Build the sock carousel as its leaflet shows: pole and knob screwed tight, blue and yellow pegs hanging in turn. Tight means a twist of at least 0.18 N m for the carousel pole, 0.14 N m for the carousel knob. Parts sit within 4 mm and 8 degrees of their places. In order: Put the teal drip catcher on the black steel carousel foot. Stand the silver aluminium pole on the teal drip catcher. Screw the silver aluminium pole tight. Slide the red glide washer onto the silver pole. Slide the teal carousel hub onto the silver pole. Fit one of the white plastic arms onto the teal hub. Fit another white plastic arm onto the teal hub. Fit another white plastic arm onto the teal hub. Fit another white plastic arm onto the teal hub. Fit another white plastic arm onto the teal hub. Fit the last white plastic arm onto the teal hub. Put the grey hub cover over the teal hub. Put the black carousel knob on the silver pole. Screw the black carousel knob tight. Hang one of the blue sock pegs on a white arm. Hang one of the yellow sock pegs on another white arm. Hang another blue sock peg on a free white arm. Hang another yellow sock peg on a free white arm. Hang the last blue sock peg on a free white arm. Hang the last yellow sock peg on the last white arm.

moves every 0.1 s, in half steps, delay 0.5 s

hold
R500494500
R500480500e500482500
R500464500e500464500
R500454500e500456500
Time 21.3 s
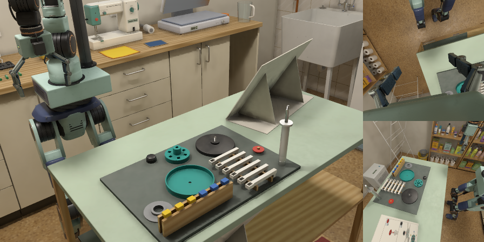C528 R385610518499600500581501559138e376504598

R500454500e499458502
R500458500e500458500
R500474500e501464496
hold
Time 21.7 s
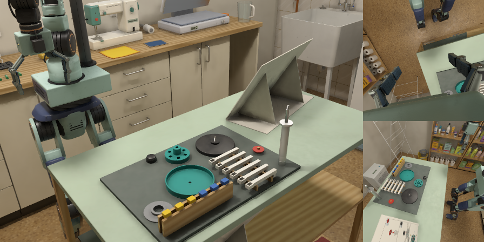C528 R385606518499600500581501559138e376502599

hold
hold
hold
hold
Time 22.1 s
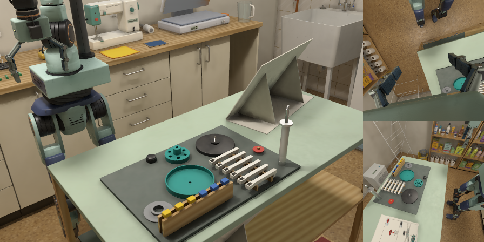C528 R385597518499600500581501559138e376493599

B500501500
B501505501
B503511501
B505517502
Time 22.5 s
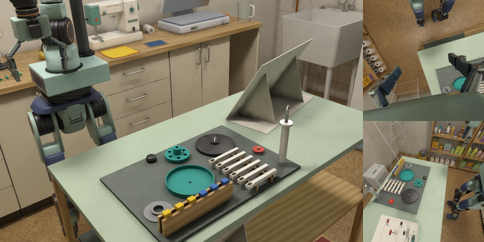C528 R385597518499600500581501559138e376491598

B506523502
B507528503
B507532503
B508533504
B508535504
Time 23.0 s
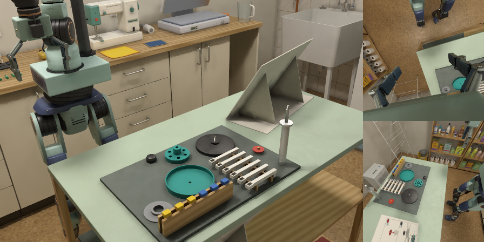C528 R387597519500600500580501559138e378491599

B508534504
B508533503
B508529503
B507526503
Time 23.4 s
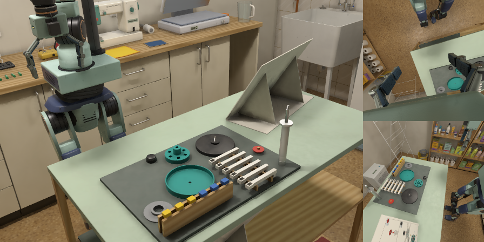C528 R399597524499600500580501560138e390491604

B505521502
B503515501
B502508501
hold
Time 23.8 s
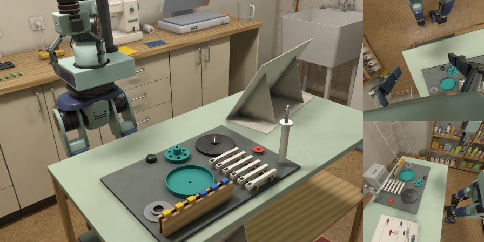C528 R414597530499600500579501561138e404491610

hold
hold
hold
hold
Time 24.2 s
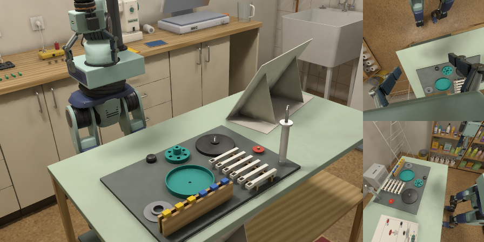C528 R424597534499600500579501561138e413491614

R515512487500510500460
R535528471500524500460
R555544454500536500460
R568554444500546500500
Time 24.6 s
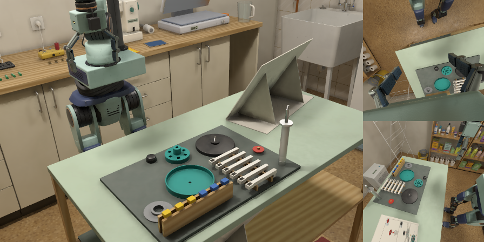C528 R424597534499600500579501562138e413491614

R575558439500550500500
R577560436498552499460
R579562437498552499460
R579564437498552499460
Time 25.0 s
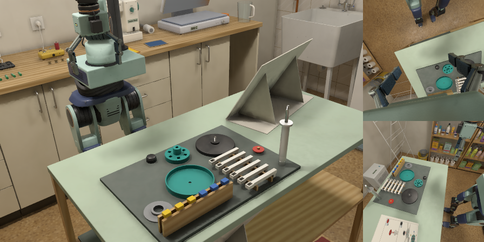C528 R428599531499600500584501555138e414491609

R580566435497554498460
R577564436496554499460
R577564436497554500468
R580566435498552499500
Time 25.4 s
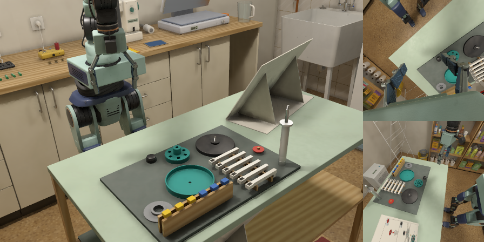C528 R443612518499600501598501520102e418495588

R578568439497552498500
R575570439496554499500
R569568442496550499500
R562566449497546498500
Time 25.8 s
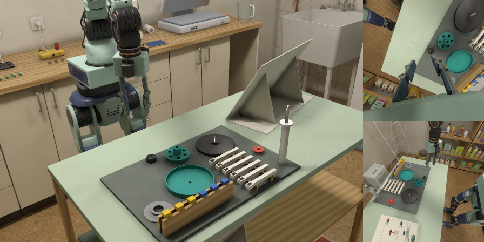C528 R460626505499600501598501480044e429505568

R542554464497536498500
R524538478498522499500
R513518490498512499500
hold
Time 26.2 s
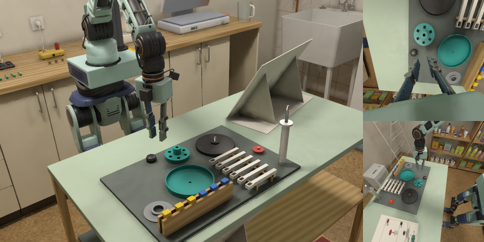C528 R477641491499600501583501444026e443521554

hold
hold
R500526500
R500550503
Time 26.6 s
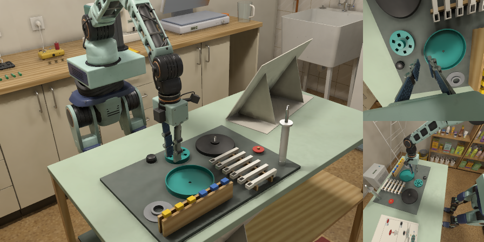C528 R487653484500600501565501424026e452535548

R502554501
R500542500498500499500
R500524500
hold
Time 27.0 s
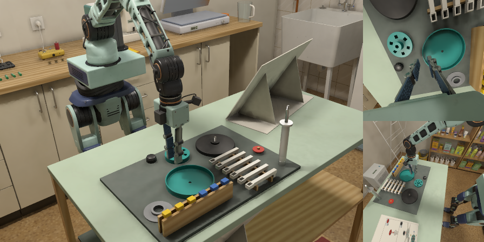C528 R487654483500600500563500422026e452535548

hold
hold
R500500500500500500474
hold
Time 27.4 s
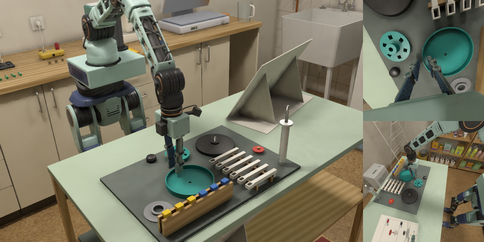C528 R487664483500600500563500422026e454540545

hold
hold
hold
hold
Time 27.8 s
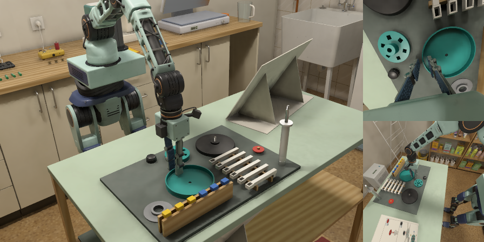C528 R487665483500600500563500422026e454541545

R500486500
R500462500
R500432500
R499408502
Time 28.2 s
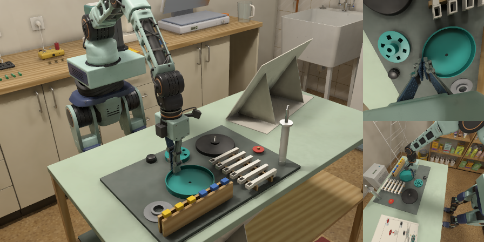C528 R487665483500600500563500422003e454541545

R500404503500498500500
R500416503500496500500
R512446507502486501500
R531478516502470501500
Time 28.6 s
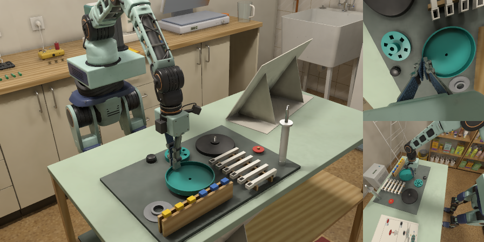C528 R487659483500600500563500422002e454538546

R554508529499452502500
R570530541497436500500e518514499
R577542547498426499500e521522496
R576546543498426499500
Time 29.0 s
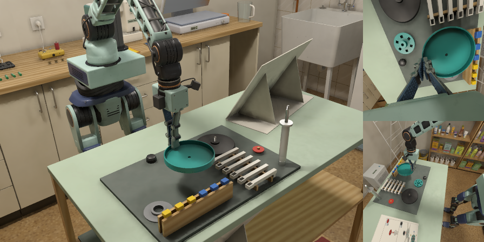C528 R487640484501600499565499424002e451528552

R565540537500438500500
R546528525501456498500
R526516515500474497500
R508506506500490497500
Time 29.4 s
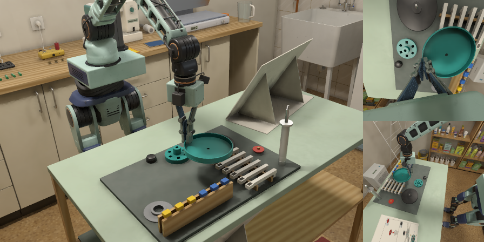C528 R500643491499600500590500456002e453529553

R502500501
hold
R500500500500500500500
R496500512
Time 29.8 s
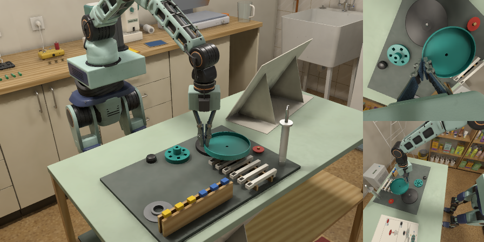C528 R512651498499600500600501496002e459535552

R487500533
R479500554
R473502568
R471504574
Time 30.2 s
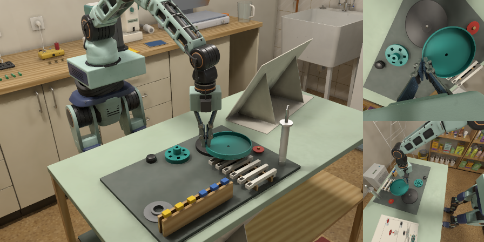C528 R513651498500600500600500499002e459536552

R472502572
R477506556
R486514532
R495520514
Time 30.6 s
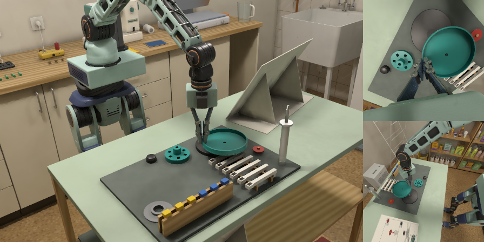C528 R510652507500600499600500499002e458530555

R500518503
R502512501
R500508500
hold
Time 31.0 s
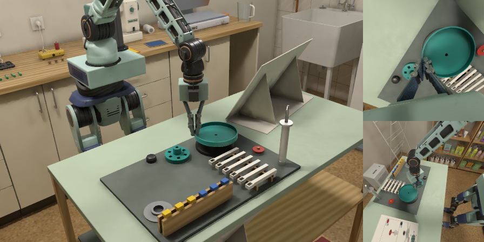C528 R504653520501600499600499499002e456522562

hold
R503504500
R504504501
R504504501
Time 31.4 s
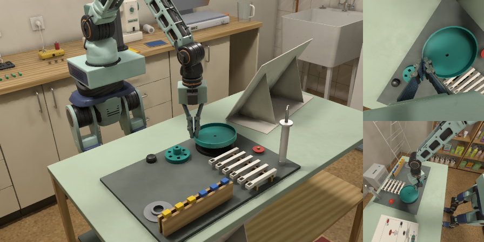C528 R504656521501600500600499499002e456523561

R502504501
hold
R499498502500500500500
R497498500
R496498499
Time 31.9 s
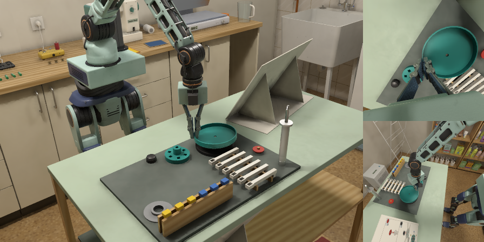C528 R504656522501600500600499499002e457523561

hold
hold
hold
hold
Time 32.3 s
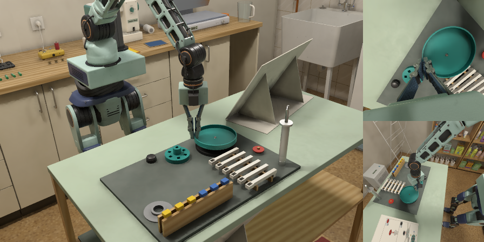C528 R504657522500600500600500499002e457523561

R500500500
hold
hold
R500510500
R500520500
R500516500
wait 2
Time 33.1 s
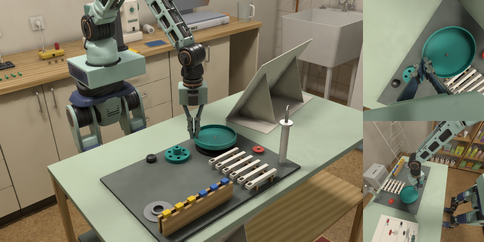C528 R504657522500600500600500499002e457523561

R500502500500500500540
R500502500500500500540
R500500500499500502540
R500500500499500502540
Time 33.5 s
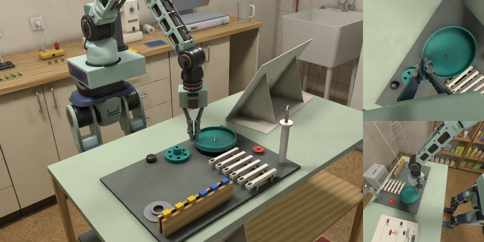C528 R504659522500600500600500499002e458525560

R500500500500500500528
hold
hold
hold
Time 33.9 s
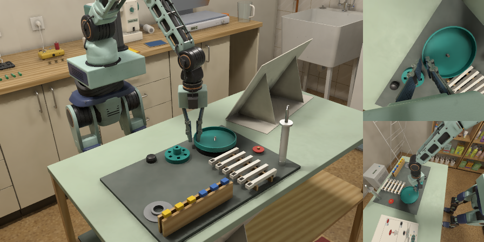C528 R504660522500600500600500499022e458525560

R501490498
R503470500500496500500
R516456492496486499500
R539452482490472500500
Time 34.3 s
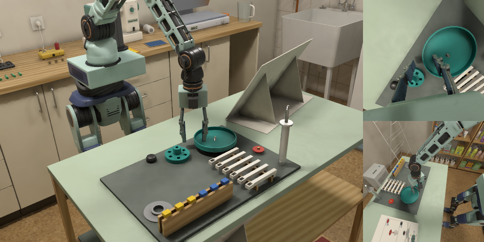C528 R504659522500600500600500499056e458525561

R565452472486458499500
R583448461484448498500
R591448457484444495500
R595450455483440492500
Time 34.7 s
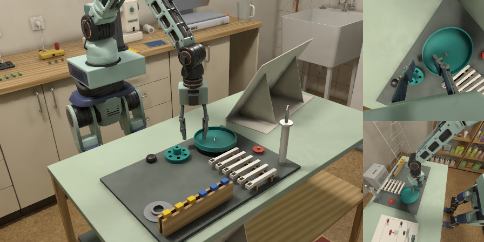C528 R504655521500600499600500501056e457523561

R598452454483440489500e501522478
R598452454483442487500
R598454454487442485500
R600454456488440483500
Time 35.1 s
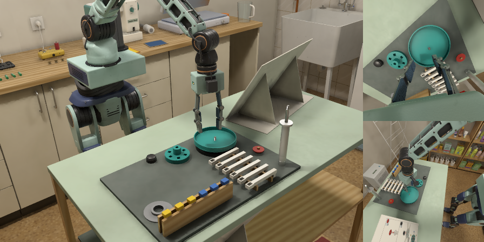C528 R519644514504599489594500534056e459522564

R597458456489442481500
R592460459491446483500
R577466466494454485500
R555476474497468488500
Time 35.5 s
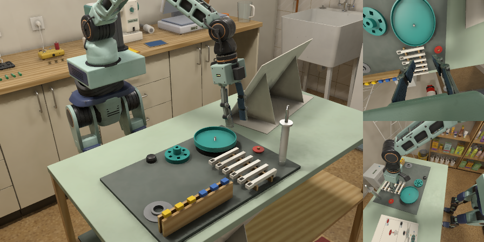C528 R538635506516597482574500568056e461527560

R532486484497482490500
R514496495499492494500
R503500500500498497500
hold
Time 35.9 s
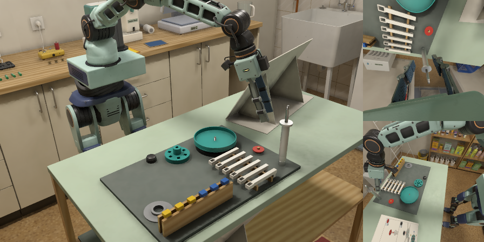C528 R561624495535593487534500594056e463540552

hold
hold
R513518493
R525536487
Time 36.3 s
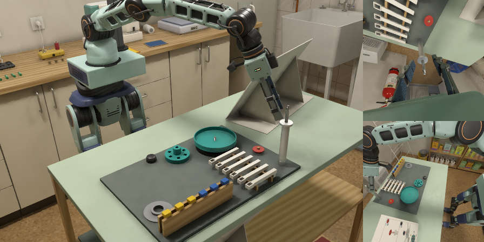C528 R567622493541591491522500597056e467550549

R529546489
R520536493
R510518497
R503506500
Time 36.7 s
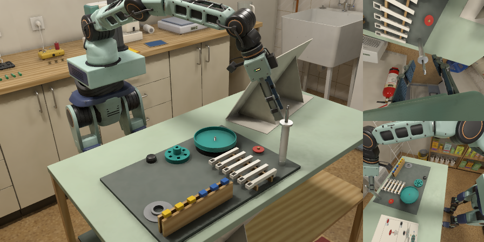C528 R567622492541591490523500597056e466549549

hold
hold
R500500500500500500460
R500500500500500500460
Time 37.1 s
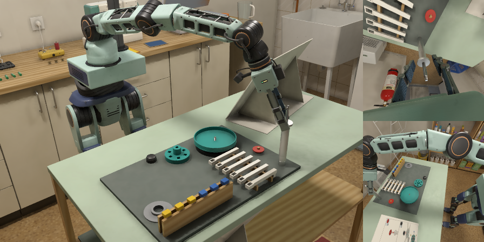C528 R572630490541591491523500597056e473562550

R500500500500500500460
R500500500500500500460
R500500500500500500461
hold
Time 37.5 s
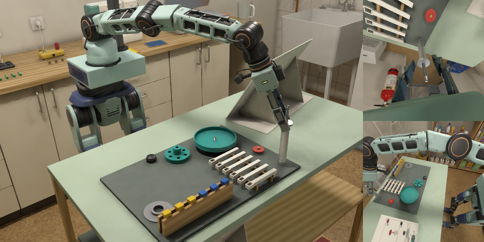C528 R572631490541591490523500597056e474562550

R500496500
R500476500
R499454502
R488438506500498500500
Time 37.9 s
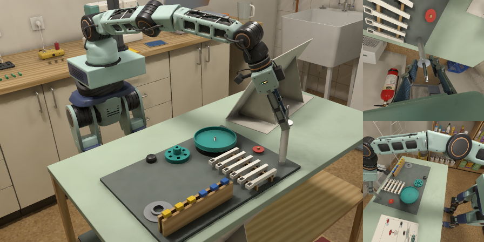C528 R572631490541591490523500597039e474563550

R477436507500492500500
R463448519500474500500
R452466533500454500500
R436476547501438498500
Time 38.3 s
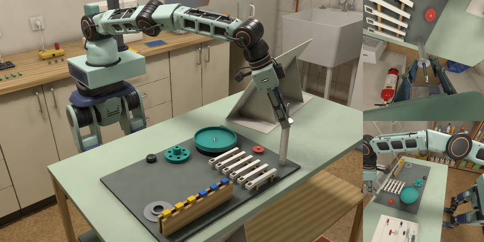C528 R572628490541591490523500597038e474562551

R426482557503428500500
R421486560502422501500e438482470
R421490560502420501500
R422496559502420501500
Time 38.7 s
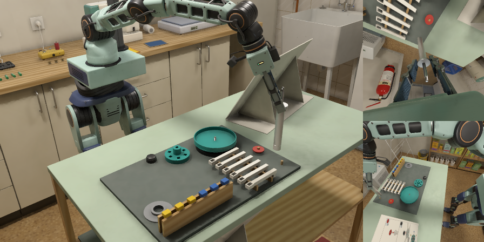C528 R566616493542591495509501600038e468551550

R422498559503420500500
R423502557502420501500
R424506553502420501500
R431512548502426501500
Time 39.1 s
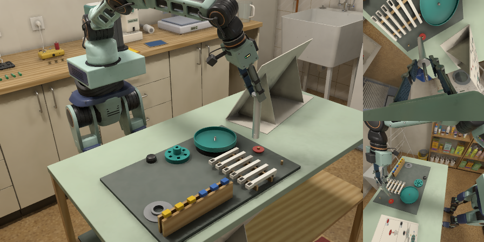C528 R551612505538591517457501590038e453542543

R438518541502432501500
R458520528502448501500
R479520514502466501500
R492514507
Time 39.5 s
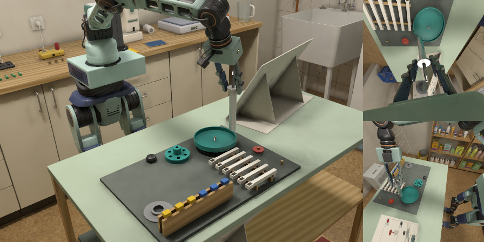C528 R534612518521591536414501550038e445541540

R497506500500496500500
hold
R500498500
R500498497
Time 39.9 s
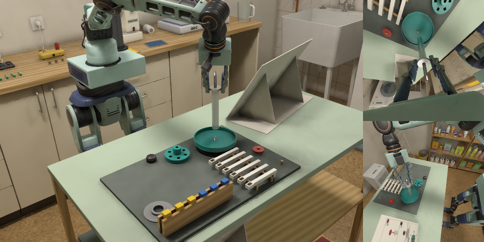C528 R523615525505591541401500511038e444542539

R501500478
R502504461
R503512467
R501520483500498500500
R499520494
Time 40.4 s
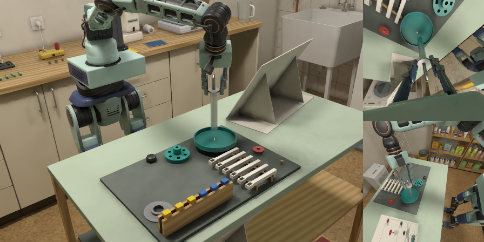C528 R522617526502591542400500504038e445543539

R501516498500500500500
hold
hold
hold
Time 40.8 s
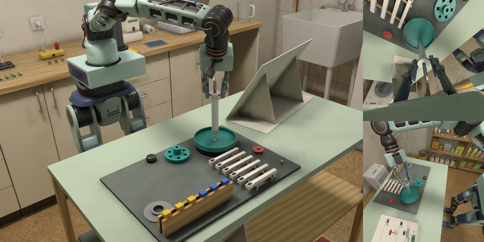C528 R523619520502591542400500504038e448547538

hold
R500504500
R500508500
hold
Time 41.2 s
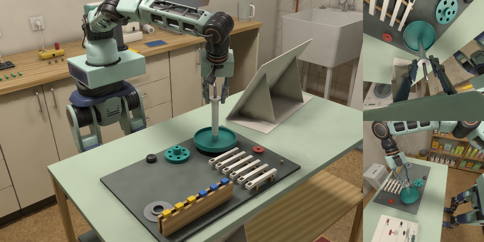C528 R523622519501591542400500504038e449549538

hold
R497504500500522500500
R496504499500546500500
R494504501500556500500e435464490
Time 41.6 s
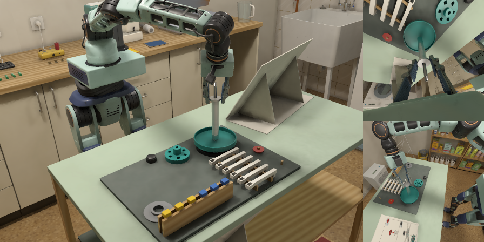C528 R523622519501591542400500504038e449549538

R497504500500554500500
R497506500502554501500
R497506500502554501500
R497506500500554503500
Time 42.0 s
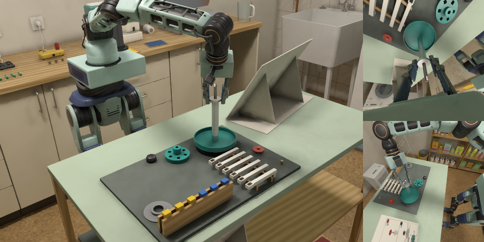C528 R523623519504591542400500510038e447548537

R497506500500554503500
R499506502500554503500
R500506500500554503500
R500506500500554503500
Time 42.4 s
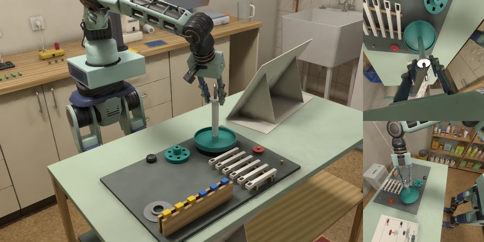C528 R522623519521590537413501549038e434539537

R500506500502550501500
R501506498502532501500
hold
hold
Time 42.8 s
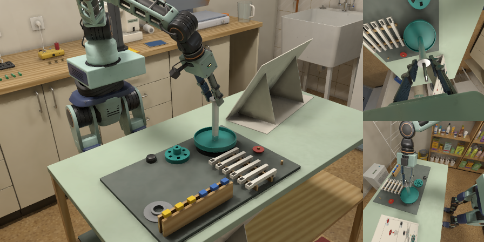C528 R521623520533590527435501576038e425529542

R502508497502500501518
hold
hold
hold
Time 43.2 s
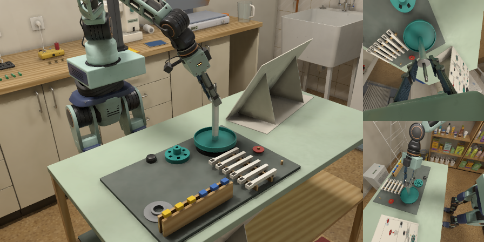C528 R521623521541590513469501595038e423520549

R500498500499492502500
R503500500494456511500
R506500499487416520500
R508500499483398522500
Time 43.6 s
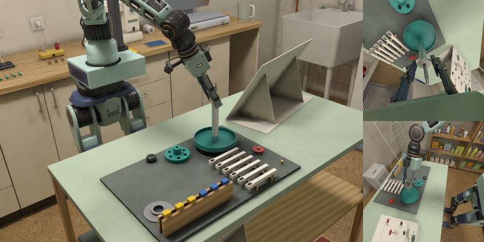C528 R521624520541590513469500595052e424520549

R506500502478394519500
R503500502473396515500
R502500504470396510500
R502500504470396502500
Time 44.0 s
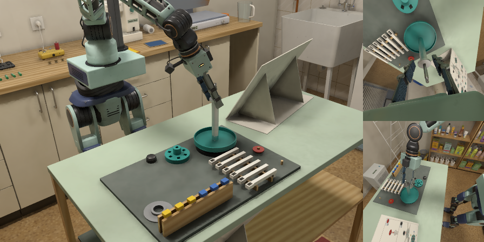C528 R521623520535592517456500590057e426523547

R500498503473404499500e497484508
R499498502483440499500
hold
R500502500500498500500
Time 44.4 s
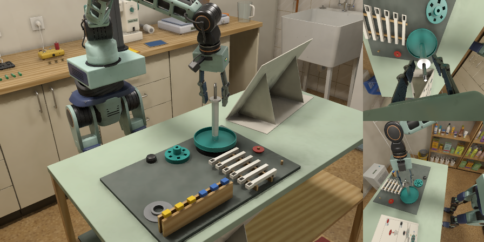C528 R522623520507598517406501533057e441532544

hold
hold
R500500503
R502500504
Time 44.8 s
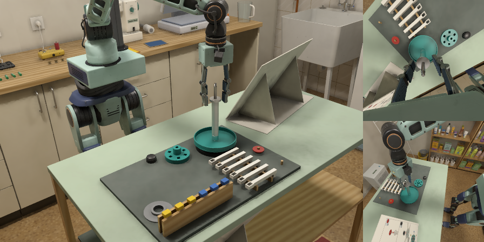C528 R523623521500600500405500469057e442530546

R502500504
hold
hold
R500500500500500500460
R500500500500500500460
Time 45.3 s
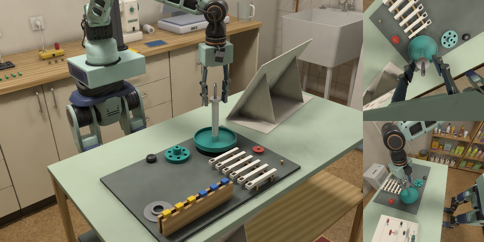C528 R523623521500600500405500468057e442530546

R500500500500500500460
R500500500500500500460
R500500500500500500490
R500500500500500500490
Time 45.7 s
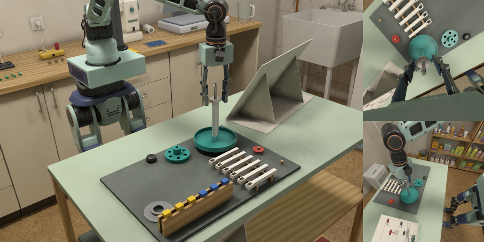C528 R523623522500600500405500468057e442530546

R500500500500508500490
R500500500500544500500
R500500500500584500500
R502500501498602499500
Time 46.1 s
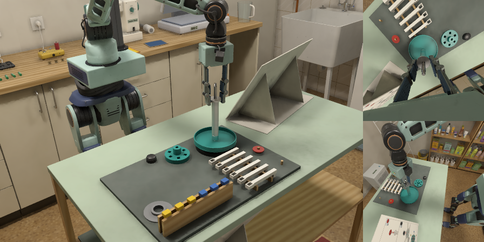C528 R523623522500600500405500468038e442529546

R502500501497606500500
R502498501499606502500
R500498500500606500500
R500498500500606500500e511488519
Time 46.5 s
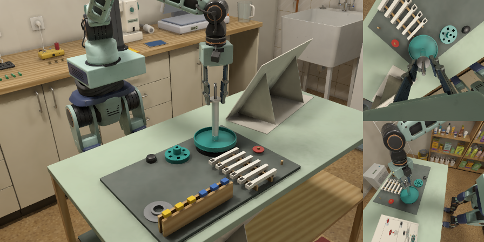C528 R523623522500600501400500490038e443529547

R500498503499608502500
R500498503499606502500
R500498503499606502500
R500498503500606500500
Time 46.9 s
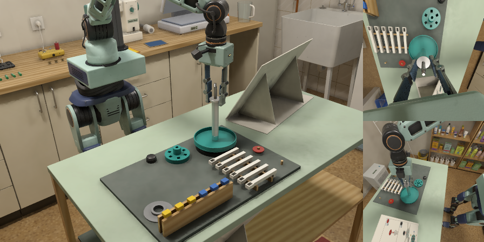C528 R523624521500600500418500557038e446524552

R500498503500606500500
R502498504499606502500
R501498506499606502500
R501498506500606500500
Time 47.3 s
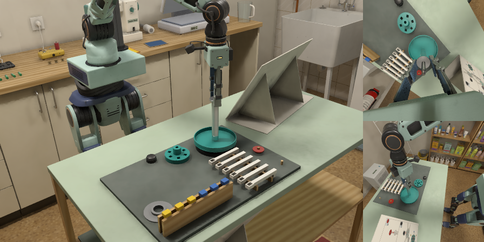C528 R523624521500600500495500600038e449522557

R502498507499606502500e515496519
R504498505500606503500
R504498505502608501500
R505498506502606501500
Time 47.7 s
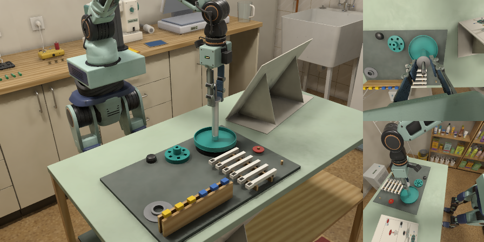C528 R523624521500600500569500573038e453519562

R505498506502606501500
R505498506502606501500
R505498506502606501500
R507498508502604501500
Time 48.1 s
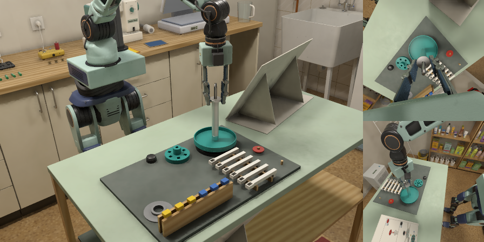C528 R523624521500600500600500500038e456518566

R508498506502604501500
R506498502502608501500
R502498497502608501500
R502498497502608501500
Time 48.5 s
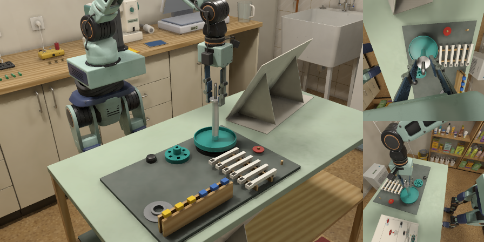C528 R522624521501600500569499428038e459517571

R502498497502598501500
R502498497500560500500
R501498496501522498500
hold
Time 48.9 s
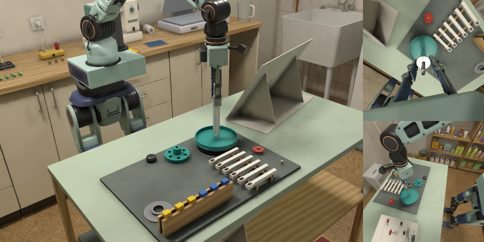C528 R523624522500600500496500400038e464517577

hold
R500498497500498500512
hold
hold
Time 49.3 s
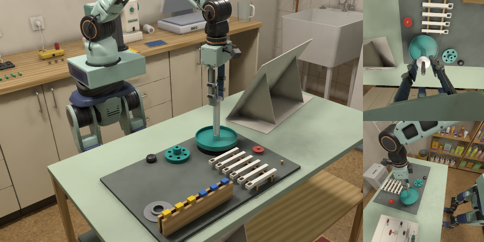C528 R523624522500600500442499418038e468518580

R498500499501500498500
R500500500501492498500
R502500501500454500500e487498485
R502502501500414500500
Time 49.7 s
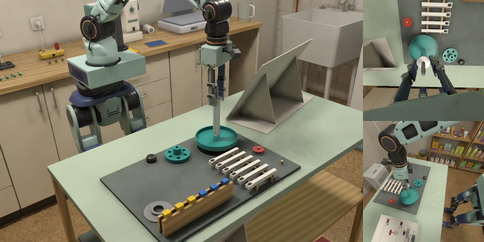C528 R523624522499600500442499419041e468518580

R500500500500396500500
R500500500500392500500
R500500500500392497500
R497500500500392497500
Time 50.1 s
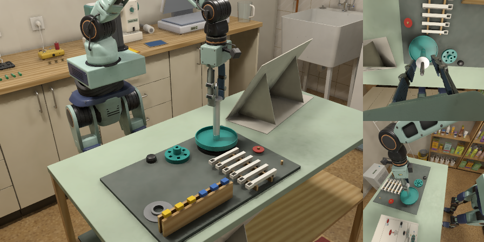C528 R523624522500600500447500415050e467518580

R497500500500392500500
R499500502500392500500
R500500500500392500500
R498500499500392500500
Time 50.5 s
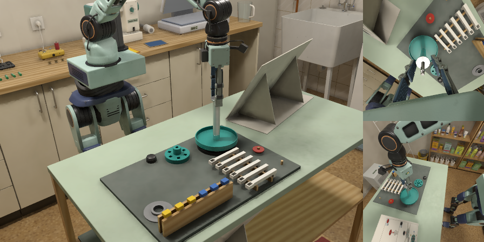C528 R523624522500600500523500403050e464518575

R498500499500390500500e481504473
R498500499500392500500
R498500499500392500500
R500502500500392500500
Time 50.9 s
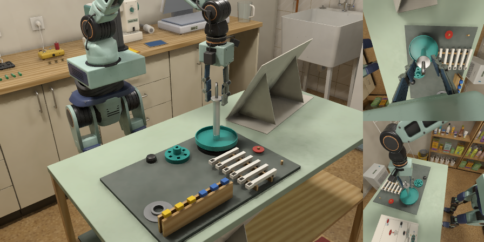C528 R523624522500600500587500450050e460517571

R500502500500392500500
R500500500500392500500
R500500500501394498500
R498500499502392501500e479514471
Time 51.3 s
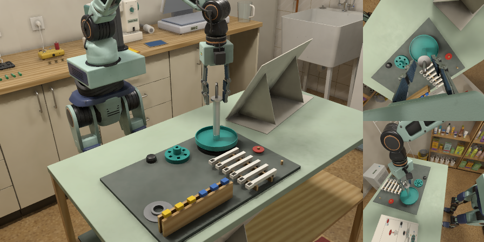C528 R523624522500600500595500530050e456518566

R498502499502392501500
R500500500500394500500
R499500502500394500500
R499500502501392498500
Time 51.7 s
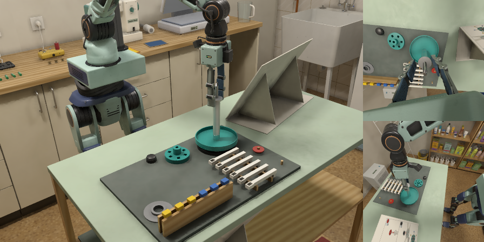C528 R523624522500600500544500590050e452519562

R500502497501392498500
R498502499500392500500
R500500500500394500500e485520473
R500500500500392500500
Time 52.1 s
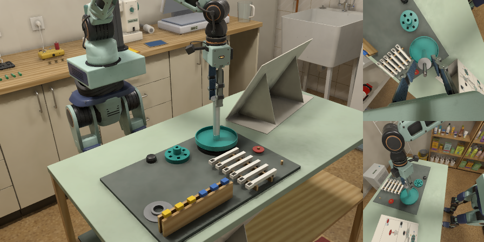C528 R523624522500600500463500593050e449522556

R498502499500392500500
R500502500502392501500
R500500500502392501500
R498500499501392498500
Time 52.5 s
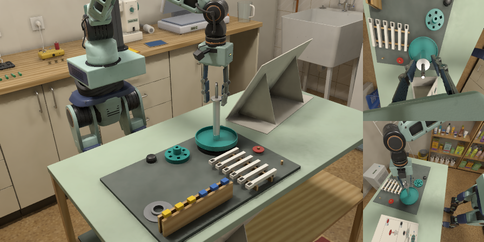C528 R523624522500600500407500537050e445525552

R497500500501392498500e484524475
R497502500500400500500
R498502499500438500500
R500500500
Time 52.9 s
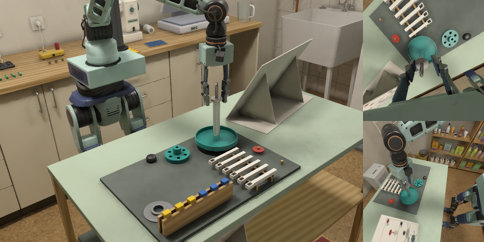C528 R523624522500600500410500457050e443529546

hold
hold
R500500500500500500460
R500500500500500500460
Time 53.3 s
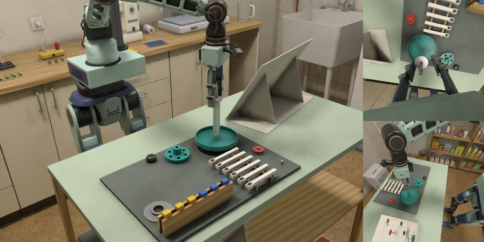C528 R523624522500600500463500407050e440534542

R500500500500500500460
R498500493500500500460
R496500492500500500490
R498500493500502500490
R498502493500510500490
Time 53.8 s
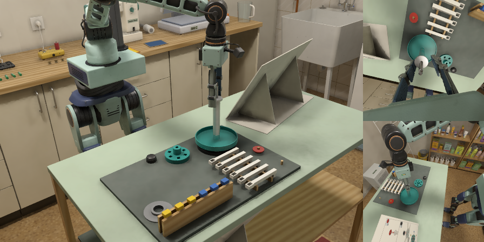C528 R523624522500600500467500406049e440535541

R498502493499546502500
R498500493499586502500
R499500492497606500500
R497500490497610500500e508480519
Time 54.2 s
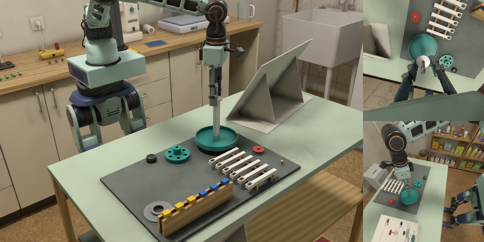C528 R523624523500600500467500405038e440535541

R497500490496610502500e508482519
R496500492498612503500
R495500491498612503500
R495500491498612503500
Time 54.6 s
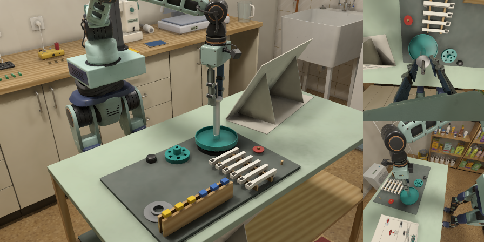C528 R524624523500600501439501421038e441533543

R495500491498612503500
R493502492499610504500
R493502492499610504500
R492500494499612504500
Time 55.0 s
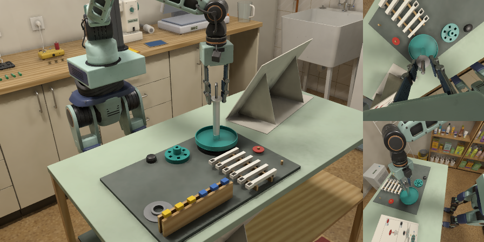C528 R524624523501600501400501491038e443528547

R492500494499610504500
R491500495500612503500e515490519
R492500497500610503500e514492518
R494500498500610503500e516490522
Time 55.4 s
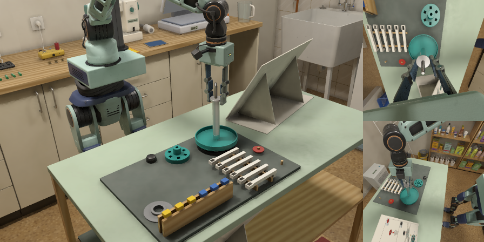C528 R524624523502600501425501567038e446524553

R494500498500612503500
R494500498500612503500
R494500501499610502500
R494498501499608502500
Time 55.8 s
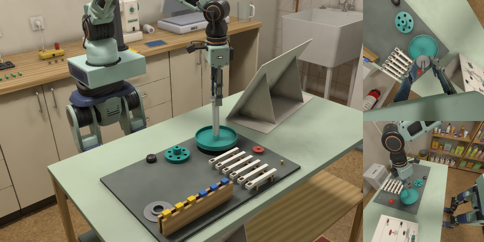C528 R524624522501600500499500600038e450521558

R494498501499610502500
R496498502500610503500
R496498505502610501500
R498496503500610500500e513496520
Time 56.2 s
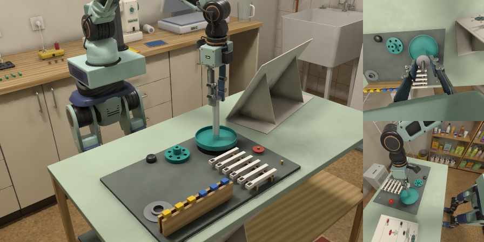C528 R524624522500600501572499569038e454519563

R499496504499610502500
R502496504502610501500
R503496502502608501500
R503496502502608501500
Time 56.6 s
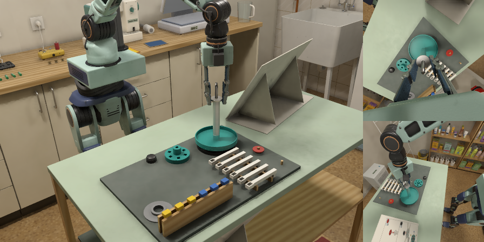C528 R524624522500600500600500495038e457518568

R504496501502608501500
R506498502502610501500
R506498499502610501500
R506498499500600500500
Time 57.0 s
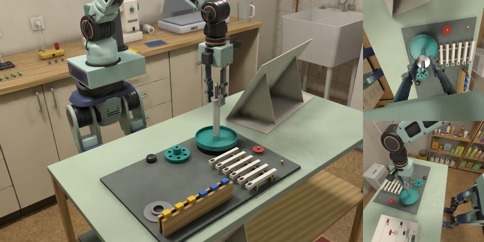C528 R523624522500600500564500423038e460517572

R505498496500562500500
R504498495
hold
hold
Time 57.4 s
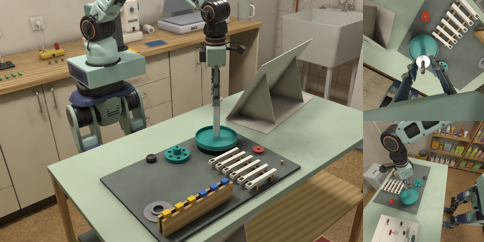C528 R523624522500600500487500401038e465517578

R504498495500500497512
hold
hold
hold
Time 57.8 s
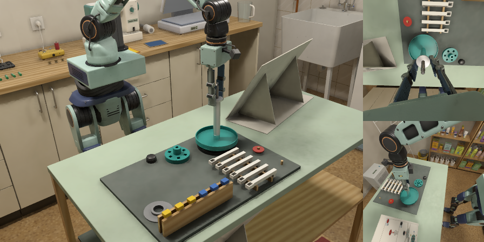C528 R523624523499600500442500418038e468518580

R500500500500474500500
R500500500500432500500
R500500497500402500500
R501500498500392500500
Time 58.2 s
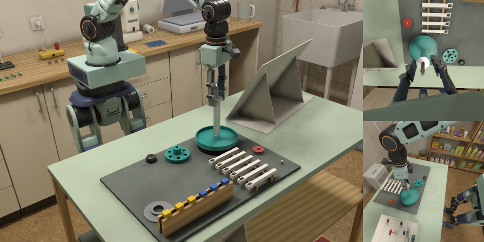C528 R523624522500600500442500419050e467518580

R500500500498392499500
R500500500498392499500
R499500502500394500500
R500500500500392500500
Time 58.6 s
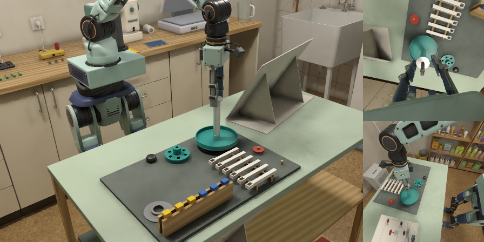C528 R523624522500600500472500404050e466518579

R500500500500392500500
R500500500500392500500
R500500500500392500500
R498500499500392500500e478504473
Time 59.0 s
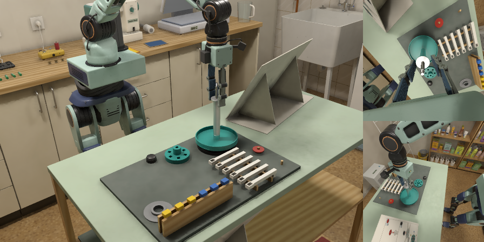C528 R524624522500600500551500414050e463517575

R497500500500392500500
R498500499501392498500
R500502500503392500500
R500502500500394500500
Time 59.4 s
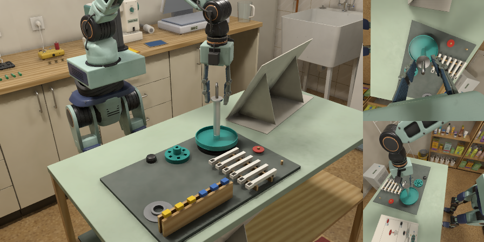C528 R524624522500600500598500479050e460518571

R500500500500392500500
R498498499500392500500
R498500499500392500500
R500502500500392500500
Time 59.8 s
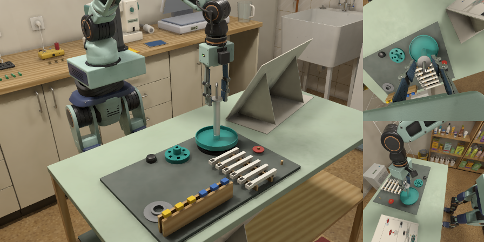C528 R524624522500600500582500557050e455518565

R500502500500392500500e482514471
R498500499500392500500
R498500499502394501500
R500500500501394498500
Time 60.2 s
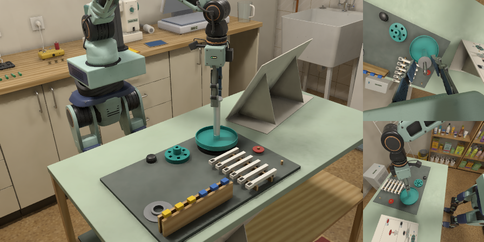C528 R524624522500600500514500599050e452520561

R500502500501392498500
R498502499500390500500
R500500500500392500500
R500500500500392500500e485522473
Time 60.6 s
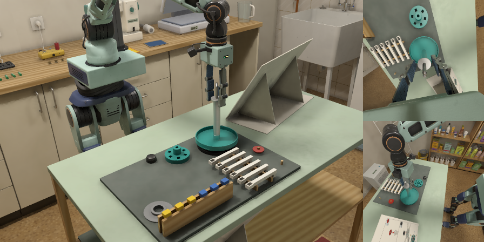C528 R523624522500600500437500578050e448523555

R499502502502392501500
R498502499502392501500
R500500500501392498500
R500500500501392498500
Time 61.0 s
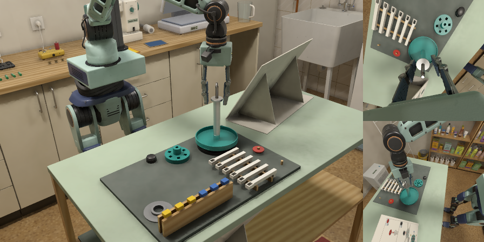C528 R524624522500600500400500507050e445526550

R500500500500418500500
R500502500500462500500
R500500500500490500500
R500500500
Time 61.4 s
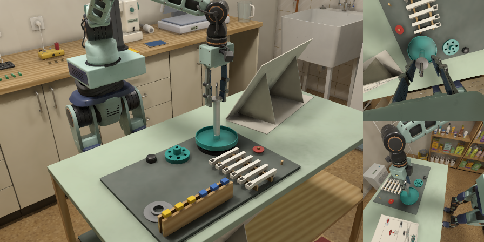C528 R524624522500600500427500432050e442531545

hold
R500500500500500500460
R500498500500500500460
R500500500500500500460
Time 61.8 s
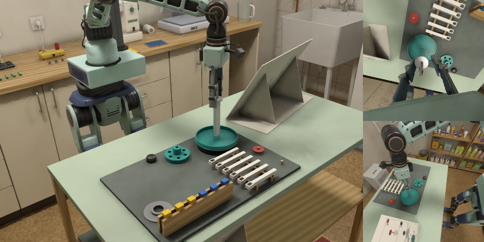C528 R524624522500600500467500406050e441534542

R498500496500500500460
R496500492500502500490
R496500492500502500490
R498500493499526502490
R498500493499568502500e504492508
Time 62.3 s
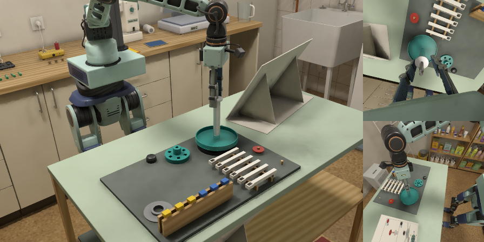C528 R524624523500600500467500406045e441534542

R498500493497598500500
R496500492497610500500
R497500490497612500500
R497500490499610502500
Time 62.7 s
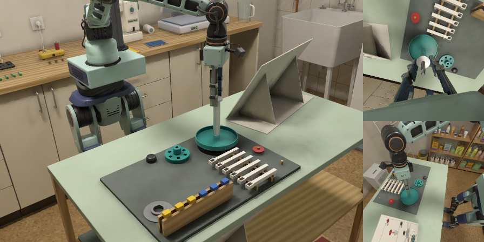C528 R524624523500600500467501406038e441534542

R496500492498610503500
R496500492498610503500
R495500491498612503500e514484521
R495498491498612503500e513486520
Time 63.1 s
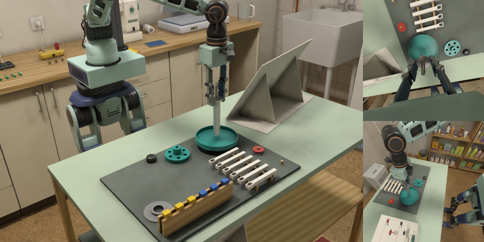C528 R524624523501600501417501444038e442530545

R493500492499610502500
R495500494499610502500
R495500494500610503500
R495498494500610503500
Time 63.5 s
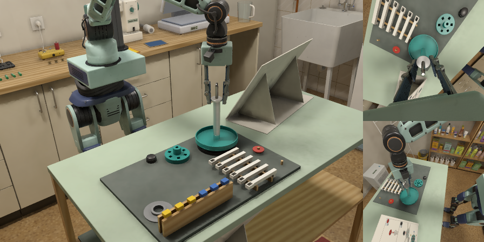C528 R524624523501600501402501521038e445526551

R494498495500610503500
R494498495500612503500
R494498498500612503500
R494498498499610502500
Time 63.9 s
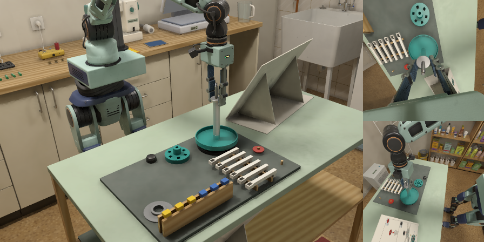C528 R525624523501600500449500586038e448523555

R494498498499610502500
R496498499500610500500
R496496499500610500500
R497496500500610500500e512496517
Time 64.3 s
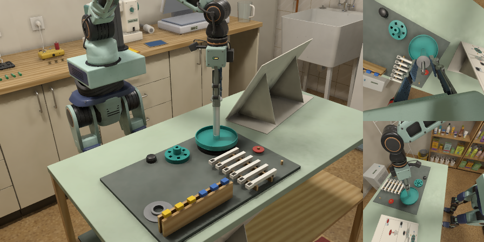C528 R524624523501600500529500596038e452520561

R497496500500610500500
R499496502502610501500
R499496502502608501500
R502496501502608501500
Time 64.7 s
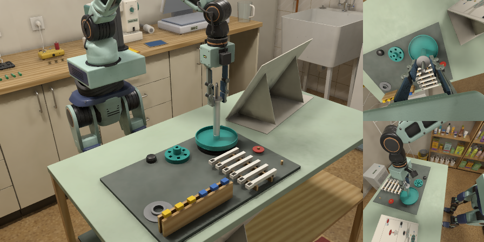C528 R524625522500600500590500544038e456518566

R502496501500608503500
R504496501500608503500
R504496501502608501500
R504496501502608501500
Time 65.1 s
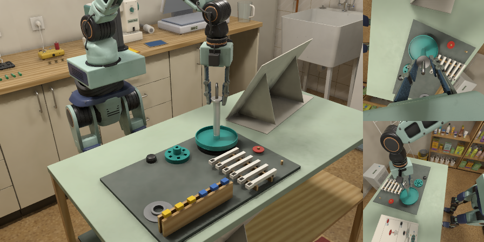C528 R524625522500600500593500464038e459518570

R504496501502608501500
R504496498500608500500
R502496497500582500500
R501496496500540500500
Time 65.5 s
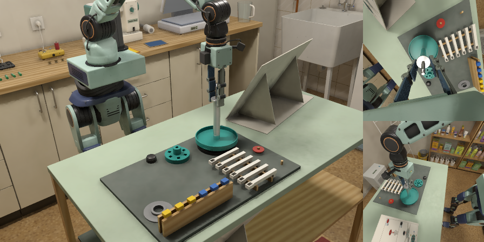C528 R523625522500600500537500407038e463517575

hold
hold
R499496494500500500512
hold
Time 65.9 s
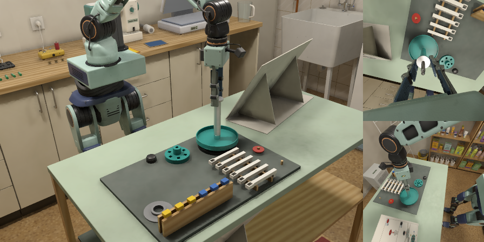C528 R524625523500600500458500409038e468518580

hold
hold
R500502500500492500500
R500502500500456500500
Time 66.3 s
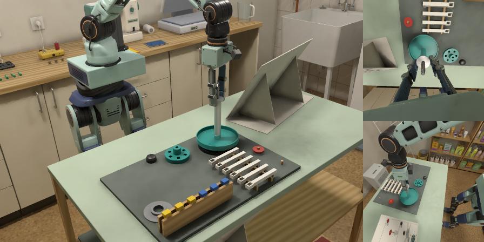C528 R524625523500600500442500419038e469518581

R501500498501420498500
R503500500500402497500e478494476
R503500500498398499500
R502500501500396500500
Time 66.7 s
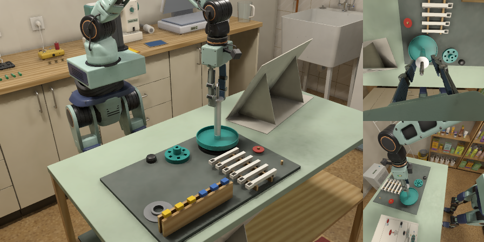C528 R524624522500600500442500419050e469519581

R500500503500400500500
R499500502500400500500
R499500502500400500500
R500500500500398500500
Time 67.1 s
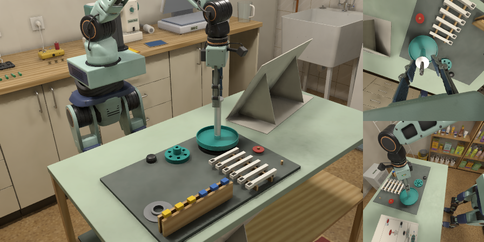C528 R524624522500600500488500401050e466518578

R498500499500400500500
R498500499501400498500
R498500499501398498500e478504473
R498500499500400500500
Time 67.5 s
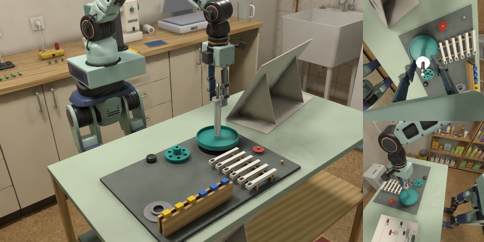C528 R524624523500600500561500421050e463518574

R500500500500398500500
R500500500500400500500
R498502499500400500500
R500500500500400500500
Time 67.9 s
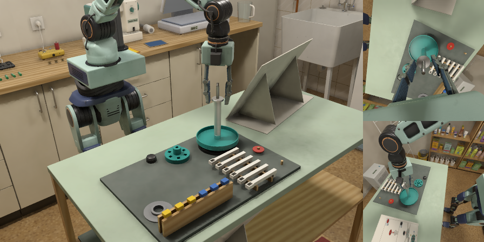C528 R524624523500600500599500486050e459518569

R500500500500398500500
R498500499500398500500
R498502499500400500500e481512473
R500500500501400498500
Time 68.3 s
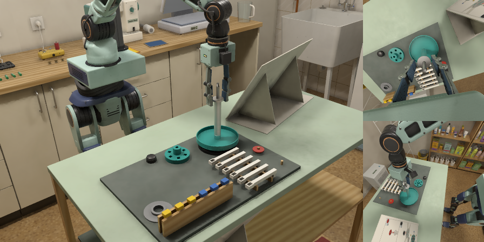C528 R524624523500600500581500559050e455519565

R500500500503398500500
R500502500500400500500
R500502500500400500500
R497500500500400500500
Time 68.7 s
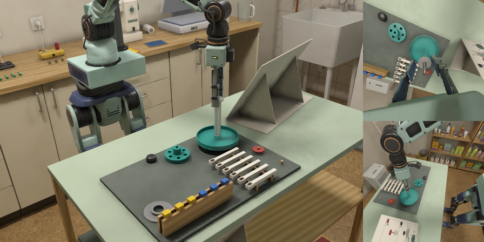C528 R524624523500600500517500599050e452520560

R498500499500398500500
R500500500500400500500
R500502500500400500500e485520473
R500500500502398501500
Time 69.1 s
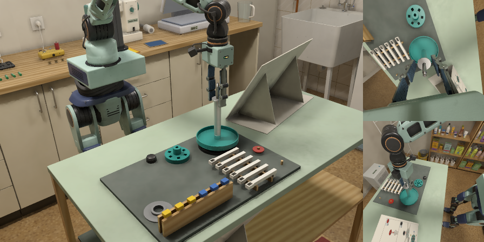C528 R524624523500600500443500582050e449523555

R498500499503406500500
R500500500501442498500
hold
R502500501500498500500
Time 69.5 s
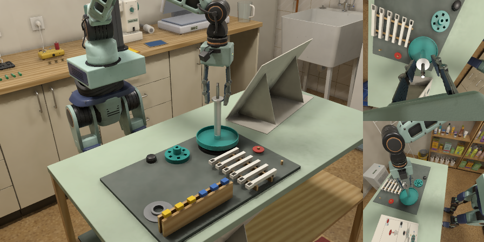C528 R524624523500600500402500521050e446526551

hold
R500500500500500500460
R500500500500500500460
R500500500500500500460
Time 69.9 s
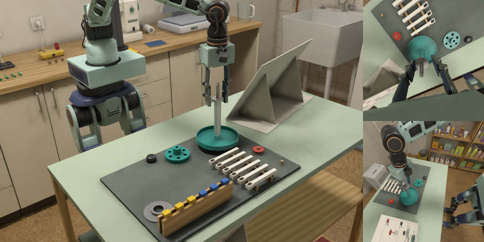C528 R524624522500600500409500458050e443530546

R494500498499500502460
hold
hold
R492500497499508502500
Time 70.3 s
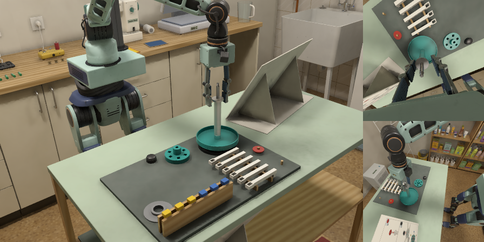C528 R524624523500600500410500457048e443530546

R492500497499546502500
R492500497499588502500
R492500497499606502500
R494500498499608502500
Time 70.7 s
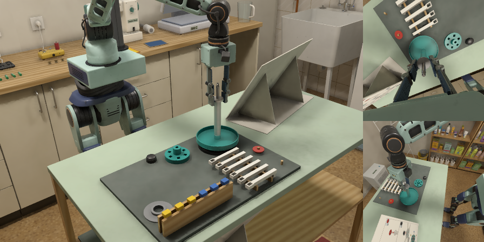C528 R525624523501600500410501457038e444530546

R494500498499610502500
R494500498499610502500e513486520
R495500496499610502500
R497500498500610503500
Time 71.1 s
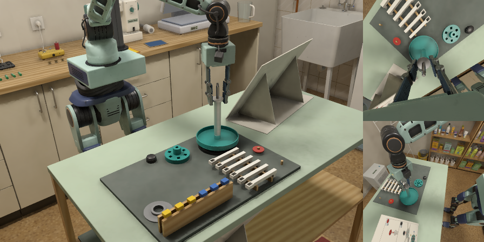C528 R525624523501600500401501489038e445528548

R497498498500612503500
R498498496500610503500
R498498496499610502500
R498498496500610500500
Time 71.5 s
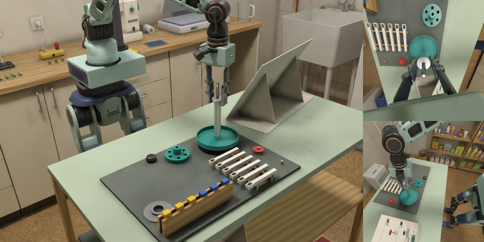C528 R525624523501600500424500565038e447524553

R499498494500610500500
R499498494499610502500
R499498494499610502500
R499498494499610502500e514496518
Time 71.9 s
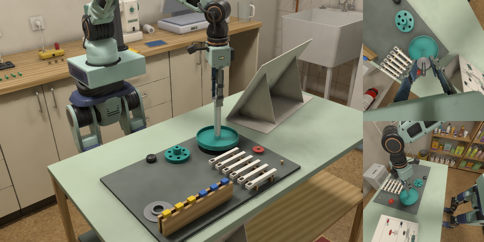C528 R525625523500600500494500600038e451521559

R499498494499610502500
R499498494499610502500
R499498494499610502500
R499498494499612502500
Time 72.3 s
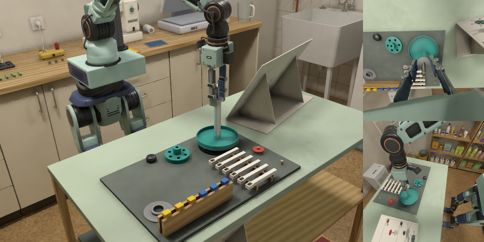C528 R525625523500600501569500572038e455519564

R499498494499608502500
R498498496500610503500
R498498496500610503500
R498498496500610503500
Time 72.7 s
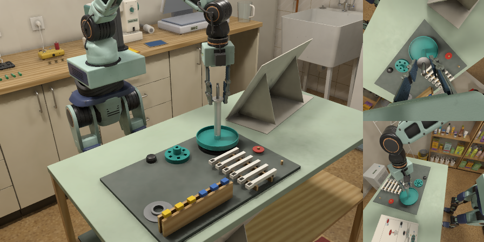C528 R525625523501600501600499500038e458518568

R497498498502610504500
R497498498502610504500
R498498499503610502500
R498498499502602501500
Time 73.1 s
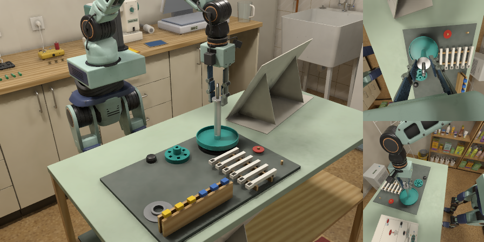C528 R525625523501600500568499426038e462517573

R497498500502564501500
R497498500502522501500
hold
hold
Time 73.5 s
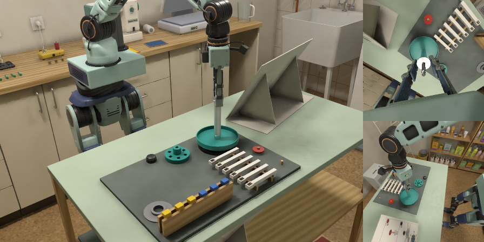C528 R525625523501600499493499400038e466518578

R499498502500500500512
hold
hold
R500500500
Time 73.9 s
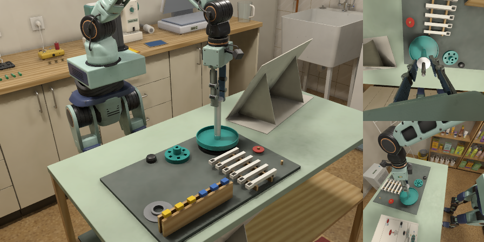C528 R525625523500600500446500416038e469519581

R500500500502480501500e491500488
R500500500500444500500
R500500497500420500500
R500500500500414500500
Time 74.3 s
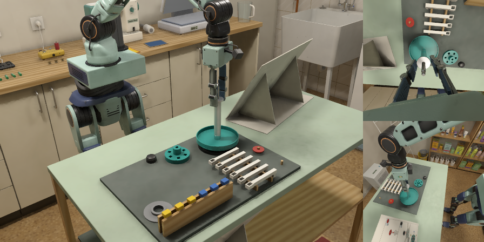C528 R524625523500600499446500416049e469518581

R500500500501432498500
R500500500501468498500
hold
hold
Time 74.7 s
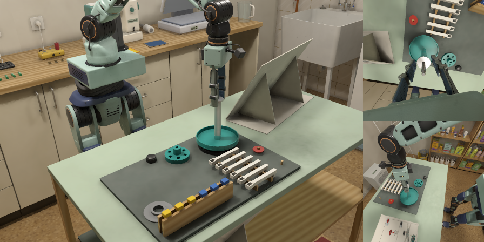C528 R524625523500600500464500407050e467518579

hold
R500500500500500500460
R500500500500500500460
R500500500500500500460
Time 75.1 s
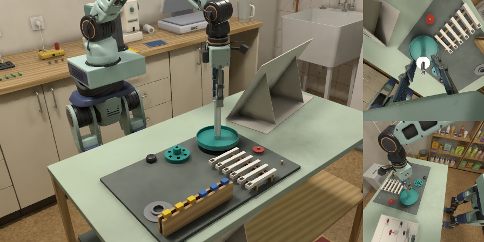C528 R524625523500600500510500400050e465518576

R500500500500500500460
hold
hold
R500500500500518500500
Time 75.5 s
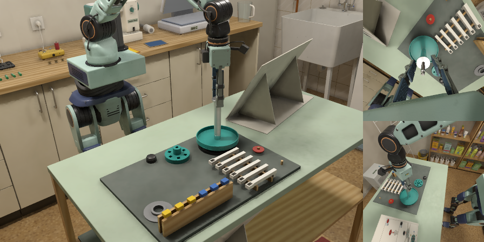C528 R524625523500600500510500400049e465518576

R500500500500550500500
R500500500499574502500
R500500500499582502500
R500500500500562500500
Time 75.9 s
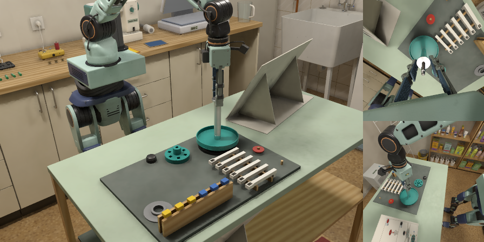C528 R524625523500600501510501400038e465518576

R500500500500532500500
hold
hold
R500500500500502500518
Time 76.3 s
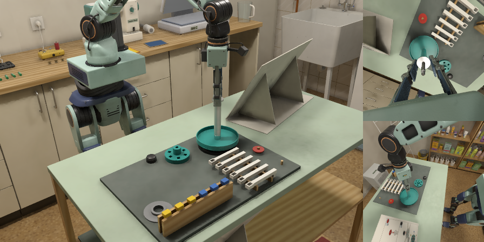C528 R524625523500600500477500403038e467518578

hold
hold
hold
R500496500
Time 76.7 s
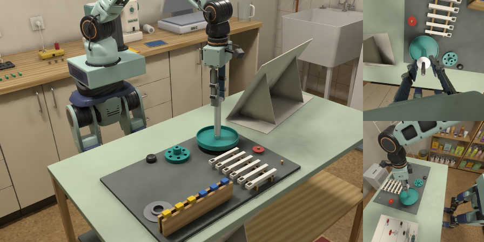C528 R524625523500600500452500412038e468518580

R500476500
R500454500
R507450498500498500500
R518460493498494499500
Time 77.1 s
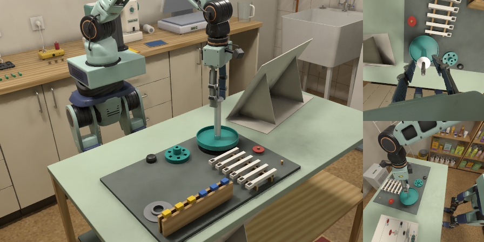C528 R524625523500600500451500413056e468519580

R538496486498490499500
R556530480498488496500
R571564474498486496500
R576582470496482495500
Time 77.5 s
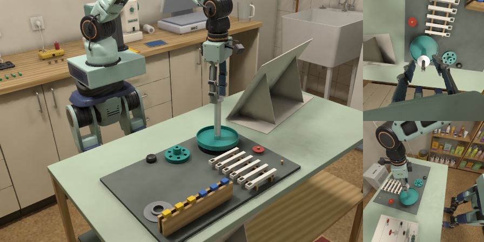C528 R524620523500600500451500413056e467517581

R576596470498480493500
R572600472497480490500
R565598474497482490500
R554592479496484492500
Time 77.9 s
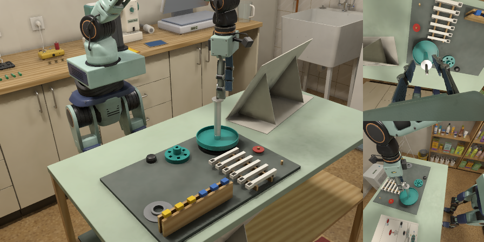C528 R532618520502600499457500410056e470521579

R538576484498488493500
R522552491499492494500
R510524497498496496500
hold
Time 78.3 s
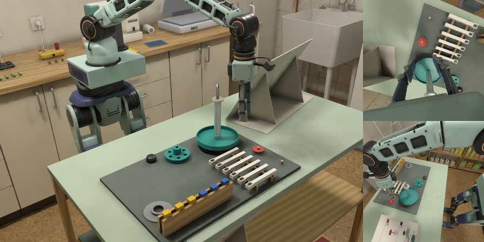C528 R548637514506600499470500405056e481541570

hold
hold
R502524494
R505548491
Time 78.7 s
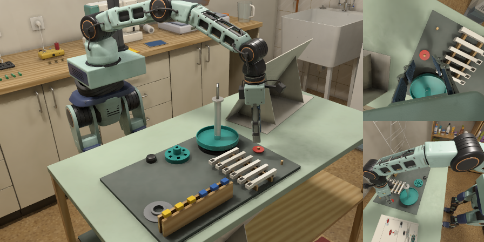C528 R557653510509600499479501402056e485558565

R503554492
R505540496
R503520500
hold
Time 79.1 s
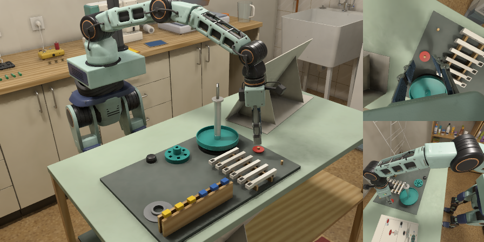C528 R557654510510599498479500402056e485558565

hold
hold
R500500500500498500460
R500500500500498500460
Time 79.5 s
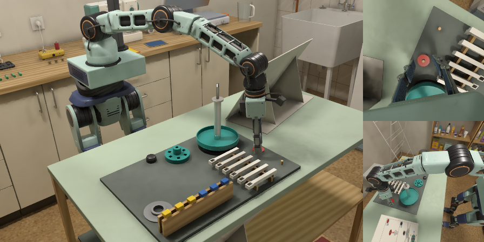C528 R558664509510599498479500402056e486567564

R498500499500500500460
R500500500500500500460
R501500498500500500490
R500500500500500500490
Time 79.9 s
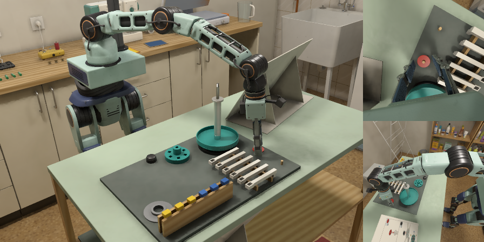C528 R558665509510599498479500402056e486567564

R498496499500500500490
R500478500
R500454500500496500500
R497426500500480500500
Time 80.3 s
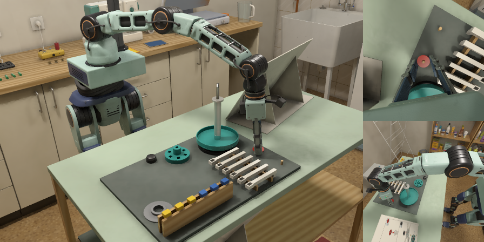C528 R558665509510599498480500402038e486567563

R494406501500460500500
R490394503502450501500
R486388505502446501500
R478384506500442500500
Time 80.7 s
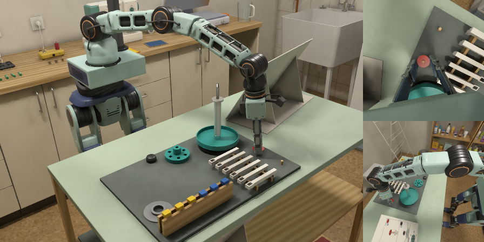C528 R558663509510599498480500402038e486566564

R470384507500442500500
R457390507502444501500
R444398510502444501500
R426412511502442501500
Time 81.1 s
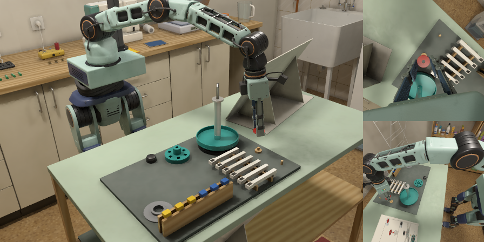C528 R557644509511599500505500400038e483556563

R411430515502444501500e434414507
R403456514502446501500
R403480514502452501500
R425500513502462501500
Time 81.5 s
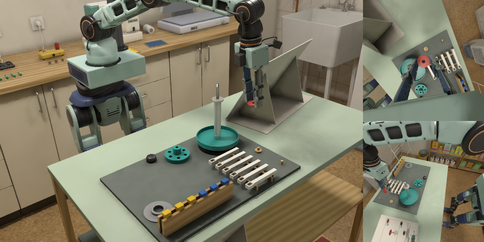C528 R551619510510599504547499411038e477543564

R448508508500474503500
R475508503500488503500
hold
hold
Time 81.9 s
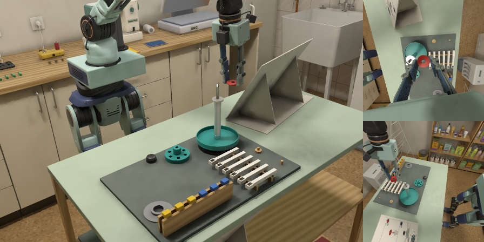C528 R533603513507599508579499439038e463523566

hold
hold
R510502520
R519504537
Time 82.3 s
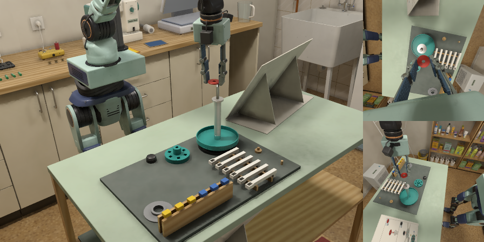C528 R521604515505599509590500456038e455516568

R519510537
R515516524
R507518510
R502516504
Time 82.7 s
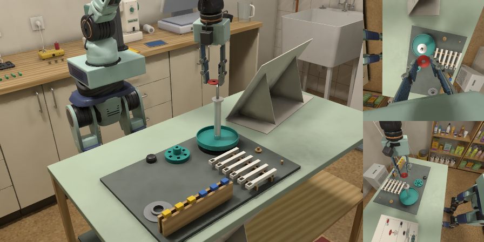C528 R521604515504599510590500456038e455516568

hold
R498502499
hold
R500500500
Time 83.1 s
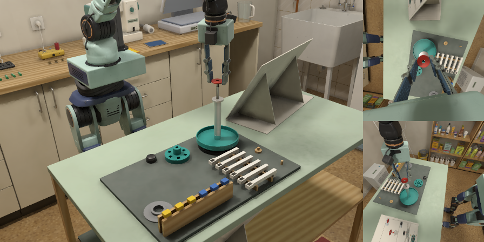C528 R524607522504599509590500456038e456515571

R500504500
R500520500
R500538500
R501546498
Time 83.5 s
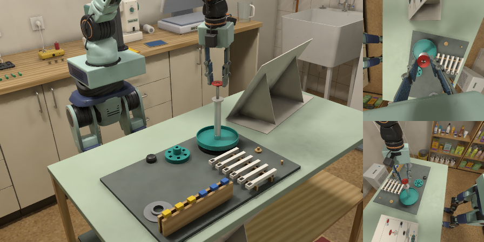C528 R524608522505599510590500456038e457515571

R501548498
R500540500498500499500
R501528498
R501514498
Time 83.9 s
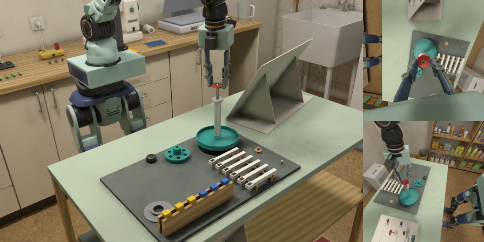C528 R524611522504599510590500456038e457516570

hold
R501502498
hold
R501502498500500500512
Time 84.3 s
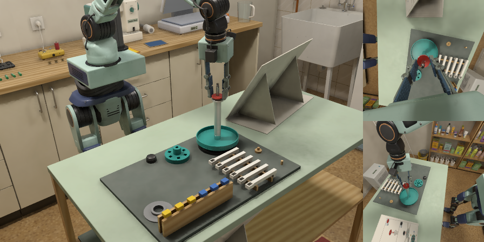C528 R524620522505599509590500456038e458518569

hold
hold
hold
R500496500
R498478499
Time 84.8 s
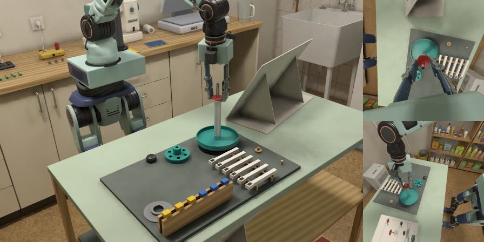C528 R524621522505599509590500456039e459518569

R497458498
R495442496500502500500
R495436494500504500500
R488444493499506502500
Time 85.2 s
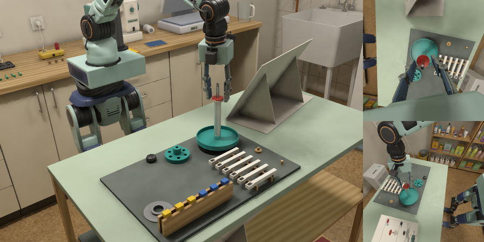C528 R524621522505599509590500456050e459518569

R476460489499510502500
R463490482499512502500
R451522475499512502500
R442554471498514503500
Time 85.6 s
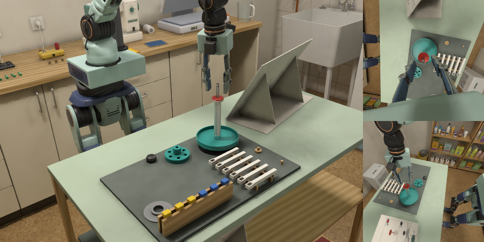C528 R524611521505599509589500455050e457516570

R436574468495518504500
R436586468495520504500
R436592468495522504500
R442596471496520502500
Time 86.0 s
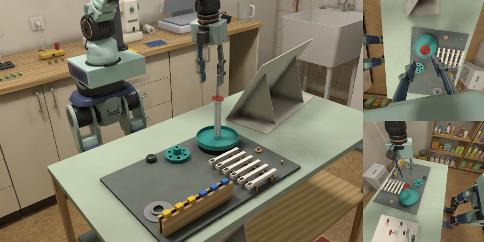C528 R518606518505600507586500449050e454513572

R445594473495520504500e502524468
R450592477496520505500
R462584481498518503500
R475566486496512502500
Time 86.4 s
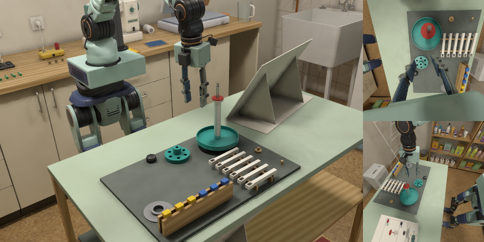C528 R504622512503600504578500437050e451512570

R485546493496508502500
R494522498
hold
R500500500500500500500
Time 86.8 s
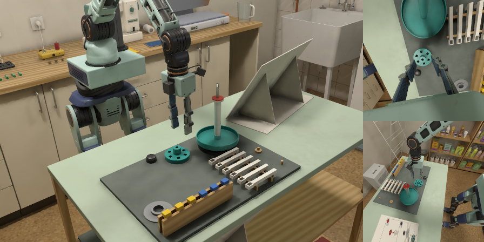C528 R492643506501600502568500426050e451518563

hold
R500502500500500500497
R498522503
R495544506
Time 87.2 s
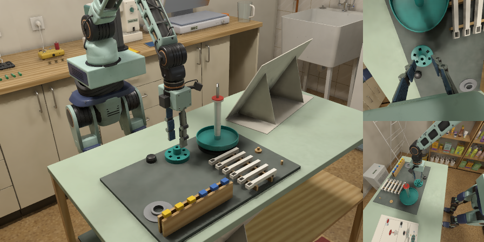C528 R489651505500600500564500423050e454522560

R496550505
R499538502
R500520500
R500506500
hold
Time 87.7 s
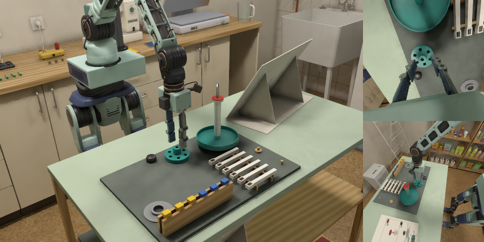C528 R489654505500600500564500423047e454523559

hold
R500500500500500500460
R500500500500500500460
R500500500500500500460
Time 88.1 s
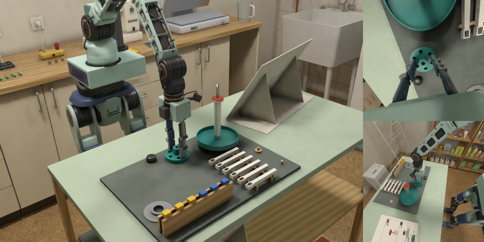C528 R489661506500600500564500423047e456527557

R500500500500500500467
hold
hold
R500496500
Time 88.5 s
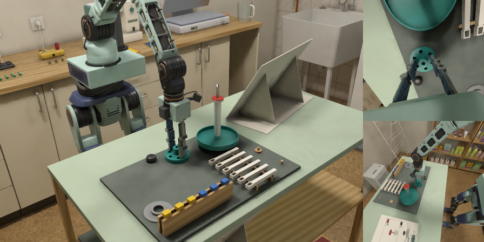C528 R489661506500600500564500423039e456527557

R500478500
R503454500
R506424502500502500500
R512404504
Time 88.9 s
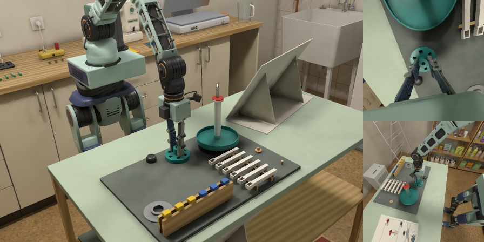C528 R489661506500600500564500423027e456527557

R521394509
R530394510502502501500
R537396514
R543398516
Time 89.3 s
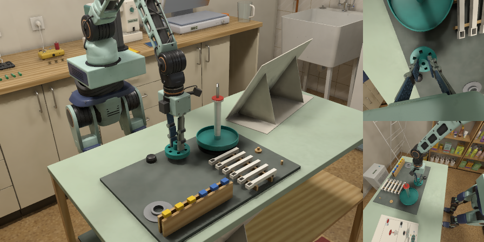C528 R489655506500600500564500423027e455524559

R548398517
R552402517500502500500
R552410517
R548422517
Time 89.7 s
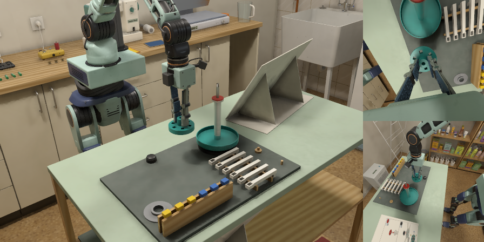C528 R494632507500600500562500422027e452515567

R537442511
R525464507
R513482503
hold
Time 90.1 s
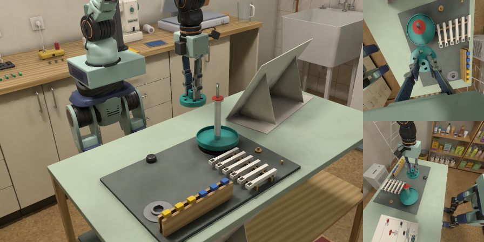C528 R505610511500600500561500421027e451510574

hold
hold
hold
R519500515500502500500
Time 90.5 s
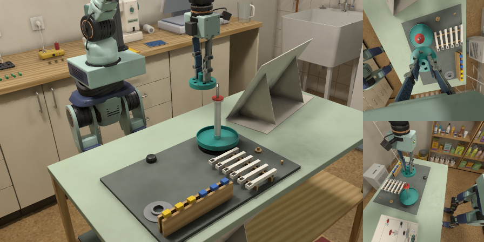C528 R512599513500600500561500421027e453510576

R538502529
R551502539
R551504539
R536510528
R521516516
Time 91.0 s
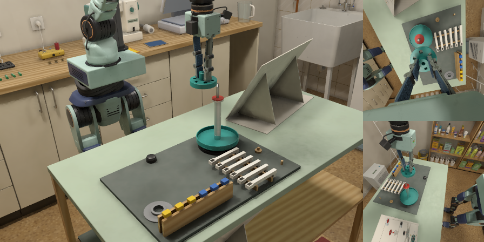C528 R513599513500600500561500421027e453510576

R506516505
R502514501
R500508500
hold
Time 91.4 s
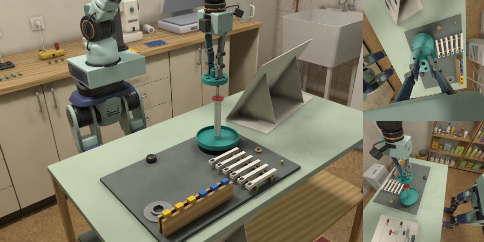C528 R523600521500600500561500420027e458512579

hold
hold
R500518500
R500536500
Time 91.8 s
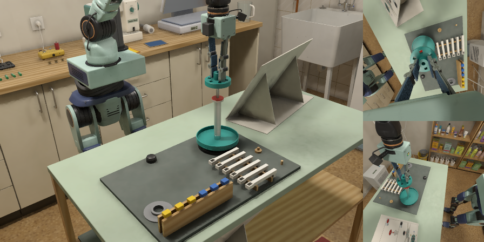C528 R525603522500600500561500420027e460513579

R500546500
R500544500e504508488
R500536500
R498524499
R500512500
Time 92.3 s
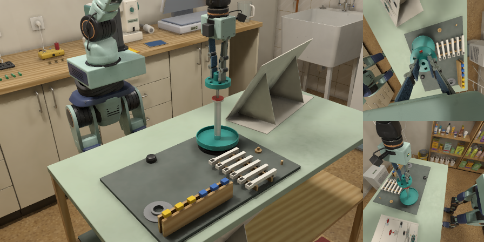C528 R525604522500600500561500420027e460513579

R501502498
hold
hold
R501502498
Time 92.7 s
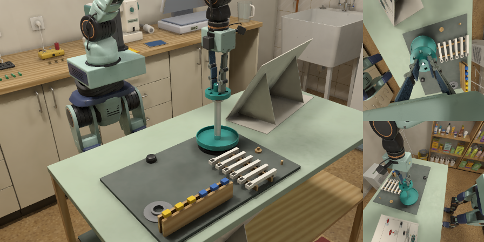C528 R525614523500600500561500421027e461515577

R501504498
hold
hold
R501504498500500500511
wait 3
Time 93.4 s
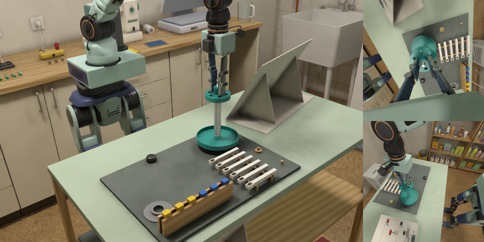C528 R525615523500600500561500421027e461515576

R499488502
R499464502
R501444496
R500438487502500501500
R503454467
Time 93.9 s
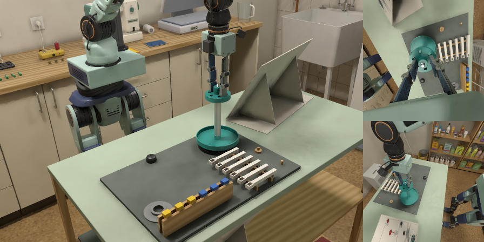C528 R525616522500600500561500421038e462515576

R507478445
R510512425502500501500
R513546414503498502500
R512578416
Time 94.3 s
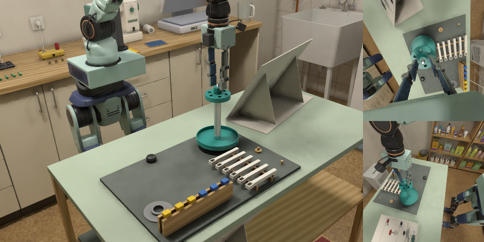C528 R525609522500600499561499421038e460514577

R509600429502500501500
R506612449
R505622471500500500500
R503624487
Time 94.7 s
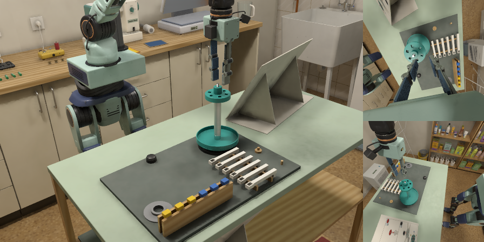C528 R526603511499600501561501420038e463520571

R500618497
R499600502
R499572502
R499540502
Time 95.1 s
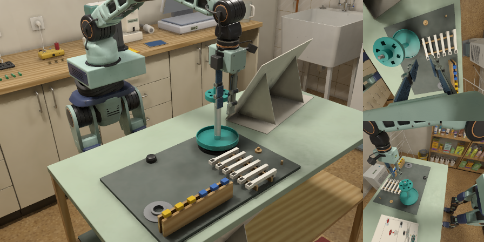C528 R528623496497600503561504421038e470540558

R500514500
hold
hold
R500500500500500500479
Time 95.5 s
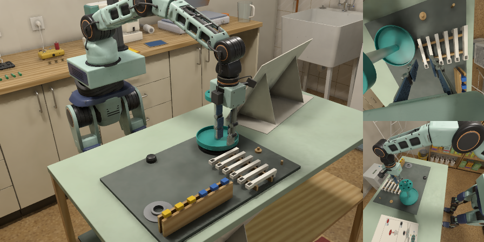C528 R528648495497600503561504421038e473551554

hold
hold
hold
hold
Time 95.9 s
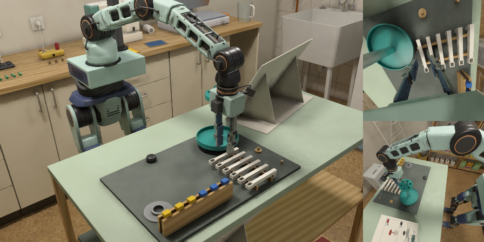C528 R528653495498600503561504421038e473552554

hold
R498510499
R494528498
R492540497
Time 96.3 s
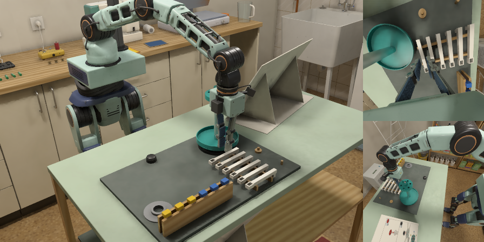C528 R528653495498600503561504421017e473552554

R494538498
R497526500
R497512500
R500502500
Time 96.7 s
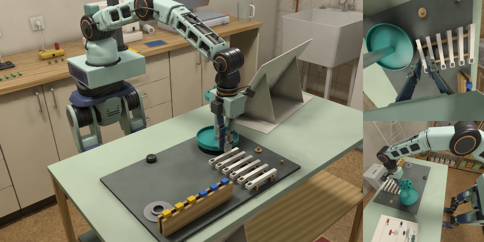C528 R527654495498600503561504421017e473553554

hold
hold
R500500500500500500483
hold
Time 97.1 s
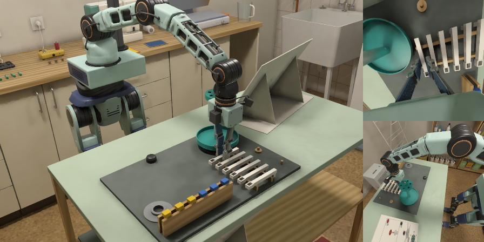C528 R526661495498600503561504421017e474556553

hold
hold
hold
hold
R501486498
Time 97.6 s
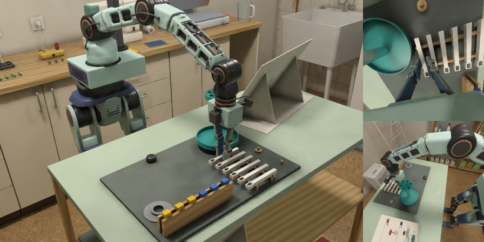C528 R526662495498600503561504421016e474556553

R501464498
R501436498
R500412500
R500398500500510500500
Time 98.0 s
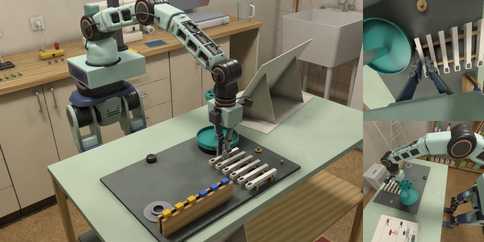C528 R526662495498600503561504421011e474556553

R502390501500526500500
R500392507500546500500
R499394517500564500500
R496400532502576501500
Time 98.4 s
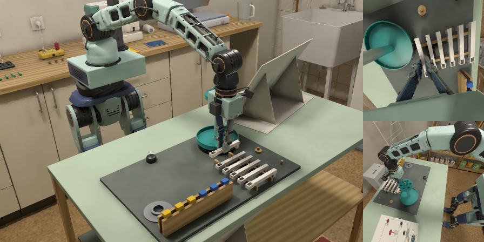C528 R527652494498600503561503421011e473552553

R496404545502580501500
R496412558499580502500
R494420571499580502500
R492436577500576503500
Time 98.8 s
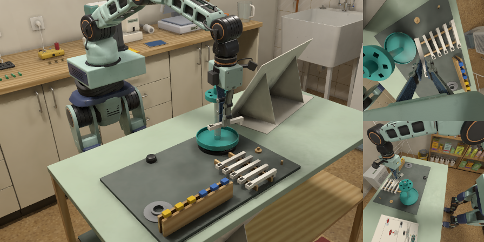C528 R526628495499600502539502408011e470541557

R491456571500564503500e480450555
R494468566502558501500e487460556
R495480559503548502500e515478572
R495490549503538502500e542500583
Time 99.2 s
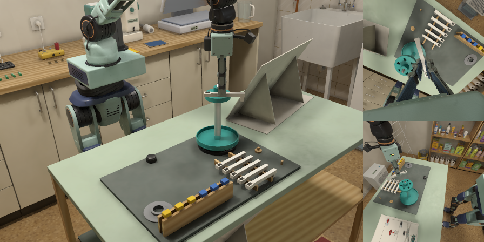C528 R526608506501600501479501402011e468527568

R498496542500530503500e554518587
R498498539500528503500e559532588
R496496538499530502500e563544586
R498496536499528502500e562556580
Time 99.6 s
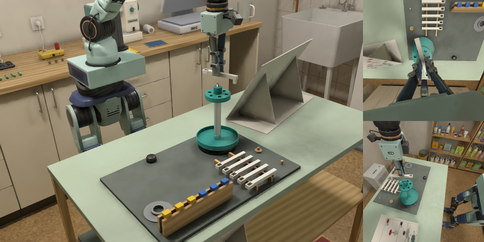C528 R524598521502600501436501423011e464514583

R498500532500524500500e558562565
R497506523502520501500e552564547
R497508520500518503500e549572538
R496510522500520503500e550586533
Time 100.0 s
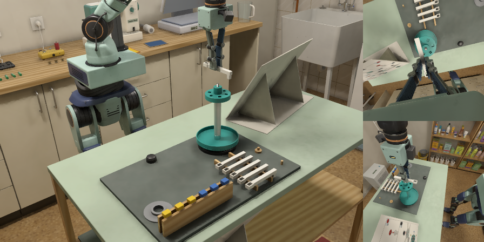C528 R523597530501600501420501441011e474516601

R496510525502520501500e553604526
R494508521502520501500e558636507
R497510520502516501500e551658489
R499512514502508501500e531616476
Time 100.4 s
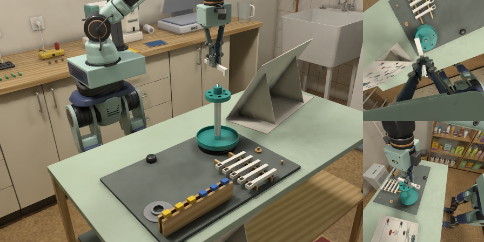C528 R522597537501600500410501456011e486529616

R499508504e511548483
R497502498e502506491
hold
hold
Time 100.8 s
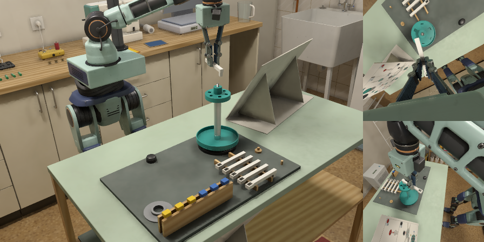C528 R522598542501600499405500470011e498552623

hold
hold
hold
R498500499
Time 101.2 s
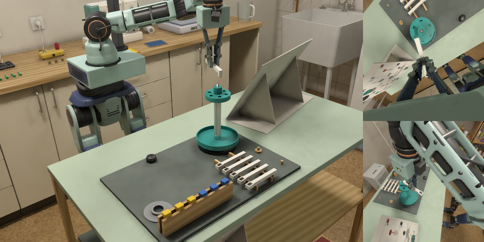C528 R522599543500600500404500472011e502567620

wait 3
R481500498500482500500e495478514
R459502494500462500500e490454520
R443504486498440499500e481426525
R434508477498426499500e469402521
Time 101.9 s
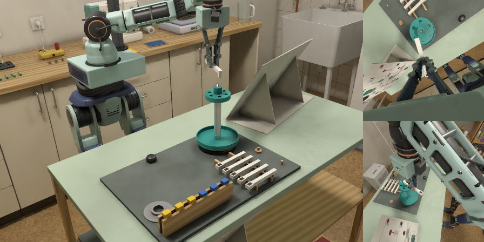C528 R521599543500600500404500472011e502567620

R440512467497420500500e464400500
R452516458497422500500e475432481
R469514461497440500500
R482510471497462500500
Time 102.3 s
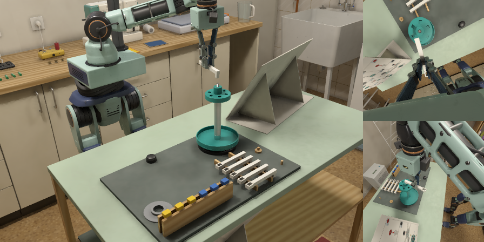C528 R516600542501600500411501454011e500562622

R491504485499480502500
hold
hold
hold
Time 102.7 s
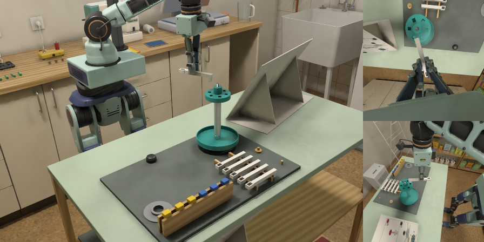C528 R504603535501600501450501413011e494543622

Re490484503
Re473452502
Re458430498
R498498499498502499500e452424493
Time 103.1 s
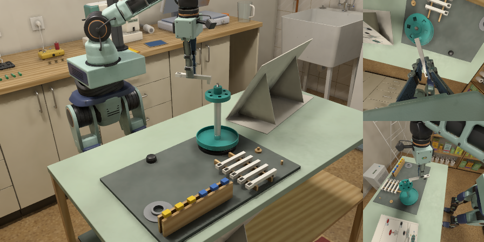C528 R502604532500600500462500407011e494542619

Re450428489
Re449434484
Re446440479
R498498499e447446474
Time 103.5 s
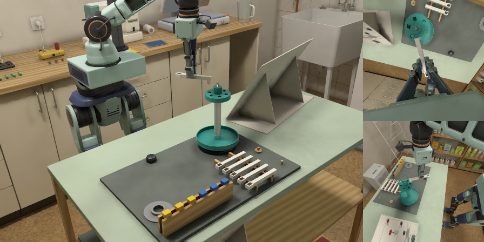C528 R502604532500600501462501407011e491537619

Re448452473
Re449458471
R499498502e449462468
R497498500e452466468
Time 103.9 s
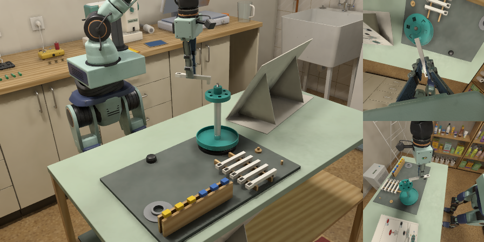C528 R502604532500600500462500408011e480521616

Re456472466
R500500500500502500500e458478466
R500498500e460482467
R500498500500500500500e473488476
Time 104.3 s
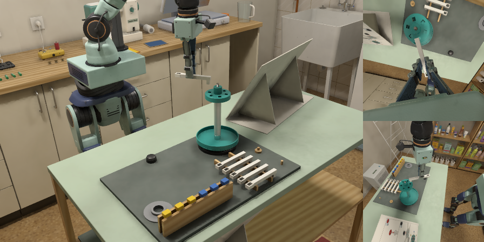C528 R502604532500600500462500407011e469511610

Re489494489
hold
R500500500
hold
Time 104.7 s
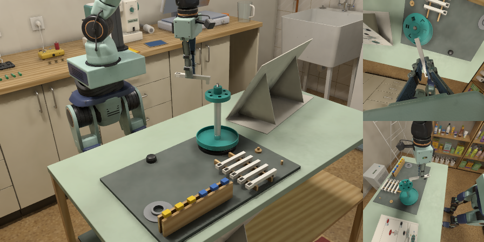C528 R502604532500600500462500408011e459505603

hold
R500512500
R500526500
R504528498
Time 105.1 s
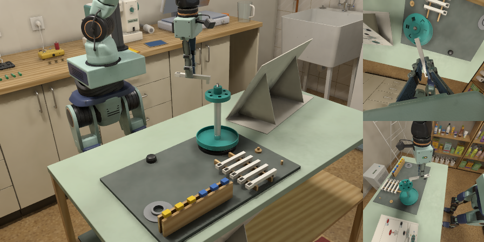C528 R502604532500600500462500408011e455503600

R510520497
R508510496
R504504498
hold
hold
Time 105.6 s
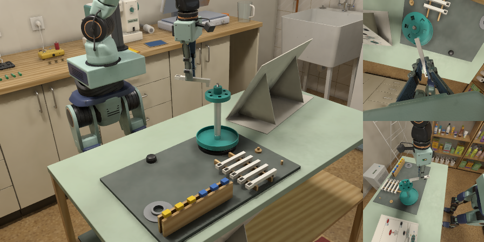C528 R502607532500600500462500408011e456503600

R497506500
R494512498500498500500
R497514498
R500510497
R500506500
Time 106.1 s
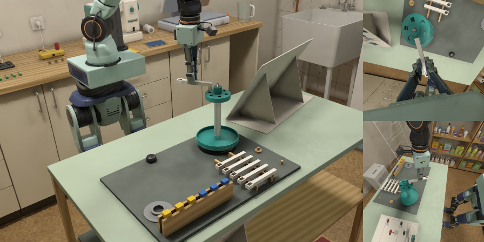C528 R503610531500600500462500408011e459505599

hold
hold
hold
R500506500
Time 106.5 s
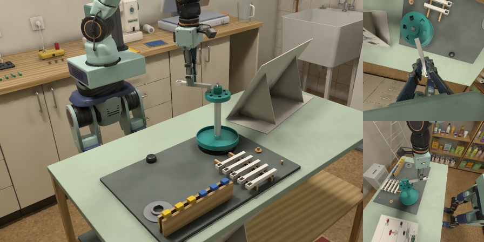C528 R503612531500600500463500407011e459505598

R500512500
R500514500
R500510500
hold
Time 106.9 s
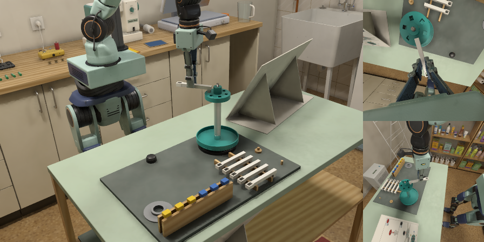C528 R503612531500600500463500407011e459505598

R500502500
hold
hold
R500502500
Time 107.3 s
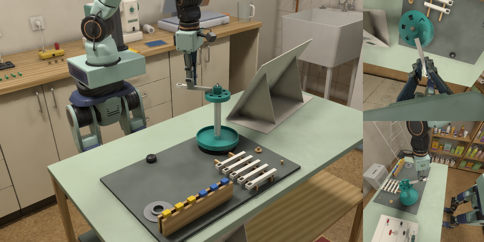C528 R503614531500600500463500407011e460506598

hold
R500502500
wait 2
R500502500500500503510
R500502500500500503506
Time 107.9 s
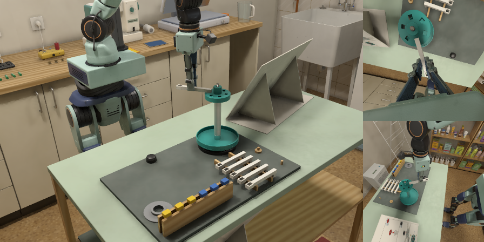C528 R503615531500600500463500407011e460506598

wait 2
R498490499
R501472498500498500500
R511464486498490499500
R523468467500478500500
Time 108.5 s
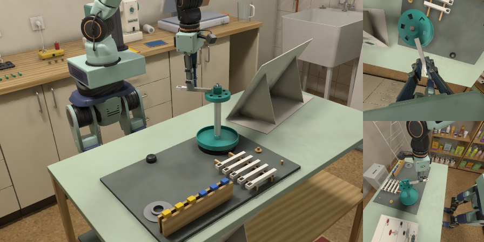C528 R503615531500600500463500407017e461506598

R539482442500466500500
R555494421500456500500
R563506412500448500500
R565516409501446498500
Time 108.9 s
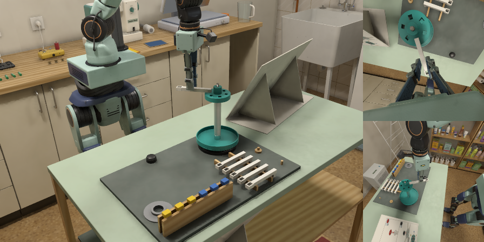C528 R503613531499600500463500407017e460506598

R565528409500446497500
R560542412500446497500
R554560423500446497500
R546576434498448496500
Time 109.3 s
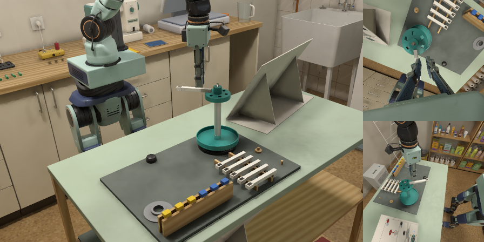C528 R511608519499600500486500401017e465512590

R533590454497454498500
R518600476497464498500
R510606490500478497500
R505602496500490497500
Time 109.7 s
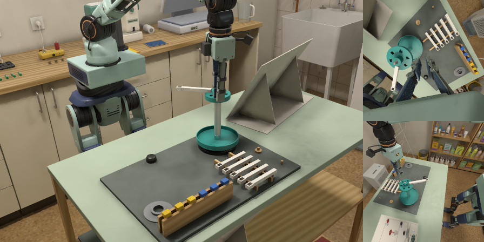C528 R525614500499600501527501404017e474532570

R501586498
R502562501
R503536500
hold
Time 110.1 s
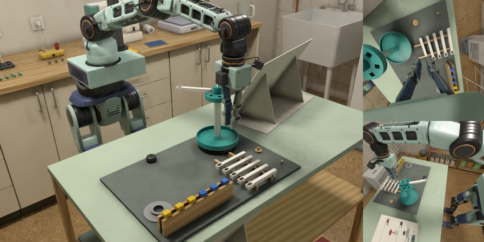C528 R532633490499600500558501418017e477553557

R500502500
hold
hold
R513508510
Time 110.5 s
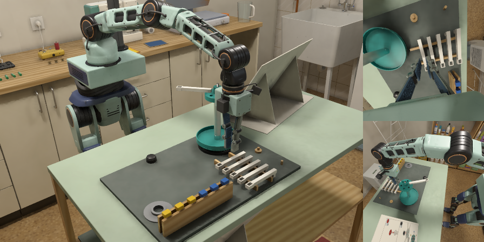C528 R532651489500600501562501421017e478561556

R524516518500502500500
R531524526
R529528525
R521530516
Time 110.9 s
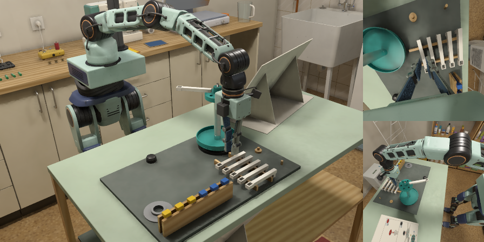C528 R532653489500600500561500421017e479562556

R508528506
R503516500
hold
hold
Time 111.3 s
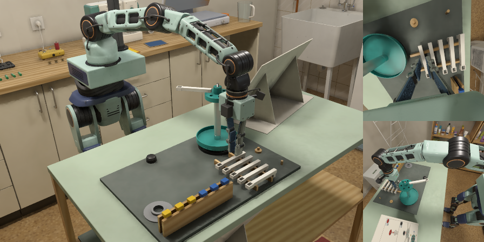C528 R536656493500600500561500421017e481564557

hold
R498500499500500500483
hold
R500500500
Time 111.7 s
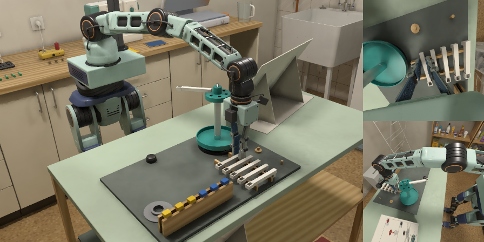C528 R539662495500600500561500421017e482569558

hold
hold
hold
R500488500
R500466500
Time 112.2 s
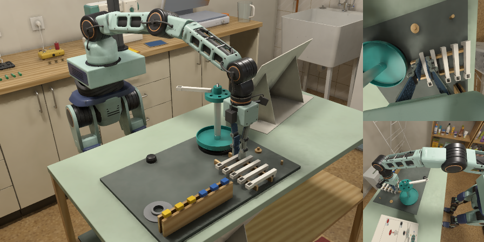C528 R539662495500600500561500421012e482569557

R499448502500482500500
R499442502499454502500
R499438502499432502500
R498436503500420500500
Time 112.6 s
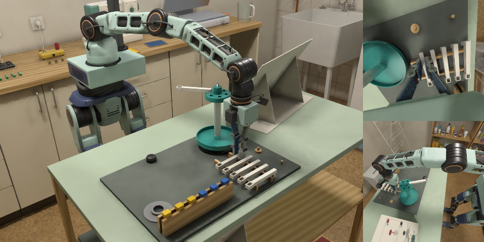C528 R539662495500600500561500421011e482569558

R495434506500416500500
R495430506500416500500
R495430509502416501500
R494434511502416501500
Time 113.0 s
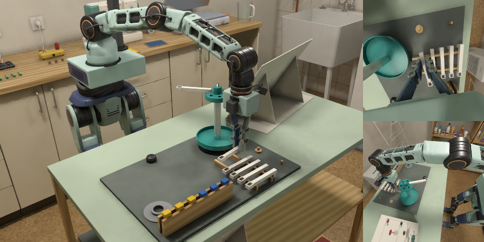C528 R539652495500600500573500431011e481563558

R495434514500414500500
R492432517500414500500
R490434520500416500500
R490434520500414500500
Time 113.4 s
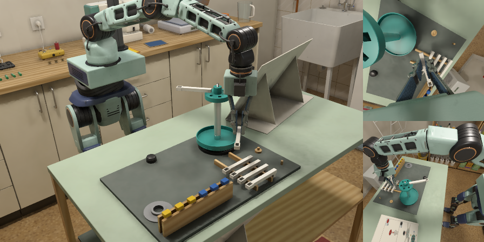C528 R539637496500600499599500487011e479553559

R489436524500414500500
R488438529502416501500
R487442533500416503500
R485444536500416500500
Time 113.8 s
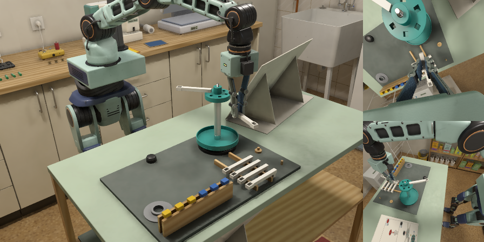C528 R538623499500600499587500549011e475544561

R481448541500416500500
R479452544500414500500
R479460550502414501500
R477468556502414501500e466450534
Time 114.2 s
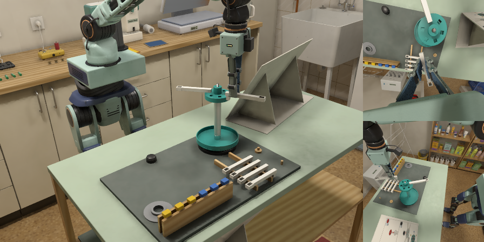C528 R535609504500600500540500592011e471533564

R475484559500416500500e463452535
R475500562500416500500
R475518556502416501500
R479536547502416501500
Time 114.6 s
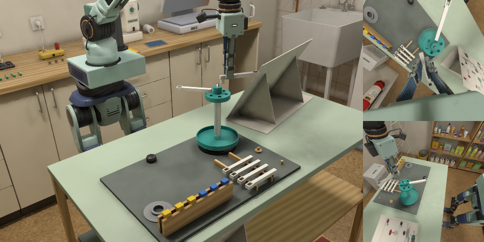C528 R532597513500600499477501597011e463522569

R486550535502418501500
R490556523500422500500
R494550511500438500500
R496540505500460500500
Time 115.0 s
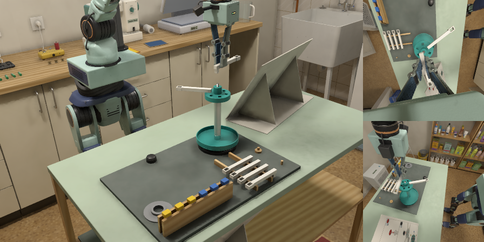C528 R526593526500600499423501563011e455511576

R499526502500478500500
R500512500
hold
hold
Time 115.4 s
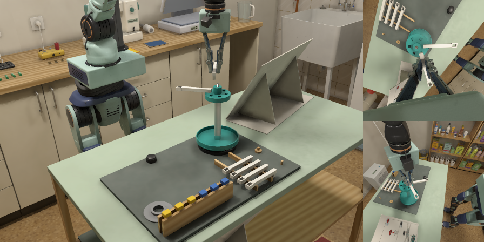C528 R523603534500600500400500506011e450508577

hold
R502508501500498500500
R502516504500494500500
R502516504
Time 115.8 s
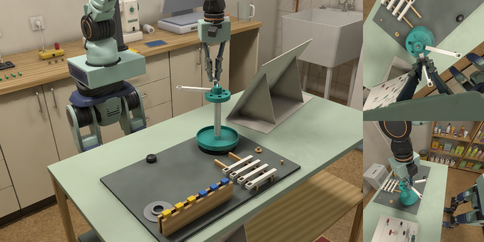C528 R522609534500600500401500486011e450509575

R502512501
R500506500
hold
hold
R500506500
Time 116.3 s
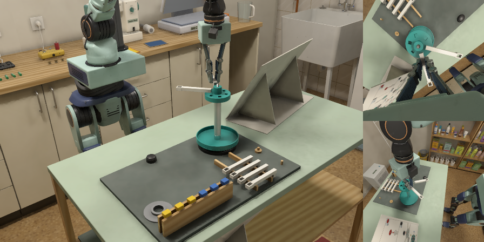C528 R523611535500600500401500484011e451509575

R500512500
R500514500
R500510500
R500506500
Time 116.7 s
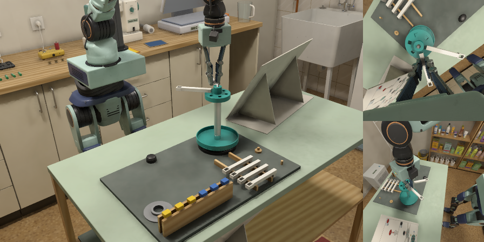C528 R523613535500600500401500484011e451510575

hold
hold
R500502500500500500511
hold
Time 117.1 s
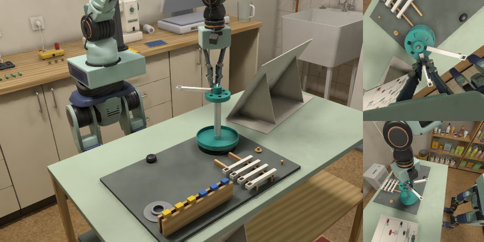C528 R523615535500600500401500484011e452510574

hold
hold
R500488500
R500464500
R500448500500512500500
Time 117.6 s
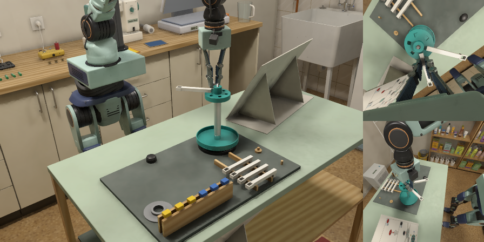C528 R523615535500600499401500484012e452510574

R501446498502532501500
R503450490502552501500
R507452475502570501500
R510462460500582503500
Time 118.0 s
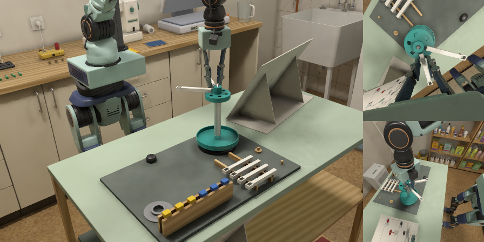C528 R523615535500600499401500484022e452510574

R513482447500586503500
R517502442500586500500
R516516439500586500500
R517524442500588500500
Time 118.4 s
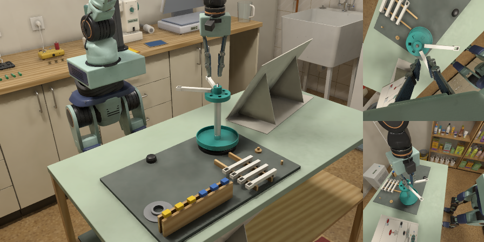C528 R523603534499600500400499506022e451508577

R514530445497586500500
R515534448497586500500
R513538450498586499500
R513542450498586499500
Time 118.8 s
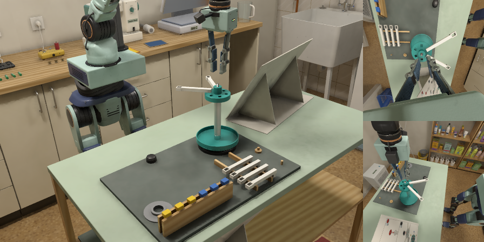C528 R526598523499600501423499564022e456513574

R513544454497586500500
R513546457497588500500
R513546460500586500500
R510550460501586498500
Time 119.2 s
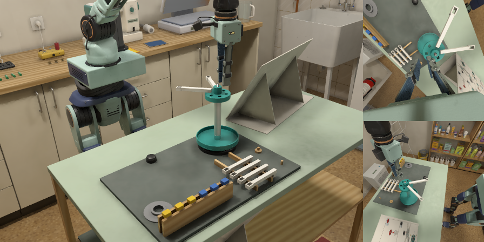C528 R529605511499600501479499598022e464523568

R509552462500588497500
R508552466501586496500
R510554470501586496500
R510558470501586496500
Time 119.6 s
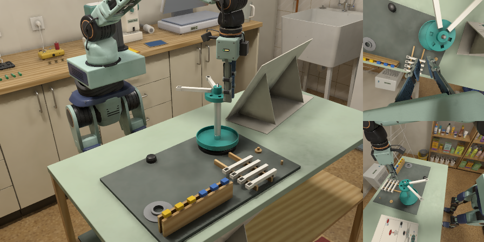C528 R532614501499600500543500590022e470534563

R509558472500586493500
R505558476499586492500
R505560481498586493500
R507560485496584495500
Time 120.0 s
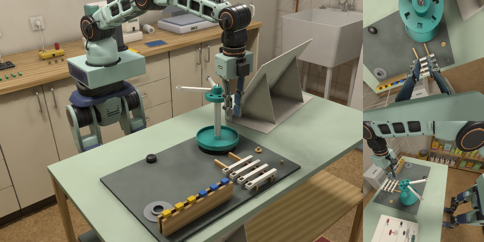C528 R534625493501600501590498544022e474547557

R506558489497580498500
R502548494497566498500e522516517
R502536497497550498500
R501520498498530499500
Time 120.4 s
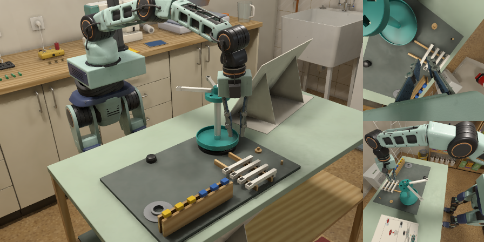C528 R535638487506600499598494480022e475555554

hold
hold
hold
hold
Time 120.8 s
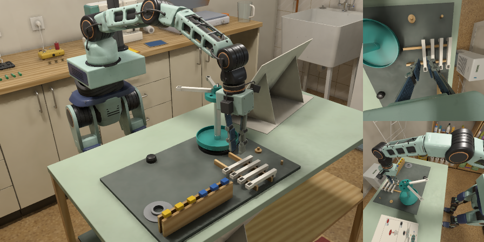C528 R536651485506600493571491430022e479559557

hold
R504522501
R510544503
R509550502500502500500
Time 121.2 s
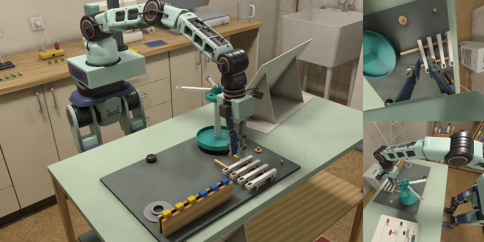C528 R536653484506599492561490421022e480560557

R504538498
R501520498
hold
hold
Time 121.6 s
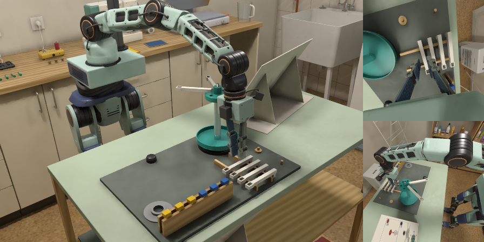C528 R536656485506599492561490421022e480561557

hold
hold
R500500500500500500478
hold
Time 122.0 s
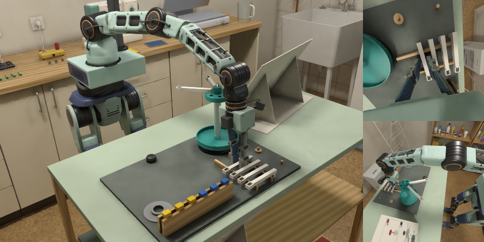C528 R537663484506599492560490421022e481568556

hold
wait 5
R500498500
R499478502500498500500
R498454503500492500500
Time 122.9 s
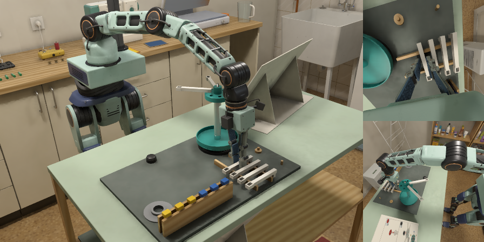C528 R538663485506599492560490421015e481568556

R495432506502468501500
R494424508503442502500
R494414511504426505500
R495406516504418505500
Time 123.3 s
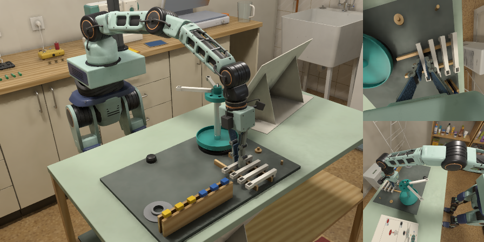C528 R537663485506599492560490421011e481567556

R494406521502416507500
R497406523502416507500
R498408529502416507500
R497412533501416506500
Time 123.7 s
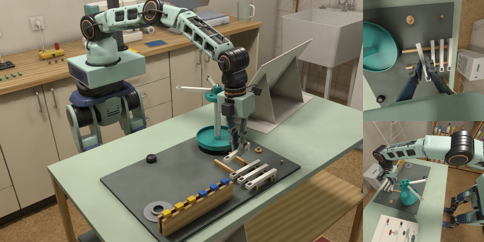C528 R537650486507600494577491437011e479559557

R498414539499416504500
R499416547498414503500
R501422554499416502500
R502426562502416501500
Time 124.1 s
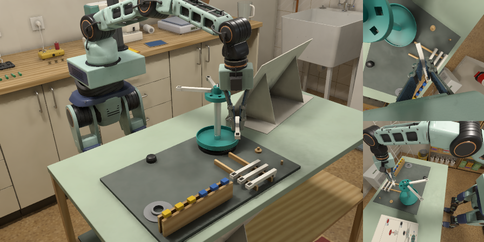C528 R536629490505600499600495495011e476552557

R502438567502416501500
R504450574500416500500
R507464583500416500500
R506482588502416501500
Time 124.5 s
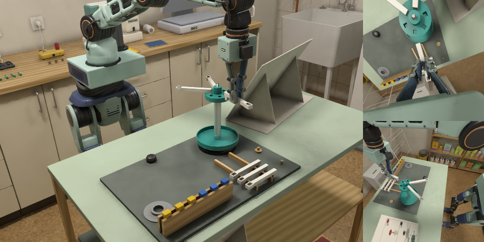C528 R536610498501600500583499556011e474541561

R507510583502418501500
R508534572500422500500
R508554552500424500500
R507564533498432499500
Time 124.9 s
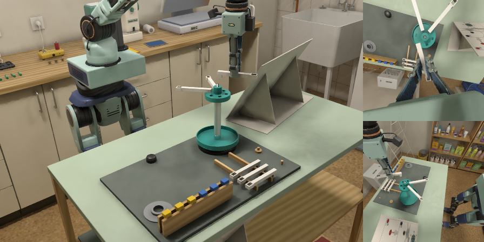C528 R537596513501600501533499594011e470527570

R505556514498452499500
R502540504501472498500
R500520500501486498500
R500508500500496500500
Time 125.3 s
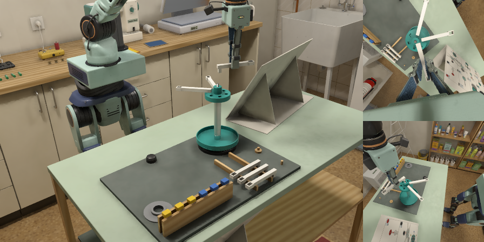C528 R539597530500600501472499596011e466518578

hold
hold
R500508497500502500500
R500514497500504500500
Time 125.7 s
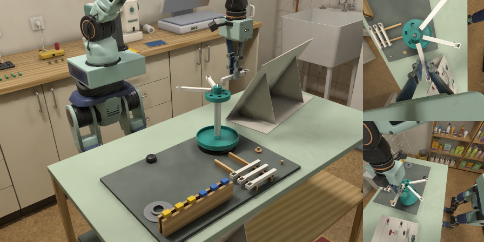C528 R540609535500600500438500578011e466518578

R501516498
R500512500
hold
hold
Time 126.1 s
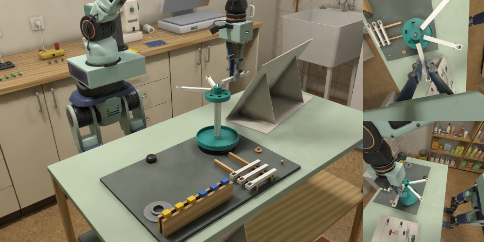C528 R540610535500600500436500577011e466518578

R500500500
hold
hold
R500506500
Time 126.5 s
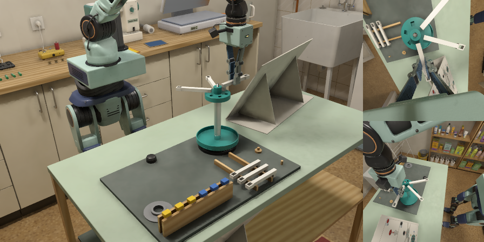C528 R540613535500600500438500578011e467519577

R500512500
R500514500
R500510500
R500506500
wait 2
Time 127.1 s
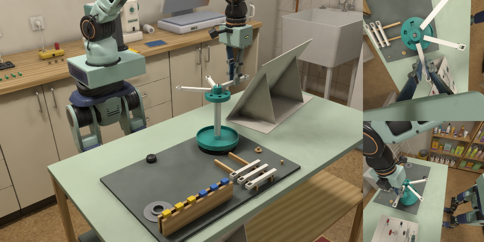C528 R540614535500600500438500578011e467519577

hold
R500500500
R500502500
hold
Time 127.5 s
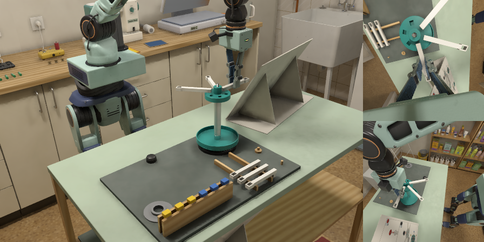C528 R540616535500600500438500578011e467519577

R500502500
hold
hold
hold
R500502500500500500512
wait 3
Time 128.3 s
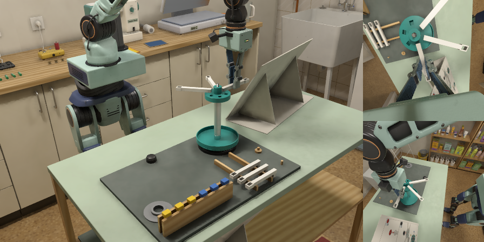C528 R540617535500600500438500578011e467520577

R500494500
R500478500501506498500
R500460497501514498500
R499452489502534501500
R500456480503552502500
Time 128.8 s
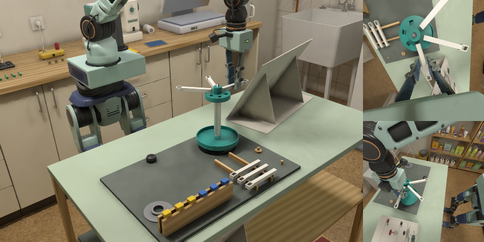C528 R540617535499600500438500578023e467520577

R502476464503562502500
R501496450503568502500
R501516440504574501500
R500530434503580500500
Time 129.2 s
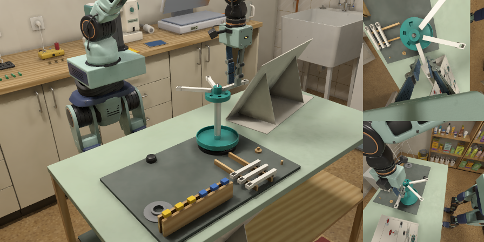C528 R540612535500600500442500581023e466518577

R500540434500582500500
R502544438497584500500
R501548443497584500500
R501550443497584500500
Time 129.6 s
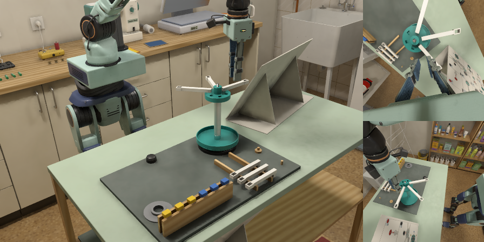C528 R540606527499600502483498599023e469522575

R501550443500584500500
R503552447501584498500
R502554448501584496500
R502554448500584493500
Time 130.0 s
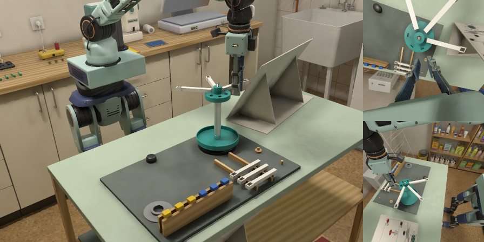C528 R540614513501600503543497590023e473532568

R502552448500582490500
R502556448500582487500
R502556451495582486500e506512499
R503556454495582486500e510510507
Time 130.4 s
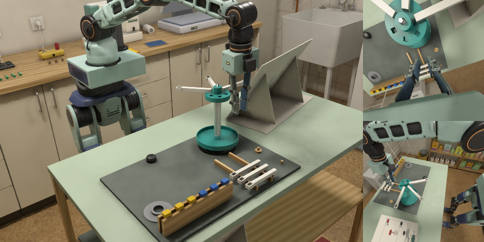C528 R540625501502600502589497546023e477545562

R503556460494578488500
R501554463492572491500
R501542476494554495500
R501528488497536498500
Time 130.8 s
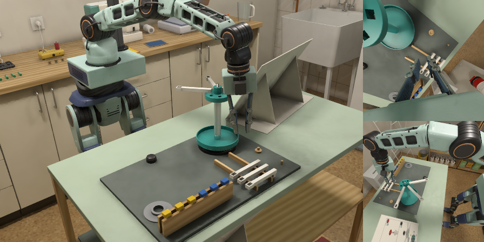C528 R540637490509600499598491485023e476554556

R500514493497518498500
R500504497498506499500
hold
hold
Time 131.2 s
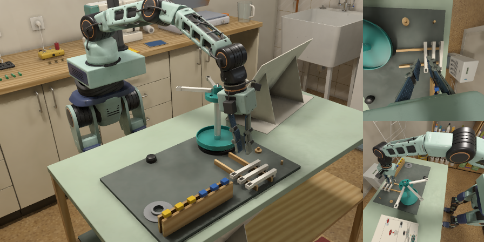C528 R540650481514598488573481434023e479558558

R507522500
R513544500
R511550499
R506536495
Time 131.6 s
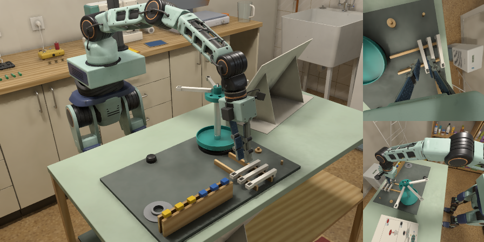C528 R540653479513598484560479423023e480560558

R502518497
hold
R500500500
hold
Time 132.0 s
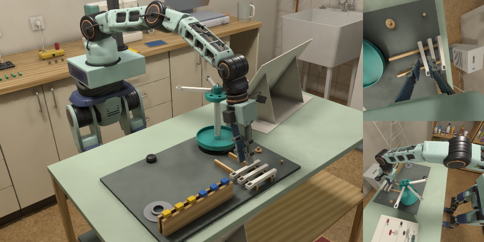C528 R541658479513598484560479423023e481565557

R500500500500502500477
hold
hold
hold
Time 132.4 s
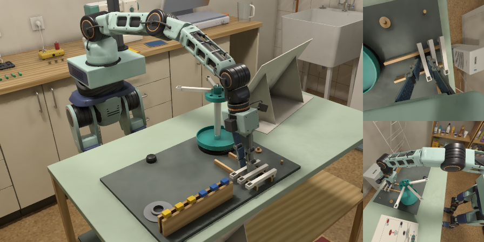C528 R542663478513598484560479423023e481569556

hold
hold
R500496500
R496474505
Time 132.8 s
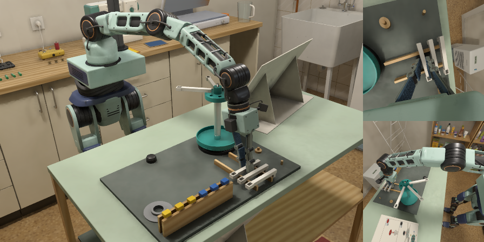C528 R542663478513598484559479422011e481569556

R493446510
R489412514
R485394519
R480386523504498505500
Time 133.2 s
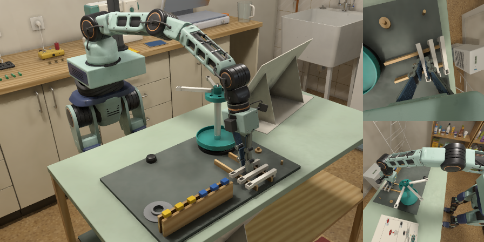C528 R542663478513598484559479422011e481569556

R474386528505498506500
R462394539510500507500
R449400549511500509500
R438408558511498509500
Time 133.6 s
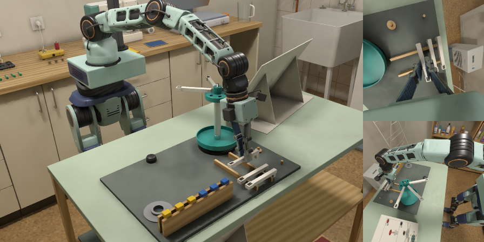C528 R541652480513598483559478422010e481558560

R431418563513498510500
R428430568511500511500
R426442570511500511500
R436468560510498507500
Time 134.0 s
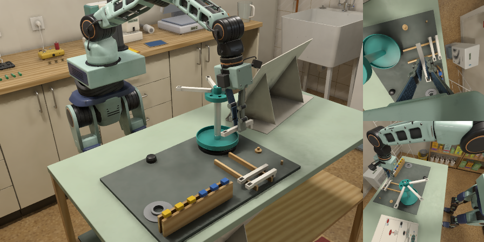C528 R535628486511599486560483422010e477540566

R450494545508500506500
R471520528506500505500
R487532513504500505500
R496526502e513512500
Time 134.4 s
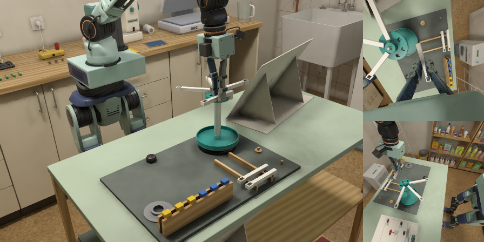C528 R521609500505600494562492422011e469522576

R500510500502500501500e510508500
hold
hold
R498508496500498500500
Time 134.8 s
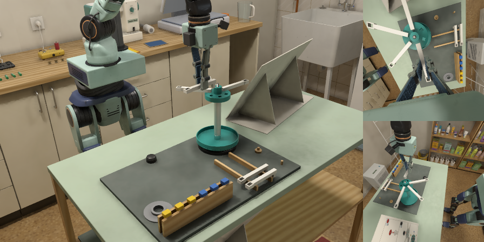C528 R510607510501600499562498422011e463513583

R498516496500496500500
R500518497
R500514500
hold
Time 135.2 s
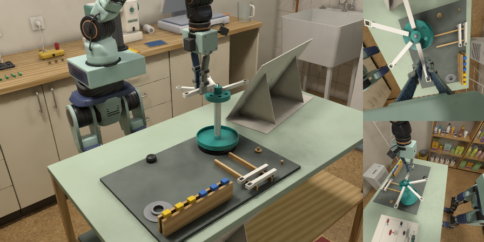C528 R510610511500600500562500422011e465515582

R500502500
hold
hold
R500506500
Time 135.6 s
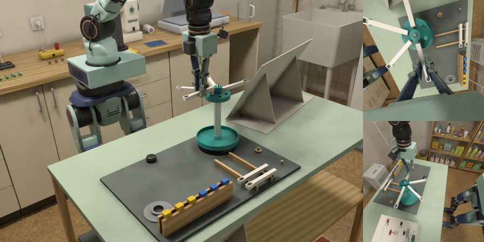C528 R509613510500600500564500423011e465515582

R500514500
R500516500
R500510500
hold
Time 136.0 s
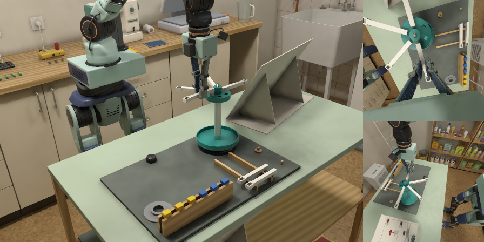C528 R509614510500600500564500423011e466516582

hold
hold
R500502500
hold
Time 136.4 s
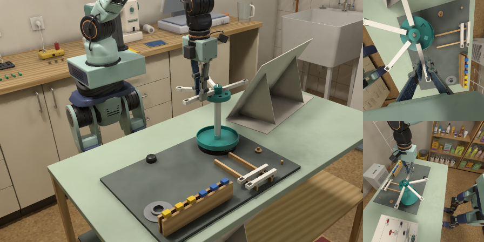C528 R509616510500600500564500423011e466516581

R500502500
hold
hold
R500500500500500500513
hold
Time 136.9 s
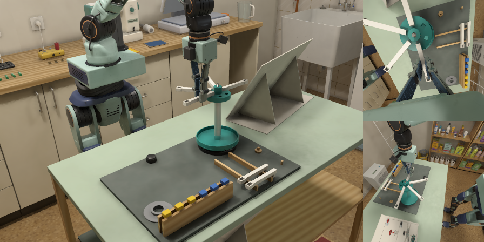C528 R509617510500600500564500423011e466516581

hold
hold
R500486500498500499500
R501464498
R506450495497500498500
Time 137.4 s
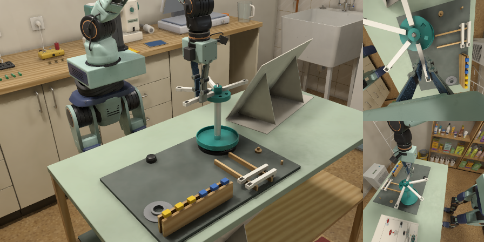C528 R509617510500600500564500423015e466517581

R515456484495500496500
R529480469495502496500
R541512456494502495500
R553546445492500494500
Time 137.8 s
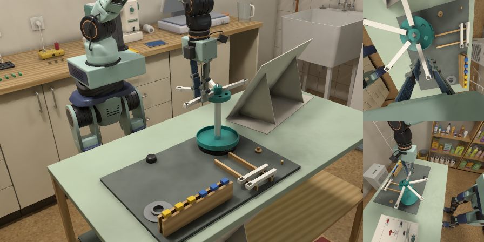C528 R509615510500600500564499423024e466516581

R560568438489500491500
R563584435489502489500
R559590437489502489500
R559594439486502489500
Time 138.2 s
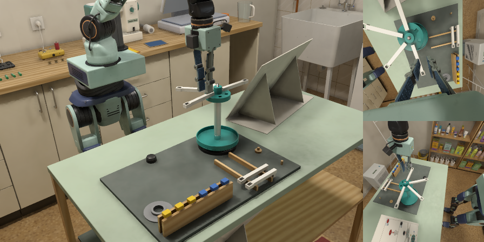C528 R514608505503600496563495423024e465516581

R558596441486502489500
R555594444486502489500
R550592445487502490500
R543578454490502490500
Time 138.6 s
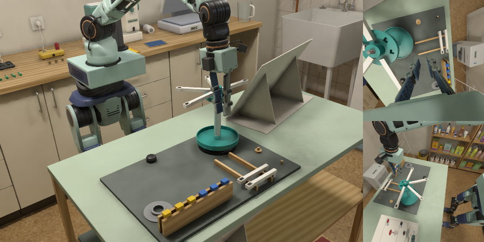C528 R527623492508599489562486423024e473529572

R530556468492500491500
R517532481
R509512492495500496500
hold
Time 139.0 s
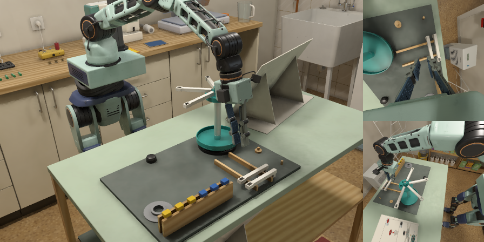C528 R538643480514597480560476424024e479547563

hold
hold
R508522499500502500500
R514542498
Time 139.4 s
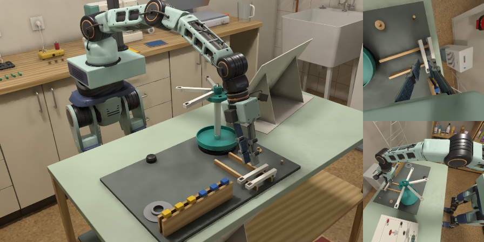C528 R544654474518595476559470425024e480561558

R511546496
R504534495502500501500
R492518507506500505500
R484506518510500507500
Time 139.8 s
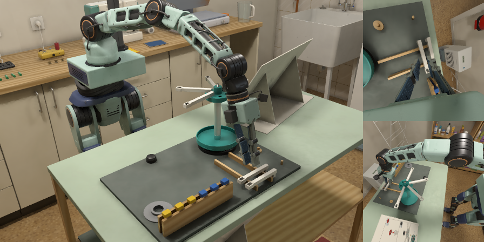C528 R544654474519595475558469425024e481561558

R488502516506500505500
R495500509503500502500
hold
hold
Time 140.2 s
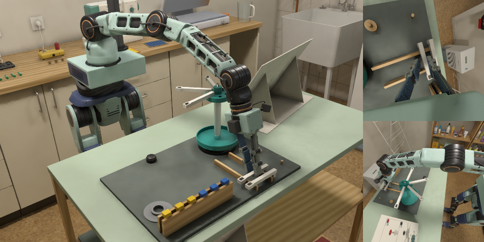C528 R546662473518596476558471424024e481570556

R500500497500500500476
hold
R500500500
hold
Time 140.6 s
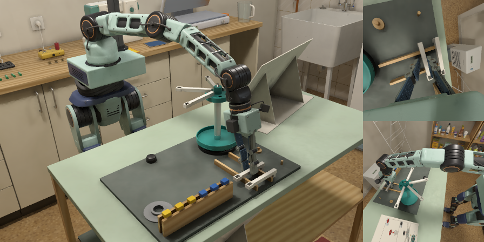C528 R544663476514597480559476423024e481571556

hold
hold
R500496500
R496476505500498500500
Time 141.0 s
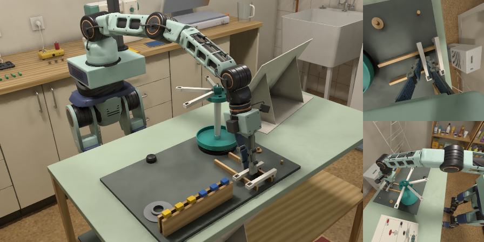C528 R544663475514597480559476423012e480572555

R495452509500492500500
R495428519503466502500
R495416526507438508500
R495408536507422510500
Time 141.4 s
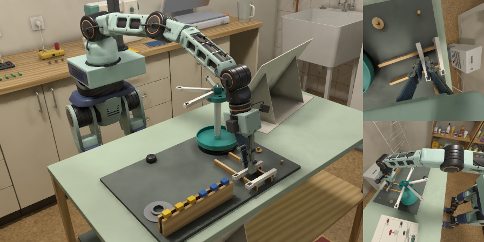C528 R544663476514597480559476423011e481571556

R496402545507414510500
R495400552504412511500
R495404556503410512500
R495408559501410511500
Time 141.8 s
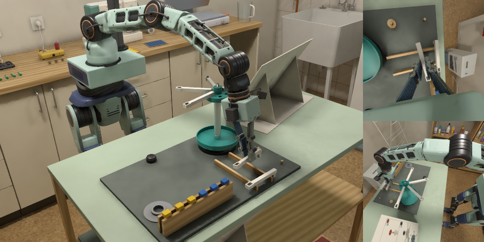C528 R543653478516597483567476430011e480562557

R495410559500412510500
R496410565497412510500
R496416570495414509500
R498432569497420508500
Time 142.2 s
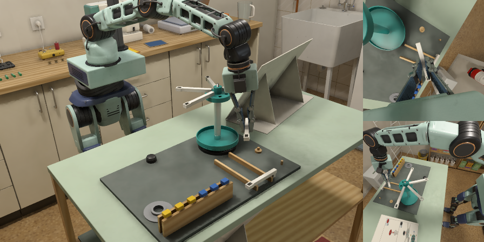C528 R543630489514599497598486490011e476553556

R497454563498432506500
R497490550496444505500e500456543
R499520537495454504500
R501538518498464503500
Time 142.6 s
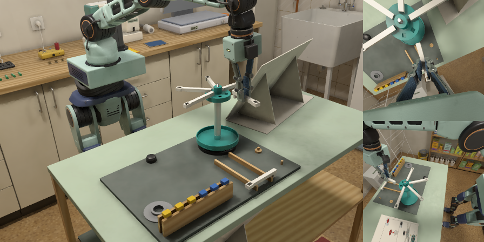C528 R543611502506600502584493554011e475544561

R502538504499476502500
R501524498500488500500
R499508502500496500500
hold
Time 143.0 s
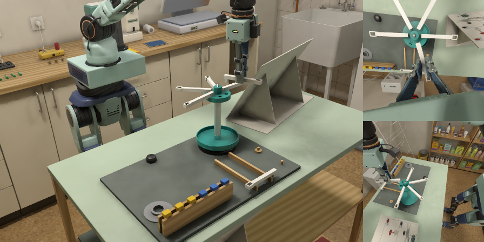C528 R542604514501600501549498587011e475532570

hold
R503508500500498500500
R504516501
R503516500498498499500
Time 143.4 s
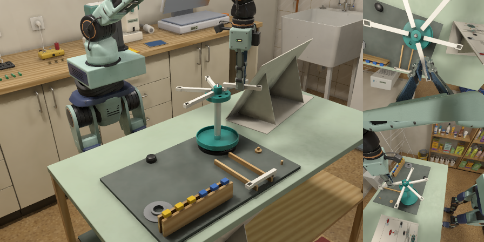C528 R542610516500600500535500594011e475531572

R501512498
R500504500
hold
hold
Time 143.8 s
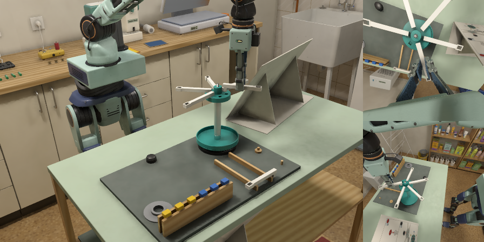C528 R542611516500600500534500594011e475531572

R497506498500504500500
R496512495500508500500
R496514495502508501500
R500512497
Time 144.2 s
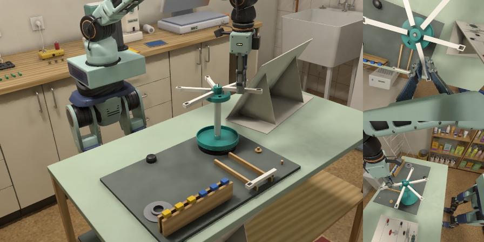C528 R543613516500600500533500594011e476532572

R498508499500502500500
hold
hold
hold
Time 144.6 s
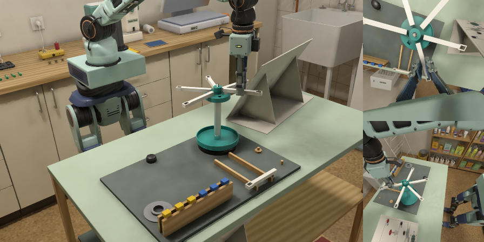C528 R542615515500600500537500593011e476532572

R500502500
hold
hold
hold
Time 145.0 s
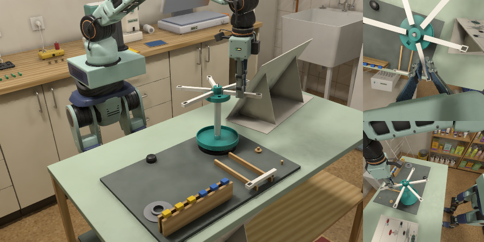C528 R542617515500600500538500592011e476533572

hold
R500500500500500500513
hold
hold
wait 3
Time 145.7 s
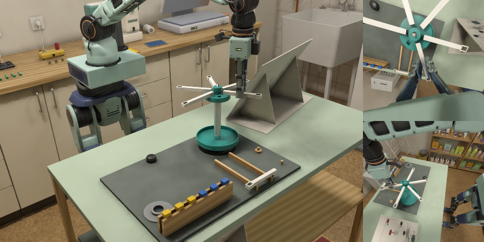C528 R542617515500600500538500592011e476533572

R499488502500502500500
R496468502500506500500
R494456495504518498500
R493460480508536496500
R493480457509552495500
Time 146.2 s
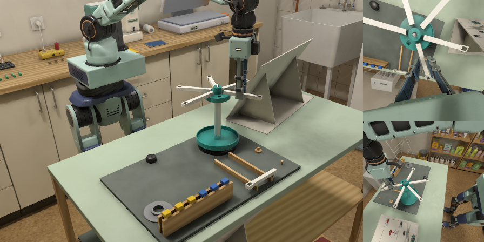C528 R542617515500600500538500592024e476533572

R496502436510564493500
R500522427511574489500
R503540424510578487500
R504552422507580488500
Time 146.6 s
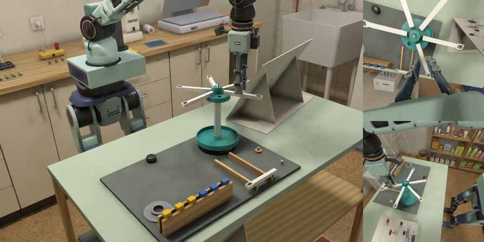C528 R542611515501600501544499590024e475531572

R508562423504580485500
R513570427502580484500
R516576429499580482500
R517584435495580481500
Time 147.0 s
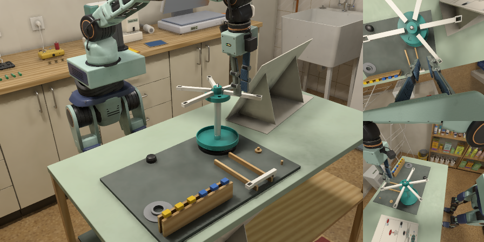C528 R541610503509599506580489560024e474540562

R518588441493580480500
R519588449490578480500
R517588458488574483500
R516574469489560489500
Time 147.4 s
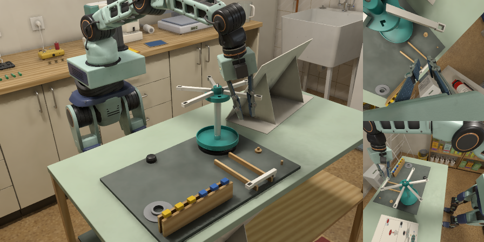C528 R542623486521598501598479503024e472550554

R512552481490542493500
R509530489492524497500
R505512496496510499500
hold
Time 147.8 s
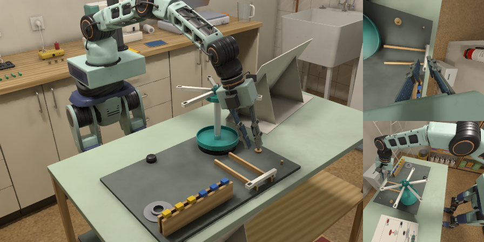C528 R546642473530594482579465450024e475553555

hold
hold
R507518498500500500500
R514534495
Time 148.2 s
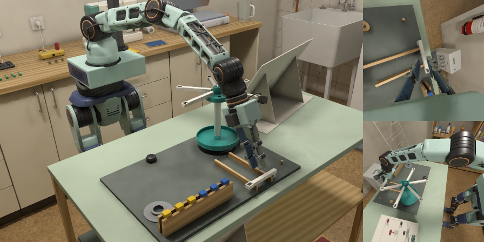C528 R548654469527590466556457429024e481560559

R513540493
R509530492500502500500
R498520503505500504500
R487510517510500507500
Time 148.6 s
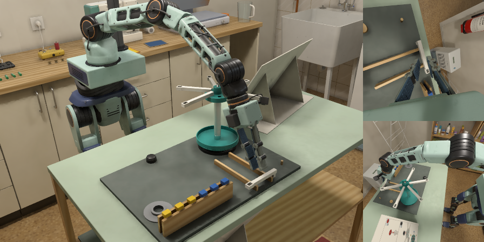C528 R548655468527590465555456429024e482560560

R476506532514500511500
R471502538517500513500
R474500533516500512500
R478498526513500510500
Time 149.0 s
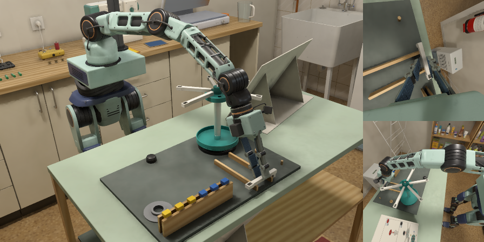C528 R551662467526590466555457428024e482569558

R486498515508500506500
hold
hold
hold
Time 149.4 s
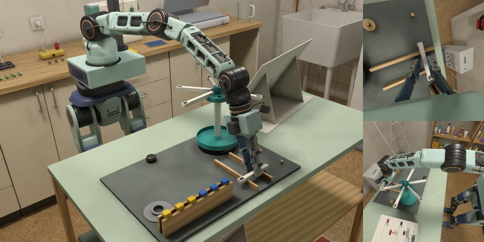C528 R546663474518595476558470424024e482569557

R500500500500500500476
hold
hold
hold
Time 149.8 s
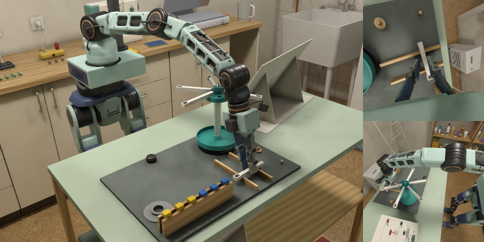C528 R543663476515597480559475423024e481569557

hold
hold
R500496500
R498480503
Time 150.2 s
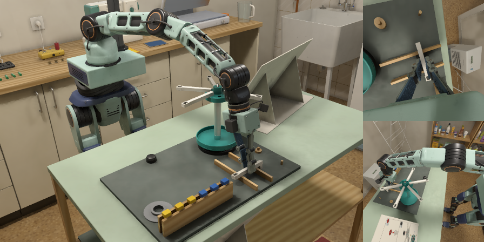C528 R543663476515597480559475423012e481569557

R494456508502496501500
R491432511503482502500e497456508
R492416514506466505500
R490402520508454509500
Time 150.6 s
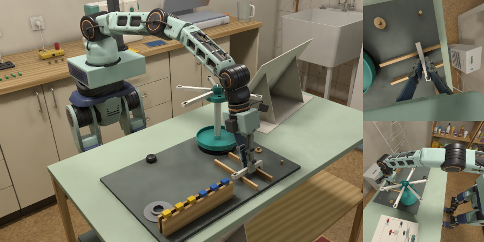C528 R543663476515597480559475423011e481569557

R482394527507448510500
R475394536507448510500
R473396545509448512500
R469400550505446514500
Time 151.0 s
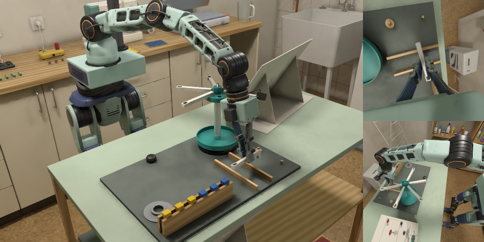C528 R542652478516597483566477428011e481562559

R466406554505448514500
R464414560505450514500
R463430558503454512500
R468460551501464511500
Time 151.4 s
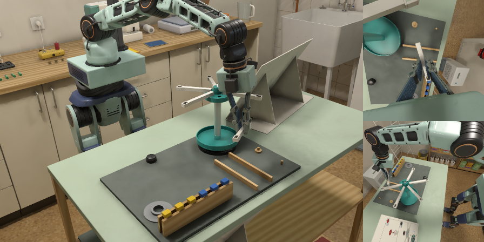C528 R538629485513599493589485457011e477551559

R475488539501474508500
R486516522501482506500
R494528508500488503500
R499520502
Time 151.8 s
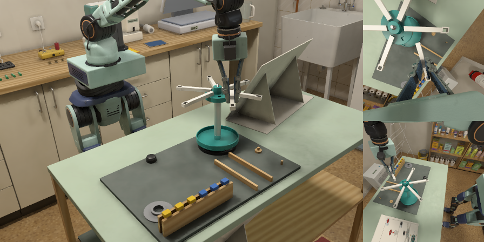C528 R531610496505600499600495494011e473537564

hold
R500500500
hold
R500502500
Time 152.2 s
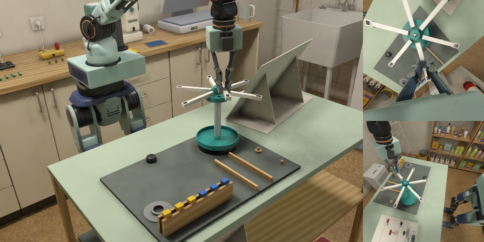C528 R527608503500600500599500512011e471528571

R499510502
R497516500
R497516500
R500512500500502500500
hold
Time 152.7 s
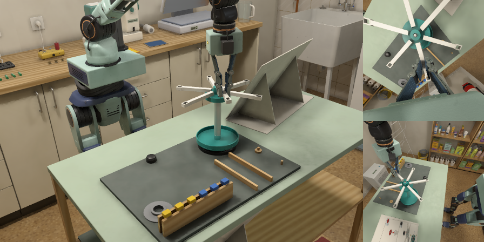C528 R527610503500600500599500513011e472528571

R500504500
hold
hold
R500510500
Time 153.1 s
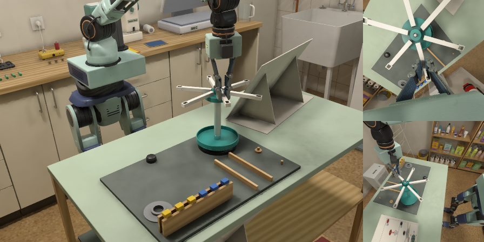C528 R526613503500600500599500513011e472528571

R500518500
R500520500
R502520501
R500516503
hold
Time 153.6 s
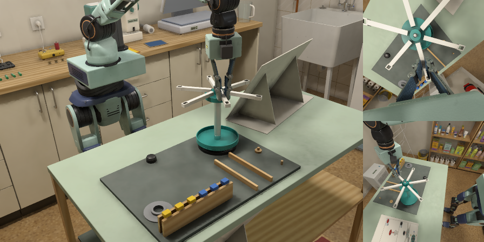C528 R526613503500600500599500512011e472528571

hold
hold
R500506503499500502540
R500504503499500502540
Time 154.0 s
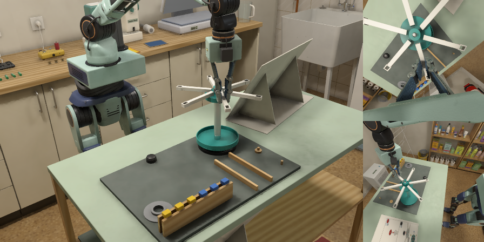C528 R527615503500600500599499512011e472529570

R502504501500498500540
R501500498500498500538
R498500499500500500500
hold
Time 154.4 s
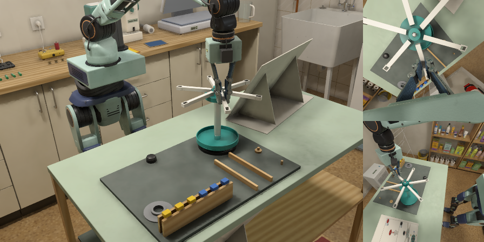C528 R527616503500600500599500512011e472529571

hold
hold
R500496500
R500478500500494500500
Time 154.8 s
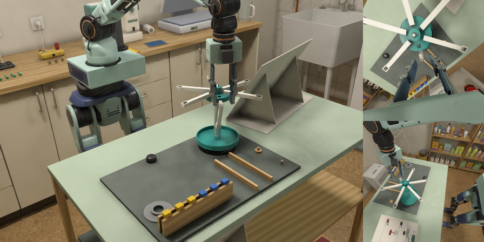C528 R527617503500600500599500513050e473529571

R497458498500486500500
R489452489502470501500
R481456475503454500500
R467476457504440501500
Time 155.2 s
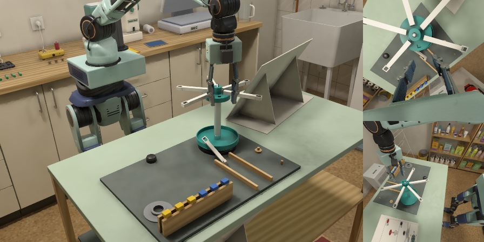C528 R527616503500600500599500513056e472529571

R454496442503430502500
R449518435502424501500
R447530431500418500500
R447538431500416500500
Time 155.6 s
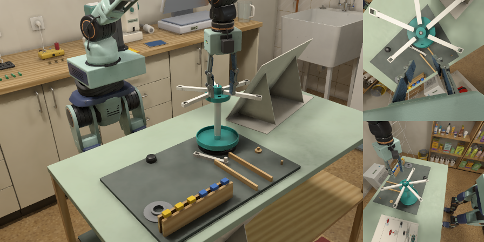C528 R525608502500600501596500529056e471528570

R448542433498416499500
R450546434498416499500
R450546437498416499500
R450550437498416499500
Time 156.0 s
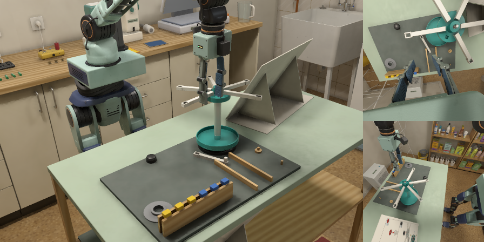C528 R515608489498600502567500574056e466532560

R452552435497416500500
R452552438498418503500
R454554439495416506500
R454556439491416508500
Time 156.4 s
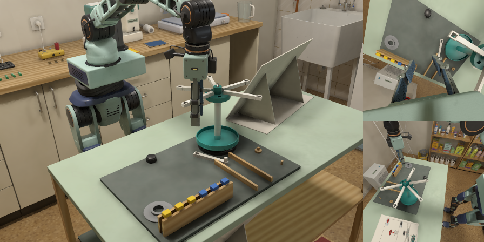C528 R504617475497600501510500600056e460539550

R455558440490416507500
R457558441488418506500
R457560441485420506500e479500489
R460560447485422503500e474496488
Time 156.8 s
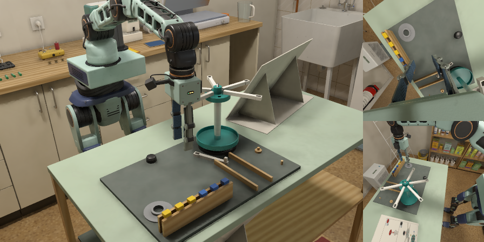C528 R493629461496600498449500586056e455549541

R467556454489428501500
R479544469492444501500
R489534481493462500500
R496516492496482499500
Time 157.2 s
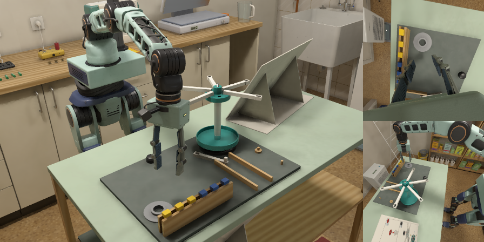C528 R483642449495599488408500539056e450557536

hold
hold
hold
R498524499
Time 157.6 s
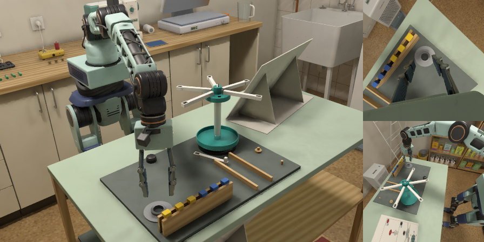C528 R477653440501598480400500492056e444559532

R496548495
R496554492
R499540492
R501522496
hold
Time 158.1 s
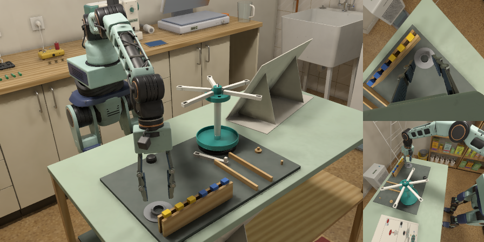C528 R477654440502598479401500487056e443559532

hold
hold
R500500500500500500460
R500500500500500500460
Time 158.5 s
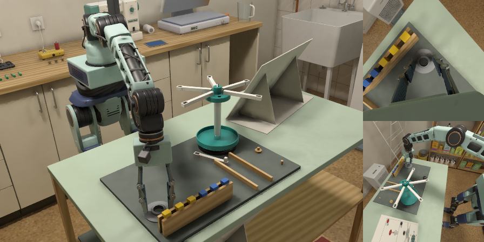C528 R476664438502598479401500488056e443567530

R500500500500500500460
R500500500501500498460
R500502500500500500490
R500502500500500500490
R500488503500502500490
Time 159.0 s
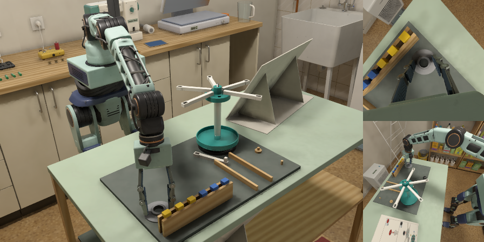C528 R476665438502598479401500488056e443568530

R501466508500508500500
R509438522500524500500
R521420539503546500500
R530410556504560501500
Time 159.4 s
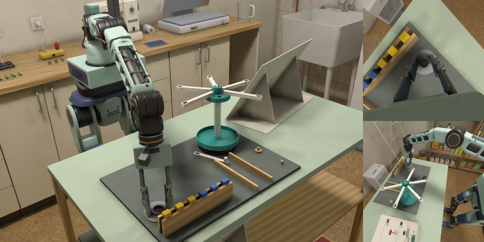C528 R476665438503598479401500488041e443568530

R536410568507564500500
R541410574508568499500
R541414577508568499500
R543418579508568499500
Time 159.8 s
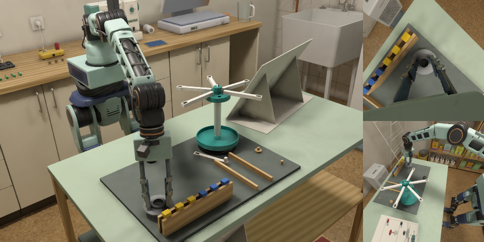C528 R477658440501598479400500496041e444560532

R543420581507568498500
R545422583505568496500
R545422585504568498500
R547424587504568501500
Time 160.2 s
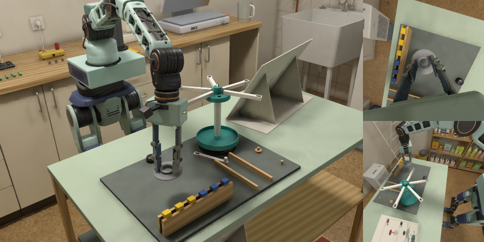C528 R484638454494598483409501542041e452545541

R549428588503568502500
R549432588502568504500e533482548
R551434592502568507500e535488547
R552440593502566507500e531494539
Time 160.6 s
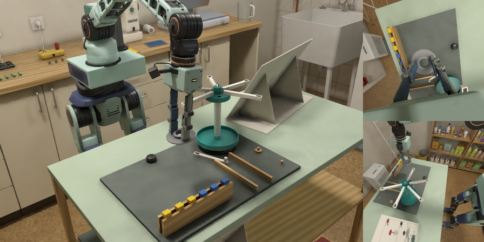C528 R494621471490599491442501581041e457534551

R554448594502566507500
R552460596505566506500
R551476592505560506500
R543502576504552505500
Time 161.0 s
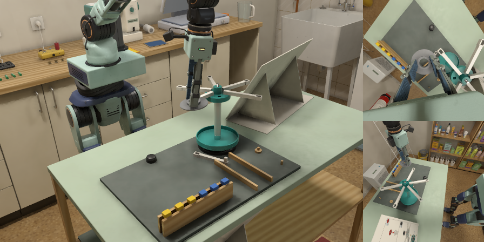C528 R504605489487599498490501599041e463527563

R532526557503546502500
R520542536503538500500
R509544517503530500500
R504534505500520500500
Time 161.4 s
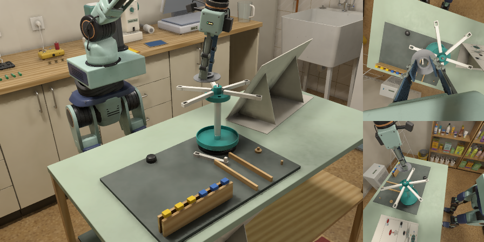C528 R515593510483598507539500592041e469525571

R502516501
hold
R500498500
hold
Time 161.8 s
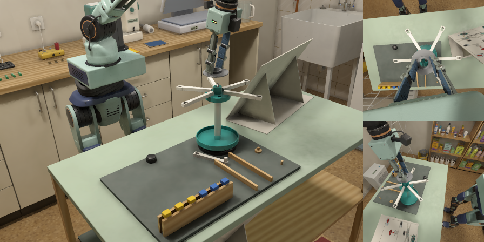C528 R523597523485598514568500573041e472525576

R492494494
R481482483
R460476464
R437480444
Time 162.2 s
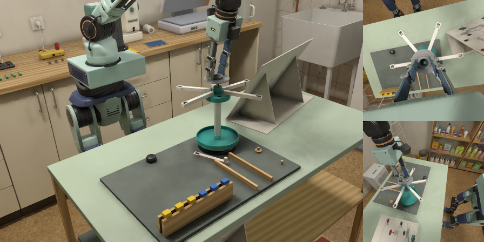C528 R523602524486598515575500567041e472525576

R421488432
R416496425
R414506424
R414516424
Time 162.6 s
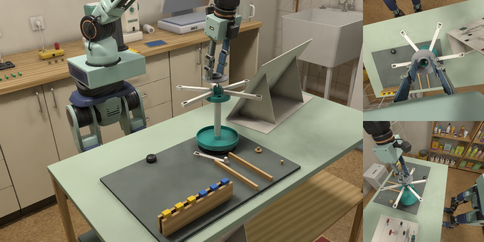C528 R521600522486598515574500567041e471524576

R414526424
R416532425
R418540427e480526457
R422550430e481530455
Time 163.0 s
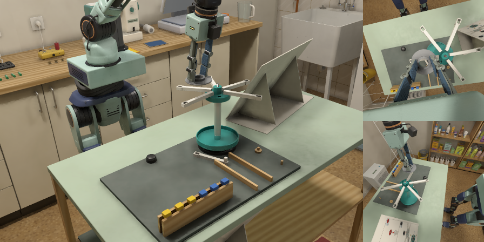C528 R506597508486598516574500567041e465523569

R427560434e480534454
R432568438e480538454
R437580444e481544455
R446588449e484548458
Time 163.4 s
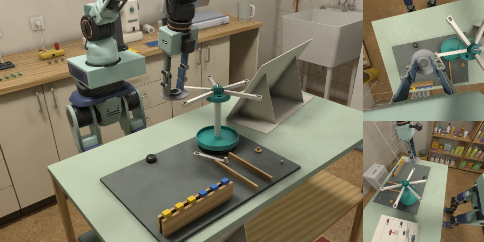C528 R487602492486598516574500567041e458525560

R454596457e486552462
R461604465e490554464
R472606474e495556471
R483606482
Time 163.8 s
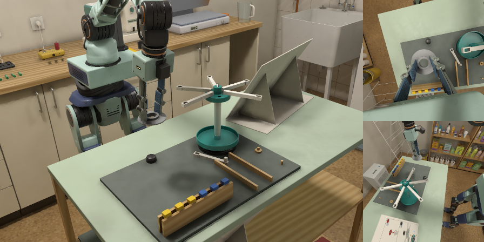C528 R470615478486598516574500567041e454534549

R490594490
R496574495
R498552499
R498536499
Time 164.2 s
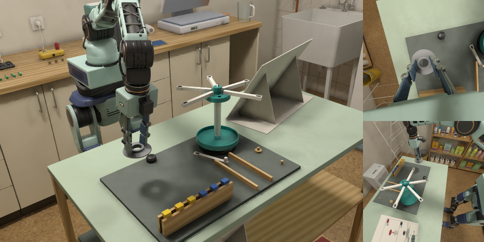C528 R459636468486598516574500567041e450546540

R500526500
R500522500
R500518500
hold
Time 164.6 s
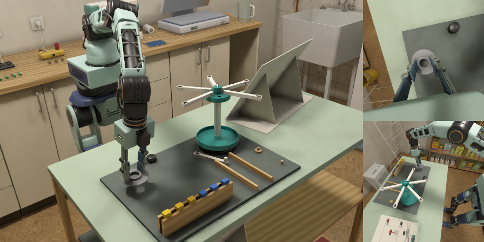C528 R457656466486598516574500567041e450557535

hold
hold
hold
R500500500500500500511
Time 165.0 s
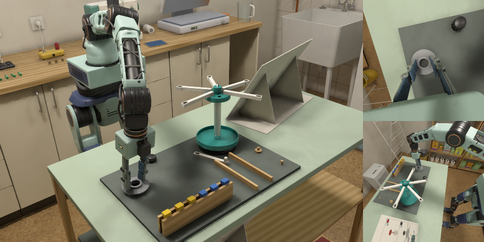C528 R457663466486598516574500567041e450561535

hold
hold
hold
R501488498
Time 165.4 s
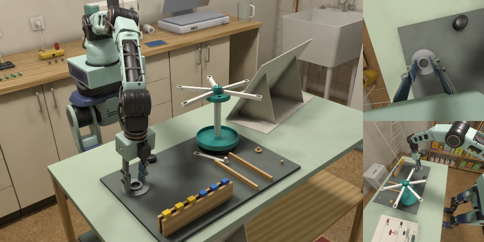C528 R457664466486598515574500567041e450561534

R505468496
R514456498498512499500
R525458504498530499500
R539466515497548498500
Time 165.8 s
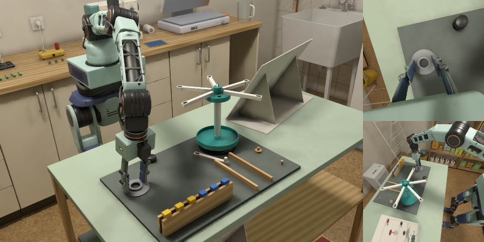C528 R457664466486598515574500567052e450561534

R556466523494564495500
R568466530491574495500
R574468532490578497500
R576472533490580500500e546456548
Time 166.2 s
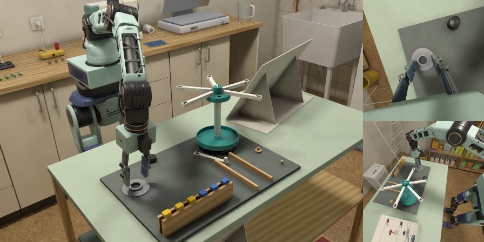C528 R459657465488598515579500562052e450559535

R574474532492578501500e549468551
R576478533493578502500
R576480533496580502500
R576482533499580502500
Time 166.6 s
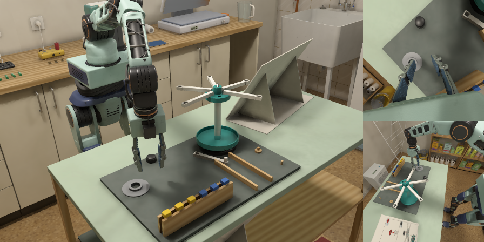C528 R471650470498599513599500517052e454550540

R577484534500580503500
R579488535500580503500
R579492535500580503500
R579498535500580503500
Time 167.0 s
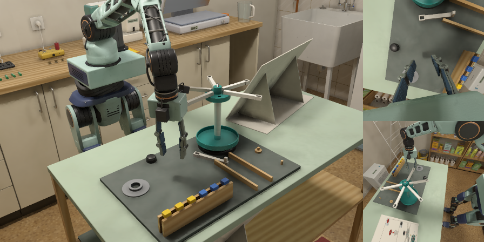C528 R488645477503600506591500458052e464542551

R577506534499580504500
R571516532499578504500
R559530525499570504500
R539536518502556504500
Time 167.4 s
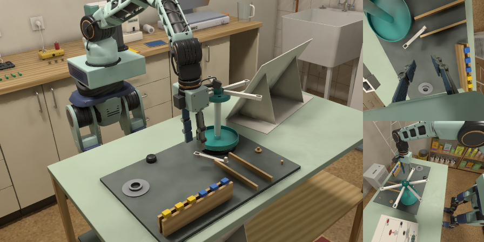C528 R505641485504600503550500414052e473542560

R520534510503540502500e516536505
R508522503500526500500
R503510500
R500502500500502500500
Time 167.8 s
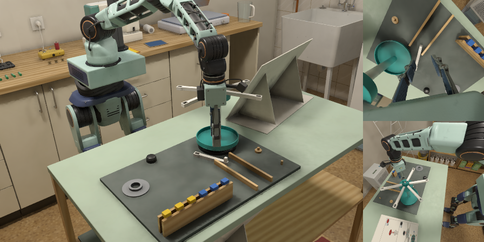C528 R521643492502600500494500400052e482547567

hold
hold
R498500499500500500465
hold
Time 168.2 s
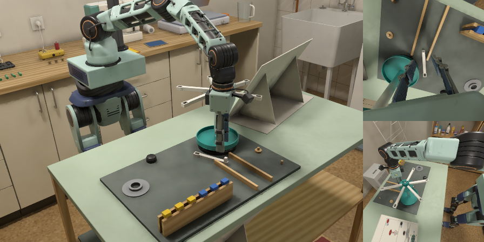C528 R525650493500600500467500406052e486555568

hold
hold
hold
hold
R503508500500506500500
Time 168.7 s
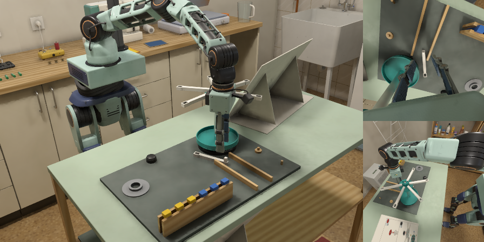C528 R525650493500600500467500406051e486555568

R508524496500518500500
R510538493500524500500
R510544493500526500500
R508542496500520500500
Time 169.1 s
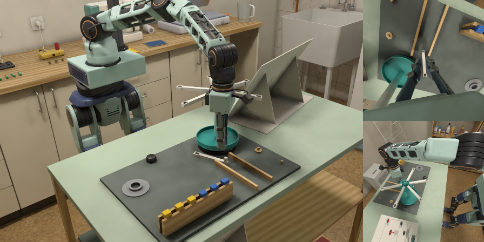C528 R525650493500600500467500406017e486555568

R504534498
R503520500
R501508498
hold
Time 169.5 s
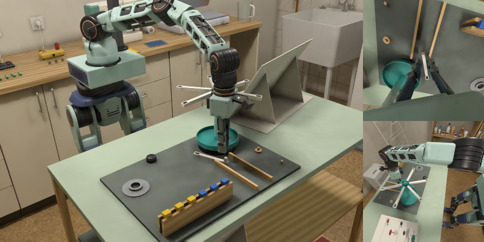C528 R526654492500600500457500410017e486559567

R500500500500502500500
hold
hold
R500500500500500500483
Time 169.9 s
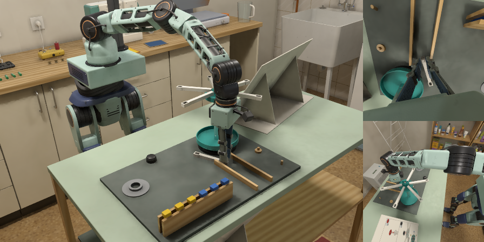C528 R527662492500600500449500414017e487565565

hold
hold
hold
hold
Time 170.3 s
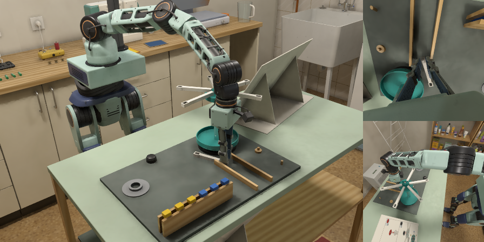C528 R527662492500600500448500414017e487565565

hold
R500488500
R500470500
R490454493500494500500
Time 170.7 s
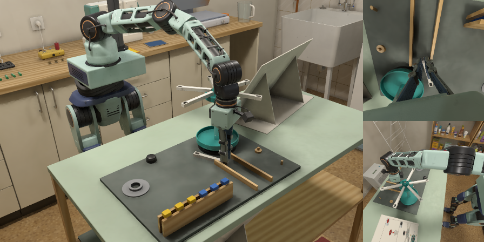C528 R527662492500600500448500414010e487565565

R474450478500486500500
R454452457500478500500
R432456440500468500500
R416464438500456500500
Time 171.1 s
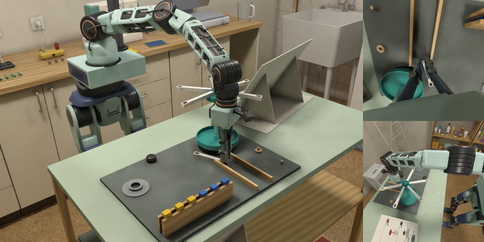C528 R527661492500600500448500414009e487564565

R402472447500446500500e464466475
R392478463498440499500e468454486
R387486479498436499500
R385492492500432500500
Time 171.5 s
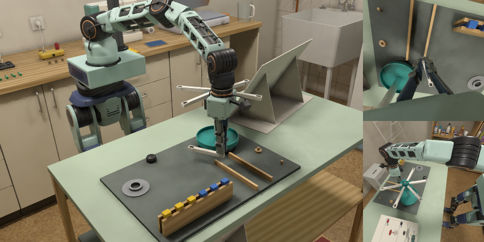C528 R522651487500600500457500410009e483558563

R382496503499428502500
R388500515499430502500
R390504529499430502500
R393508541499430502500
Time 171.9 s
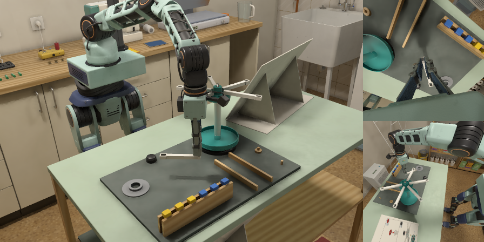C528 R501644476501600500495500400009e475550557

R397512555500430503500
R403514564502432501500
R408516571502434501500
R410516575500436500500
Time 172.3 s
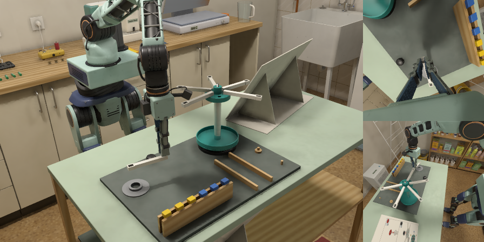C528 R476643477501600500545499411009e466537557

R410516575500438500500
R410518575500438503500
R411518573500438503500
R419522569502442501500
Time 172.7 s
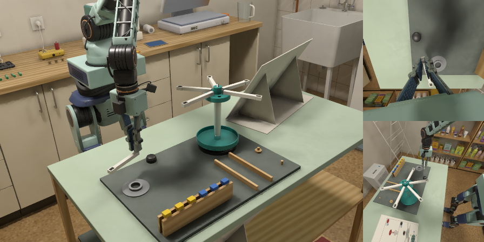C528 R454646488500600500584499445009e455523559

R435530556502454501500
R458538536502468501500
R481540515502484501500
R494532505
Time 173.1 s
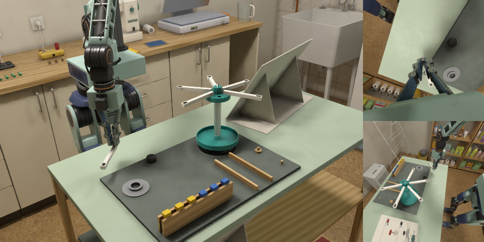C528 R434649505500600499600500490009e441513563

hold
hold
hold
hold
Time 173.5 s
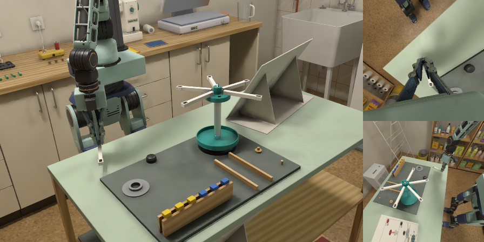C528 R420656517500600500597500526009e429510561

R493506510
R487514517498500499500
R488518516
R494516508
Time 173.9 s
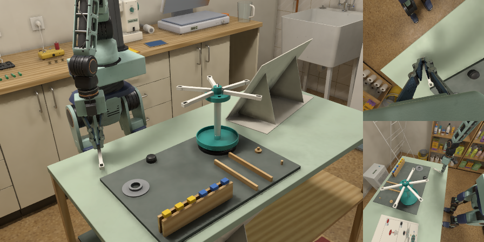C528 R419660518500600500596500528009e429512558

R498510503
hold
hold
R500502500
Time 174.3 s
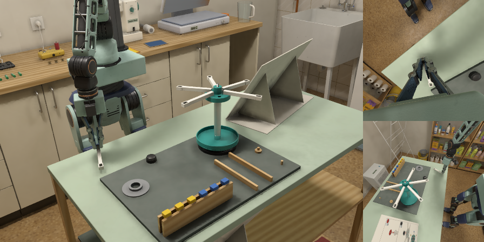C528 R418661520500600500596500528009e427512558

R501504498
R501504498
hold
hold
R500502500500500500540
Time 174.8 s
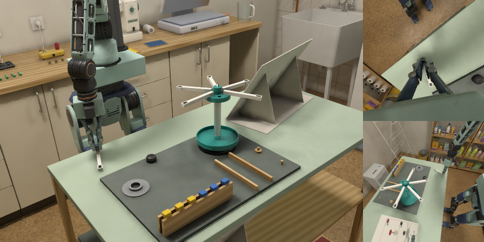C528 R417663521500600500596500528009e426513556

R500502500500500500540
R500502500500500500540
R500500500500500500540
R500500500500500500540
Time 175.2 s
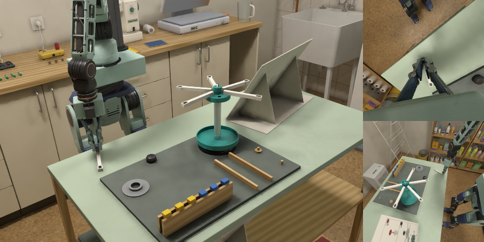C528 R417664521500600500596500528009e426513556

R500500500500500500540
R500500500500500500540
R500500500500500500540
R500500500500500500540
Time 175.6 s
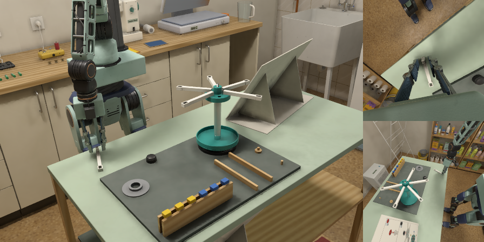C528 R417664521500600500596500527039e426514556

R500500500500500500535
hold
hold
hold
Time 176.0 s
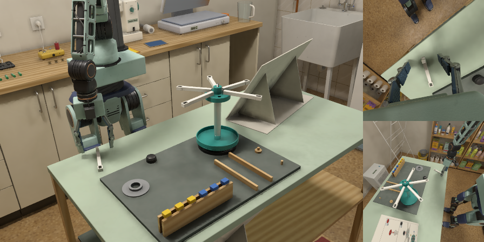C528 R417664521500600500596500527096e426514556

hold
R500490500
R500468500
R500460500504508501500
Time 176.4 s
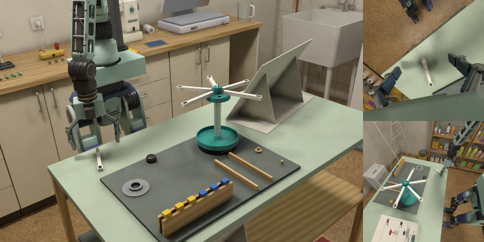C528 R417664521500600500596500527138e426514556

R502470501513524503500e535500510
R503484492525542504500
R507492485534558501500
R506498479540566498500
R505504476540570493500
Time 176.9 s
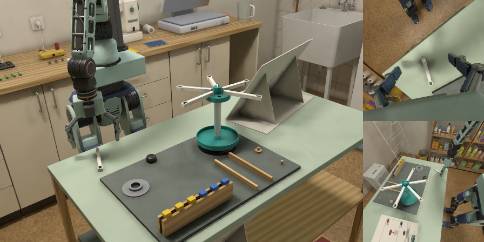C528 R417661520500600500596500528138e426512558

R507508478538572486500
R506510479537572481500
R507512478534572476500
R507512478530570470500
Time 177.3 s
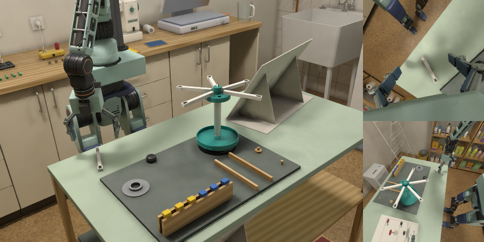C528 R418656519501599516600499498138e434515556

R507512478524568468500
R504512478518566466500
R505510481512556471500
R503506487506540479500e453522492
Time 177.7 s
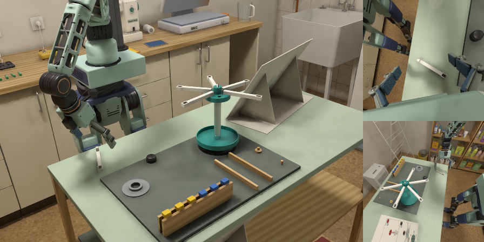C528 R419658515524589538584501446138e428530541

R502504491503524487500
hold
R500500500
R502500501500500500500
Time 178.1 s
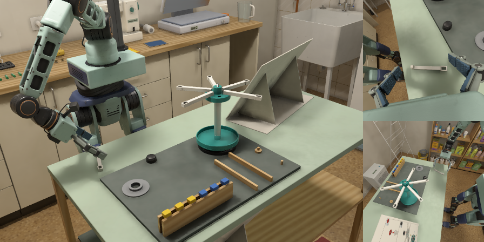C528 R421661510561572532546501411138e411542533

R500500500
hold
R500510503
R504530505
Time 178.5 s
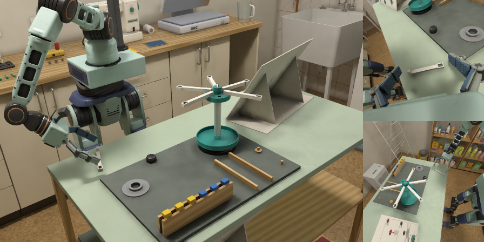C528 R421662508574564521528500404138e404545532

R504542505500502500500
R503538502
R500524500
hold
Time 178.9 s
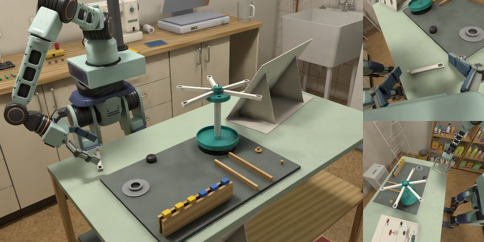C528 R421662508574564521527500404138e404545532

R500502500
hold
hold
hold
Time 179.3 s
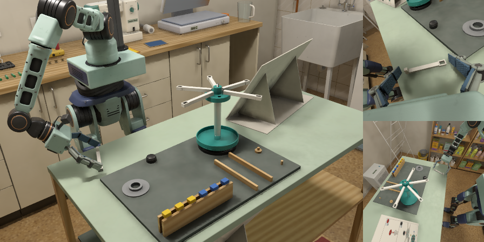C528 R422669509574564521527500404138e403550530

R500502500
hold
R500502500
hold
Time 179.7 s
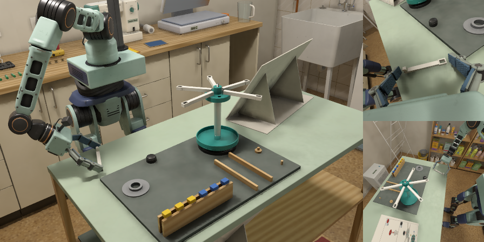C528 R422670509574564520527500404138e403551529

hold
R500500500500500500460
R500500500500500500460
R500500500500500500460
R500500500500500500460
R500500500500500500490
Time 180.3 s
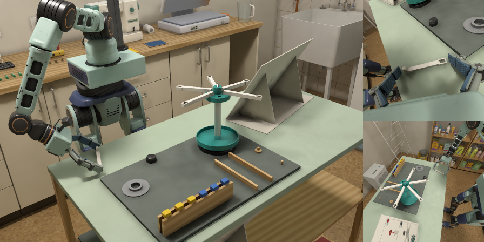C528 R422670509574564520527500404138e403551529

R500500500500500500490
R500498500500500500490
R500478500
R500458500499500502500
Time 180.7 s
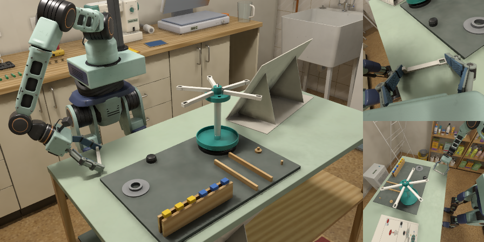C528 R422670509574564520527500404124e403551529

R500460500495500514500
R500476500492500527500
R503486500490500543500
R503490500487500556500
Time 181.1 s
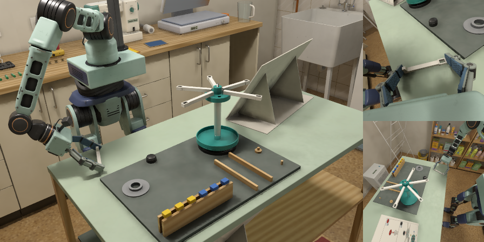C528 R422670509574564521527500404123e403551529

R506496502482502562500
R508502503482502562500e622442568
R506510502484502563500
R504516501484500566500
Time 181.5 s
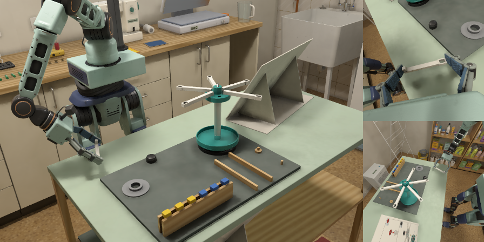C528 R421663509564575517526499403123e408540534

R502520501483500565500
R500520503483500565500
R500520503483500565500
R502518501483500565500e685638607
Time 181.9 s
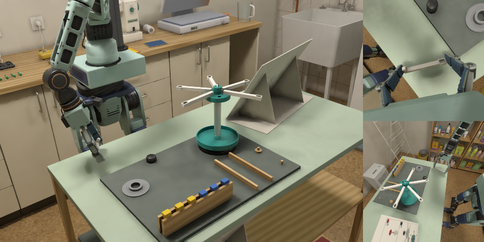C528 R422662509525597505525499403123e431524547

R500514500482500559500e657660613
R498512499484500551500e614656605
R498514499490500533500
R498518499495498519500
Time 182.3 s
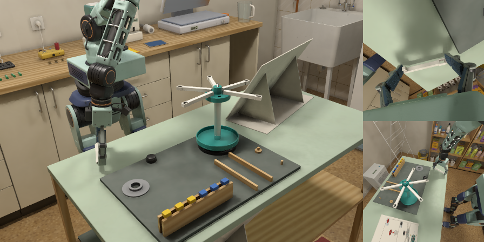C528 R422666509478597493526499403123e462527561

R498522499
R497526500
R497526500
hold
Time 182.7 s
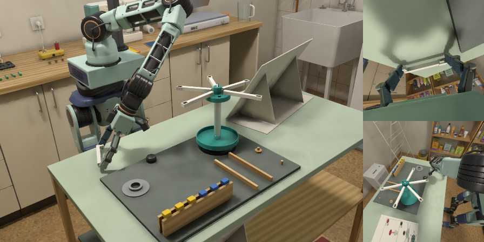C528 R422668509443580483526498404123e494557583

hold
R497512500496500495500
R497502500498500493500
R497496500500500487500
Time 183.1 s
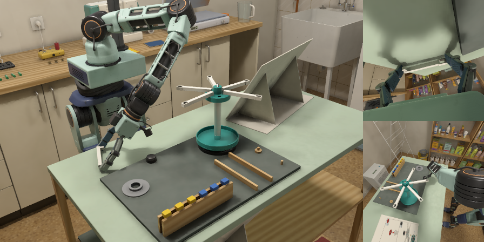C528 R422669509438576483527500404123e497567587

R496494499503500480500
R497496498509500469500
R500498497512500464500
R500498497511500466500
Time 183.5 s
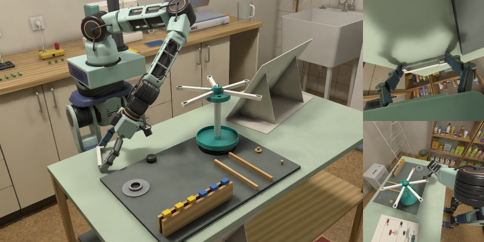C528 R422669509439577483527500404123e497566586

R500500497509500469500
R500502497506500479500
R500504497504500488500
R502504501
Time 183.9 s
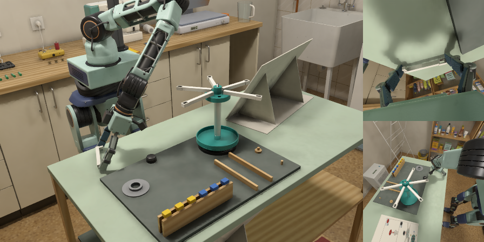C528 R422669509453587486527499404123e490553578

hold
hold
hold
R500500500500500500515
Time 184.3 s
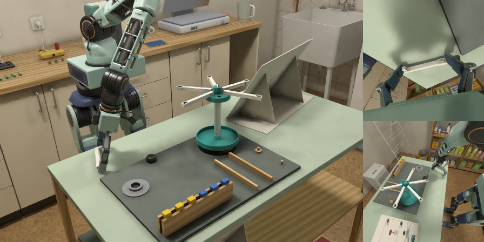C528 R421669508470595492527500404123e474537565

hold
hold
hold
hold
hold
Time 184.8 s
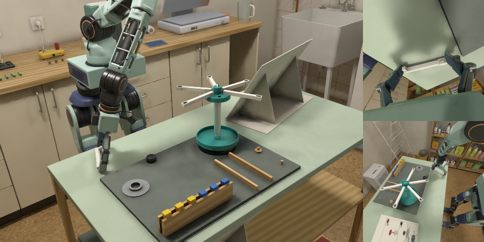C528 R422670508472596492527500404123e472536563

R500490500501500498500
R498470499501500496500
R496462499505500484500
R493470500510500465500
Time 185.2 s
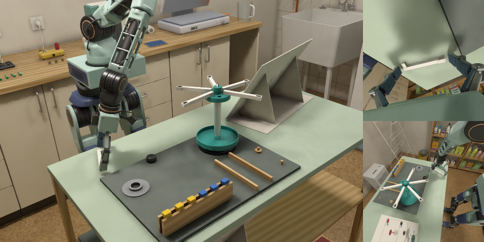C528 R422670508472596492527500404138e472536563

R488478496515500448500e360444436
R486484495518500438500e352472427
R488490493518500431500e347504420
R488494493518500423500e343538415
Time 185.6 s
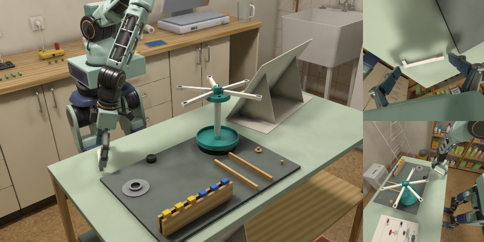C528 R422666508474596493527500404138e471534564

R486496495521500417500e342572414
R491502495520500422500
R494508498518500428500
R497508500513500444500
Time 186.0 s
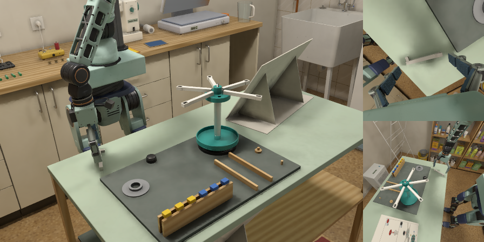C528 R420662508513599505527501404138e445523553

R499508502508500463500
R502504501505500481500
hold
hold
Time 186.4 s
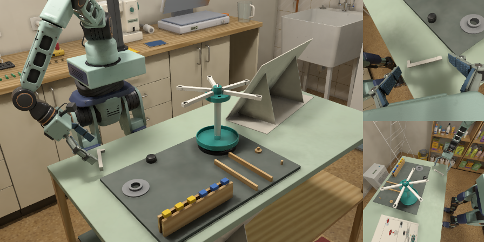C528 R418662507563575518527501404138e414536536

hold
hold
R500502500
R502502501
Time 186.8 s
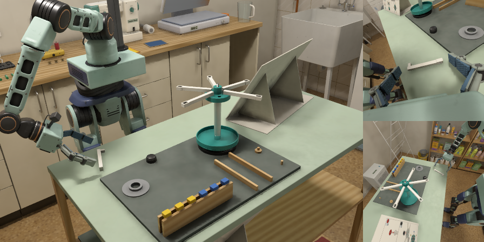C528 R418663507579557522527500404138e399552530

R502502501
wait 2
R512514504
R524528508500502500500
R522534507
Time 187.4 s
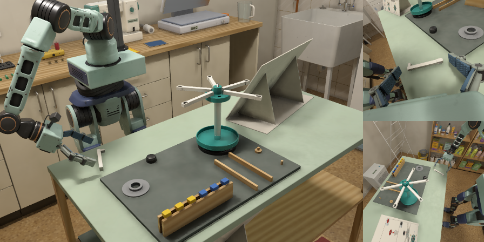C528 R418663508579557522527500404138e398552530

R509528502
R502518501
hold
hold
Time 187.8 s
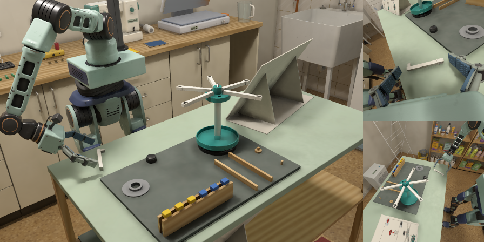C528 R420666508579557522527500404138e399552530

hold
hold
R500500500500500500460
R500500500500500500460
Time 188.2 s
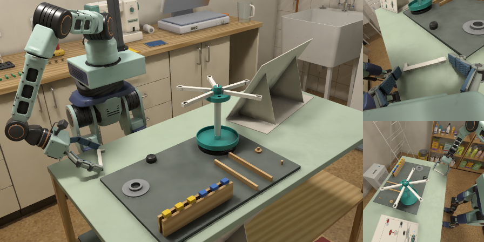C528 R422671509579557522526500403138e399556528

R500500500500500500460
R500500500500500500460
R500500500500500500490
R500500500500500500490
R500498500499500502490
R500486500499500504500
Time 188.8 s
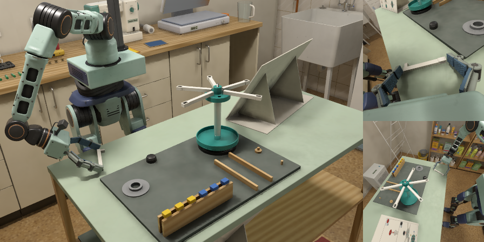C528 R422671509579557521526500403127e399556528

R503476500499500512500
R504478501495498526500
R504484501491496541500
R504490501488496551500
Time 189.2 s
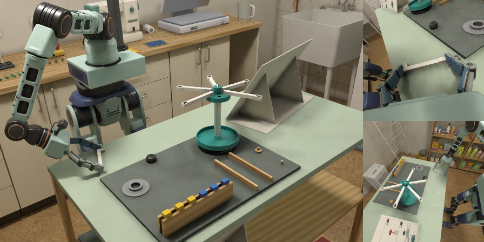C528 R422670509579557522526500403123e399556528

R504494501489496557500
R504496501489496560500e624438552
R503498502491496561500
R503500502489496560500
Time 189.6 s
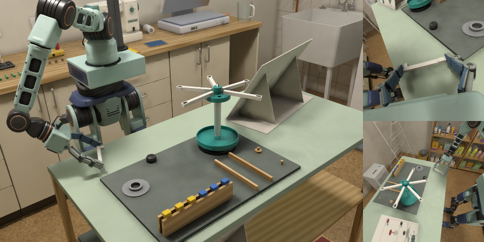C528 R422667509573565520526501404123e405547531

R502500501489496560500
R502500501488498561500
R503500502488500561500
R503502502489500560500
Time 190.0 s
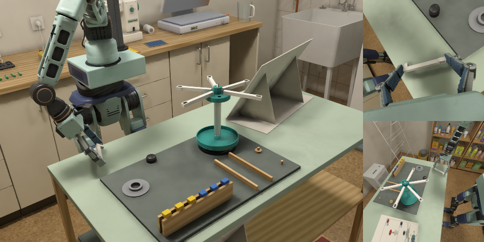C528 R422665509540590515528503404123e427531540

R502504501490500555500
R503510500491500544500e610590567
R501516498492498530500
R500518500496498515500
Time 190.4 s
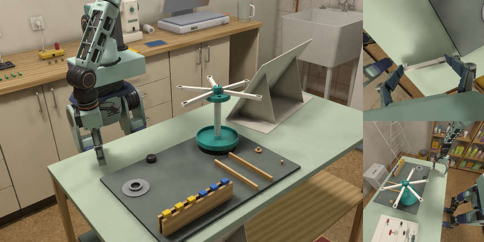C528 R422664509497600507528508404123e454528554

R500518500499500504500
hold
R499504502
hold
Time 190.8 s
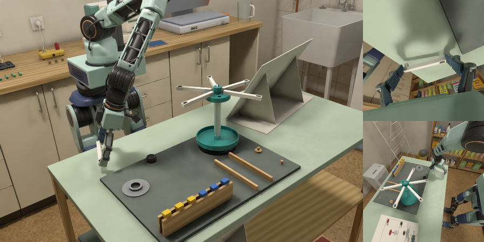C528 R423665509460592500524510404123e481543569

hold
R501502498
R501504498
R500504500
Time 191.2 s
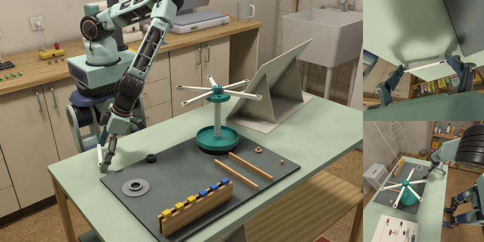C528 R423668509454589498524510403123e486550572

hold
hold
R500504500
R500506500
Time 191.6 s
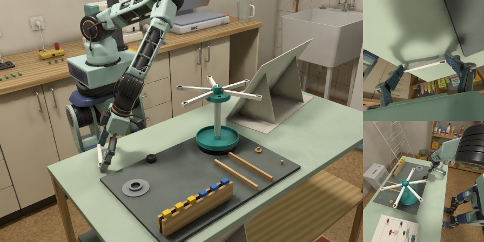C528 R423668509454589498524510403123e486550571

hold
hold
R500504500502500501514
hold
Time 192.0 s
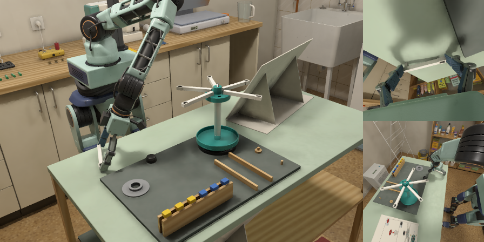C528 R423668509454589498524510403123e486550571

hold
hold
R499496502
R499480502501498498500
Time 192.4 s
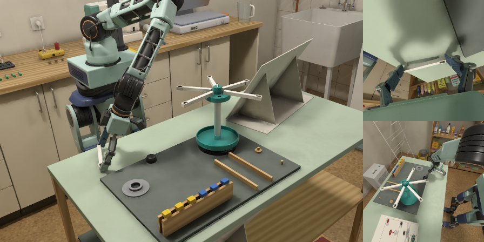C528 R423669509454589497524509403124e486550571

R500462500501492496500
R497460500503470490500
R493468502506448482500
R492476504509432475500
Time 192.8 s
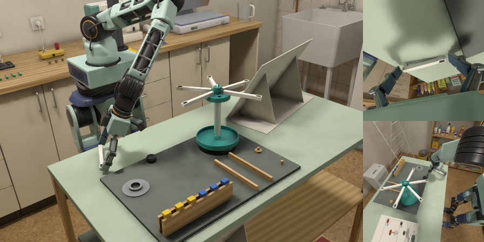C528 R423669509454589497524510403138e486550571

R492480504514424473500
R492482504519420475500
R494482505523418477500
R494484505525420481500
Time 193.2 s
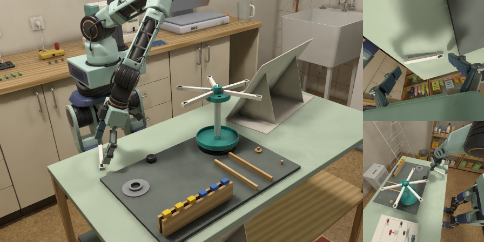C528 R423662510460591492540510409138e482541573

R494486505528422484500
R495490506530424488500
R492490507528432494500
R494494508521448496500
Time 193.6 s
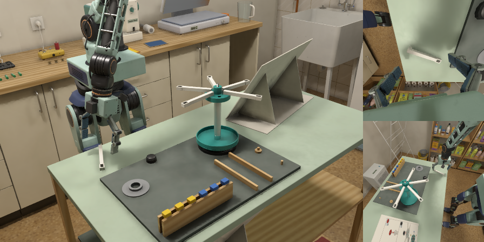C528 R421658511484598488585507447138e453517565

R496496505514466498500
R498498503507484500500
hold
hold
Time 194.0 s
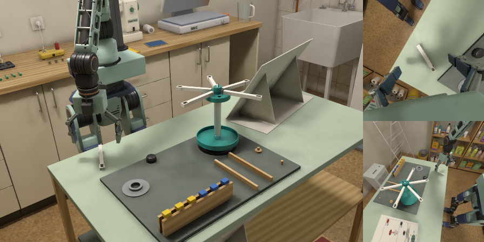C528 R420655512497600504600502504138e433513559

R504514508500502500460
R507528518500504500460
R507536518500504500460
R505536514500504500460
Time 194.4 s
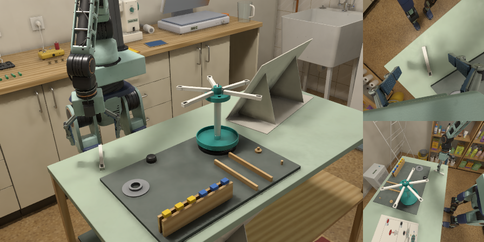C528 R419655513497599513597500526138e430514556

R500532510500502500460
R499522504500500500460
R499512502500500500460
R501504498500500500460
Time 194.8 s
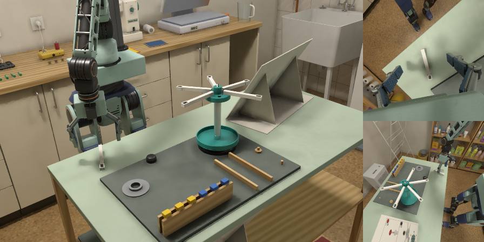C528 R420658515497599513597500524126e431515555

R501500498500500500460
R500498500500500500473
hold
R500500500
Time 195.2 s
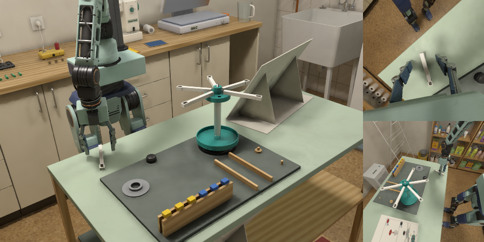C528 R420664517497599513597500523069e432519552

hold
hold
hold
R500500500500500500479
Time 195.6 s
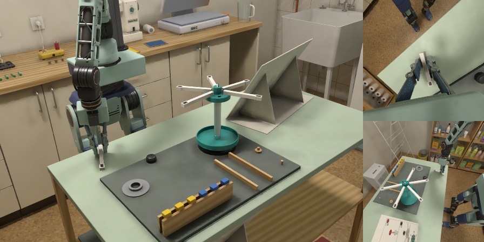C528 R420665517497599513597500523021e432519551

hold
hold
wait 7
R501486498
R501464496
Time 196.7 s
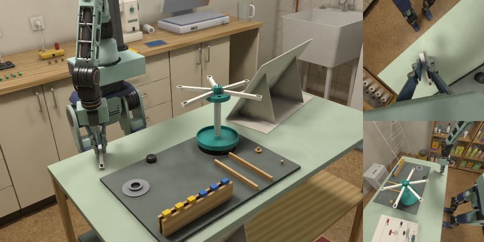C528 R420665517497599513597500523012e432519551

R511440496498500499500
R525420497498502499500
R546410500497502500500
R567408498497502500500
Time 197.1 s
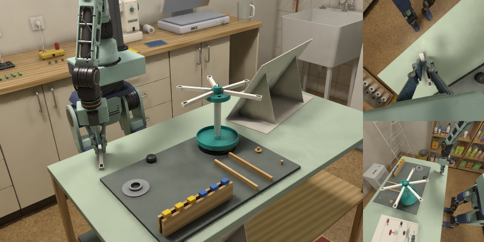C528 R421665517497599513597500523011e432519551

R582412498498504499500
R592418495498504499500
R599424496
R602428495498504499500
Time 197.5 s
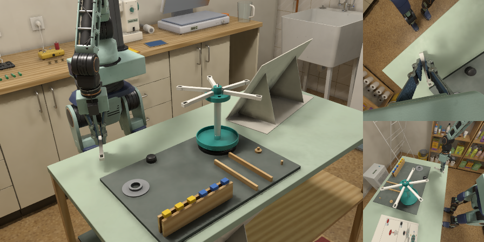C528 R423653516497599512597500523011e432512559

R605432495497504500500
R606438496496504499500
R609442496
R609444496497502498500
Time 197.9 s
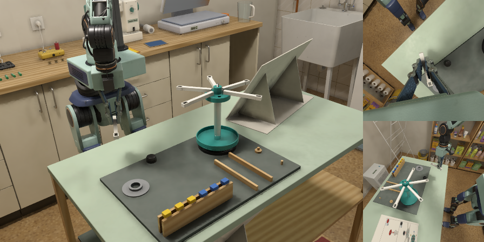C528 R440633515498600509598500520011e435504573

R610448494497502498500
R612452495497504498500
R615458495
R616464496496502499500
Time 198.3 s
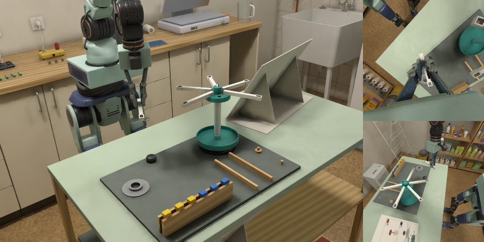C528 R463618514498600507598501518011e439502580

R618474495496502499500
R616484493496504499500
R603502494497504498500
R584524496497502498500
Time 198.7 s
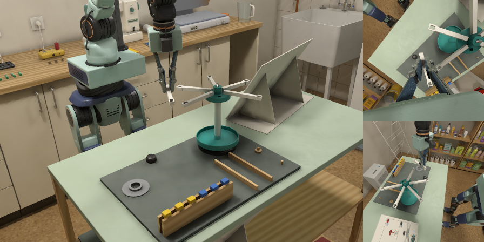C528 R487607512499600504599500515011e447504581

R554538496
R525544497
R507534498
R500514500498502499500
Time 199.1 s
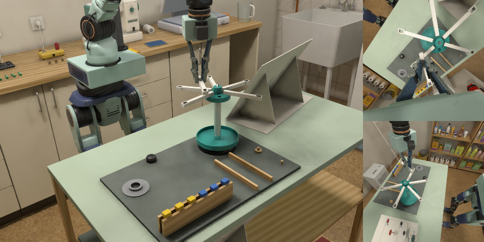C528 R512600511499600502599501513011e459513577

R499502502
R500500500
hold
R500504500500498500500
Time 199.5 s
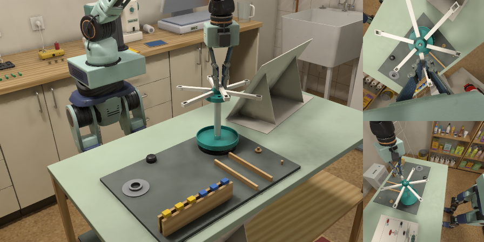C528 R525607510499600501599501512011e467522574

R502512501e506502505
R503518502e506504505
R502516501500498500500e503504502
R500510500
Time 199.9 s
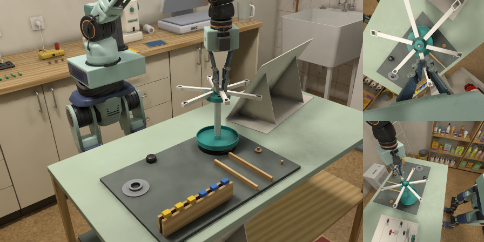C528 R526609510500600500599500511011e467522574

hold
hold
hold
hold
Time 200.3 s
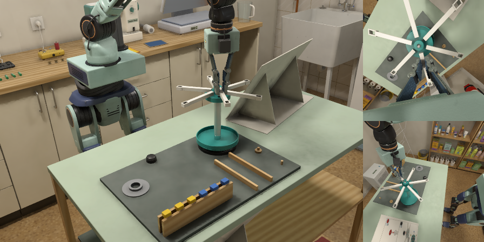C528 R526612511500600500599500512011e468522574

hold
R499498502
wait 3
R499506502
R499514502
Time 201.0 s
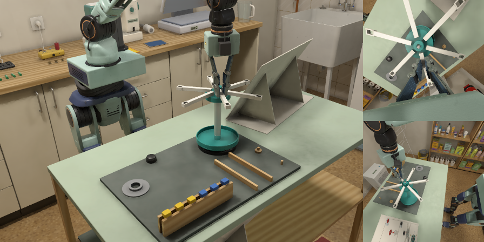C528 R526613511500600500599500513011e469523575

R502516501
R502512501
hold
hold
R499500502500500500540
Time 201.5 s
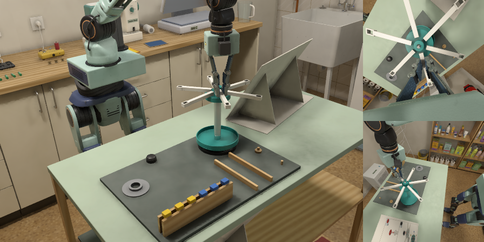C528 R526613511500600500599500513011e469522575

R499500502500500500540
R500500500500500500540
R501500498500500500537
hold
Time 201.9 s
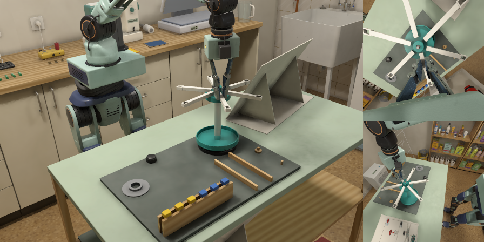C528 R526615511500600500599500513011e469523574

hold
R500496500
R498478499
R497458498
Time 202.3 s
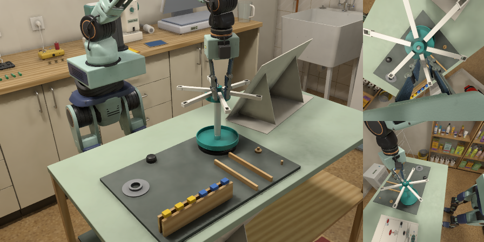C528 R526615511500600500599500513031e469523574

R486448492
R472452484
R453468469
R436488458
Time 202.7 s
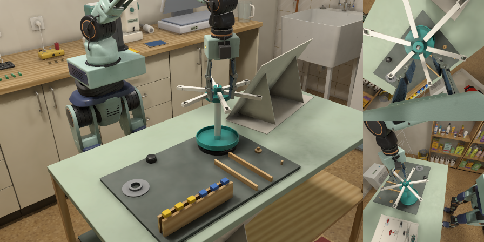C528 R526615511500600500599500513056e469523574

R423508449
R414524441500498500500
R412536440
R414544441
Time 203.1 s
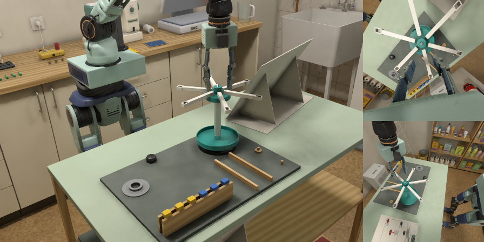C528 R523606509500600500599500513056e466520575

R415550443
R417554444
R420556446
R422560447
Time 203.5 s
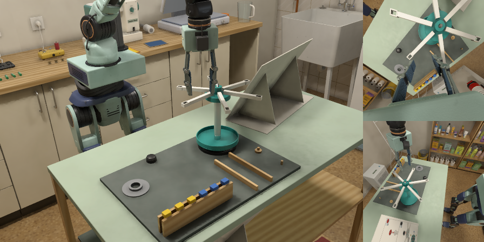C528 R507606498500600500599500513056e459518570

R423566449498498499500
R425570450
R430572454
R436576456
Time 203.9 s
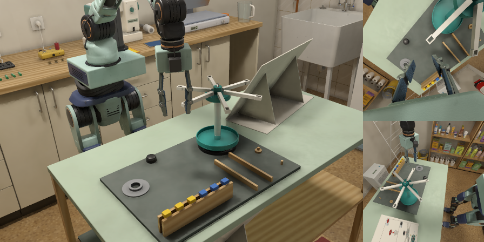C528 R488617486500600500599500514056e454520562

R444580462
R454576467
R473560482
R487542490
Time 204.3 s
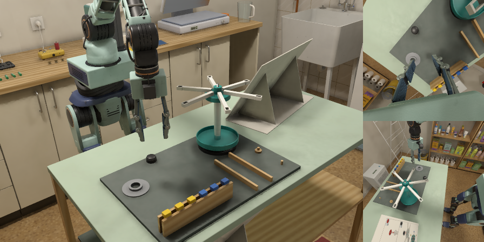C528 R471631475500600501599500515056e448526552

R495522496
hold
hold
hold
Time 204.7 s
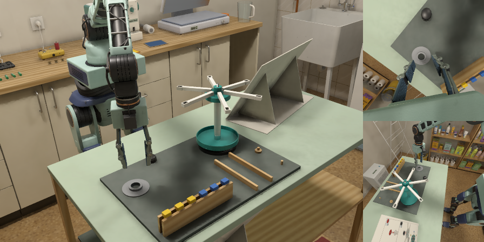C528 R458648467500600501599499515056e444536542

R502524501
R502548501
R503552500500498500500
R501538498
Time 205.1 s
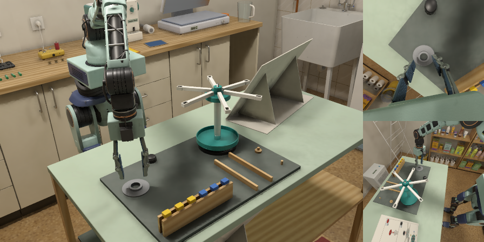C528 R457654465500600500599500515056e444539540

R500520500
hold
hold
hold
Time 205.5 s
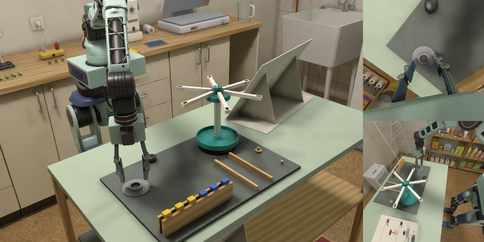C528 R457659466500600500599500515056e444542539

R500500500500500500460
R500500500500500500460
R500500500500500500460
R500500500500500500460
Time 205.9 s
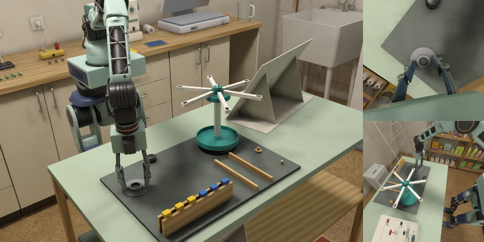C528 R457664466500600500599500516056e445545538

R500500500500500500490
R500500500500500500490
R500496500500500500490
R500474500
R502448501500498500500
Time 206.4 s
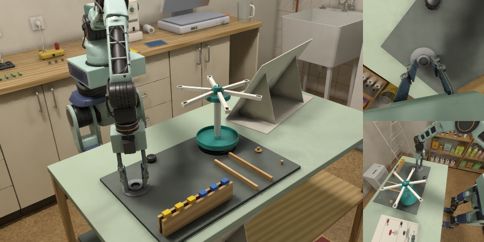C528 R457664466500600500599500516041e445545538

R505418506500494500500
R510396510500490500500e503444535
R517386518502488501500e506440542
R526386525502488501500
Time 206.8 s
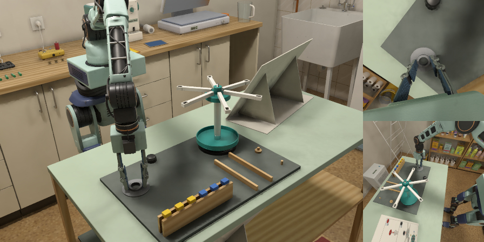C528 R457664466500600500599500516041e445545538

R539392535502488501500
R547398544502488501500
R557408551502488501500
R565416557502488501500
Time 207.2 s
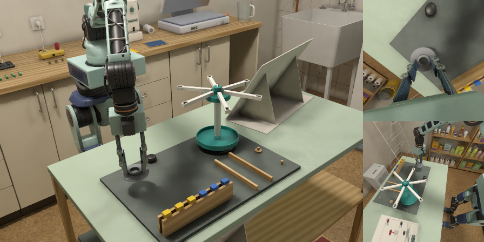C528 R458647467501600499598499520041e444535543

R572426563502488501500
R578436570502488501500
R581448572500488500500
R584456575501488498500
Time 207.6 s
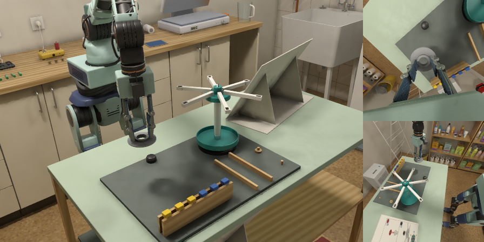C528 R466624474500600499596500529041e445522554

R587464577503488500500
R589474578502488501500
R589486578500488500500
R590492579501488498500
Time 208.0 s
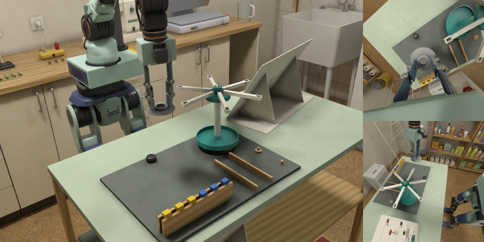C528 R481607487500600499593501537041e448513566

R586502576501490498500
R577512567500490500500
R556518548500492500500
R535522530501494498500
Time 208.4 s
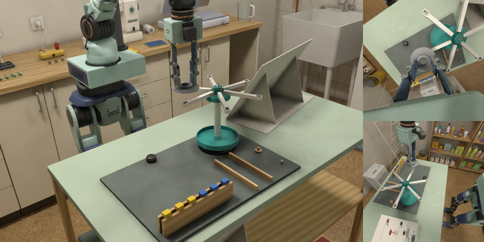C528 R500599504499600500589501546041e452510575

R516516512
hold
hold
hold
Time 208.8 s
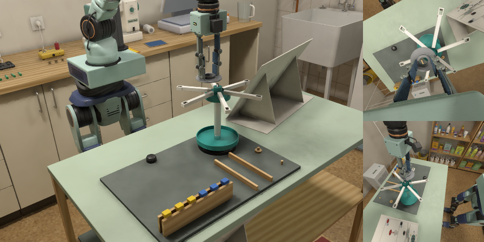C528 R519599520500600499585501553041e458510581

R502510494510500507500
R507520488517500513500
R508526483520500513500
R507522488517500511500
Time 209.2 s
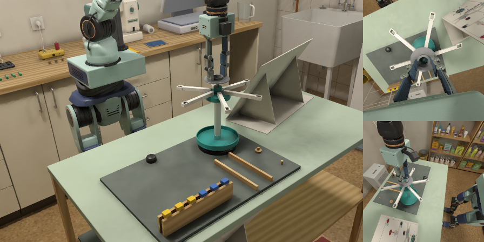C528 R524602524500600500584500555041e460511581

R502516494509500505500
R501512498
R499506502500500500500
R498504503
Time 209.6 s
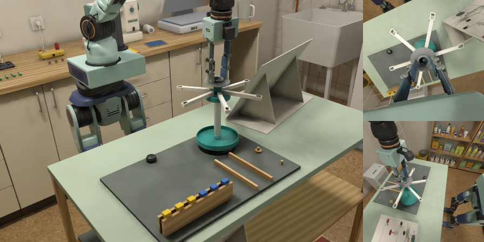C528 R525605522494599508584501555041e464517577

R496502505
R496504505
R498506503491500495500
R496504505485500491500
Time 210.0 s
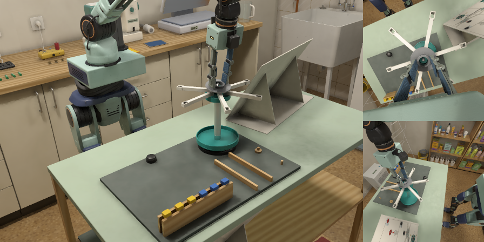C528 R525608521491599515584500555041e468525571

R496500505481500488500
R498502503481500488500
hold
R500498500497500498500
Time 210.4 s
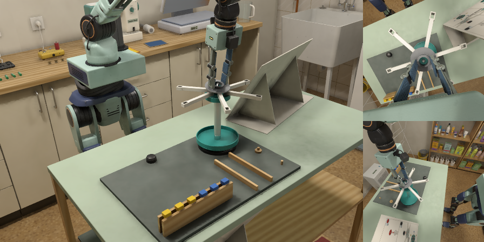C528 R525609522491599514584500555041e468524571

hold
hold
R500506500
R500510500
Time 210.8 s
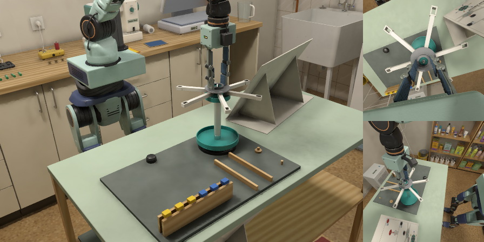C528 R524610523499600501584500555041e463514579

R500508500
hold
hold
hold
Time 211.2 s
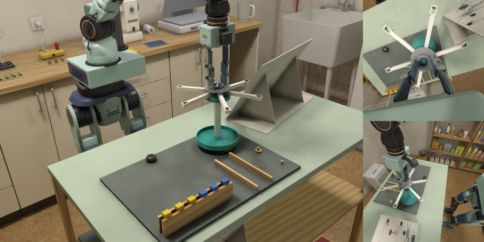C528 R524610523500600500583500555041e462514580

R500502500499500502511
hold
R501500498500500500500
hold
R500496500
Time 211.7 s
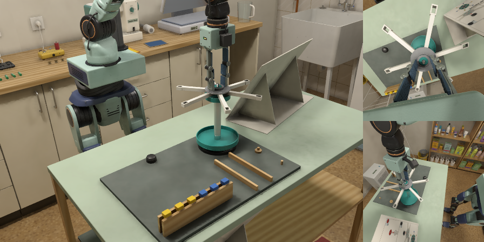C528 R524611523500600500583500555041e462514579

R499476502
R496456499
R482452494500498500500
R463462486500494500500
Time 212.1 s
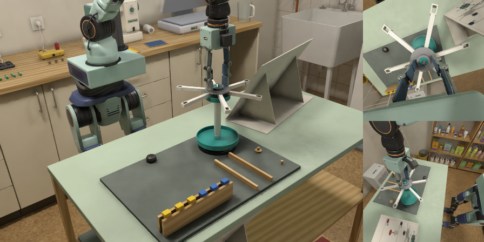C528 R524611523500600500583500555052e462514580

R434486474500492500500
R408510465500490500500
R396532461502488501500
R396548461502488501500
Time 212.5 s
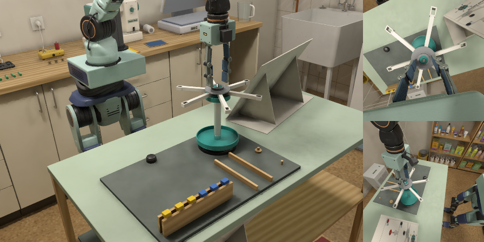C528 R524606523500600500583500555052e461513580

R401562462500488500500
R406568465500488500500
R410578466499488502500
R417586467499488502500e492516468
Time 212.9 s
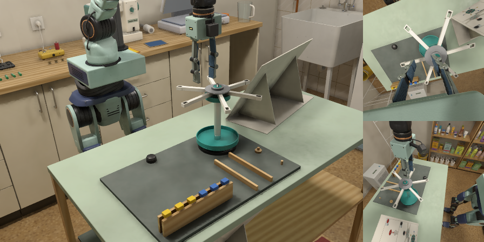C528 R511603518500600499580500560052e453508580

R426594471500488500500e498522460
R435602476500488500500
R451606482497490500500
R465602486497490500500
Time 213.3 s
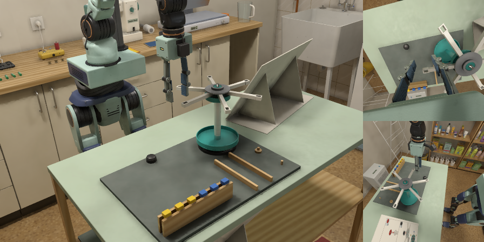C528 R488615510500600500574499567052e446506576

R480580493499492502500
R492552497500494500500
R500524500
R500508500
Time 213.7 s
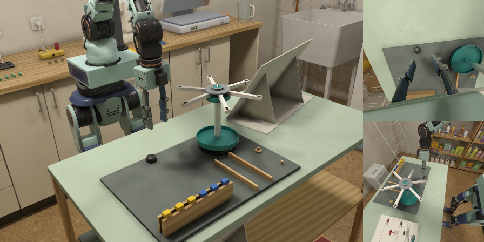C528 R472636504500600501567499574052e444511567

hold
hold
R497524500
R495548504
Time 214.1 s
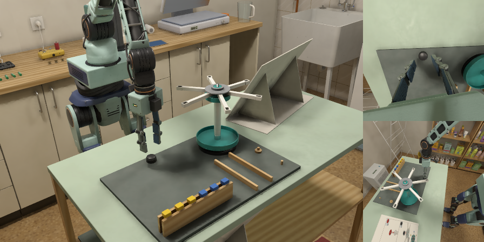C528 R467653502500600501563500578052e446519558

R496552502
R498538499
R500520500
hold
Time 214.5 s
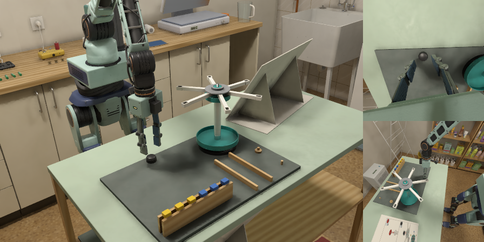C528 R467655502500600500562500578052e446519557

hold
R500500500
R500500500499500502460
R500500500499500502460
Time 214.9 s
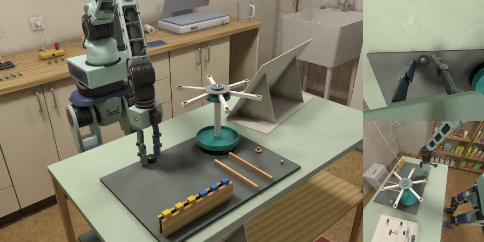C528 R466664502500600500562500578052e447524553

R500500500500500500460
hold
hold
hold
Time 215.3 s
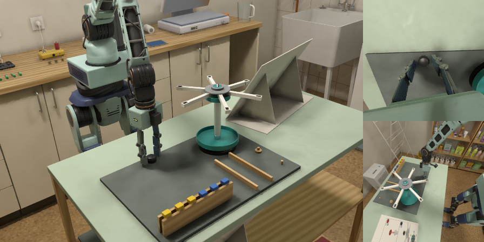C528 R466665502500600500563500578052e447525553

R500500500500500500460
R500500500500500500462
hold
hold
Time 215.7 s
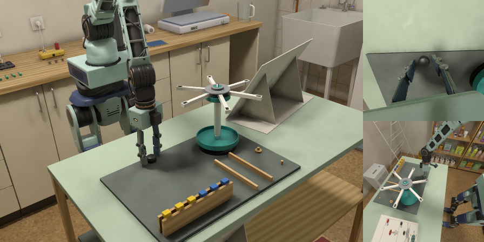C528 R466665502500600500562500578051e448525553

R500496500
R500478500500494500500
R502452501500482500500
R503426502500458500500
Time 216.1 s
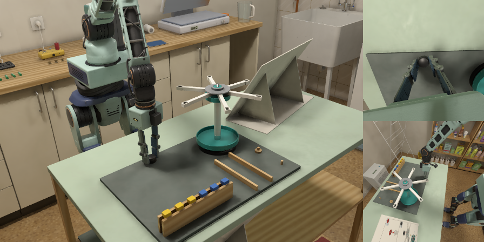C528 R466665502500600500563500578034e448525553

R505406504500434500500
R511396509500422500500
R516394512502418501500
R525398517502416501500
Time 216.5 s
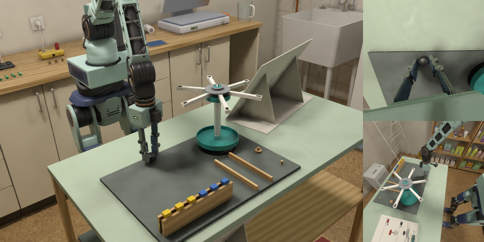C528 R466661502500600500560500580034e447523554

R534402521502418501500
R545406527500416500500
R554412534500416500500
R565422540502418501500
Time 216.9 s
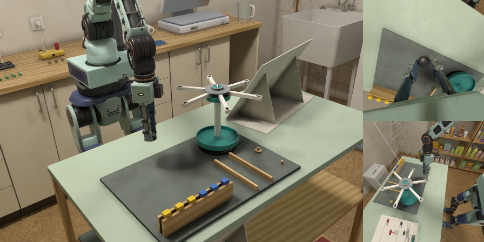C528 R468641503500600499513501599034e439513561

R573434543502418501500
R580446547503416500500
R585456550501418498500
R588470553501418498500
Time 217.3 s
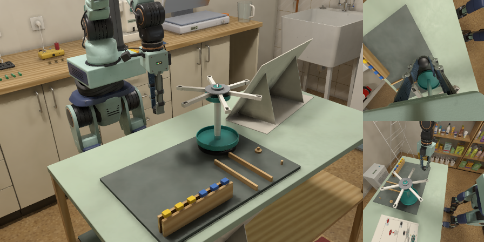C528 R477619508500600499452501588034e433505570

R591478555500418500500
R587490551500422500500
R579498545501430498500
R562502535501446498500
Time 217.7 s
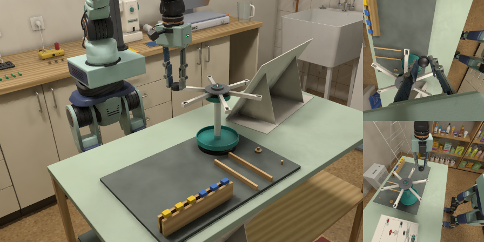C528 R493605518500600500410500543034e434502575

R540502523501464498500
R519502512500482500500
hold
hold
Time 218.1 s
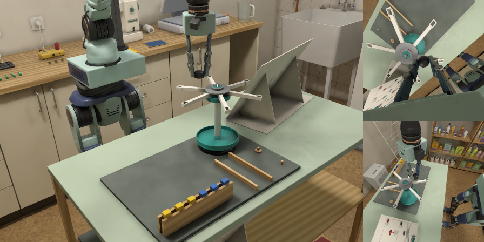C528 R512601529499600500401499483034e440505574

hold
hold
R507500488501482498500
R514502473501462498500
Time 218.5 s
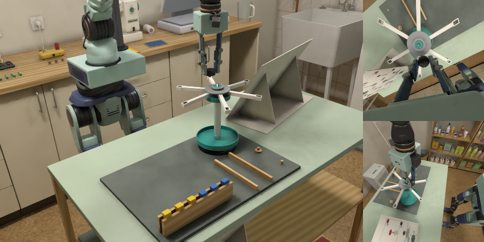C528 R520602534499600500408499461034e444508572

R519504459500446500500
R521504453500440500500
R518508463498450499500
R511516476498468499500
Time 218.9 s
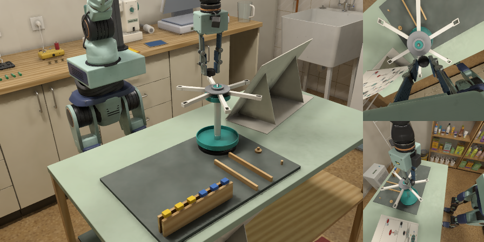C528 R520602533500600500409500459034e444508572

R506518489498486499500
R502514497500496500500
R500508500
R499504502500500500500
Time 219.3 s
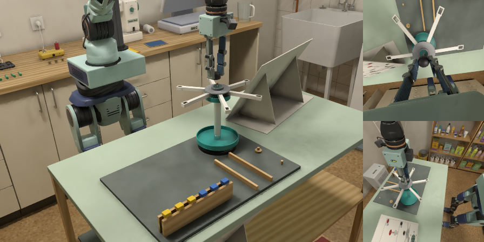C528 R524602525499600500432500427034e447514565

hold
hold
R500500500
R500504500
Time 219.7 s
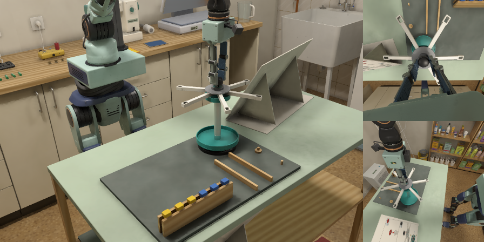C528 R525606523500600500439500420034e448517561

R500506500
hold
R498502499
hold
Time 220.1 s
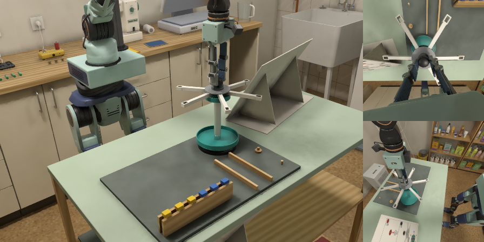C528 R525606523500600500439500420034e448517561

hold
hold
R498504499
hold
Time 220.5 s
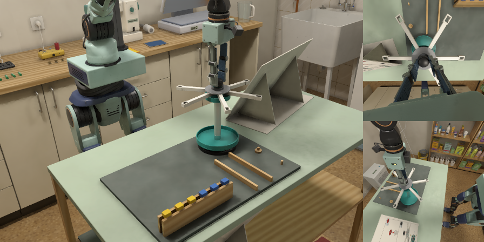C528 R525607523500600500439500420034e449517561

hold
R498506499500546500500
R498506499500590500500
R500506500500608500500
R500504500500608500500
R500504500500610500500
R500504500500610500500
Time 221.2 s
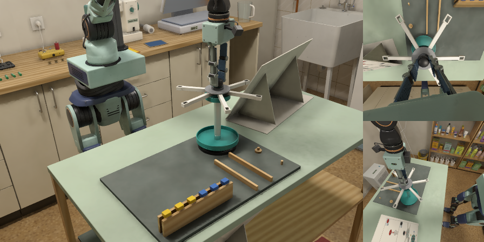C528 R525607523500600500439500420034e448517561

R502504501500610500500
R502504501502610501500
R502504501502610501500
R502504501500608500500
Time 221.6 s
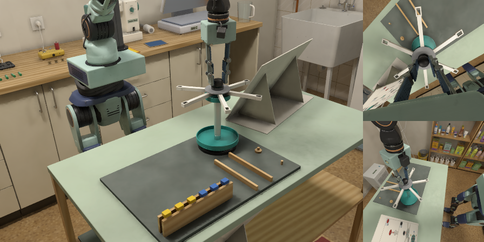C528 R525607523500600500402500481034e451515565

R503504502500608500500
R503504502502608501500
R504504501502610501500
R504504501502610501500e522502524
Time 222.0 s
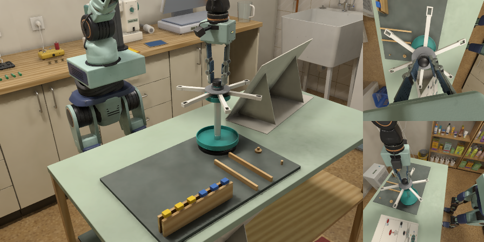C528 R525607523500600500420500560034e453514569

R504504501500608500500
R504504501500608500500
R504504501500610500500
R504504501500610500500
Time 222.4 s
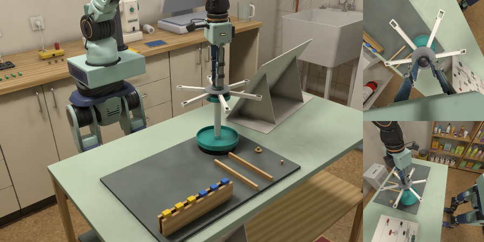C528 R524607523500600500488500599034e456513573

R504504501500610500500
R504504501500610500500
R504504501502610501500
R506504502502608501500
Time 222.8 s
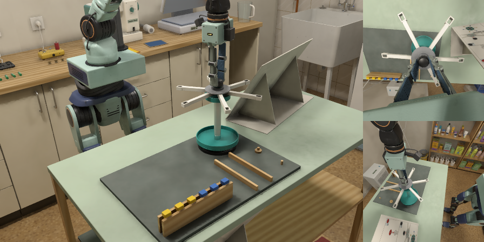C528 R524607523500600500564500577034e460513578

R506504502500608500500
R504504501500608500500
R504504501502610501500
R506504502502610501500
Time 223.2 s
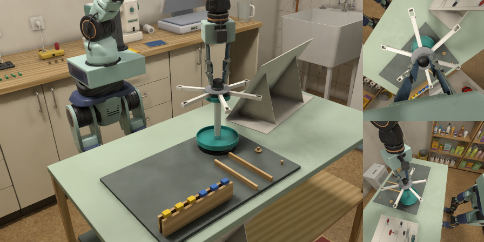C528 R524607523500600499600500505034e463514582

R506504502502610501500
R506504502502608501500
R506504502502608501500
R505504504500606500500
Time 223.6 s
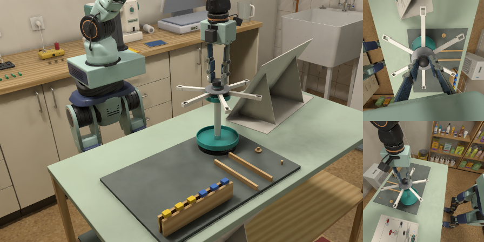C528 R525607523500600500572500431034e467515585

R505504504501590498500
R505504504501568498500
R506504505502560501500e519514517
R506504505503550500500e531524526
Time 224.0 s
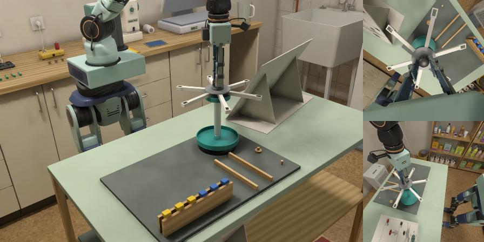C528 R525607522500600500499500400034e470516589

R506504505501526498500e524518521
Re508508509
hold
hold
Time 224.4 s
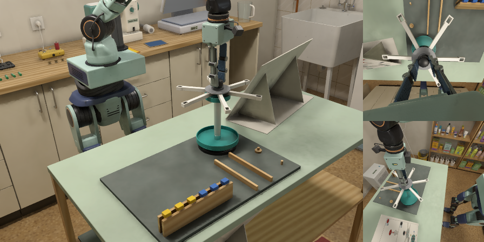C528 R524607522500600499437499422034e473518592

R506504505501500498514
hold
hold
R502500501
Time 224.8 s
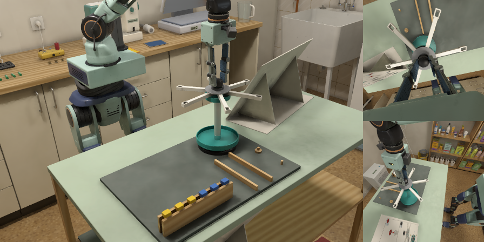C528 R524607522500600500421499439034e477521595

R500498500500484500500
R497498500500442500500
R494500501498406499500
R494500501498394499500
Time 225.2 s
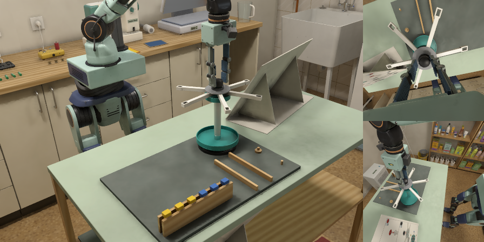C528 R525608523500600500421500439047e478521595

R496498499498392499500
R497498498500392500500
R498498496500392500500
R499498494498392499500
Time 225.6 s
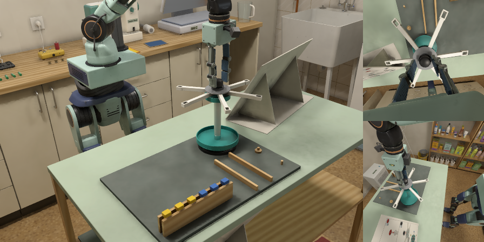C528 R525608523500600500435500424048e476521594

R500498497500392497500
R498500499500392500500
R498500499500392500500
R501500498500390500500
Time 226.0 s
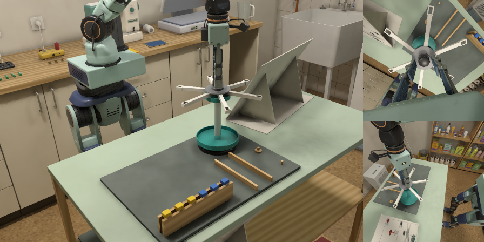C528 R524608523500600500510500400048e472517591

R500500500500392500500
R500500500500392500500
R500500500501392498500
R498500499501392498500
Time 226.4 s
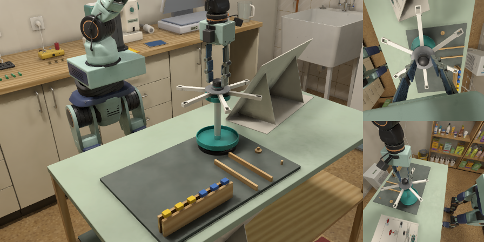C528 R524607522500600500579500439048e468515587

R498500499498392499500
R500500500498392499500
R500500500500392500500
R498500499500392500500
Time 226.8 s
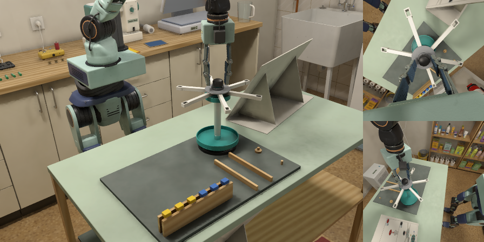C528 R524607522499600500599501517048e464514583

R500500500500392500500e491498488
R500500500500394500500
R500500500500394500500
R498500499500392500500
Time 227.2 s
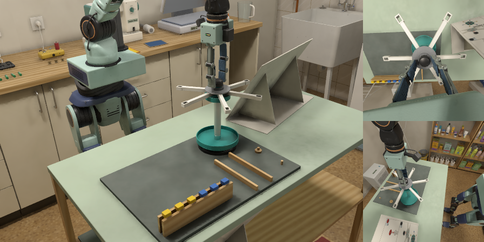C528 R524607522500600500555500584048e460513579

R498500499500392500500
R499500502500392500500
R500502500501392498500
R500502500501390498500
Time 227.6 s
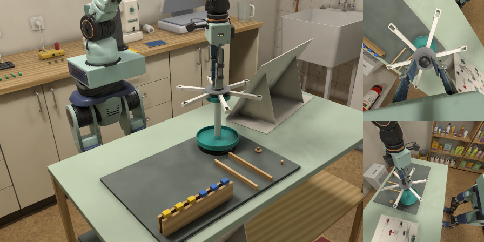C528 R524607522500600500477500597048e458513575

R498500499500392500500
R500500500500394500500
R500500500500392500500
R498500499500392500500
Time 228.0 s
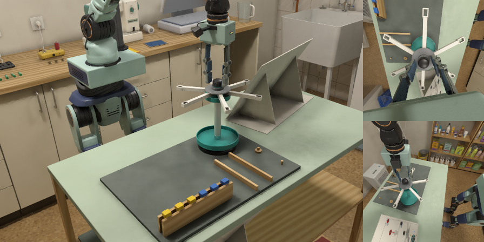C528 R524607522500600500413500549048e455514571

R498500499501408498500
R500500500501450498500
hold
hold
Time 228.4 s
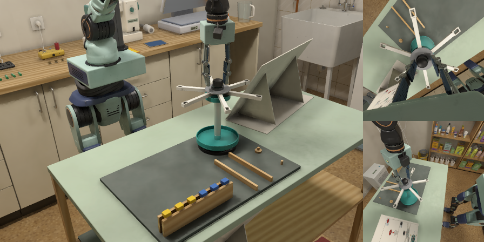C528 R524607522500600500405500469048e452515567

hold
R500500500500500500460
R500500500500500500460
R500500500500500500460
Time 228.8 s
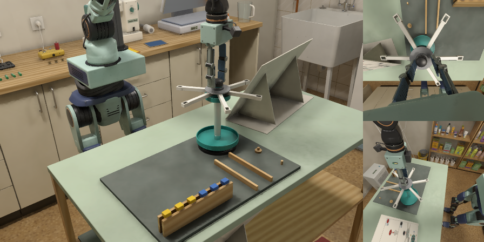C528 R524607522500600500441500420048e449516564

R496500495499502502460
hold
hold
R493502492499508502500
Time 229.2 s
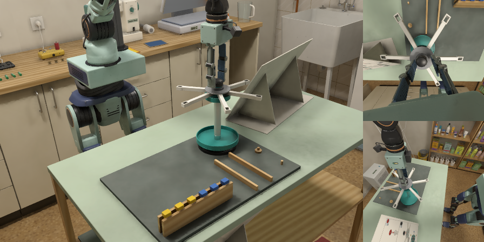C528 R524607522500600500441500419047e449516564

R493502492499546502500
R495502494499586502500
R495502494499606502500
R495502494499612502500
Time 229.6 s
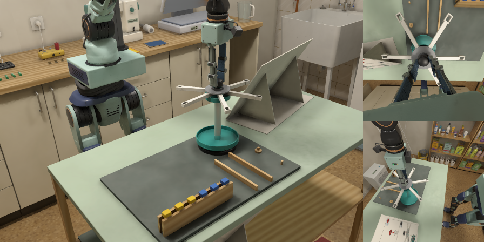C528 R525607523500600501441500419035e450516564

R495502494499612502500
R495502494499612502500
R495500494500610503500
R493500492500610503500
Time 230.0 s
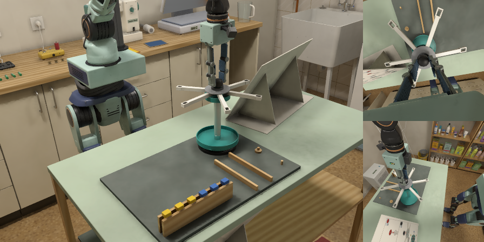C528 R525607523501600501424501435035e450515565

R495500494500610503500e520498523
R494502495499612504500
R494502495499612504500
R494500495500610503500
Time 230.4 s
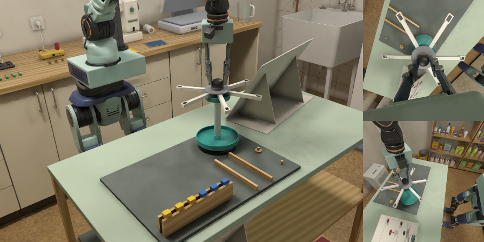C528 R525607523501600500402501521035e453514570

R494500495500610503500
R494500495502610504500
R494500498503610502500
R494500498502610501500
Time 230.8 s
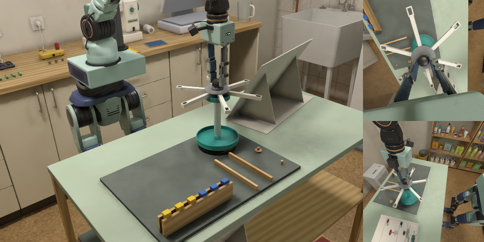C528 R525607523501600500448501586035e457513574

R494500498502610501500
R494500498502610501500
R496500499502612501500
R496500499502610501500
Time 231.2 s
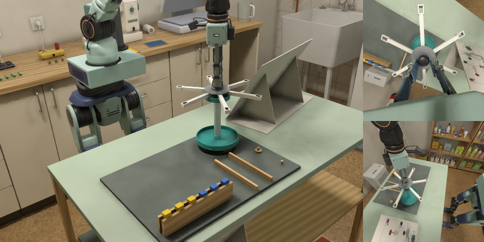C528 R525607522500600500527500596035e460513578

R496500499502610501500
R496500499500610500500e520508523
R497500500500610500500
R498500499500612503500
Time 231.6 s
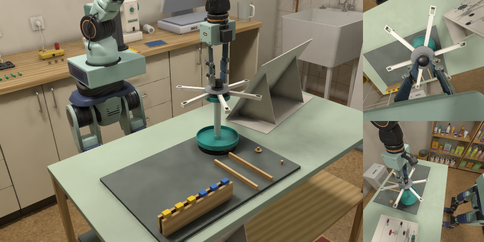C528 R524607522500600500589500546035e463513581

R498500499502610501500
R500500500502608501500
R500500500500608503500
R501500498500608503500
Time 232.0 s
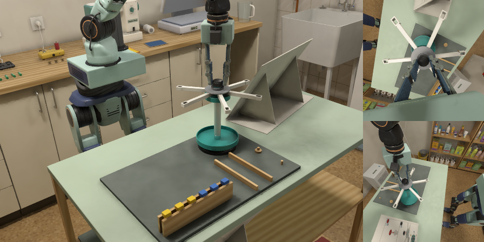C528 R524608522500600500594500467035e466515585

R501500498502608501500
R501500498502608501500
R501500498502608501500
R501500498500602500500
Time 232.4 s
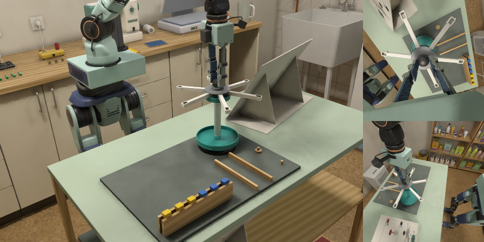C528 R524608522501600500538500408035e470516589

R501500498500562500500
R501500496500522500500
hold
hold
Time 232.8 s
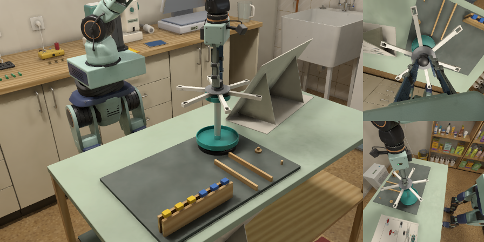C528 R524608522500600500459500409035e474519593

R500500497500500500513
hold
hold
hold
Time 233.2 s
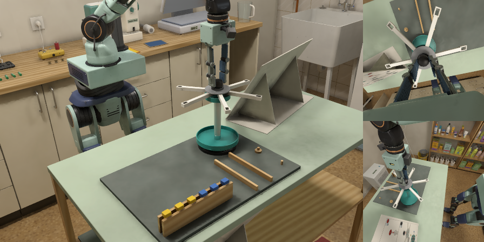C528 R524608522499600500421500439035e477521595

R502500501501490498500
R502500501500454497500
R498500499498414499500e489490494
R498500499498396499500
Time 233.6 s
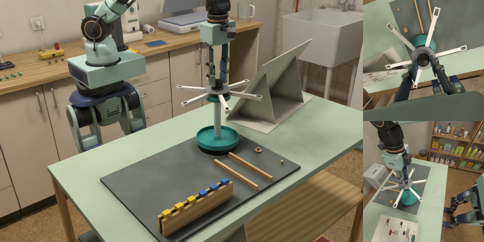C528 R524607522499600500420499440042e477521595

R501500498498392499500
R498500499500390500500
R498498499500392500500
R500498500498392499500
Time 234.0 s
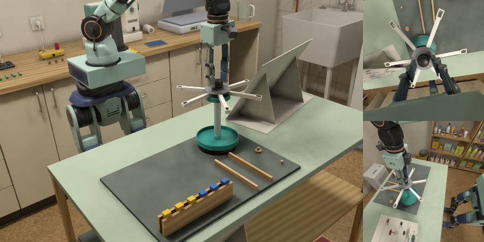C528 R524608522500600500430500428048e476520594

R500500500498392499500
R500500500500394500500
R498500499500394500500
R498500499500392500500
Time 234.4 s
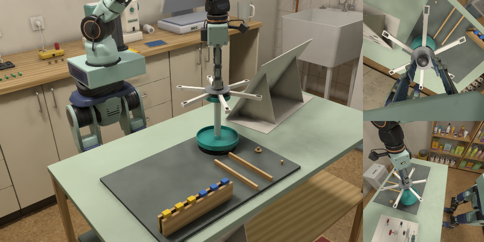C528 R524608522500600500494500400048e472518591

R500500500500392500500
R500500500498392499500
R500500500500392497500
R498500499500392500500
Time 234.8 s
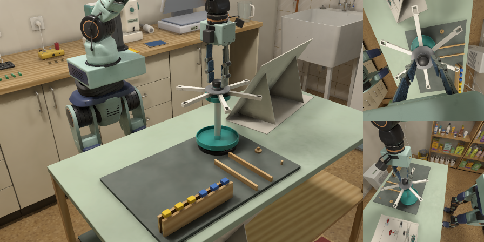C528 R524608522500600500575500434048e468516587

R498500499500392500500
R500500500500392500500
R500498500500392500500
R500500500500394500500
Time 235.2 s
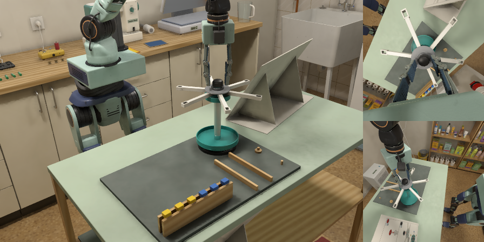C528 R524608522500600499599500510048e464514583

R500500500500392500500
R498500499500392500500
R498500499500392500500
R500502500500392500500
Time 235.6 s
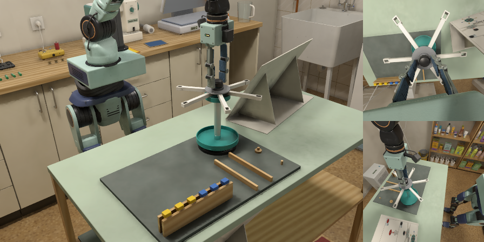C528 R524608522500600500560500580048e461513579

R500500500501392498500e490500487
R498500499501392498500
R498500499500390500500
R500502500500392500500
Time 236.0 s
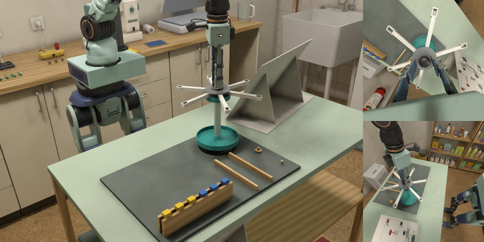C528 R524607522500600500483500598048e458513575

R500500500500392500500
R500500500500392500500
R500500500500394500500
R500502500501392498500
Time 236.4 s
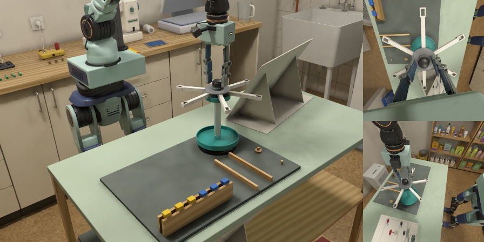C528 R524608522500600500416500554048e455514572

R498500499501398498500
R498500499500438500500
R499500502500478500500
hold
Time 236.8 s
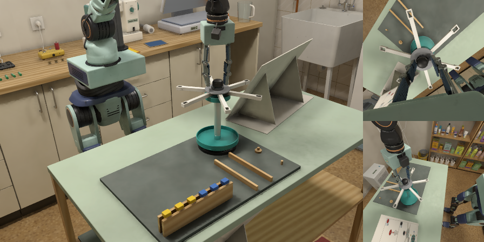C528 R524608522499600500403499476048e452515568

hold
R500500500500500500460
R500500500500500500460
R500500500500500500460
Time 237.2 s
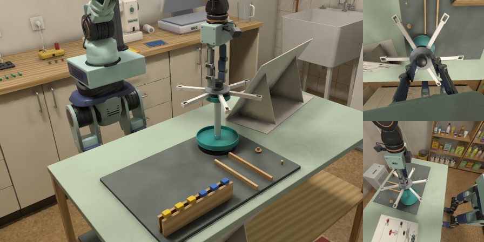C528 R524608522500600500440500420048e450516564

R498500496500502500460
R496500492500502500490
R495500494499500502490
R495502494497508500490
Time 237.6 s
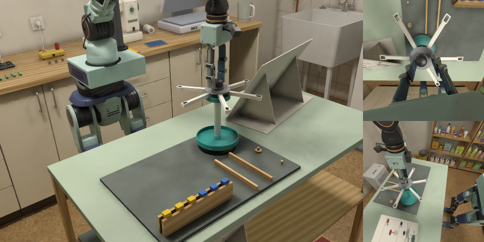C528 R524608522500600500441500419048e449516564

R495502494497546500500
R496500492499588502500
R496500492499606502500
R495500494499610502500
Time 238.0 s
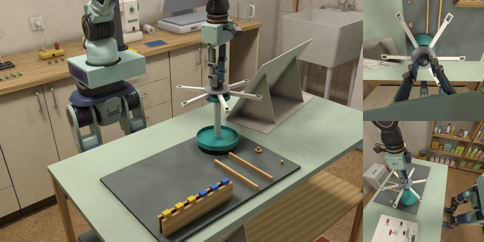C528 R524607523500600501441501419034e450516564

R495500494499612502500
R496500492499610502500
R495500494499610502500
R495500494499610502500
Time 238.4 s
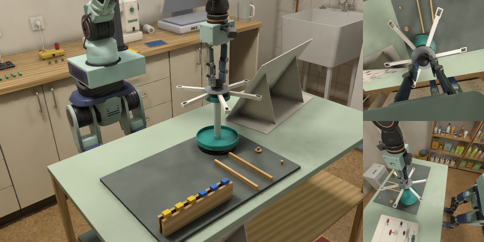C528 R524608523500600500418501443034e451515566

R495500494500612503500
R495500494500612503500
R494500495500612503500
R495500496500610503500
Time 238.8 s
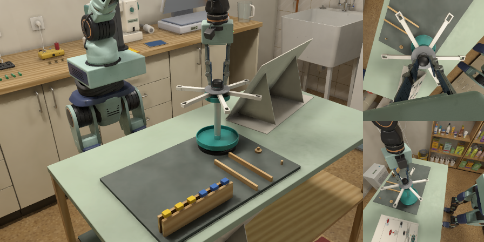C528 R525608523501600501402501520034e453514570

R495500496500610503500e520502523
R495500496500608503500
R495500496500610503500
R494500498502610501500
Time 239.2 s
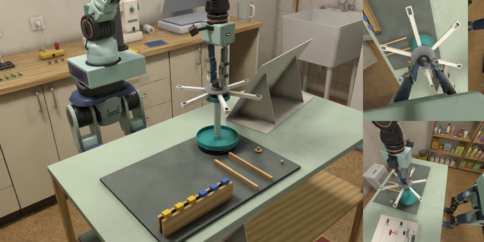C528 R525608523501600500449500586034e456513573

R494500498502610501500
R494500498502610501500
R496500499502612501500
R496500499502612501500
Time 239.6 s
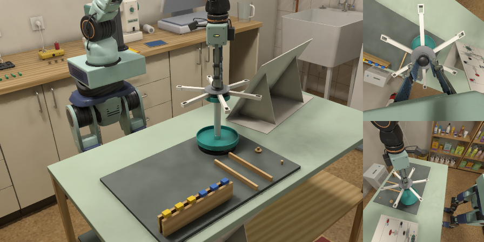C528 R525608522500600500527500596034e460513578

R496500499500610500500
R497500500500610500500
R497500500502610501500
R498500499502610501500e523510523
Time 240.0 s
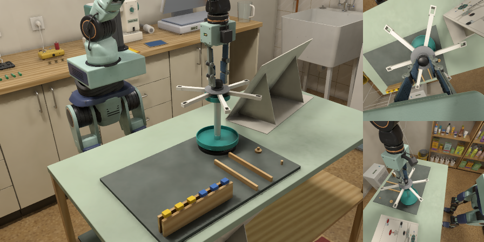C528 R524608522500600500589500546034e463514581

R500500500500608503500
R500500500500608503500
R500500500502608501500
R501500498502608501500
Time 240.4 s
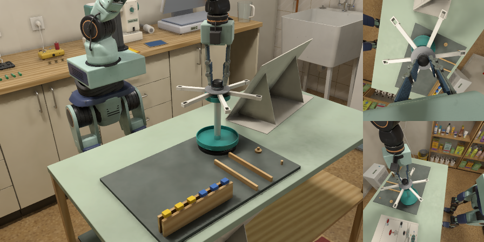C528 R524608522500600500594500466034e466515585

R501500498502608501500
R501500498502610501500
R502500497500608500500
R502500497500600500500
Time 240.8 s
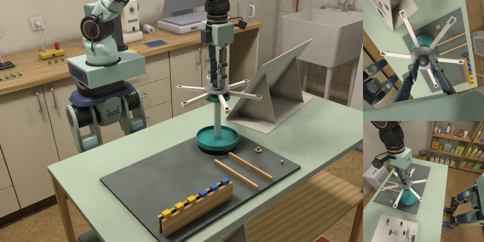C528 R524608522500600500539500408034e471516589

R502500497500562500500
R501500496500522500500
hold
hold
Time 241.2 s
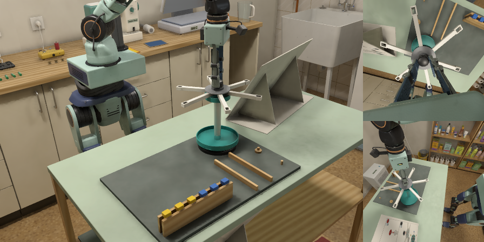C528 R524608522500600500458500409034e475519593

R501500496500498500514
hold
hold
hold
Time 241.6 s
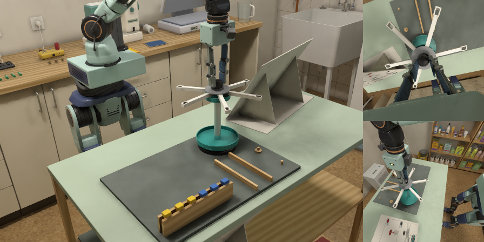C528 R524608523500600500421500439034e477521595

R500500503500492500500
R500500500498454499500
R500500500498414499500
R498500499500396500500
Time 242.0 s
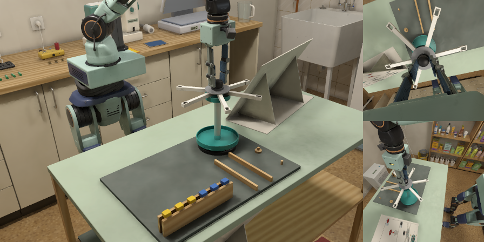C528 R524608522500600500421500439041e477521595

R500500500500392500500
R500500500501394498500
R500498500500392497500
R500498497498392499500
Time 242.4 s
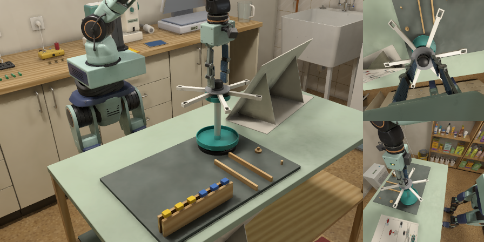C528 R524608522500600500431500428048e476520594

R500500500500390500500e487494487
R500500500500392500500
R500500500500394500500
R498500499498394499500
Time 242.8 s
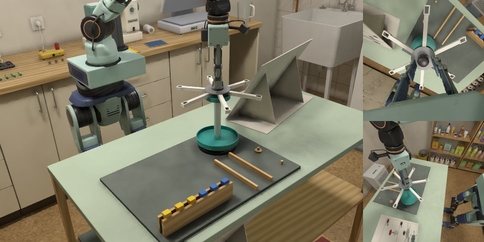C528 R524608522500600500503500400048e472517590

R498500499500392497500
R498500499500392500500
R500500500500392500500
R502500501500392500500
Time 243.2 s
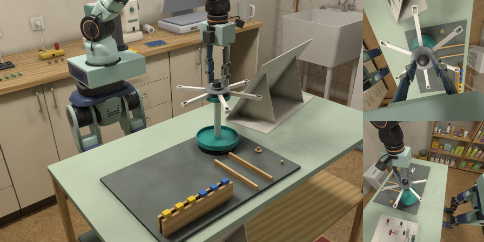C528 R524608522500600500575500434048e469516587

R498500499500392500500
R498500499500392500500
R500500500500394500500
R500500500500392500500
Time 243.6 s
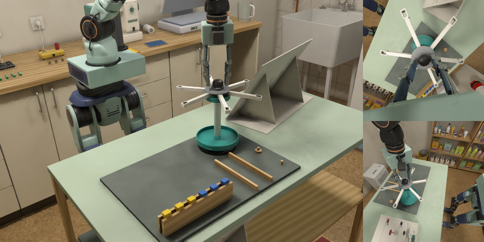C528 R524608522500600500600500509048e465514583

R500500500500392500500
R498500499501392498500
R500500500501392498500
R498500499500394500500
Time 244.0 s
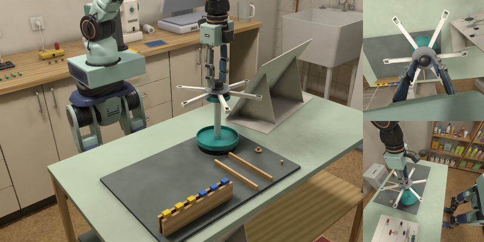C528 R524608522500600500561500579048e461514579

R500500500498392499500
R500500500500392500500
R498500499500394500500
R500500500500392500500e490502487
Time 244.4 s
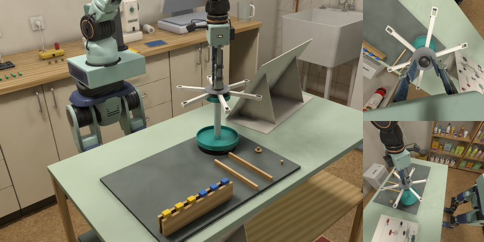C528 R524608522500600500483500599048e458513575

R499502502500400500500
R499500502500436500500
hold
hold
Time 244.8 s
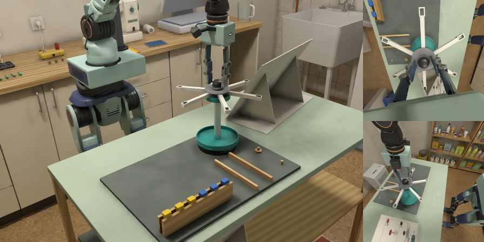C528 R524608522500600500417500556048e455514571

hold
R500500500500500500460
R500500500500500500460
R500500500500500500460
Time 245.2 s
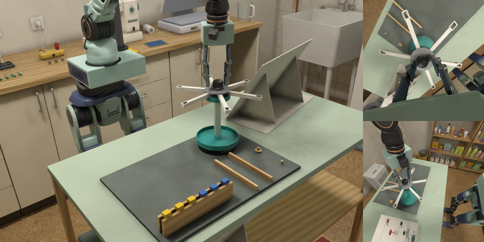C528 R524608522500600500400500491048e453514568

R498500499500500500460
R494502498500500500465
hold
R493502500502526501500
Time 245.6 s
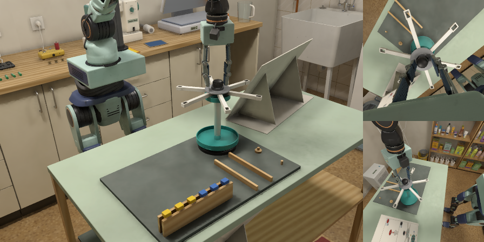C528 R524608522500600500400500490046e453514568

R493502500502568501500
R494500501500596503500
R496500499500608503500
R496500499499608502500
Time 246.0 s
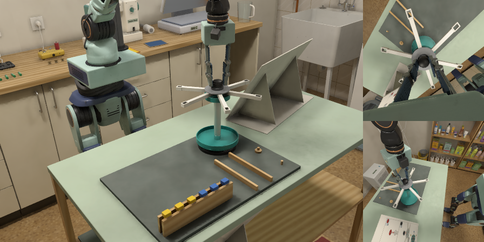C528 R525608522501600500401501490034e453514568

R496500499499608502500
R498500499502608501500
R498500499502608501500
R500500497502610501500
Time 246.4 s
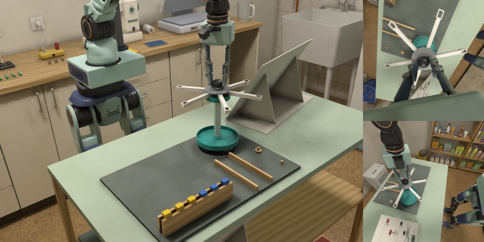C528 R524608522500600500409500541034e454514570

R500500497502608501500
R501500496500608500500
R501500496500608500500
R499500494500608500500e521504521
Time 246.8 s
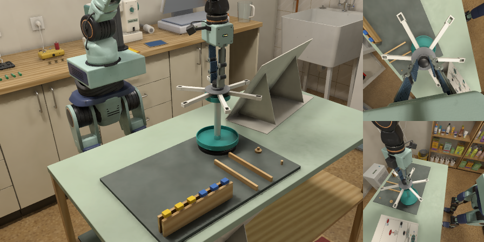C528 R524608522500600500467500594034e457513574

R500500493499608502500
R500500493499608502500
R498500493499608502500
R498500493499610502500
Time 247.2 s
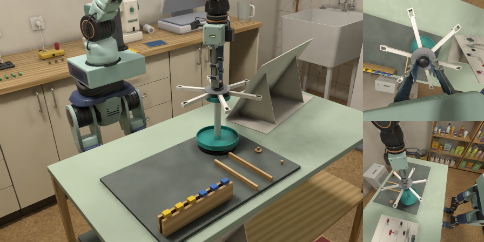C528 R524608523500600500546500589034e460513578

R498500493499610502500
R498500493499608502500
R496500495499608502500
R496500495500608503500
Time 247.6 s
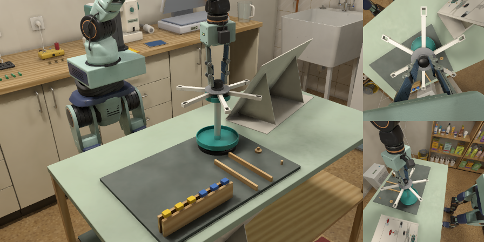C528 R524608523500600501596500528034e464514582

R496502495500608503500
R495502496500610503500
R495500496500608503500
R495500496503608502500
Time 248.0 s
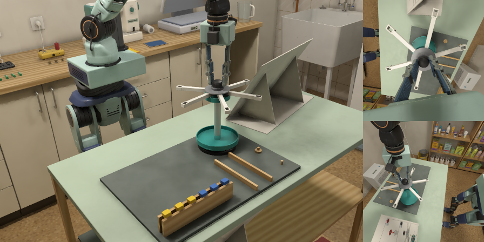C528 R524608523501600500586500449034e467515586

R494500498503608502500e524516518
R494502498502608501500
R496502499500608503500
R496502499503584502500
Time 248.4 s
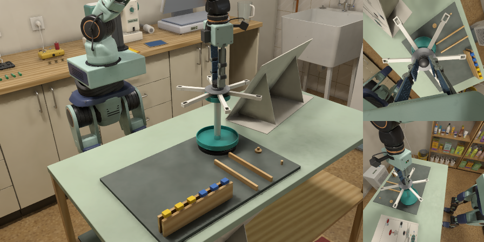C528 R525608522501600500523499403034e470516589

R496502502502542501500
hold
hold
R497502500502504501511
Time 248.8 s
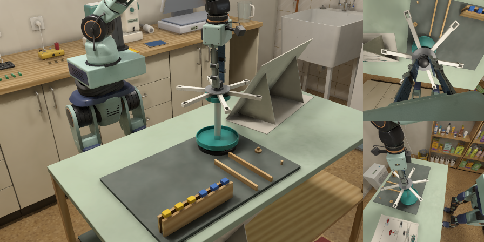C528 R524608522501600499446500416034e475519593

hold
hold
hold
R502496501
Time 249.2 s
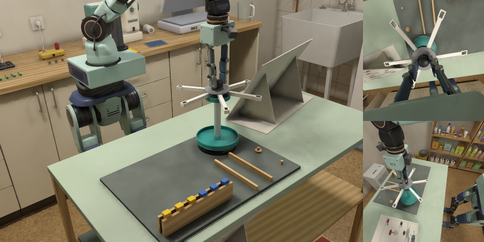C528 R524608522501600499425500433035e477520595

R500476500
R500454497
R498448483497500498500
R496456462494502495500
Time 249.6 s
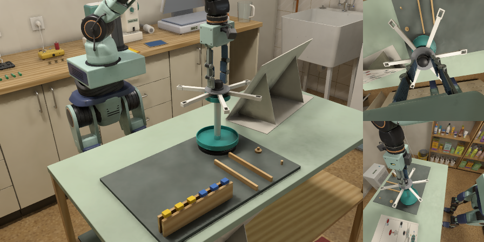C528 R524608522500600500424500435046e477521595

R494474430490502493500
R492494403489502491500
R490514389489502489500
R489528383487502487500
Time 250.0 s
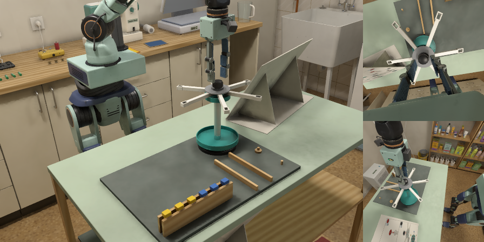C528 R524602521500600500424500435046e476519595

R489540386486502489500
R491552390484502488500
R492564393484502488500
R491574400485502486500
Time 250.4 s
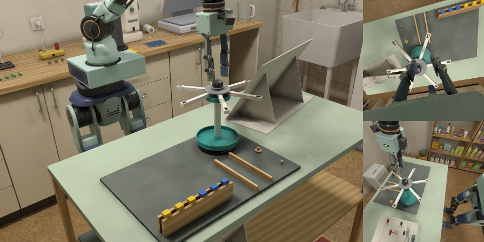C528 R522598505506600493423500436046e474521588

R494586412485502486500
R496594424484502488500
R498598443484502488500
R498598460486502489500e509534485
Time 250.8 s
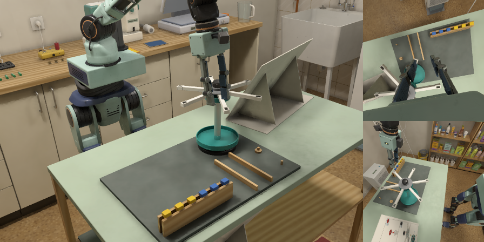C528 R520607480514598483422500437046e474529574

R499580479489502491500
R500552493492502494500
R500524500
hold
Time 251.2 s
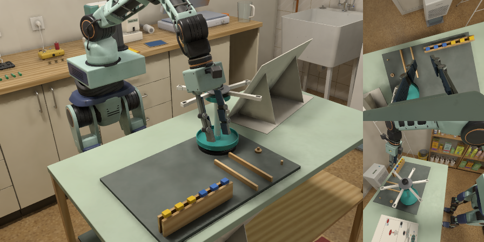C528 R518626462521594473422500438046e474539563

R500502500
hold
hold
hold
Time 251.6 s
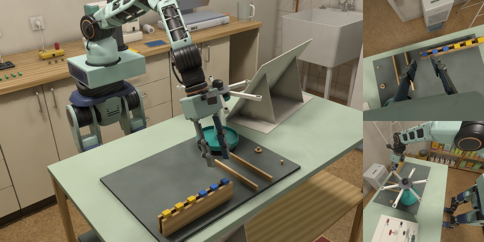C528 R517641458526591467421500439046e475545560

R499500502499500502481
hold
R502500501500500500500
hold
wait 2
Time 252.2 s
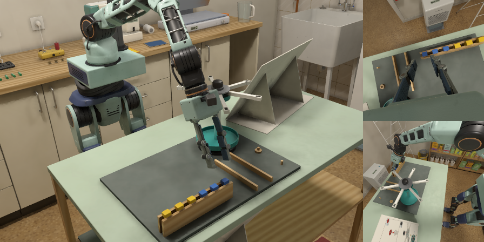C528 R517641458526591467421500439046e475545560

R502506494
R506518482
R512530471
R516538467
R515538471
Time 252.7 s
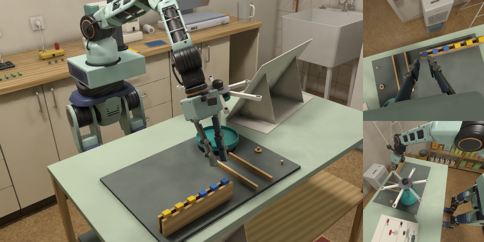C528 R518641458526591466421500439027e475545560

R510532480
R507520490
hold
hold
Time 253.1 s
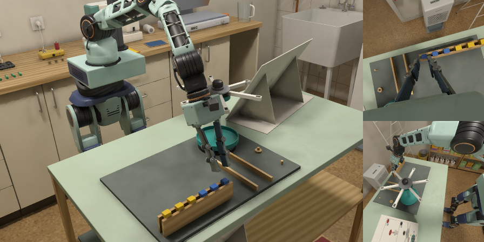C528 R519645455525591467421500439027e475550557

hold
hold
R500500500500500500473
hold
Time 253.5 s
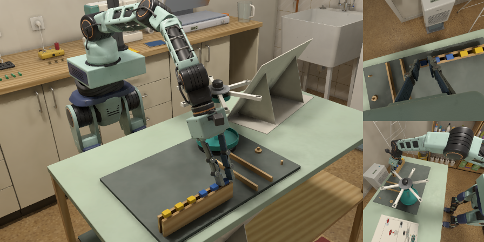C528 R521652450525591467421500439027e474560552

hold
hold
hold
hold
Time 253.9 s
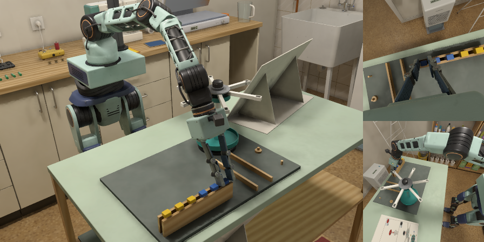C528 R521652450526591466421500439027e474559552

R500488500
R500464500
R500440500
R499428502
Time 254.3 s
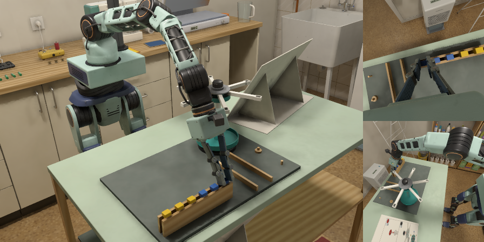C528 R521652450526591466421500439019e474559552

R493426515
R483430532
R473428552
R464424566503502500500
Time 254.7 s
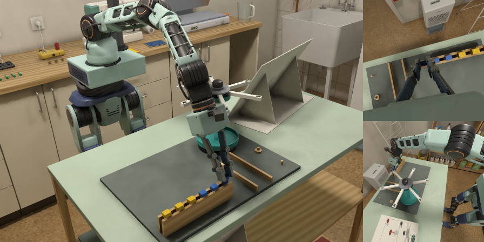C528 R521647450526591466421500439019e474557553

R459422577
R456424580503502500500
R458428581
R457430583503502502500
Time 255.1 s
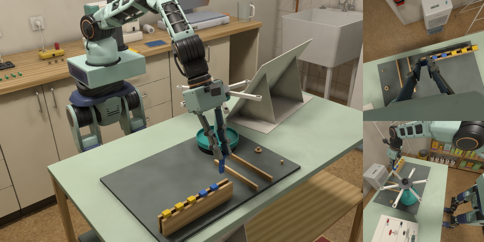C528 R519631455526590466421500439019e474545558

R454432583503502502500e459432580
R451434586503502500500e451436581
R452440589503502500500e439438579
R451446591
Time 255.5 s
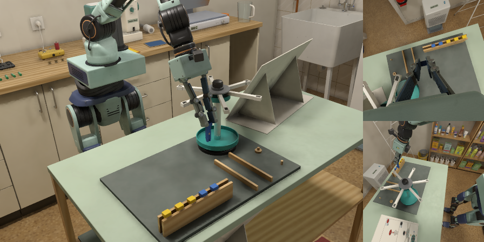C528 R510614472527590466420502440019e469524573

R455464581503502502500
R462488569
R473510548504502501500
R485524526
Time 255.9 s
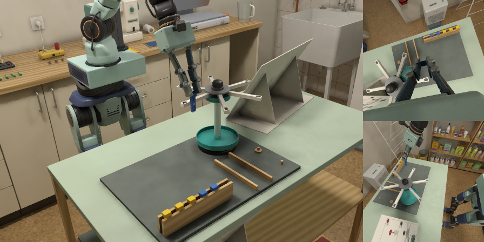C528 R500599491528590466419502441019e459507591

R494524511
hold
hold
hold
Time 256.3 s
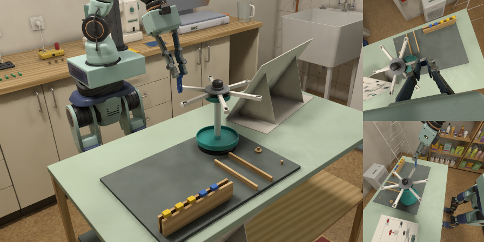C528 R492593508527590467419503442019e443496605

R511500483
R523502467
R525508464
R521512473498500499500
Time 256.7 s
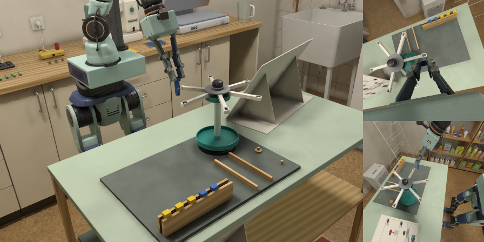C528 R490597510527591468419504442019e441496606

R511514486
R504518495
R500520500
R500518500
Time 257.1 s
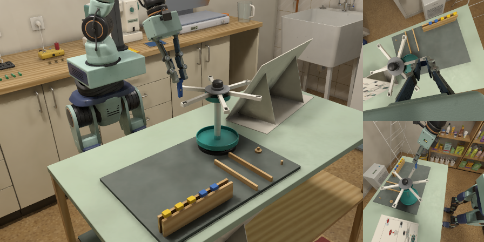C528 R493597505527591468418504442019e445497604

R500512500
hold
hold
hold
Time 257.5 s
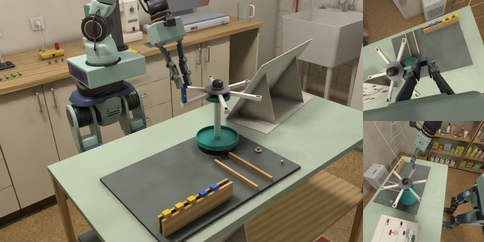C528 R495601503527591467418504442019e450500601

R500514500
R502530501
R503538500
R502534501
R500526500
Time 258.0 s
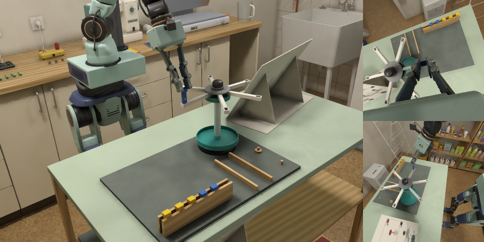C528 R495603503527591467418504442019e451500600

R500516500
R500508500
R500502500
hold
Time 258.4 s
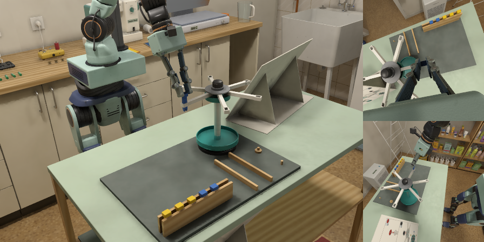C528 R496608503527591467418504442019e452502598

hold
hold
R500500500500500500513
hold
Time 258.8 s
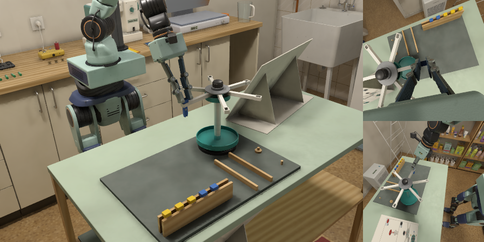C528 R496612503527591467418504442019e454502597

hold
hold
R499496502
R496482505
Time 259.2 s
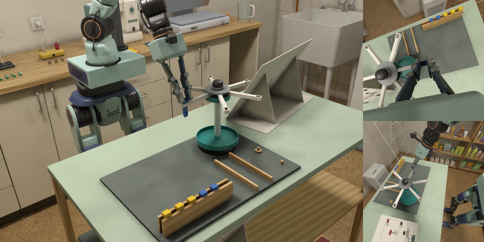C528 R496612503527591467418504442019e454502597

R492466504
R492466484
R497480458499498502500
R500504424
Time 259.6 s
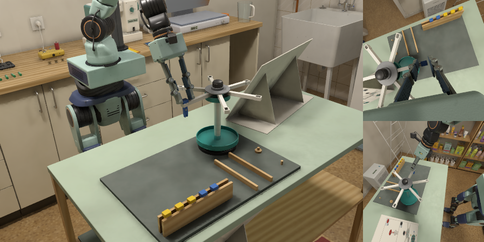C528 R496612503527591467418504442032e454502597

R502524403499498502500
R500540392
R500550389
R500556389497498500500
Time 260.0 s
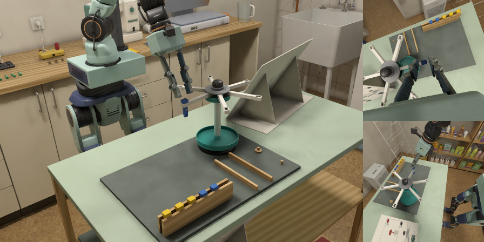C528 R494607502527590467418504442032e451501598

R500560392
R499566396497498500500
R500568399496498499500
R499570406496498499500
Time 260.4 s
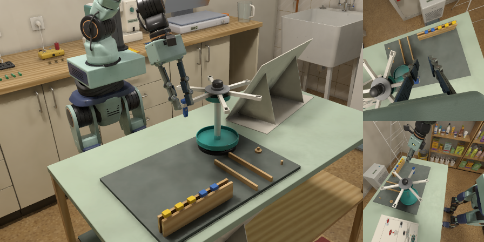C528 R494611483526591467419502441032e460510584

R499568419
R501558443
R501542466496498499500
R501520486
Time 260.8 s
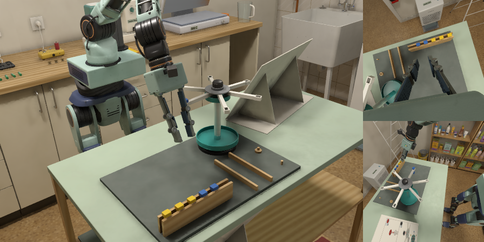C528 R494624459525591468420501440032e464528563

R501506496498500499500
hold
hold
R506512489500500500495
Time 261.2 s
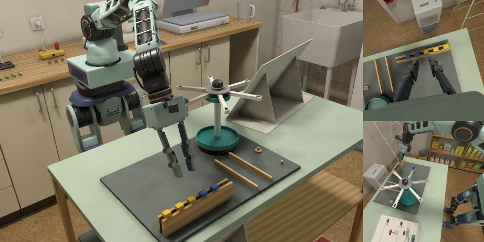C528 R494639442525591468420500439032e463546547

R511524479
R513538470
R514540468
R511536476
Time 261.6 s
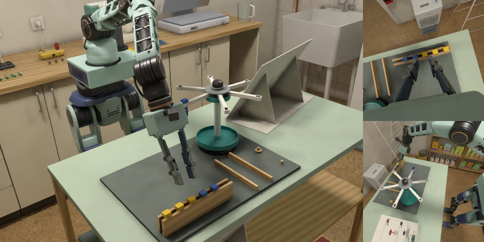C528 R494641440526591467421500439032e462549546

R508526486
R505514494
hold
hold
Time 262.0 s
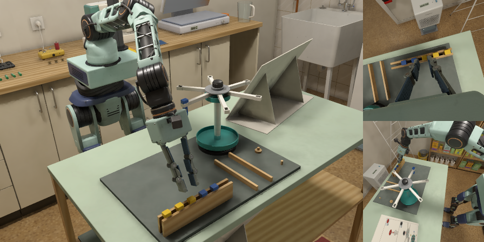C528 R496646436526591467421500439027e461557542

hold
R500500500500500500473
hold
R500500500
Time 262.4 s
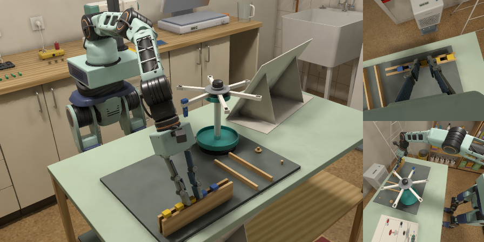C528 R498652432526591467421500439027e459566538

hold
hold
hold
R500496500
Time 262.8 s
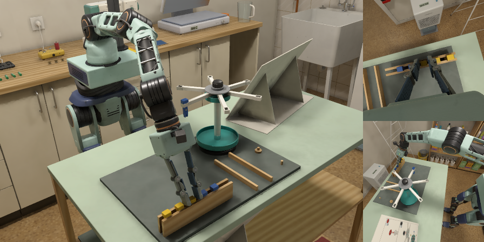C528 R498652432526591467421500439027e459566538

R500478500
R500456500
R499436502
R501428506500498500500
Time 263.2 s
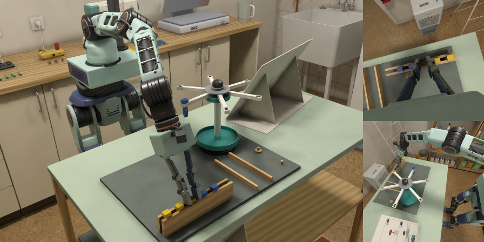C528 R498652432526591467421500439019e459566538

R509432522500486500500
R515440539500474500500
R522438560500464500500
R527434576503458500500
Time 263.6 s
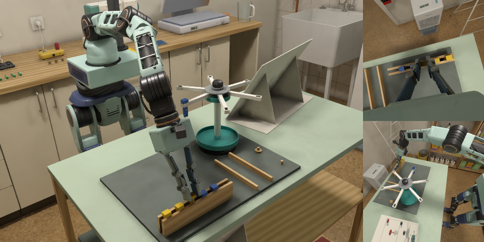C528 R498647432526591467421500439019e459563539

R530434586503456500500e501432541
R530436589503456500500
R530438589503454500500
R530438589503454500500
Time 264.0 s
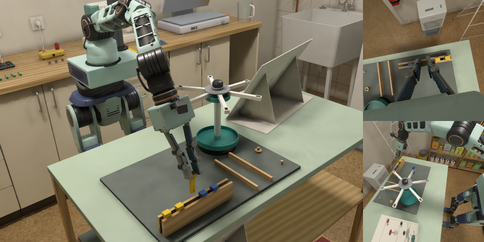C528 R499633437529590469427500431019e459552542

R532440590504454501500
R530440589504454501500
R528444585503456500500
R524450577502462501500
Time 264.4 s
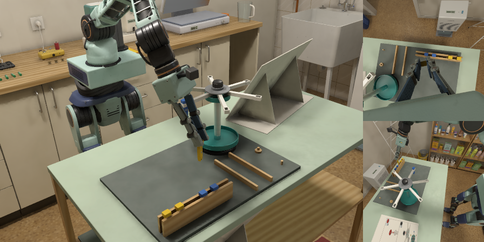C528 R506619454538590480453501412019e459535552

R521462559502470501500
R514478538502480501500
R506490515503490500500
R502496504
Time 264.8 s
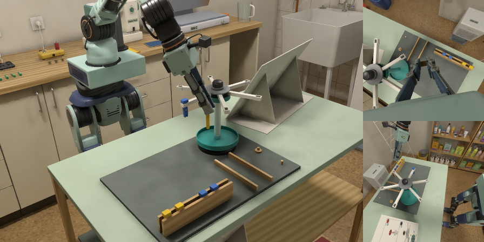C528 R513605474542591495485502401019e457525559

hold
hold
R522504501
R542506504
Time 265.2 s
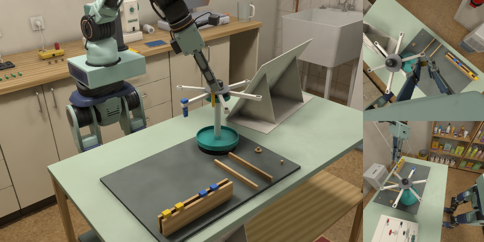C528 R517597487542591505508502400019e456520564

R546510505
R538514504
R520518500
R508522499
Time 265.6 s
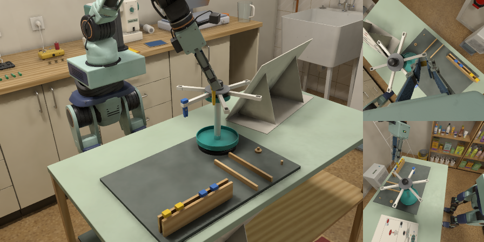C528 R518596487542591507509503400019e456520564

R503522500
R500518500
R497512500
hold
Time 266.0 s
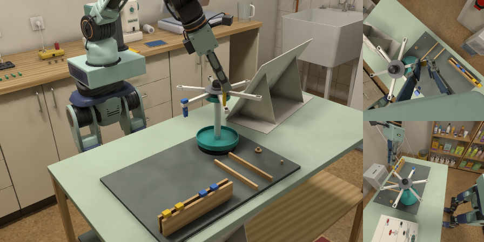C528 R526598488541591507509503400019e460524563

R500498500
hold
hold
hold
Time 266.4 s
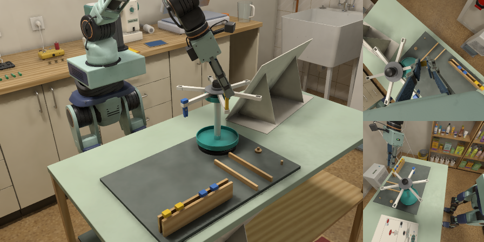C528 R527603488542591507509503400019e461526562

R500516500
R502532501
R502538501
R500534500
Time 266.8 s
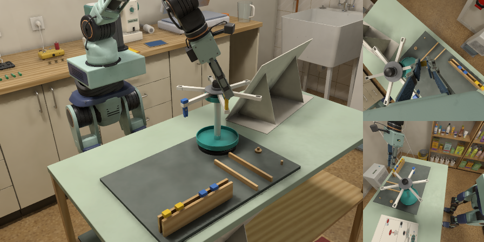C528 R527603488542591507509503400019e461525562

R500526500
R500518500
R500508500
hold
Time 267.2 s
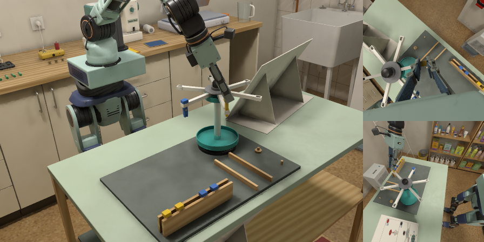C528 R527608488542591507509503400019e461526562

hold
R500500500500500500513
hold
hold
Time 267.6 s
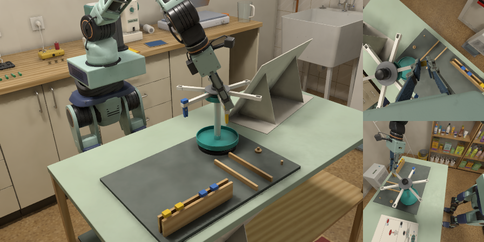C528 R527613488542591507509503400019e462527561

hold
hold
hold
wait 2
R497496500
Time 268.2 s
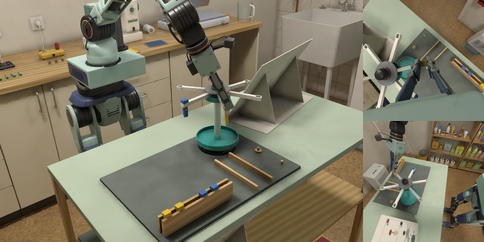C528 R527613488542591507509503400019e462527561

R490480497
R482464494500502500500
R481464485500508500500
R481480473500518500500
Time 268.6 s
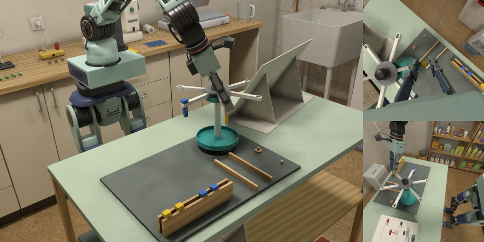C528 R527613488542591507509503400032e462527561

R477506447500532500500
R470530427500544500500e510518487
R467552414499552502500
R467566412497558500500
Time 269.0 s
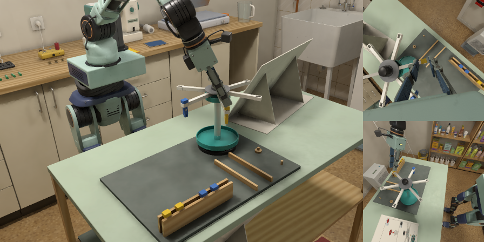C528 R525608487542591506508503400032e461526562

R467578414497562500500
R469584423497562500500
R476588439496558502500
R483588454498552503500
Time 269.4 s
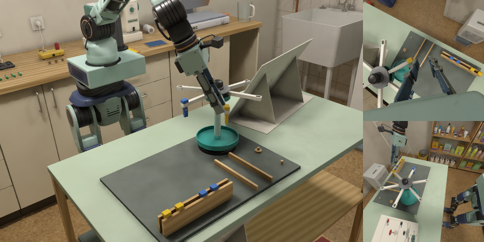C528 R519610475542591495481503402032e461527560

R489574471499540502500
R497552488497528500500
R500524497497514500500
hold
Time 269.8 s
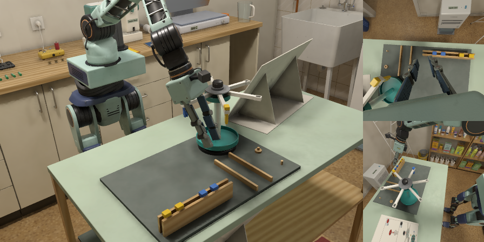C528 R512627457534591476440502420032e465536556

hold
hold
R506512489500500500495
R510526477
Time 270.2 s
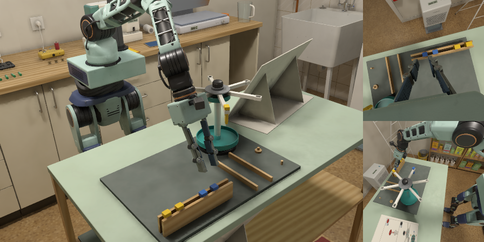C528 R510641452526591467421500438032e471545555

R512538469
R514540468
R513534477
R509526485
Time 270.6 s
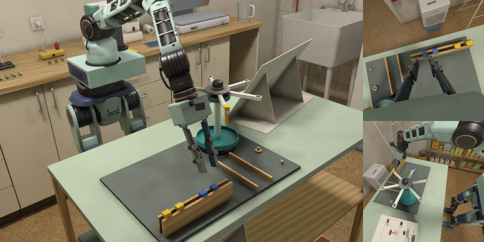C528 R510641452526591467421500439032e471546555

R505514494
hold
hold
hold
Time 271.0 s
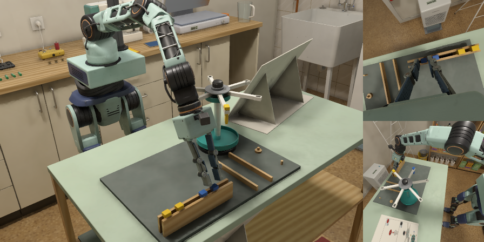C528 R513649446526591467421500439027e471556549

R500500500500500500473
hold
hold
hold
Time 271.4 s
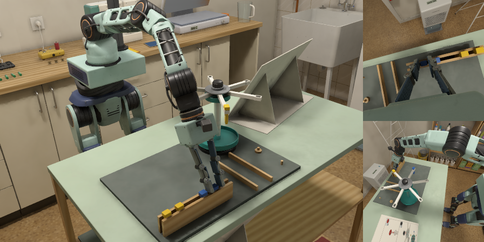C528 R513652444526591467421500439027e470561547

hold
hold
R500496500
R500474500
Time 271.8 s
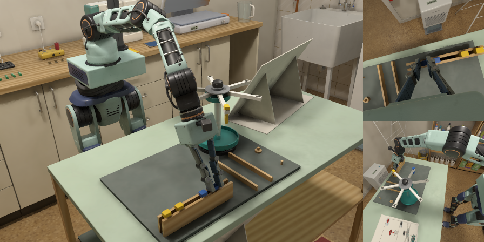C528 R513652444526591467421500439020e470561548

R500448500
R499420502
R499406502500498500500
R499408512500486500500
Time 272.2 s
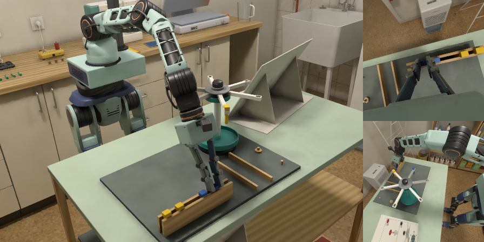C528 R513652444526591467421500439019e470561548

R497418523502468501500
R503418542502448501500e474450505
R510412563503434502500
R519410580503426502500
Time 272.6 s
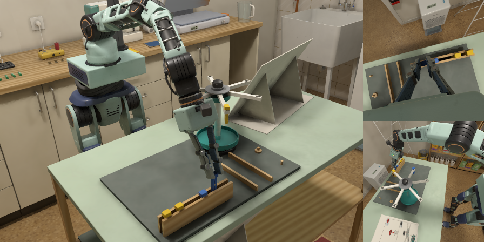C528 R513639444526590466421500439019e470555549

R524416587503422502500
R531424592505418504500
R535428595503416502500
R541436597503416502500
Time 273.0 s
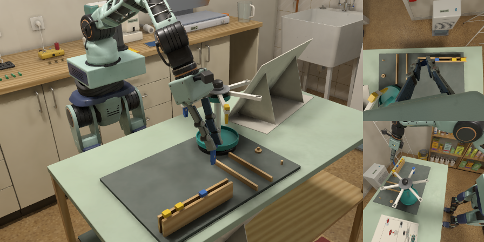C528 R514620451534591476442500419019e465543551

R542442593503418500500
R532462567504438498500
R520480540504464498500
R512492527504476498500e495594451
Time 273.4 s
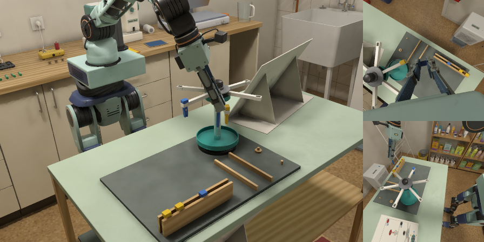C528 R520602470539592499497500400019e460535553

R505496519503484500500e496566469
R501504508e501508498
R500500507
hold
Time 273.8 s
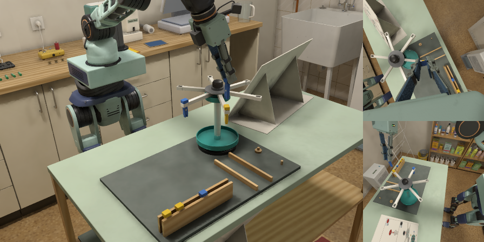C528 R528591487534592519546501411019e461542549

hold
hold
R500500500
hold
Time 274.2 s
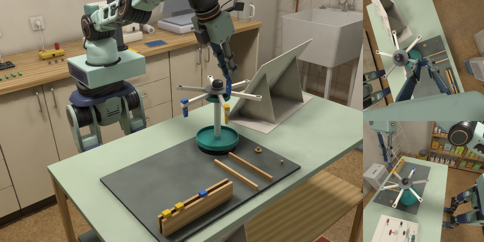C528 R530590490532592524554503416019e461552543

hold
R497488508498502499500
R493476515498504499500
R489468524498506499500
R487474533500506500500
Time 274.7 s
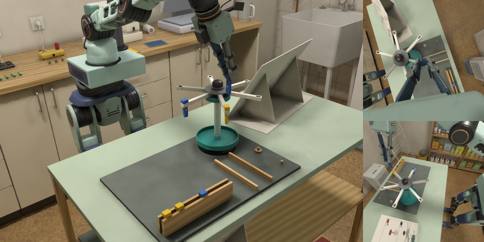C528 R530590490532592524554503416019e461551544

R482480547500508500500
R478480559497510500500e490410588
R472486572497512500500
R467498588500514500500
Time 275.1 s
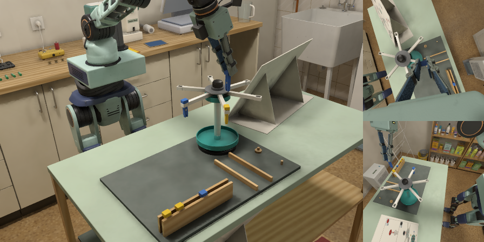C528 R529587492534591523552502415019e461540550

R463510600500516500500
R460518608500518500500
R462526609500520500500
R466534610500522500500
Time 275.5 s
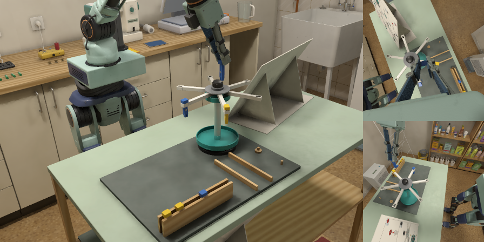C528 R525582503536591519546500411019e459521565

R470540608500522503500
R476544603499522502500
R486544587500522500500
R494532561500516500500
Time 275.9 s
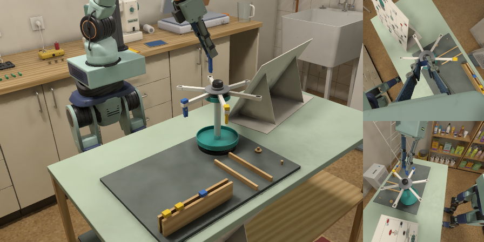C528 R517585525540591513535498406019e448502588

R501522538502510501500
R502510517
hold
hold
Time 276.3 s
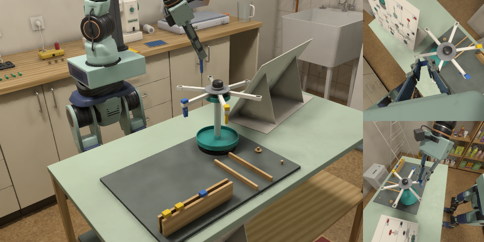C528 R511593548542591504518496402019e430493604

hold
R520502503
R541502506500502500500
R545506507
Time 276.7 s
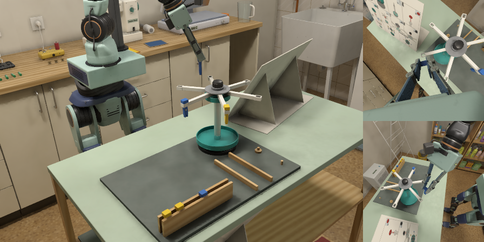C528 R511597555542591502512496401019e424492607

R536510505
R519516502
R506520499
R500522500
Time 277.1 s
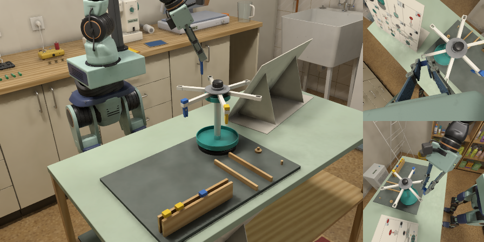C528 R514597556542591502511497401019e426492607

R500518500
R500512500
hold
hold
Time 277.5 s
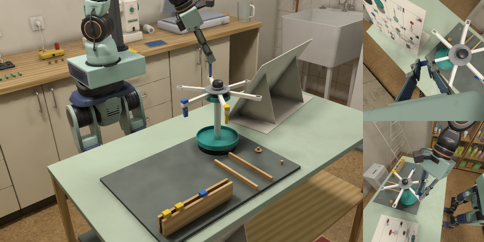C528 R520600556542591502511497401019e432493606

R500492500
R497478500
R493474500
R488476499
R477486497
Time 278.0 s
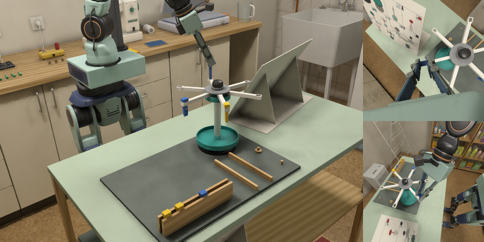C528 R520602557543590502511497401019e434494605

R465494493
R462498494
R471498495
R484500498
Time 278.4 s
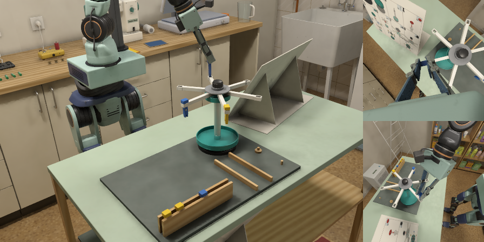C528 R519599556542591501511496401019e431493606

hold
hold
hold
R520500503
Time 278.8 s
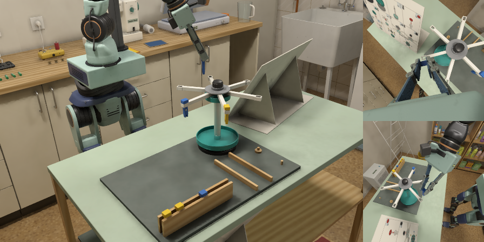C528 R513597556543590501511496401019e425492607

R541502506
R545506507
R536510505
R519516502
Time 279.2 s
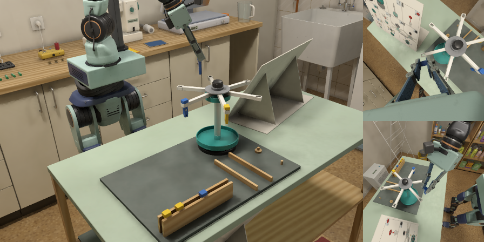C528 R511597555542591502511497401019e424492607

R507520500
R500522500
R500518500
R500512500
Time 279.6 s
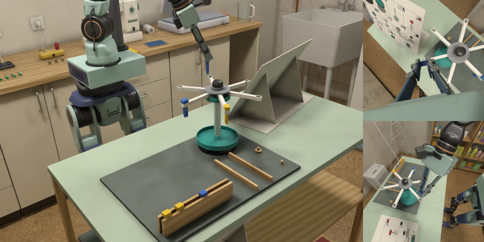C528 R519598556542591502511497401019e429493606

hold
hold
hold
R498490499
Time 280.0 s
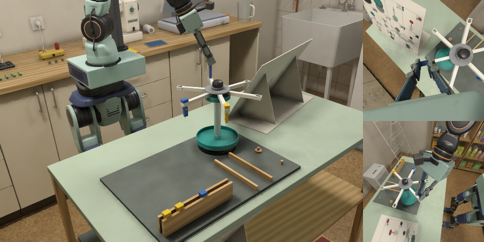C528 R520602557542591502511497401019e433494605

R498478499
R493472500
R488476499
R477486497
R465494496
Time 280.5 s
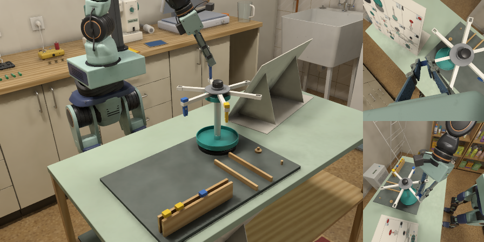C528 R520602557543590502511497401019e434494605

R464496495
R468498496
R482500497
hold
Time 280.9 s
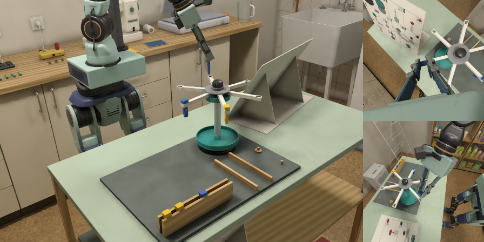C528 R518597556542591501511496401019e430493606

R500500500
hold
R504500501
R520502503
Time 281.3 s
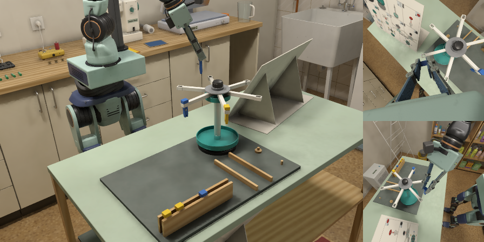C528 R511597555543590502511497401019e424492607

R539504505
R542508504
R532512504498500499500
R518516503
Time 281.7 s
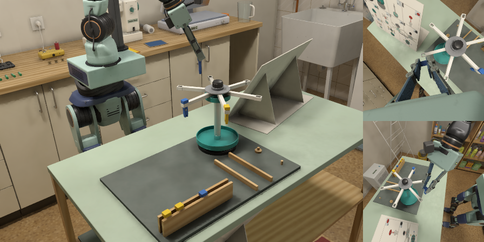C528 R511596555542591502511497401019e424492607

R506520502
R500522500
R498518499
R498510499
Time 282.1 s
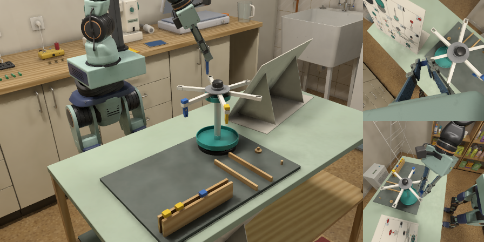C528 R518598556542591502511497401019e429493606

hold
hold
R501500498
hold
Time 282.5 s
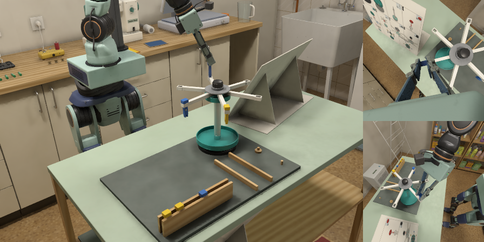C528 R520602557543590501511496401019e432494606

R502500497
hold
R501502496
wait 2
R501516496
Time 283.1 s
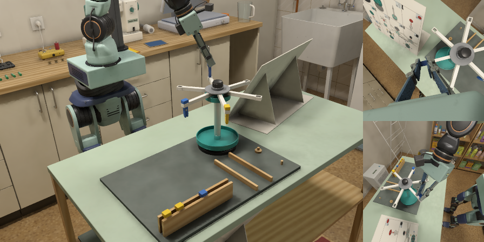C528 R520603557543590501511496401019e433494605

R502532494
R503540492e527506498
R504536495
R502528494
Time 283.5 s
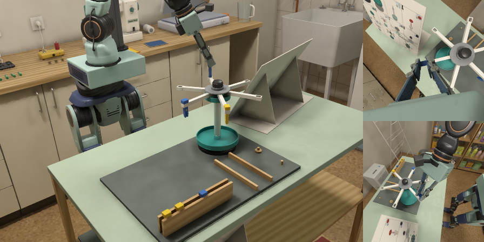C528 R520603557543590502511497401019e434494605

R499518494
R499508494
hold
hold
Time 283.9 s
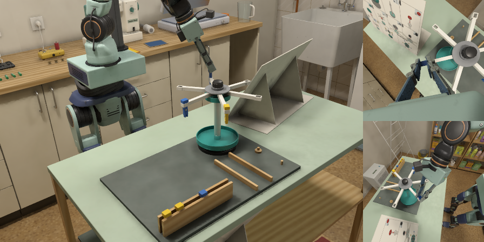C528 R520609556542591502511497401019e437495604

R501502496500500500513
hold
R499502494497500500500
hold
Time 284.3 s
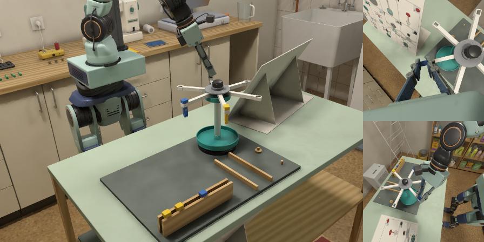C528 R520612556542591502511497401019e440496604

R499498502
R496484499500502500500
R488466499500504500500
R485452486500508500500
R484448465502512501500
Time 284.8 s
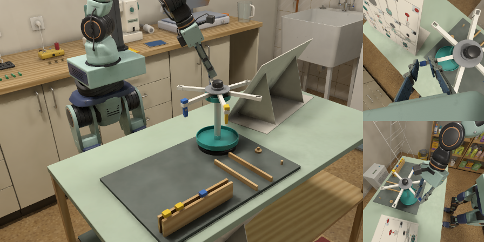C528 R520612555542591501511496401032e440496603

R483458434502516501500
R478474407500520500500
R475490395501522498500
R471500387501524498500
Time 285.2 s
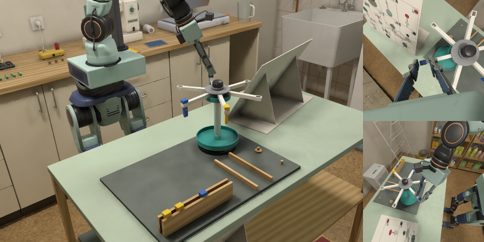C528 R519609555542591500510496401032e437495605

R471510384500524500500
R471516387500524500500
R471520387500526500500
R472524385500526500500
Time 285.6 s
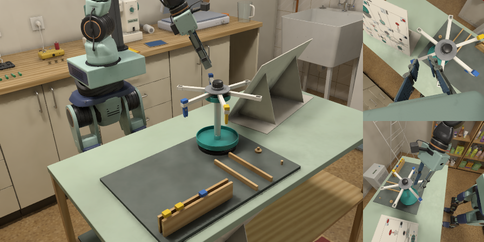C528 R515600542542591496498496400032e435494604

R472526385498524499500
R471530387498524499500
R470532388498526499500
R471536390498526499500
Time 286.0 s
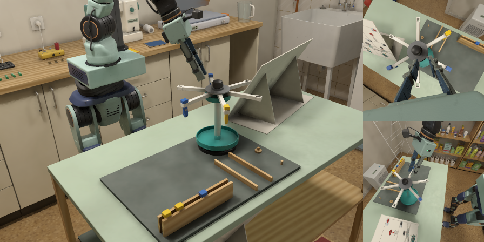C528 R509601518541591490480498402032e443498595

R473538394498524499500
R473540394498524499500
R473544391498526499500
R473548394498526499500
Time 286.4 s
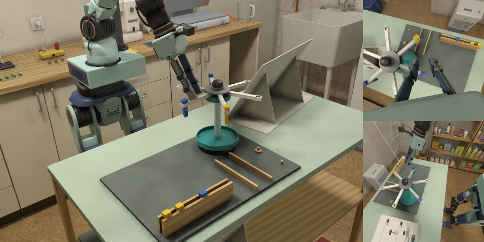C528 R502607493538591483462499407032e452507581

R475552398498526499500
R474558399498526499500
R478564407498524499500
R481566420498522499500
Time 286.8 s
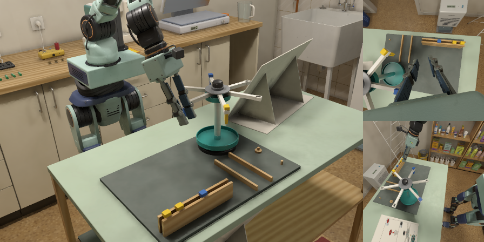C528 R496615469535591477446499416032e457519566

R487558445498518499500
R493548470497512500500
R500528487496508499500
hold
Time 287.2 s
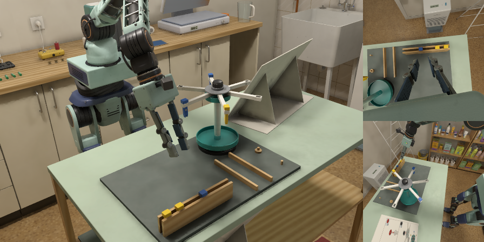C528 R489627446530591471431500428032e458536550

hold
hold
hold
hold
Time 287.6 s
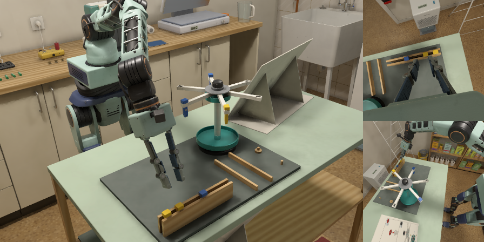C528 R486640434526591468422500438032e457552541

hold
hold
hold
R503512490500500500495
R509526479
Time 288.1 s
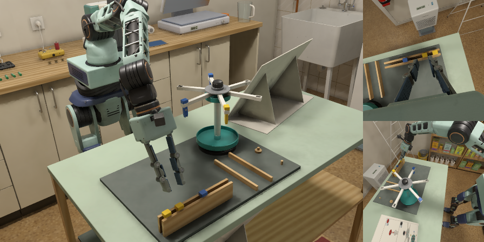C528 R486641433526590466421500439032e457552541

R513538470502500501500
R516540469
R511536476
R508528486
R505514494
hold
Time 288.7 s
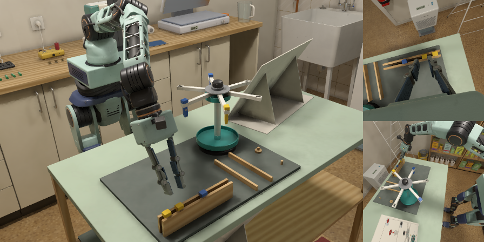C528 R487644431526590466421500439027e456557539

hold
hold
R500500500500500500473
hold
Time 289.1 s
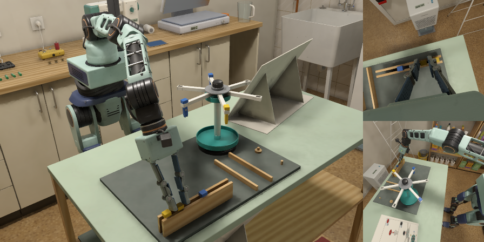C528 R489651426525591467421500439027e452570534

hold
R500500500
hold
hold
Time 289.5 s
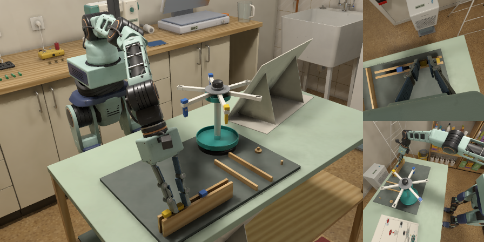C528 R490652426526591466421500439027e452571534

R500496500
R500476500
R500450500500498500500
R499424504500492500500
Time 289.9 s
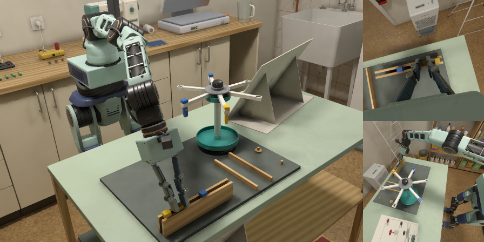C528 R490652426526591466421500439019e452571534

R500408510500484500500
R500402530502468501500
R497404553500452503500e496420522
R498410574500444503500e502412534
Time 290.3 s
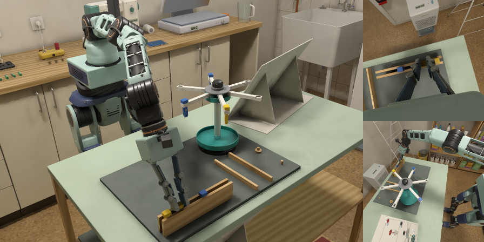C528 R490651426526591466421500439019e452570534

R501420591502442504500
R500430598502440504500
R499436603502440504500
R498442607502440504500
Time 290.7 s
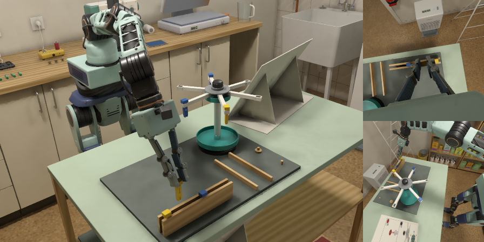C528 R490631429530591470430499429019e451558535

R497448609502440504500
R499452610502440504500
R497456612503442502500
R499460613503442500500
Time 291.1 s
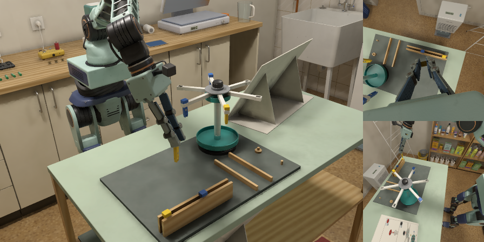C528 R490613447537591484465498406019e451538544

R498464614501440498500
R497468616501440498500
R498472617504440498500
R498480617504440498500
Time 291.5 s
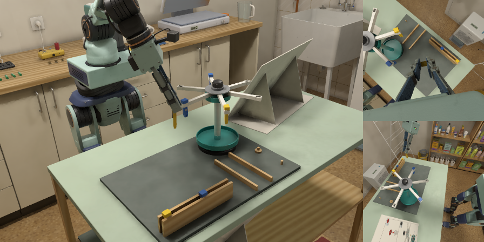C528 R490601470539592501510497401019e449523556

R499490616504442498500
R500506606503448500500
R497520589503454500500e503484532
R497530556503464500500
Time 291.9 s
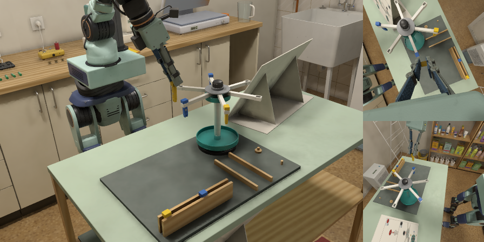C528 R489594492536592515546496411019e445511567

R499532527502476501500
R501522508502488501500
R500508503500496500500
hold
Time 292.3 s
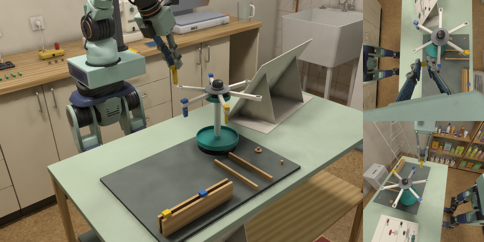C528 R489591520527591532582496443019e442504577

R500500500
R502502501
R508502519
R514504538
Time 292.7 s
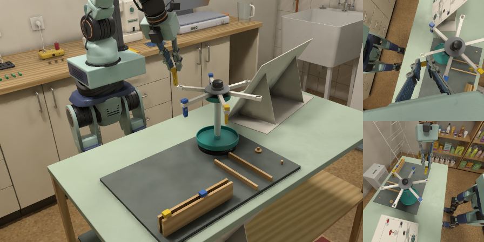C528 R489596528520590538591497459019e444504579

R514508541
R512512534
R507518518
R504522505
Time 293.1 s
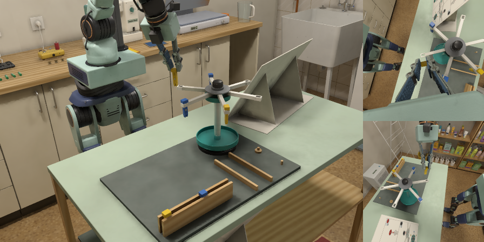C528 R489597528520591537591497460019e444504579

R500522500
R500518500
R500512500
hold
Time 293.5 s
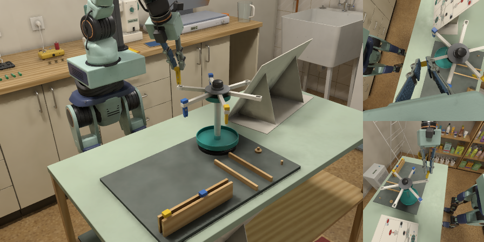C528 R492598536520591537591497460019e442502583

hold
R501490498
R501478498
R498472496
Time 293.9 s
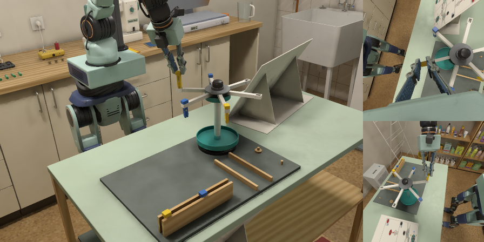C528 R492602536520591537591496460019e443502583

R495476491
R490486477500498500500
R490494464
R490498464
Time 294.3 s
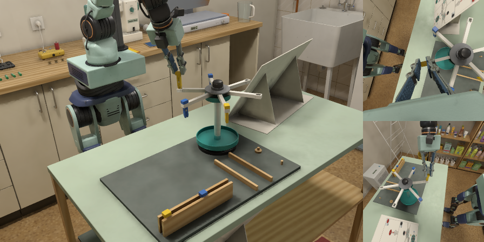C528 R492602536520591537591497460019e443502583

R489500471
R494498485
hold
hold
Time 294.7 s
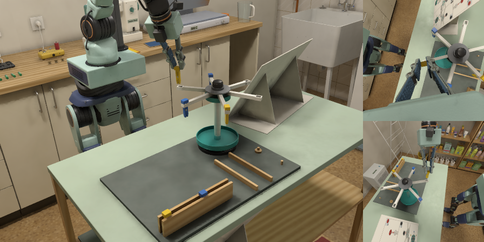C528 R491597534520591537592496460019e442502582

hold
R508502519
R515504537500498500500
R514508541
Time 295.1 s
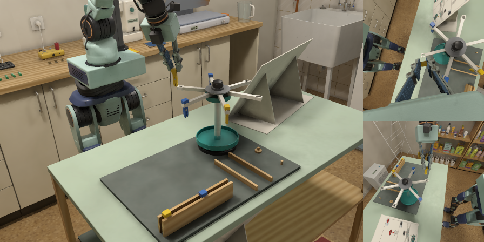C528 R489597528520591538592497460019e443504578

R511512531500498500500
R505520516
R502522504
R500520500
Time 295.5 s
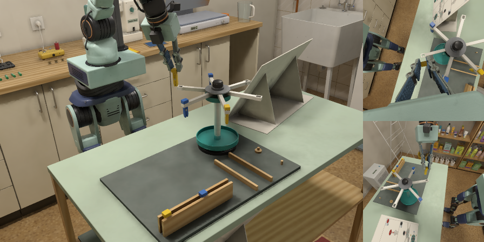C528 R490597529520591538592496460019e443504579

R500518500
R500512500
hold
hold
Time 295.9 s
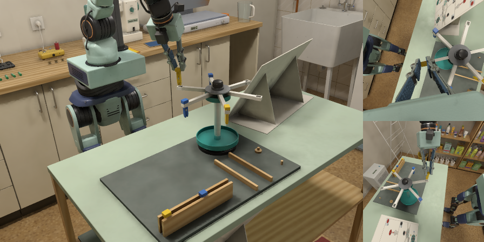C528 R492600536519591538592497462019e443502583

R501488498
R500470497
R495470486
R488480473
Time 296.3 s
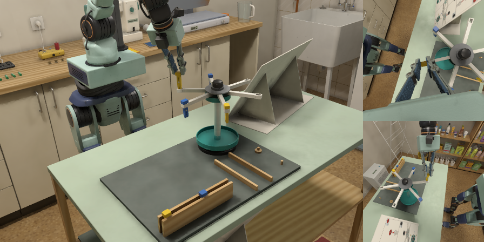C528 R492603536519591538592496462019e444503582

R486492462
R486496462
R493498477
hold
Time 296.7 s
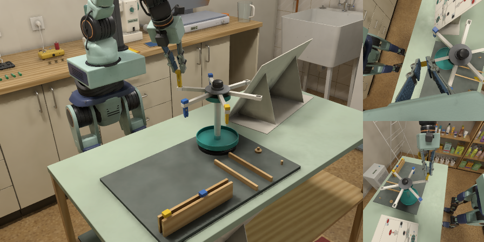C528 R492600536519591538592497462019e443502582

hold
hold
R507502520
R514504538
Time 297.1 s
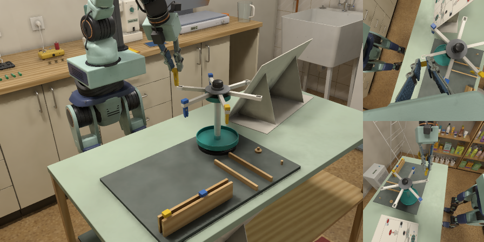C528 R489597529519591538592497462019e443504579

R516506545
R513510535500502500500
R507518518
R504522505
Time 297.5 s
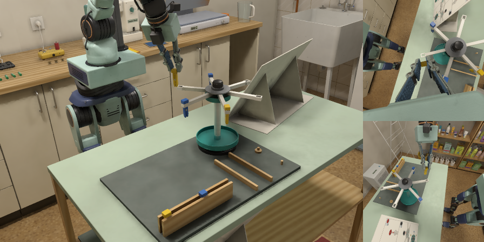C528 R489597528519591538592497462019e444504578

R500522500
R500520500
hold
R500504500
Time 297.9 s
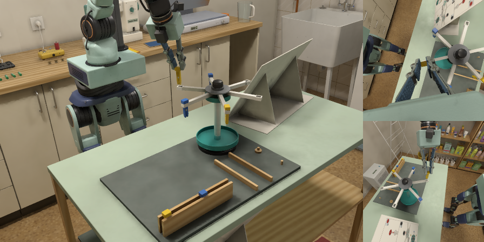C528 R492598536519591537592497461019e442502583

hold
hold
R507504508500510500500
R514508518500520500500
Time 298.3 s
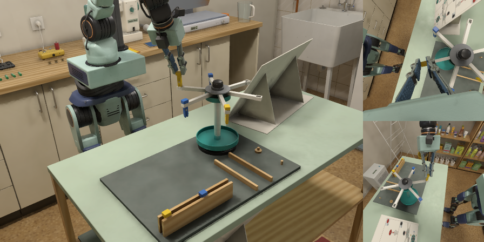C528 R492603537519591538592497461019e443502582

R521512531500530500500
R528514539500538500500
R534516538498544499500
R536516535500544500500
R540516533501542498500
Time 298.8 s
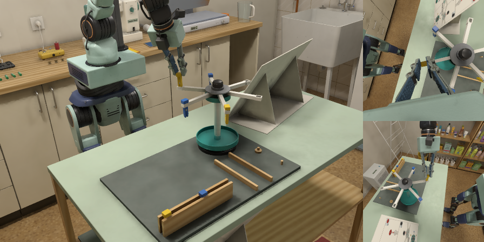C528 R493604537520591537591497458019e443502583

R542518530501544498500
R545514527500544500500
R547508524500544500500
R551504522500544500500
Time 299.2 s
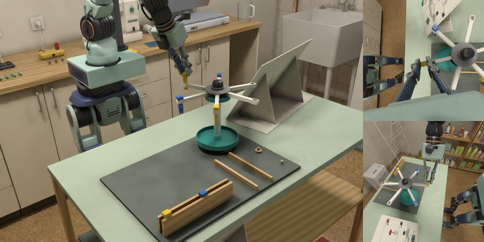C528 R498607545529591530576497435019e440498590

R551502516500544500500
R544500511500538500500
R535502507500530500500
R522508504501518498500
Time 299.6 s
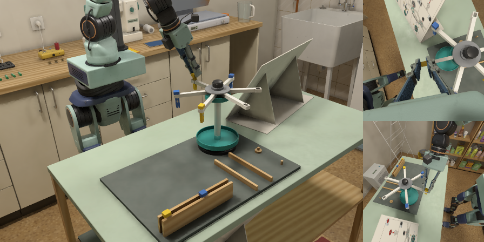C528 R507611552538591519551497414019e437496596

R509512502501508498500
R500510500
hold
hold
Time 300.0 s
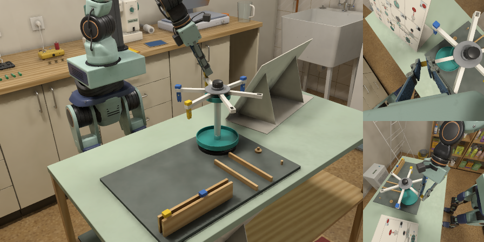C528 R518611556542591505521496402019e437495601

R502500501
R502500501500500500513
hold
hold
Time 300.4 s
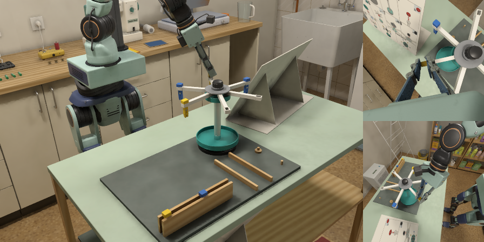C528 R520613556543590502512496401019e439496602

hold
R498496499
R488478499
R481458498
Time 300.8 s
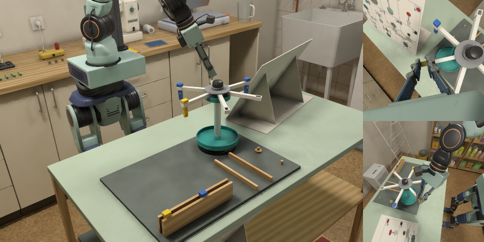C528 R521613557543590502512496401021e439496602

R483446489500506500500
R490444474502512501500
R490454447502518501500
R488468420502522501500
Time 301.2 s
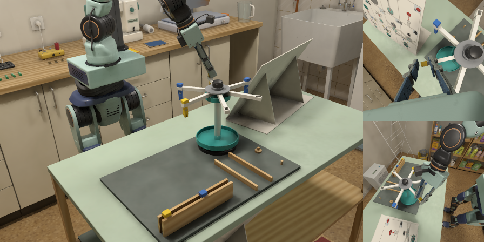C528 R520612556543590502512496401032e438495602

R486488396502524501500
R486502381500526500500e548516471
R484514377500528500500
R484520379500528500500
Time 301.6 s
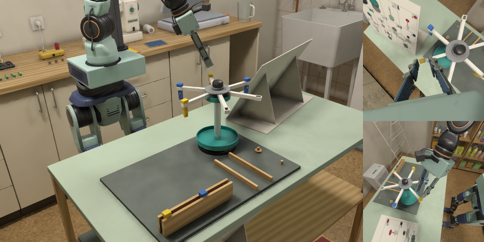C528 R517601552543590500506497400032e431493604

R484528379498530499500
R485534382498530499500
R483538381498530499500
R483540384498528499500
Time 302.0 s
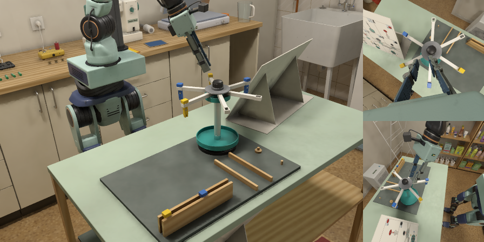C528 R514599529542591493487498401032e437495600

R485544385498528499500
R487548386498530499500
R485552388498530499500
R486556391498528499500
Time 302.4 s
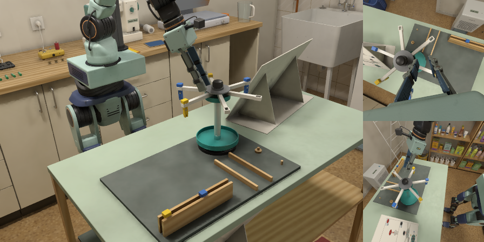C528 R510605503539591484466499406032e449502588

R486560393498528499500
R488566397498530499500
R489572409500528497500
R491574423500526497500
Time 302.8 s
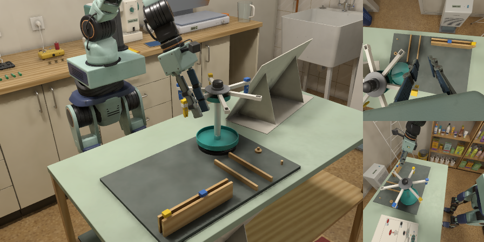C528 R506615478535591477446499416032e458514574

R493564447498520499500
R498546473496514499500
R502524491
R501508498498502499500
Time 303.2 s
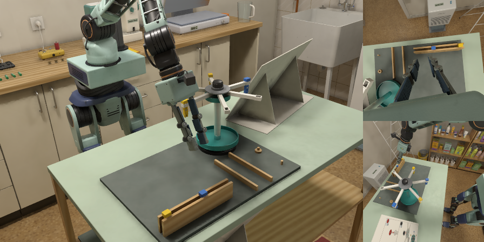C528 R503629455529591471430500429032e464532558

R500500500
hold
R503500500500500500495
R507512490
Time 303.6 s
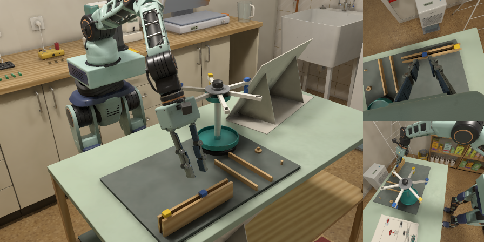C528 R502641446526591467421500438032e465546550

R509524479
R512536471
R514540468
R512538474
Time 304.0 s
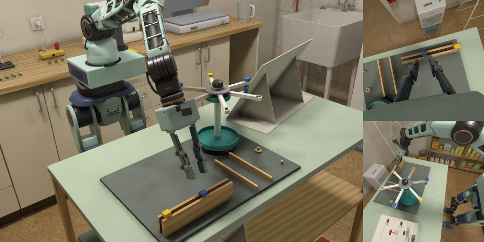C528 R502641446526591467421500439032e465546550

R509528485
R505514494
hold
hold
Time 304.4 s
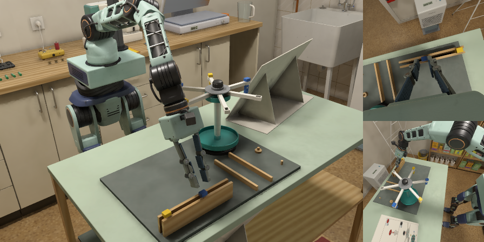C528 R504647441526591467421500439027e465554546

R500498500500500500473
hold
hold
hold
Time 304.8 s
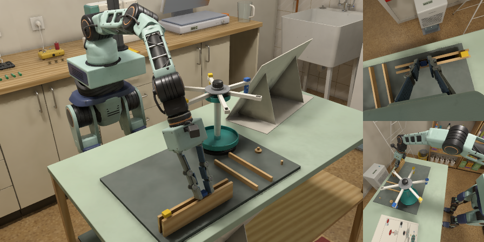C528 R506652438526591467421500439027e464563542

hold
hold
R500496500
R500476500
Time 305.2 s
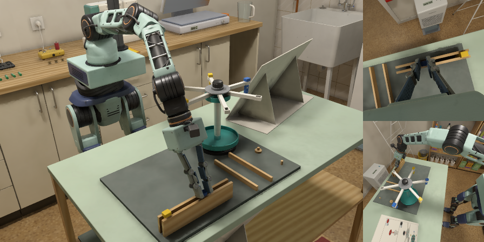C528 R506652438526591467421500439020e464562542

R500452500
R500432503500498500500
R501426508500494500500
R506428528500482500500
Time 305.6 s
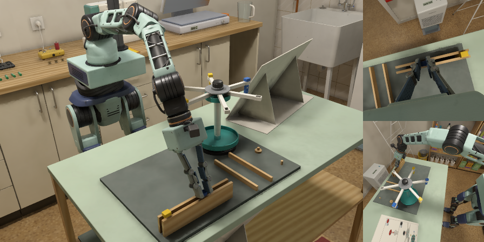C528 R506652438526591467421500439019e464562542

R513430548500466500500
R518430569501456498500
R521426584503450500500
R522426590503448500500
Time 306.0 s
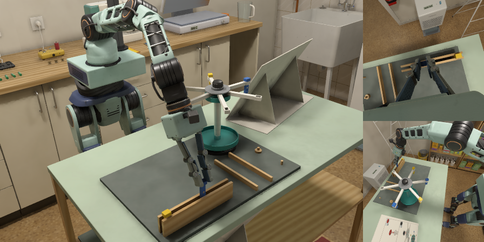C528 R506640438526590467422500438019e464557544

R524428594504446501500e487444533
R524430594504446501500e488454531
R524432594503446500500
R520436589503450500500
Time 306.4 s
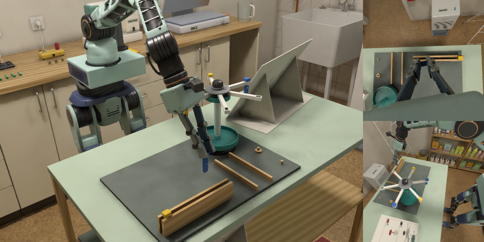C528 R509625450535590475441500420019e462542549

R519442580504454501500
R517456563504464501500
R510472543502476501500
R504486521503488500500
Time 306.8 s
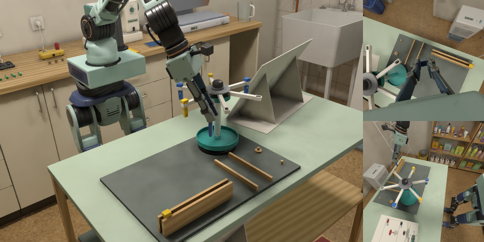C528 R514609470542591491477501403019e458528557

R501496506
R500502497500498500500
hold
R500500500500500500500
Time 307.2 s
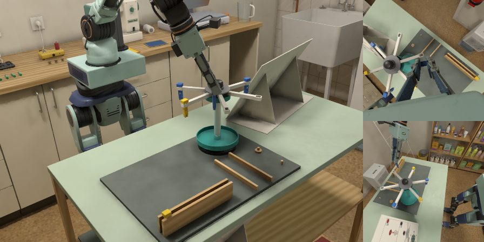C528 R518599485542591504504503400019e456521563

R504500501
R522502501
R538504504500502500500
R540508503
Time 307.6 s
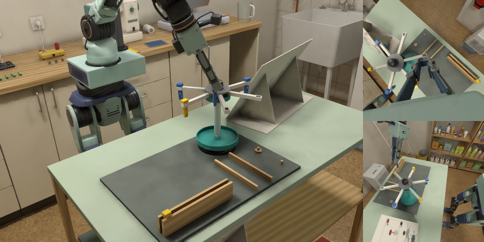C528 R518597487542591507510503401019e456520563

R534512501
R520516500
R507522500
R500522500
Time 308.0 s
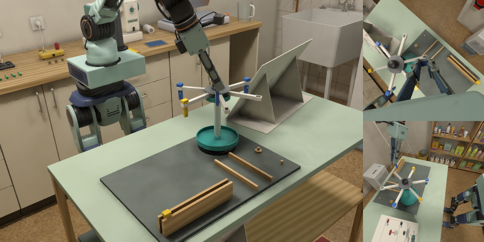C528 R522597488542591507510504401019e456521562

R500518500
R500510500
hold
hold
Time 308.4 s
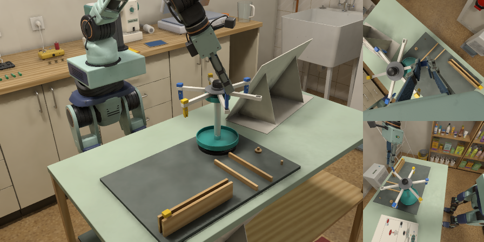C528 R527600488542591507509503400019e460525562

R489504501500510500500
R476508502500520500500
R463510502500530500500
R456514501500538500500
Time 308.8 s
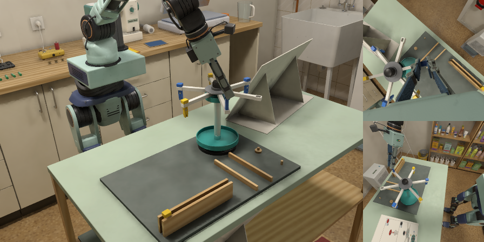C528 R527604488542591507509503400019e460525561

R452518506502540501500
R451518511500542503500
R452518513500542503500
R454516517502542501500
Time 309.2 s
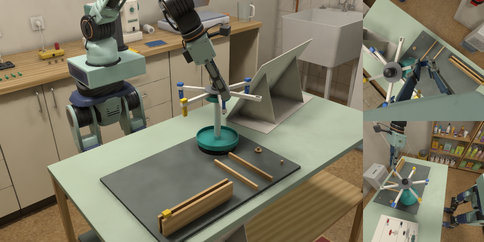C528 R524605488543590503499503400019e459522564

R456514521502544501500
R455510526500544503500
R458506531500544503500
R462502534502544501500
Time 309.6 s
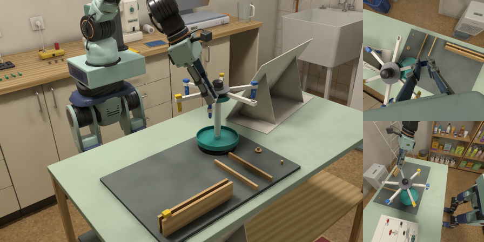C528 R514609490541590489468503405019e456513573

R468500528502536501500
R476502525502528501500e504490541
R486510515502518501500
R497514508
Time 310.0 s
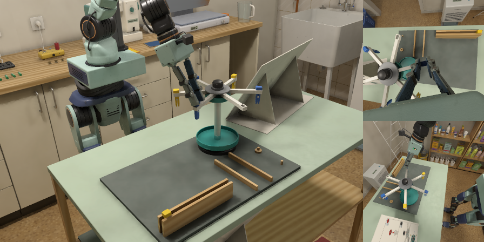C528 R503611495536590477439503421019e453506583

R500510500
R500504500
hold
hold
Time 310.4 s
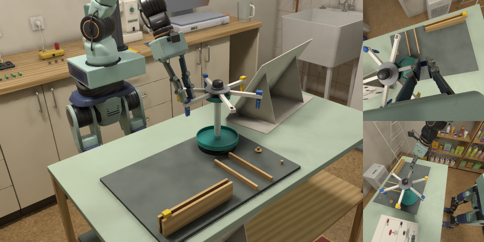C528 R497611501529590469421504438019e451502594

hold
hold
hold
hold
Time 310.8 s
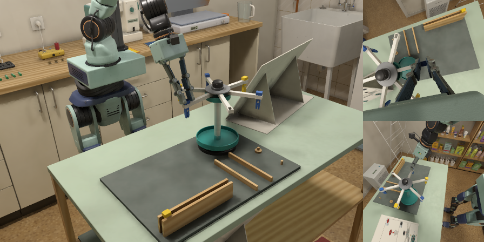C528 R497613502528591468421504439019e452502594

R500500500500500500513
hold
hold
hold
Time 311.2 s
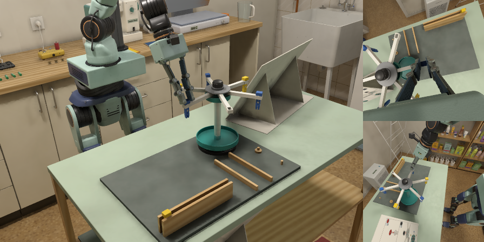C528 R497613502528591468421503439019e452502594

hold
R498488503
R492470507
R489464491
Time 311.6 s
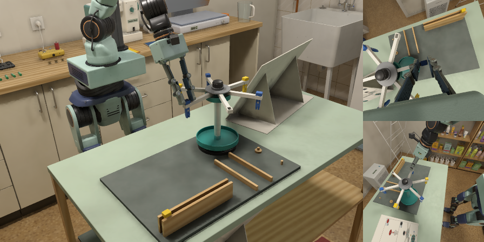C528 R497613502528591468421503439032e452502594

R486472466497500500500
R483492434496500499500
R478512410497500498500
R475528395497500498500
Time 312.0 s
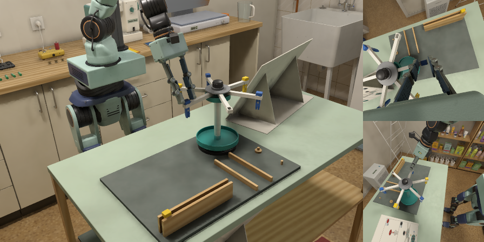C528 R497611502528591468421503439032e452502595

R473536391494500498500
R473542394492500497500
R473546394492500497500
R473550394494500498500
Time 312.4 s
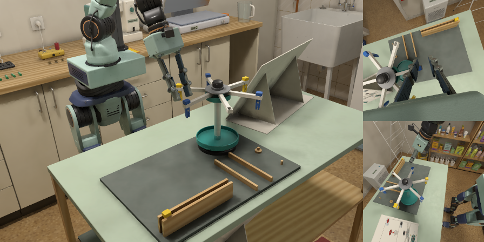C528 R493607493529590467421503439032e451502593

R473552394494500498500
R475556398492500497500
R476558401492500497500
R476562403492500497500
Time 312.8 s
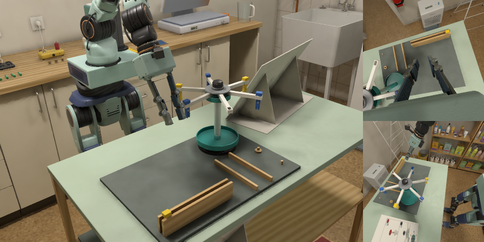C528 R487615469530589464421502439032e455512575

R479562413492500497500
R485554438
R492542461
R499524482496500499500
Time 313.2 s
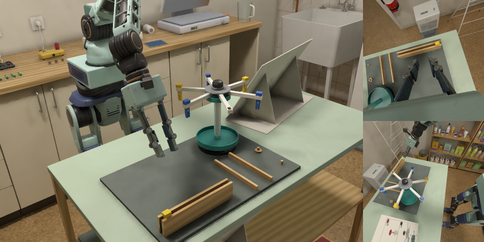C528 R481627447531587462421501439032e455526556

R499508494
hold
hold
R507512488500500500495
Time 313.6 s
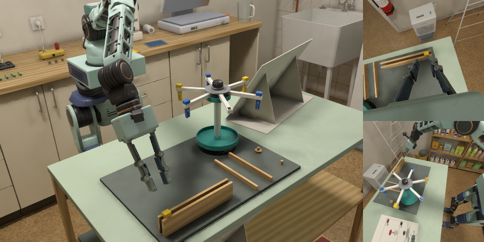C528 R477640431532586460421501439032e450544541

R513524477
R514534468
R517536468
R515532474
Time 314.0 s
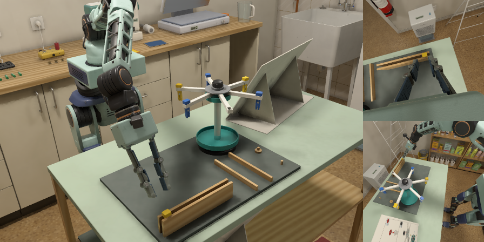C528 R477642429532585458421500439032e450547539

R512526484
R506512492
hold
hold
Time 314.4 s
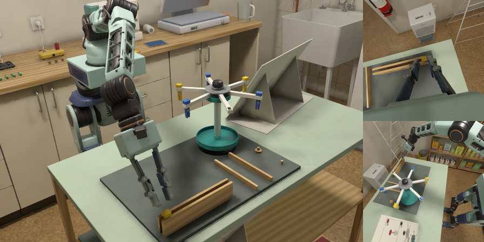C528 R479647424532585459421500439027e449555536

hold
R500500500500500500473
hold
hold
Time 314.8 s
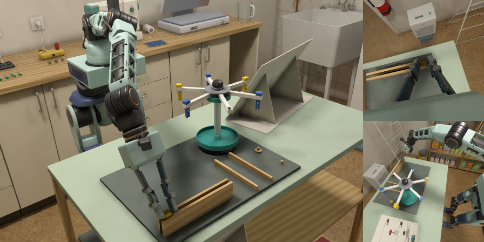C528 R481651421532585458421500439027e449564533

hold
R500498500
R500478500
R502454501
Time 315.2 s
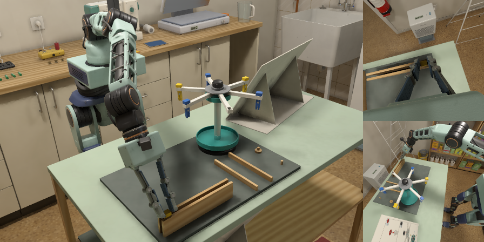C528 R481651421532585458421500439021e448564533

R500434503
R501432506500498500500
R508438519500490500500
R519448537500480500500
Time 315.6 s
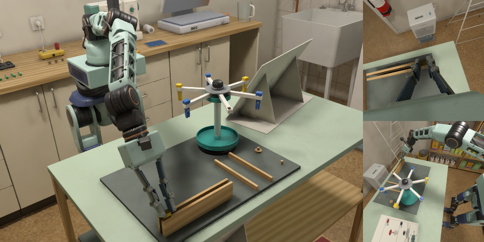C528 R481651421532585458421500439019e448564533

R532448560501470498500
R543444579501462498500
R547442587503460500500
R547446589503458500500e505444536
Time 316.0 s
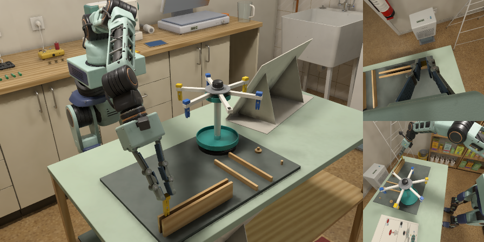C528 R482637422533585458422500438019e449556535

R546448591503458500500e505450536
R548448592503458500500
R548448592504458501500
R549450593504458501500
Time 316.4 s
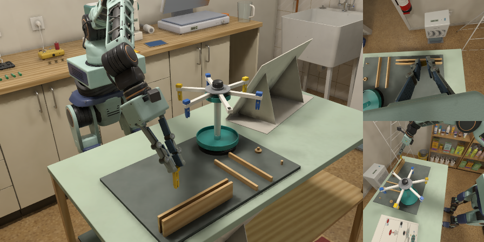C528 R489625436542584467439500421019e449542541

R548450592503458500500
R548452592503460500500
R544454587502462501500
R542460580502464501500
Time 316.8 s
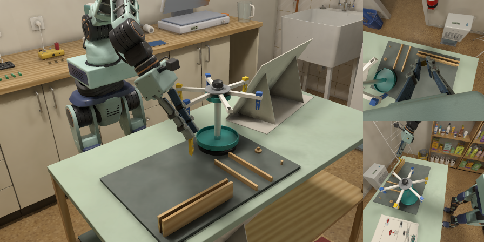C528 R500614456551584482465501406019e449529550

R532468560503472500500
R519480537503482500500
R508490519
R505498506500496500500
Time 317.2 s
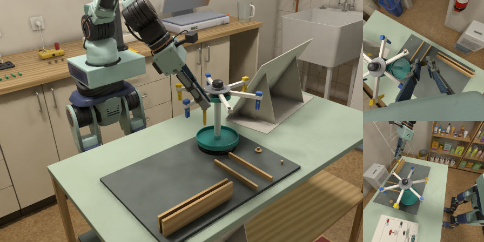C528 R510603475553585499495502400019e449522557

hold
hold
hold
hold
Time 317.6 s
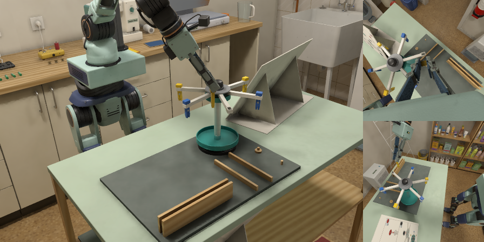C528 R516597487552585509513503401019e450518561

R523500503
R546502505500498500500
R558506507
R551508506500498500500
R529514505
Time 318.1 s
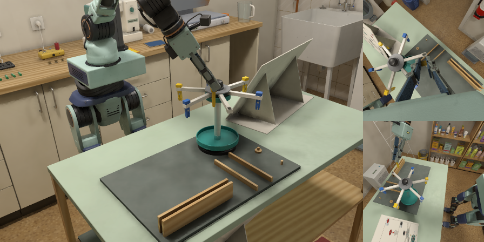C528 R517597487552585510514503401019e450519561

R510522500
R501524498
R498522499
R500514500
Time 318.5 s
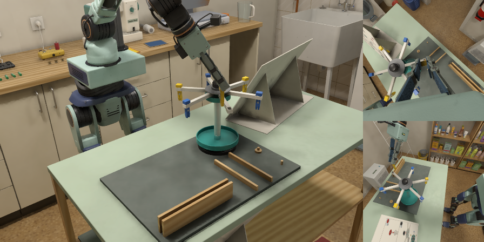C528 R525598488552585511515503401019e454522560

R500504500
hold
hold
R500516500
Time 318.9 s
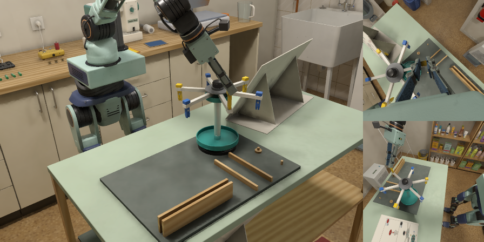C528 R529602488552585511515503401019e456524559

R500530500
R500538500
R500534500
R499526502
R500518500
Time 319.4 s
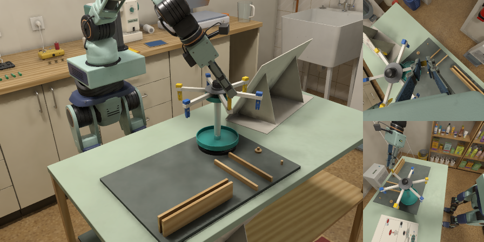C528 R529603488552585511515503401019e456524559

hold
hold
hold
R500500500500500500525
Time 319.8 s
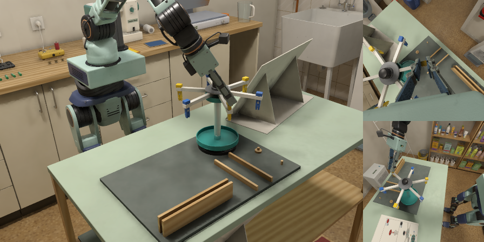C528 R529610489552585511515503401019e457526558

hold
hold
hold
hold
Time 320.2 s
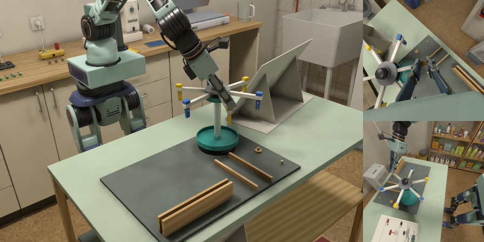C528 R529613489552585511515503401019e457527557

hold
R499490502
R497470500
R485452503
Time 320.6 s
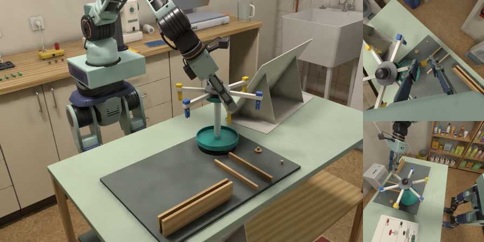C528 R529613489552585511515503401043e457527557

R465444509
R450444512
R443444512
R450454512
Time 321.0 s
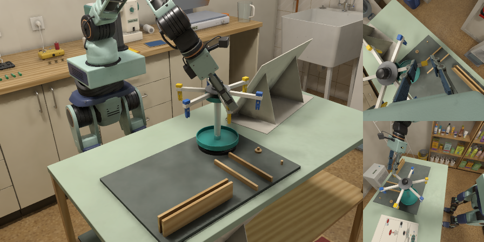C528 R529611489552585511515503401044e457526558

R463466509
R478480506
hold
hold
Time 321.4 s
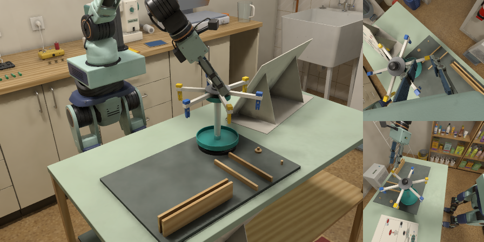C528 R521599491552585510515503401044e452519562

hold
hold
hold
hold
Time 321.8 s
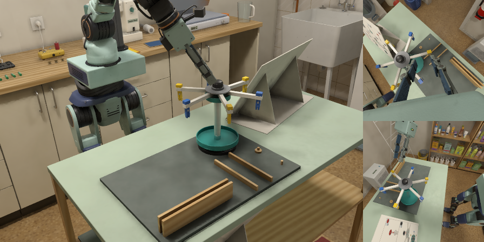C528 R514593492552585511515503401044e447513565

hold
hold
hold
hold
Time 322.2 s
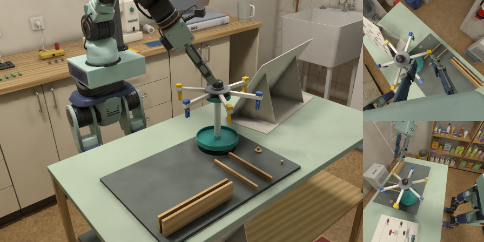C528 R514593492552585511515503401044e447513565

hold
hold
hold
hold
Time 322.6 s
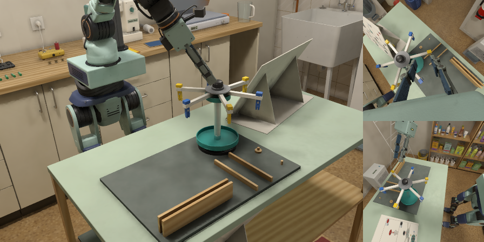C528 R514593492552585511515503401044e447514565

hold
hold
hold
hold
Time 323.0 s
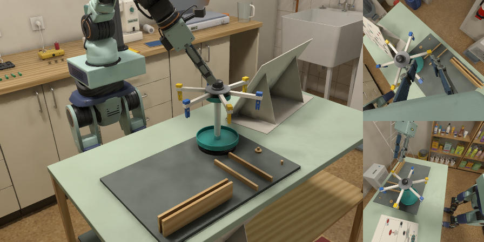C528 R514593492552585511515503401044e447514565

done
